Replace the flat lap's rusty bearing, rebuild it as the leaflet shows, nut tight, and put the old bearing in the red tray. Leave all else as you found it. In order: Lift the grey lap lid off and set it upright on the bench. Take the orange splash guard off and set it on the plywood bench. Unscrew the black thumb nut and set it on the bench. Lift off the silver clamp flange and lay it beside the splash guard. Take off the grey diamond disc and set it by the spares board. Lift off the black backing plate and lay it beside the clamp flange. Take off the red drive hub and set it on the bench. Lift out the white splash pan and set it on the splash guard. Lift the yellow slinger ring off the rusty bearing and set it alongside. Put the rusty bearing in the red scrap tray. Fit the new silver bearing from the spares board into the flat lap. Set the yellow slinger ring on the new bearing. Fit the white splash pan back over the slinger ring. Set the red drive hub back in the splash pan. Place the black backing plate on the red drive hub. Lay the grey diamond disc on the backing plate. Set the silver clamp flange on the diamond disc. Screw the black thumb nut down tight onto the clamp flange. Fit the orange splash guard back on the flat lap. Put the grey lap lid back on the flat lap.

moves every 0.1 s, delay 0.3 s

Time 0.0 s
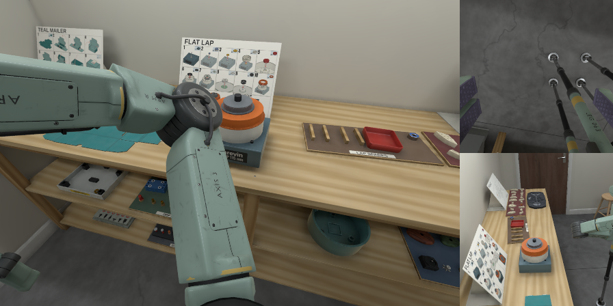C540 R426567274500600500600500497120e482546332

hold
R500497500
R500490500e500491500
R500482500e500482500
R500477500e500477500
R500477500e500477500
R500479500e500478500
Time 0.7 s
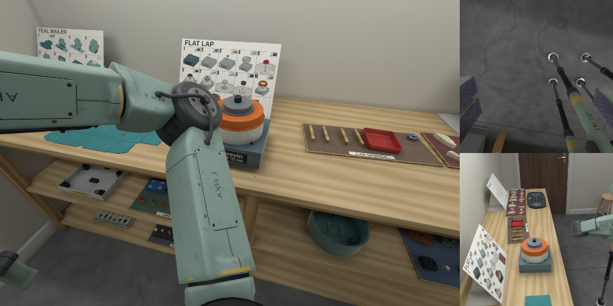C540 R426566274500600500600500497120e482547331

R500485500e500483501
hold
hold
R500500500
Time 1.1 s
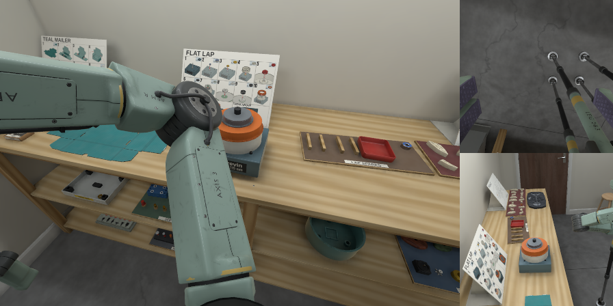C540 R426566274500600500600500497120e482547331

hold
hold
R498500515500502500460e517493500
R496500532500505500460e533485499
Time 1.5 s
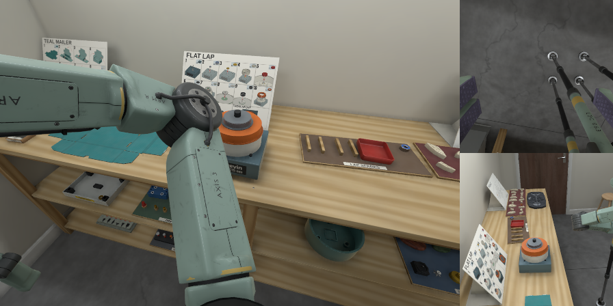C540 R426567274500600500600500497120e482546332

R494499544500507500460e534488500
R492499551500508500460e526496501
R491500554500508500460e525494499
R492499556501508500460e520495499
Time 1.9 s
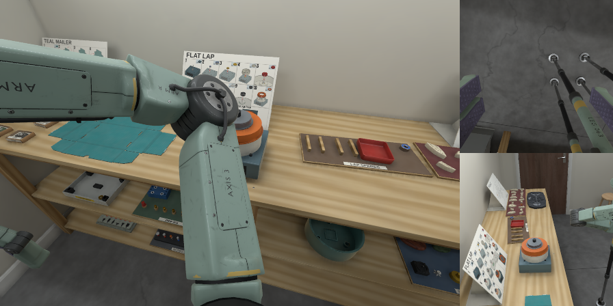C540 R425567283500600500600500492111e489543331

R492498555501508501460e511501501
R492499554501509501464
R492500555501509500500
R492500556501508500500
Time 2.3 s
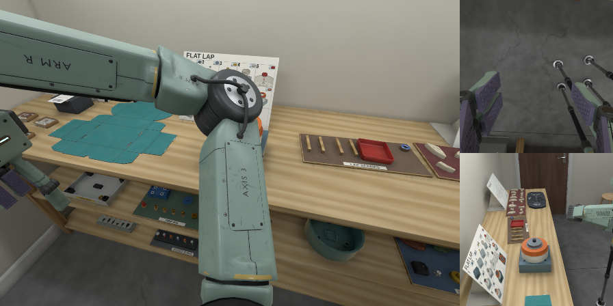C540 R421566307501600499598499480075e500541331

R491500553501508500500
R492500548501508500500
R494500536501505500500
R496499524501503501500
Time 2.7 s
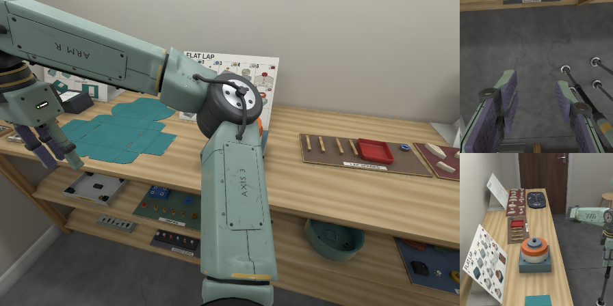C540 R418566331500600499595499468044e500543332

R497499511
R499500503501501500500
hold
R499500500501500500500
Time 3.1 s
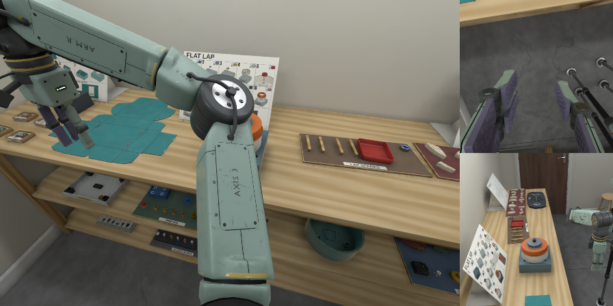C540 R416566345500600499592500461044e497543332

hold
R500500499 B503497498
B507491495
B512484492
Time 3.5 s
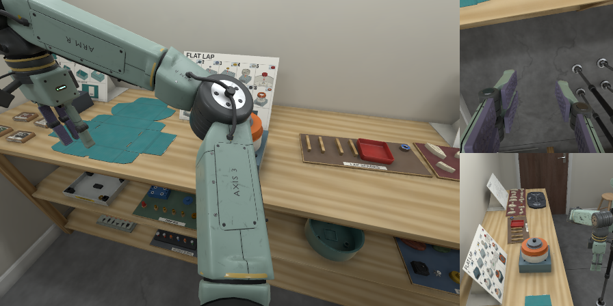C540 R416566345500600500592500460044e496543332

B517477489
B522472486
B525468483
B527465481
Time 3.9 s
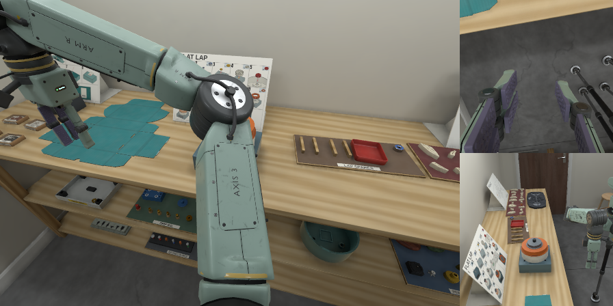C540 R416566345500600500592500461044e495543331

B529462480
B530460479
B532458478
R501500501 B531460479
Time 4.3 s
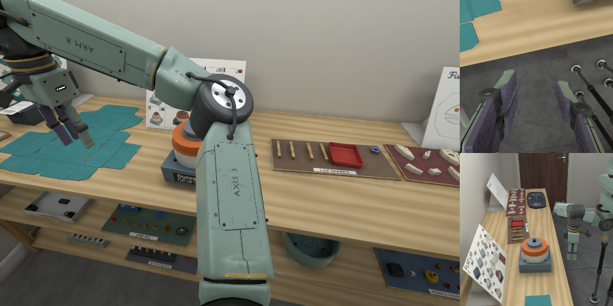C540 R416566345500600500592500461044e494543331

B530461480
B528463481
B525467483
B522472485
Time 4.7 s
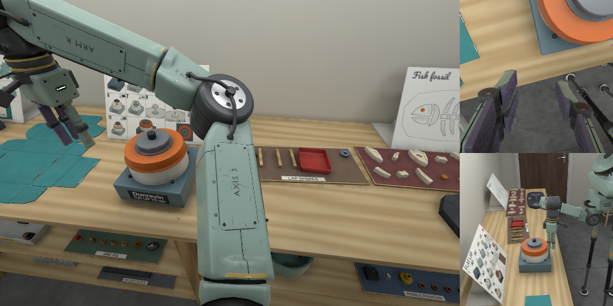C540 R416566345500600500592500460044e493543330

B518477488
B513483491
B508489494
B504495498
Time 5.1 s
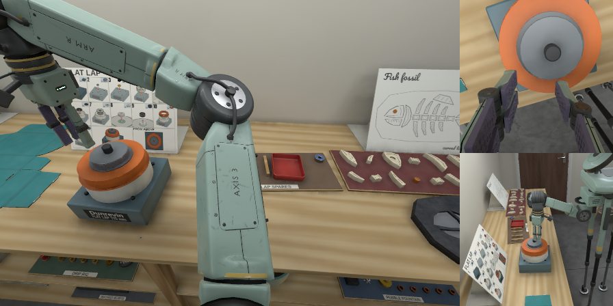C540 R416566345500600500592500460044e495543331

hold
hold
hold
hold
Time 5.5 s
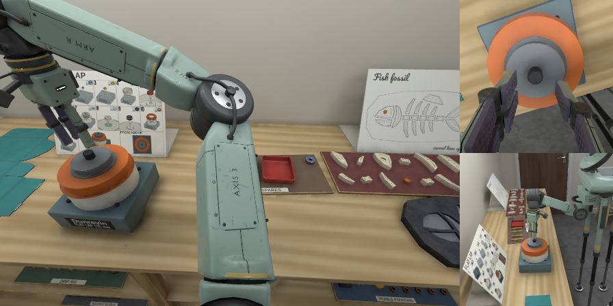C540 R416566345500600500592500461044e497543332

hold
R501508501
R501516502
R501520502
R500519501e506504502
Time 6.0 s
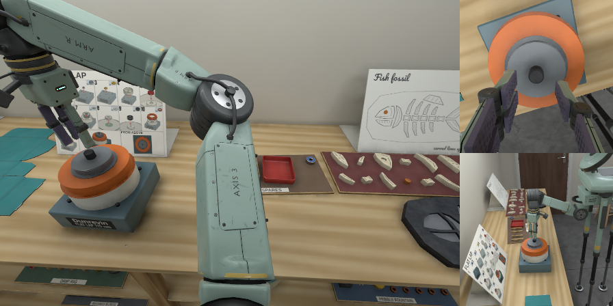C540 R416566345500600500592500461044e497543332

R500514500e507497499
R500508499500500500471e505495498
R500504500e503497499
hold
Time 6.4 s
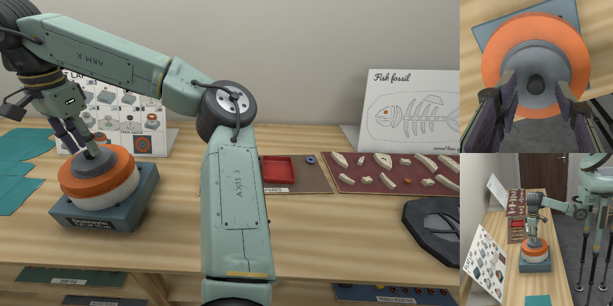C540 R416574345500600500592500460044e499546334

hold
hold
R500500500
hold
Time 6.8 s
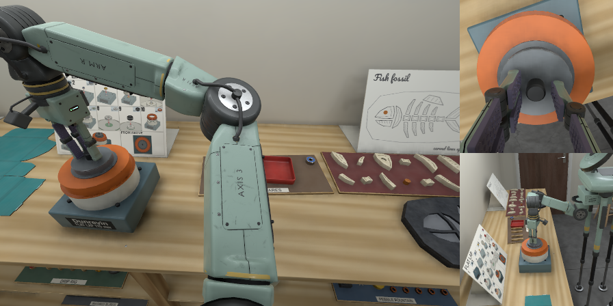C540 R416577345500600500592500460031e500545333

hold
hold
R500496500
R500491500
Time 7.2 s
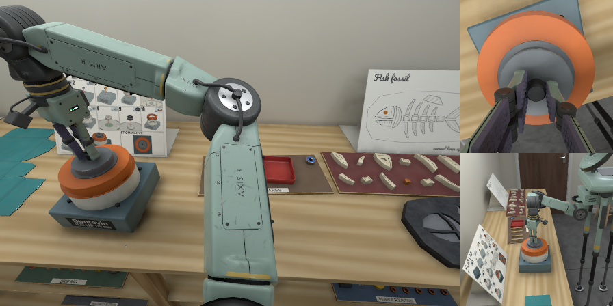C540 R416577345500600500592500460020e500545333

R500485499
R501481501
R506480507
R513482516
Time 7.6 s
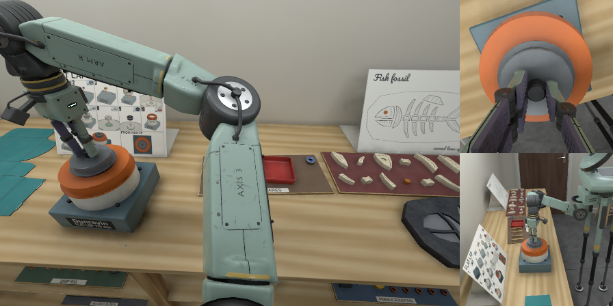C540 R416574345500600500592500460020e500544333

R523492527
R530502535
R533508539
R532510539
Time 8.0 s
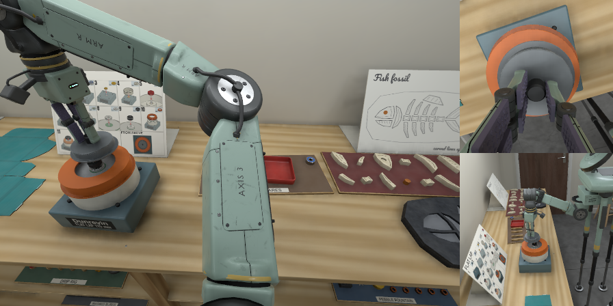C540 R420566350500600500592500461020e500541331

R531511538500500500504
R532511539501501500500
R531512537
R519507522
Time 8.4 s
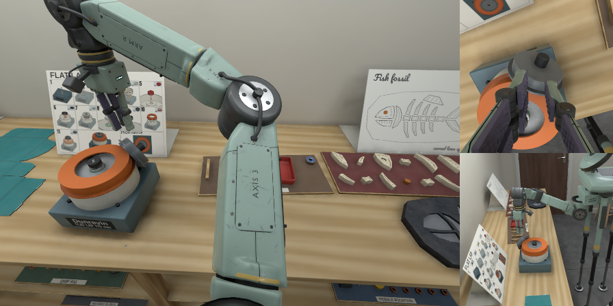C540 R434569367500600500592500461016e509544332

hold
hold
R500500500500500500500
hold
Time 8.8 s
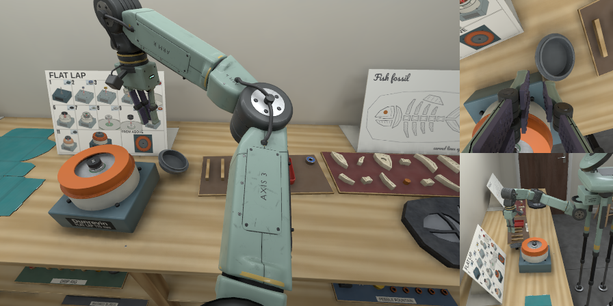C540 R444573379500600500592500460015e514547333

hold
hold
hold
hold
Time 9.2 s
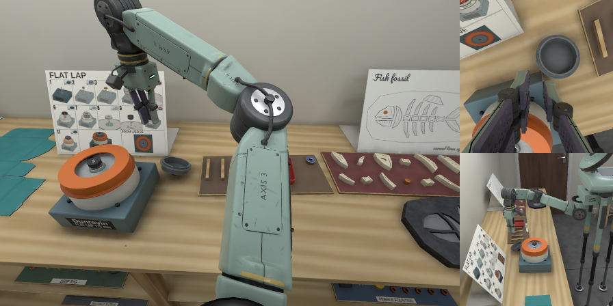C540 R445573379500600500592500460015e514547333

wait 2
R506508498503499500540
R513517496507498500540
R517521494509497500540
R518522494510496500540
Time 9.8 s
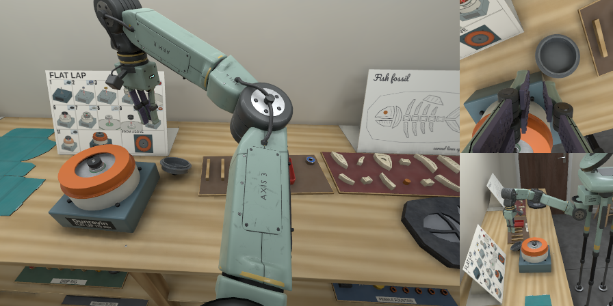C540 R445574379500600501592501460015e514547333

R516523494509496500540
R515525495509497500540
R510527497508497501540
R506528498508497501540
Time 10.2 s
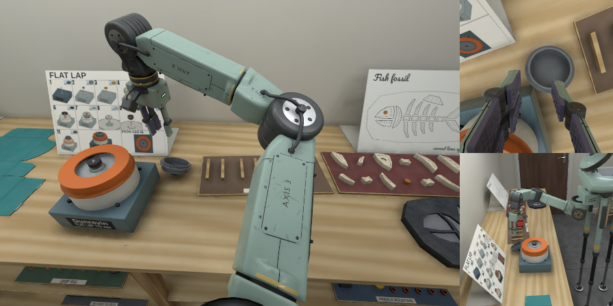C540 R452583376500599515594506465040e528551331

R505529499507497500540
R504528499507497500540
R503524499506498500539
R502517499504499500500
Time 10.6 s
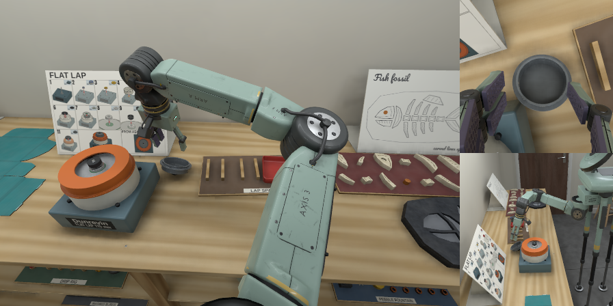C540 R456595375498596527595510470076e539556328

R501509500502499500500
hold
R501500500
hold
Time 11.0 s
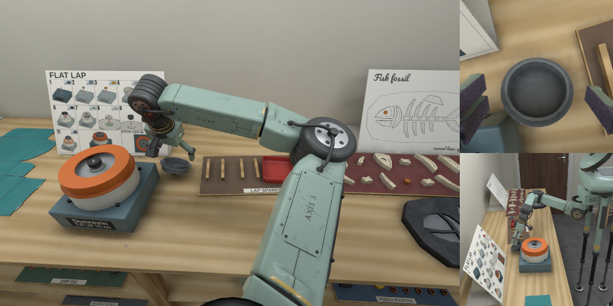C540 R457604374497594535596512474111e544561327

hold
hold
R499508500
R498516500
R497520501
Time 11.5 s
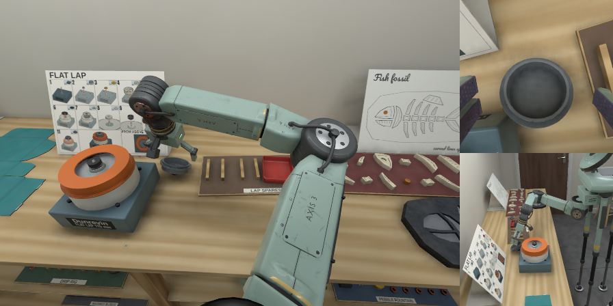C540 R457604375497594535596512474119e544561327

R497519501
R498518500e498512503
R498514500
R499510500
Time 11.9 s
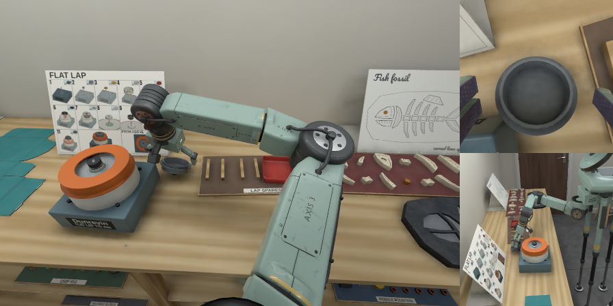C540 R457610375497594535596512474119e544564327

R499506501
hold
R500500500
R500499500500500500477
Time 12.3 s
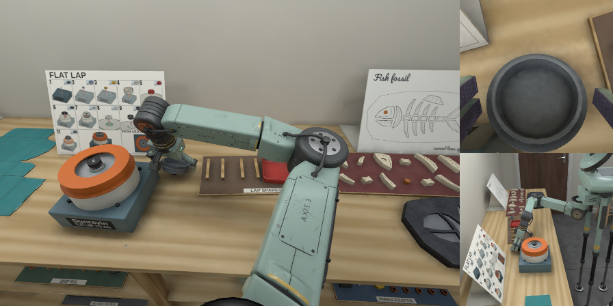C540 R456616375497594535596512474119e544567328

R500500500
R500500500
hold
hold
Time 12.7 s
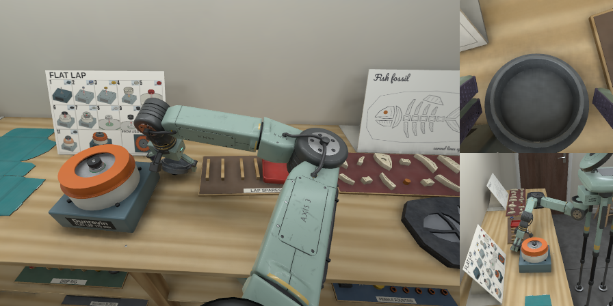C540 R456617375497594535596512474118e544568328

hold
hold
R500500500500500500493
R500500500500500500504
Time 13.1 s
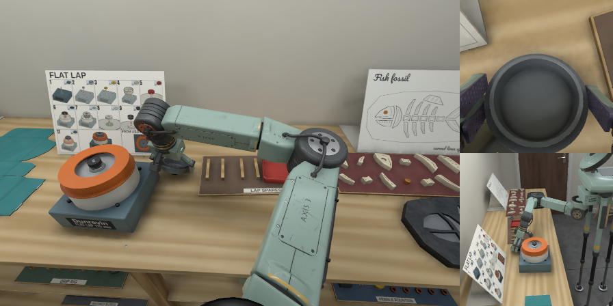C540 R456617375497594535596512474102e544568328

hold
hold
hold
hold
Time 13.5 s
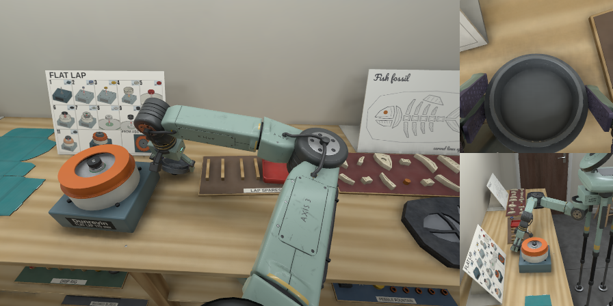C540 R456617375497594535596512474102e544568328

R503486501500501500500
R508473503499503500500
R514470510497508501500
R518473518496512502500
R520479524495514502500
R521483527494516502500
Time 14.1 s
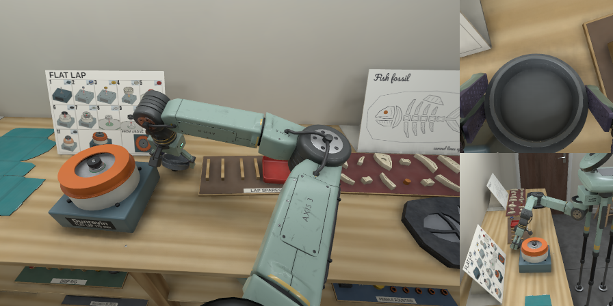C540 R457611376498594534595512472102e544565328

R522485528494517502500
R521487527494517502500
R521492525495518502500
R520497523495518502500
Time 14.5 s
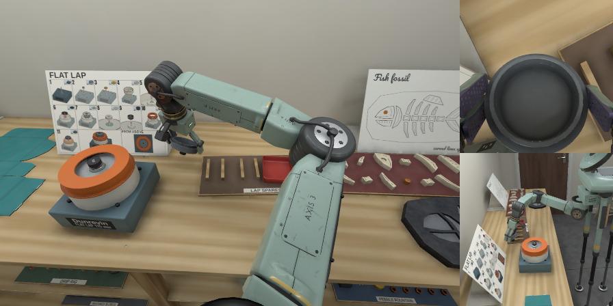C540 R466601385501596526587512452102e543560327

R520500522494517503500
R520500522494517503500
R519500522495516502500
R519500521495516502500
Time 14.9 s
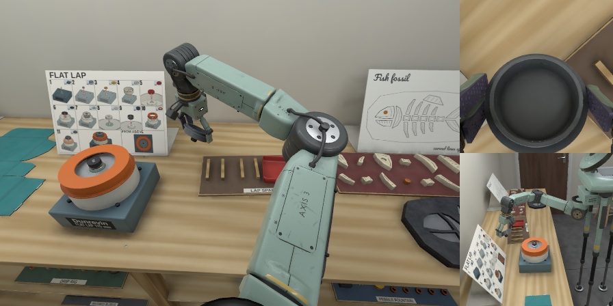C540 R475598396503598517571510430102e540559329

R518500521495516502500
R516500518495514502500
R512499513496511501500
R508500509498509500500
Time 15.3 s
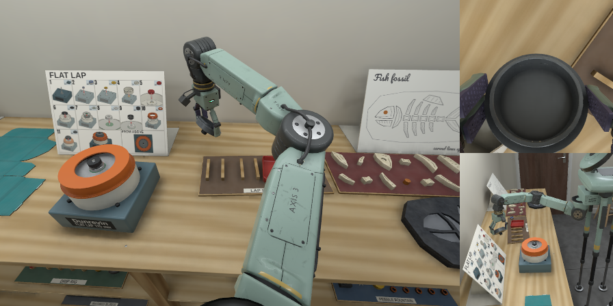C540 R484598406502600506550505414102e534559331

R504500504500515500500
R501500501500524500500
R500499500500535500500
R499500500500544500500
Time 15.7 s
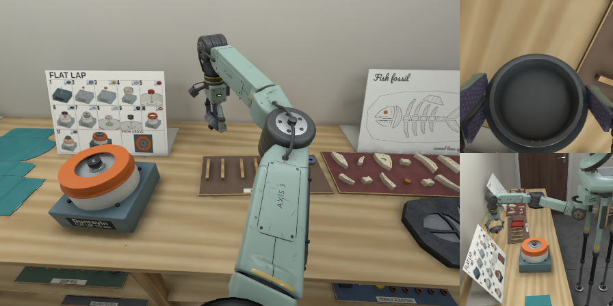C540 R489598412500600500533500406102e528559334

R500500500500548500500
R500500500500549500500
R500499500501548500500e501502501
R500499500501549500500
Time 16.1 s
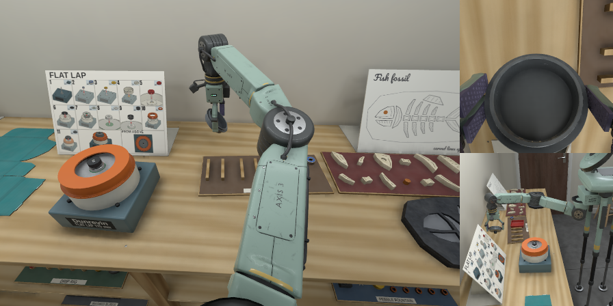C540 R490598412500600500484500401102e527559334

R500500500500548500500
R500500500500548500500
R499500500500548500500
R500500500500548500500
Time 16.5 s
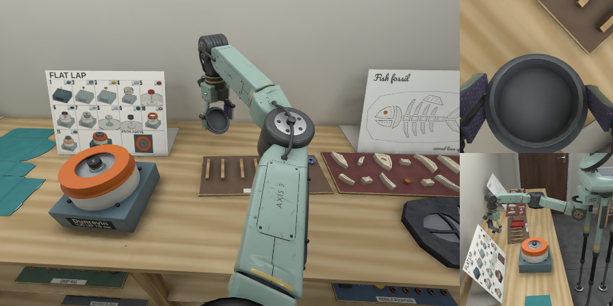C540 R490598412500600500421500439102e528559333

R500500500500538500500
R500500500500527500500
R500499500500514500500
hold
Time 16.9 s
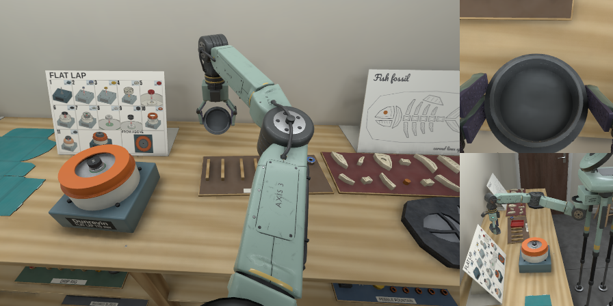C540 R490598412500600500400500506102e527559333

hold
R500500500500500500500
R500500500501501500500
R501502500505501498500
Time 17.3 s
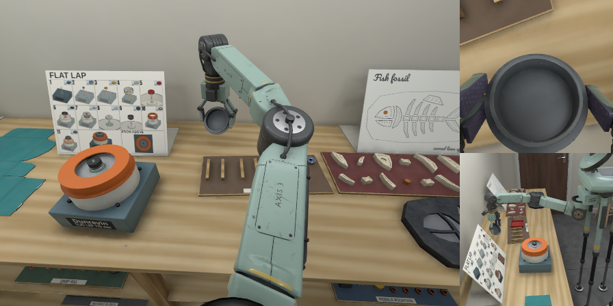C540 R490598412500600499405500531102e527558333

R501503501510501496500
R501503502514502494500
R501504503516503493500
R501504503516503493500
R501505503517502493500
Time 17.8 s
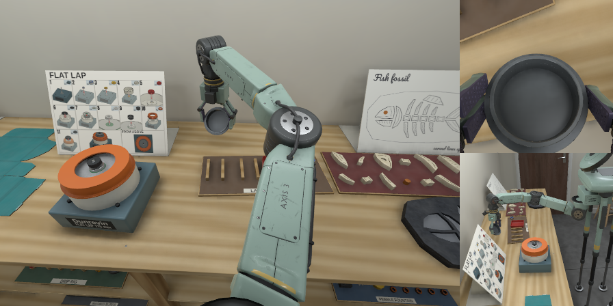C540 R490599413503600507405501532102e532558332

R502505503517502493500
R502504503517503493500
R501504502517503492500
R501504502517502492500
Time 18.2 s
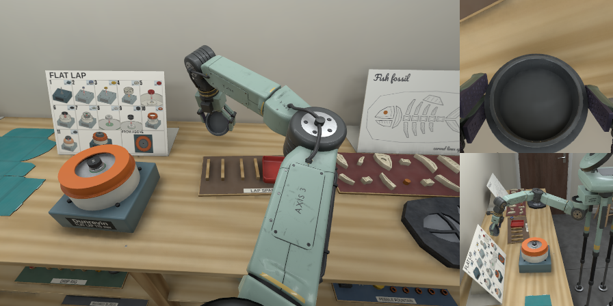C540 R490601414515594531407503537102e540556328

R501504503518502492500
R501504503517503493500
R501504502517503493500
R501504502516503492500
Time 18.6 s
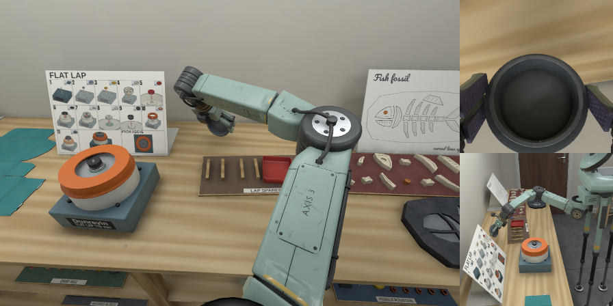C540 R491603415527580553409503541101e544554325

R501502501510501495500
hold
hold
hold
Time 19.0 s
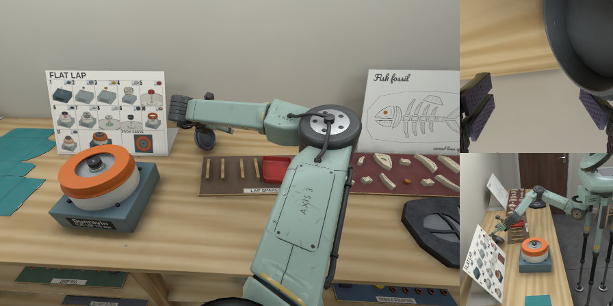C540 R491604416538561570411502546096e543553325

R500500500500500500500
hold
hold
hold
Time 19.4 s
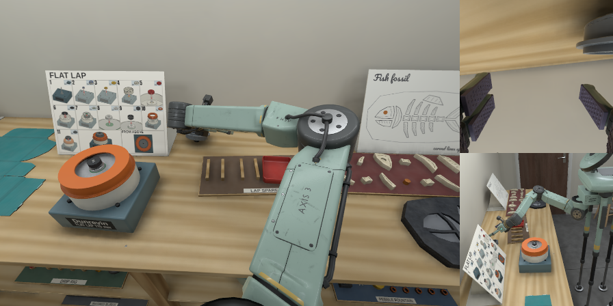C540 R492604416538558572411502546096e544553325

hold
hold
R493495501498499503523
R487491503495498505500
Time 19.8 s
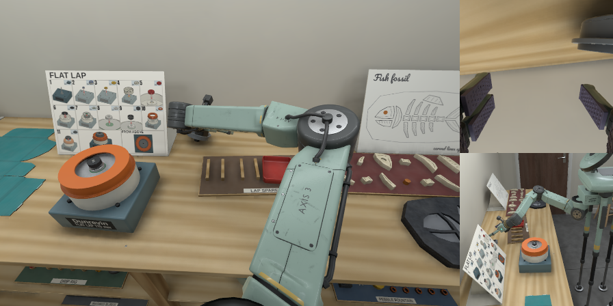C540 R492604416538558572411502546096e544553325

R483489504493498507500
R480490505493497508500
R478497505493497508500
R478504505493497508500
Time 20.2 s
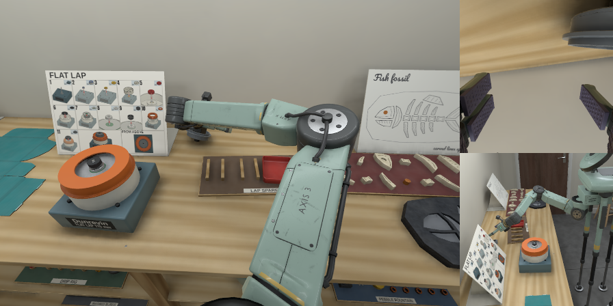C540 R489602417535562570410500544100e543553325

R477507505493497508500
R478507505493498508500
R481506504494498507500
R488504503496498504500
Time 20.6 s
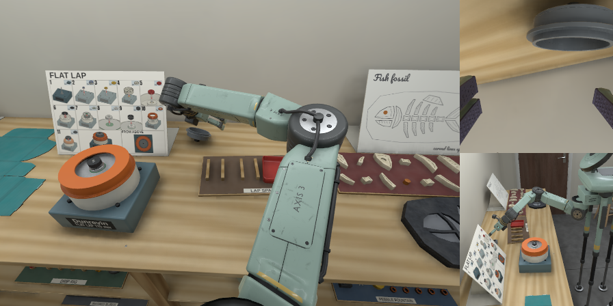C540 R480601419524573564409494541119e539555328

R494502501
R498500500500500501500
hold
hold
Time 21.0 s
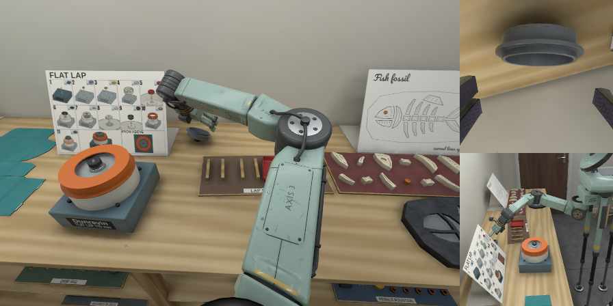C540 R472603421515580558409489539119e535558331

hold
hold
R499509500
R498517501
R498522502
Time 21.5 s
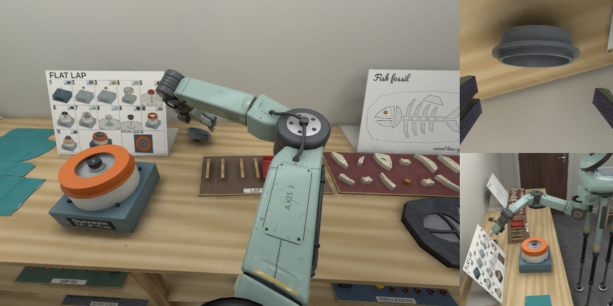C540 R471603421515580558409488539119e535558331

R498521501
R498520500500501500500
R498516501
R499512501
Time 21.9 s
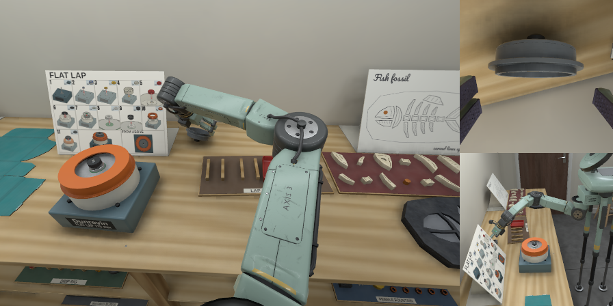C540 R471609421515580558409488539119e534561332

R499506500
hold
hold
R500500500500500500476
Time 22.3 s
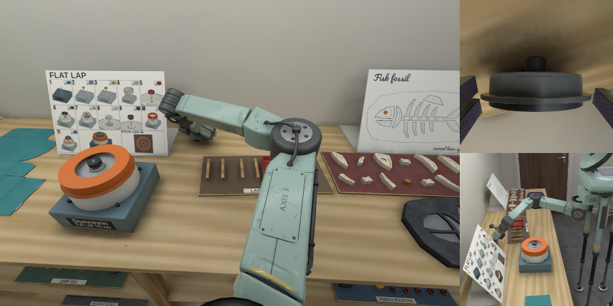C540 R470617422515580558409489540119e534565333

hold
hold
hold
hold
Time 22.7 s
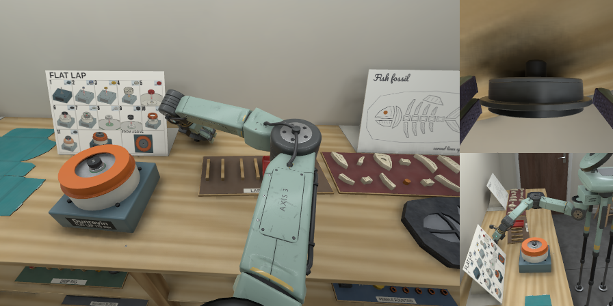C540 R470617421515580558409488540118e534565333

hold
hold
hold
hold
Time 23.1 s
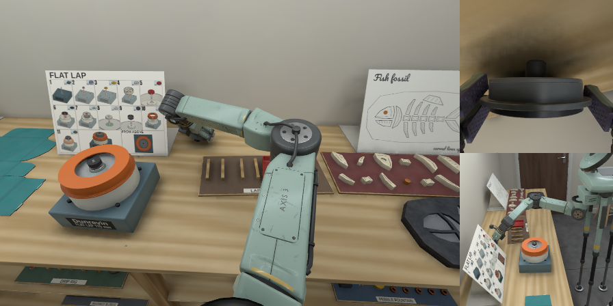C540 R470617421515580558409488540102e534565333

hold
R504487499501500499500
R509475498502501498500
R519471496506502496500
R526476495510503493500
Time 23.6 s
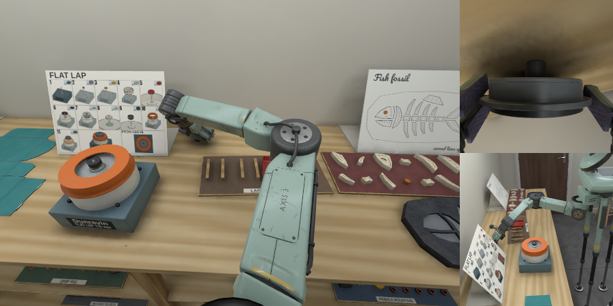C540 R470617421515580558409488540102e534565333

R524482496510503493500
R516488497506501494500
R508495499500493490500
R502499500495484483500
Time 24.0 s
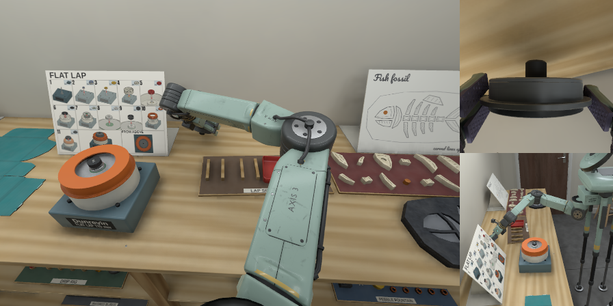C540 R477606420522574564409490541102e538558329

R500500500490475474500
R499500500487468468500e497490498
R500500499486465466500e499494498
R500500500487465466500e501499499
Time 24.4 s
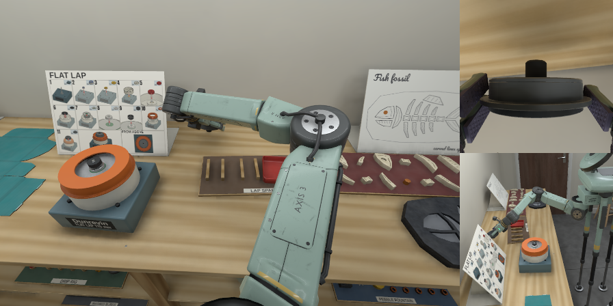C540 R482603419526568568405505531102e540554327

R500499500487464465500e500499500
R500500500486464464500e501503501
R500500500487465464500e499499500
R499500500487464464500e500501500
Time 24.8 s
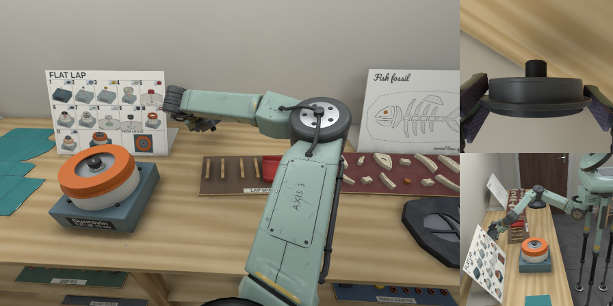C540 R482603419526569568418553478102e540551326

R499499499486464464500e500498499
R500500500486464464500e501501500
R500500500486464464500e499498500
R501501500486464464500e501501500
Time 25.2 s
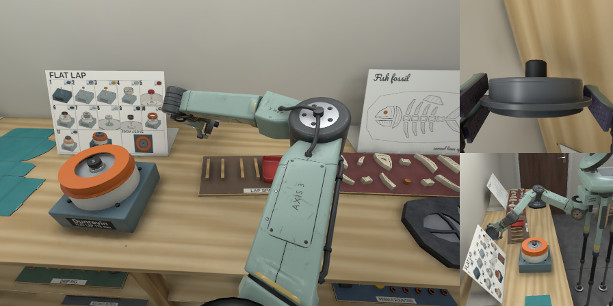C540 R482603419526568568479573435102e539551326

R500499500487464465500e501501500
R500500500487466466500e501503500
R500499500489471471500
R500501500493479478500
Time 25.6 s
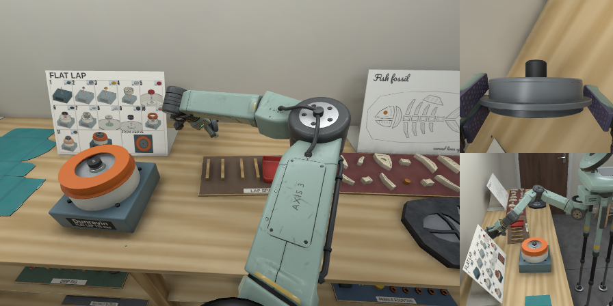C540 R482604419526569568554548431102e539551326

R503504499499490486500
R508510498505498492500
R511513498508502494500
R511514498509503494500
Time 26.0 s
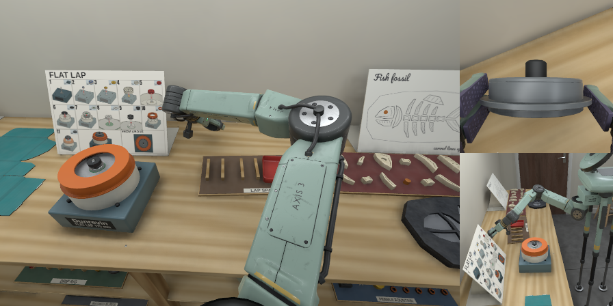C540 R482603419526568568590507458102e539549326

R507516499506502495500
R504517499503501497500
R502513499
R500507500
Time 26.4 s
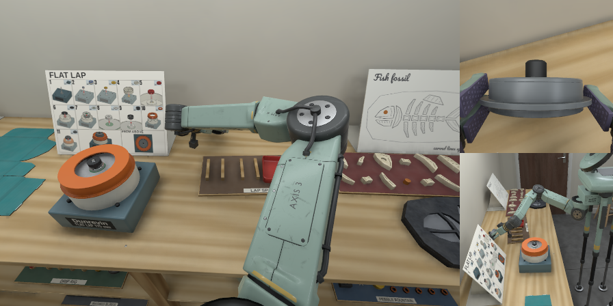C540 R486609418534558574591501458102e539550326

R500503500
hold
hold
hold
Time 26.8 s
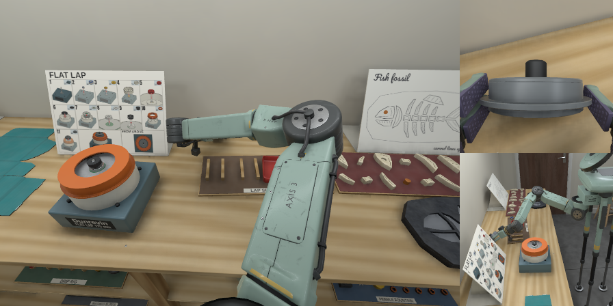C540 R487614418536555576590500457102e538553327

R500500500501500500517
hold
R500500500500500500500
hold
hold
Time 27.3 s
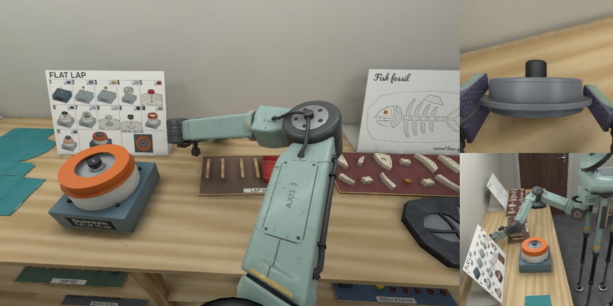C540 R487614418536554576590500457102e539553327

hold
hold
hold
hold
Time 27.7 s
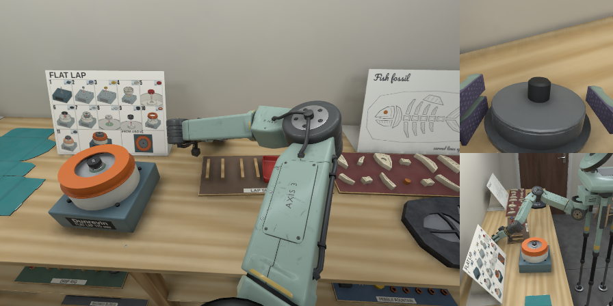C540 R487614418536554576590500457112e539553327

hold
hold
R500487494497501501500e503495497
R498473487494502503500e510496494
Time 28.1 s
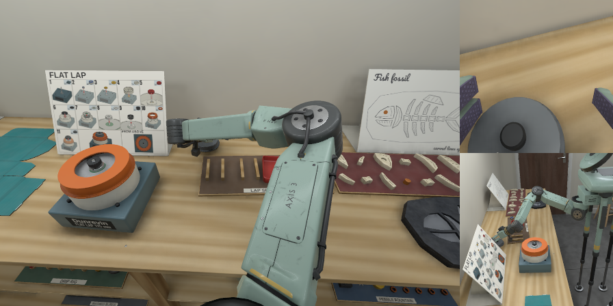C540 R487614418536554576590500457119e538553327

R494465480492502506500e511496493
R490466475489502507460e506491493
R484467469486503508460e499486495
R479472466485504509460e494488498
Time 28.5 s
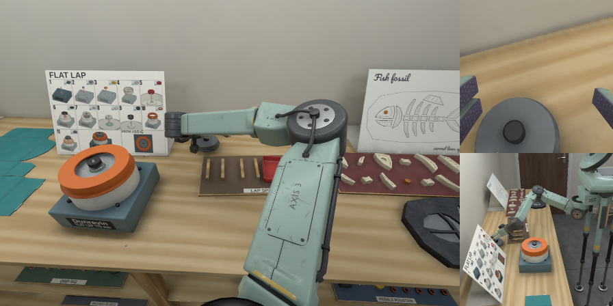C540 R486609415536558573590500456119e540552326

R477475465484504509460
R476476465484504509460
R476476464484504510460
R475477465484504509465
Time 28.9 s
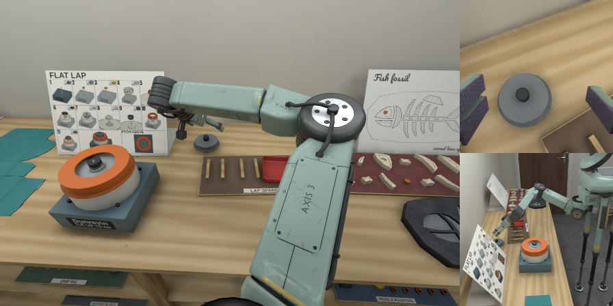C540 R480595403530575559588503452104e541547324

R468481468486504508500
R458486471488504507500
R454490474489503506500
R454491475490502506500
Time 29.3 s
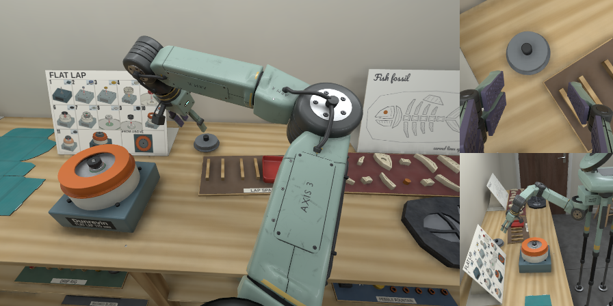C540 R470584387521590539585503447068e537543324

R453491475490502506500
R452491475490502506500
R451491475490503506500
R452492476491503506500
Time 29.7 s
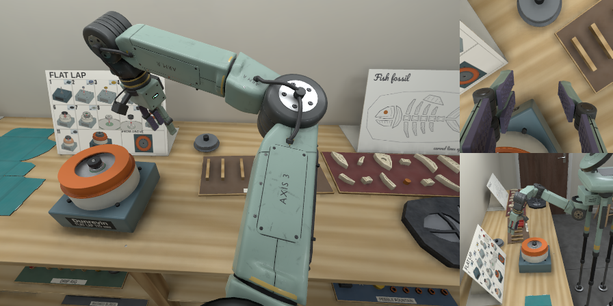C540 R451579375513597522582502443051e524542328

R451497478493502505500
R452502481496501503500
R453504482497500502500
R458504485497500502500
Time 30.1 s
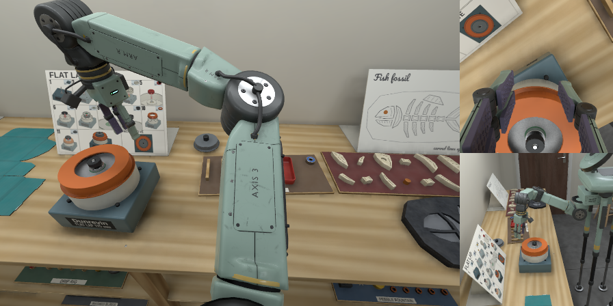C540 R429575365505600507580501439051e507541331

R468503488498501502500
R479502493499501502500
R490501497
hold
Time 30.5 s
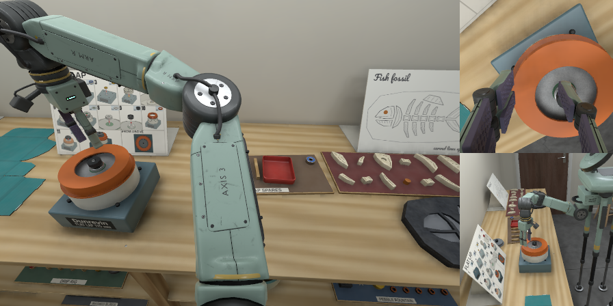C540 R409576357502600501579499439051e490543332

hold
hold
R500511500
R500521500
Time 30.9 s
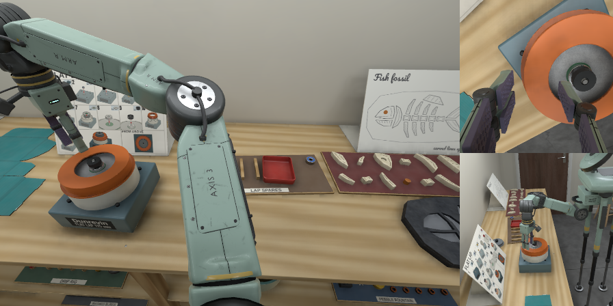C540 R403576355500600500579500438051e486543331

R501521501
R500515500500500500478
R500508499
hold
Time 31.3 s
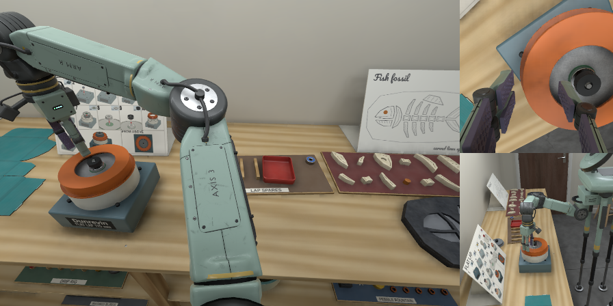C540 R403581355500600500578500438051e487545332

hold
R500500501
hold
R500500500
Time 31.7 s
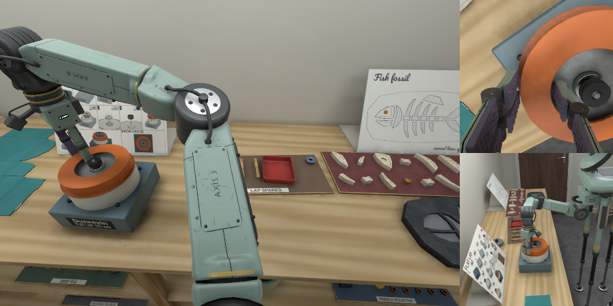C540 R403585355500600500579500438036e488547333

R500498500
R500490500
R500478500
R500466499
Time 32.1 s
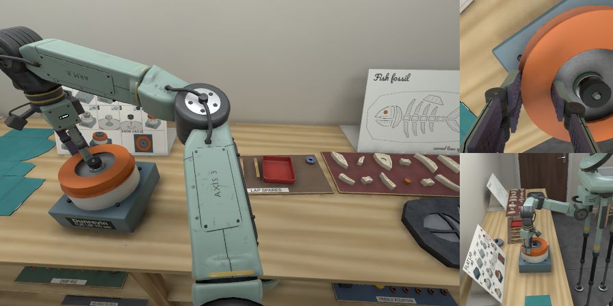C540 R403585355500600500578500438034e488547333

R503459498
R514466495500501500500
R528480490500503500500
R540494486499505500500
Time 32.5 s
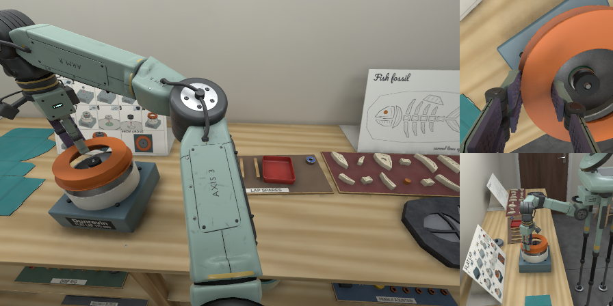C540 R403577355500600500579500438034e486543331

R548503483499506499500
R550509482499506499500
R550512482499506499500e553509500
R550516483499506499500e553512497
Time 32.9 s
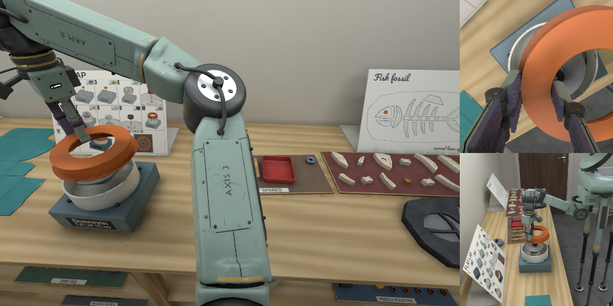C540 R414567351499600501576501435034e497538330

R549521483498505499500
R543528484498505499500
R537535487499505499500
R528543490499503500500
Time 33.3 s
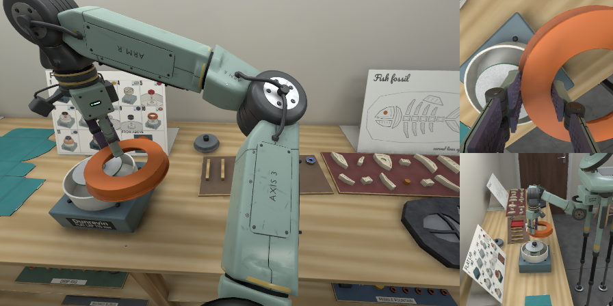C540 R436572343499600502570502428034e521541329

R521549492499502500500
R515552494499502499500
R511549496
R507543497
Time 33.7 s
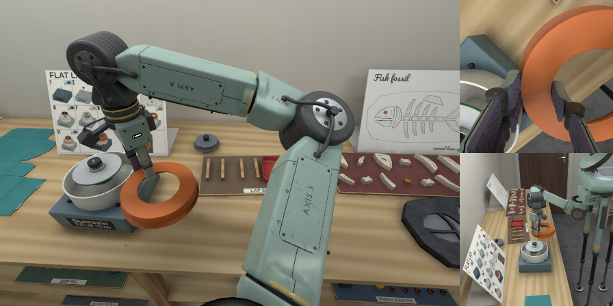C540 R452587337500600501565501424034e539549326

R504533498
R502520499
R501511500
R500503500500501500500
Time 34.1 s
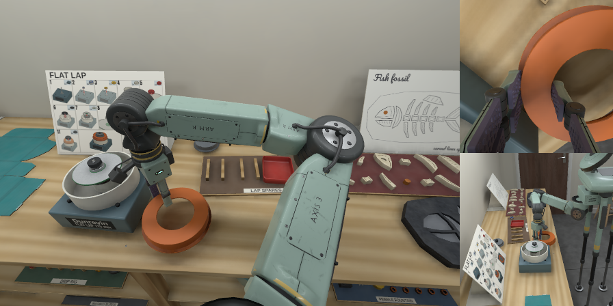C540 R457609335500600500564500423034e546560325

R500501500
hold
hold
R500501500500500500517
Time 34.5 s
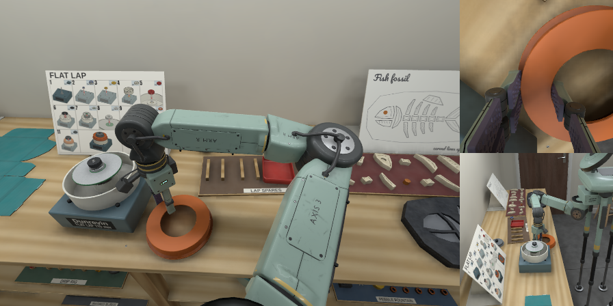C540 R458614335500600500563500422034e547563326

R500500500
hold
R500497500
R500484500
R499469501500501500493
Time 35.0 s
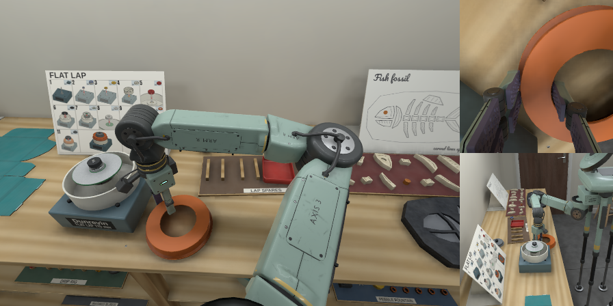C540 R458614335500600500563500422040e547563326

R493457502500505500500
R487453503500510500500
R481457504500515500500
R477466505500518500500
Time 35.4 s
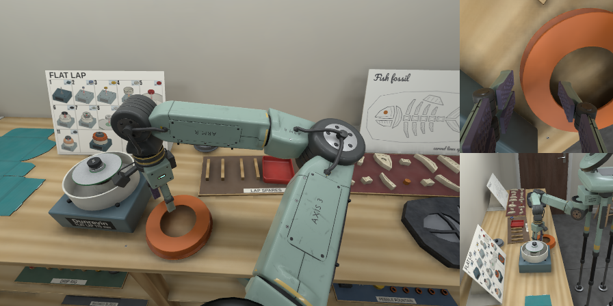C540 R457607335500600500562500422051e546559325

R475473506500519500500
R475479506500519500500
R476484505500519500500
R476487506500520500500
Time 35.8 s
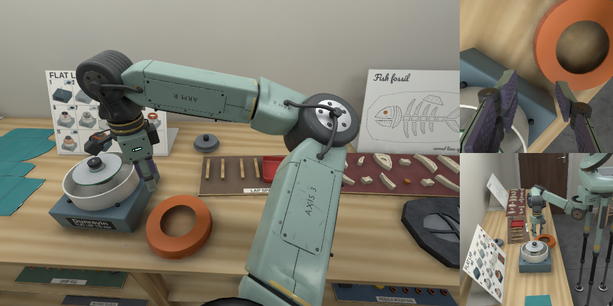C540 R450589337500600500545500411044e537547326

R476488506500520501500e476491503
R476490505500519501500e476501507
R476491506501519500500e475500506
R476493506501519500500
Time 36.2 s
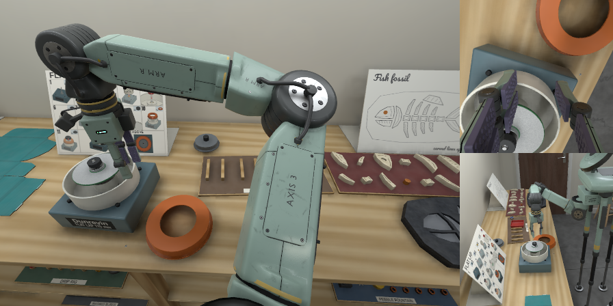C540 R439581340501600500517500401044e526539326

R476493505500519501500e476495502
R476494505500519501500e475504506
R477496506501518500500e475505505
R480498505501516500500
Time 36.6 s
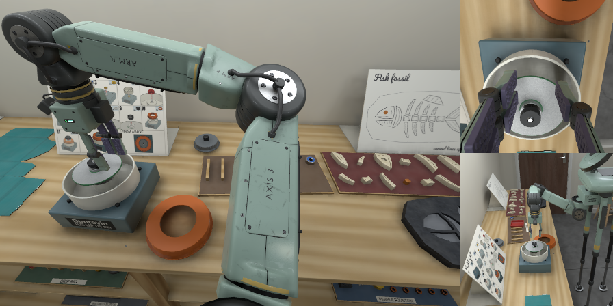C540 R429577342500600500488500401044e515537328

R484498503500512500500
R489498502500508500500
hold
hold
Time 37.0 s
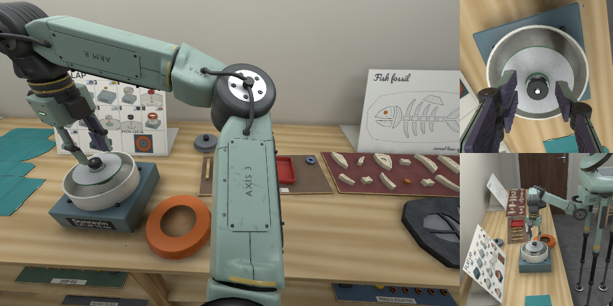C540 R419575344500600500461500408044e504538330

hold
hold
R499512501500501500500
R499522501
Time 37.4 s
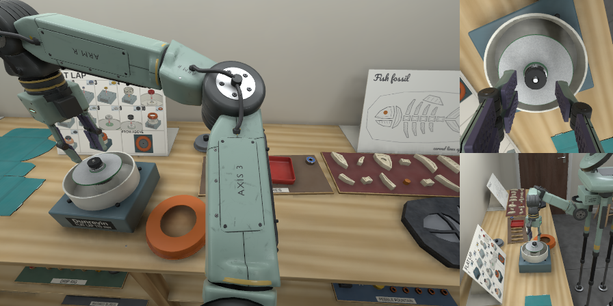C540 R416575345500600500454500411044e501537330

R500521501
R500514500500500501479
R501508499
R501504500500498500500
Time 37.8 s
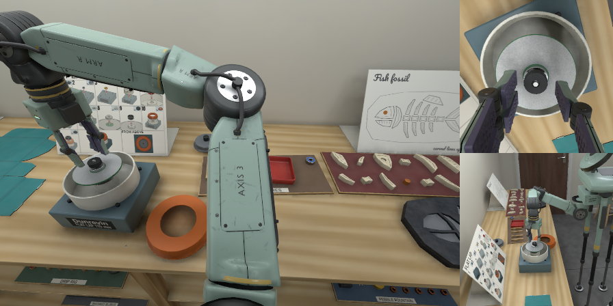C540 R416580345500600500454500411044e502539331

R500500500500490500500
R499499500500480500500
R500499500500466500500
R500499500500454500500
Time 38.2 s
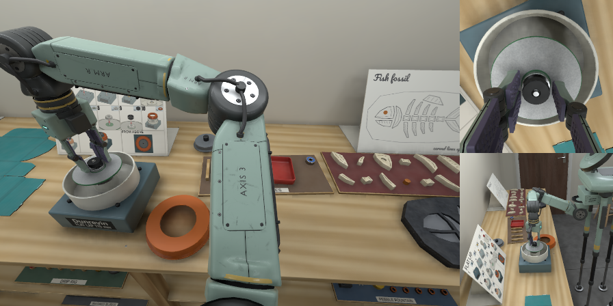C540 R416584345500600500455500411033e503541331

R500499500500448500500
R500499500500448500500
R500499500500448500500
R500499500500448500500
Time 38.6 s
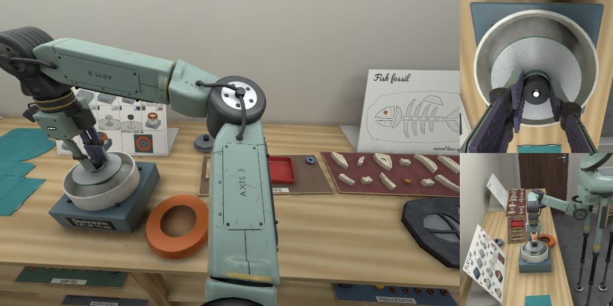C540 R416584345500600500501500400028e503545333

R500499500500448500500e500499500
R500499500500449500500
R500499500500448500500e501501500
R500499500500448500500e502496498
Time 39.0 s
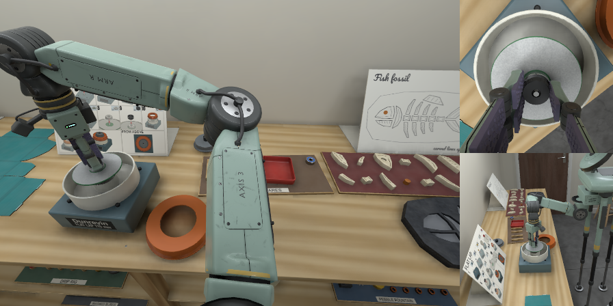C540 R416584345500600500572500430028e501550335

R500499500500449500500
R500499500500448500500e499503501
R500499500500449500500e500497499
R500499500500448500500
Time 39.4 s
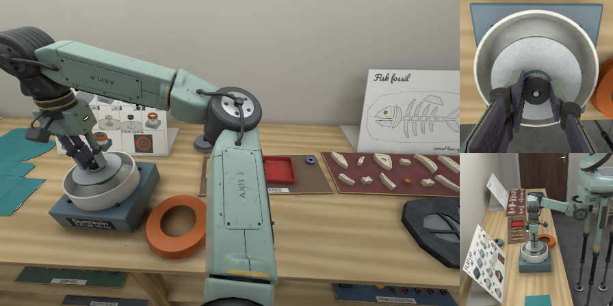C540 R416584345500600500600500500028e502549335

R500499500500447499500
R500499500500451499500
R500499500500471500500
R500499501500489500500
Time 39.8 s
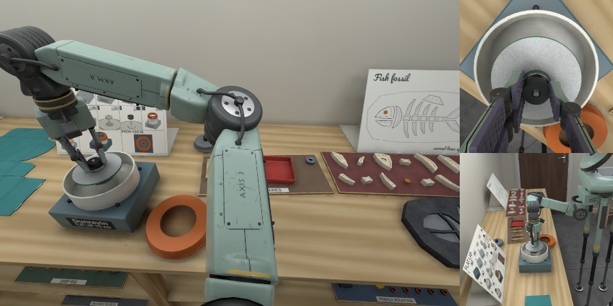C540 R416584345500600500571500570028e502550335

hold
hold
R500499500500524500510
R500499500500547500509
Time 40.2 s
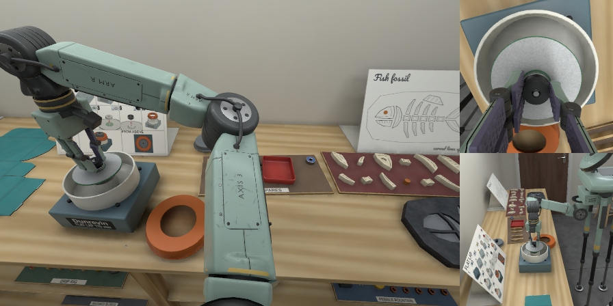C540 R416584345500600500531500595028e500553336

R500499500500554500500
R500500500500554500500
R501500500500555500500e505484494
R501500500500555500500
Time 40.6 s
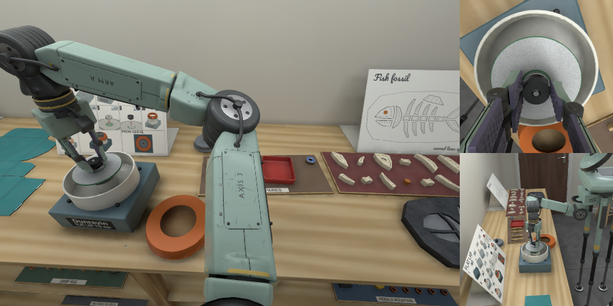C540 R416583345500600500561500579035e501551335

R500500500500555500500
R500500500500555501500
R500500500500554501500e504492496
R500500499500554500500e500498499
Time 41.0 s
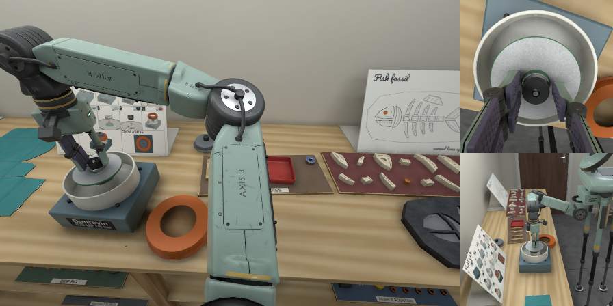C540 R416583345500600500600500509037e502544333

R500500500500554500500
R499500500500553500500e500501500
R500500500500555500500
R500500500500555500500e500502501
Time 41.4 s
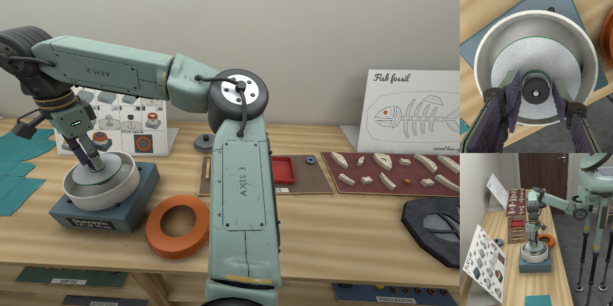C540 R416583345500600500573500432037e503541331

R500499500500555500500e501501501
R499500500500555501500e500504502
R500501500500554500500e500500500
R500500500500555500500e500500500
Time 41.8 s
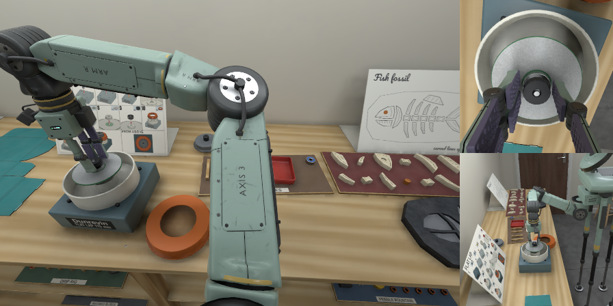C540 R416583345500600500502500400037e503540331

R500499500500556500500e500500500
R500500500500555500500e500498499
R500501500500554500500e500500500
R500500500500554500500e500500500
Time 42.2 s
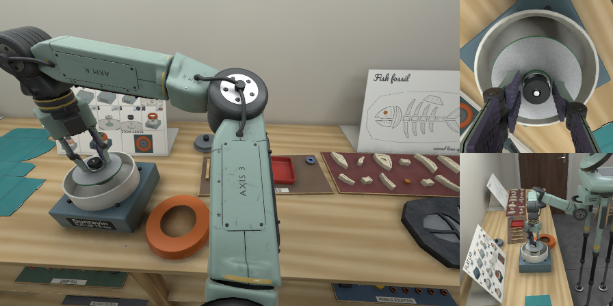C540 R416584345500600500427500431037e503540331

R500500500500554500500e499503501
R500500501500555500500
R500500500500555500500e499501501
R500499500500556500500e499499500
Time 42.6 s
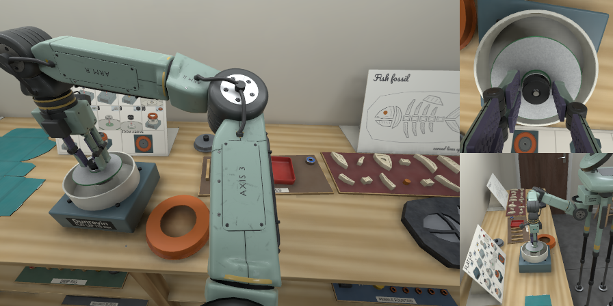C540 R416584345500600500400500507037e503540331

R500500500500555500500
R500500500500550500488
R500500500500533500500
R500500501500514500500
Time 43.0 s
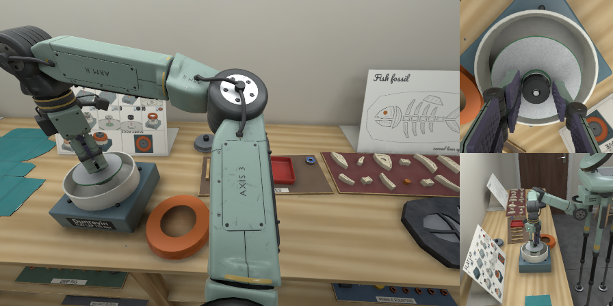C540 R416583345500600500438500579037e503540331

hold
R500500501
hold
hold
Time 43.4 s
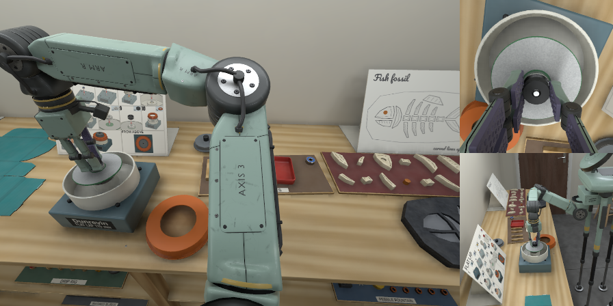C540 R416583345500600500485500599029e503535329

R500500501500477500500e499510505
R500500501500454500500
R500500501500445500500
R500500501500444500500
R500500501500444500500
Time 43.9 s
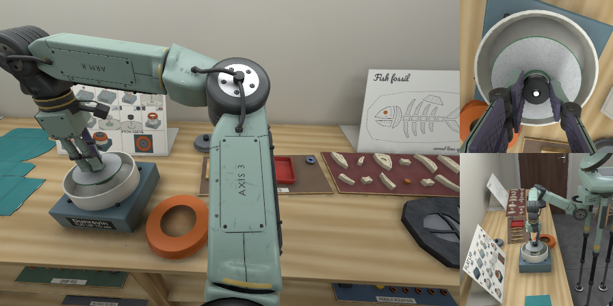C540 R416583345500600500472500596028e503537329

R500500500501444500500
R499500500501444500500e496516507
R499500500500444500500
R500500501500445500500
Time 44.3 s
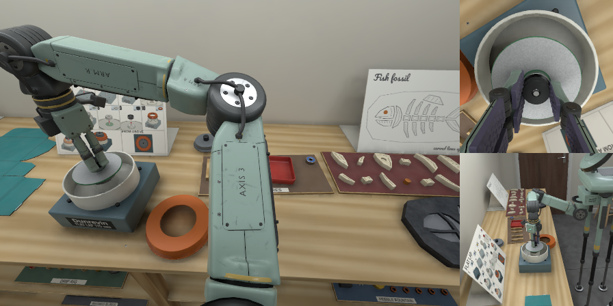C540 R416583345500600500411500546028e503543332

R500500500500445500500e500502501
R500500500500444500500
R499500500500445500500e499503501
R499500500500445500500e501496498
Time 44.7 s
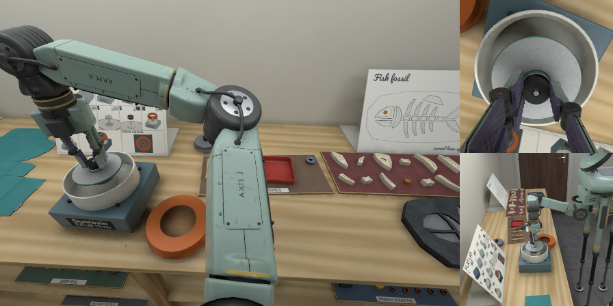C540 R416583345500600500406500465028e501549335

R499500500500444500500
R500500500500445500500e500499500
R500500500500446500500e501497499
R500500500500444500500
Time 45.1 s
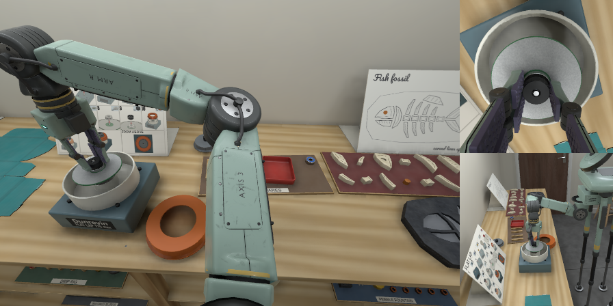C540 R416583345500600500463500407028e501549335

R500500500500444500500e499502501
R500500500500446500500e499498500
R500500500500445500500
R500500500500445500500e500497499
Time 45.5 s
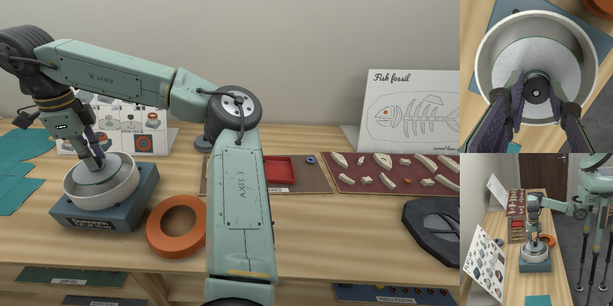C540 R416583345500600500544500410028e501550335

R500500500500445500500
R500500500500445499500e498501500
R500500500500446499500e499497499
R500500500500446500500
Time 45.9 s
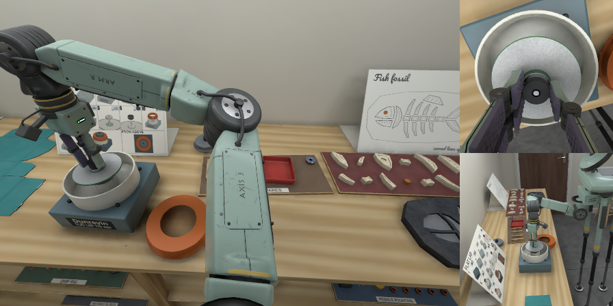C540 R416583345500600500596500471028e502549335

R500500500500445500500
R500500500500446499500e498500500
R500500500500448499500e500494498
R500500500500468500500
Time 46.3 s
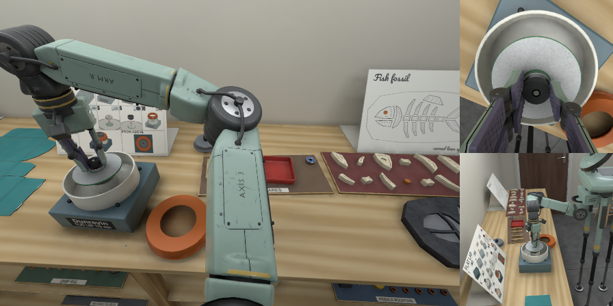C540 R416583345500600500586500551028e501550335

R500500501500488500500
hold
hold
R500500500500523500510
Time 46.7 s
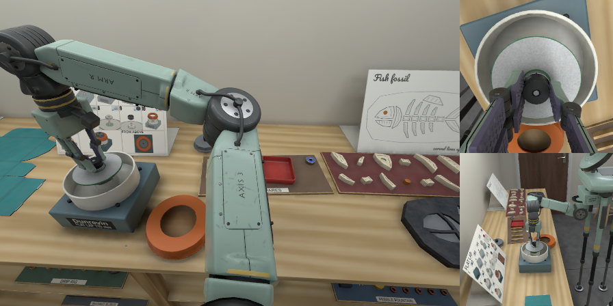C540 R416583345500600500535500594028e501550335

R500500500500546500509
R500500500500554500500
R500500500500555500500
R501499500500554500500e504483493
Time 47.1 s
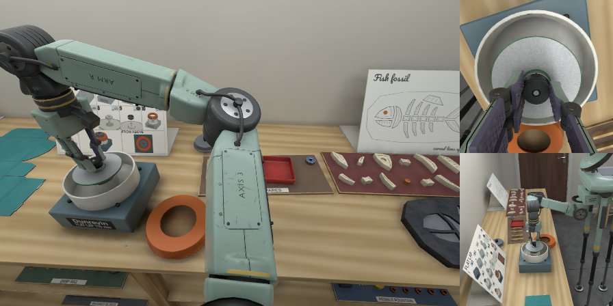C540 R416583345500600500545500589029e501549335

R501500500500554500500
R500500500500554500500
R499500500500555500500e500499499
R500499500500554501500
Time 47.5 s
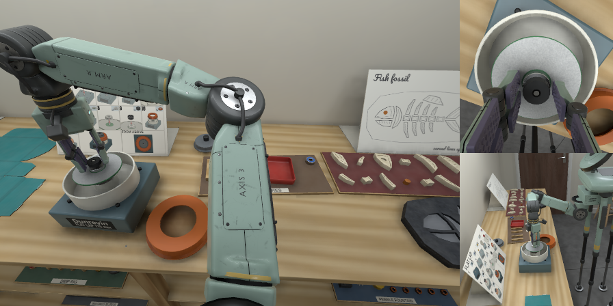C540 R416583345500600500596500528037e503543332

R500500500500553501500e501501500
R500500499500554500500e500500500
R499501500500555500500e499504502
R500500500500555500500
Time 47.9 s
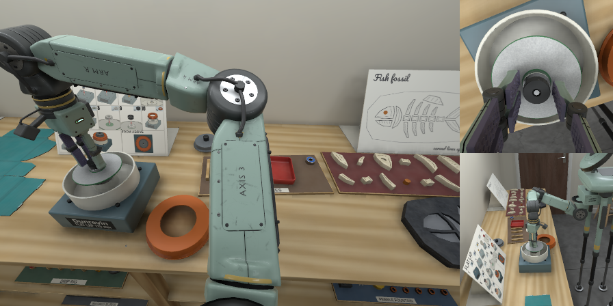C540 R416583345500600500586500448037e503540331

R500500500500554500500e500500500
R500499500500555500500e500501501
R499500500500554500500e500499499
R500500500500554500500e500501500
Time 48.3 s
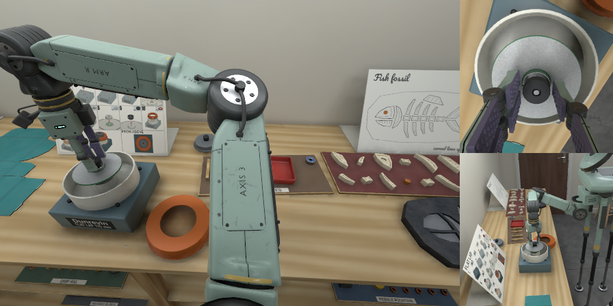C540 R416583345500600500521500402037e503540331

R500500500500555500500e500501500
R500500500500555500500e500502501
R500500500500555500500
R499500500500554500500e500501501
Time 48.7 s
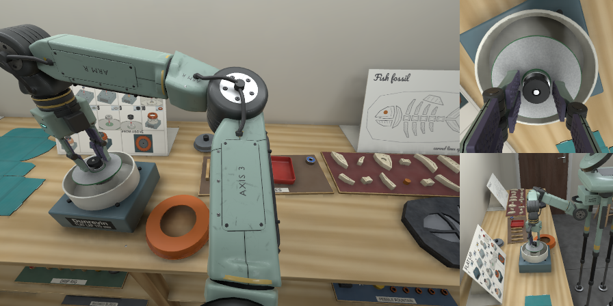C540 R416583345500600500442500418037e503540331

R500500500501554500500e500501501
R500501500500554500500e500501500
R500500500500554500500e500501500
R500500500500554500500e500498499
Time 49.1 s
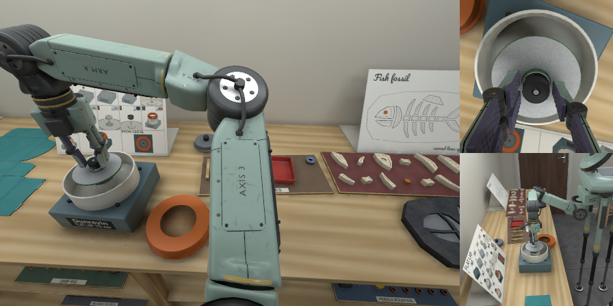C540 R416583345500600500401500487037e503540331

R500500500500555500500e500500500
R500500500500554500500
R500500501500552500488
R501499501500534500500
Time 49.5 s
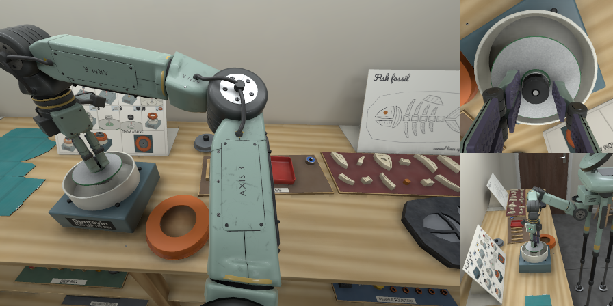C540 R416583345500600500423500564037e503540331

R500499500500515500500
R500500500
hold
hold
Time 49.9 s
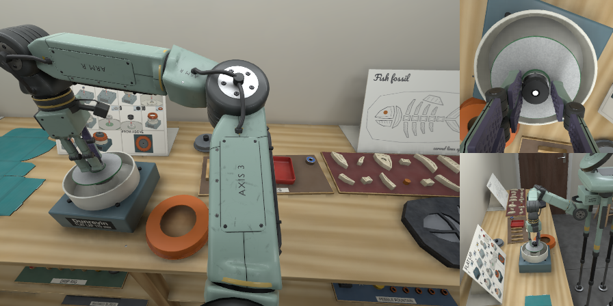C540 R416583346500600500482500598030e503536329

R500500500500477500500e500511506
R500500500500454500500
R500500500500446500500
R500500500500446500500
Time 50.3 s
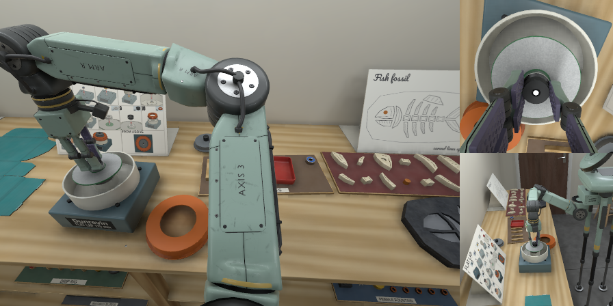C540 R416583345500600500485500599028e503536329

R500500500500444500500
R500500500500444500500
R500500500500445500500
R500500500500445500500e496516506
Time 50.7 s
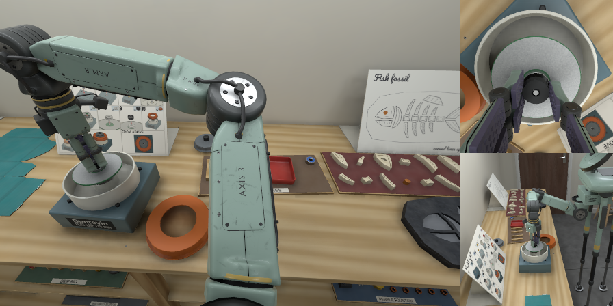C540 R416583345500600500422500563028e503543332

R500500500500446500500e498508503
R500500500500446500500e500499500
R500500500500444500500
R500500500500445500500e500500500
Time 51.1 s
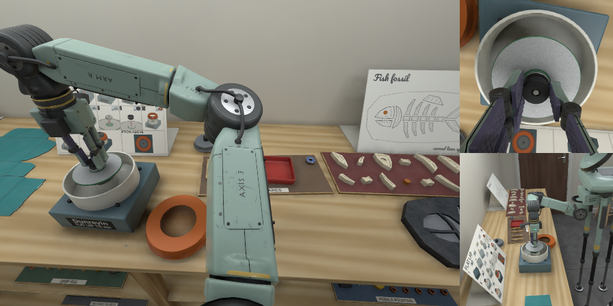C540 R416583345500600500401500484028e501549335

R500500500500446500500e500498499
R500500500500445500500
R500500500500444499500e500498499
R500500500500444500500
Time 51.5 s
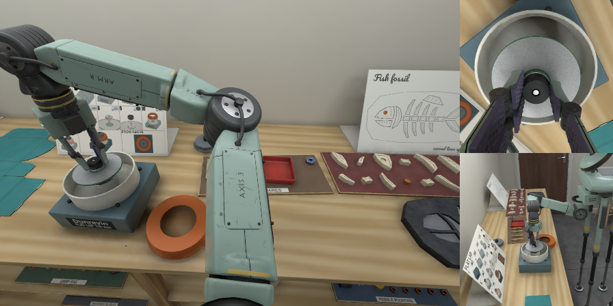C540 R416583345500600500444500417028e501549335

R500500500500444500500e499502501
R500500500500444500500e501496499
R500500500500445500500
R500500500500446500500e499500500
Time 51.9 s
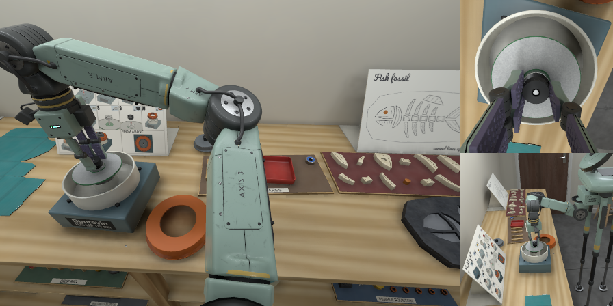C540 R416583345500600500523500403028e501549335

R500500500500445500500e500497499
R500500500500446500500
R500500500500445500500e499500500
R500500500500445500500e500498499
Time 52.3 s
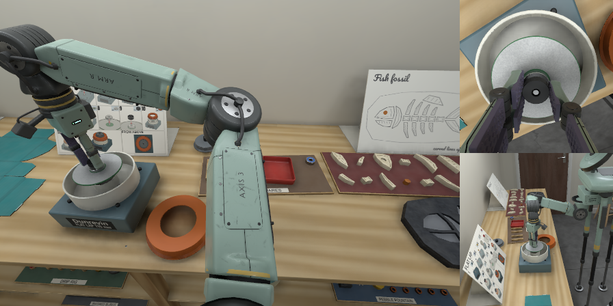C540 R416583345500600500588500452028e501549335

R500500500500445500500
R500500500500445500500e499498500
R500500500500445500500
R500500500500449500500
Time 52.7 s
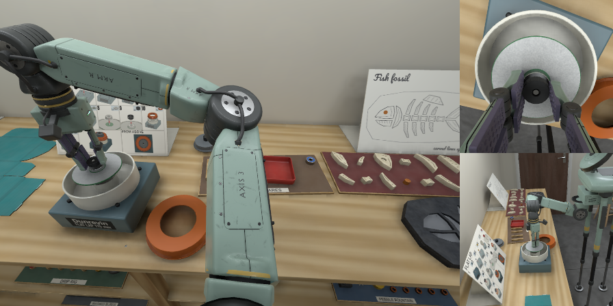C540 R416583345500600500595500532028e501549335

R500500500500469499500
R500500500500488499500
R500500500500498500500
hold
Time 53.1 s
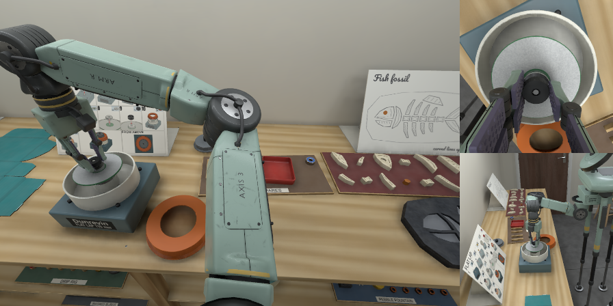C540 R416583345500600500543500590028e501551335

R500500500500504500509
R500500500500523500500e503492497
R500500500500544500500
R500500500500552500500
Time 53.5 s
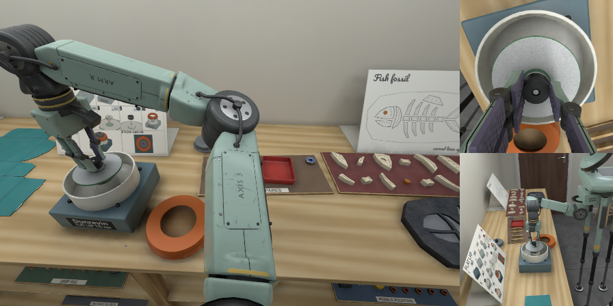C540 R416583345500600500533500594028e500552336

R500500500500554500500
R500500500500555500500
R501500500500554500500
R500500500500555501500
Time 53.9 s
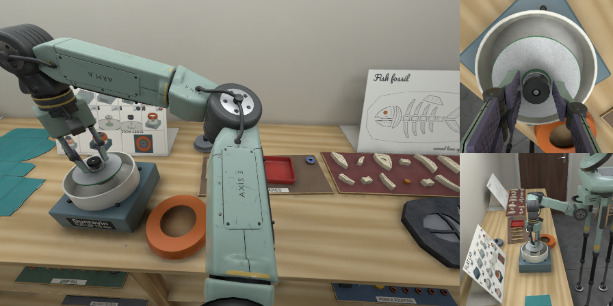C540 R416583345500600500577500564037e502547334

R500500500500555500500e502490495
R500499500500554500500e501496498
R500500499500555500500e501497498
R500500499500555500500e501501500
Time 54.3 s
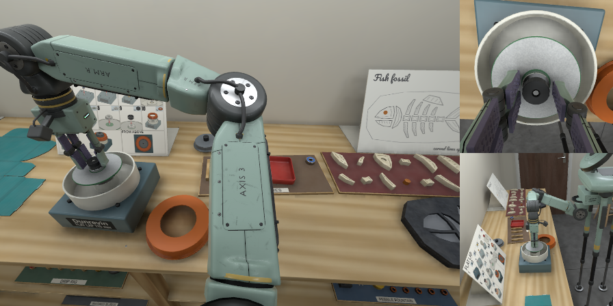C540 R416583345500600500599500487037e503541332

R500500500500555500500e501500500
R499500500500554500500e501502501
R500500500500555500500
R499500500500555500500e500502501
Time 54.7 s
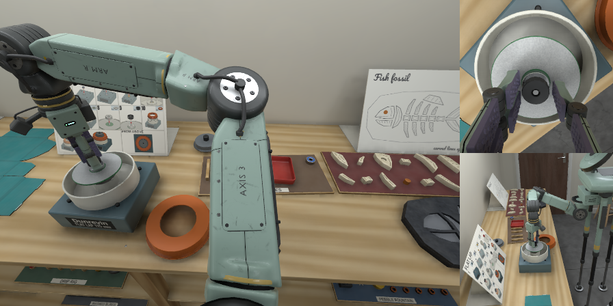C540 R416583345500600500558500418037e503540331

R500500500501555500500
R500500500500555500500e500501500
R500499500500554500500e500502501
R499500501500555500500e499504502
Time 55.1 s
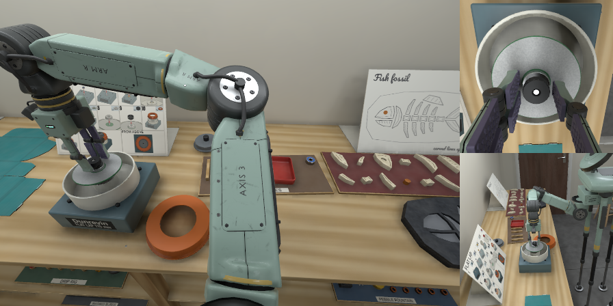C540 R416583345500600500480500402037e503540331

R500501500500555500500e500502501
R500501500500555500500e501499499
R500499500501554500500e500500500
R500499500500554500500
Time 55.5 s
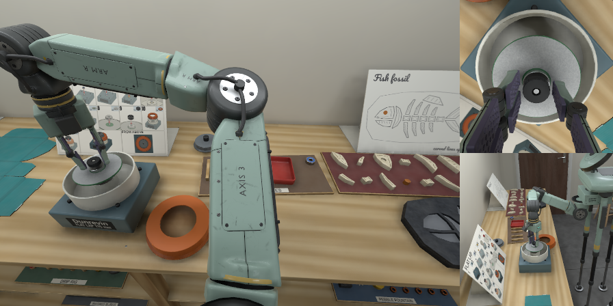C540 R416583345500600500414500448037e503540331

R500500500500554500500e500500500
R500500501500555500500e500500500
R500501500500553500500e500500500
R500500500500555500500e501499499
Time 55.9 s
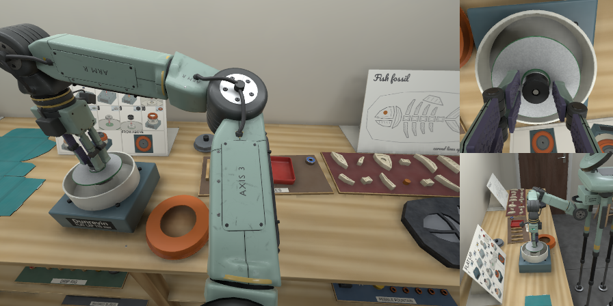C540 R416583345500600500404500527037e503540331

R500500500500552500488
R500500500500533500500
R501499500500514500500
R500500500500504500500
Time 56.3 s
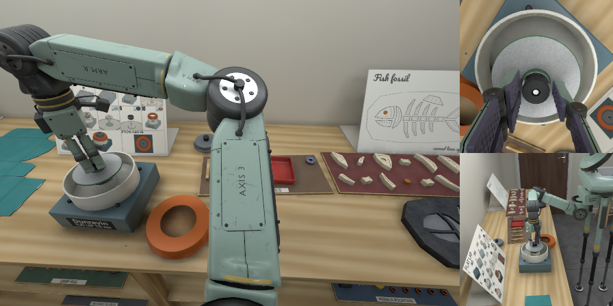C540 R416583345500600500456500590037e503540331

hold
hold
hold
hold
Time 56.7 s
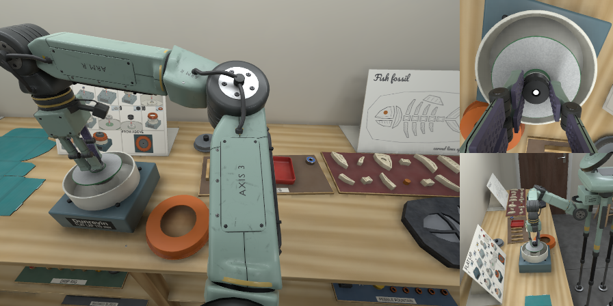C540 R416583345500600500486500599028e503537329

R500500500500477500500
R500500500500454500500e499516508
R500500500500445500500
R500500500500446500500
R500500500500445500500
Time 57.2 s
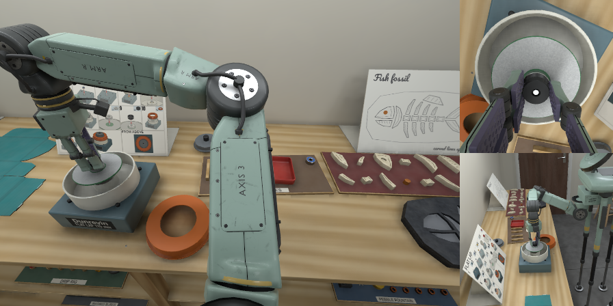C540 R416583345500600500462500593028e503538330

R500500500500444500500
R500500500500446500500e496515506
R500500500500446500500
R500500500500446500500e499502501
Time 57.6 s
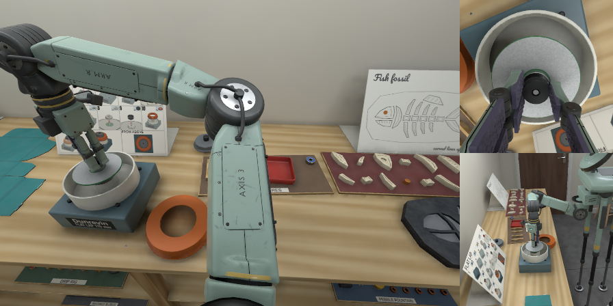C540 R416583345500600500406500535028e502545333

R500500500500445500500
R500500500500445500500e498502501
R500500500500445500500e502495498
R500500500500446500500
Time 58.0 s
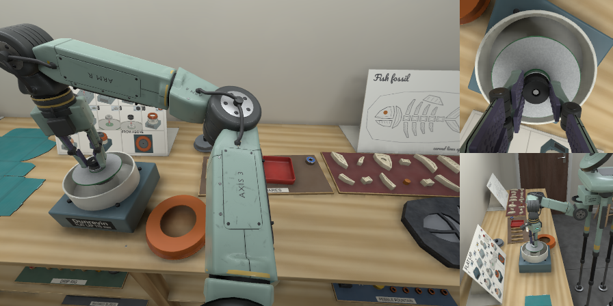C540 R416583345500600500410500455028e501549335

R500500500500445500500e500500500
R500500500500446500500e501497499
R500500500500445500500
R500500500500444500500e500499500
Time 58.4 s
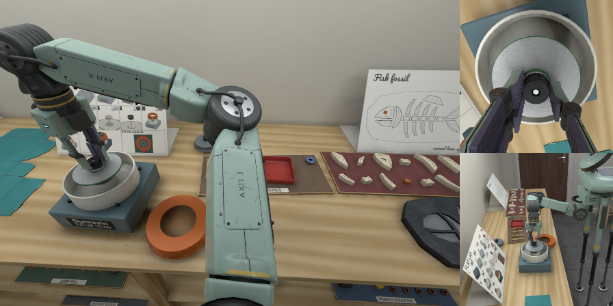C540 R416583345500600500472500404028e501549335

R500500500500445500500
R500500500500445500500
R500500500500445500500e500498499
R500500500500444500500
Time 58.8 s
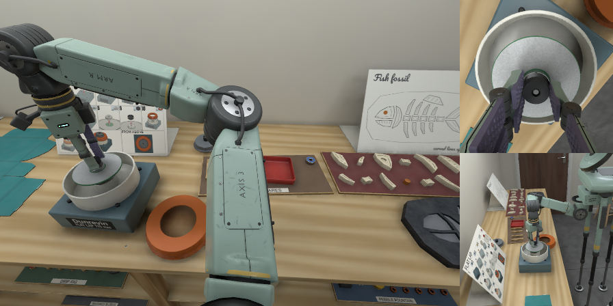C540 R416583345500600500552500415028e501549335

R500500500500446500500e499500500
R500500500500445500500e500496499
R500500500500445500500
R500500500500446499500e498500500
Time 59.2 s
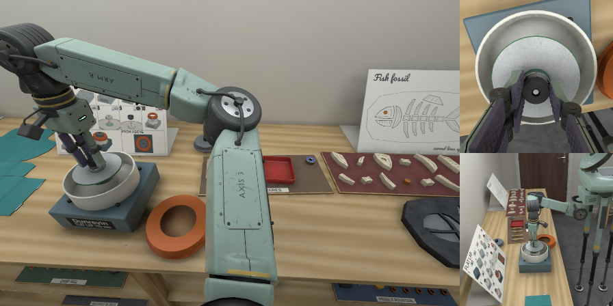C540 R416582345500600500598500481028e501550335

R500500500500445500500e500496499
R500500500500446500500
R500500500500450500500
R500500500500468500500
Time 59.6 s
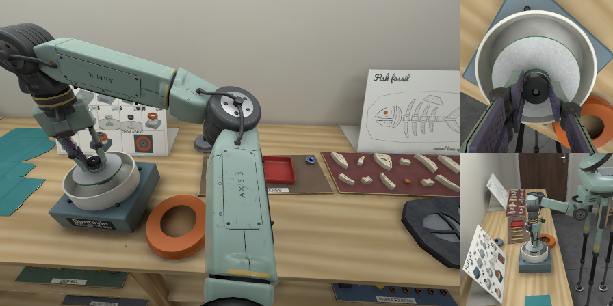C540 R416582345500600500580500560028e501549335

R500500500500488500500
hold
hold
R500500500500523500510
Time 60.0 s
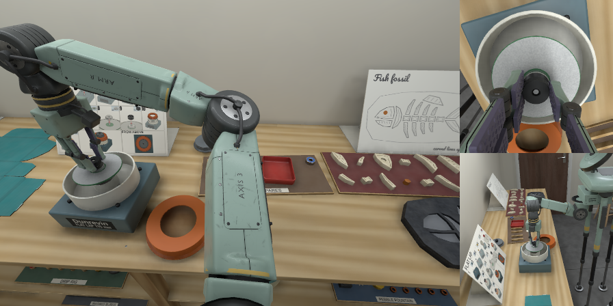C540 R416583345500600500534500594028e501552336

R500500500500546500509
R500500500500555500500
R500500500500555500500
R501499500500555500500
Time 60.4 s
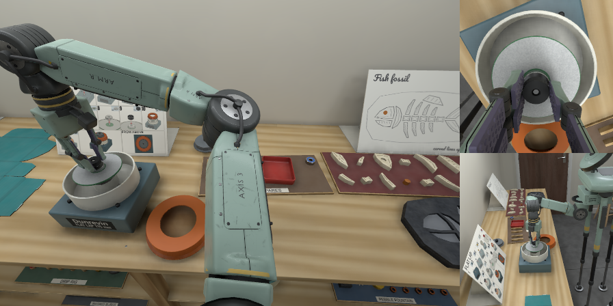C540 R416583345500600500554500584030e501551335

R500499500500553500500
R500500500500554500500e503483492
R500500500500555500500
R500500500500555501500e502495498
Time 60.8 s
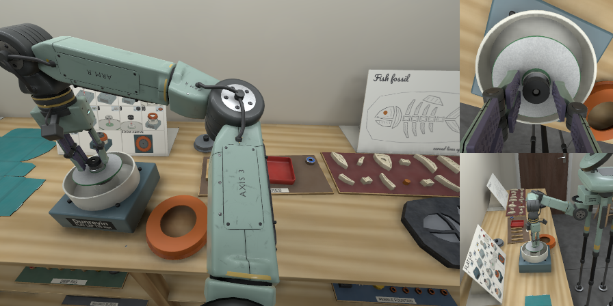C540 R416582345500600500598500518037e502545333

R500500499500554501500
R500501500500555500500e501501500
R500500500500554500500e499502501
R499500500500555501500e500504502
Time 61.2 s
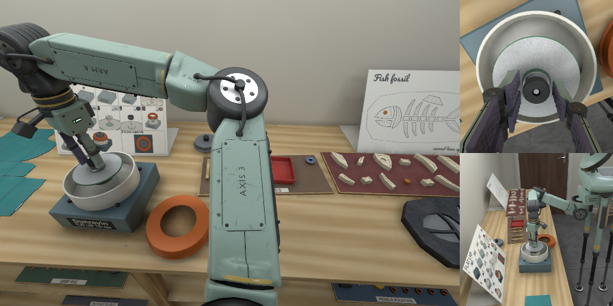C540 R416583345500600500580500440037e503540331

R500500500500554500500e500501500
R500500500500555500500e500498499
R500499500500555500500e500500500
R500500500500554500500e500500500
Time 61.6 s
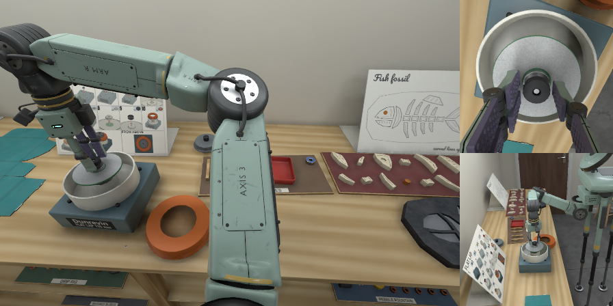C540 R416583345500600500512500401037e503540331

R499501500500554500500e499503501
R499500500500555500500
R500500500500554500500e499502501
R501499500500554500500
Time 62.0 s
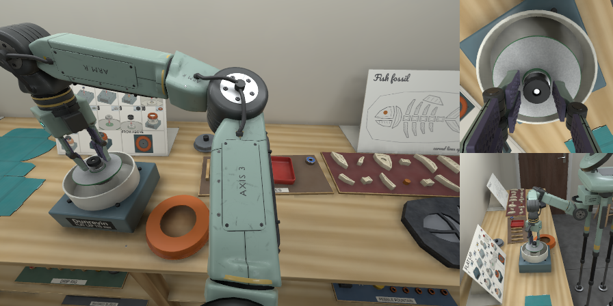C540 R416582345500600500435500424037e503540331

R500500500500553500500e501500500
R500500500501555500500e500501501
R499500500500555500500e500503501
R500500500500554500500e500501500
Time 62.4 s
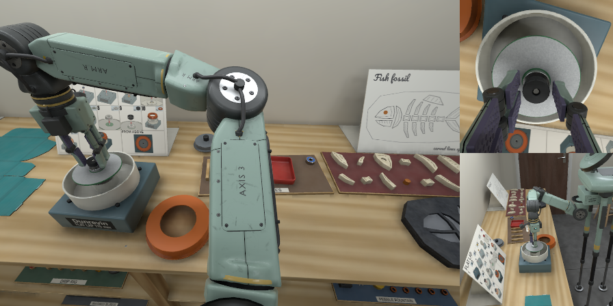C540 R416582345500600500400500496037e503540331

R500500500500554500500
R500500500500553500500
R501500501500551500486
R501500500500534500500
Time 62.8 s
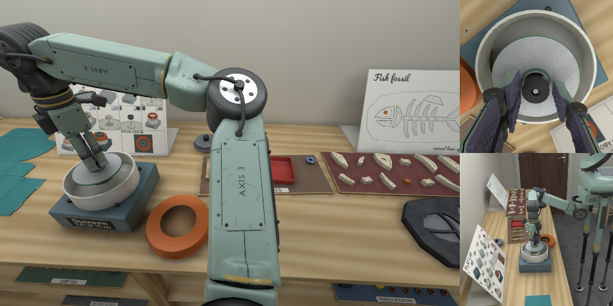C540 R416582345500600500429500571037e503540331

R500500500500514500500
R500500500500504500500
R500500500
hold
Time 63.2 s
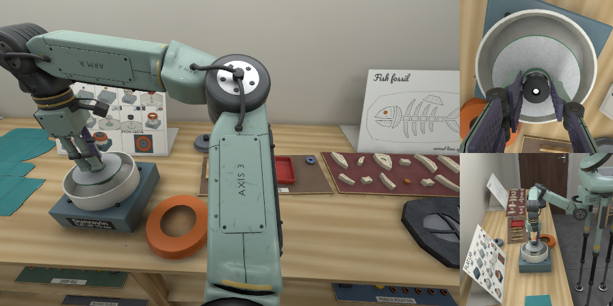C540 R416582345500600500482500598030e503534328

R500500500500500500494
Re500503502
hold
hold
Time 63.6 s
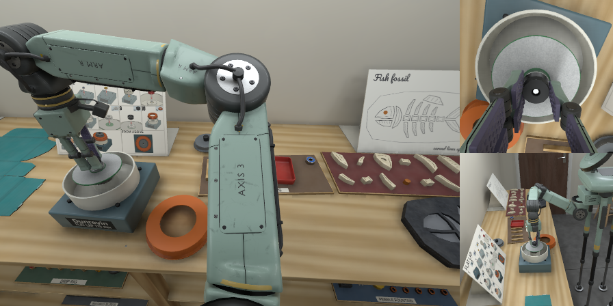C540 R416582345500600500484500599028e503534328

R500500500500477500500
R500500500500454500500
R500500500500446500500
R500500500500446500500
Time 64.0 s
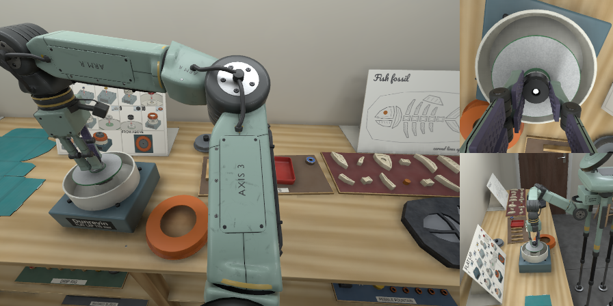C540 R416583345500600500480500598028e503535328

R500500500500445500500
R500500500500445500500e497518508
R500500500500446500500
R500500500500446500500
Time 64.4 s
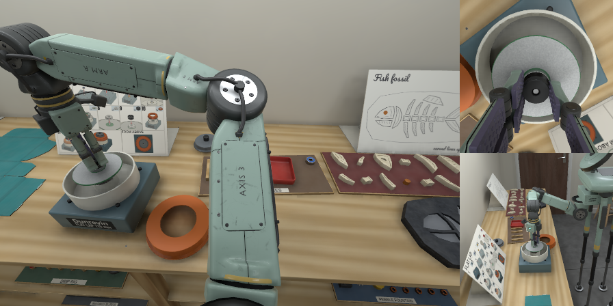C540 R416582345500600500415500552028e503541331

R500500500500446500500
R500500500500446500500e499505502
R500500500500446500500e500500500
R500500500500445500500
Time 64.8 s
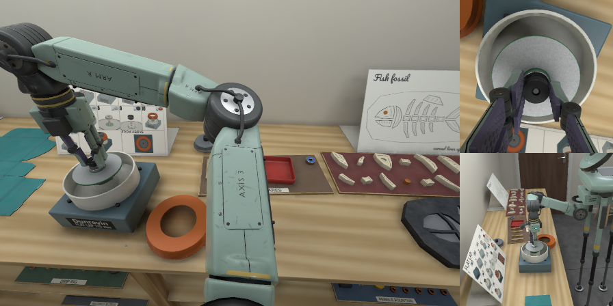C540 R416582345500600500404500473028e502547334

R501500500500445500500e501498499
R501500500500445500500
R501500500500445499500e498502501
R500500500500445499500e500496499
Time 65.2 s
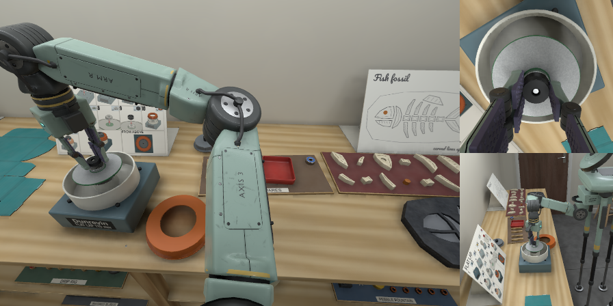C540 R416582345500600500455500411028e501550335

R500500500500445500500
R501499501500445500500e499504501
R501499501500446500500e501498499
R500499501500446500500
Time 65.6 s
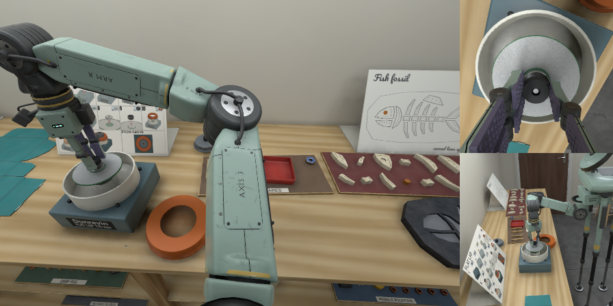C540 R416583345500600500535500406028e501549335

R500499501500445500500e500497499
R500499501500444500500e500497499
R500499501500446500500
R500499501500445500500e500497499
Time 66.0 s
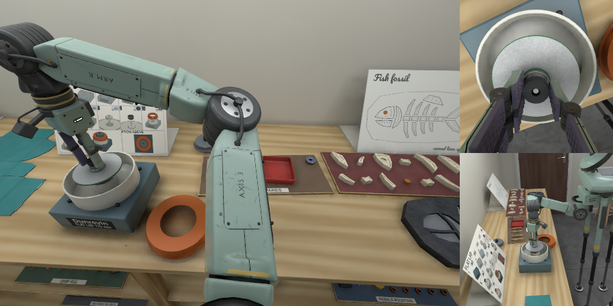C540 R416582345500600500593500463028e501550335

R500498501500445500500
R500498501501446500500
R500497501501445500500
R500499500500448500500e499500500
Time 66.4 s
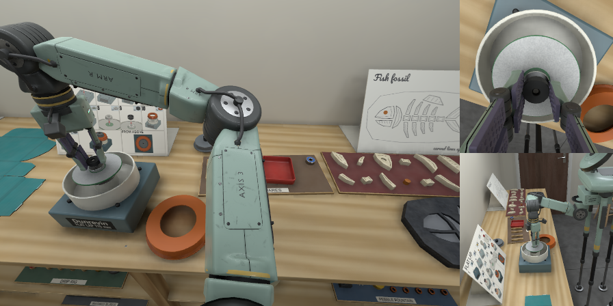C540 R416582345500600499590500543028e501549335

R499500500500468500500
R500500500500489500500
hold
hold
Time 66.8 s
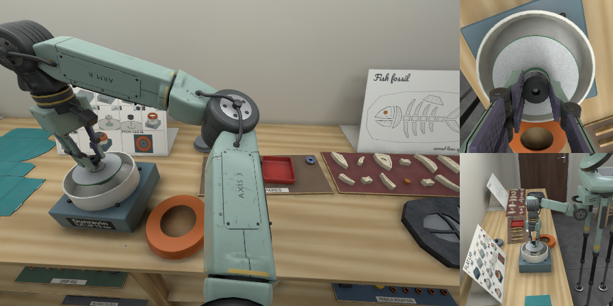C540 R416582345500600500536500593028e500551335

R500490500
R499482499
R493480497501503500500
R485485494500507500500
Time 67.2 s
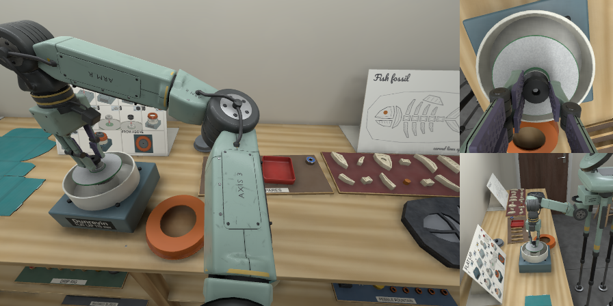C540 R416581345500600500532500595028e500551335

R475496491500512500500
R468507488500516500500
R465513487501518500500
R465516486501518500500
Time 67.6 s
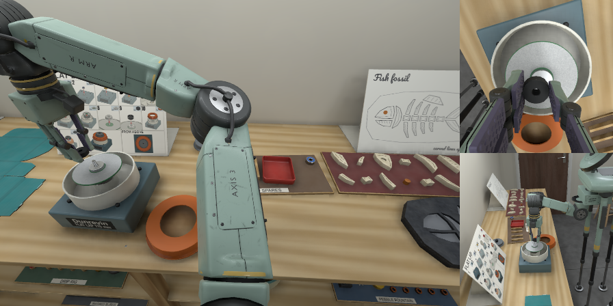C540 R411574344500600500539500592028e496546334

R465520486500517501500
R466524487500517501500
R467530487500517501500
R469535488500515501500
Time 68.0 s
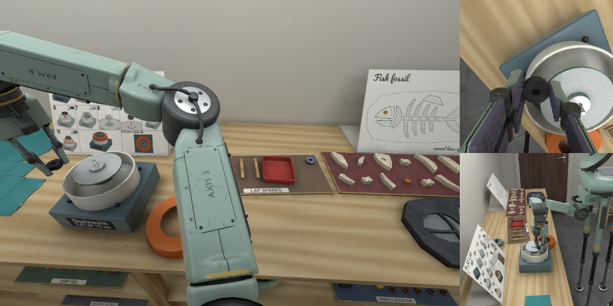C540 R396580338501600501561499579028e483546332

R475540491500512501500
R481544493500509500500
R487546495500506500500
R492544496500504501500
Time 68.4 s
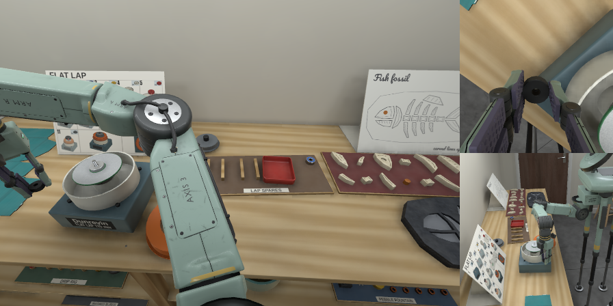C540 R382594333501600500579499562028e471551330

R496536498
R499528500
R500517500
R500509500
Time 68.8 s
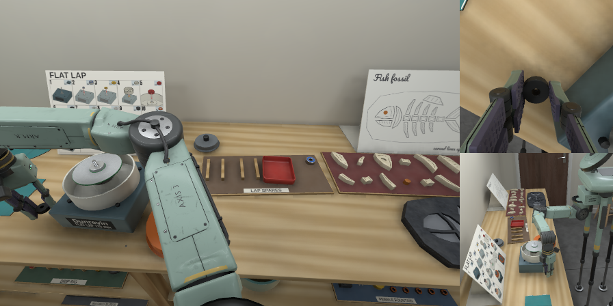C540 R377613330500600500584500555028e467560331

R500503500
hold
hold
R500500500500500500516
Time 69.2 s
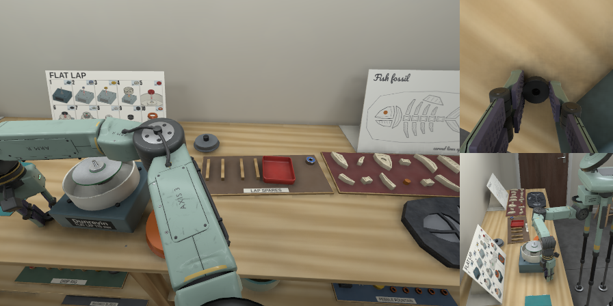C540 R377620331500600500584500555028e467564332

R500499500
hold
R500497500
R500487500
R500474500500501500504
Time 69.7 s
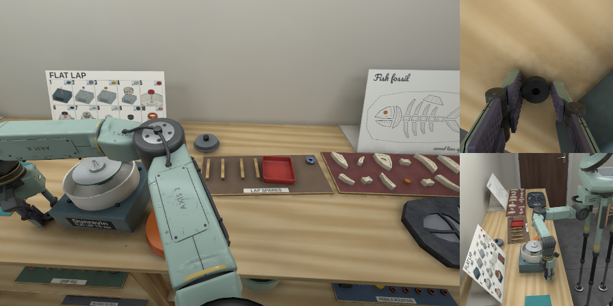C540 R377620330500600500584500555037e467564332

R503463501
R505455502
R509453504500501500500
R512452505500502499500
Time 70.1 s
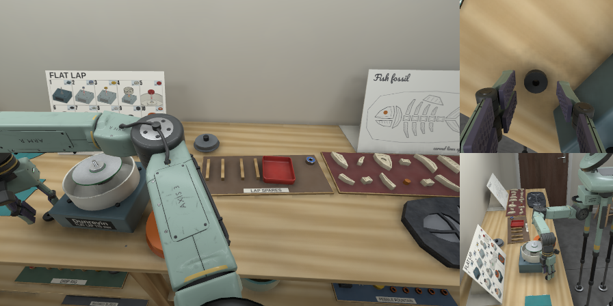C540 R377612330500600500584500554048e467561331

R518456507500504499500
R523460508500504500500
R530466512500505500500
R536473514500506500500
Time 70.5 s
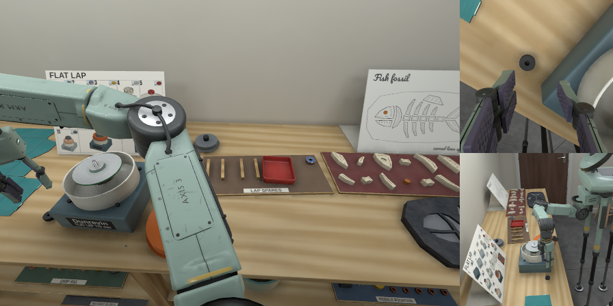C540 R381591332500600500585500552048e469551329

R541481516500507499500
R543489517500508499500
R541496516499507500500
R537500514499506500500
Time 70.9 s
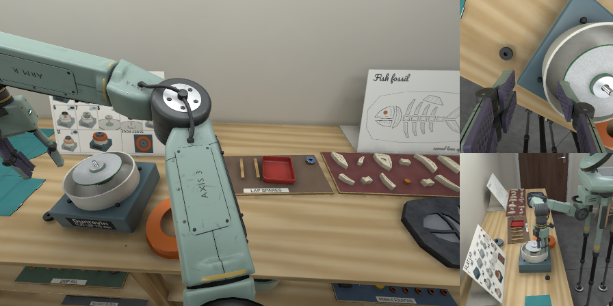C540 R396577338499600501589500545048e480544330

R528502510500505499500
R517502506500503499500
R508501503
hold
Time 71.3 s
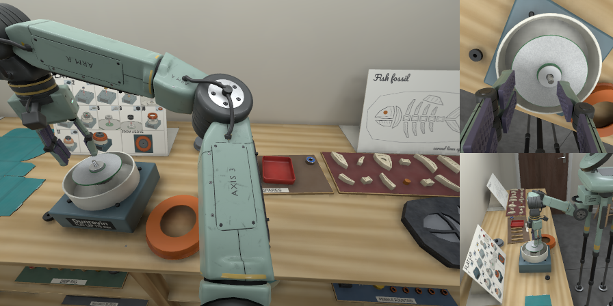C540 R413576344499600500594501535048e497543332

hold
hold
R500512500
R500523501500501500500
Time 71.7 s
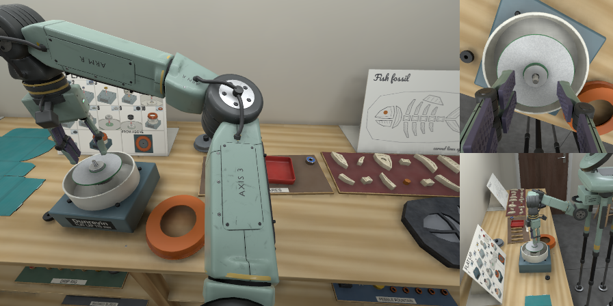C540 R416576345500600500594500534048e501543332

R500523501
R500516500500500500479
R500508500
R500503500
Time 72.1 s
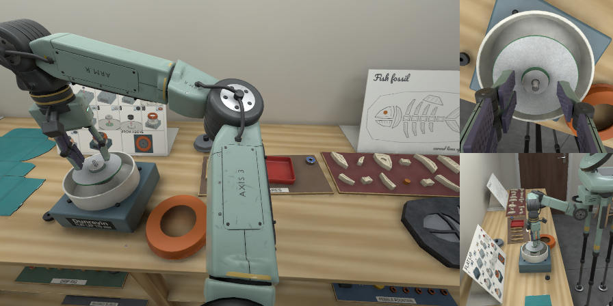C540 R416582345500600500594500533048e502545333

hold
hold
hold
hold
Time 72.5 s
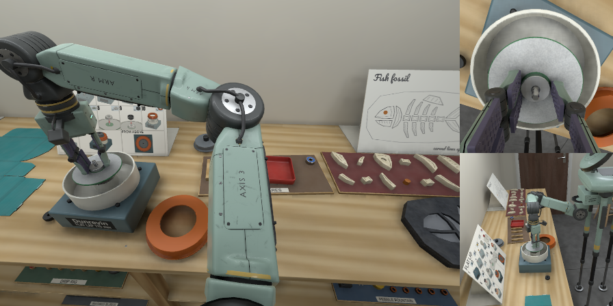C540 R416586345500600500594500533033e502547334

hold
R500495500
R500489500
R500481500
R501476500
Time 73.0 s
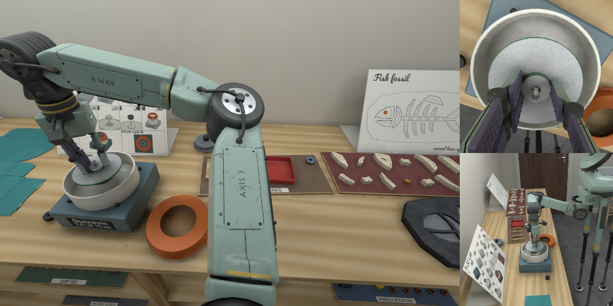C540 R416586345500600500594500533032e502547334

R509478501500502500500
R520485503500504500500
R534498506500506500500
R544510507500507500500e544503497
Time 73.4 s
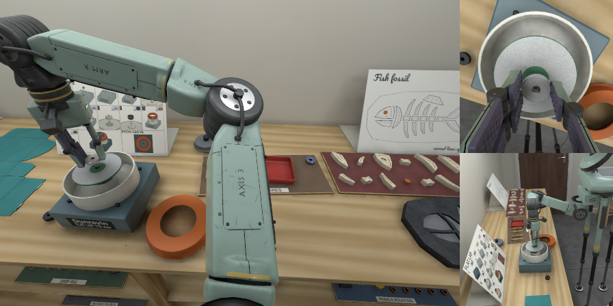C540 R416578345500600500594500533032e501544333

R548520508499508500500
R546524507499507500500
R543529507500507499500
R539533506500507499500
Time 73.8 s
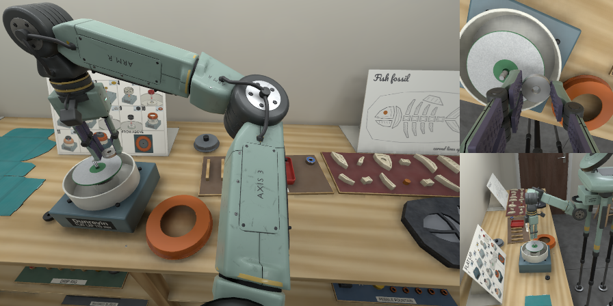C540 R430577347500600501597500525032e515543331

R529540505499505500500
R521547504499503500500
R514550503500502499500
R510548501
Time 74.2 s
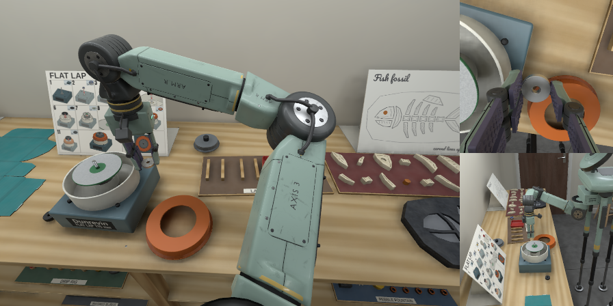C540 R449589350500600501599500515032e534551329

R506540500500501500500
R503532500
R501520501
R501510500
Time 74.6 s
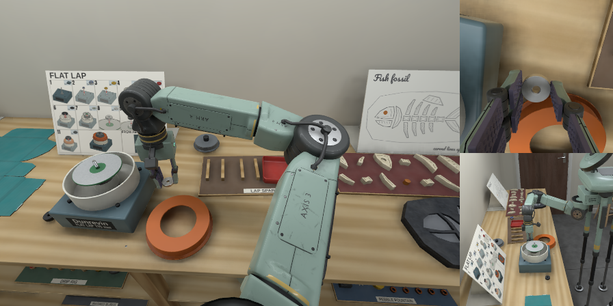C540 R456611352501600500599499511032e542561328

R500503500
R500501500
hold
hold
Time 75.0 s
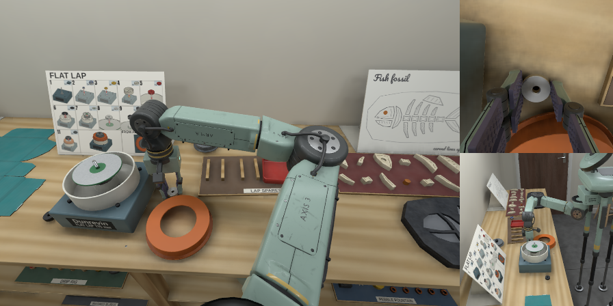C540 R457620352500600500599500510032e544566328

R500500500500500500516
hold
R500499500
R500497500
R500485500
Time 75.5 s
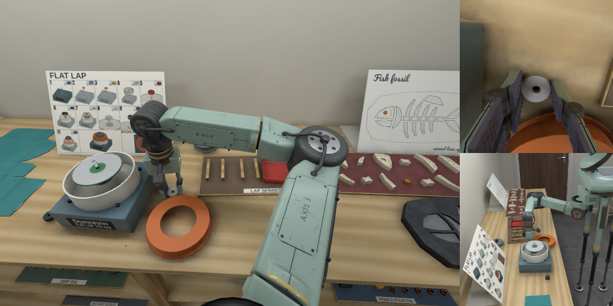C540 R457621352500600500599500511032e544567328

R500471500
R500458500
R500451500
R499449500
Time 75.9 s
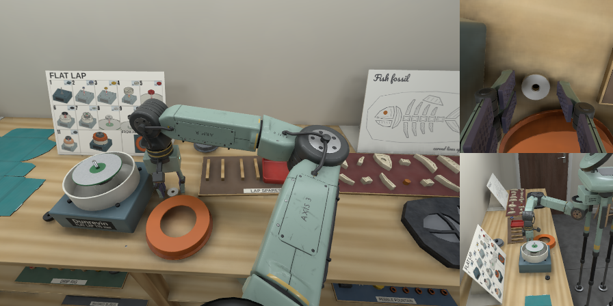C540 R457618352500600500599500510048e544565328

R496451499500501500540
R485455498500502500540
R472460496500502500540
R462469494500503499540
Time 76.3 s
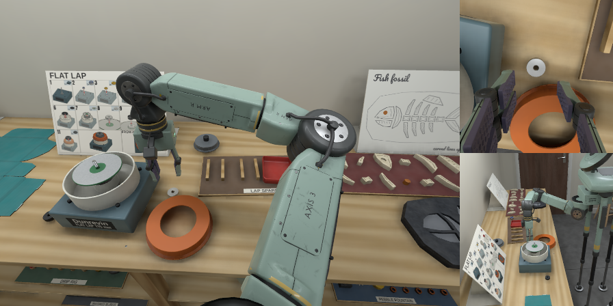C540 R457598352500600500599500511048e541555327

R455476493500504499540
R451485492500505500540
R450492492500505501540
R451500492500504501534
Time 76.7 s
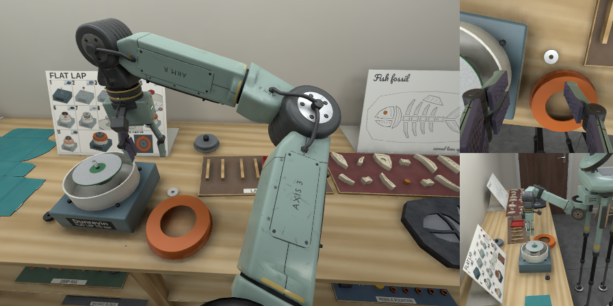C540 R446580350500600500600500507068e529545328

R457508493501504500500
R472513496501503500500
R485514498
R494509500
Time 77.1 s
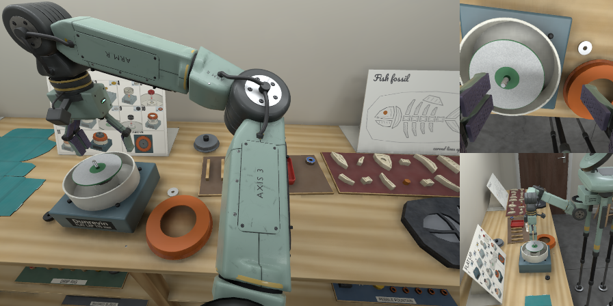C540 R424576347501600499600499500103e509540331

R499504500500500501500
hold
R501500500
R500501500
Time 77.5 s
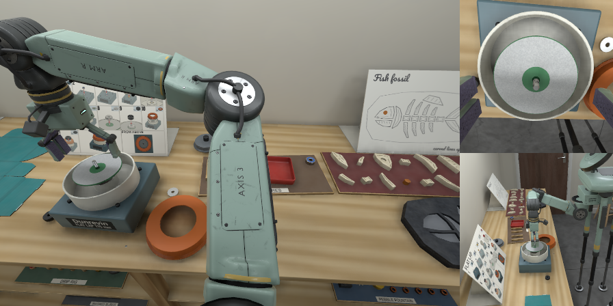C540 R416581345501600500600499498120e502542332

R500509500
R500518500
R500521500
R500519500
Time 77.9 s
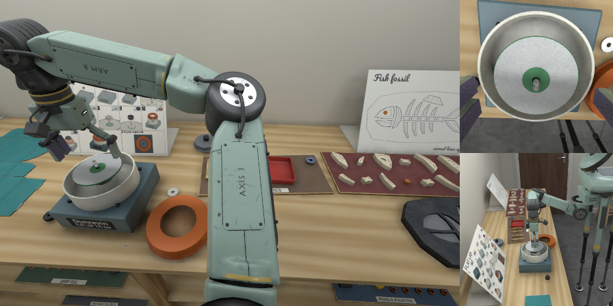C540 R416581345500600500600500498120e502542332

R500513500
R500508500
hold
hold
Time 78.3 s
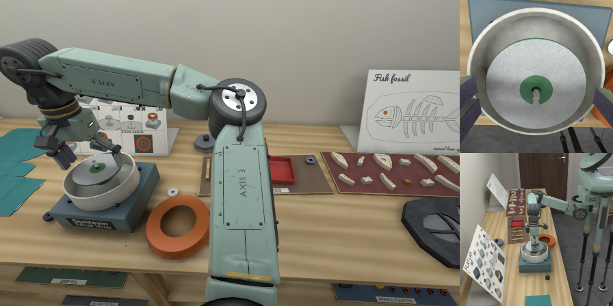C540 R416589345500600500600500498120e503546333

R500500500500500500488
hold
hold
hold
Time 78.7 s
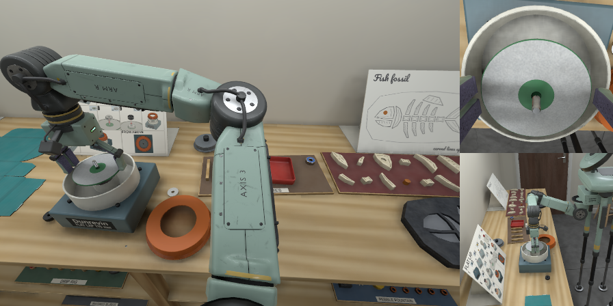C540 R416591345500600500600500498120e504547334

hold
hold
hold
hold
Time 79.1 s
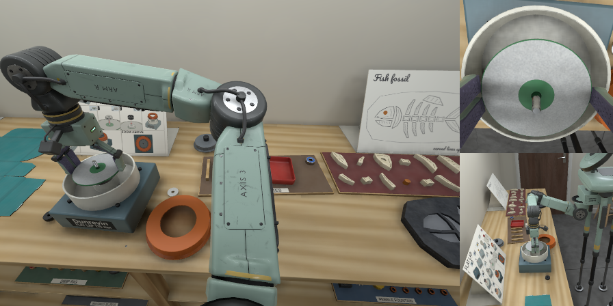C540 R416591345500600500600500498114e504547334

R500494500
R500487500
R500478500
R502473501
R510474503500501500500
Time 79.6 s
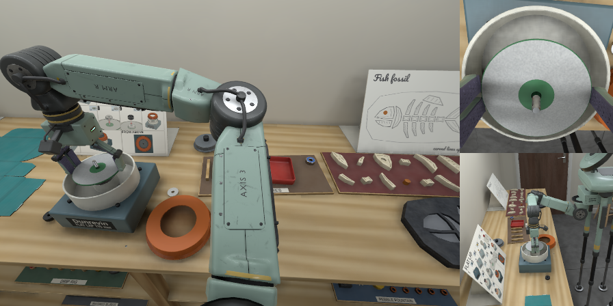C540 R416590345500600500600500498113e504546334

R520479507e516489494
R534491512500502500500e530495495
R544502516500502500500
R549509518499503500500
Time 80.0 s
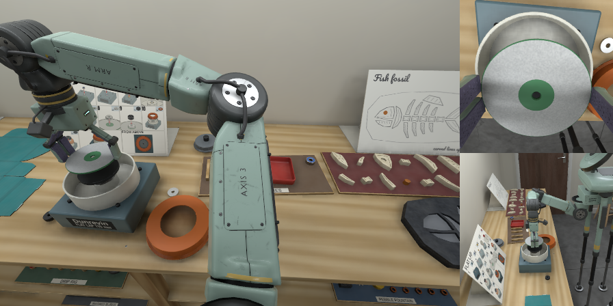C540 R418580346500600500600500497113e504542332

R549513517
R548516517500502499500
R546518516500503499500
R544520515500503499500
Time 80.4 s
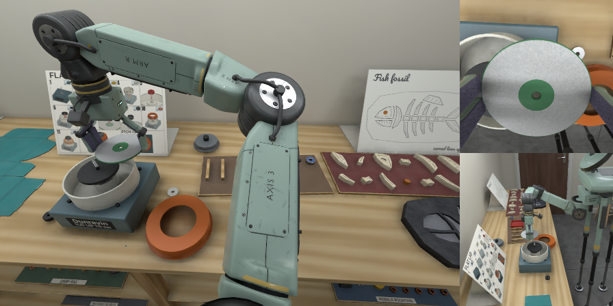C540 R435579352499600500600501494113e520542330

R544523516500502499500
R543524516500502500500
R543526515500502500500
R542529514500502500500
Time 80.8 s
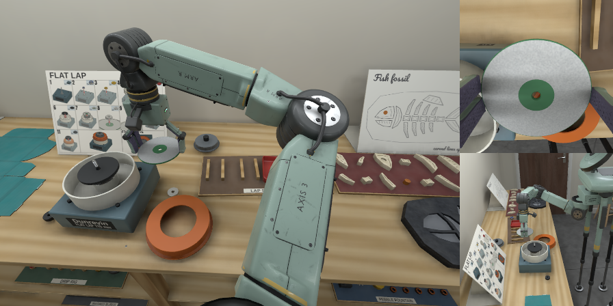C540 R456587359500600500599500490113e537548326

R541530515500502499500
R538532514500502499500
R533533511500502500500
R522530507
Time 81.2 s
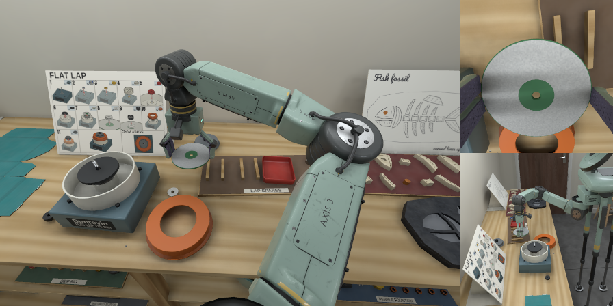C540 R475599366500600500599500487113e551557321

R511526504
R504518502
R501510501
R500504500
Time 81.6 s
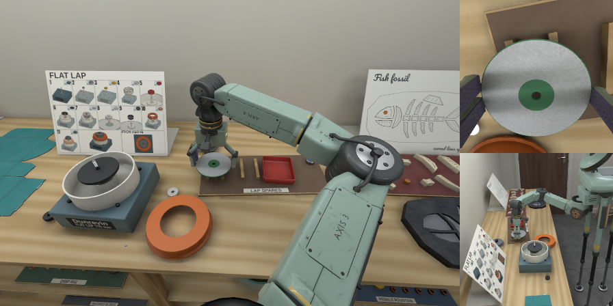C540 R489613370500600499599500485113e560565316

hold
hold
R500500500500500500510
R500499500
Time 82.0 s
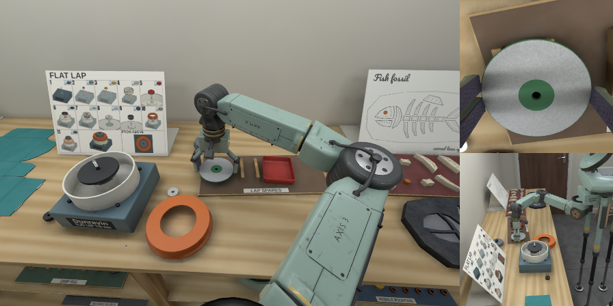C540 R490618371500600500599500485113e561568316

hold
R500497500
R498486499
R494472498500501500488
R483464494
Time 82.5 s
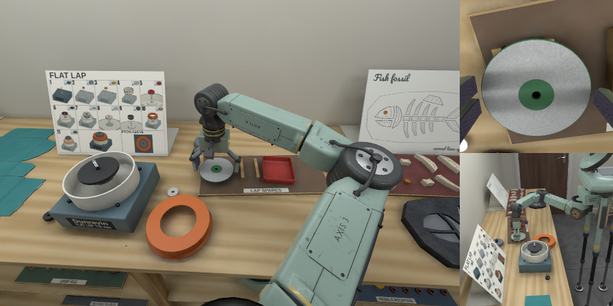C540 R490618371500600500599500485120e561567316

R470463489500500500500
R461465486
R458468485
R457471485
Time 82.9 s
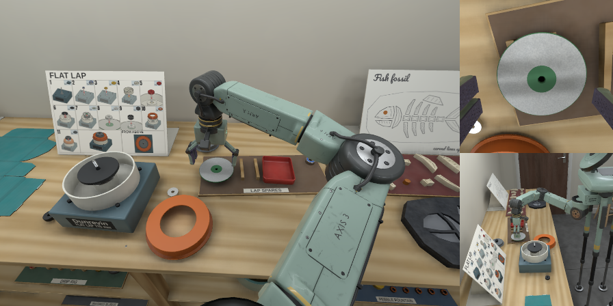C540 R486608370500600500599500484116e558562317

R455472485
R454474484
R454476483
R453479483
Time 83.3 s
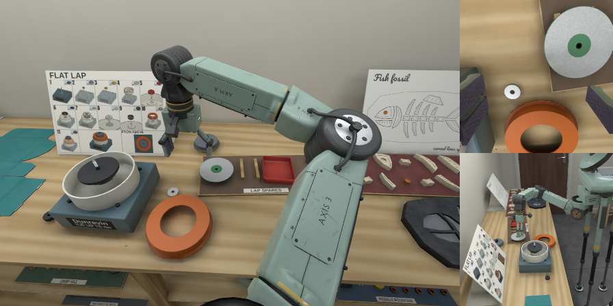C540 R469594364500600500599500484108e547553323

R452482484
R450486483
R450490483
R452495483e459490502
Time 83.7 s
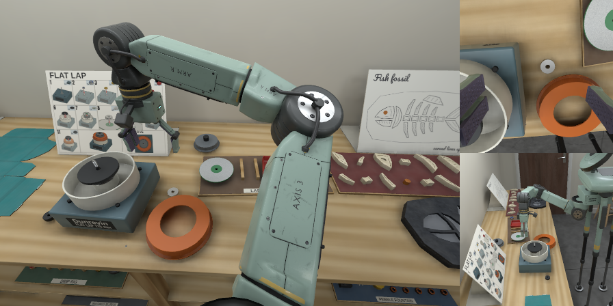C540 R448583356500600500599500484108e530545328

R456500484
R467503488
R478504493
R489503497
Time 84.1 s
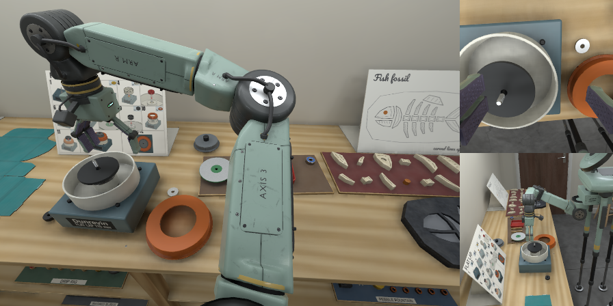C540 R426578349501600499599499484108e511540330

hold
hold
hold
R500509500
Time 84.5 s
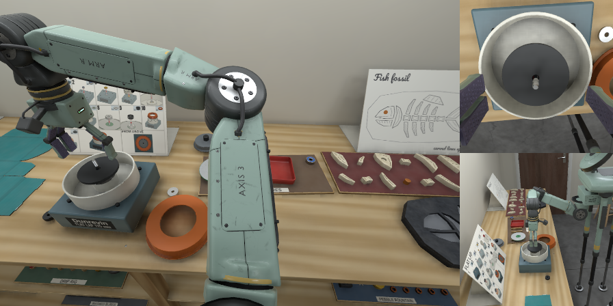C540 R416579345501600500599499484108e502539331

R500518499
R500522500
R501521500
R500516500
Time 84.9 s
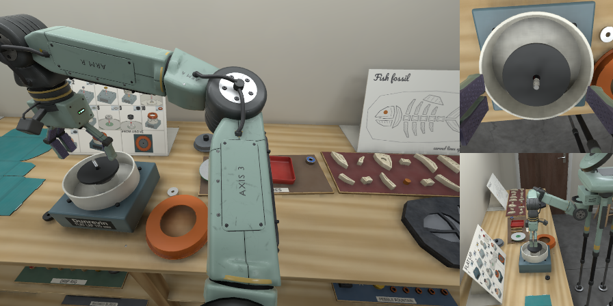C540 R416580345500600500599500484108e502540331

R500510500500500500481
R500504500
R500502500
hold
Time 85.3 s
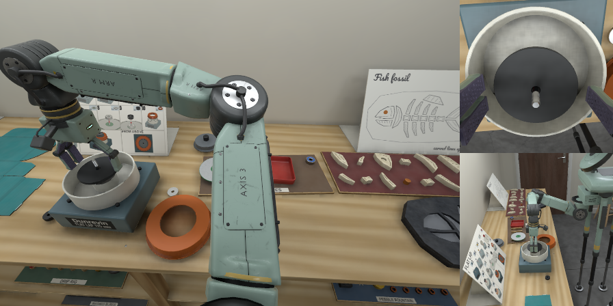C540 R416589345500600500599500484108e504544333

hold
hold
R500501500500500500493
hold
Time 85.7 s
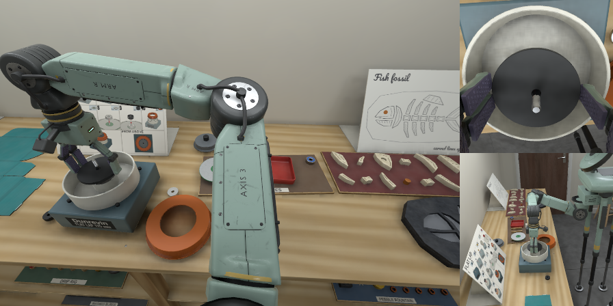C540 R416590345500600500599500484095e504544333

hold
R500493500
R500485500
R500474500
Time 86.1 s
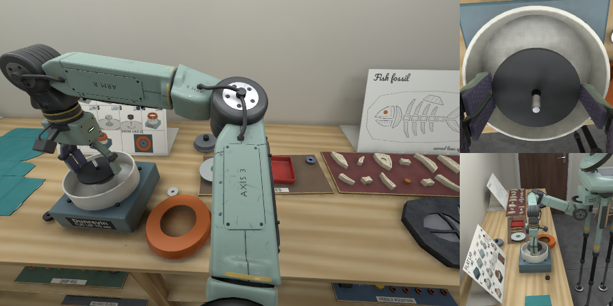C540 R416590345500600500599500484095e504544333

R502468501
R508472505
R516480511
R527495520
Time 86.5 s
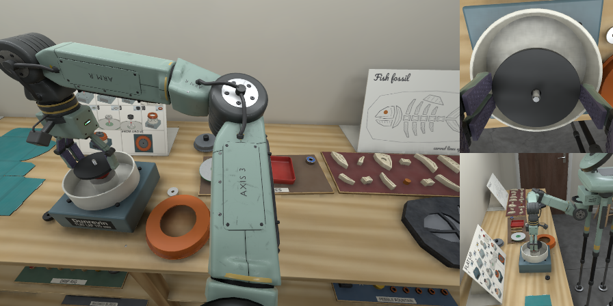C540 R416584345500600500599500484095e503542332

R536507527
R539515529
R539519529
R538522528
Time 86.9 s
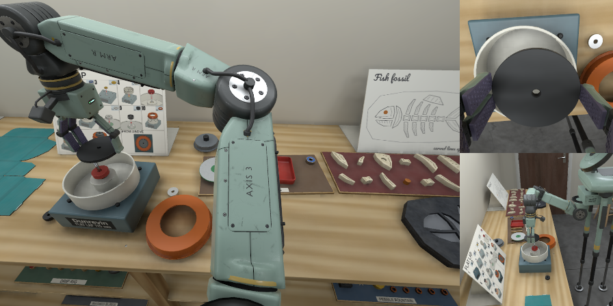C540 R423576350500600500599500484095e508539330

R537525527
R536527526
R533529524
R526535519
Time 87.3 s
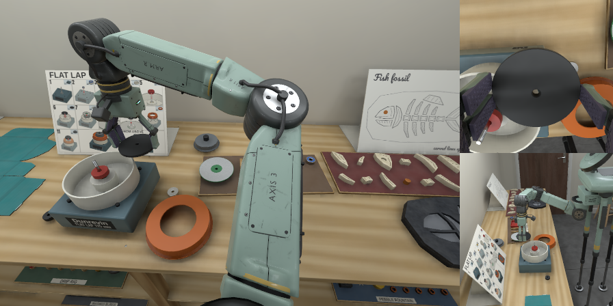C540 R440584363500600500599500484095e521545331

R516540512
R508546506
R502546502
R500540500
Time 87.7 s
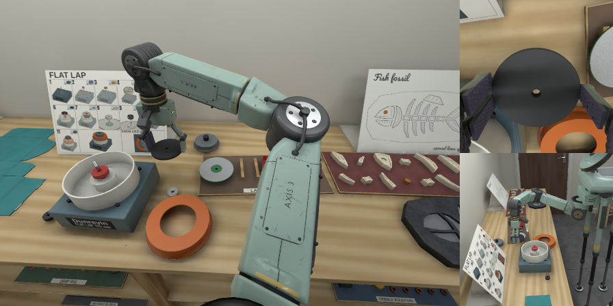C540 R454597373500600499599500484095e532553330

R500529499
R500519499
R500509500
R500504500
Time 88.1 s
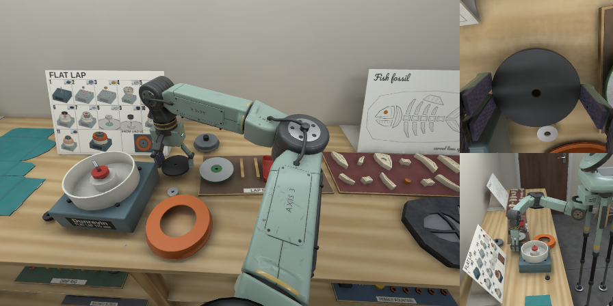C540 R456617374500600500599500484095e535563332

hold
hold
R500501500500500500513
R500500500
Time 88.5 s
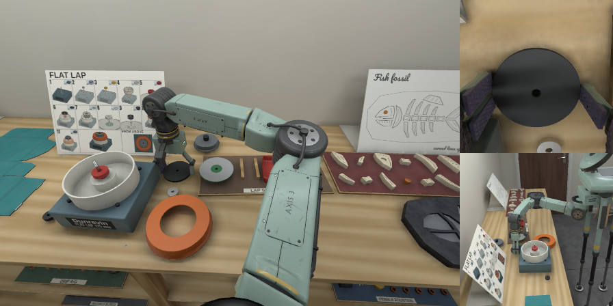C540 R456622374500600500599500484095e536565332

hold
R500497500
R500486500
R499472499500500500460
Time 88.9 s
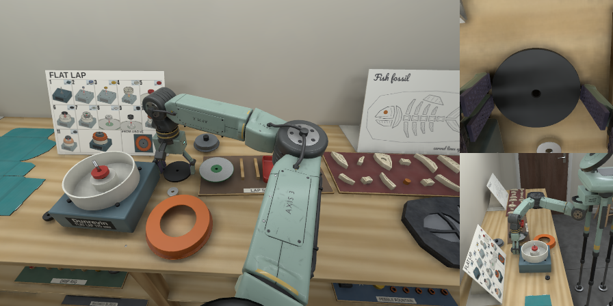C540 R456622374500600500599500484101e536565332

R497459498500500500460
R495451496500500500460
R490449493500501500460
R485452489500502500461
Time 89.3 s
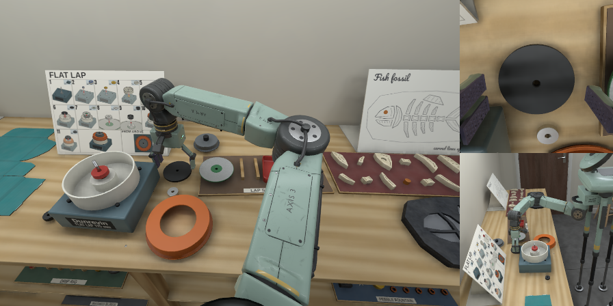C540 R456614374500600500599500484104e535562331

R478458484
R472463480500502499500
R466468476500503500500
R463475473500504500500
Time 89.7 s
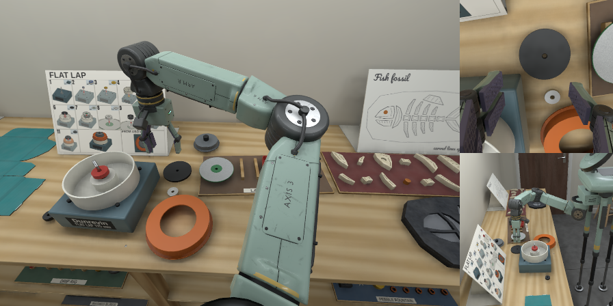C540 R450592370500600500598500482070e530552330

R461481471500504500500
R461486471500504500500e470485498
R461490472499504500500e470487498
R465495475500503500500
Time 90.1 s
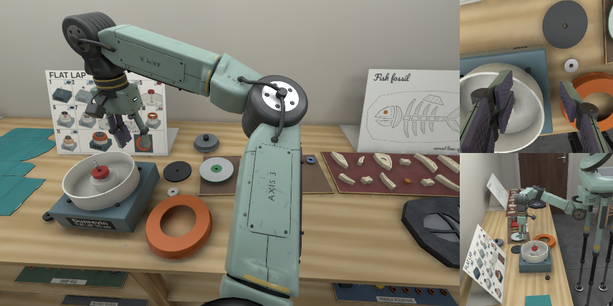C540 R435579359500600500597500478054e519543330

R473500480500502501500
R482502487
R492501494500501500500
hold
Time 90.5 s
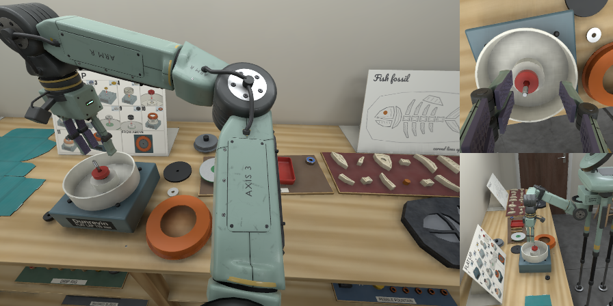C540 R419576348501600500596500473054e506538330

R500500500
hold
R500502500
R500512500
R500523500
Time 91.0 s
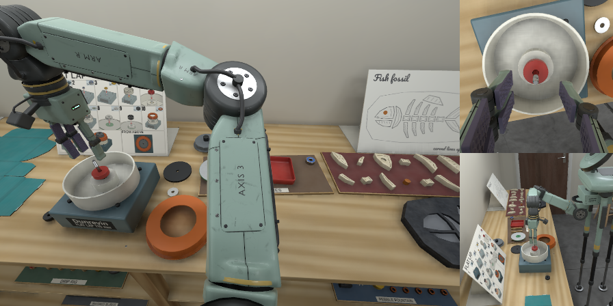C540 R416576345500600500596500472054e502537330

R500529500
R500529500
R500521500
R500513500499500501479
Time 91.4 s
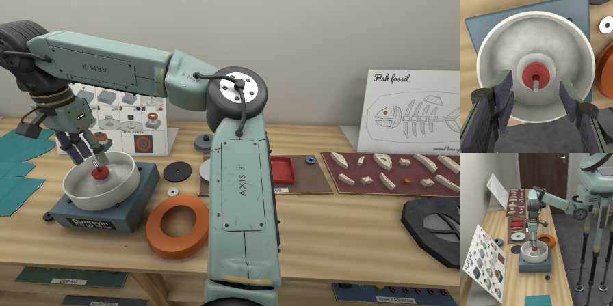C540 R416583345500600500596500472054e503540331

R500507500
R501503500500500500500
R500500500
hold
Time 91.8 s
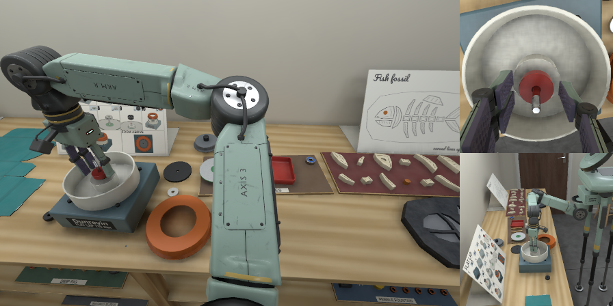C540 R416592345500600499596500472050e504544333

hold
R500490500
R500479500
R500468500
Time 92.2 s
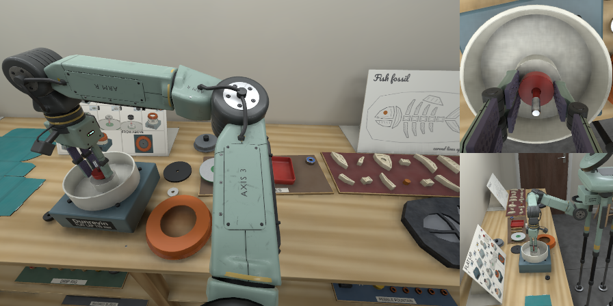C540 R416592345500600500596500472038e504544333

R499462499
R495468492
R490481484500502500500
R482499473500503500500e485500499
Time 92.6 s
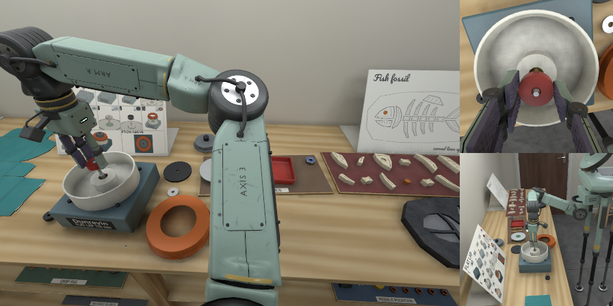C540 R416581345500600500596500472038e503541331

R476513464500504500500e480510504
R473521461500504500500e477511504
R474525462500504500500
R477531464500504500500
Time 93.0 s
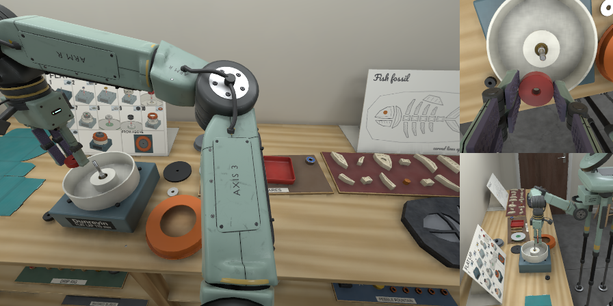C540 R410576336500600500595500469038e498537329

R480535469500504500500
R483541475499503501500
R487545481499502501500
R491548487
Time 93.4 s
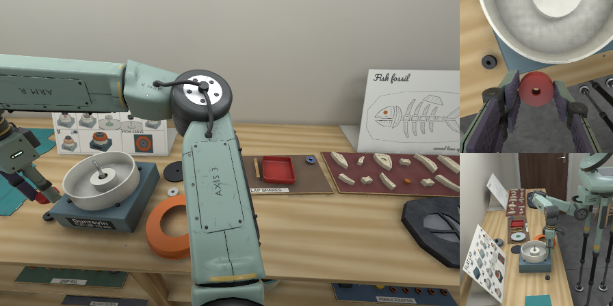C540 R399588320501600501593500463038e489541330

R494548491500501501500
R497539496
R499531498
R500520500
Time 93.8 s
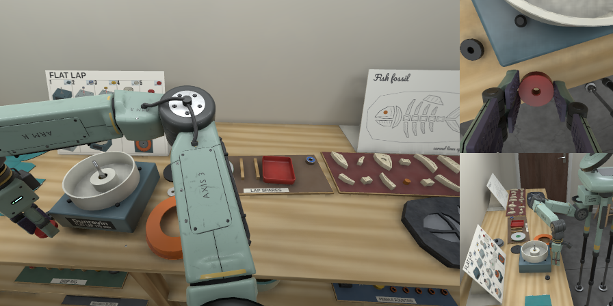C540 R394608313500600500592500460038e482548332

R500510500500500500500
hold
R500501500
hold
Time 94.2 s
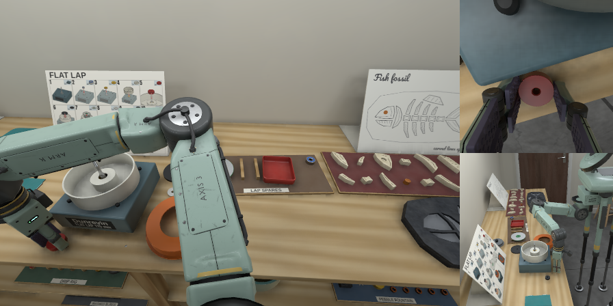C540 R393620312500600500591500460038e481554334

hold
R500500500500500500516
R500499500
hold
R500497500
R500486500
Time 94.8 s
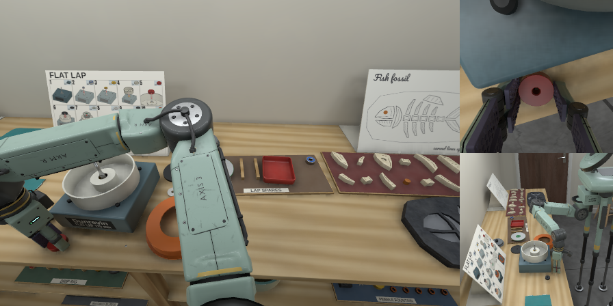C540 R393620312500600500591500459041e481555334

R501472501500500500524
R503459504
R505452507500499500500
R508450513
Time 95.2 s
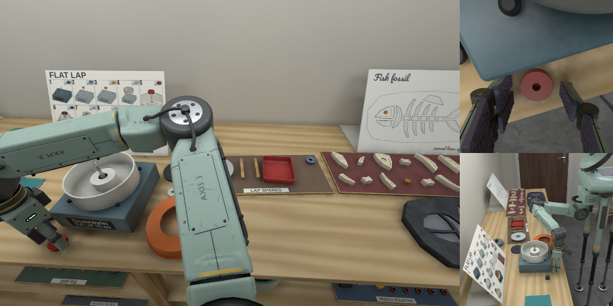C540 R393616312500600500591500459055e481553334

R512453519500498499500
R517458525500497499500
R520465530500496500500
R524472536500496500500
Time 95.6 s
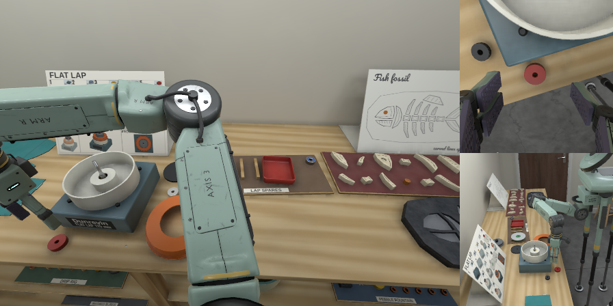C540 R396596316499600500592501461078e485545332

R526478539500496499500
R525486538500496499500
R523491536500496500500
R519495528500497500500
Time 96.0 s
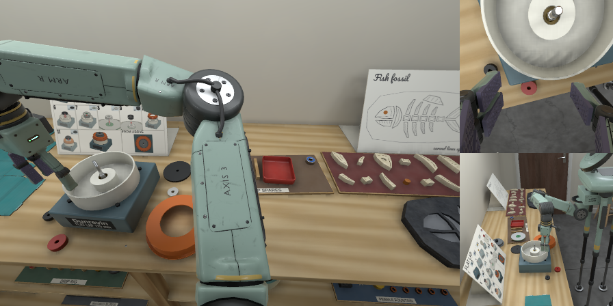C540 R406581330499600500594501466078e493541331

R513497519501498499500
R505499509501499499500
hold
R500501500
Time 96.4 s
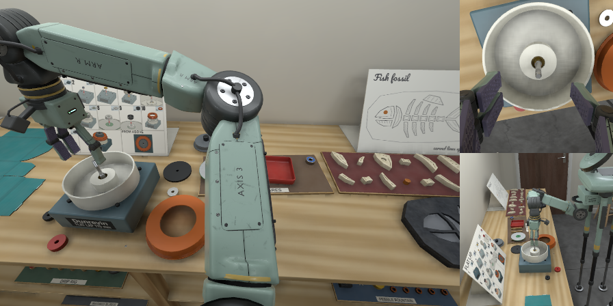C540 R415577344499600499596500471078e501542332

hold
R500502500
R500510500
R500520499
R500531500
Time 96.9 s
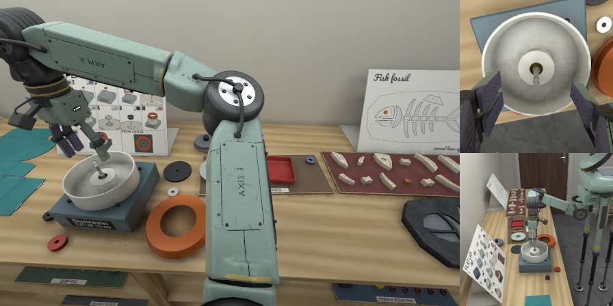C540 R416577345500600500596500472078e501542332

R500535500
R500533500
R500526500
R500518500
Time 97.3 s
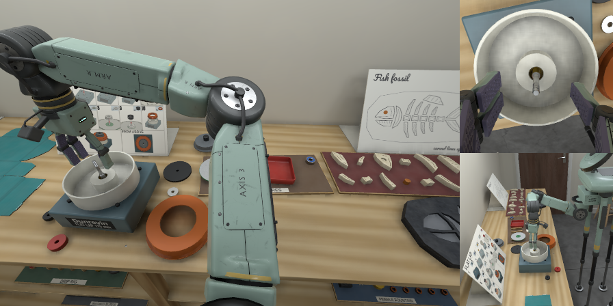C540 R416585345500600500596500472078e503545333

R500511500500500500477
R500506500
hold
hold
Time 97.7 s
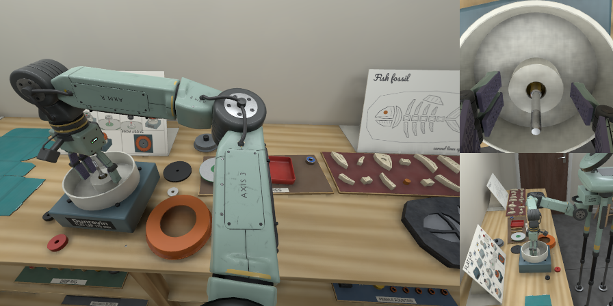C540 R416597345500600500596500472078e504551335

hold
hold
R500491500
R500480500
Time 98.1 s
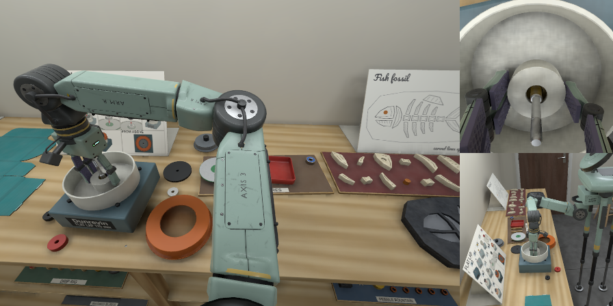C540 R416599345500600500596500472061e505551335

R500465500
R500455499
R499453499
R501456499
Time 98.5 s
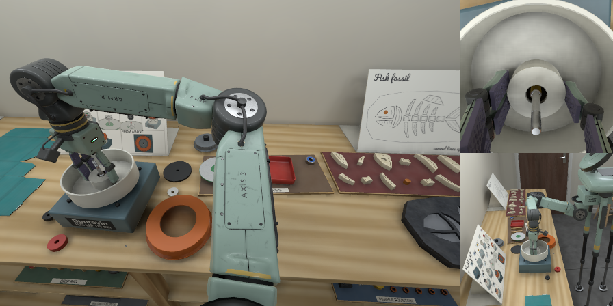C540 R416595345500600500596500472060e504550335

R511464496500499500500
R523476491500498500500
R537489485500498500500
R546502480500497500500
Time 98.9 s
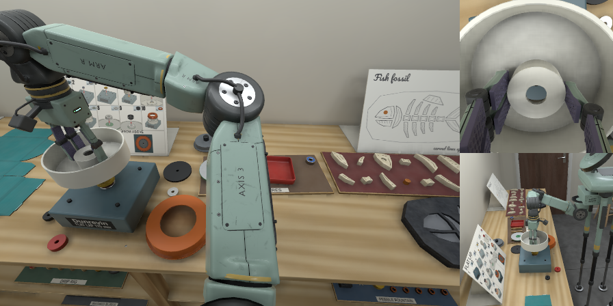C540 R416575345500600500596500472060e501541331

R549511479499496500500
R549517479499496499500
R546522481499497499500e548514491
R545528481499497499500
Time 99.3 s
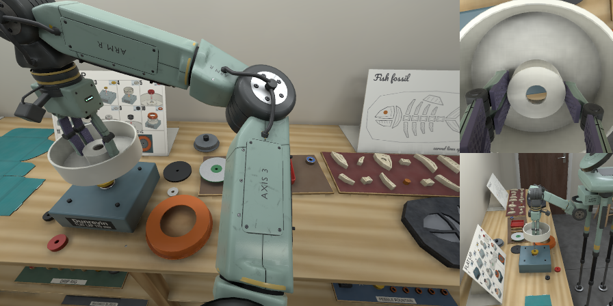C540 R430570339499600501597501475060e515539329

R540533483499497500500
R537538484499497500500e542518484
R532542486e539509479
R527544488500498499500e532514483
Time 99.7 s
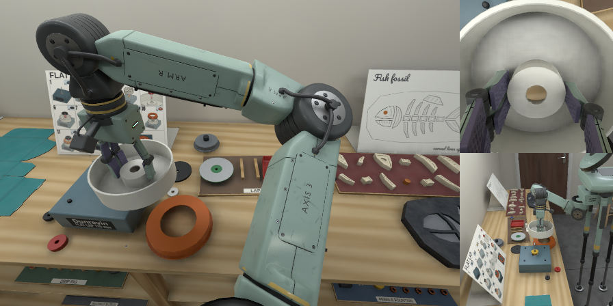C540 R451579330500600501598500480060e537546325

R518540492e521520492
R510532496e512518497
R504521498499500500500e506511499
R501511499
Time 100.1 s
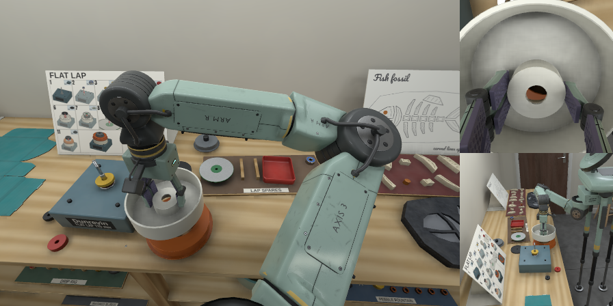C540 R465598324500600501599500484060e554553318

R500503500
hold
hold
R500500500500500500517
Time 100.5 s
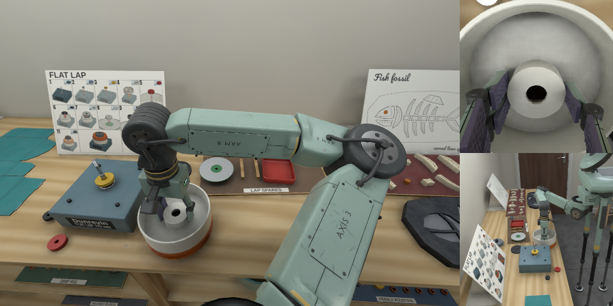C540 R468608323500600500599500485060e557558317

hold
R500499500
R500497500
R500487500
R499474501500500500482
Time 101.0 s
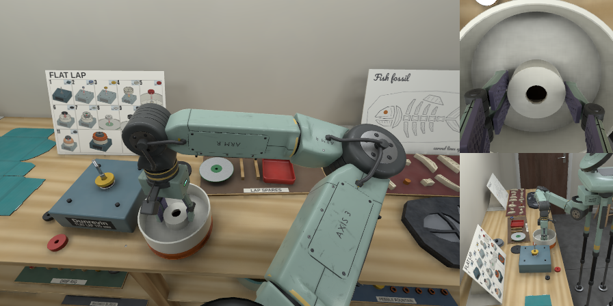C540 R468608323500600500599500485064e557558317

R496465502
R490462504
R478465509500499500500
R466470514
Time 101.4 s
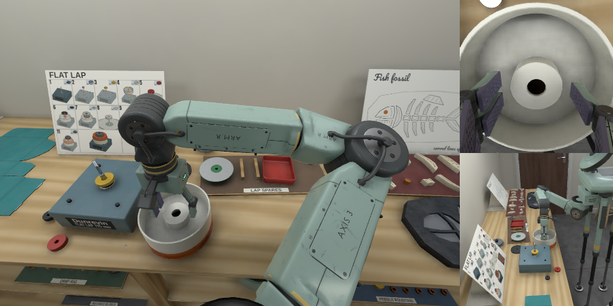C540 R468602323500600500599500485078e556556317

R460476517500499500500
R457479518500498500500
R457482519
R455484519501499500500
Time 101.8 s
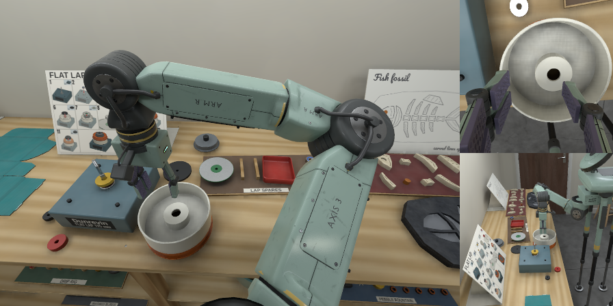C540 R459587327500600500599500485060e546547321

R454488519501498500500
R454491520
R458495519501499501500
R462499517501499501500
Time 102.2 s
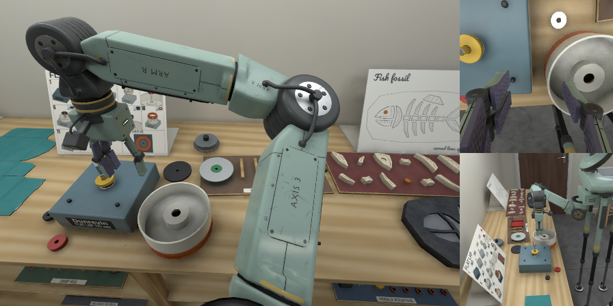C540 R440578335501600499599499487060e526541327

R471502513
R480503509501499501500
R490502505
hold
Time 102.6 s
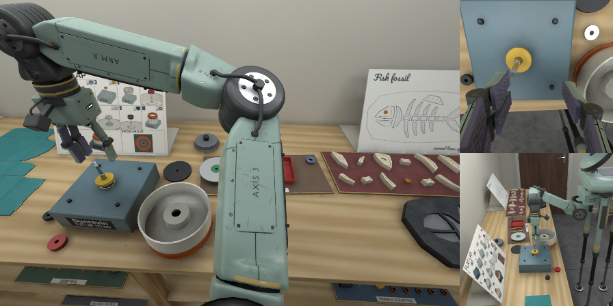C540 R421575343501600499599499490060e507539330

hold
hold
R501511500
R501522500
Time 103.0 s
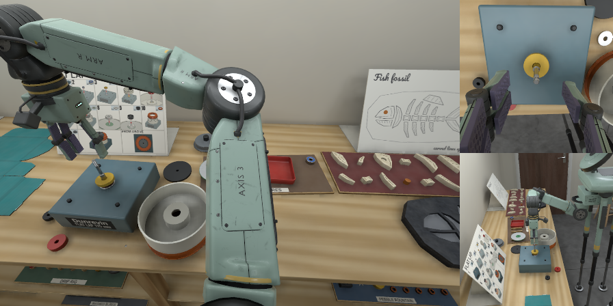C540 R416576345500600500600500491060e501540331

R500532500
R500536500e505512506
R500535500
R500528500
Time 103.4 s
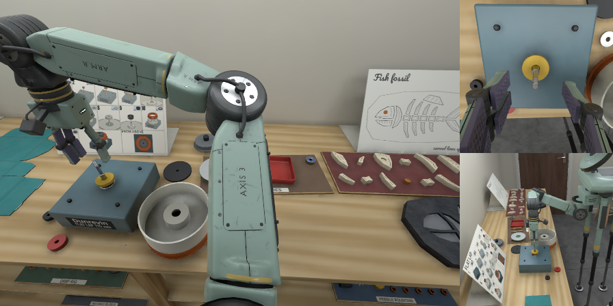C540 R416581345500600500600500491060e503542332

R500518500
R500511500500500500479
R500505500
R500502500
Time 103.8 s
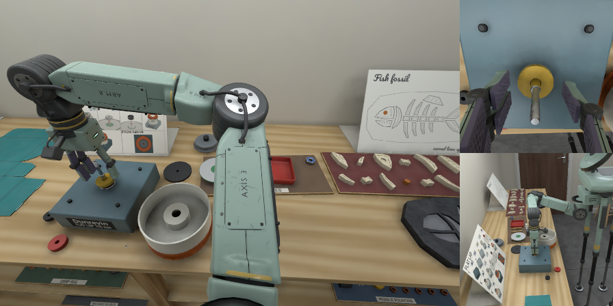C540 R416596345500600500600500491060e505548334

hold
hold
R500493500
R500484500500500500494
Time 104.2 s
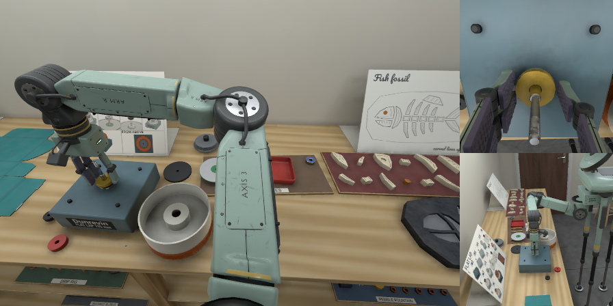C540 R416599345500600500600500491045e505549335

R500471500
R500463500
R500459500
R500462499
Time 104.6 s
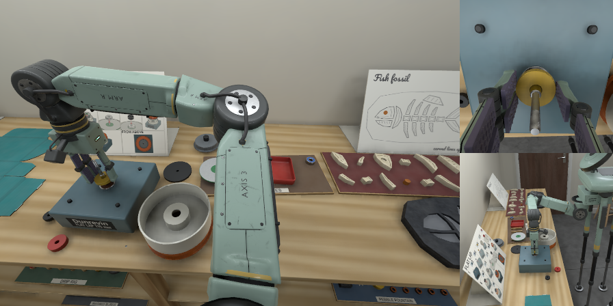C540 R416596345500600500600500491044e505548334

R499471493
R499482486
R498499476
R497514469
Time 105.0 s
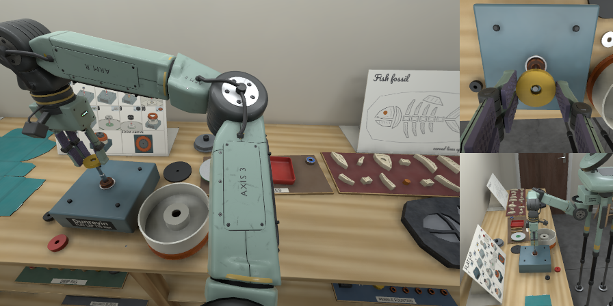C540 R416579345499600500600501491044e503541331

R497529473
R498539480
R499543487
R500540493
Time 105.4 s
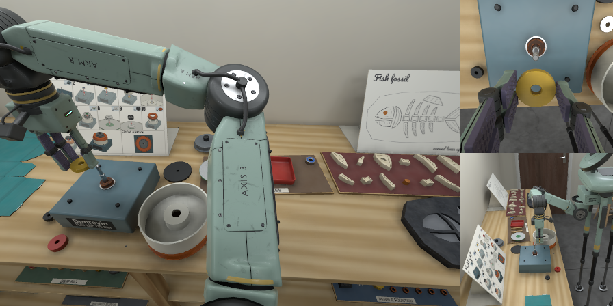C540 R415578336500600501600500491044e503539330

R500533497
R500524498
R500514500
R500508500
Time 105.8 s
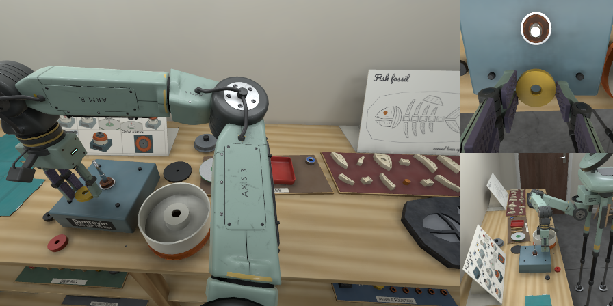C540 R415595329500600500600500491044e504545333

hold
R500501500
hold
hold
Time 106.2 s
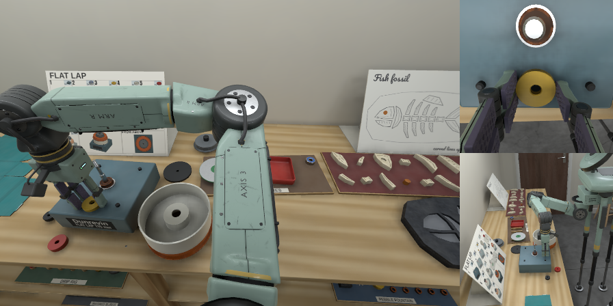C540 R414602329500600500600500491044e505549335

R500500500500500500516
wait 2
R500497500
R500486501500500500491
R500473504
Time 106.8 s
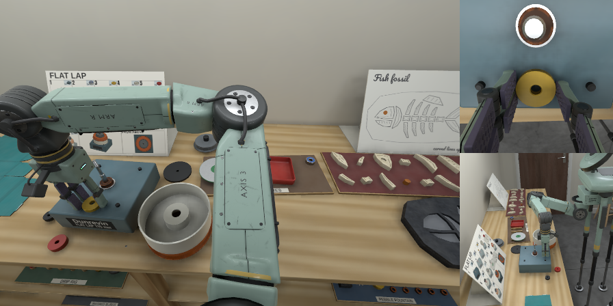C540 R414602329500600500600500491048e505549334

R502464513
R502460524
R503463530
R503469530
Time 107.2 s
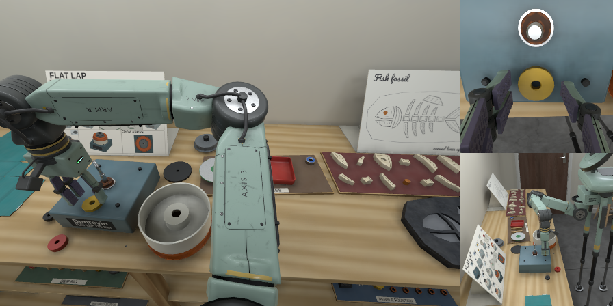C540 R414596329500600500600500491053e504546334

R502477523
R501485515
R500493508
hold
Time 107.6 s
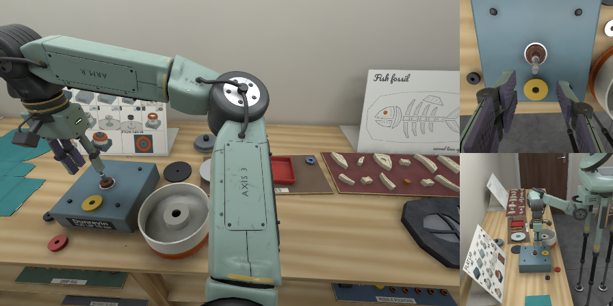C540 R416580341500600500600500491046e503541332

hold
hold
R500511500
R500524500
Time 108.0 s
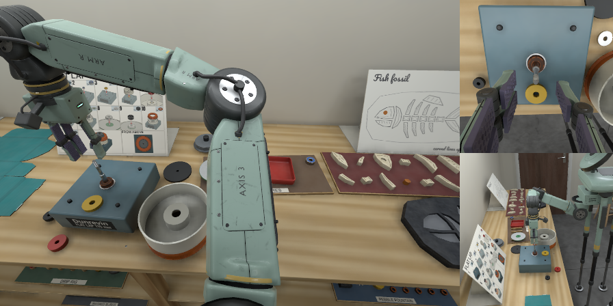C540 R416576345500600500600500491046e502540331

R500536500e506512505
R500540500
R500538500
R500530500
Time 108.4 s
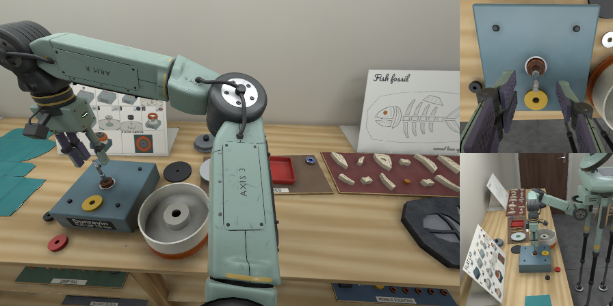C540 R416583345500600500600500491046e503542332

R500522500
R500513500500500500479
R500506500
R500502500
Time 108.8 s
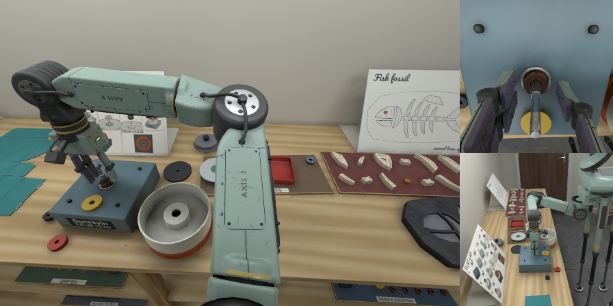C540 R416598345500600500600500491046e505548334

hold
hold
hold
hold
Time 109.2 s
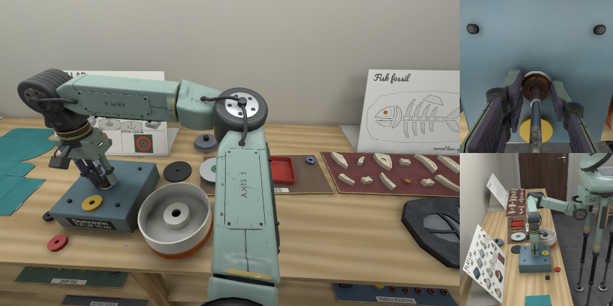C540 R416601345500600500600500491031e505550335

hold
R500491500
R500480500
R500466500
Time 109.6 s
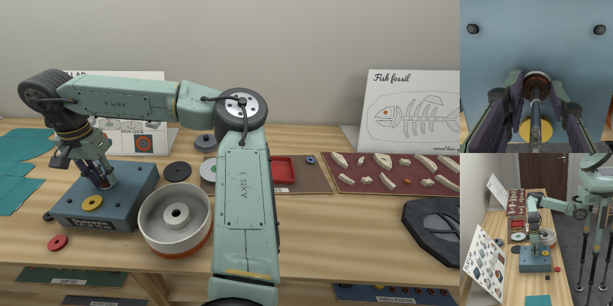C540 R416601345500600500600500491030e505550335

R500456500
R500455500
R502457500
R509467501
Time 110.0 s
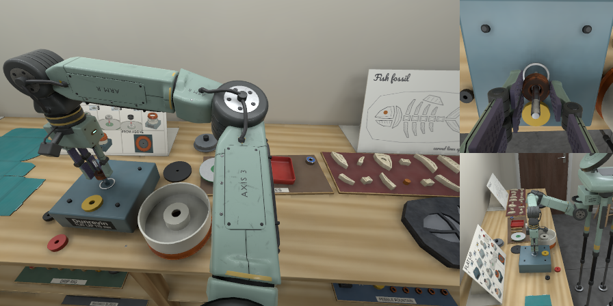C540 R416590345500600500600500491030e504546334

R519479504
R533495508500501500500
R544506510
R548511511499502500500
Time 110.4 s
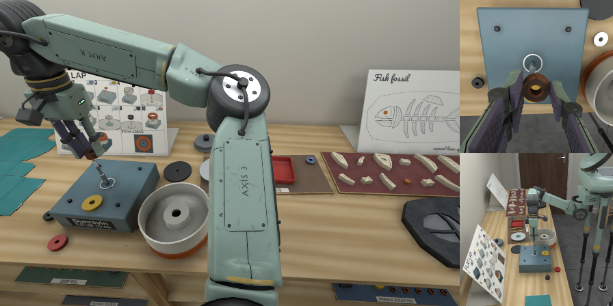C540 R419574346500600500600500491030e503539330

R548512511
R549513511500501499500
R549512510500501499500
R550512510
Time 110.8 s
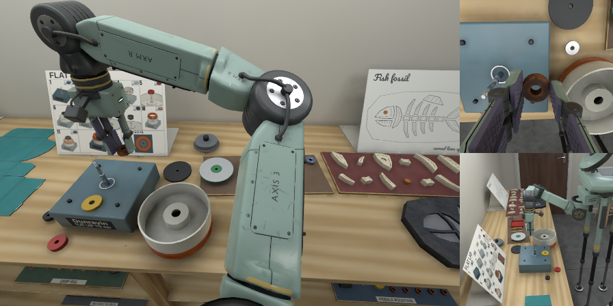C540 R438576350499600500599501488030e520541329

R549512511500501499500
R549512511500502499500e537510483
R548512510e535510482
R548512511500501500500e534503477
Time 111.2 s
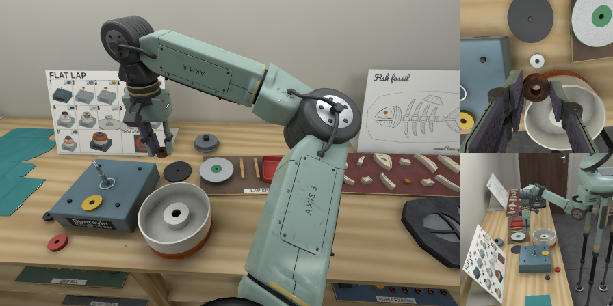C540 R460582354500600500599500487030e538546325

R548512511500501500500e531497474
R550512511500502499500e529502475
R549512511e526510479
R549512511500501500500e524513480
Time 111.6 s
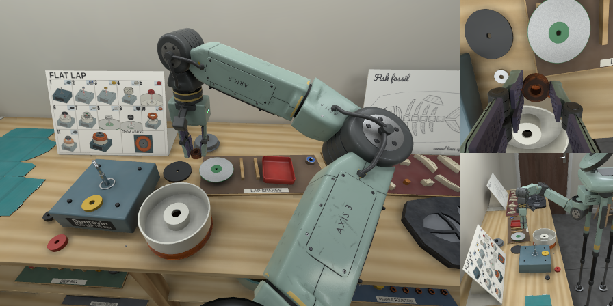C540 R481587359500600500599500485030e554550316

R549512511500501500500e522503476
R548512510500501499500e517494476
R548512510500502499500e516500479
R549512511e515509483
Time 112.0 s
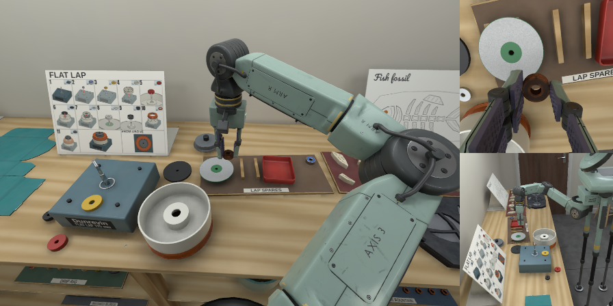C540 R503592364499600500599501483030e566553306

R549513511500501500500e514511484
R546512510
R540509509500501499500
R531507507500501499500
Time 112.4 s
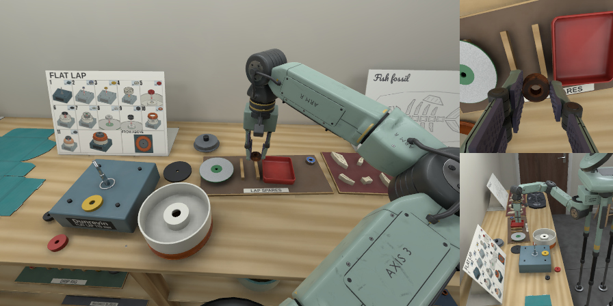C540 R524598368500600500598500481030e574554297

R521505504
R509502502
hold
R500500500
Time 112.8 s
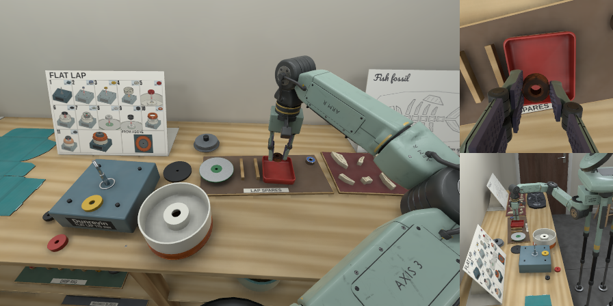C540 R540602372500600500598500480030e578558292

hold
R500502500
R499512499
R500524498
R500528499
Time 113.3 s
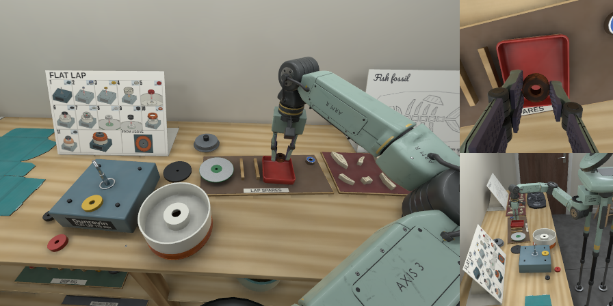C540 R541602372500600500598500480030e578558291

R500527499
R500518500
R500510500
R500503500
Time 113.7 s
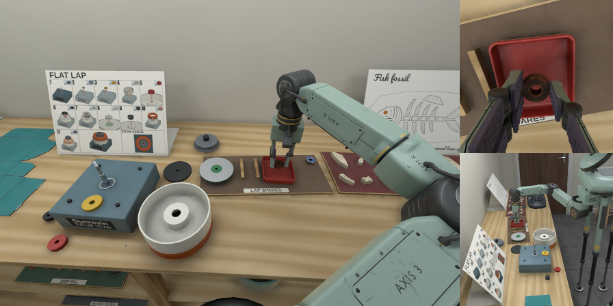C540 R541611371500600500598500480030e580563291

hold
hold
R500500500500501500510
hold
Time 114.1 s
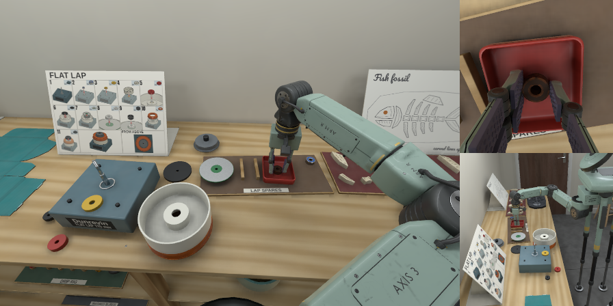C540 R541616372500600500598500480030e580565291

hold
R500497500
R500486500
R502475501500500500505
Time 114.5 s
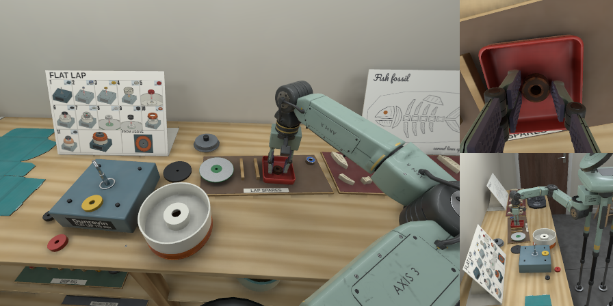C540 R541616371500600500598500479039e580565291

R513474505500501500500
R526481510500502500500
R539490516500504500500
R547498518500505500500
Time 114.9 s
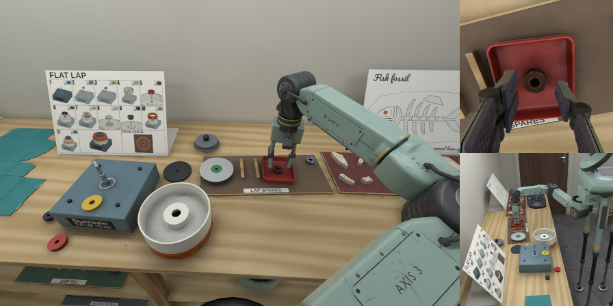C540 R542609372500600500598500479045e580562291

R548502518500505500500
R544502517500504500500
R534502514501503499500
R522502509501502499500
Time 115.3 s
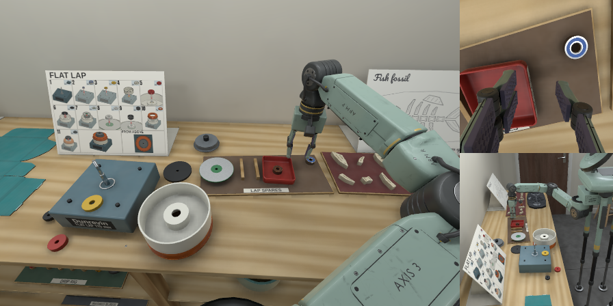C540 R560605378499600500596500473045e579561292

R511501504
hold
hold
hold
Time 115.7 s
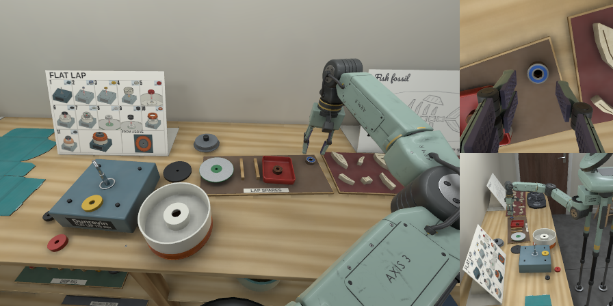C540 R573606383499600500595501469045e577562295

R500509501
R499518501
R499522500
R500520499
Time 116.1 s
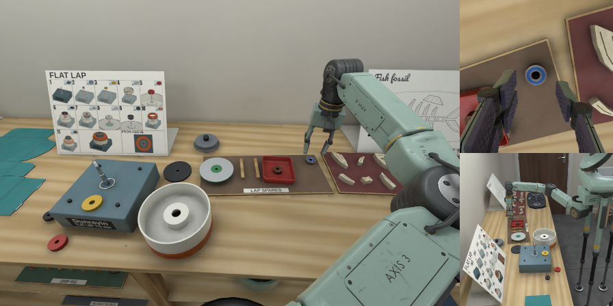C540 R573606384500600500595500469045e577562295

R500515500
R500511500500500500480
R500505500
hold
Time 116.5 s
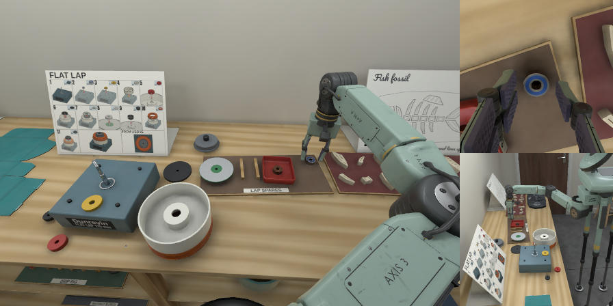C540 R573615384500600500595500469045e578566294

hold
hold
hold
hold
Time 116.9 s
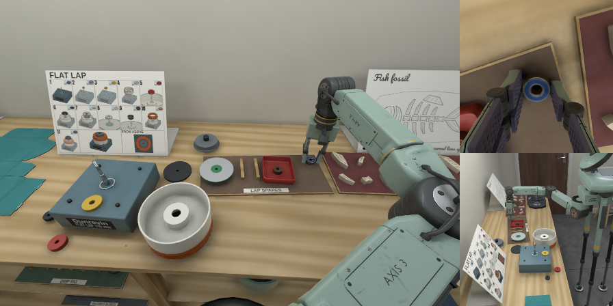C540 R573617384500600500595500469031e579567294

R500500500500500500494
hold
hold
R499491500
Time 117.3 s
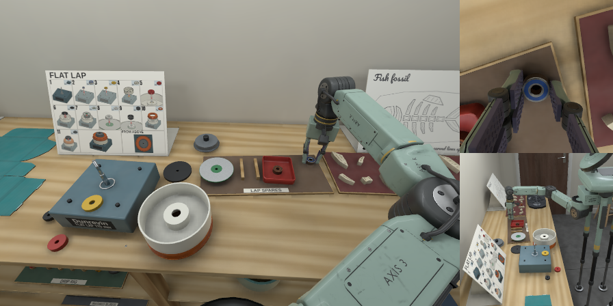C540 R573617384500600500595500469030e579567294

R495480499
R481474495
R465475491500499500500
R456479489500498500500
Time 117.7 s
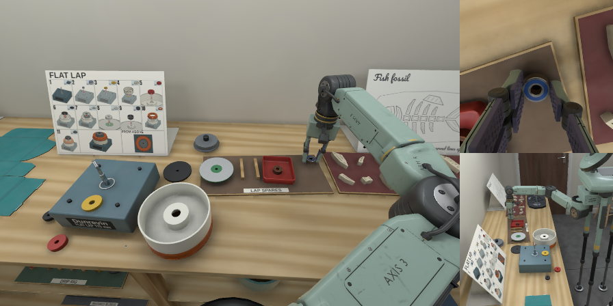C540 R572614384500600500595500469030e578566294

R451482488499498500500
R451484488499498500500
R450485487500498501500
R450485487500498501500
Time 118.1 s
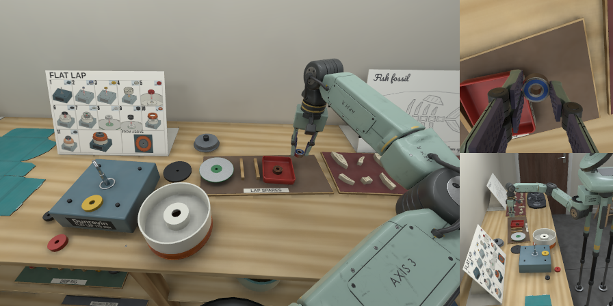C540 R557604380501600501596500471030e578561293

R450485488499498501500
R449485488499498501500
R449486487500498500500
R450486487500498500500
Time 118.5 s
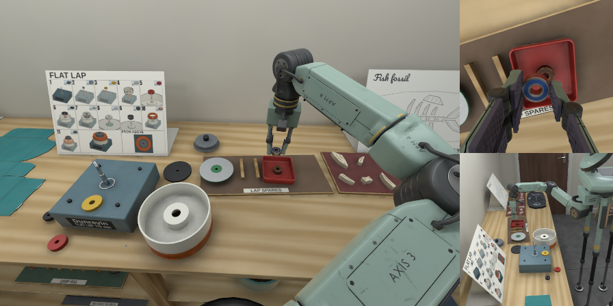C540 R535598374501600501597500474030e576556295

R449486488500497501500
R450486489
R450487488499498501500
R449487487499498500500
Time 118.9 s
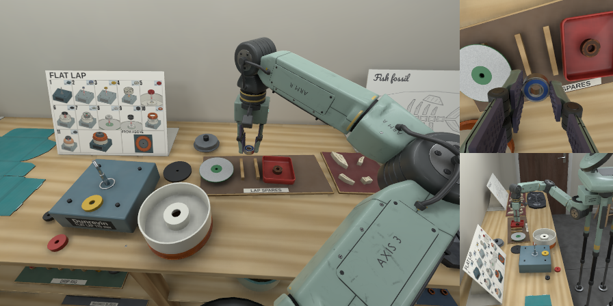C540 R513591369501600500597499477030e570551300

R450487487500498500500
R450488487500498501500
R449488488500498501500
R450489488500498501500e469485515
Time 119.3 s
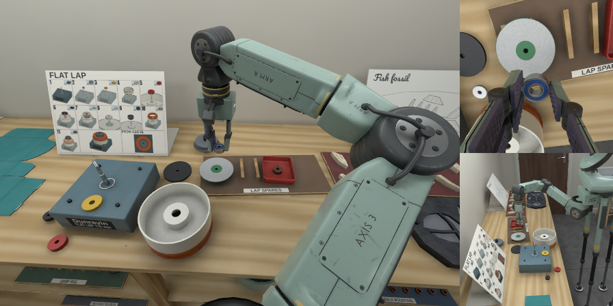C540 R491586364501600500598499480030e561546308

R449489487500498500500
R449489487500498500500e464496520
R448490488500498501500e462505523
R448492488500498501500e460501519
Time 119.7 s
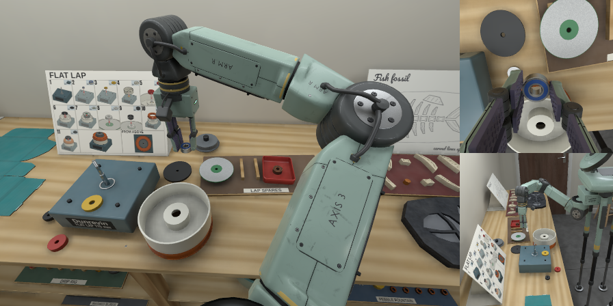C540 R469581358500600500599500483030e548540316

R449493487500498500500
R449494487501498500500
R450496487501498501500
R451498488500498501500
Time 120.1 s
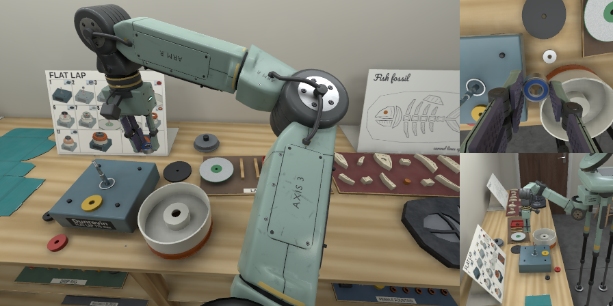C540 R446576353501600499599499486030e531539324

R457500489500498501500
R468501492
R478502495501499500500
R489501498
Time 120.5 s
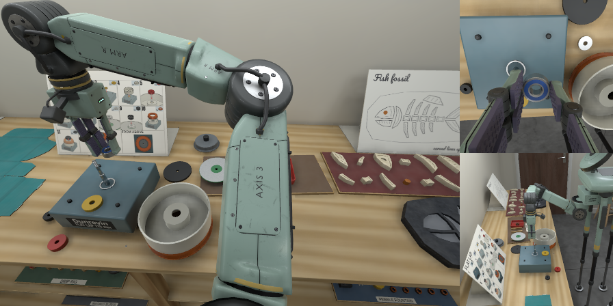C540 R424575347501600500599499489030e511536328

R497500499
R501500500500500501500
hold
hold
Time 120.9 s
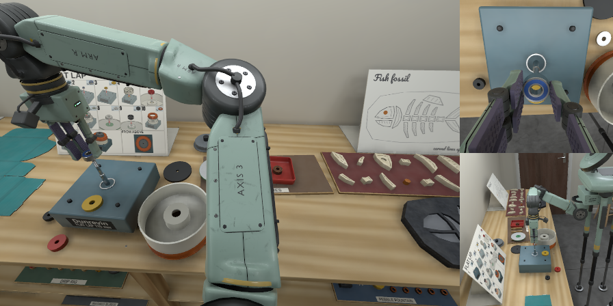C540 R416576345501600501600499490030e502536329

R500505500
R500510500499500500500
R500513500
R500515500
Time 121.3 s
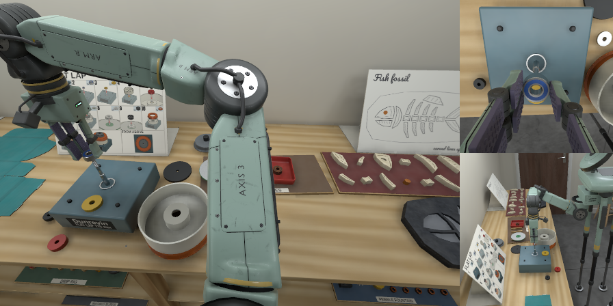C540 R416576345500600500600500490030e502536329

R500519500
R500524500
R500523500
R501519500
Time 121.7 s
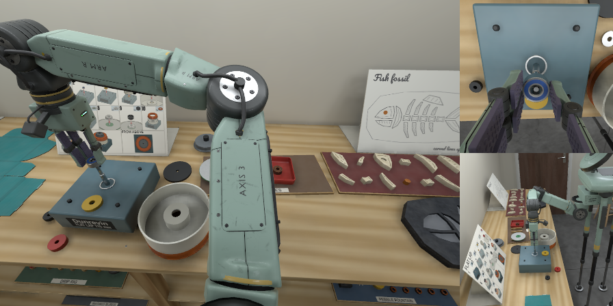C540 R416582345500600500600500490030e503539330

R501517501
R500519500
R500520500
R500519500
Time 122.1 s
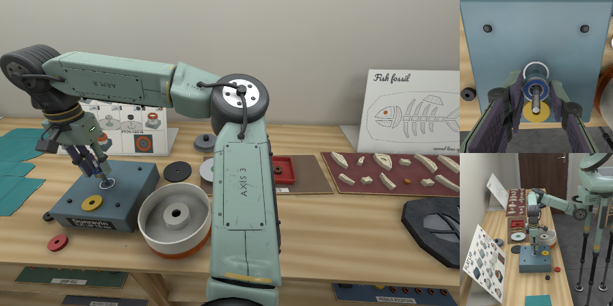C540 R416592345500600500600500490030e504543332

R500514500
R500508500
hold
hold
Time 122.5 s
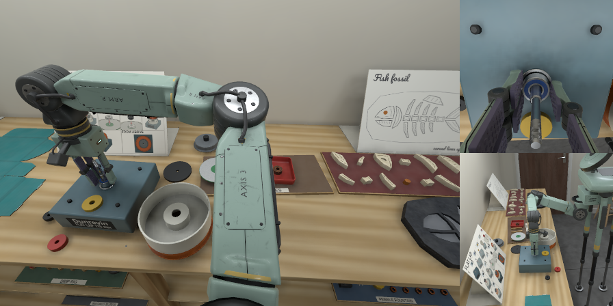C540 R416600345500600500600500490030e505547334

R500501500500499500515
hold
R500500500500500500500
R500498500
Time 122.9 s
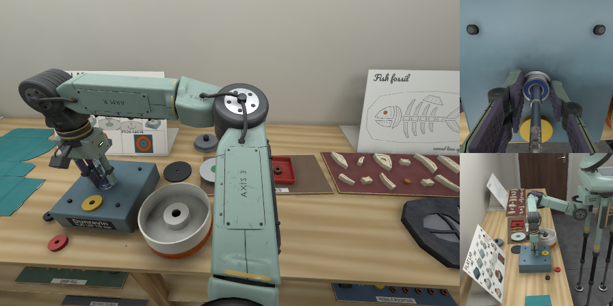C540 R416601345500600500600500490030e505548334

R500489500
R500479498500500500515
R499477489
R498481479e498493497
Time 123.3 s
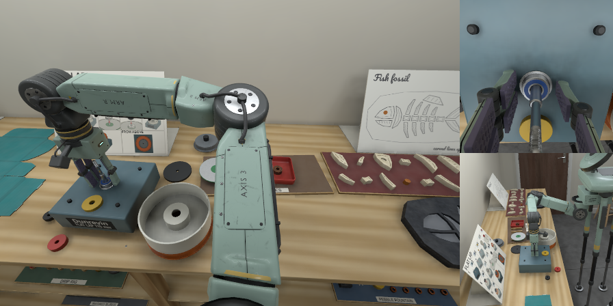C540 R416600345500600500600500491045e505548334

R497489471e497502501
R497496467e497502501
R498500474e498500500
R498500482e498498499
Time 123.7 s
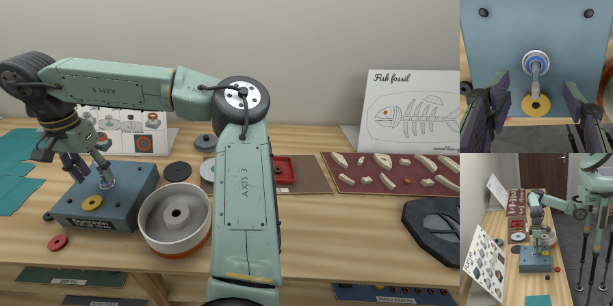C540 R415591339500600500600500490060e505544333

R499500492
R500500497
hold
hold
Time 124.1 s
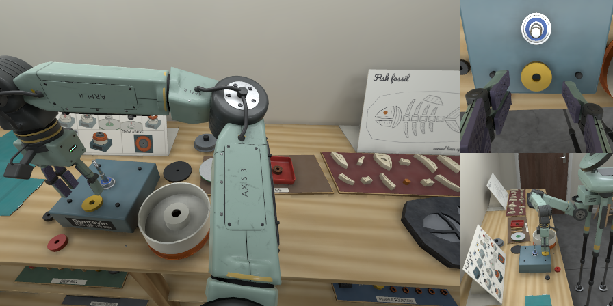C540 R414591329500600500600500491060e504544333

R500509500
R500518500
R500522501
R500520500
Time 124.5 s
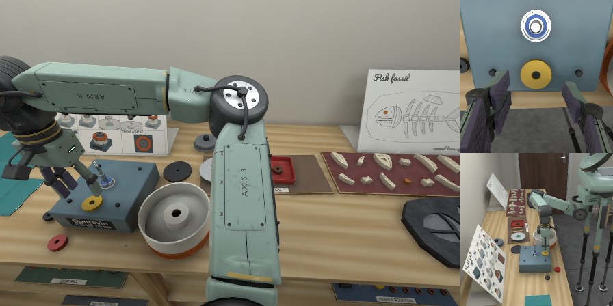C540 R414591329500600500600500491060e504544333

R500516500
R500510500500500500479
R500505500
R500502500
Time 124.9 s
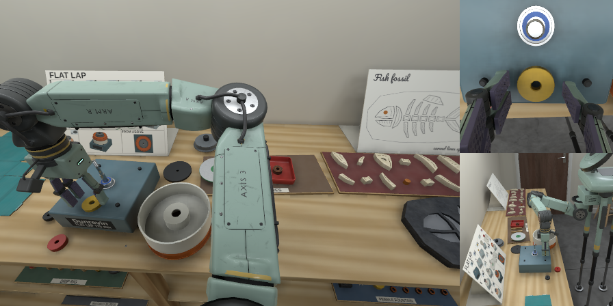C540 R414600329500600500600500491060e504547334

hold
hold
hold
R500491500
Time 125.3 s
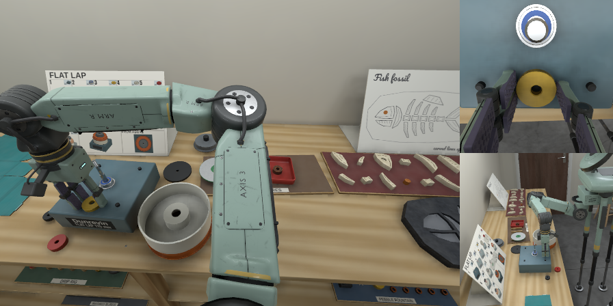C540 R414602329500600500600500491044e504549335

R500480501500500500494
R500467503
R501458507
R501453512
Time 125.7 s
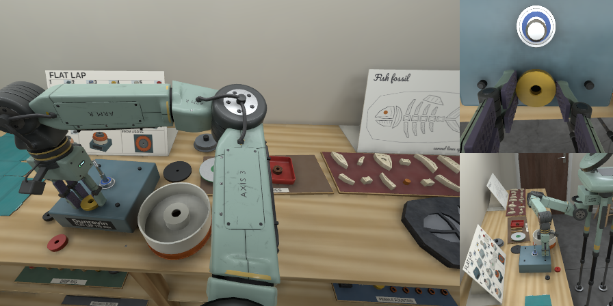C540 R414599329500600500600500491044e504548334

R501458517
R502470525
R503486529501500500500
R502498526
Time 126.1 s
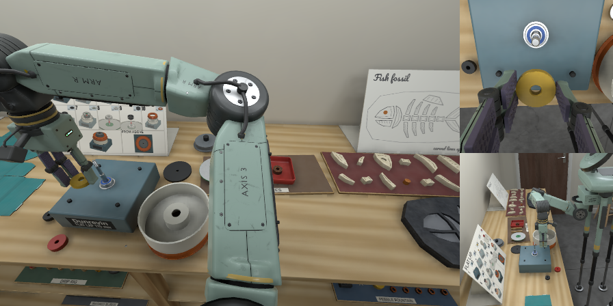C540 R415581333500600499600500491044e503542332

R501504519
R501504509
R501502503
hold
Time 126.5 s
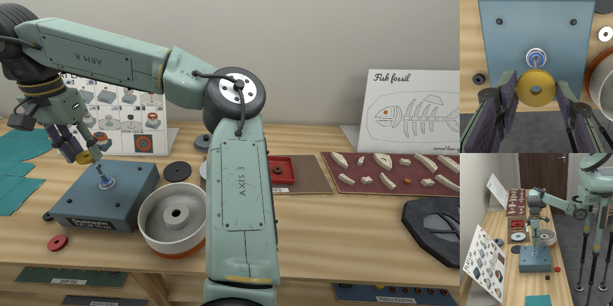C540 R416576344500600500600500491044e502540331

hold
R500506500
R500512500
R500515500
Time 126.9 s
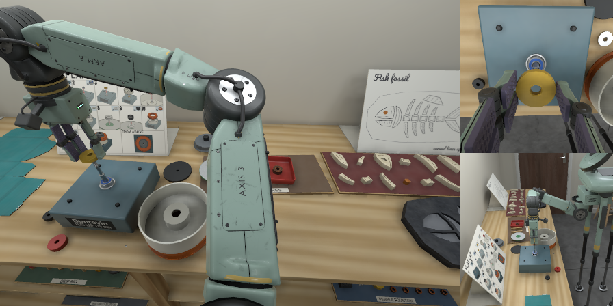C540 R416577345500600500600500491044e502541331

R499516500
R500522499
R500526500
R500523500
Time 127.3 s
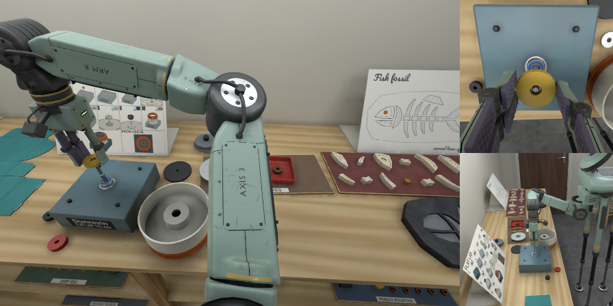C540 R416582345500600500600500490044e503542332

R500517500
R500517500
R500518500
R500515500
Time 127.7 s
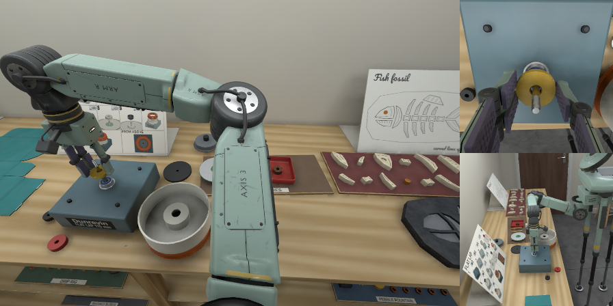C540 R416592345500600500600500491044e504547334

R500509500
hold
hold
R500500500500500500516
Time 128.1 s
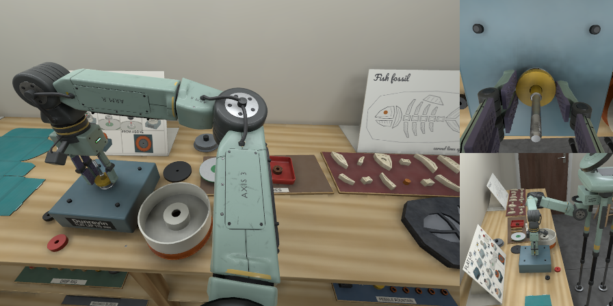C540 R416598345500600500600500491044e505550335

hold
hold
R500497500
R500485500
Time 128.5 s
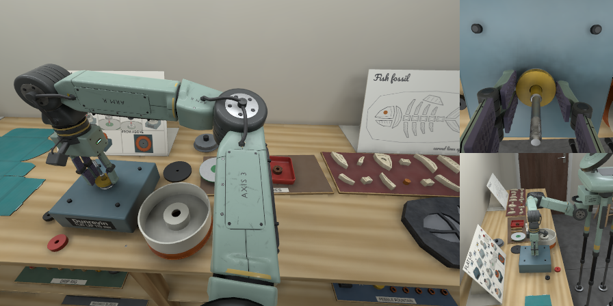C540 R416599345500600500600500491047e505551335

R501471500500500500518
R505458498
R511453495
R522461490500501500500
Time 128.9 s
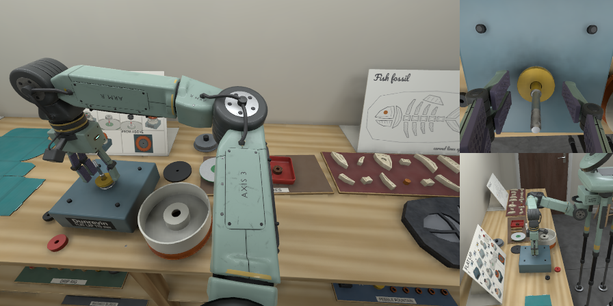C540 R416594345500600500600500490061e505549335

R533476486
R541496483500502499500
R545512481
R545522481499502500500e549509491
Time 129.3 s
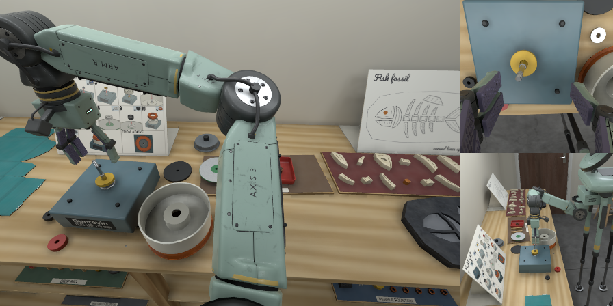C540 R423577342499600501599501490078e508541331

R545525481
R544526481499501499500
R543526481499502499500
R542524482
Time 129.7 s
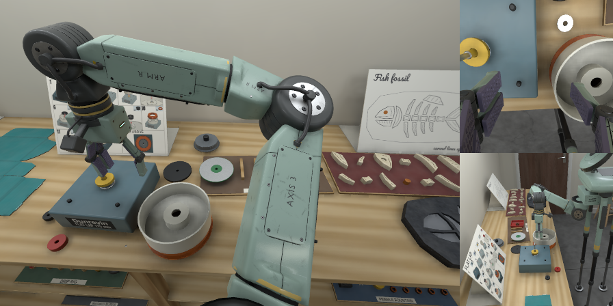C540 R442582334499600501599501487078e527542328

R538522484499501500500
R528517488
R519512492
R510506495
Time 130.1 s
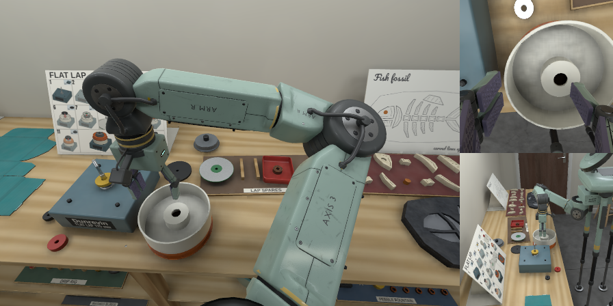C540 R461592326500600501599501485078e547549321

R503502498
hold
hold
R500509500
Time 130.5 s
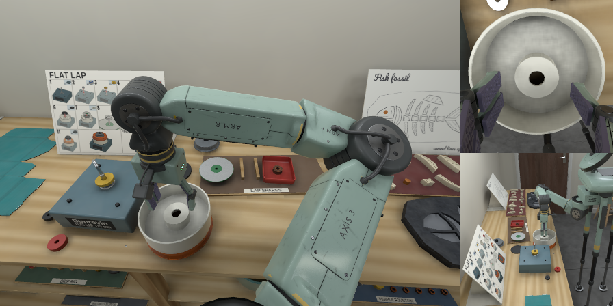C540 R468597323500600500599501485078e556554316

R500518500500501500500
R500522500
R500520500
R500515500
R500510500500500500478
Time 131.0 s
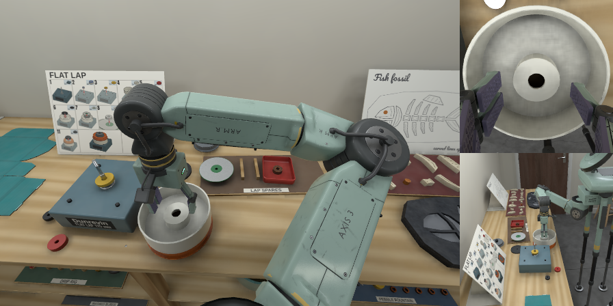C540 R468601323500600500599500484078e556556317

R500504500
R500502500
hold
hold
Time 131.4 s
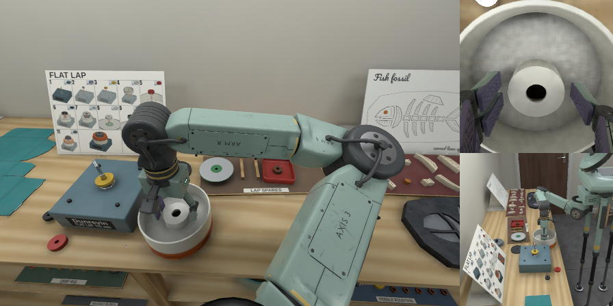C540 R468608323500600500599500484078e557559317

hold
hold
R500500500500500500494
hold
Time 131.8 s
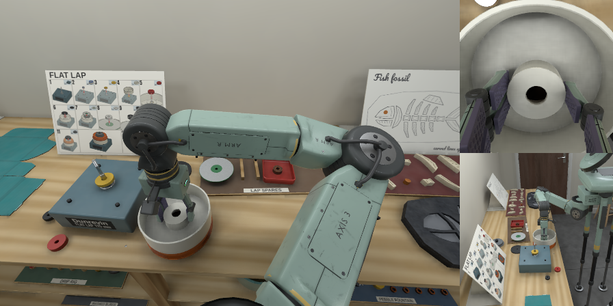C540 R468608323500600500599500484061e557559317

hold
R499490500
R497479501
R490467504
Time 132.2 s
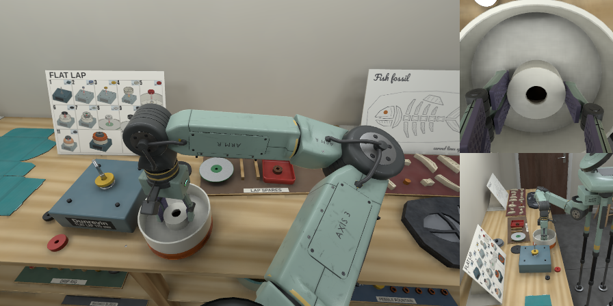C540 R468608323500600500599500484060e557559317

R482459508500501500500
R475457511500502500500
R470459513500502499500
R466463514500502500500
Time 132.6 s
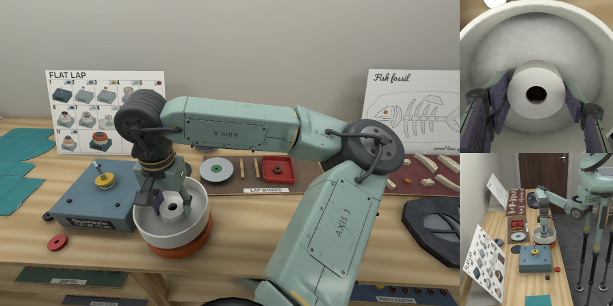C540 R466600324500600500599500484060e554555318

R464467515501503500500
R462472516501503500500
R458476518501503501500
R455484520501503501500e455485506
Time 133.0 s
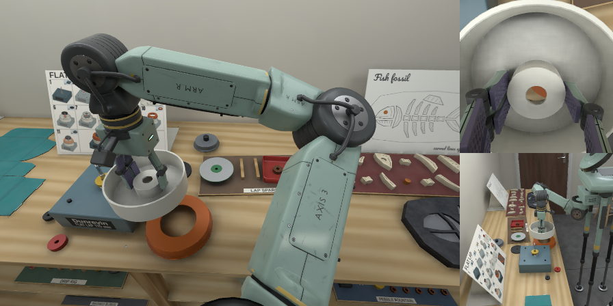C540 R453582329500600499598499481060e540544323

R455492520501504500500
R456499519501504500500
R460504517501503501500
R470506513
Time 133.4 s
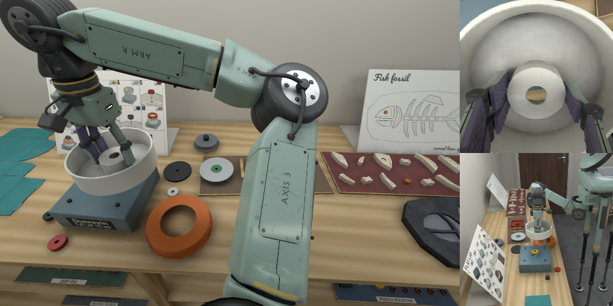C540 R435572337501600499597499477060e521536326

R481506508500501501500
R491504504
hold
hold
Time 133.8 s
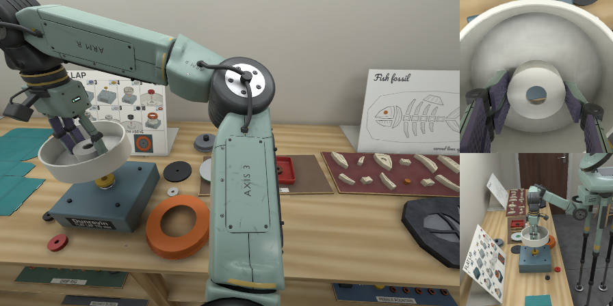C540 R418572344501600500596499472060e503536329

R501500500
hold
hold
R500513500
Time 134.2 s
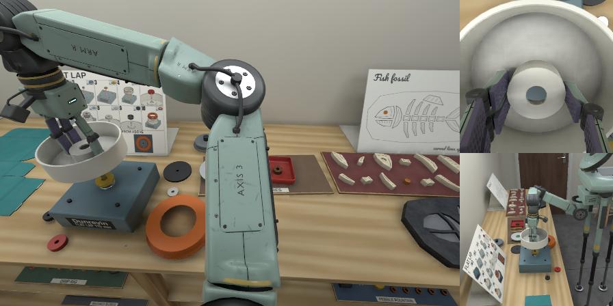C540 R416573345500600500596500472060e501537329

R500529500
R500541501
R500544500
R500540499
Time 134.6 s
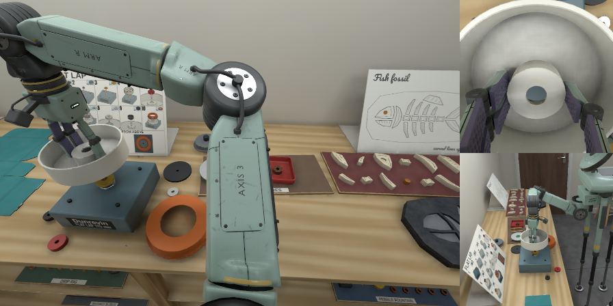C540 R416578345500600500596500472060e502538330

R500528500
R500517500
R500509500
R500503500
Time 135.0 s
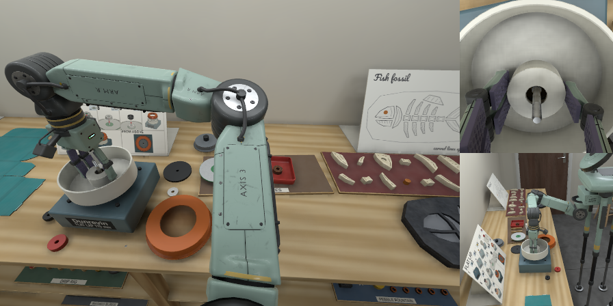C540 R416595345500600500596500472060e504545333

hold
hold
R500500500500500500517
hold
hold
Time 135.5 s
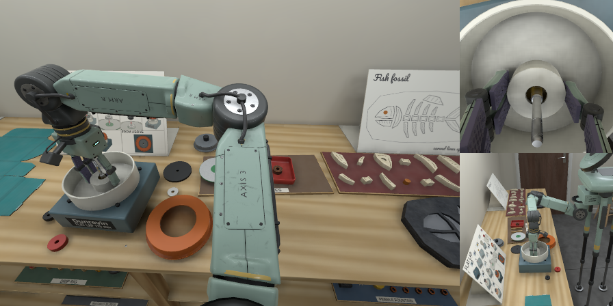C540 R416599345500600500596500472060e505548334

R500497500
R500487500
R500476500501500500476
R499468498
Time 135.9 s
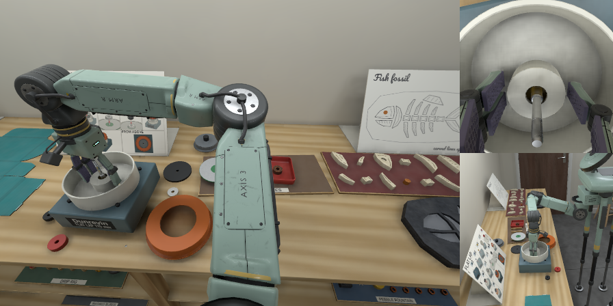C540 R416599345500600500596500472076e505548334

R496468494500501500500
R489476483500502499500
R481488471500503499500
R476498463500504500500e477502500
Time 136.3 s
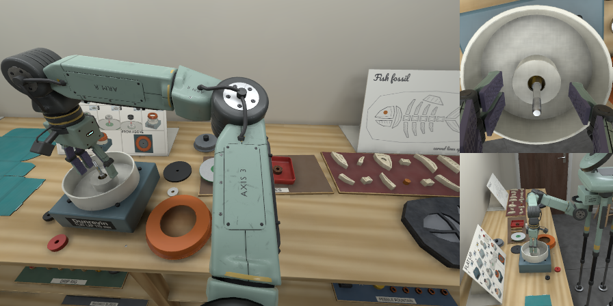C540 R415590345500600500596500472071e504544333

R474505461499504500500e475508502
R474513461499504500500e474505500
R476519464500504500500e477503499
R479528468500504501500
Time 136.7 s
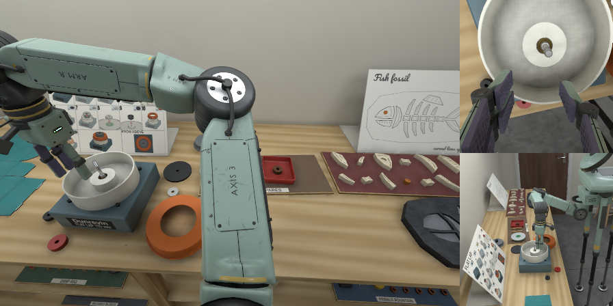C540 R408583334500600501595500467054e497540331

R482536474500503501500
R487539482500502500500
R492535488
R497527493499501501500
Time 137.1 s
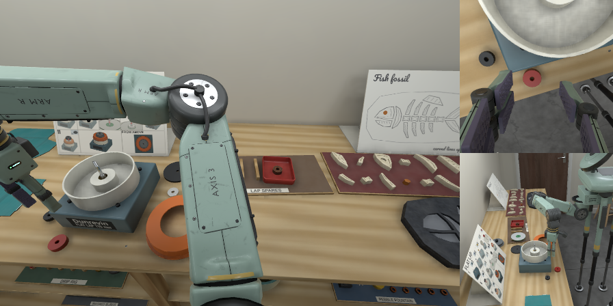C540 R398592318500600500592500462053e486543331

R499520497
R499509500
R500503500
hold
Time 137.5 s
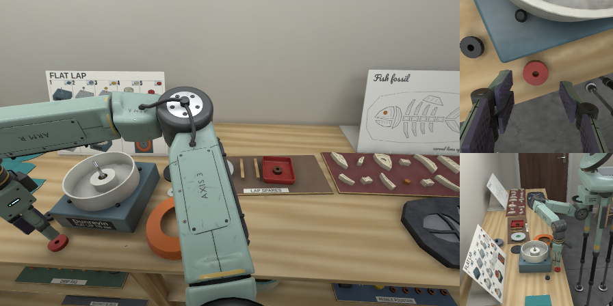C540 R394607312501600500591500459054e481549332

hold
R500508500
R500517500
R500522500
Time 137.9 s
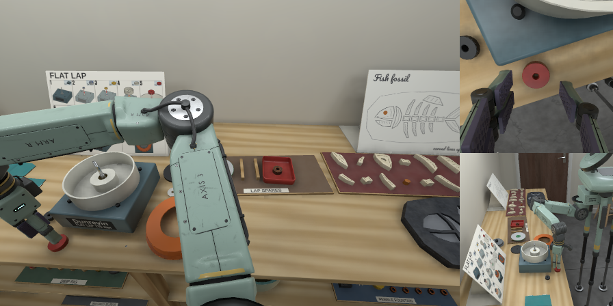C540 R393610312500600500591500459054e481550333

R500520500
R500515500
R500509500500500500479
R500505500
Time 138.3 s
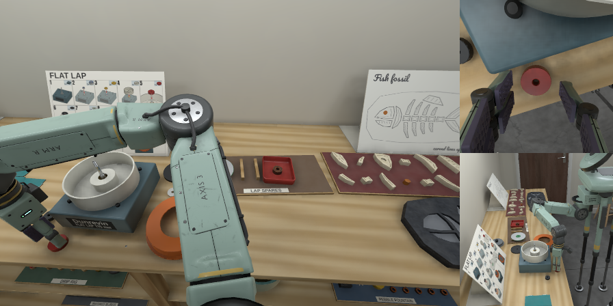C540 R394616312500600500591500459053e481553334

hold
hold
R500500500
hold
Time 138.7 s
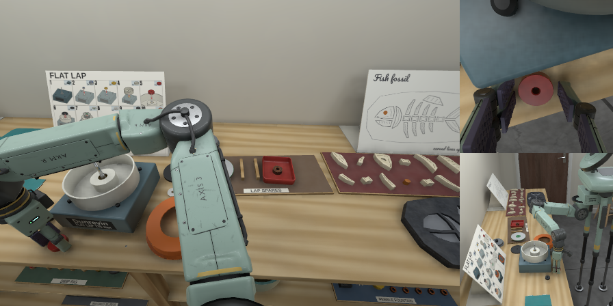C540 R393620312500600500591500459046e481555334

hold
R500491500
R500480500
R502467502
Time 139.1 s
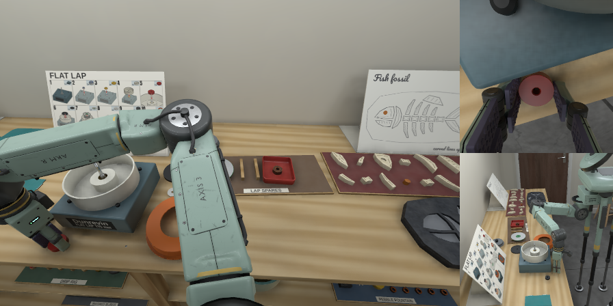C540 R393621312500600500591500459038e481555334

R503458504500499500500
R505454508
R508455512500499500500
R512456519500498500500
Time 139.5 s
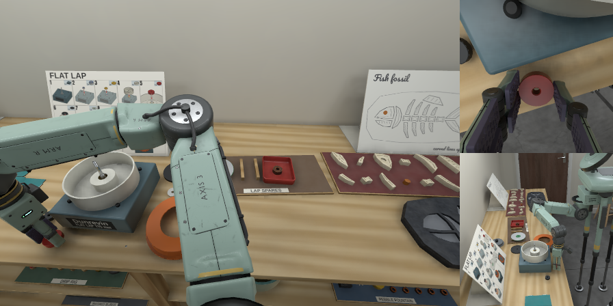C540 R394612312500600500591500459038e482551333

R516460524500497499500
R520467529500497499500
R522472533501496499500
R524476536501496500500
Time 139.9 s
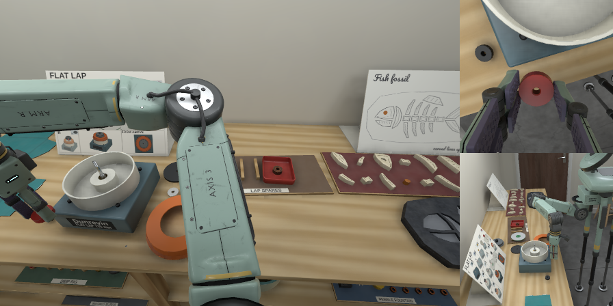C540 R397592318499600500592501461038e486544331

R524479537500496500500
R523485534500496500500
R519491529500497499500
R513499520501498499500
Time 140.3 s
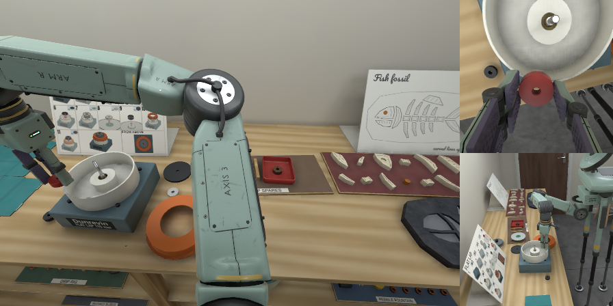C540 R407579332500600500594500467038e495540331

R508506512
R503507505500499500500
hold
R500500500500500500500
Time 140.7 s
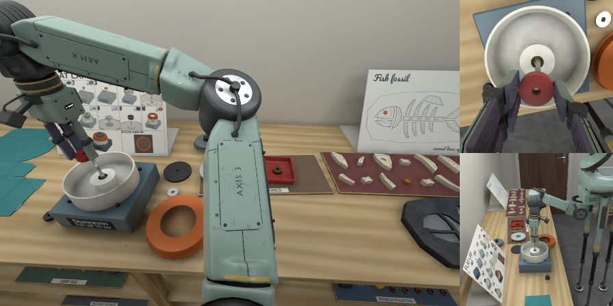C540 R415575344500600500596500471038e500541331

hold
R500501499
R499506500
R499512500
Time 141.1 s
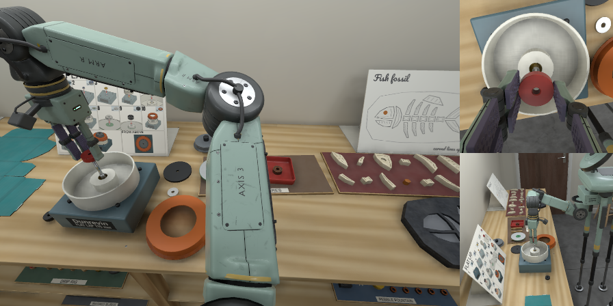C540 R416577345500600500596500472038e501542332

R500517500
R500520500
R500523500
R500524500
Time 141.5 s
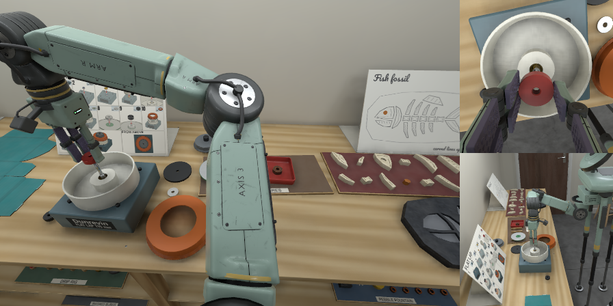C540 R416579345500600500596500472038e502543332

R500519500
R500511500
R500504500
R500501500
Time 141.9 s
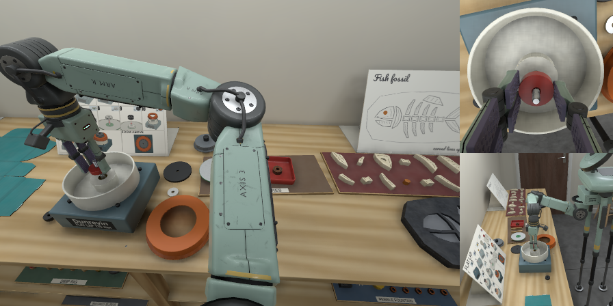C540 R416589345500600500596500472038e503547334

hold
hold
R500500500500500500516
R500499500
hold
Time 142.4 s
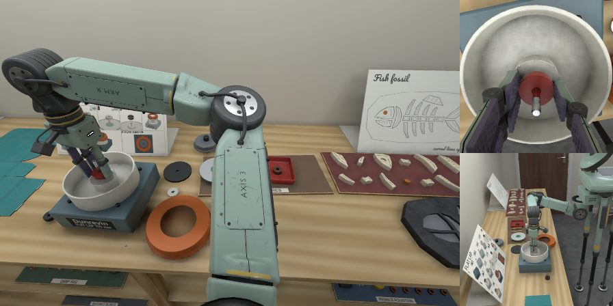C540 R416592345500600500596500472038e504549335

R500497500
R500485500
R502472502500500500540
R510465507500499500540
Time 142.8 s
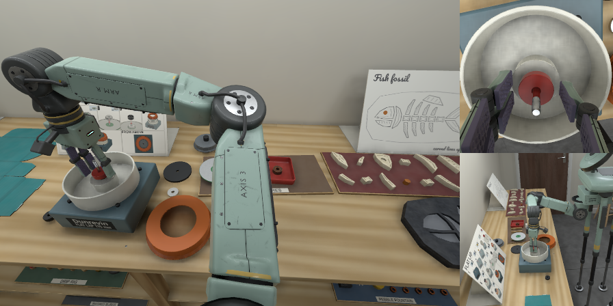C540 R416592345500600500596500472054e504549335

R519467514500498500540
R530482522500497500540
R538499528500497500535
R542512531500496499500
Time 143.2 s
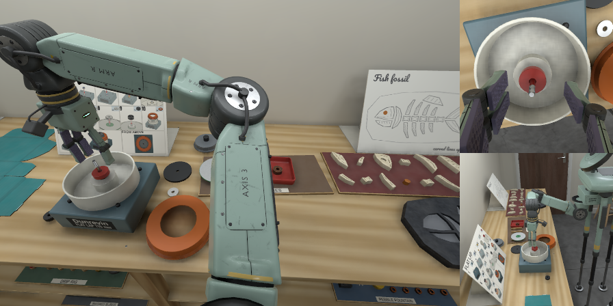C540 R419579347500600500596500473068e504544333

R541519530500496499500
R540525529500496500500
R537528527500497500500
R533534524500497499500
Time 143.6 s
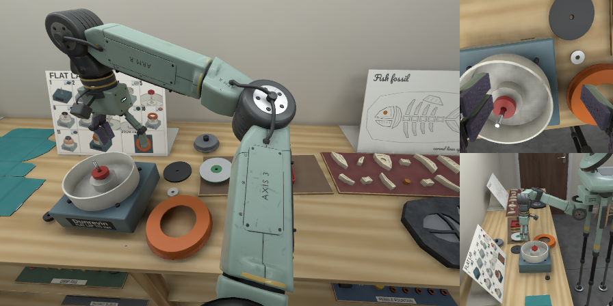C540 R435580359500600500598500478103e515545332

R527539520501497499500
R520542514
R513543510500499500500
R506534505
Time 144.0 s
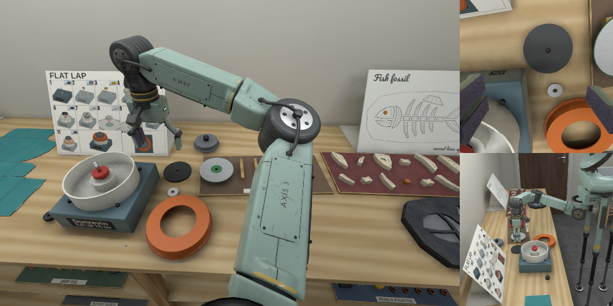C540 R451593370500600500599500483107e528554332

R502522502
R501511500
hold
R500500500
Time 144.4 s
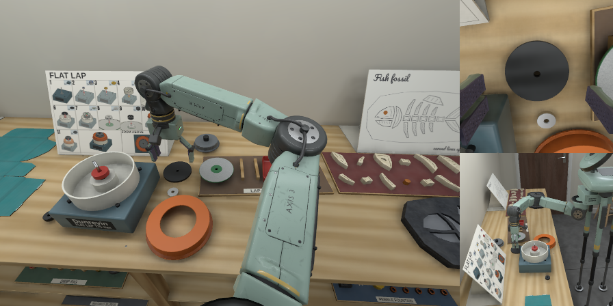C540 R456610374500600500599500485108e534563332

hold
R500502500
R500509500
R500517500
R500521500
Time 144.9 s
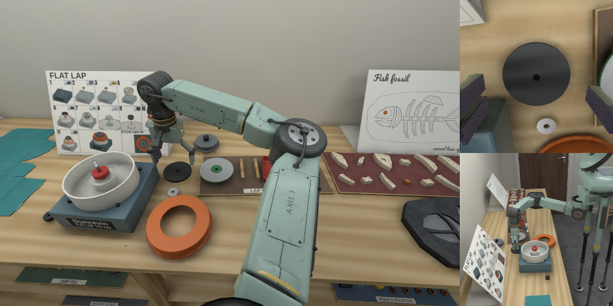C540 R456611374500600500599500484107e535564332

R500521500
R500516500
R500509500500500500481
R500504500
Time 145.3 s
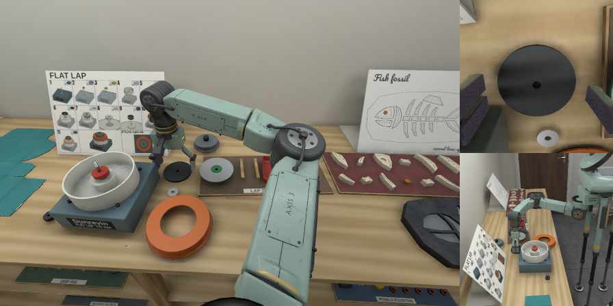C540 R456619374500600500599500484108e535567332

hold
R500501500
hold
hold
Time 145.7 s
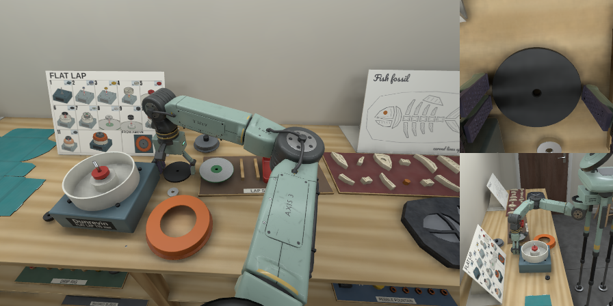C540 R456623374500600500599500484097e535570333

R500490500
R500478499
R498462498
R494452496
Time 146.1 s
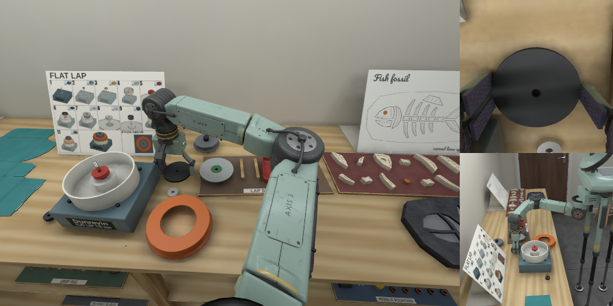C540 R456622374500600500599500484095e535570333

R490448493
R485450489500500500500
R479454485
R474459481
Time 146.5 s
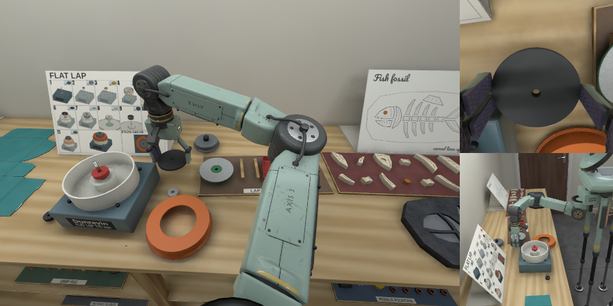C540 R454605373500600500599500484094e534562332

R468466477
R464473474
R460481471
R459487470
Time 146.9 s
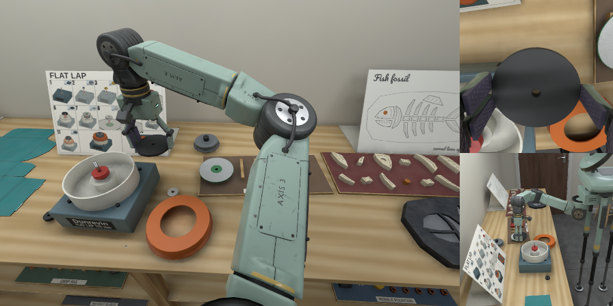C540 R444586366500600500599500484094e525551332

R460494471
R463499473
R472503479
R482503487
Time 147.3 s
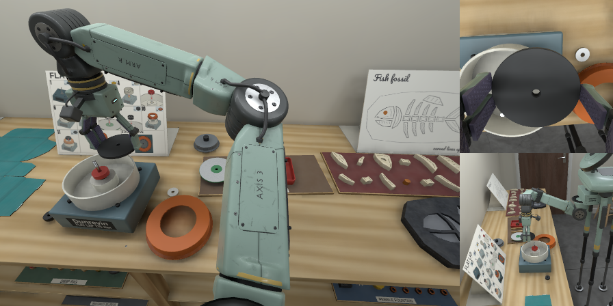C540 R427578353501600500599499484094e512545332

R491502494
hold
hold
hold
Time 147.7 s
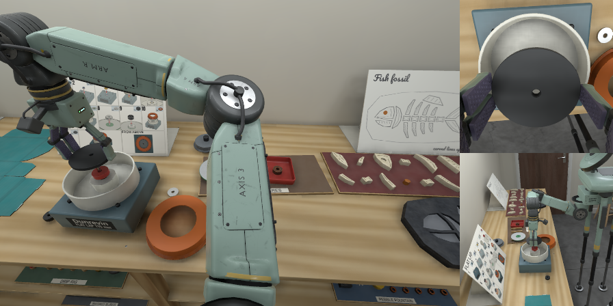C540 R416579345500600500599500484094e502544333

R501505500
R501510500
R501514500
R500515500
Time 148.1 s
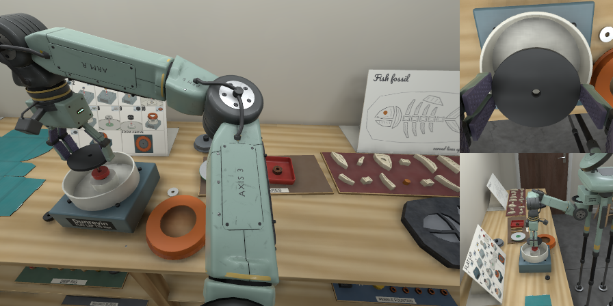C540 R416579345500600500599500484094e501544333

R500518500
R500519500
R500515500
R500509500
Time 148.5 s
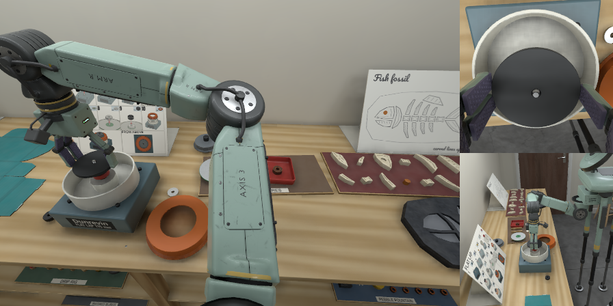C540 R416586345500600500599500484094e503546334

hold
hold
R500501500500500500513
R500500500
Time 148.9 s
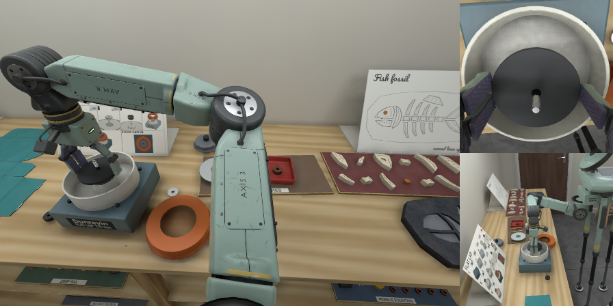C540 R416591345500600500599500484094e503549335

hold
R500497500
R502487501
R507476503500500500512
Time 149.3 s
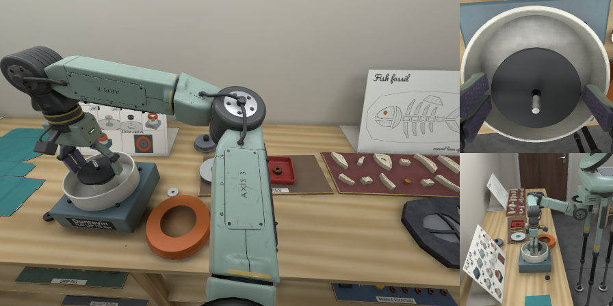C540 R416591345500600500599500484106e504549335

R522473508
R537476513
R547487517
R549499517
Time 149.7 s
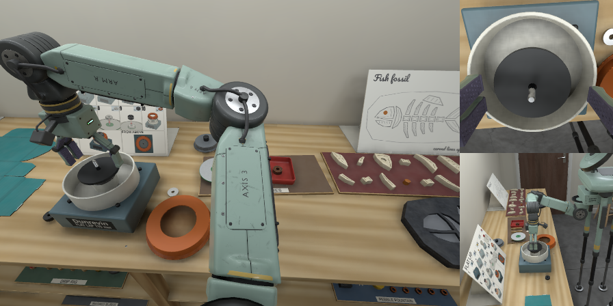C540 R418584346500600500599500485114e504547334

R549508517
R548514517
R548519517
R547521517e539507486
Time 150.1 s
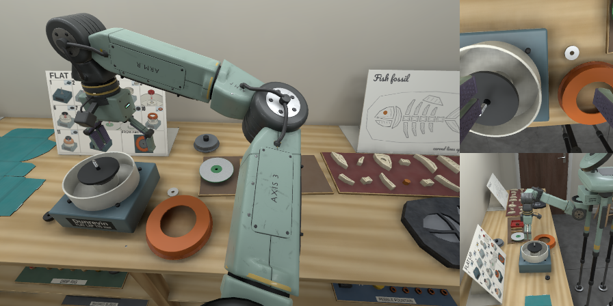C540 R439580353499600500599501484120e520546331

R545523516e536499482
R545524516
R545526516
R543527515
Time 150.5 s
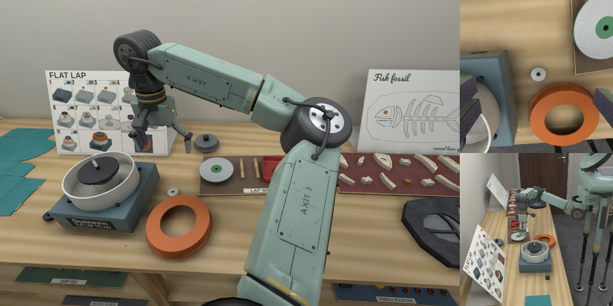C540 R459588360499600500599501484120e538551327

R541526515
R538524513
R528518510
R518512507
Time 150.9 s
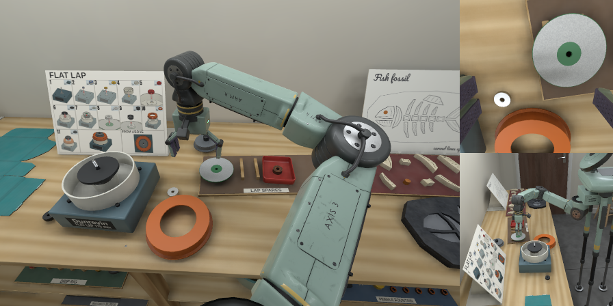C540 R479600367500600500599500484120e552556320

R509507503
hold
hold
hold
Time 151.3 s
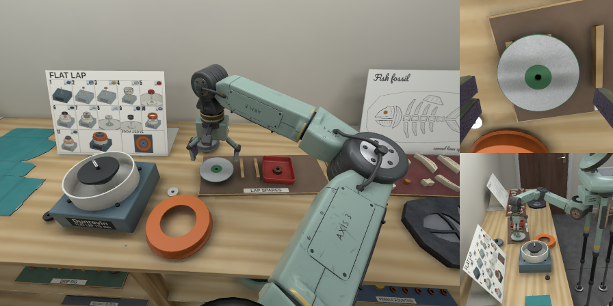C540 R490607371500600500599500484120e560562316

hold
R500510500
R500520500
R500523500
R500520500
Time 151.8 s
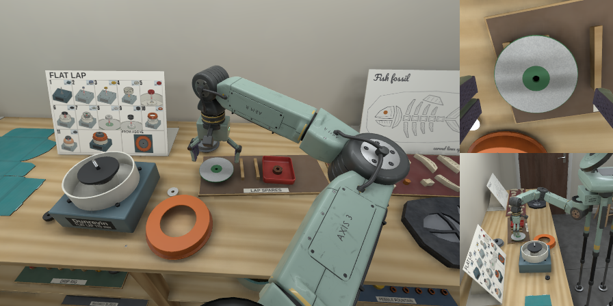C540 R490607371500600500599500484120e560562316

R500515500
R500509500
hold
hold
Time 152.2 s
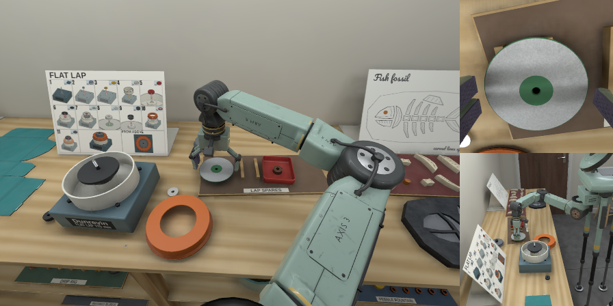C540 R490617371500600500599500484120e561566316

R500500500500500500488
hold
hold
hold
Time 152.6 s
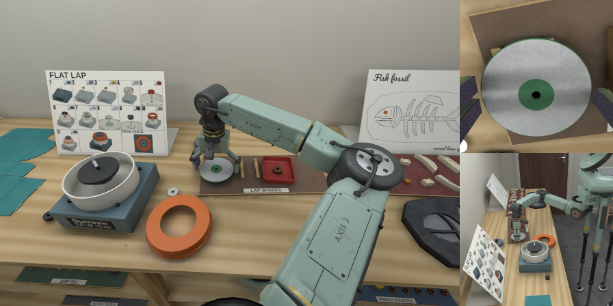C540 R490618371500600500599500484120e561568316

hold
hold
hold
hold
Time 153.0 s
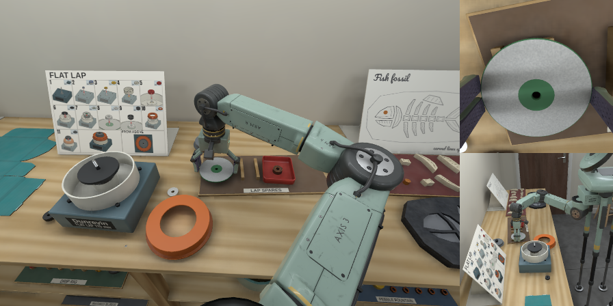C540 R490618371500600500599500484114e561568316

R499489500
R495477499
R482468494500499500500
R470464489500498500500
R461465486500498500500
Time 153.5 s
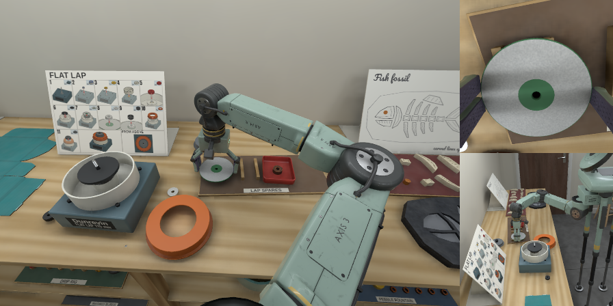C540 R490617371500600500599500484113e561567316

R457469485500498500500
R455471485500498500500
R456473484499498500500
R454473484500497500500
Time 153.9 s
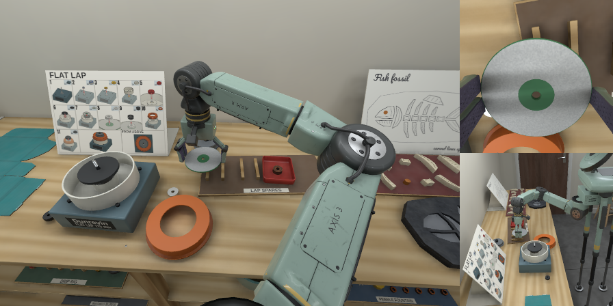C540 R478602367500600500599500486113e554559320

R453474484500497500500
R453477483500498501500
R452478483500498501500
R451481483500497500500
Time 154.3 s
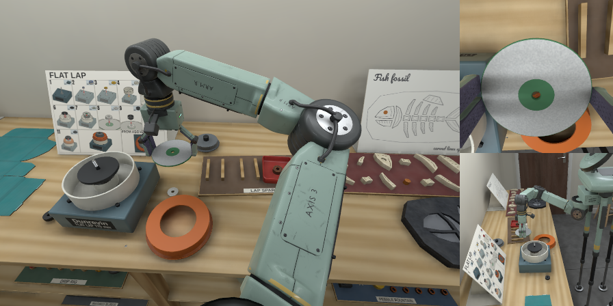C540 R458590360500600500600500490113e539550326

R450485483500497500500
R453494483500498501500
R457500484500498501500
R467505488
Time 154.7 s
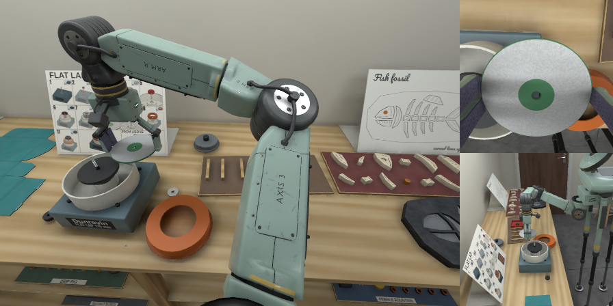C540 R437580353500600500600499494113e520543330

R478507493501499501500
R490505497500499501500
R497502499
hold
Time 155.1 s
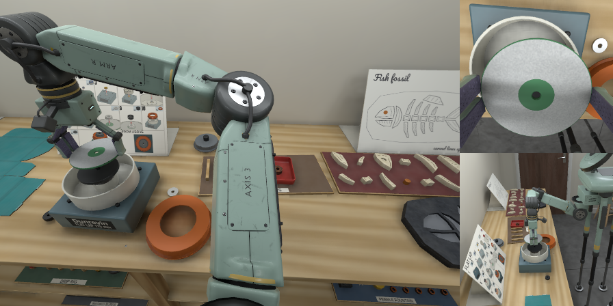C540 R418579346501600500600499497113e504542332

hold
R501505500
R501510499
R500512499
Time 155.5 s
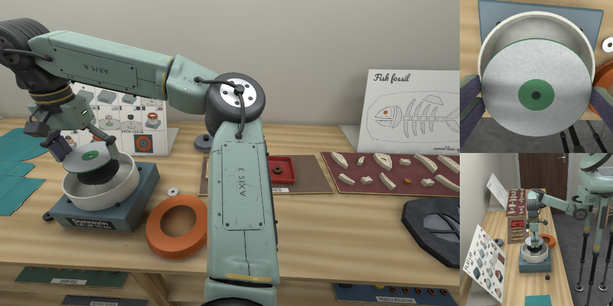C540 R416581345500600500600500498113e502542332

R500511500
R500514500
R500516500
R500512500
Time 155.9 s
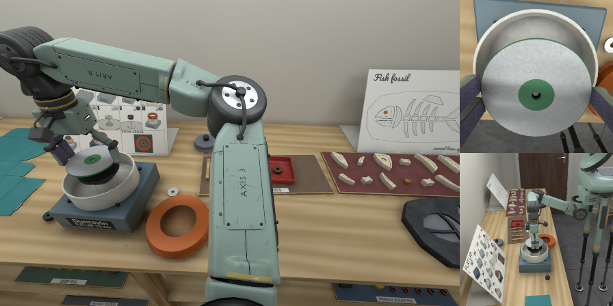C540 R416584345500600500600500498113e503544333

R500507500
hold
hold
hold
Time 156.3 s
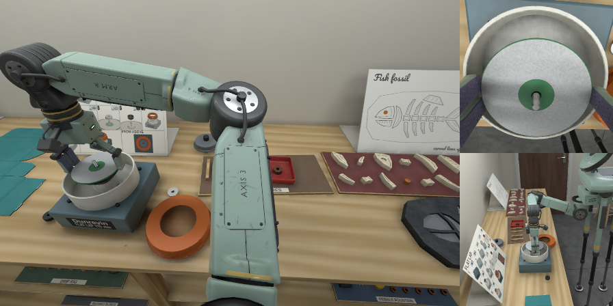C540 R416590345500600500600500498113e504547334

R500500500500500500510
R500499500
hold
R500497500
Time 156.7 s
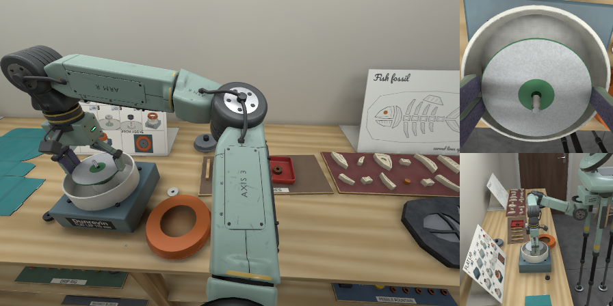C540 R416591345500600500600500498113e504547334

R500486500
R501472500500500500460
R509466501501499500460
R520468503501498500460
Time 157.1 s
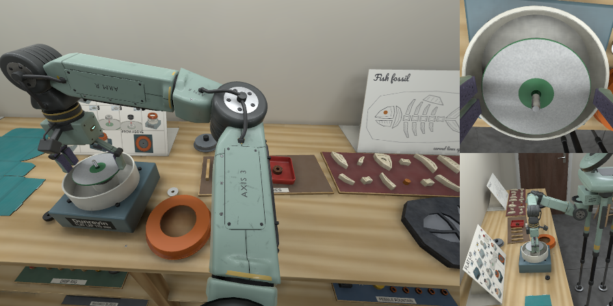C540 R416590345500600500600500498120e504547334

R533482506500497500460
R543496508499496499460
R550506509499496499460e545505495
R551512508500496500460
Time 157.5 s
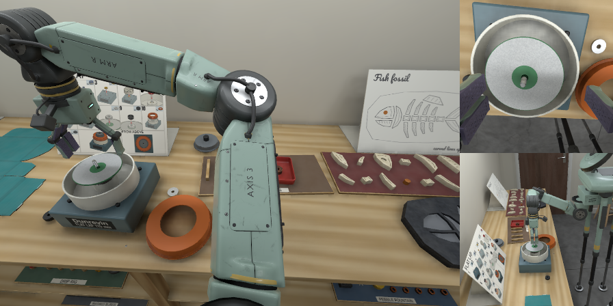C540 R422576346499600501600501500102e506541331

R550517508500495500500
R547524508500495499500
R535535506499497499500
R521542503499498499500
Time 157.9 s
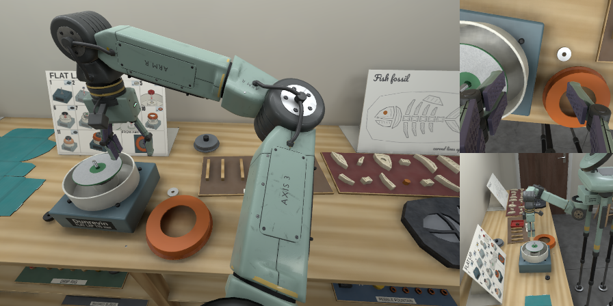C540 R443580349499600501600501506065e525544329

R509546501
R503546500
R500535500
R500524500
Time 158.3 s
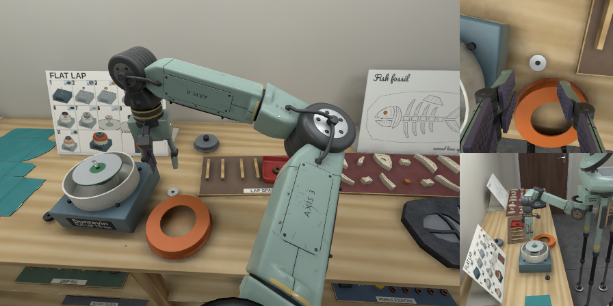C540 R457595352500600500599500511048e540554327

R500511500
R500503500
hold
hold
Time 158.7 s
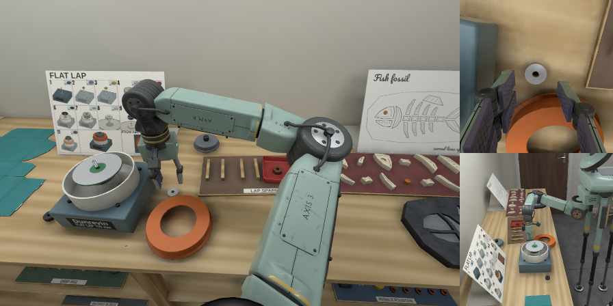C540 R457609352500600500599500511048e543561328

R500509500
R500518500
R500521500
R500519500
R500515500
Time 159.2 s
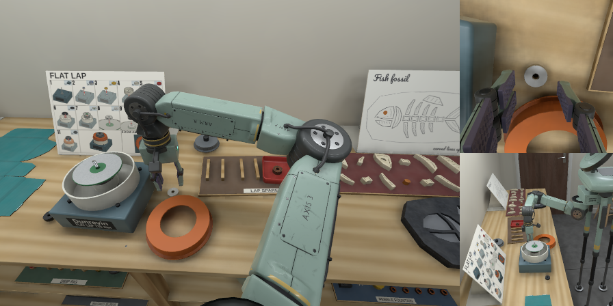C540 R457612352500600500599500511048e543562328

R500510500500500501479
R500505500
R500502500
hold
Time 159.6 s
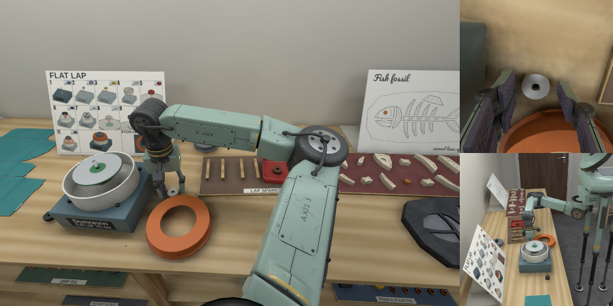C540 R457620352500600500599500511048e544566328

hold
hold
hold
hold
hold
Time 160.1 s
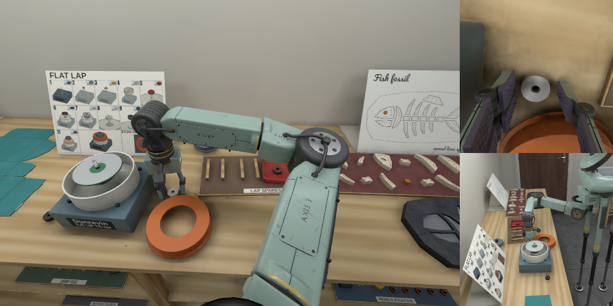C540 R457621352500600500599500511048e544567328

hold
R500492500
R499481500500500500495
R495468499
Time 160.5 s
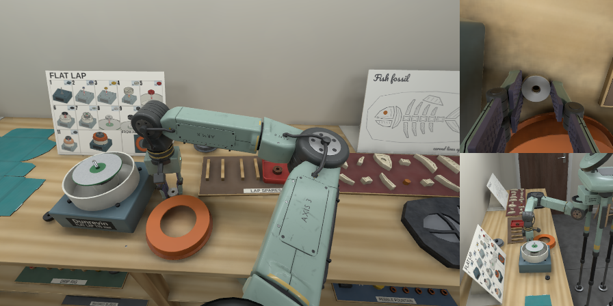C540 R457620352500600500599501511032e544567328

R491458498500499499500
R487455498500498499500
R484454497500497500500
R480455497500496500500
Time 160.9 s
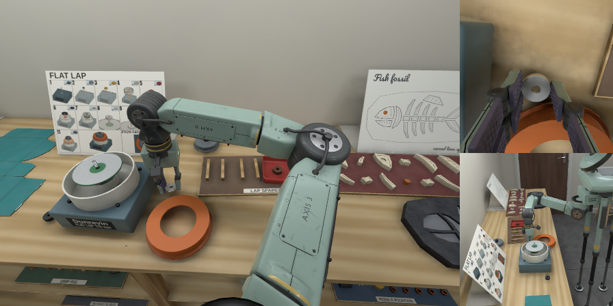C540 R456612351499600500599501511032e543563328

R477458496500496500500
R471462495500496500500
R467467495500495500500
R461474494500493500500
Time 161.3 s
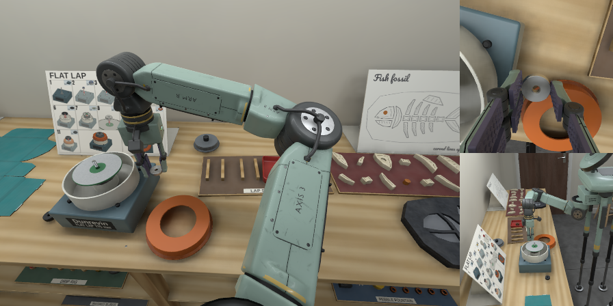C540 R449593350500600500599500515032e534553329

R457483493501493500500
R458493494501493500500
R461499494500494501500
R471503496500495501500
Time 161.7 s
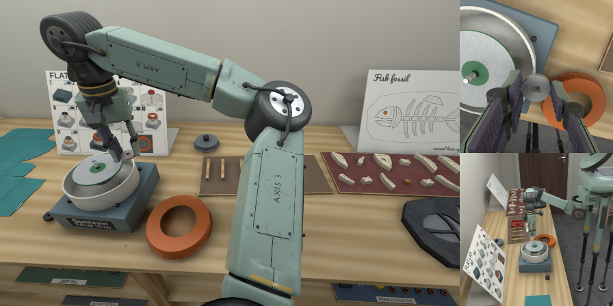C540 R435578348500600500597500523032e519545331

R481504497
R491503499
R498501500500499500500
R500500500500499500500
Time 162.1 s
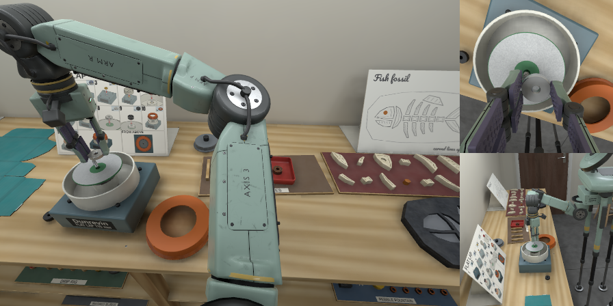C540 R418576346500600500595500532032e503543332

hold
R500501500
R500505500
R500510500
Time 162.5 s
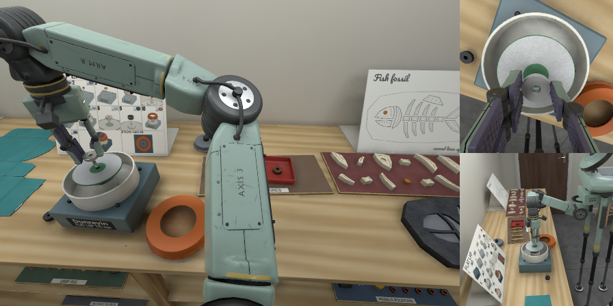C540 R416577345500600500594500534032e501544333

R500511500
R500510500
R500512500
R500514500
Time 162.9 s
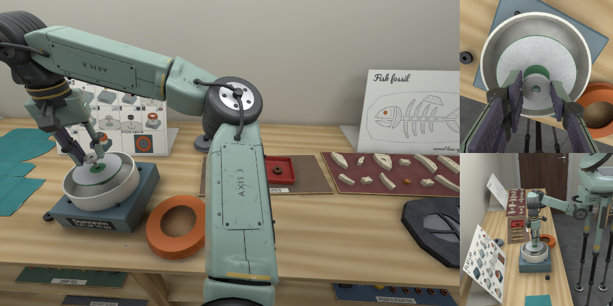C540 R416579345500600500594500534032e501545333

R501511500
R501506500
R500503500
hold
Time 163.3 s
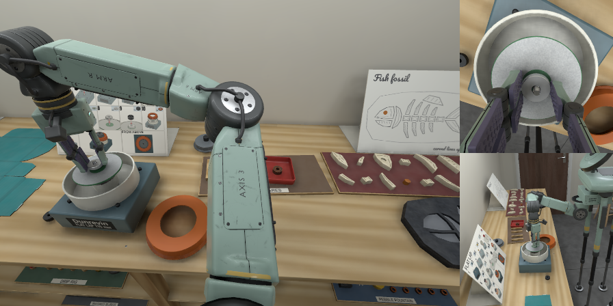C540 R416584345500600500594500534032e502547334

hold
R500500500500500500516
hold
hold
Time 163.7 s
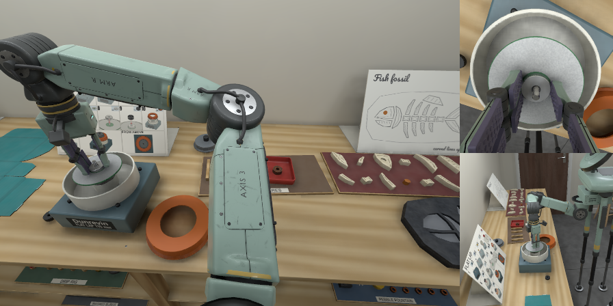C540 R416586345500600500594500533032e503548334

R500497500
R498486499
R495475498500499500496
R482474493500497500500
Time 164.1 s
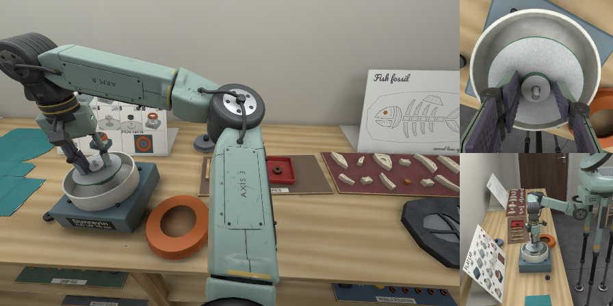C540 R416586345500600500594500533046e503548334

R468482488500495500500
R457497483500493500500
R453509482500492500500
R454520483500492500500
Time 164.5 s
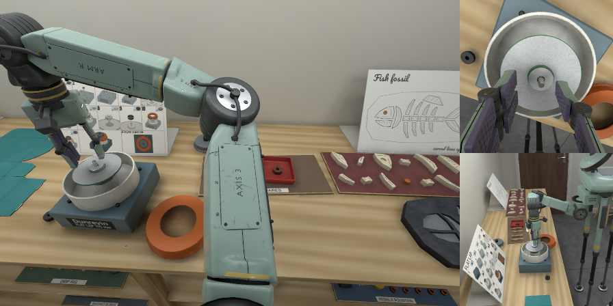C540 R412578344499600500594500535044e498544333

R457528484501492500500
R463537486501493501500
R470543489500495501500
R478547492500496501500
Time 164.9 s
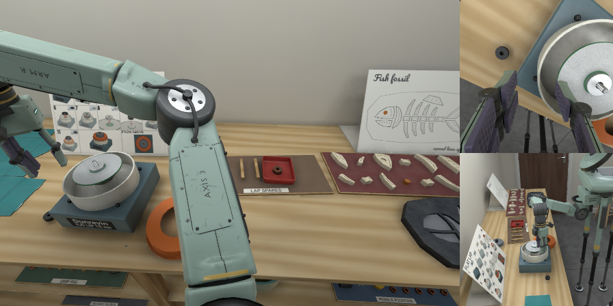C540 R393580337500600500589500546044e479545330

R484545494500497501500
R491534496
R496523499
R499511500
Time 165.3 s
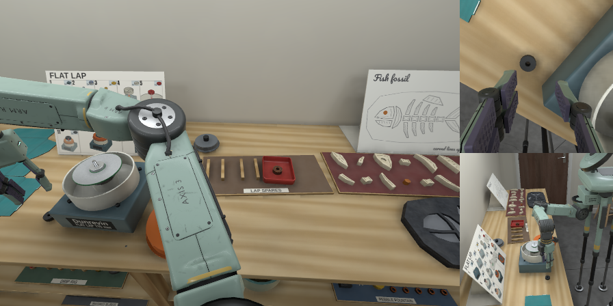C540 R379598332500600500585500553044e468554330

R500504500
hold
hold
R500509500
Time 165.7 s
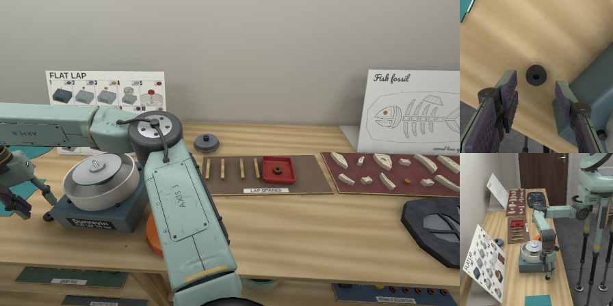C540 R377609331500600500584500554044e466559331

R500518500
R500522500500499499500
R500520500
R500515500
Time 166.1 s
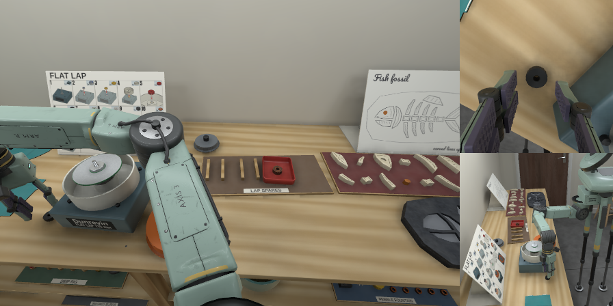C540 R377612330499600500584500554044e467560331

R501509500500500501479
R501504500
R500502500500500500500
hold
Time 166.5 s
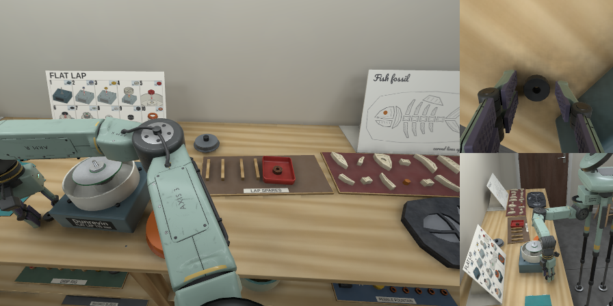C540 R377619330500600500584500555044e467564332

hold
hold
hold
hold
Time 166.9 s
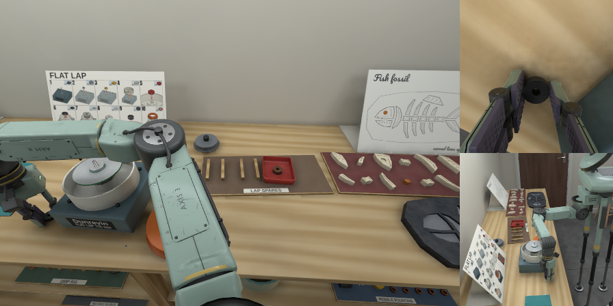C540 R377620330500600500584500555028e467565332

R500490500
R502478501
R506463502500498500500
R510454504500495500500
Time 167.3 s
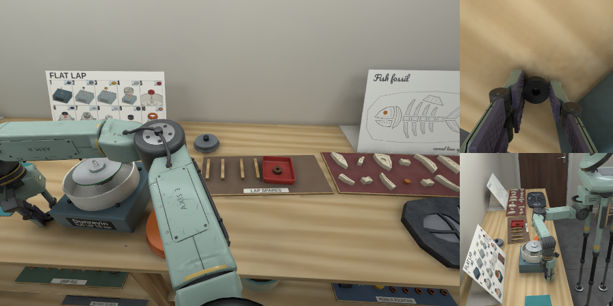C540 R377620330500600500584500555028e467565332

R514451506500493500500
R518450507500491499500
R523453509500489499500
R526456510500487499500
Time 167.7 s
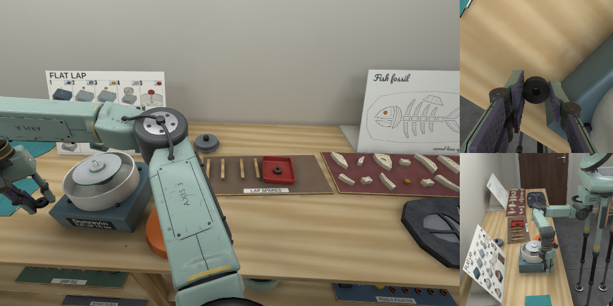C540 R380603332499600500581500559028e469558331

R531463512500484500500
R535471513500482500500
R537481514500482499500
R536489514500482499500
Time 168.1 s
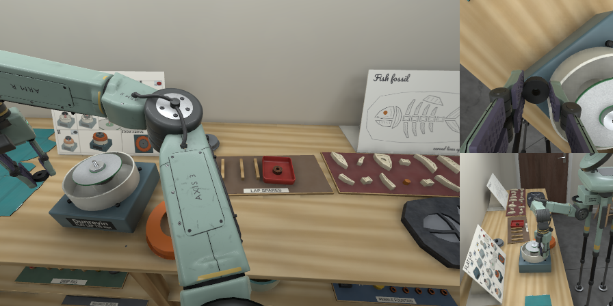C540 R390583336500600500569500573028e476548331

R534497514500483499500
R532501513500484499500
R524504509499488499500
R516504506499492500500
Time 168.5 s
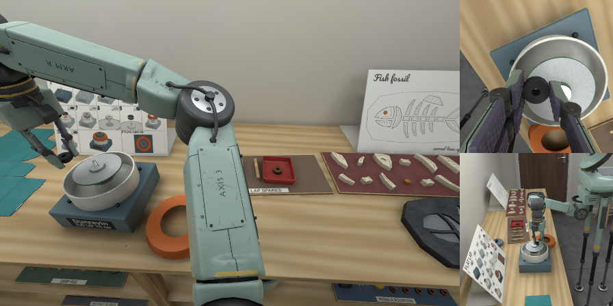C540 R406575342499600501546500589028e489546333

R508502503
hold
hold
hold
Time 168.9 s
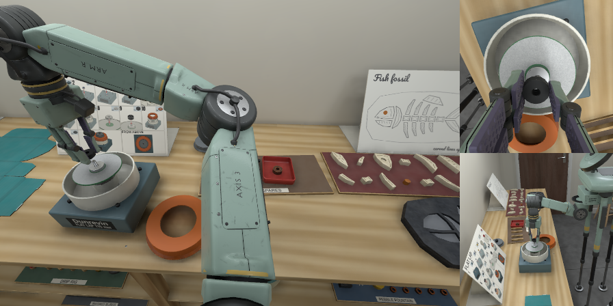C540 R416577345499600500531500595028e499549335

R500506500
R500511500
R500513500500500499500
R500511500
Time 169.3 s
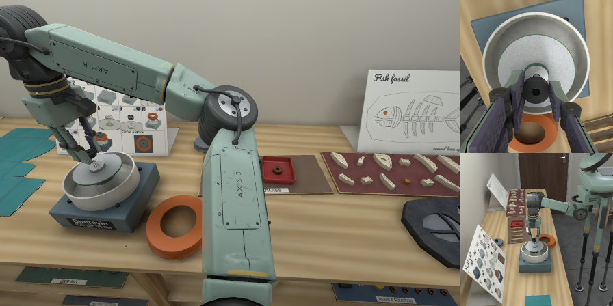C540 R416577345500600500531500595028e499549335

R500508500
R500506500
R500503500
hold
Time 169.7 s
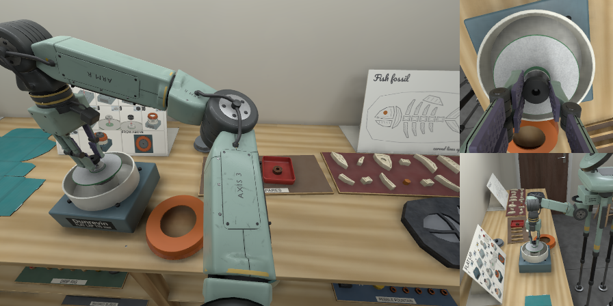C540 R416582345501600500531500595028e500551335

hold
R500502500500523500500
R500502500500546500500
R500502500500553500500
R500502500500555500500
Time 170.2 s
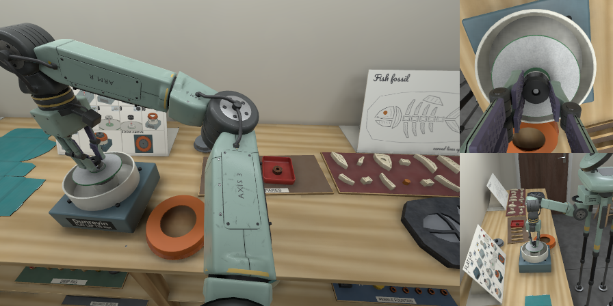C540 R416583345500600500535500593028e500552336

R500502500501555500500e504483493
R500502500500556500500
R500502500500555500500
R500502500500555500500
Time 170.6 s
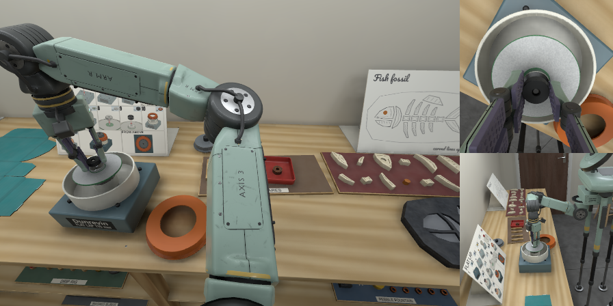C540 R416583345500600500592500540028e502547334

R500502500500555500500e501496498
R500502500500556500500
R499502500500555500500e500500500
R500502500500554500500e499501501
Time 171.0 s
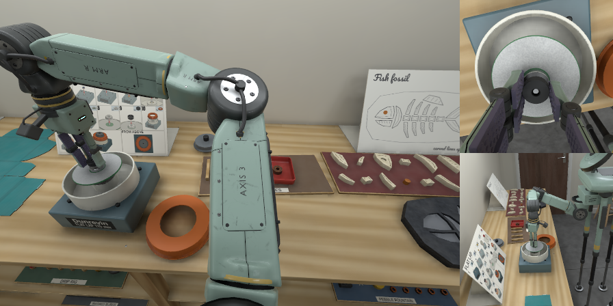C540 R416582345500600500592500460028e503540331

R500502500500554500500e500503502
R500502500500556500500e499502501
R500502500500556500500e500499499
R500502500500555500500e500502501
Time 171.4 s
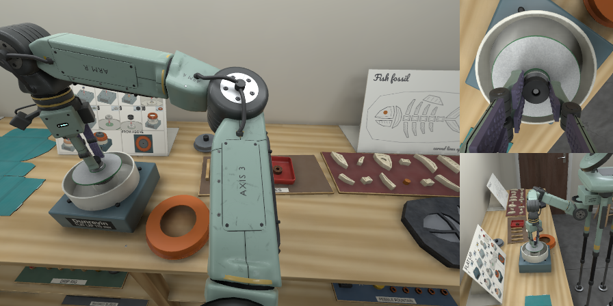C540 R416582345500600500534500406028e503540331

R500502500500555500500
R500502500500556500500e500501501
R500502500500556500500e500501500
R500502500500555500500e500504502
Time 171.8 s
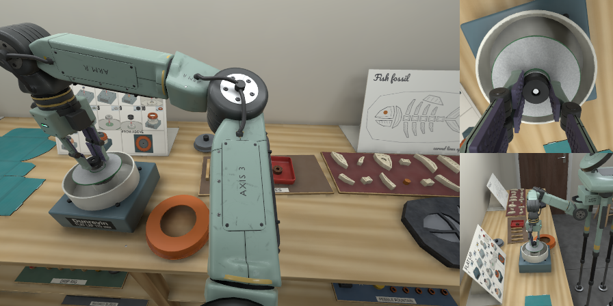C540 R416582345500600500454500411028e503540331

R500502500500555500500
R500502500500555500500e500500500
R500502500500555500500e500503501
R500502500500555500500e500504502
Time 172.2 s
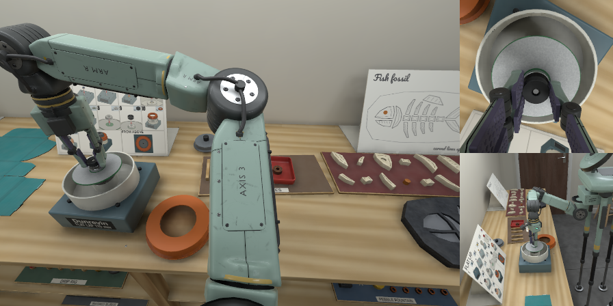C540 R416583345500600500403500475028e503540331

R500502500500555500500e501502501
R500502500500555501500
R500502500500555501500
R500502500500552500500
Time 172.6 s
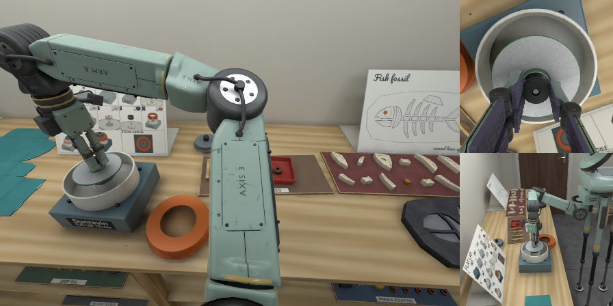C540 R416583345500600500416500554028e503540331

R500502500500532500500
hold
R500502500500502500500
hold
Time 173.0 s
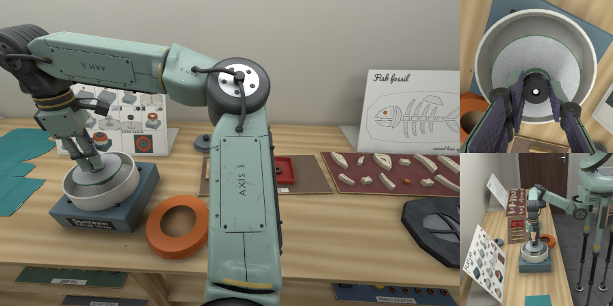C540 R416583345500600500476500597028e503536329

R500500500
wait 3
R500501500500477500510e498520511
R500502500500454500509
R500502500500446500500
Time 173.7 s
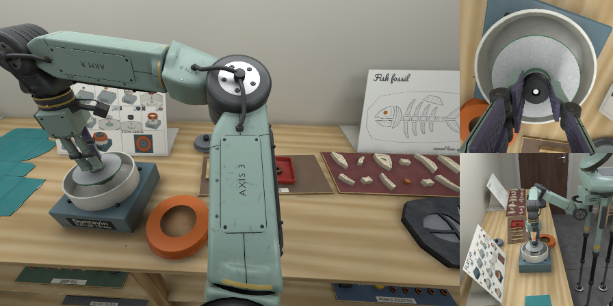C540 R416583345500600500480500598028e504535328

R499500499500445500500
R499500499500445500500
R500500500500445500500
R500500500500446500500
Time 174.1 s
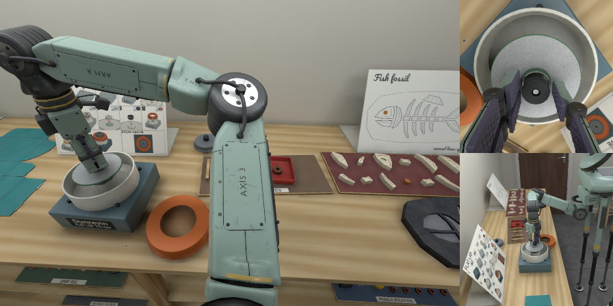C540 R416583345500600500425500566037e503542332

R500500500500446500500
R500500500500446500500
R500500500500446500500e499503501
R500500499500446500500e502492497
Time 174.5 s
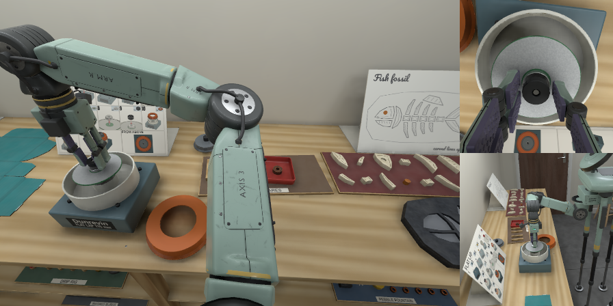C540 R416583345499600500401499489037e502548334

R500500500501445500500
R500500500501445500500
R500500500500446499500e499500500
R500500500500444499500e500497499
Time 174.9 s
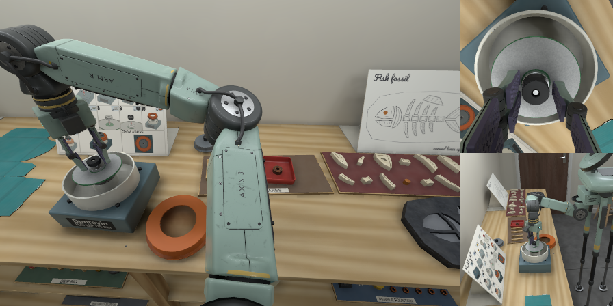C540 R416583345500600500441500420037e502549335

R500499500500445500500e500500500
R500500500499446500500e501498499
R500500500500444500500
R501500500500445500500e501499500
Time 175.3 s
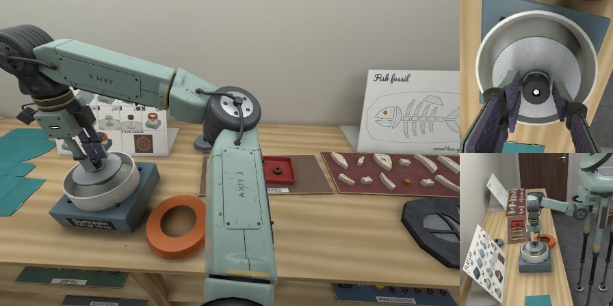C540 R416583345500600500518500402037e501549335

R500500500500445500500e501497499
R500500500500446500500
R500500500500445500500e500498499
R500500501500445500500
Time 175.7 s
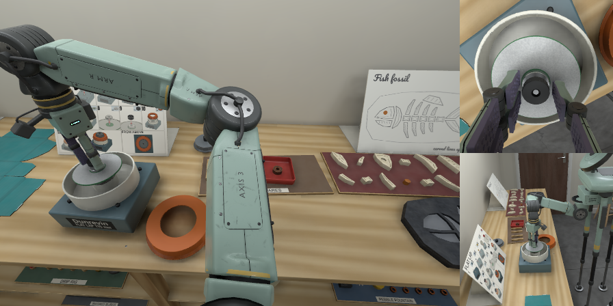C540 R416583345500600500585500447037e501550335

R500499501500446500500
R500500500500446500500e500497499
R500501500500445500500
R500499500501445500500
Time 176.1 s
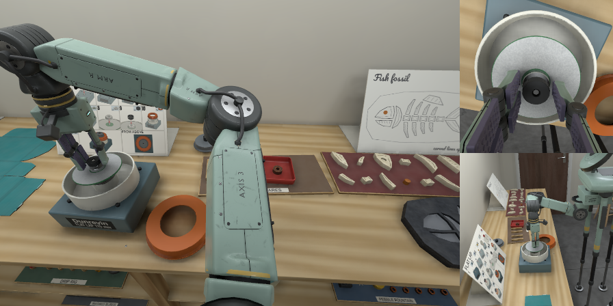C540 R416583345500600500596500527037e501549335

R499500500500448500488
R500501500500466499500
R500500500500486500500
hold
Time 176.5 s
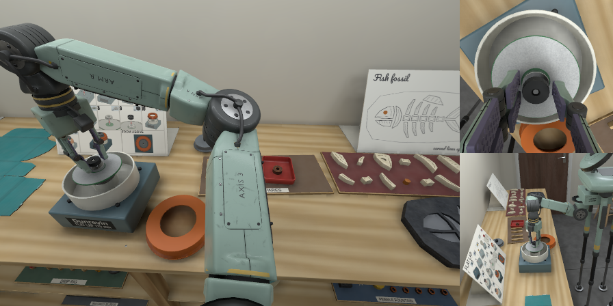C540 R416583345500600500545500589037e501551335

hold
hold
hold
R500500500500523500500
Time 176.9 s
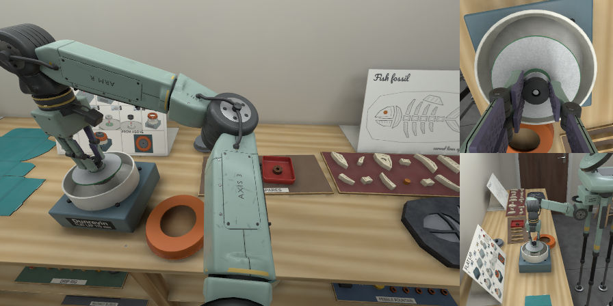C540 R416583345500600500525500597028e500553336

R500500500500546500500e504486496
R500500500500554500500
R500500500500556500500
R500500500500556500500
R500500500500555500500
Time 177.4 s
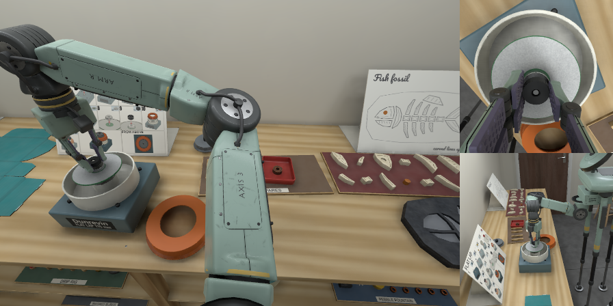C540 R416583345500600500564500577028e501551335

R500500500500554500500
R500500500500556500500
R500500500500555500500
R500500500500555500500e500496498
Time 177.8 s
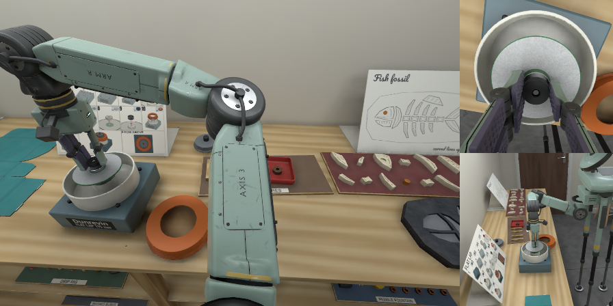C540 R416583345500600500600500504028e502545333

R499500500500556500500e499500500
R499500500500556500500e499503501
R499500500500555500500
R499500500500556500500e500501500
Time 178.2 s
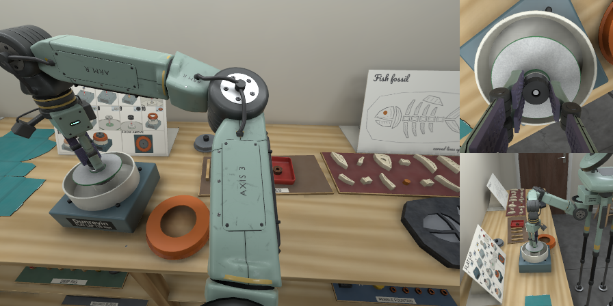C540 R416583345500600500570500429028e503540331

R499500500500555500500e500501501
R499500500500555500500e499504502
R499500500501555500500e500500500
R499500500500556500500e500500500
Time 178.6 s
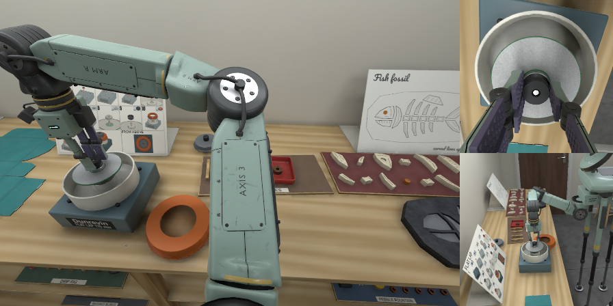C540 R416583345500600500494500400028e503540331

R500500500500555500500e500499500
R500500500500555500500e500502501
R500500500500555500500e500501500
R500500500501556500500e500497498
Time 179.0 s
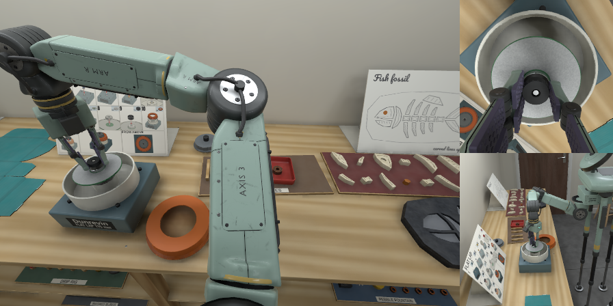C540 R416583345500600500423500437028e503540331

R500500500501555500500e500500500
R500500501500554500500
R500500501500556501500e499501501
R500500500500556500500
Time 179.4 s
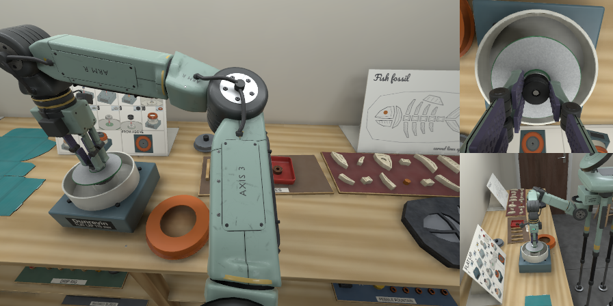C540 R416583345500600500401500515028e503540331

R500500500500556500500e501492496
R500500500500551500500
R500500500500531500500
R500500500500512500500
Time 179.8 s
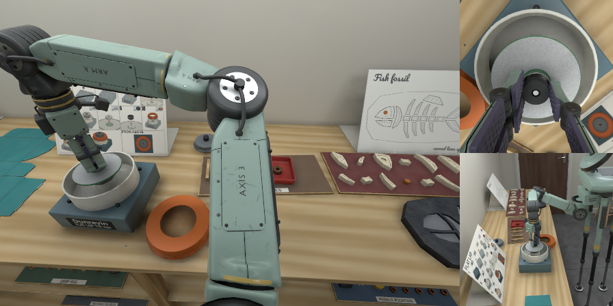C540 R416583345500600500445500584028e503539330

hold
hold
R500500500500477500509
R500500500500454500500
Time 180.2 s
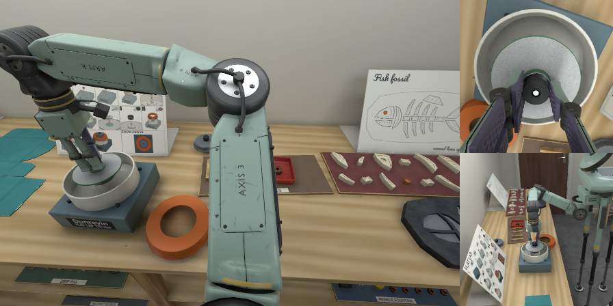C540 R416583345500600500481500598028e503536329

R500500500500446500500
R499500500500446500500
R499500499500445500500
R500500500500445500500e497517507
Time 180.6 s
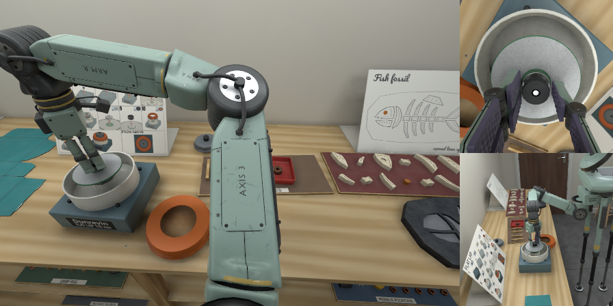C540 R416583345500600500441500581037e503539330

R500500500500445500500
R500500500500445500500
R500500500500444500500
R500500499500445500500e500502501
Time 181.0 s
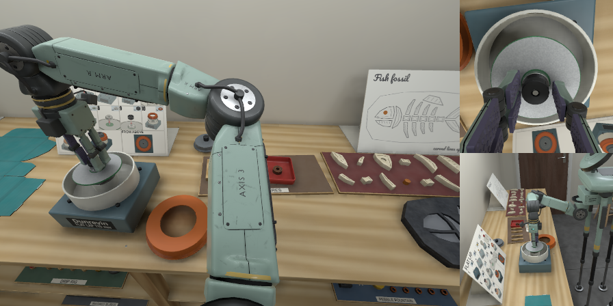C540 R416583345500600500401500511037e502545333

R500500500500446500500
R501500500500445500500e500502501
R500501500500445500500e501497499
R500500500500445500500
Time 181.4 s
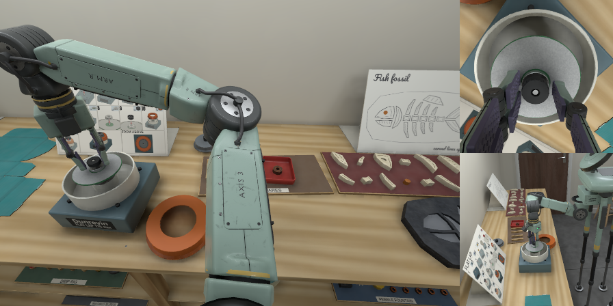C540 R416583345500600500425500434037e501549335

R501499500500446500500e501498499
R500500500500446500500e501497499
R500500500500445500500
R500500500500445500500e501498499
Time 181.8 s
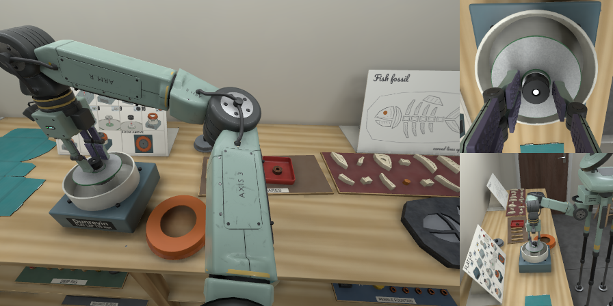C540 R416583345500600500498500400037e501550335

R500501500500444500500
R501499500500445500500
R500500500500445500500e500497499
R500501500500446500500
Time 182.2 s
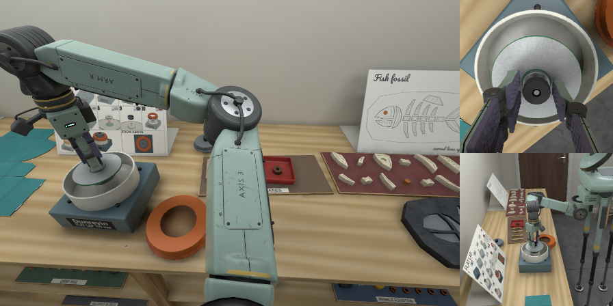C540 R416583345500600500572500430037e501549335

R500499500501444500500e500500500
R500500501500444500500e500497499
R500500501500446500500
R500500500500445500500
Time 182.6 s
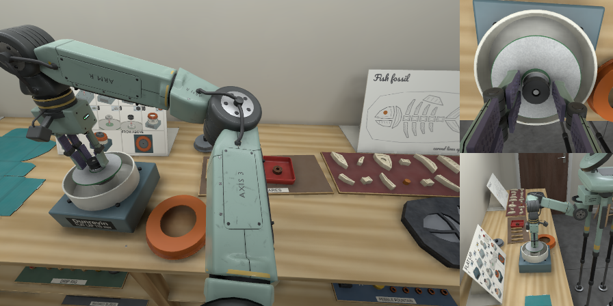C540 R416583345500600500600500506037e501549335

R500500500500446500500e497508503
R499500500500448500488e500496499
R500500500500467500500
R500500500501485500500
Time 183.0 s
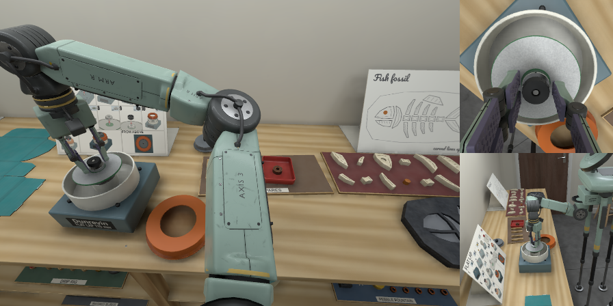C540 R416583345500600500562500578037e501551335

hold
R500501500500499500500
hold
hold
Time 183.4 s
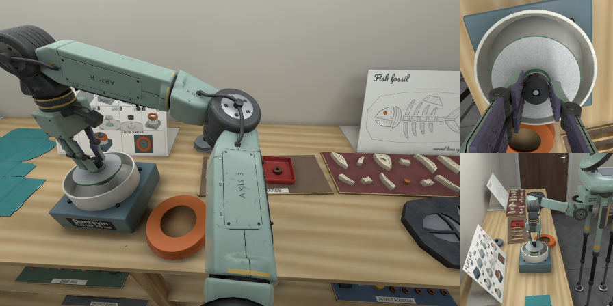C540 R416583345500600500526500597028e501551335

R500501500500523500500
R500501500500547500500
R500501500500555500500
R500501500500555500500e503483493
R500501500500555500500
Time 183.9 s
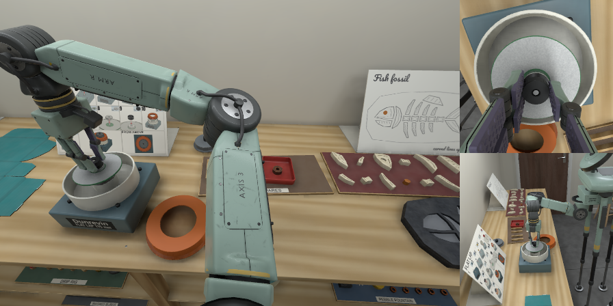C540 R416583345500600500538500593028e501550335

R500501500500555500500
R500501500500555500500
R500501500500556500500e500498499
R500501500500556500500
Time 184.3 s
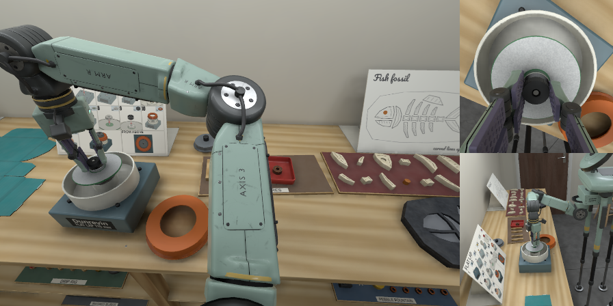C540 R416583345500600500594500534028e503543332

R500501500500555500500e500502501
R499501500500556500500
R499501500500555500500e500502501
R499501500500556500500e500502501
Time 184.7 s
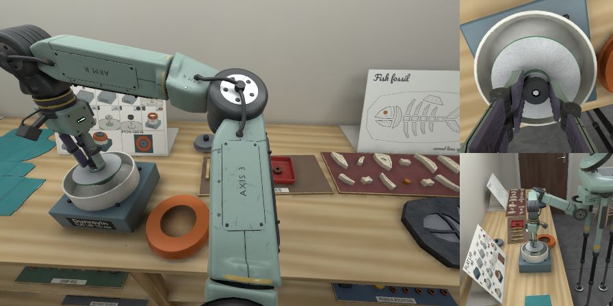C540 R416583345500600500589500454028e503540331

R499501500500555500500e501503501
R499501500500556500500e502501500
R499501500501556500500e501498499
R499501500501555500500e500502501
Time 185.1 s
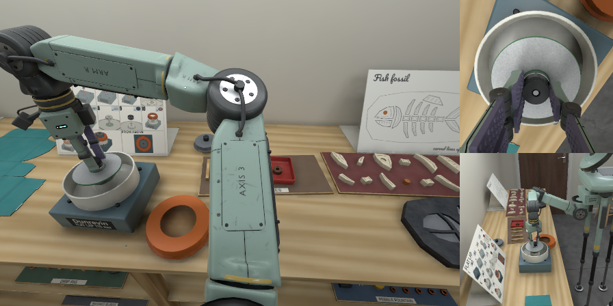C540 R416583345500600500526499403028e503540331

R500501500500556500500e500502501
R500501500500555501500e501502501
R500501500500556500500
R499501500500555500500e499502501
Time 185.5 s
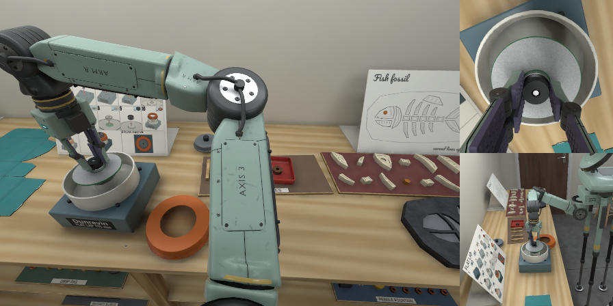C540 R416583345500600500446500416028e503540331

R500501500500555500500
R500501500500555500500e500501500
R500501500500555500500e500502501
R500501500500554500500e500504502
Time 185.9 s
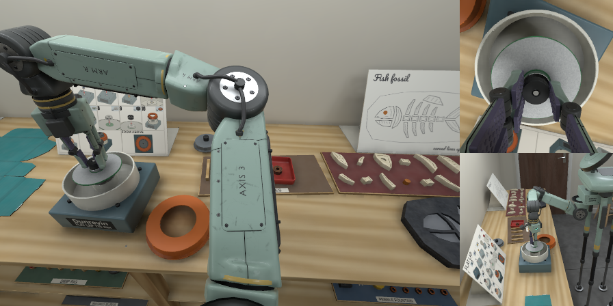C540 R416583345500600500401500484028e503540331

R500501500500554500500e500502501
R500501500500556500500
R500501500500552500500
R500501500500532500500
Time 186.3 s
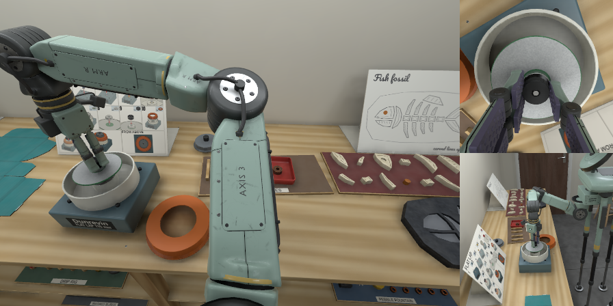C540 R416583345500600500421500562028e503540331

R500501500500511500500
hold
hold
R500501500500477500510
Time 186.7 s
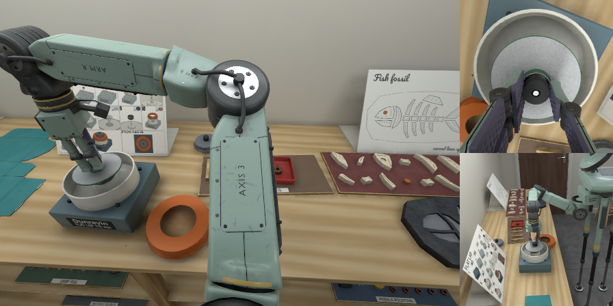C540 R416583345500600500479500598028e503537329

R500501500500454500509e499517509
R500500500500444500500
R500500500500445500500
R499499500500445500500
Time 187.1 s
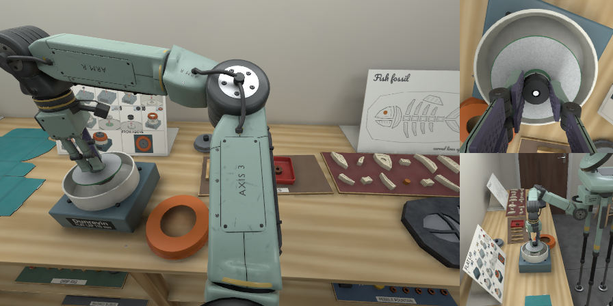C540 R416584345500600500469500595030e503537330

R499500500500446500500
R500500500500445500500
R500500500500445500500e497514505
R500500500500445500500e497508503
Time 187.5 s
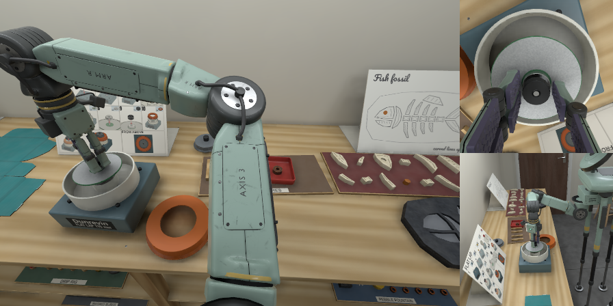C540 R416584345500600500409500541037e502545333

R500500500500446500500e500500500
R501500499500445500500
R501500499500445500500e501498499
R500501500500446500500
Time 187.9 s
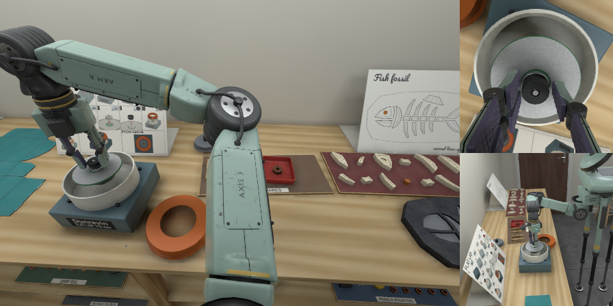C540 R416584345500600500408500460037e501549335

R500500500500445500500
R500500500500445500500e500498500
R500500500500445500500
R500499500500446500500e500500500
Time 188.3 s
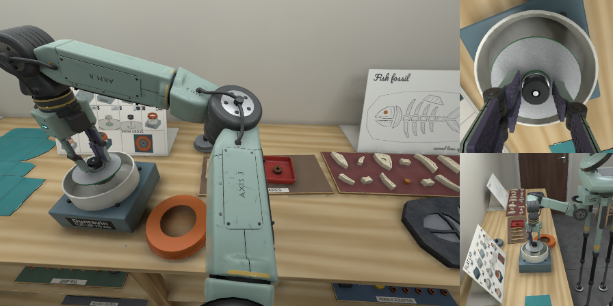C540 R416583345500600500467500406037e501549335

R500501500500445500500e501496498
R500500500500446500500
R501499500500445500500e500499500
R500500501500445500500e501497499
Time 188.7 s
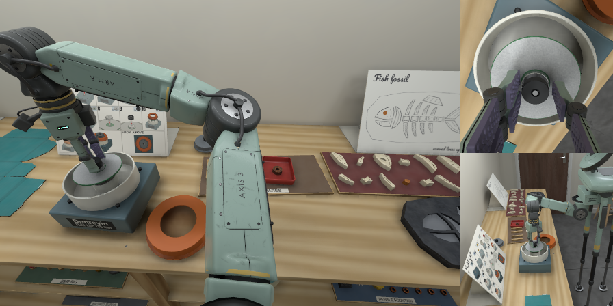C540 R416584345500600500548500412037e501550335

R500500501500446500500
R500500500500446500500e499502501
R500501500500446500500e501497499
R500500500500445500500
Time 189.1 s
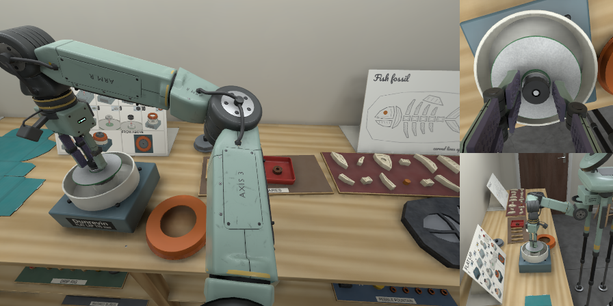C540 R416583345500600500597500476037e502549335

R500500500500446500500e500498499
R500500500500445500500
R500499500501449500488
R500500501500467500500
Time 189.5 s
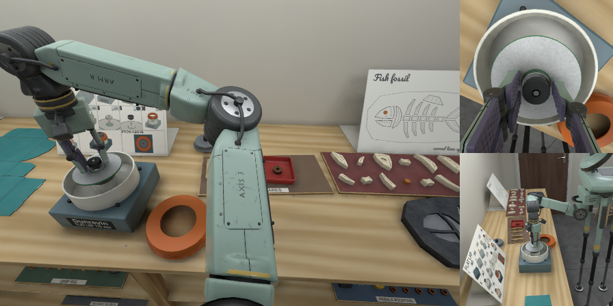C540 R416583345500600500584500554037e501550335

R500501500500485500500
hold
R500500500
hold
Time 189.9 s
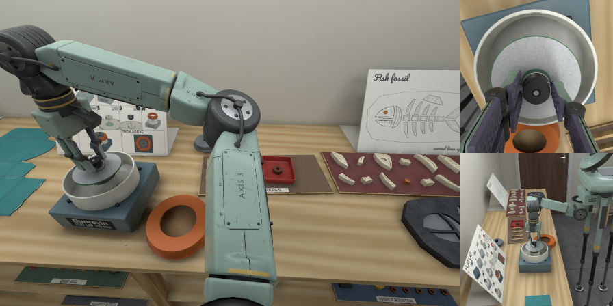C540 R416583345500600500529500596031e501551336

hold
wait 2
R500500500500523500500e502491497
R500500500500546500500
R500500500500554500500
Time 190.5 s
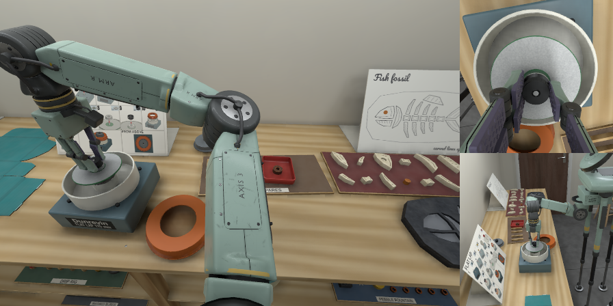C540 R416583345500600500526500597028e501552336

R500500500500555500500
R500500500500556500500
R500500500500555500500
R500500500500555500500
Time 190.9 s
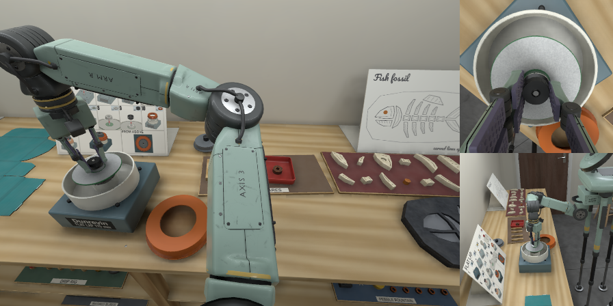C540 R416583345500600500579500562028e502547334

R500500500500556500500e501491496
R500500500500556500500e500496499
R500500500500556500500e500496499
R499500500500556500500e499500500
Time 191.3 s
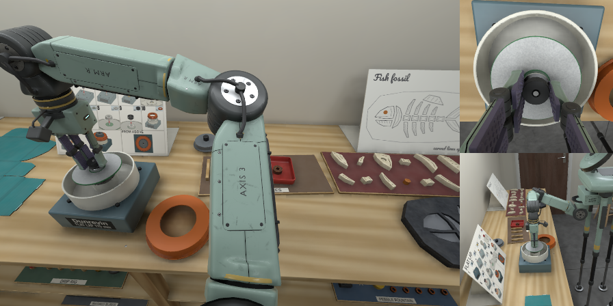C540 R416583345500600500599500483028e503541332

R499500500500556500500
R499500500500555500500e500501500
R500500500500554500500e500501501
R500500500500555500500e500504502
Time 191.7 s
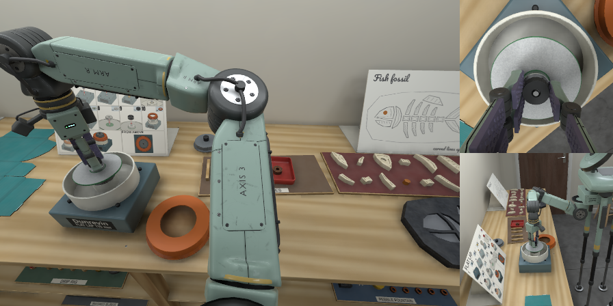C540 R416584345500600500553500415028e503540331

R499500500500555500500
R499500500500556500500e500500500
R499500500501555500500e499502501
R500500500500555500500e500503501
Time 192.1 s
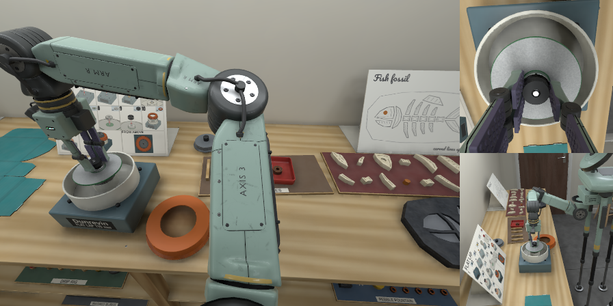C540 R416584345500600499474500404028e503541331

R500500500500554500500e500501500
R500500500500556500500e501497499
R500500500500555500500e500500500
R500500500500555500500e500500500
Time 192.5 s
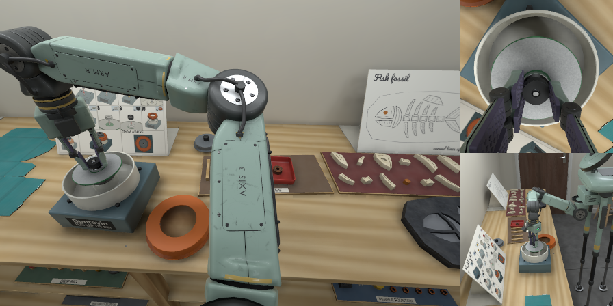C540 R416584345500600500411500455028e503541331

R500500500500555500500e500503501
R500500500501556500500
R500500500500555500500e500497499
R500500500500555500500e500501501
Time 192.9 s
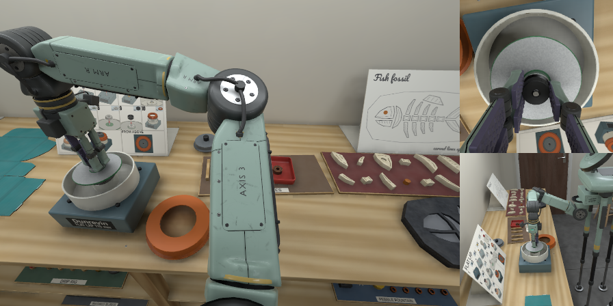C540 R416584345500600500406500535028e503541331

R500500500500550500500
R500500500500533500500
R500500500500512500500
hold
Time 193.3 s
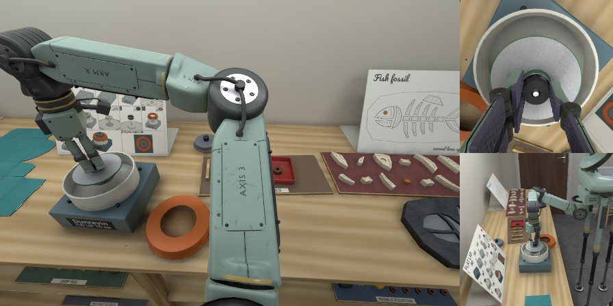C540 R416584345500600500462500593028e503540331

hold
R500500500500477500509
R500500500500454500500
R500500500500446500500
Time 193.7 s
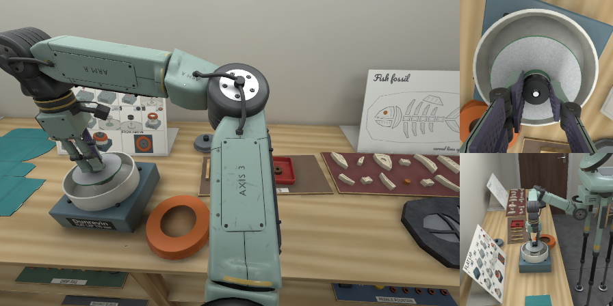C540 R416584345500600500481500598028e503538330

R499500500500445500500e497518508
R499500500500445500500
R500501500500445500500
R500500500500445500500
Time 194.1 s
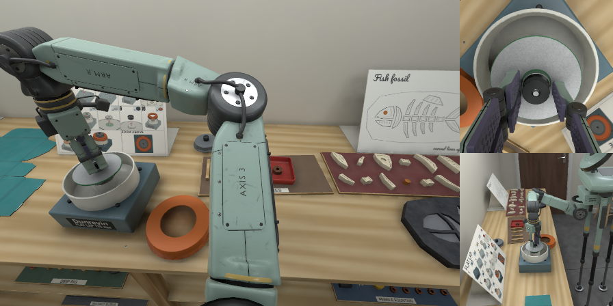C540 R416584345500600500426500567037e503542332

R500500499500446500500
R500500500500446500500e500501500
R500500500500445500500
R501500500500445500500e501498499
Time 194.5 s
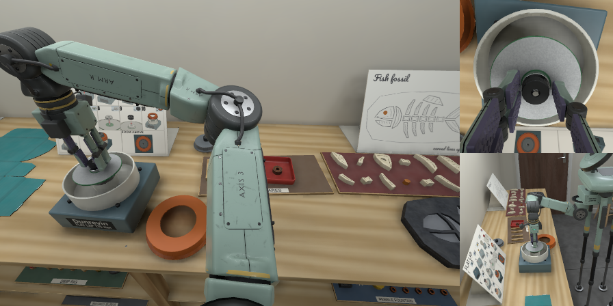C540 R416584345500600500400500490037e502549335

R500501500500445500500e501497499
R500500500500445500500
R500500500500445500500e499502501
R500500500500446500500e501498499
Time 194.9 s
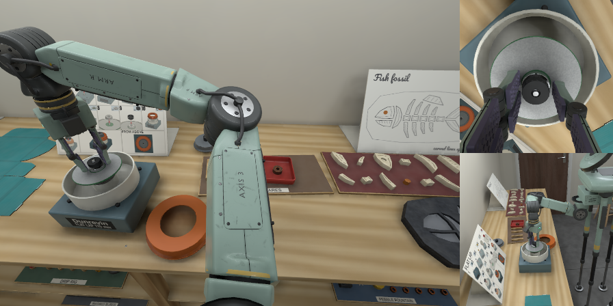C540 R416584345500600500440500420037e501549335

R501499499500446500500
R501500500500445500500e501497499
R500501500500445500500
R500500500500445500500e499502501
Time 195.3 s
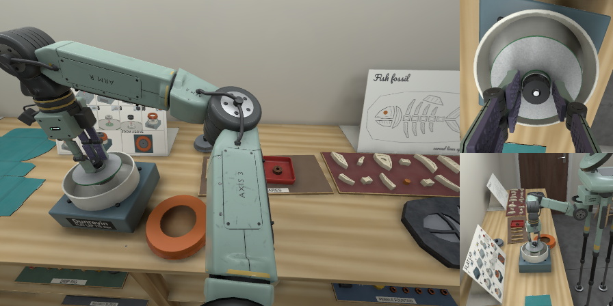C540 R416584345500600500518500402037e501549335

R500500500500445500500e501497499
R500500501500444500500
R500500500500445500500e499504501
R500500500500446500500e501497499
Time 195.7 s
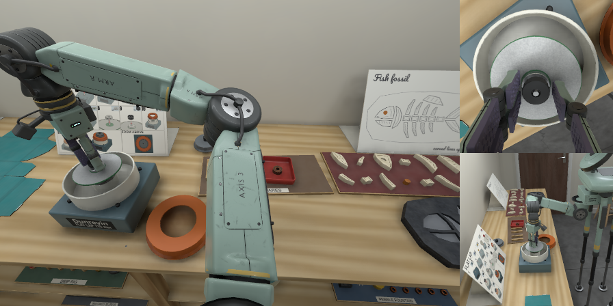C540 R416584345500600500584500446037e501550335

R500499500500445500500
R500499500500446500500e500499500
R500501501500446500500e501497499
R500500500500445500500
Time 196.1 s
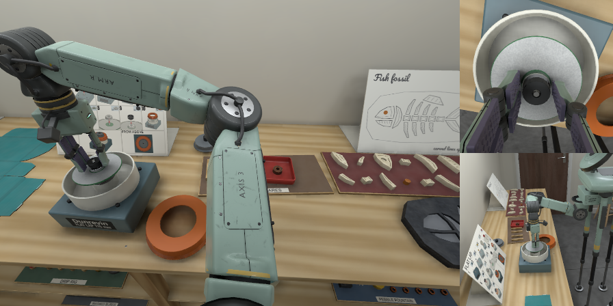C540 R416584345500600500596500527037e502550335

R500500500500449500483
R500500500500466500500
R500500500501485500500
hold
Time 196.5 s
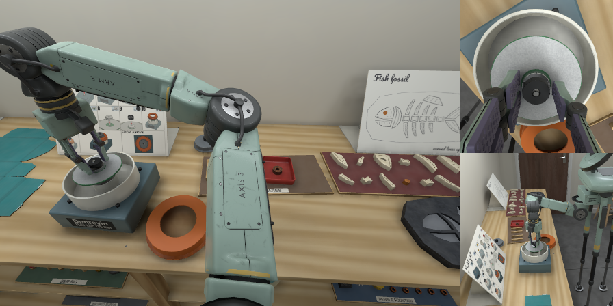C540 R416584345500600500546500589037e501550335

hold
hold
R500500500500500500491
hold
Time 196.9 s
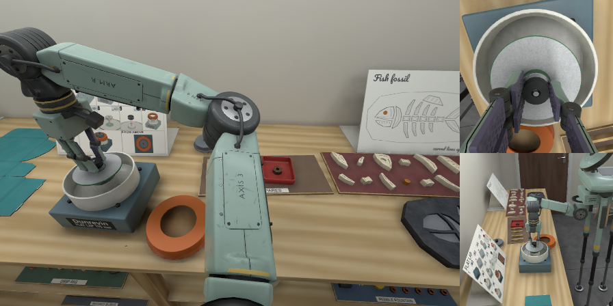C540 R416584345500600500526500597028e501552336

hold
R500500500500523500500
R500500500500546500500
R500500500500553500500
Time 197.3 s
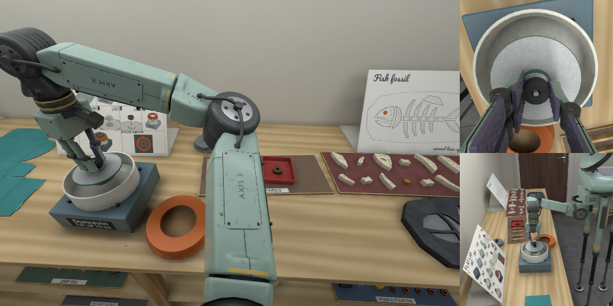C540 R416584345500600500526500597027e501552336

R500500500500555500500
R500500500500554500500
R500500500500554500500
R500500500500555500500e503483492
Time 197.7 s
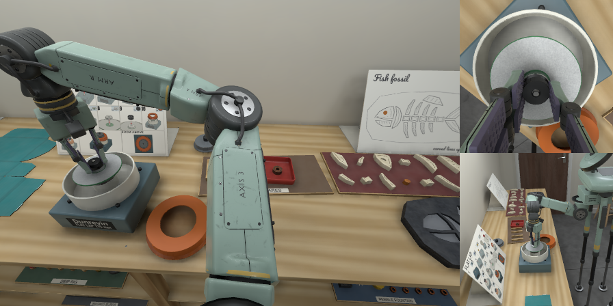C540 R416584345500600500579500562027e502549335

R500500500500554500500
R500500500500554500500e503492496
R500500500500554500500e500499500
R500500500500547500500
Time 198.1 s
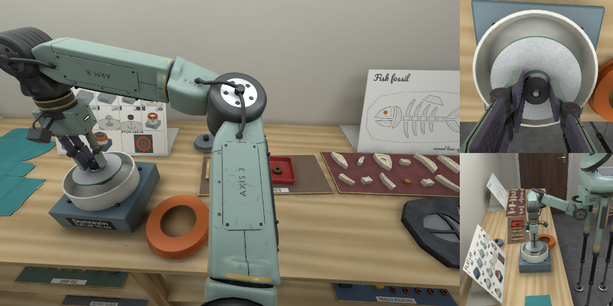C540 R416584345500600500599500485027e503542332

R500500500500541500500e500504502
R500500500500537500500
R500500500500537500500
R500500500500537500500e499500500
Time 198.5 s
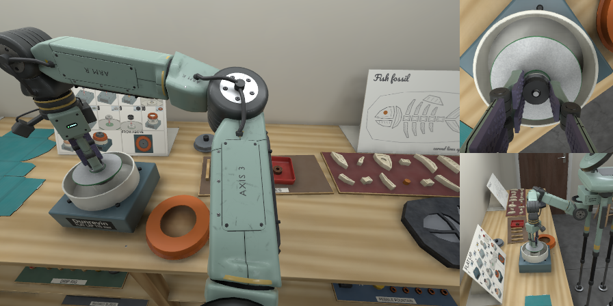C540 R416584345500600500563499422027e503540331

R500500500500536500500e500506503
R500500500500528500500
R500500500500519500500
R500500500500498500500
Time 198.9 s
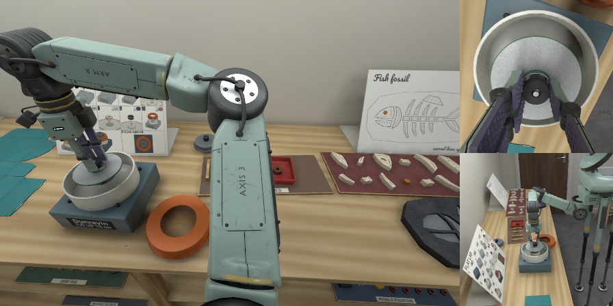C540 R416584345500600500513500401027e503540331

hold
hold
hold
hold
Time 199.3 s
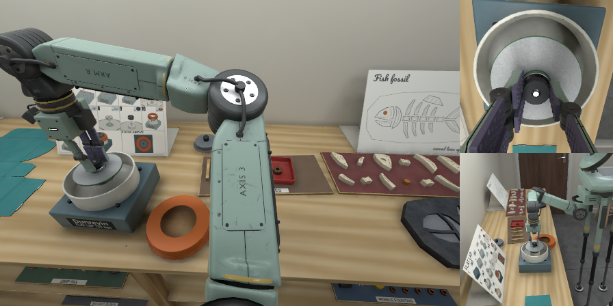C540 R416584345500600500498500400027e503541331

R500499500500499500516
hold
hold
R500497500
R500488500
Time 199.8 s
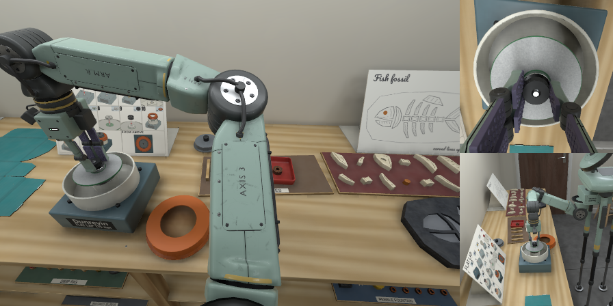C540 R416584345500600500499500400029e503541331

R502478499501499500507
R509478497501495500500
R518484496500491500500
R528495494500487500500
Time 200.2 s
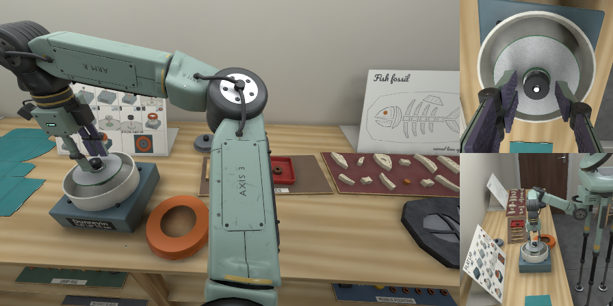C540 R416580345500600500500500400044e503540331

R535505492500484500500
R538511491499483499500
R537514492499482499500
R536518492499482500500
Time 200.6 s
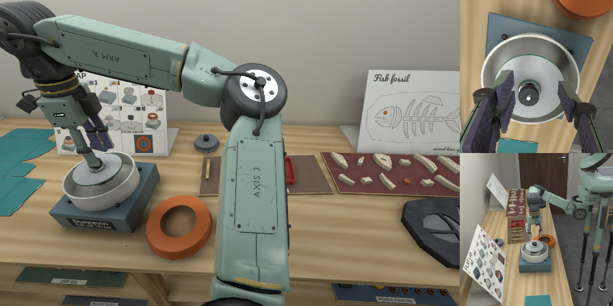C540 R425575343500600501516501401051e510538329

R537522491499483500500
R538527491500483499500
R534530492500483499500e536519492
R528534494499486499500e531511489
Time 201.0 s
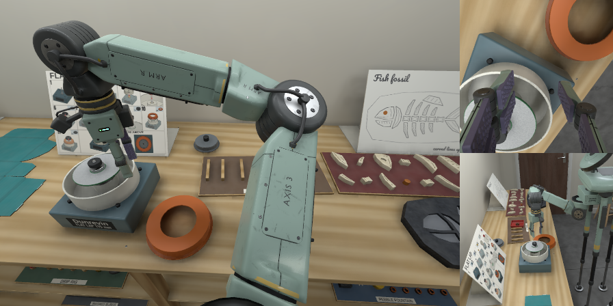C540 R442582339499600500542501409051e526544329

R522535495499490499500e525512491
R513529497499494500500e516512495
R505520499500498500500e507510499
R501510500
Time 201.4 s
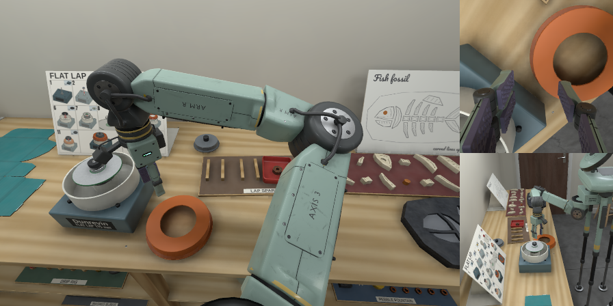C540 R455596336500600500561500421051e542552325

R500503500
hold
hold
R500508500
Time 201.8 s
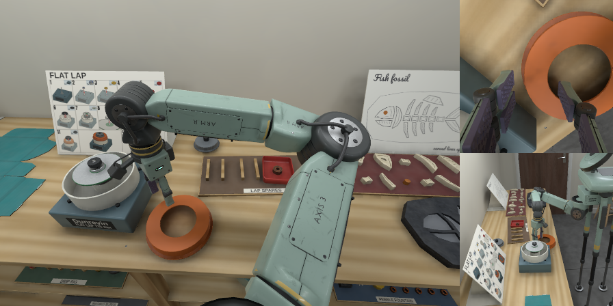C540 R458603335500600500564500423051e546557324

R500517501
R500522500
R500521500
R500515500
R500509500500500500478
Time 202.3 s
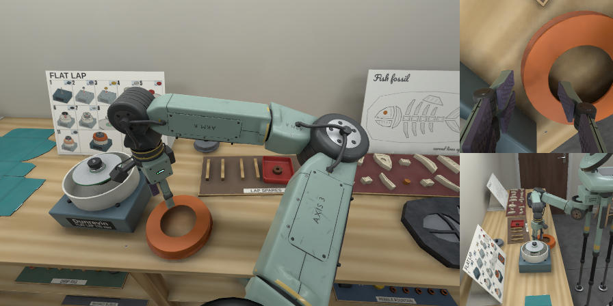C540 R458607335500600500564500423051e547558325

R500505500
hold
hold
hold
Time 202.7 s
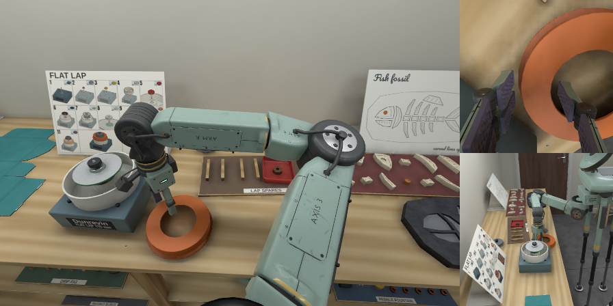C540 R458614335500600500564500423049e547561325

R500490500
R499478500
R495464501
R490455503500499500500
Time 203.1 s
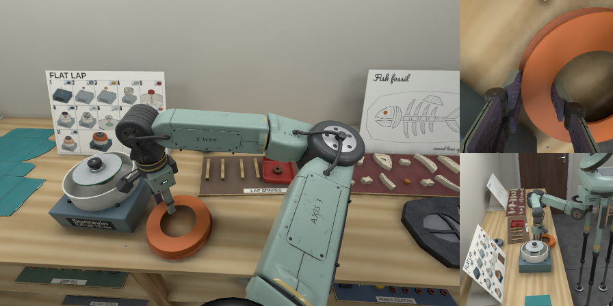C540 R458614335500600500564500423034e547562325

R485452505500498500500
R482451507500498500500
R478452508500497500500
R474455509500497500500
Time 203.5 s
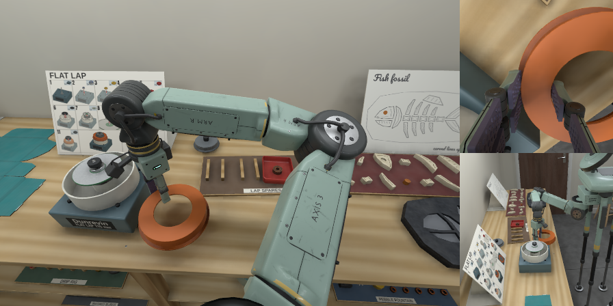C540 R456600336500600500564500423034e544555325

R469462511500496500500
R464468512500495500500
R457476515500495500500
R454484516501495500500
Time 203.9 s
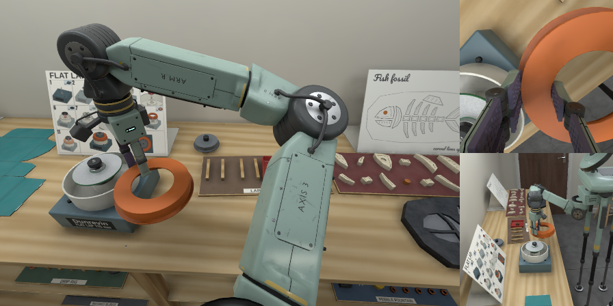C540 R446579339500600500567500426034e532544327

R451492517501494500500
R452499517501494500500
R454504517501495500500
R459507515501495501500
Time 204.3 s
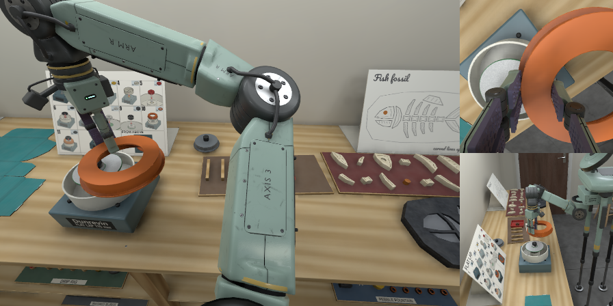C540 R428568346500600499573499431034e511539329

R469507511501496501500
R479506508
R490504504501499500500
hold
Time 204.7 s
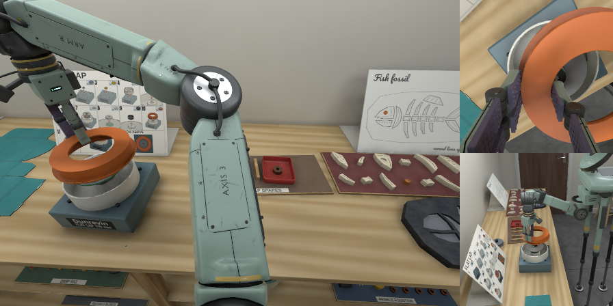C540 R409569353500600499578499438034e490540330

hold
hold
R500514501499500500500
R500527501
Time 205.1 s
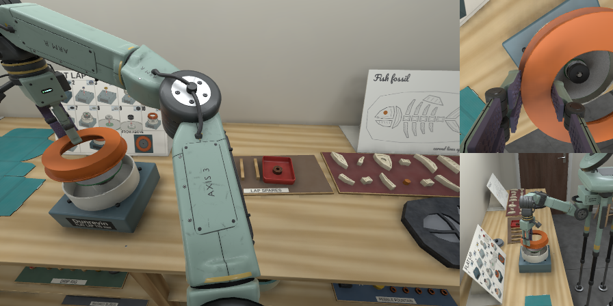C540 R403571355500600500580500440034e484541329

R501529501
R501524500
R501516500
R500509500
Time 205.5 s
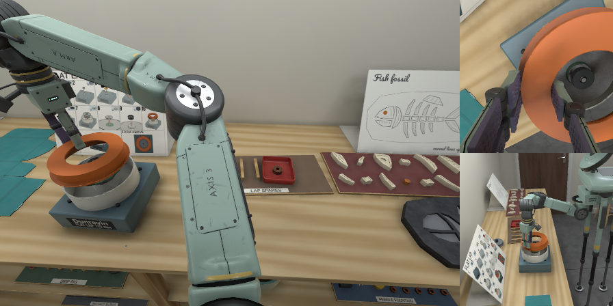C540 R403577355500600500580500440034e486544331

R500505500
R500505500
hold
hold
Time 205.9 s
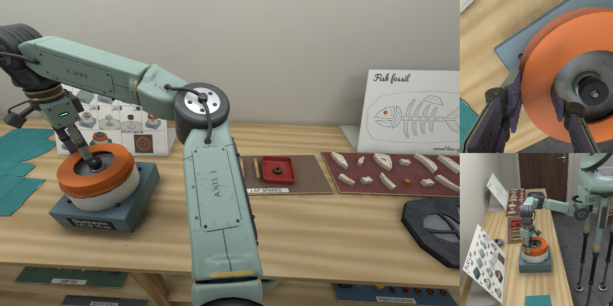C540 R403584355500600500580500439034e488547333

hold
hold
R500500500500500500517
hold
hold
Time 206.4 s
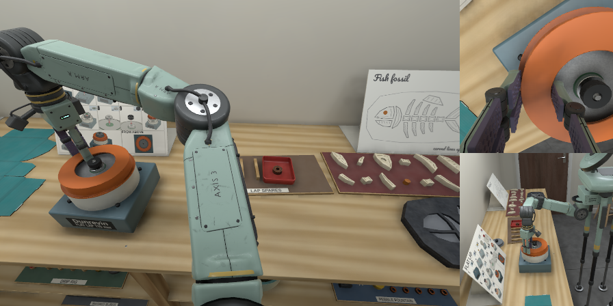C540 R403585355500600500580500439034e488548333

R500498500
R500487500
R503476502500500500493
R515477510500499500500
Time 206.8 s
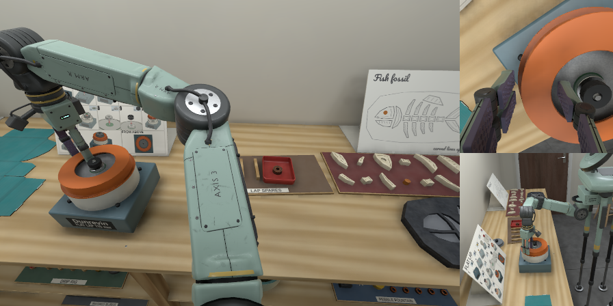C540 R403585355500600500580500439051e488548333

R527486520500498500500
R537497529500497500500
R541504532500496500500
R543509533500496500500
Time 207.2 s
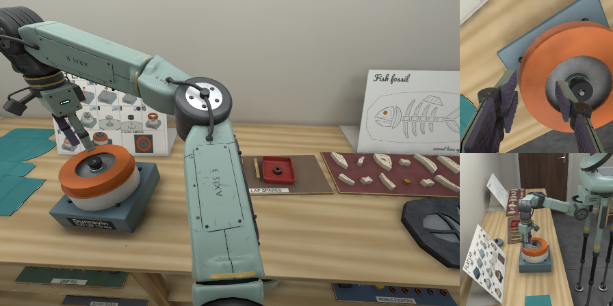C540 R408577358500600500580500440044e489544332

R543511533500496499500
R543512533500496499500
R543514533500496500500
R542515532500496500500
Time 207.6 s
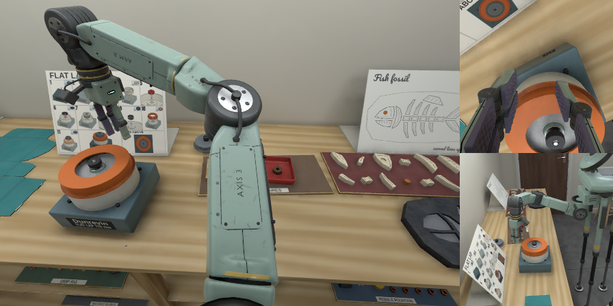C540 R426579372499600500583500445044e501546334

R541516531500496499500
R541518531500497499500
R543519533501497500500
R542520532501496500500
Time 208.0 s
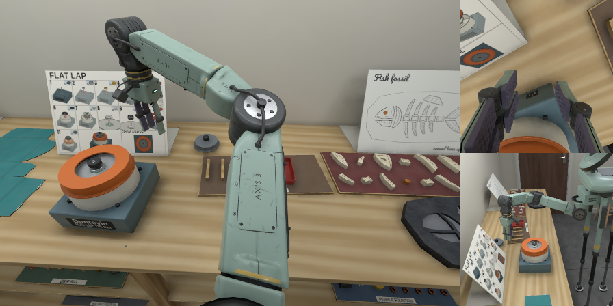C540 R445585386500600499587500450044e513550334

R540520531500496500500
R537520529500497500500
R535520527501497499500
R528515521
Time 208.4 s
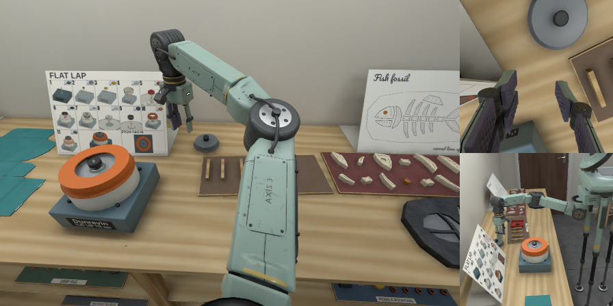C540 R463594400500600499589500455044e520555335

R518510514501498500500
R508505506500499500500
hold
hold
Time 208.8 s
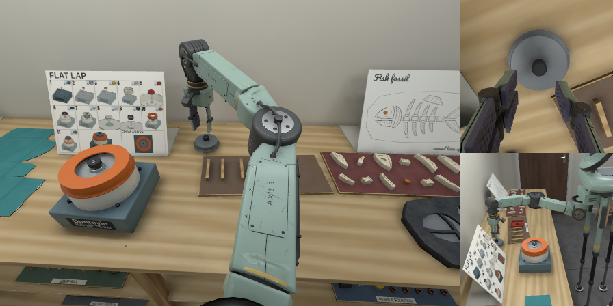C540 R477601410500600500591500458044e522559335

hold
hold
R500508501
R500517501
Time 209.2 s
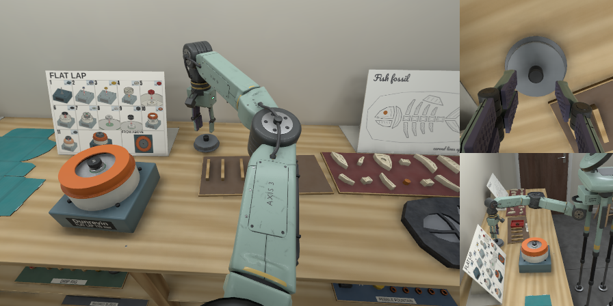C540 R478602411500600499591500459044e522560335

R500522501
R500521500
R500516499
R500510500501500500471
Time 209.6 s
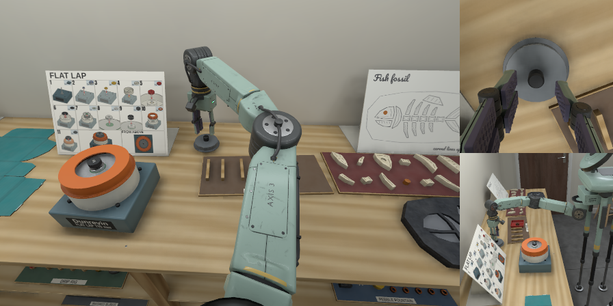C540 R478607412500600500591500459044e523562335

R500505500
R500502500500500500500
hold
R500500500
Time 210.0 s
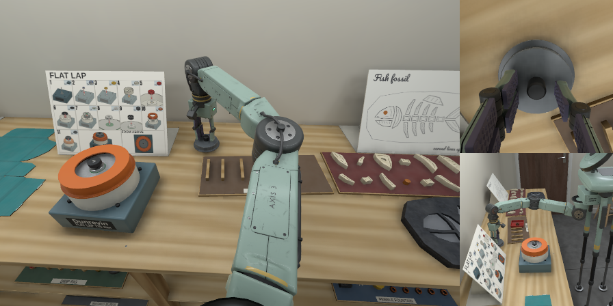C540 R478613411500600500591500459039e525565336

hold
hold
R500491499
R498480497
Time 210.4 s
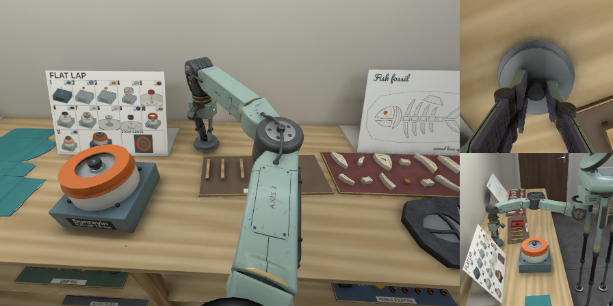C540 R478613412500600500591500459020e525566336

R491468490
R483461483
R478462477
R474465473
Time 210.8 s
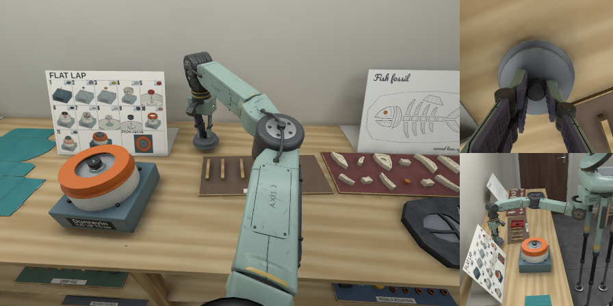C540 R477608410500600500591500459020e525564335

R473467470
R472470470
R471472469
R470473468
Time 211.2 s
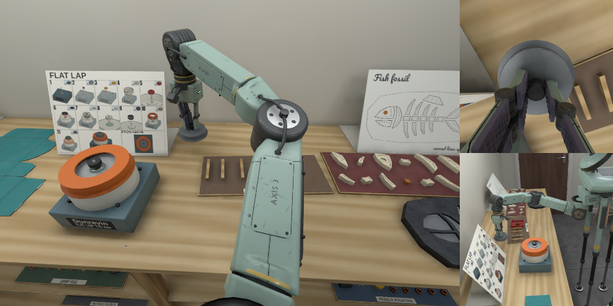C540 R467591400500600501591500459020e524555334

R468475466
R468477466
R468481466
R467484465
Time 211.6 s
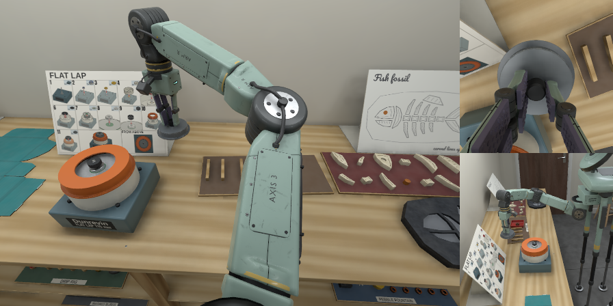C540 R454579386500600501591500459020e521548332

R466487464
R465488463
R466492463
R466496464
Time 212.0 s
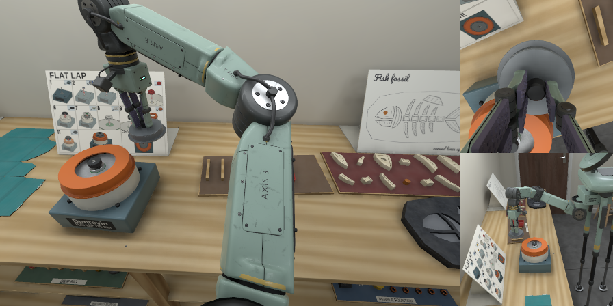C540 R440571371500600500591500459020e515543331

R468499465
R471500469
R478501476
R485502484
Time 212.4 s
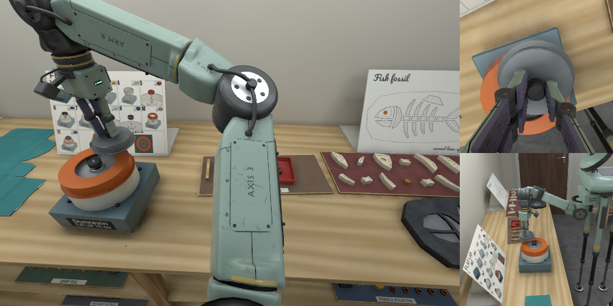C540 R424568355501600500591500459020e506539330

R493501493
R498500498
hold
hold
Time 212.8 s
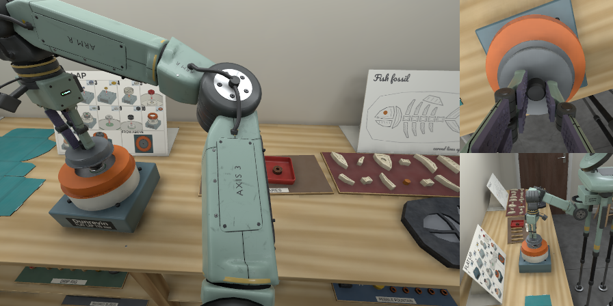C540 R416569345500600500591500459020e500538330

R500508501
R500515501
R501516501
R500511500
R500507500
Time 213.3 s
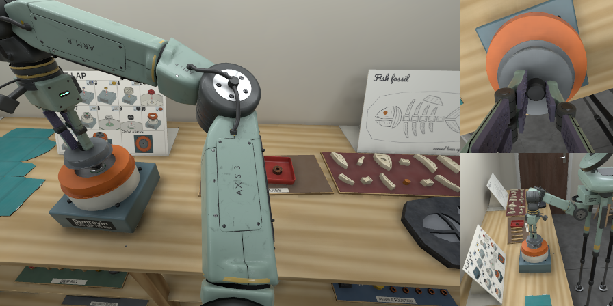C540 R416570345500600500591500459020e499539330

R500505500
R500504500
R500503500
R500502500
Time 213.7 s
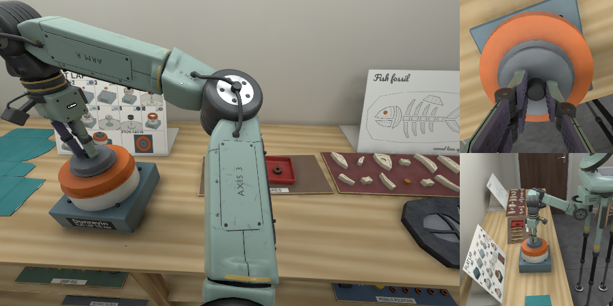C540 R416575346500600500591500459020e501541331

hold
hold
R500501500500500500524
R500500500
hold
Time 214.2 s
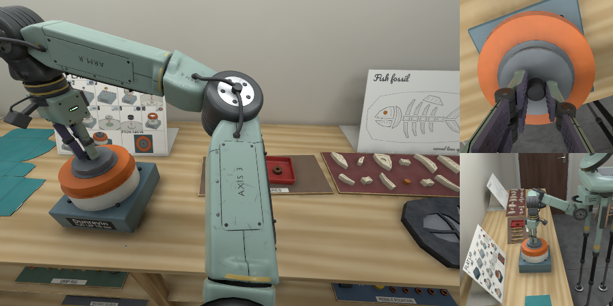C540 R416577346500600500591500459020e501542332

R500497500
R500488500
R501478498500500500527
R506473492
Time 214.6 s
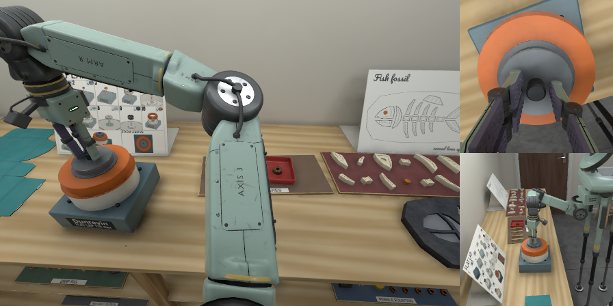C540 R416577346500600500591500459034e501542332

R513476485
R523483475
R529490468
R530495468
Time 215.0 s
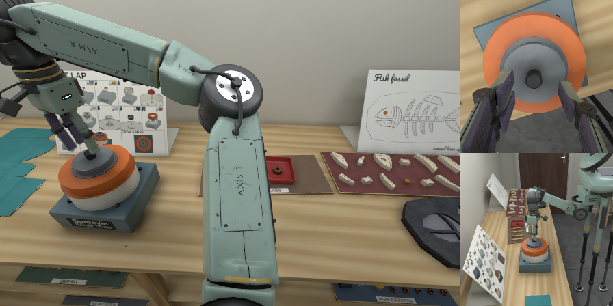C540 R417569344500600500591500459055e501538330

R527497471
R520498478
R512498486
R506499493
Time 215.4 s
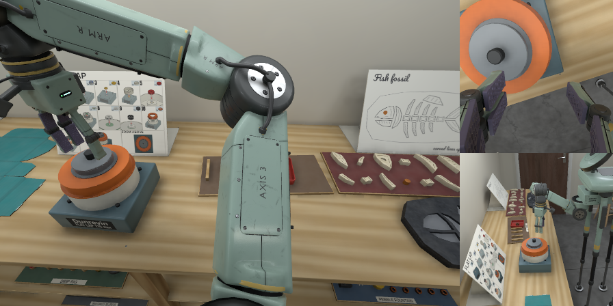C540 R428563332500600501591501459070e512535327

hold
hold
hold
hold
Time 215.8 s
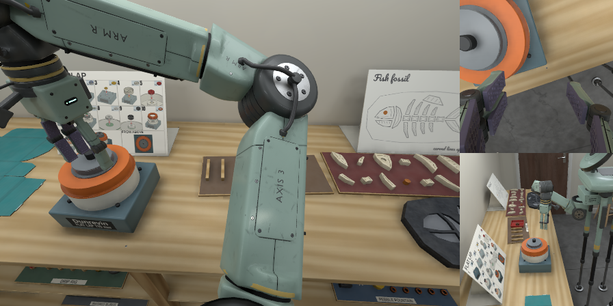C540 R434563325500600501591500459070e518534326

hold
hold
hold
hold
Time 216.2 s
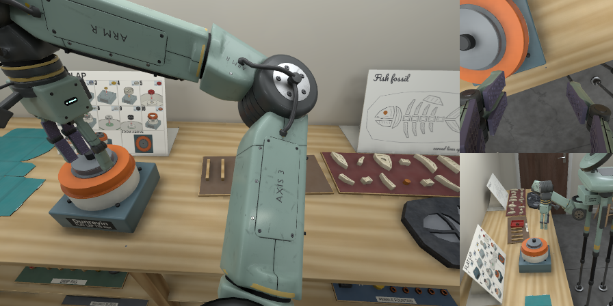C540 R434563325500600500591500459070e518534326

hold
hold
hold
hold
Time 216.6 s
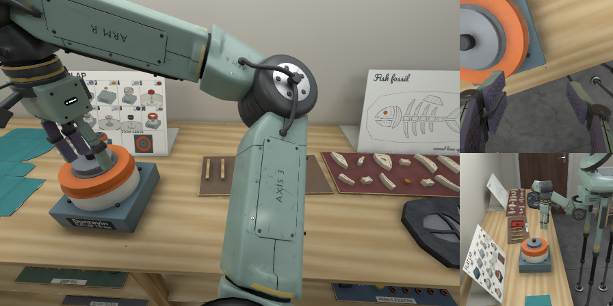C540 R434563325500600500591500459070e518534326

hold
hold
hold
hold
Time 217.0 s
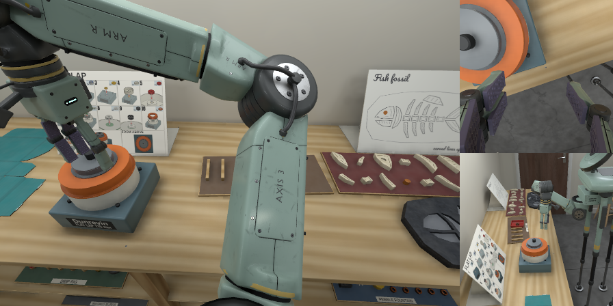C540 R434563325500600500591500459070e518534326

done
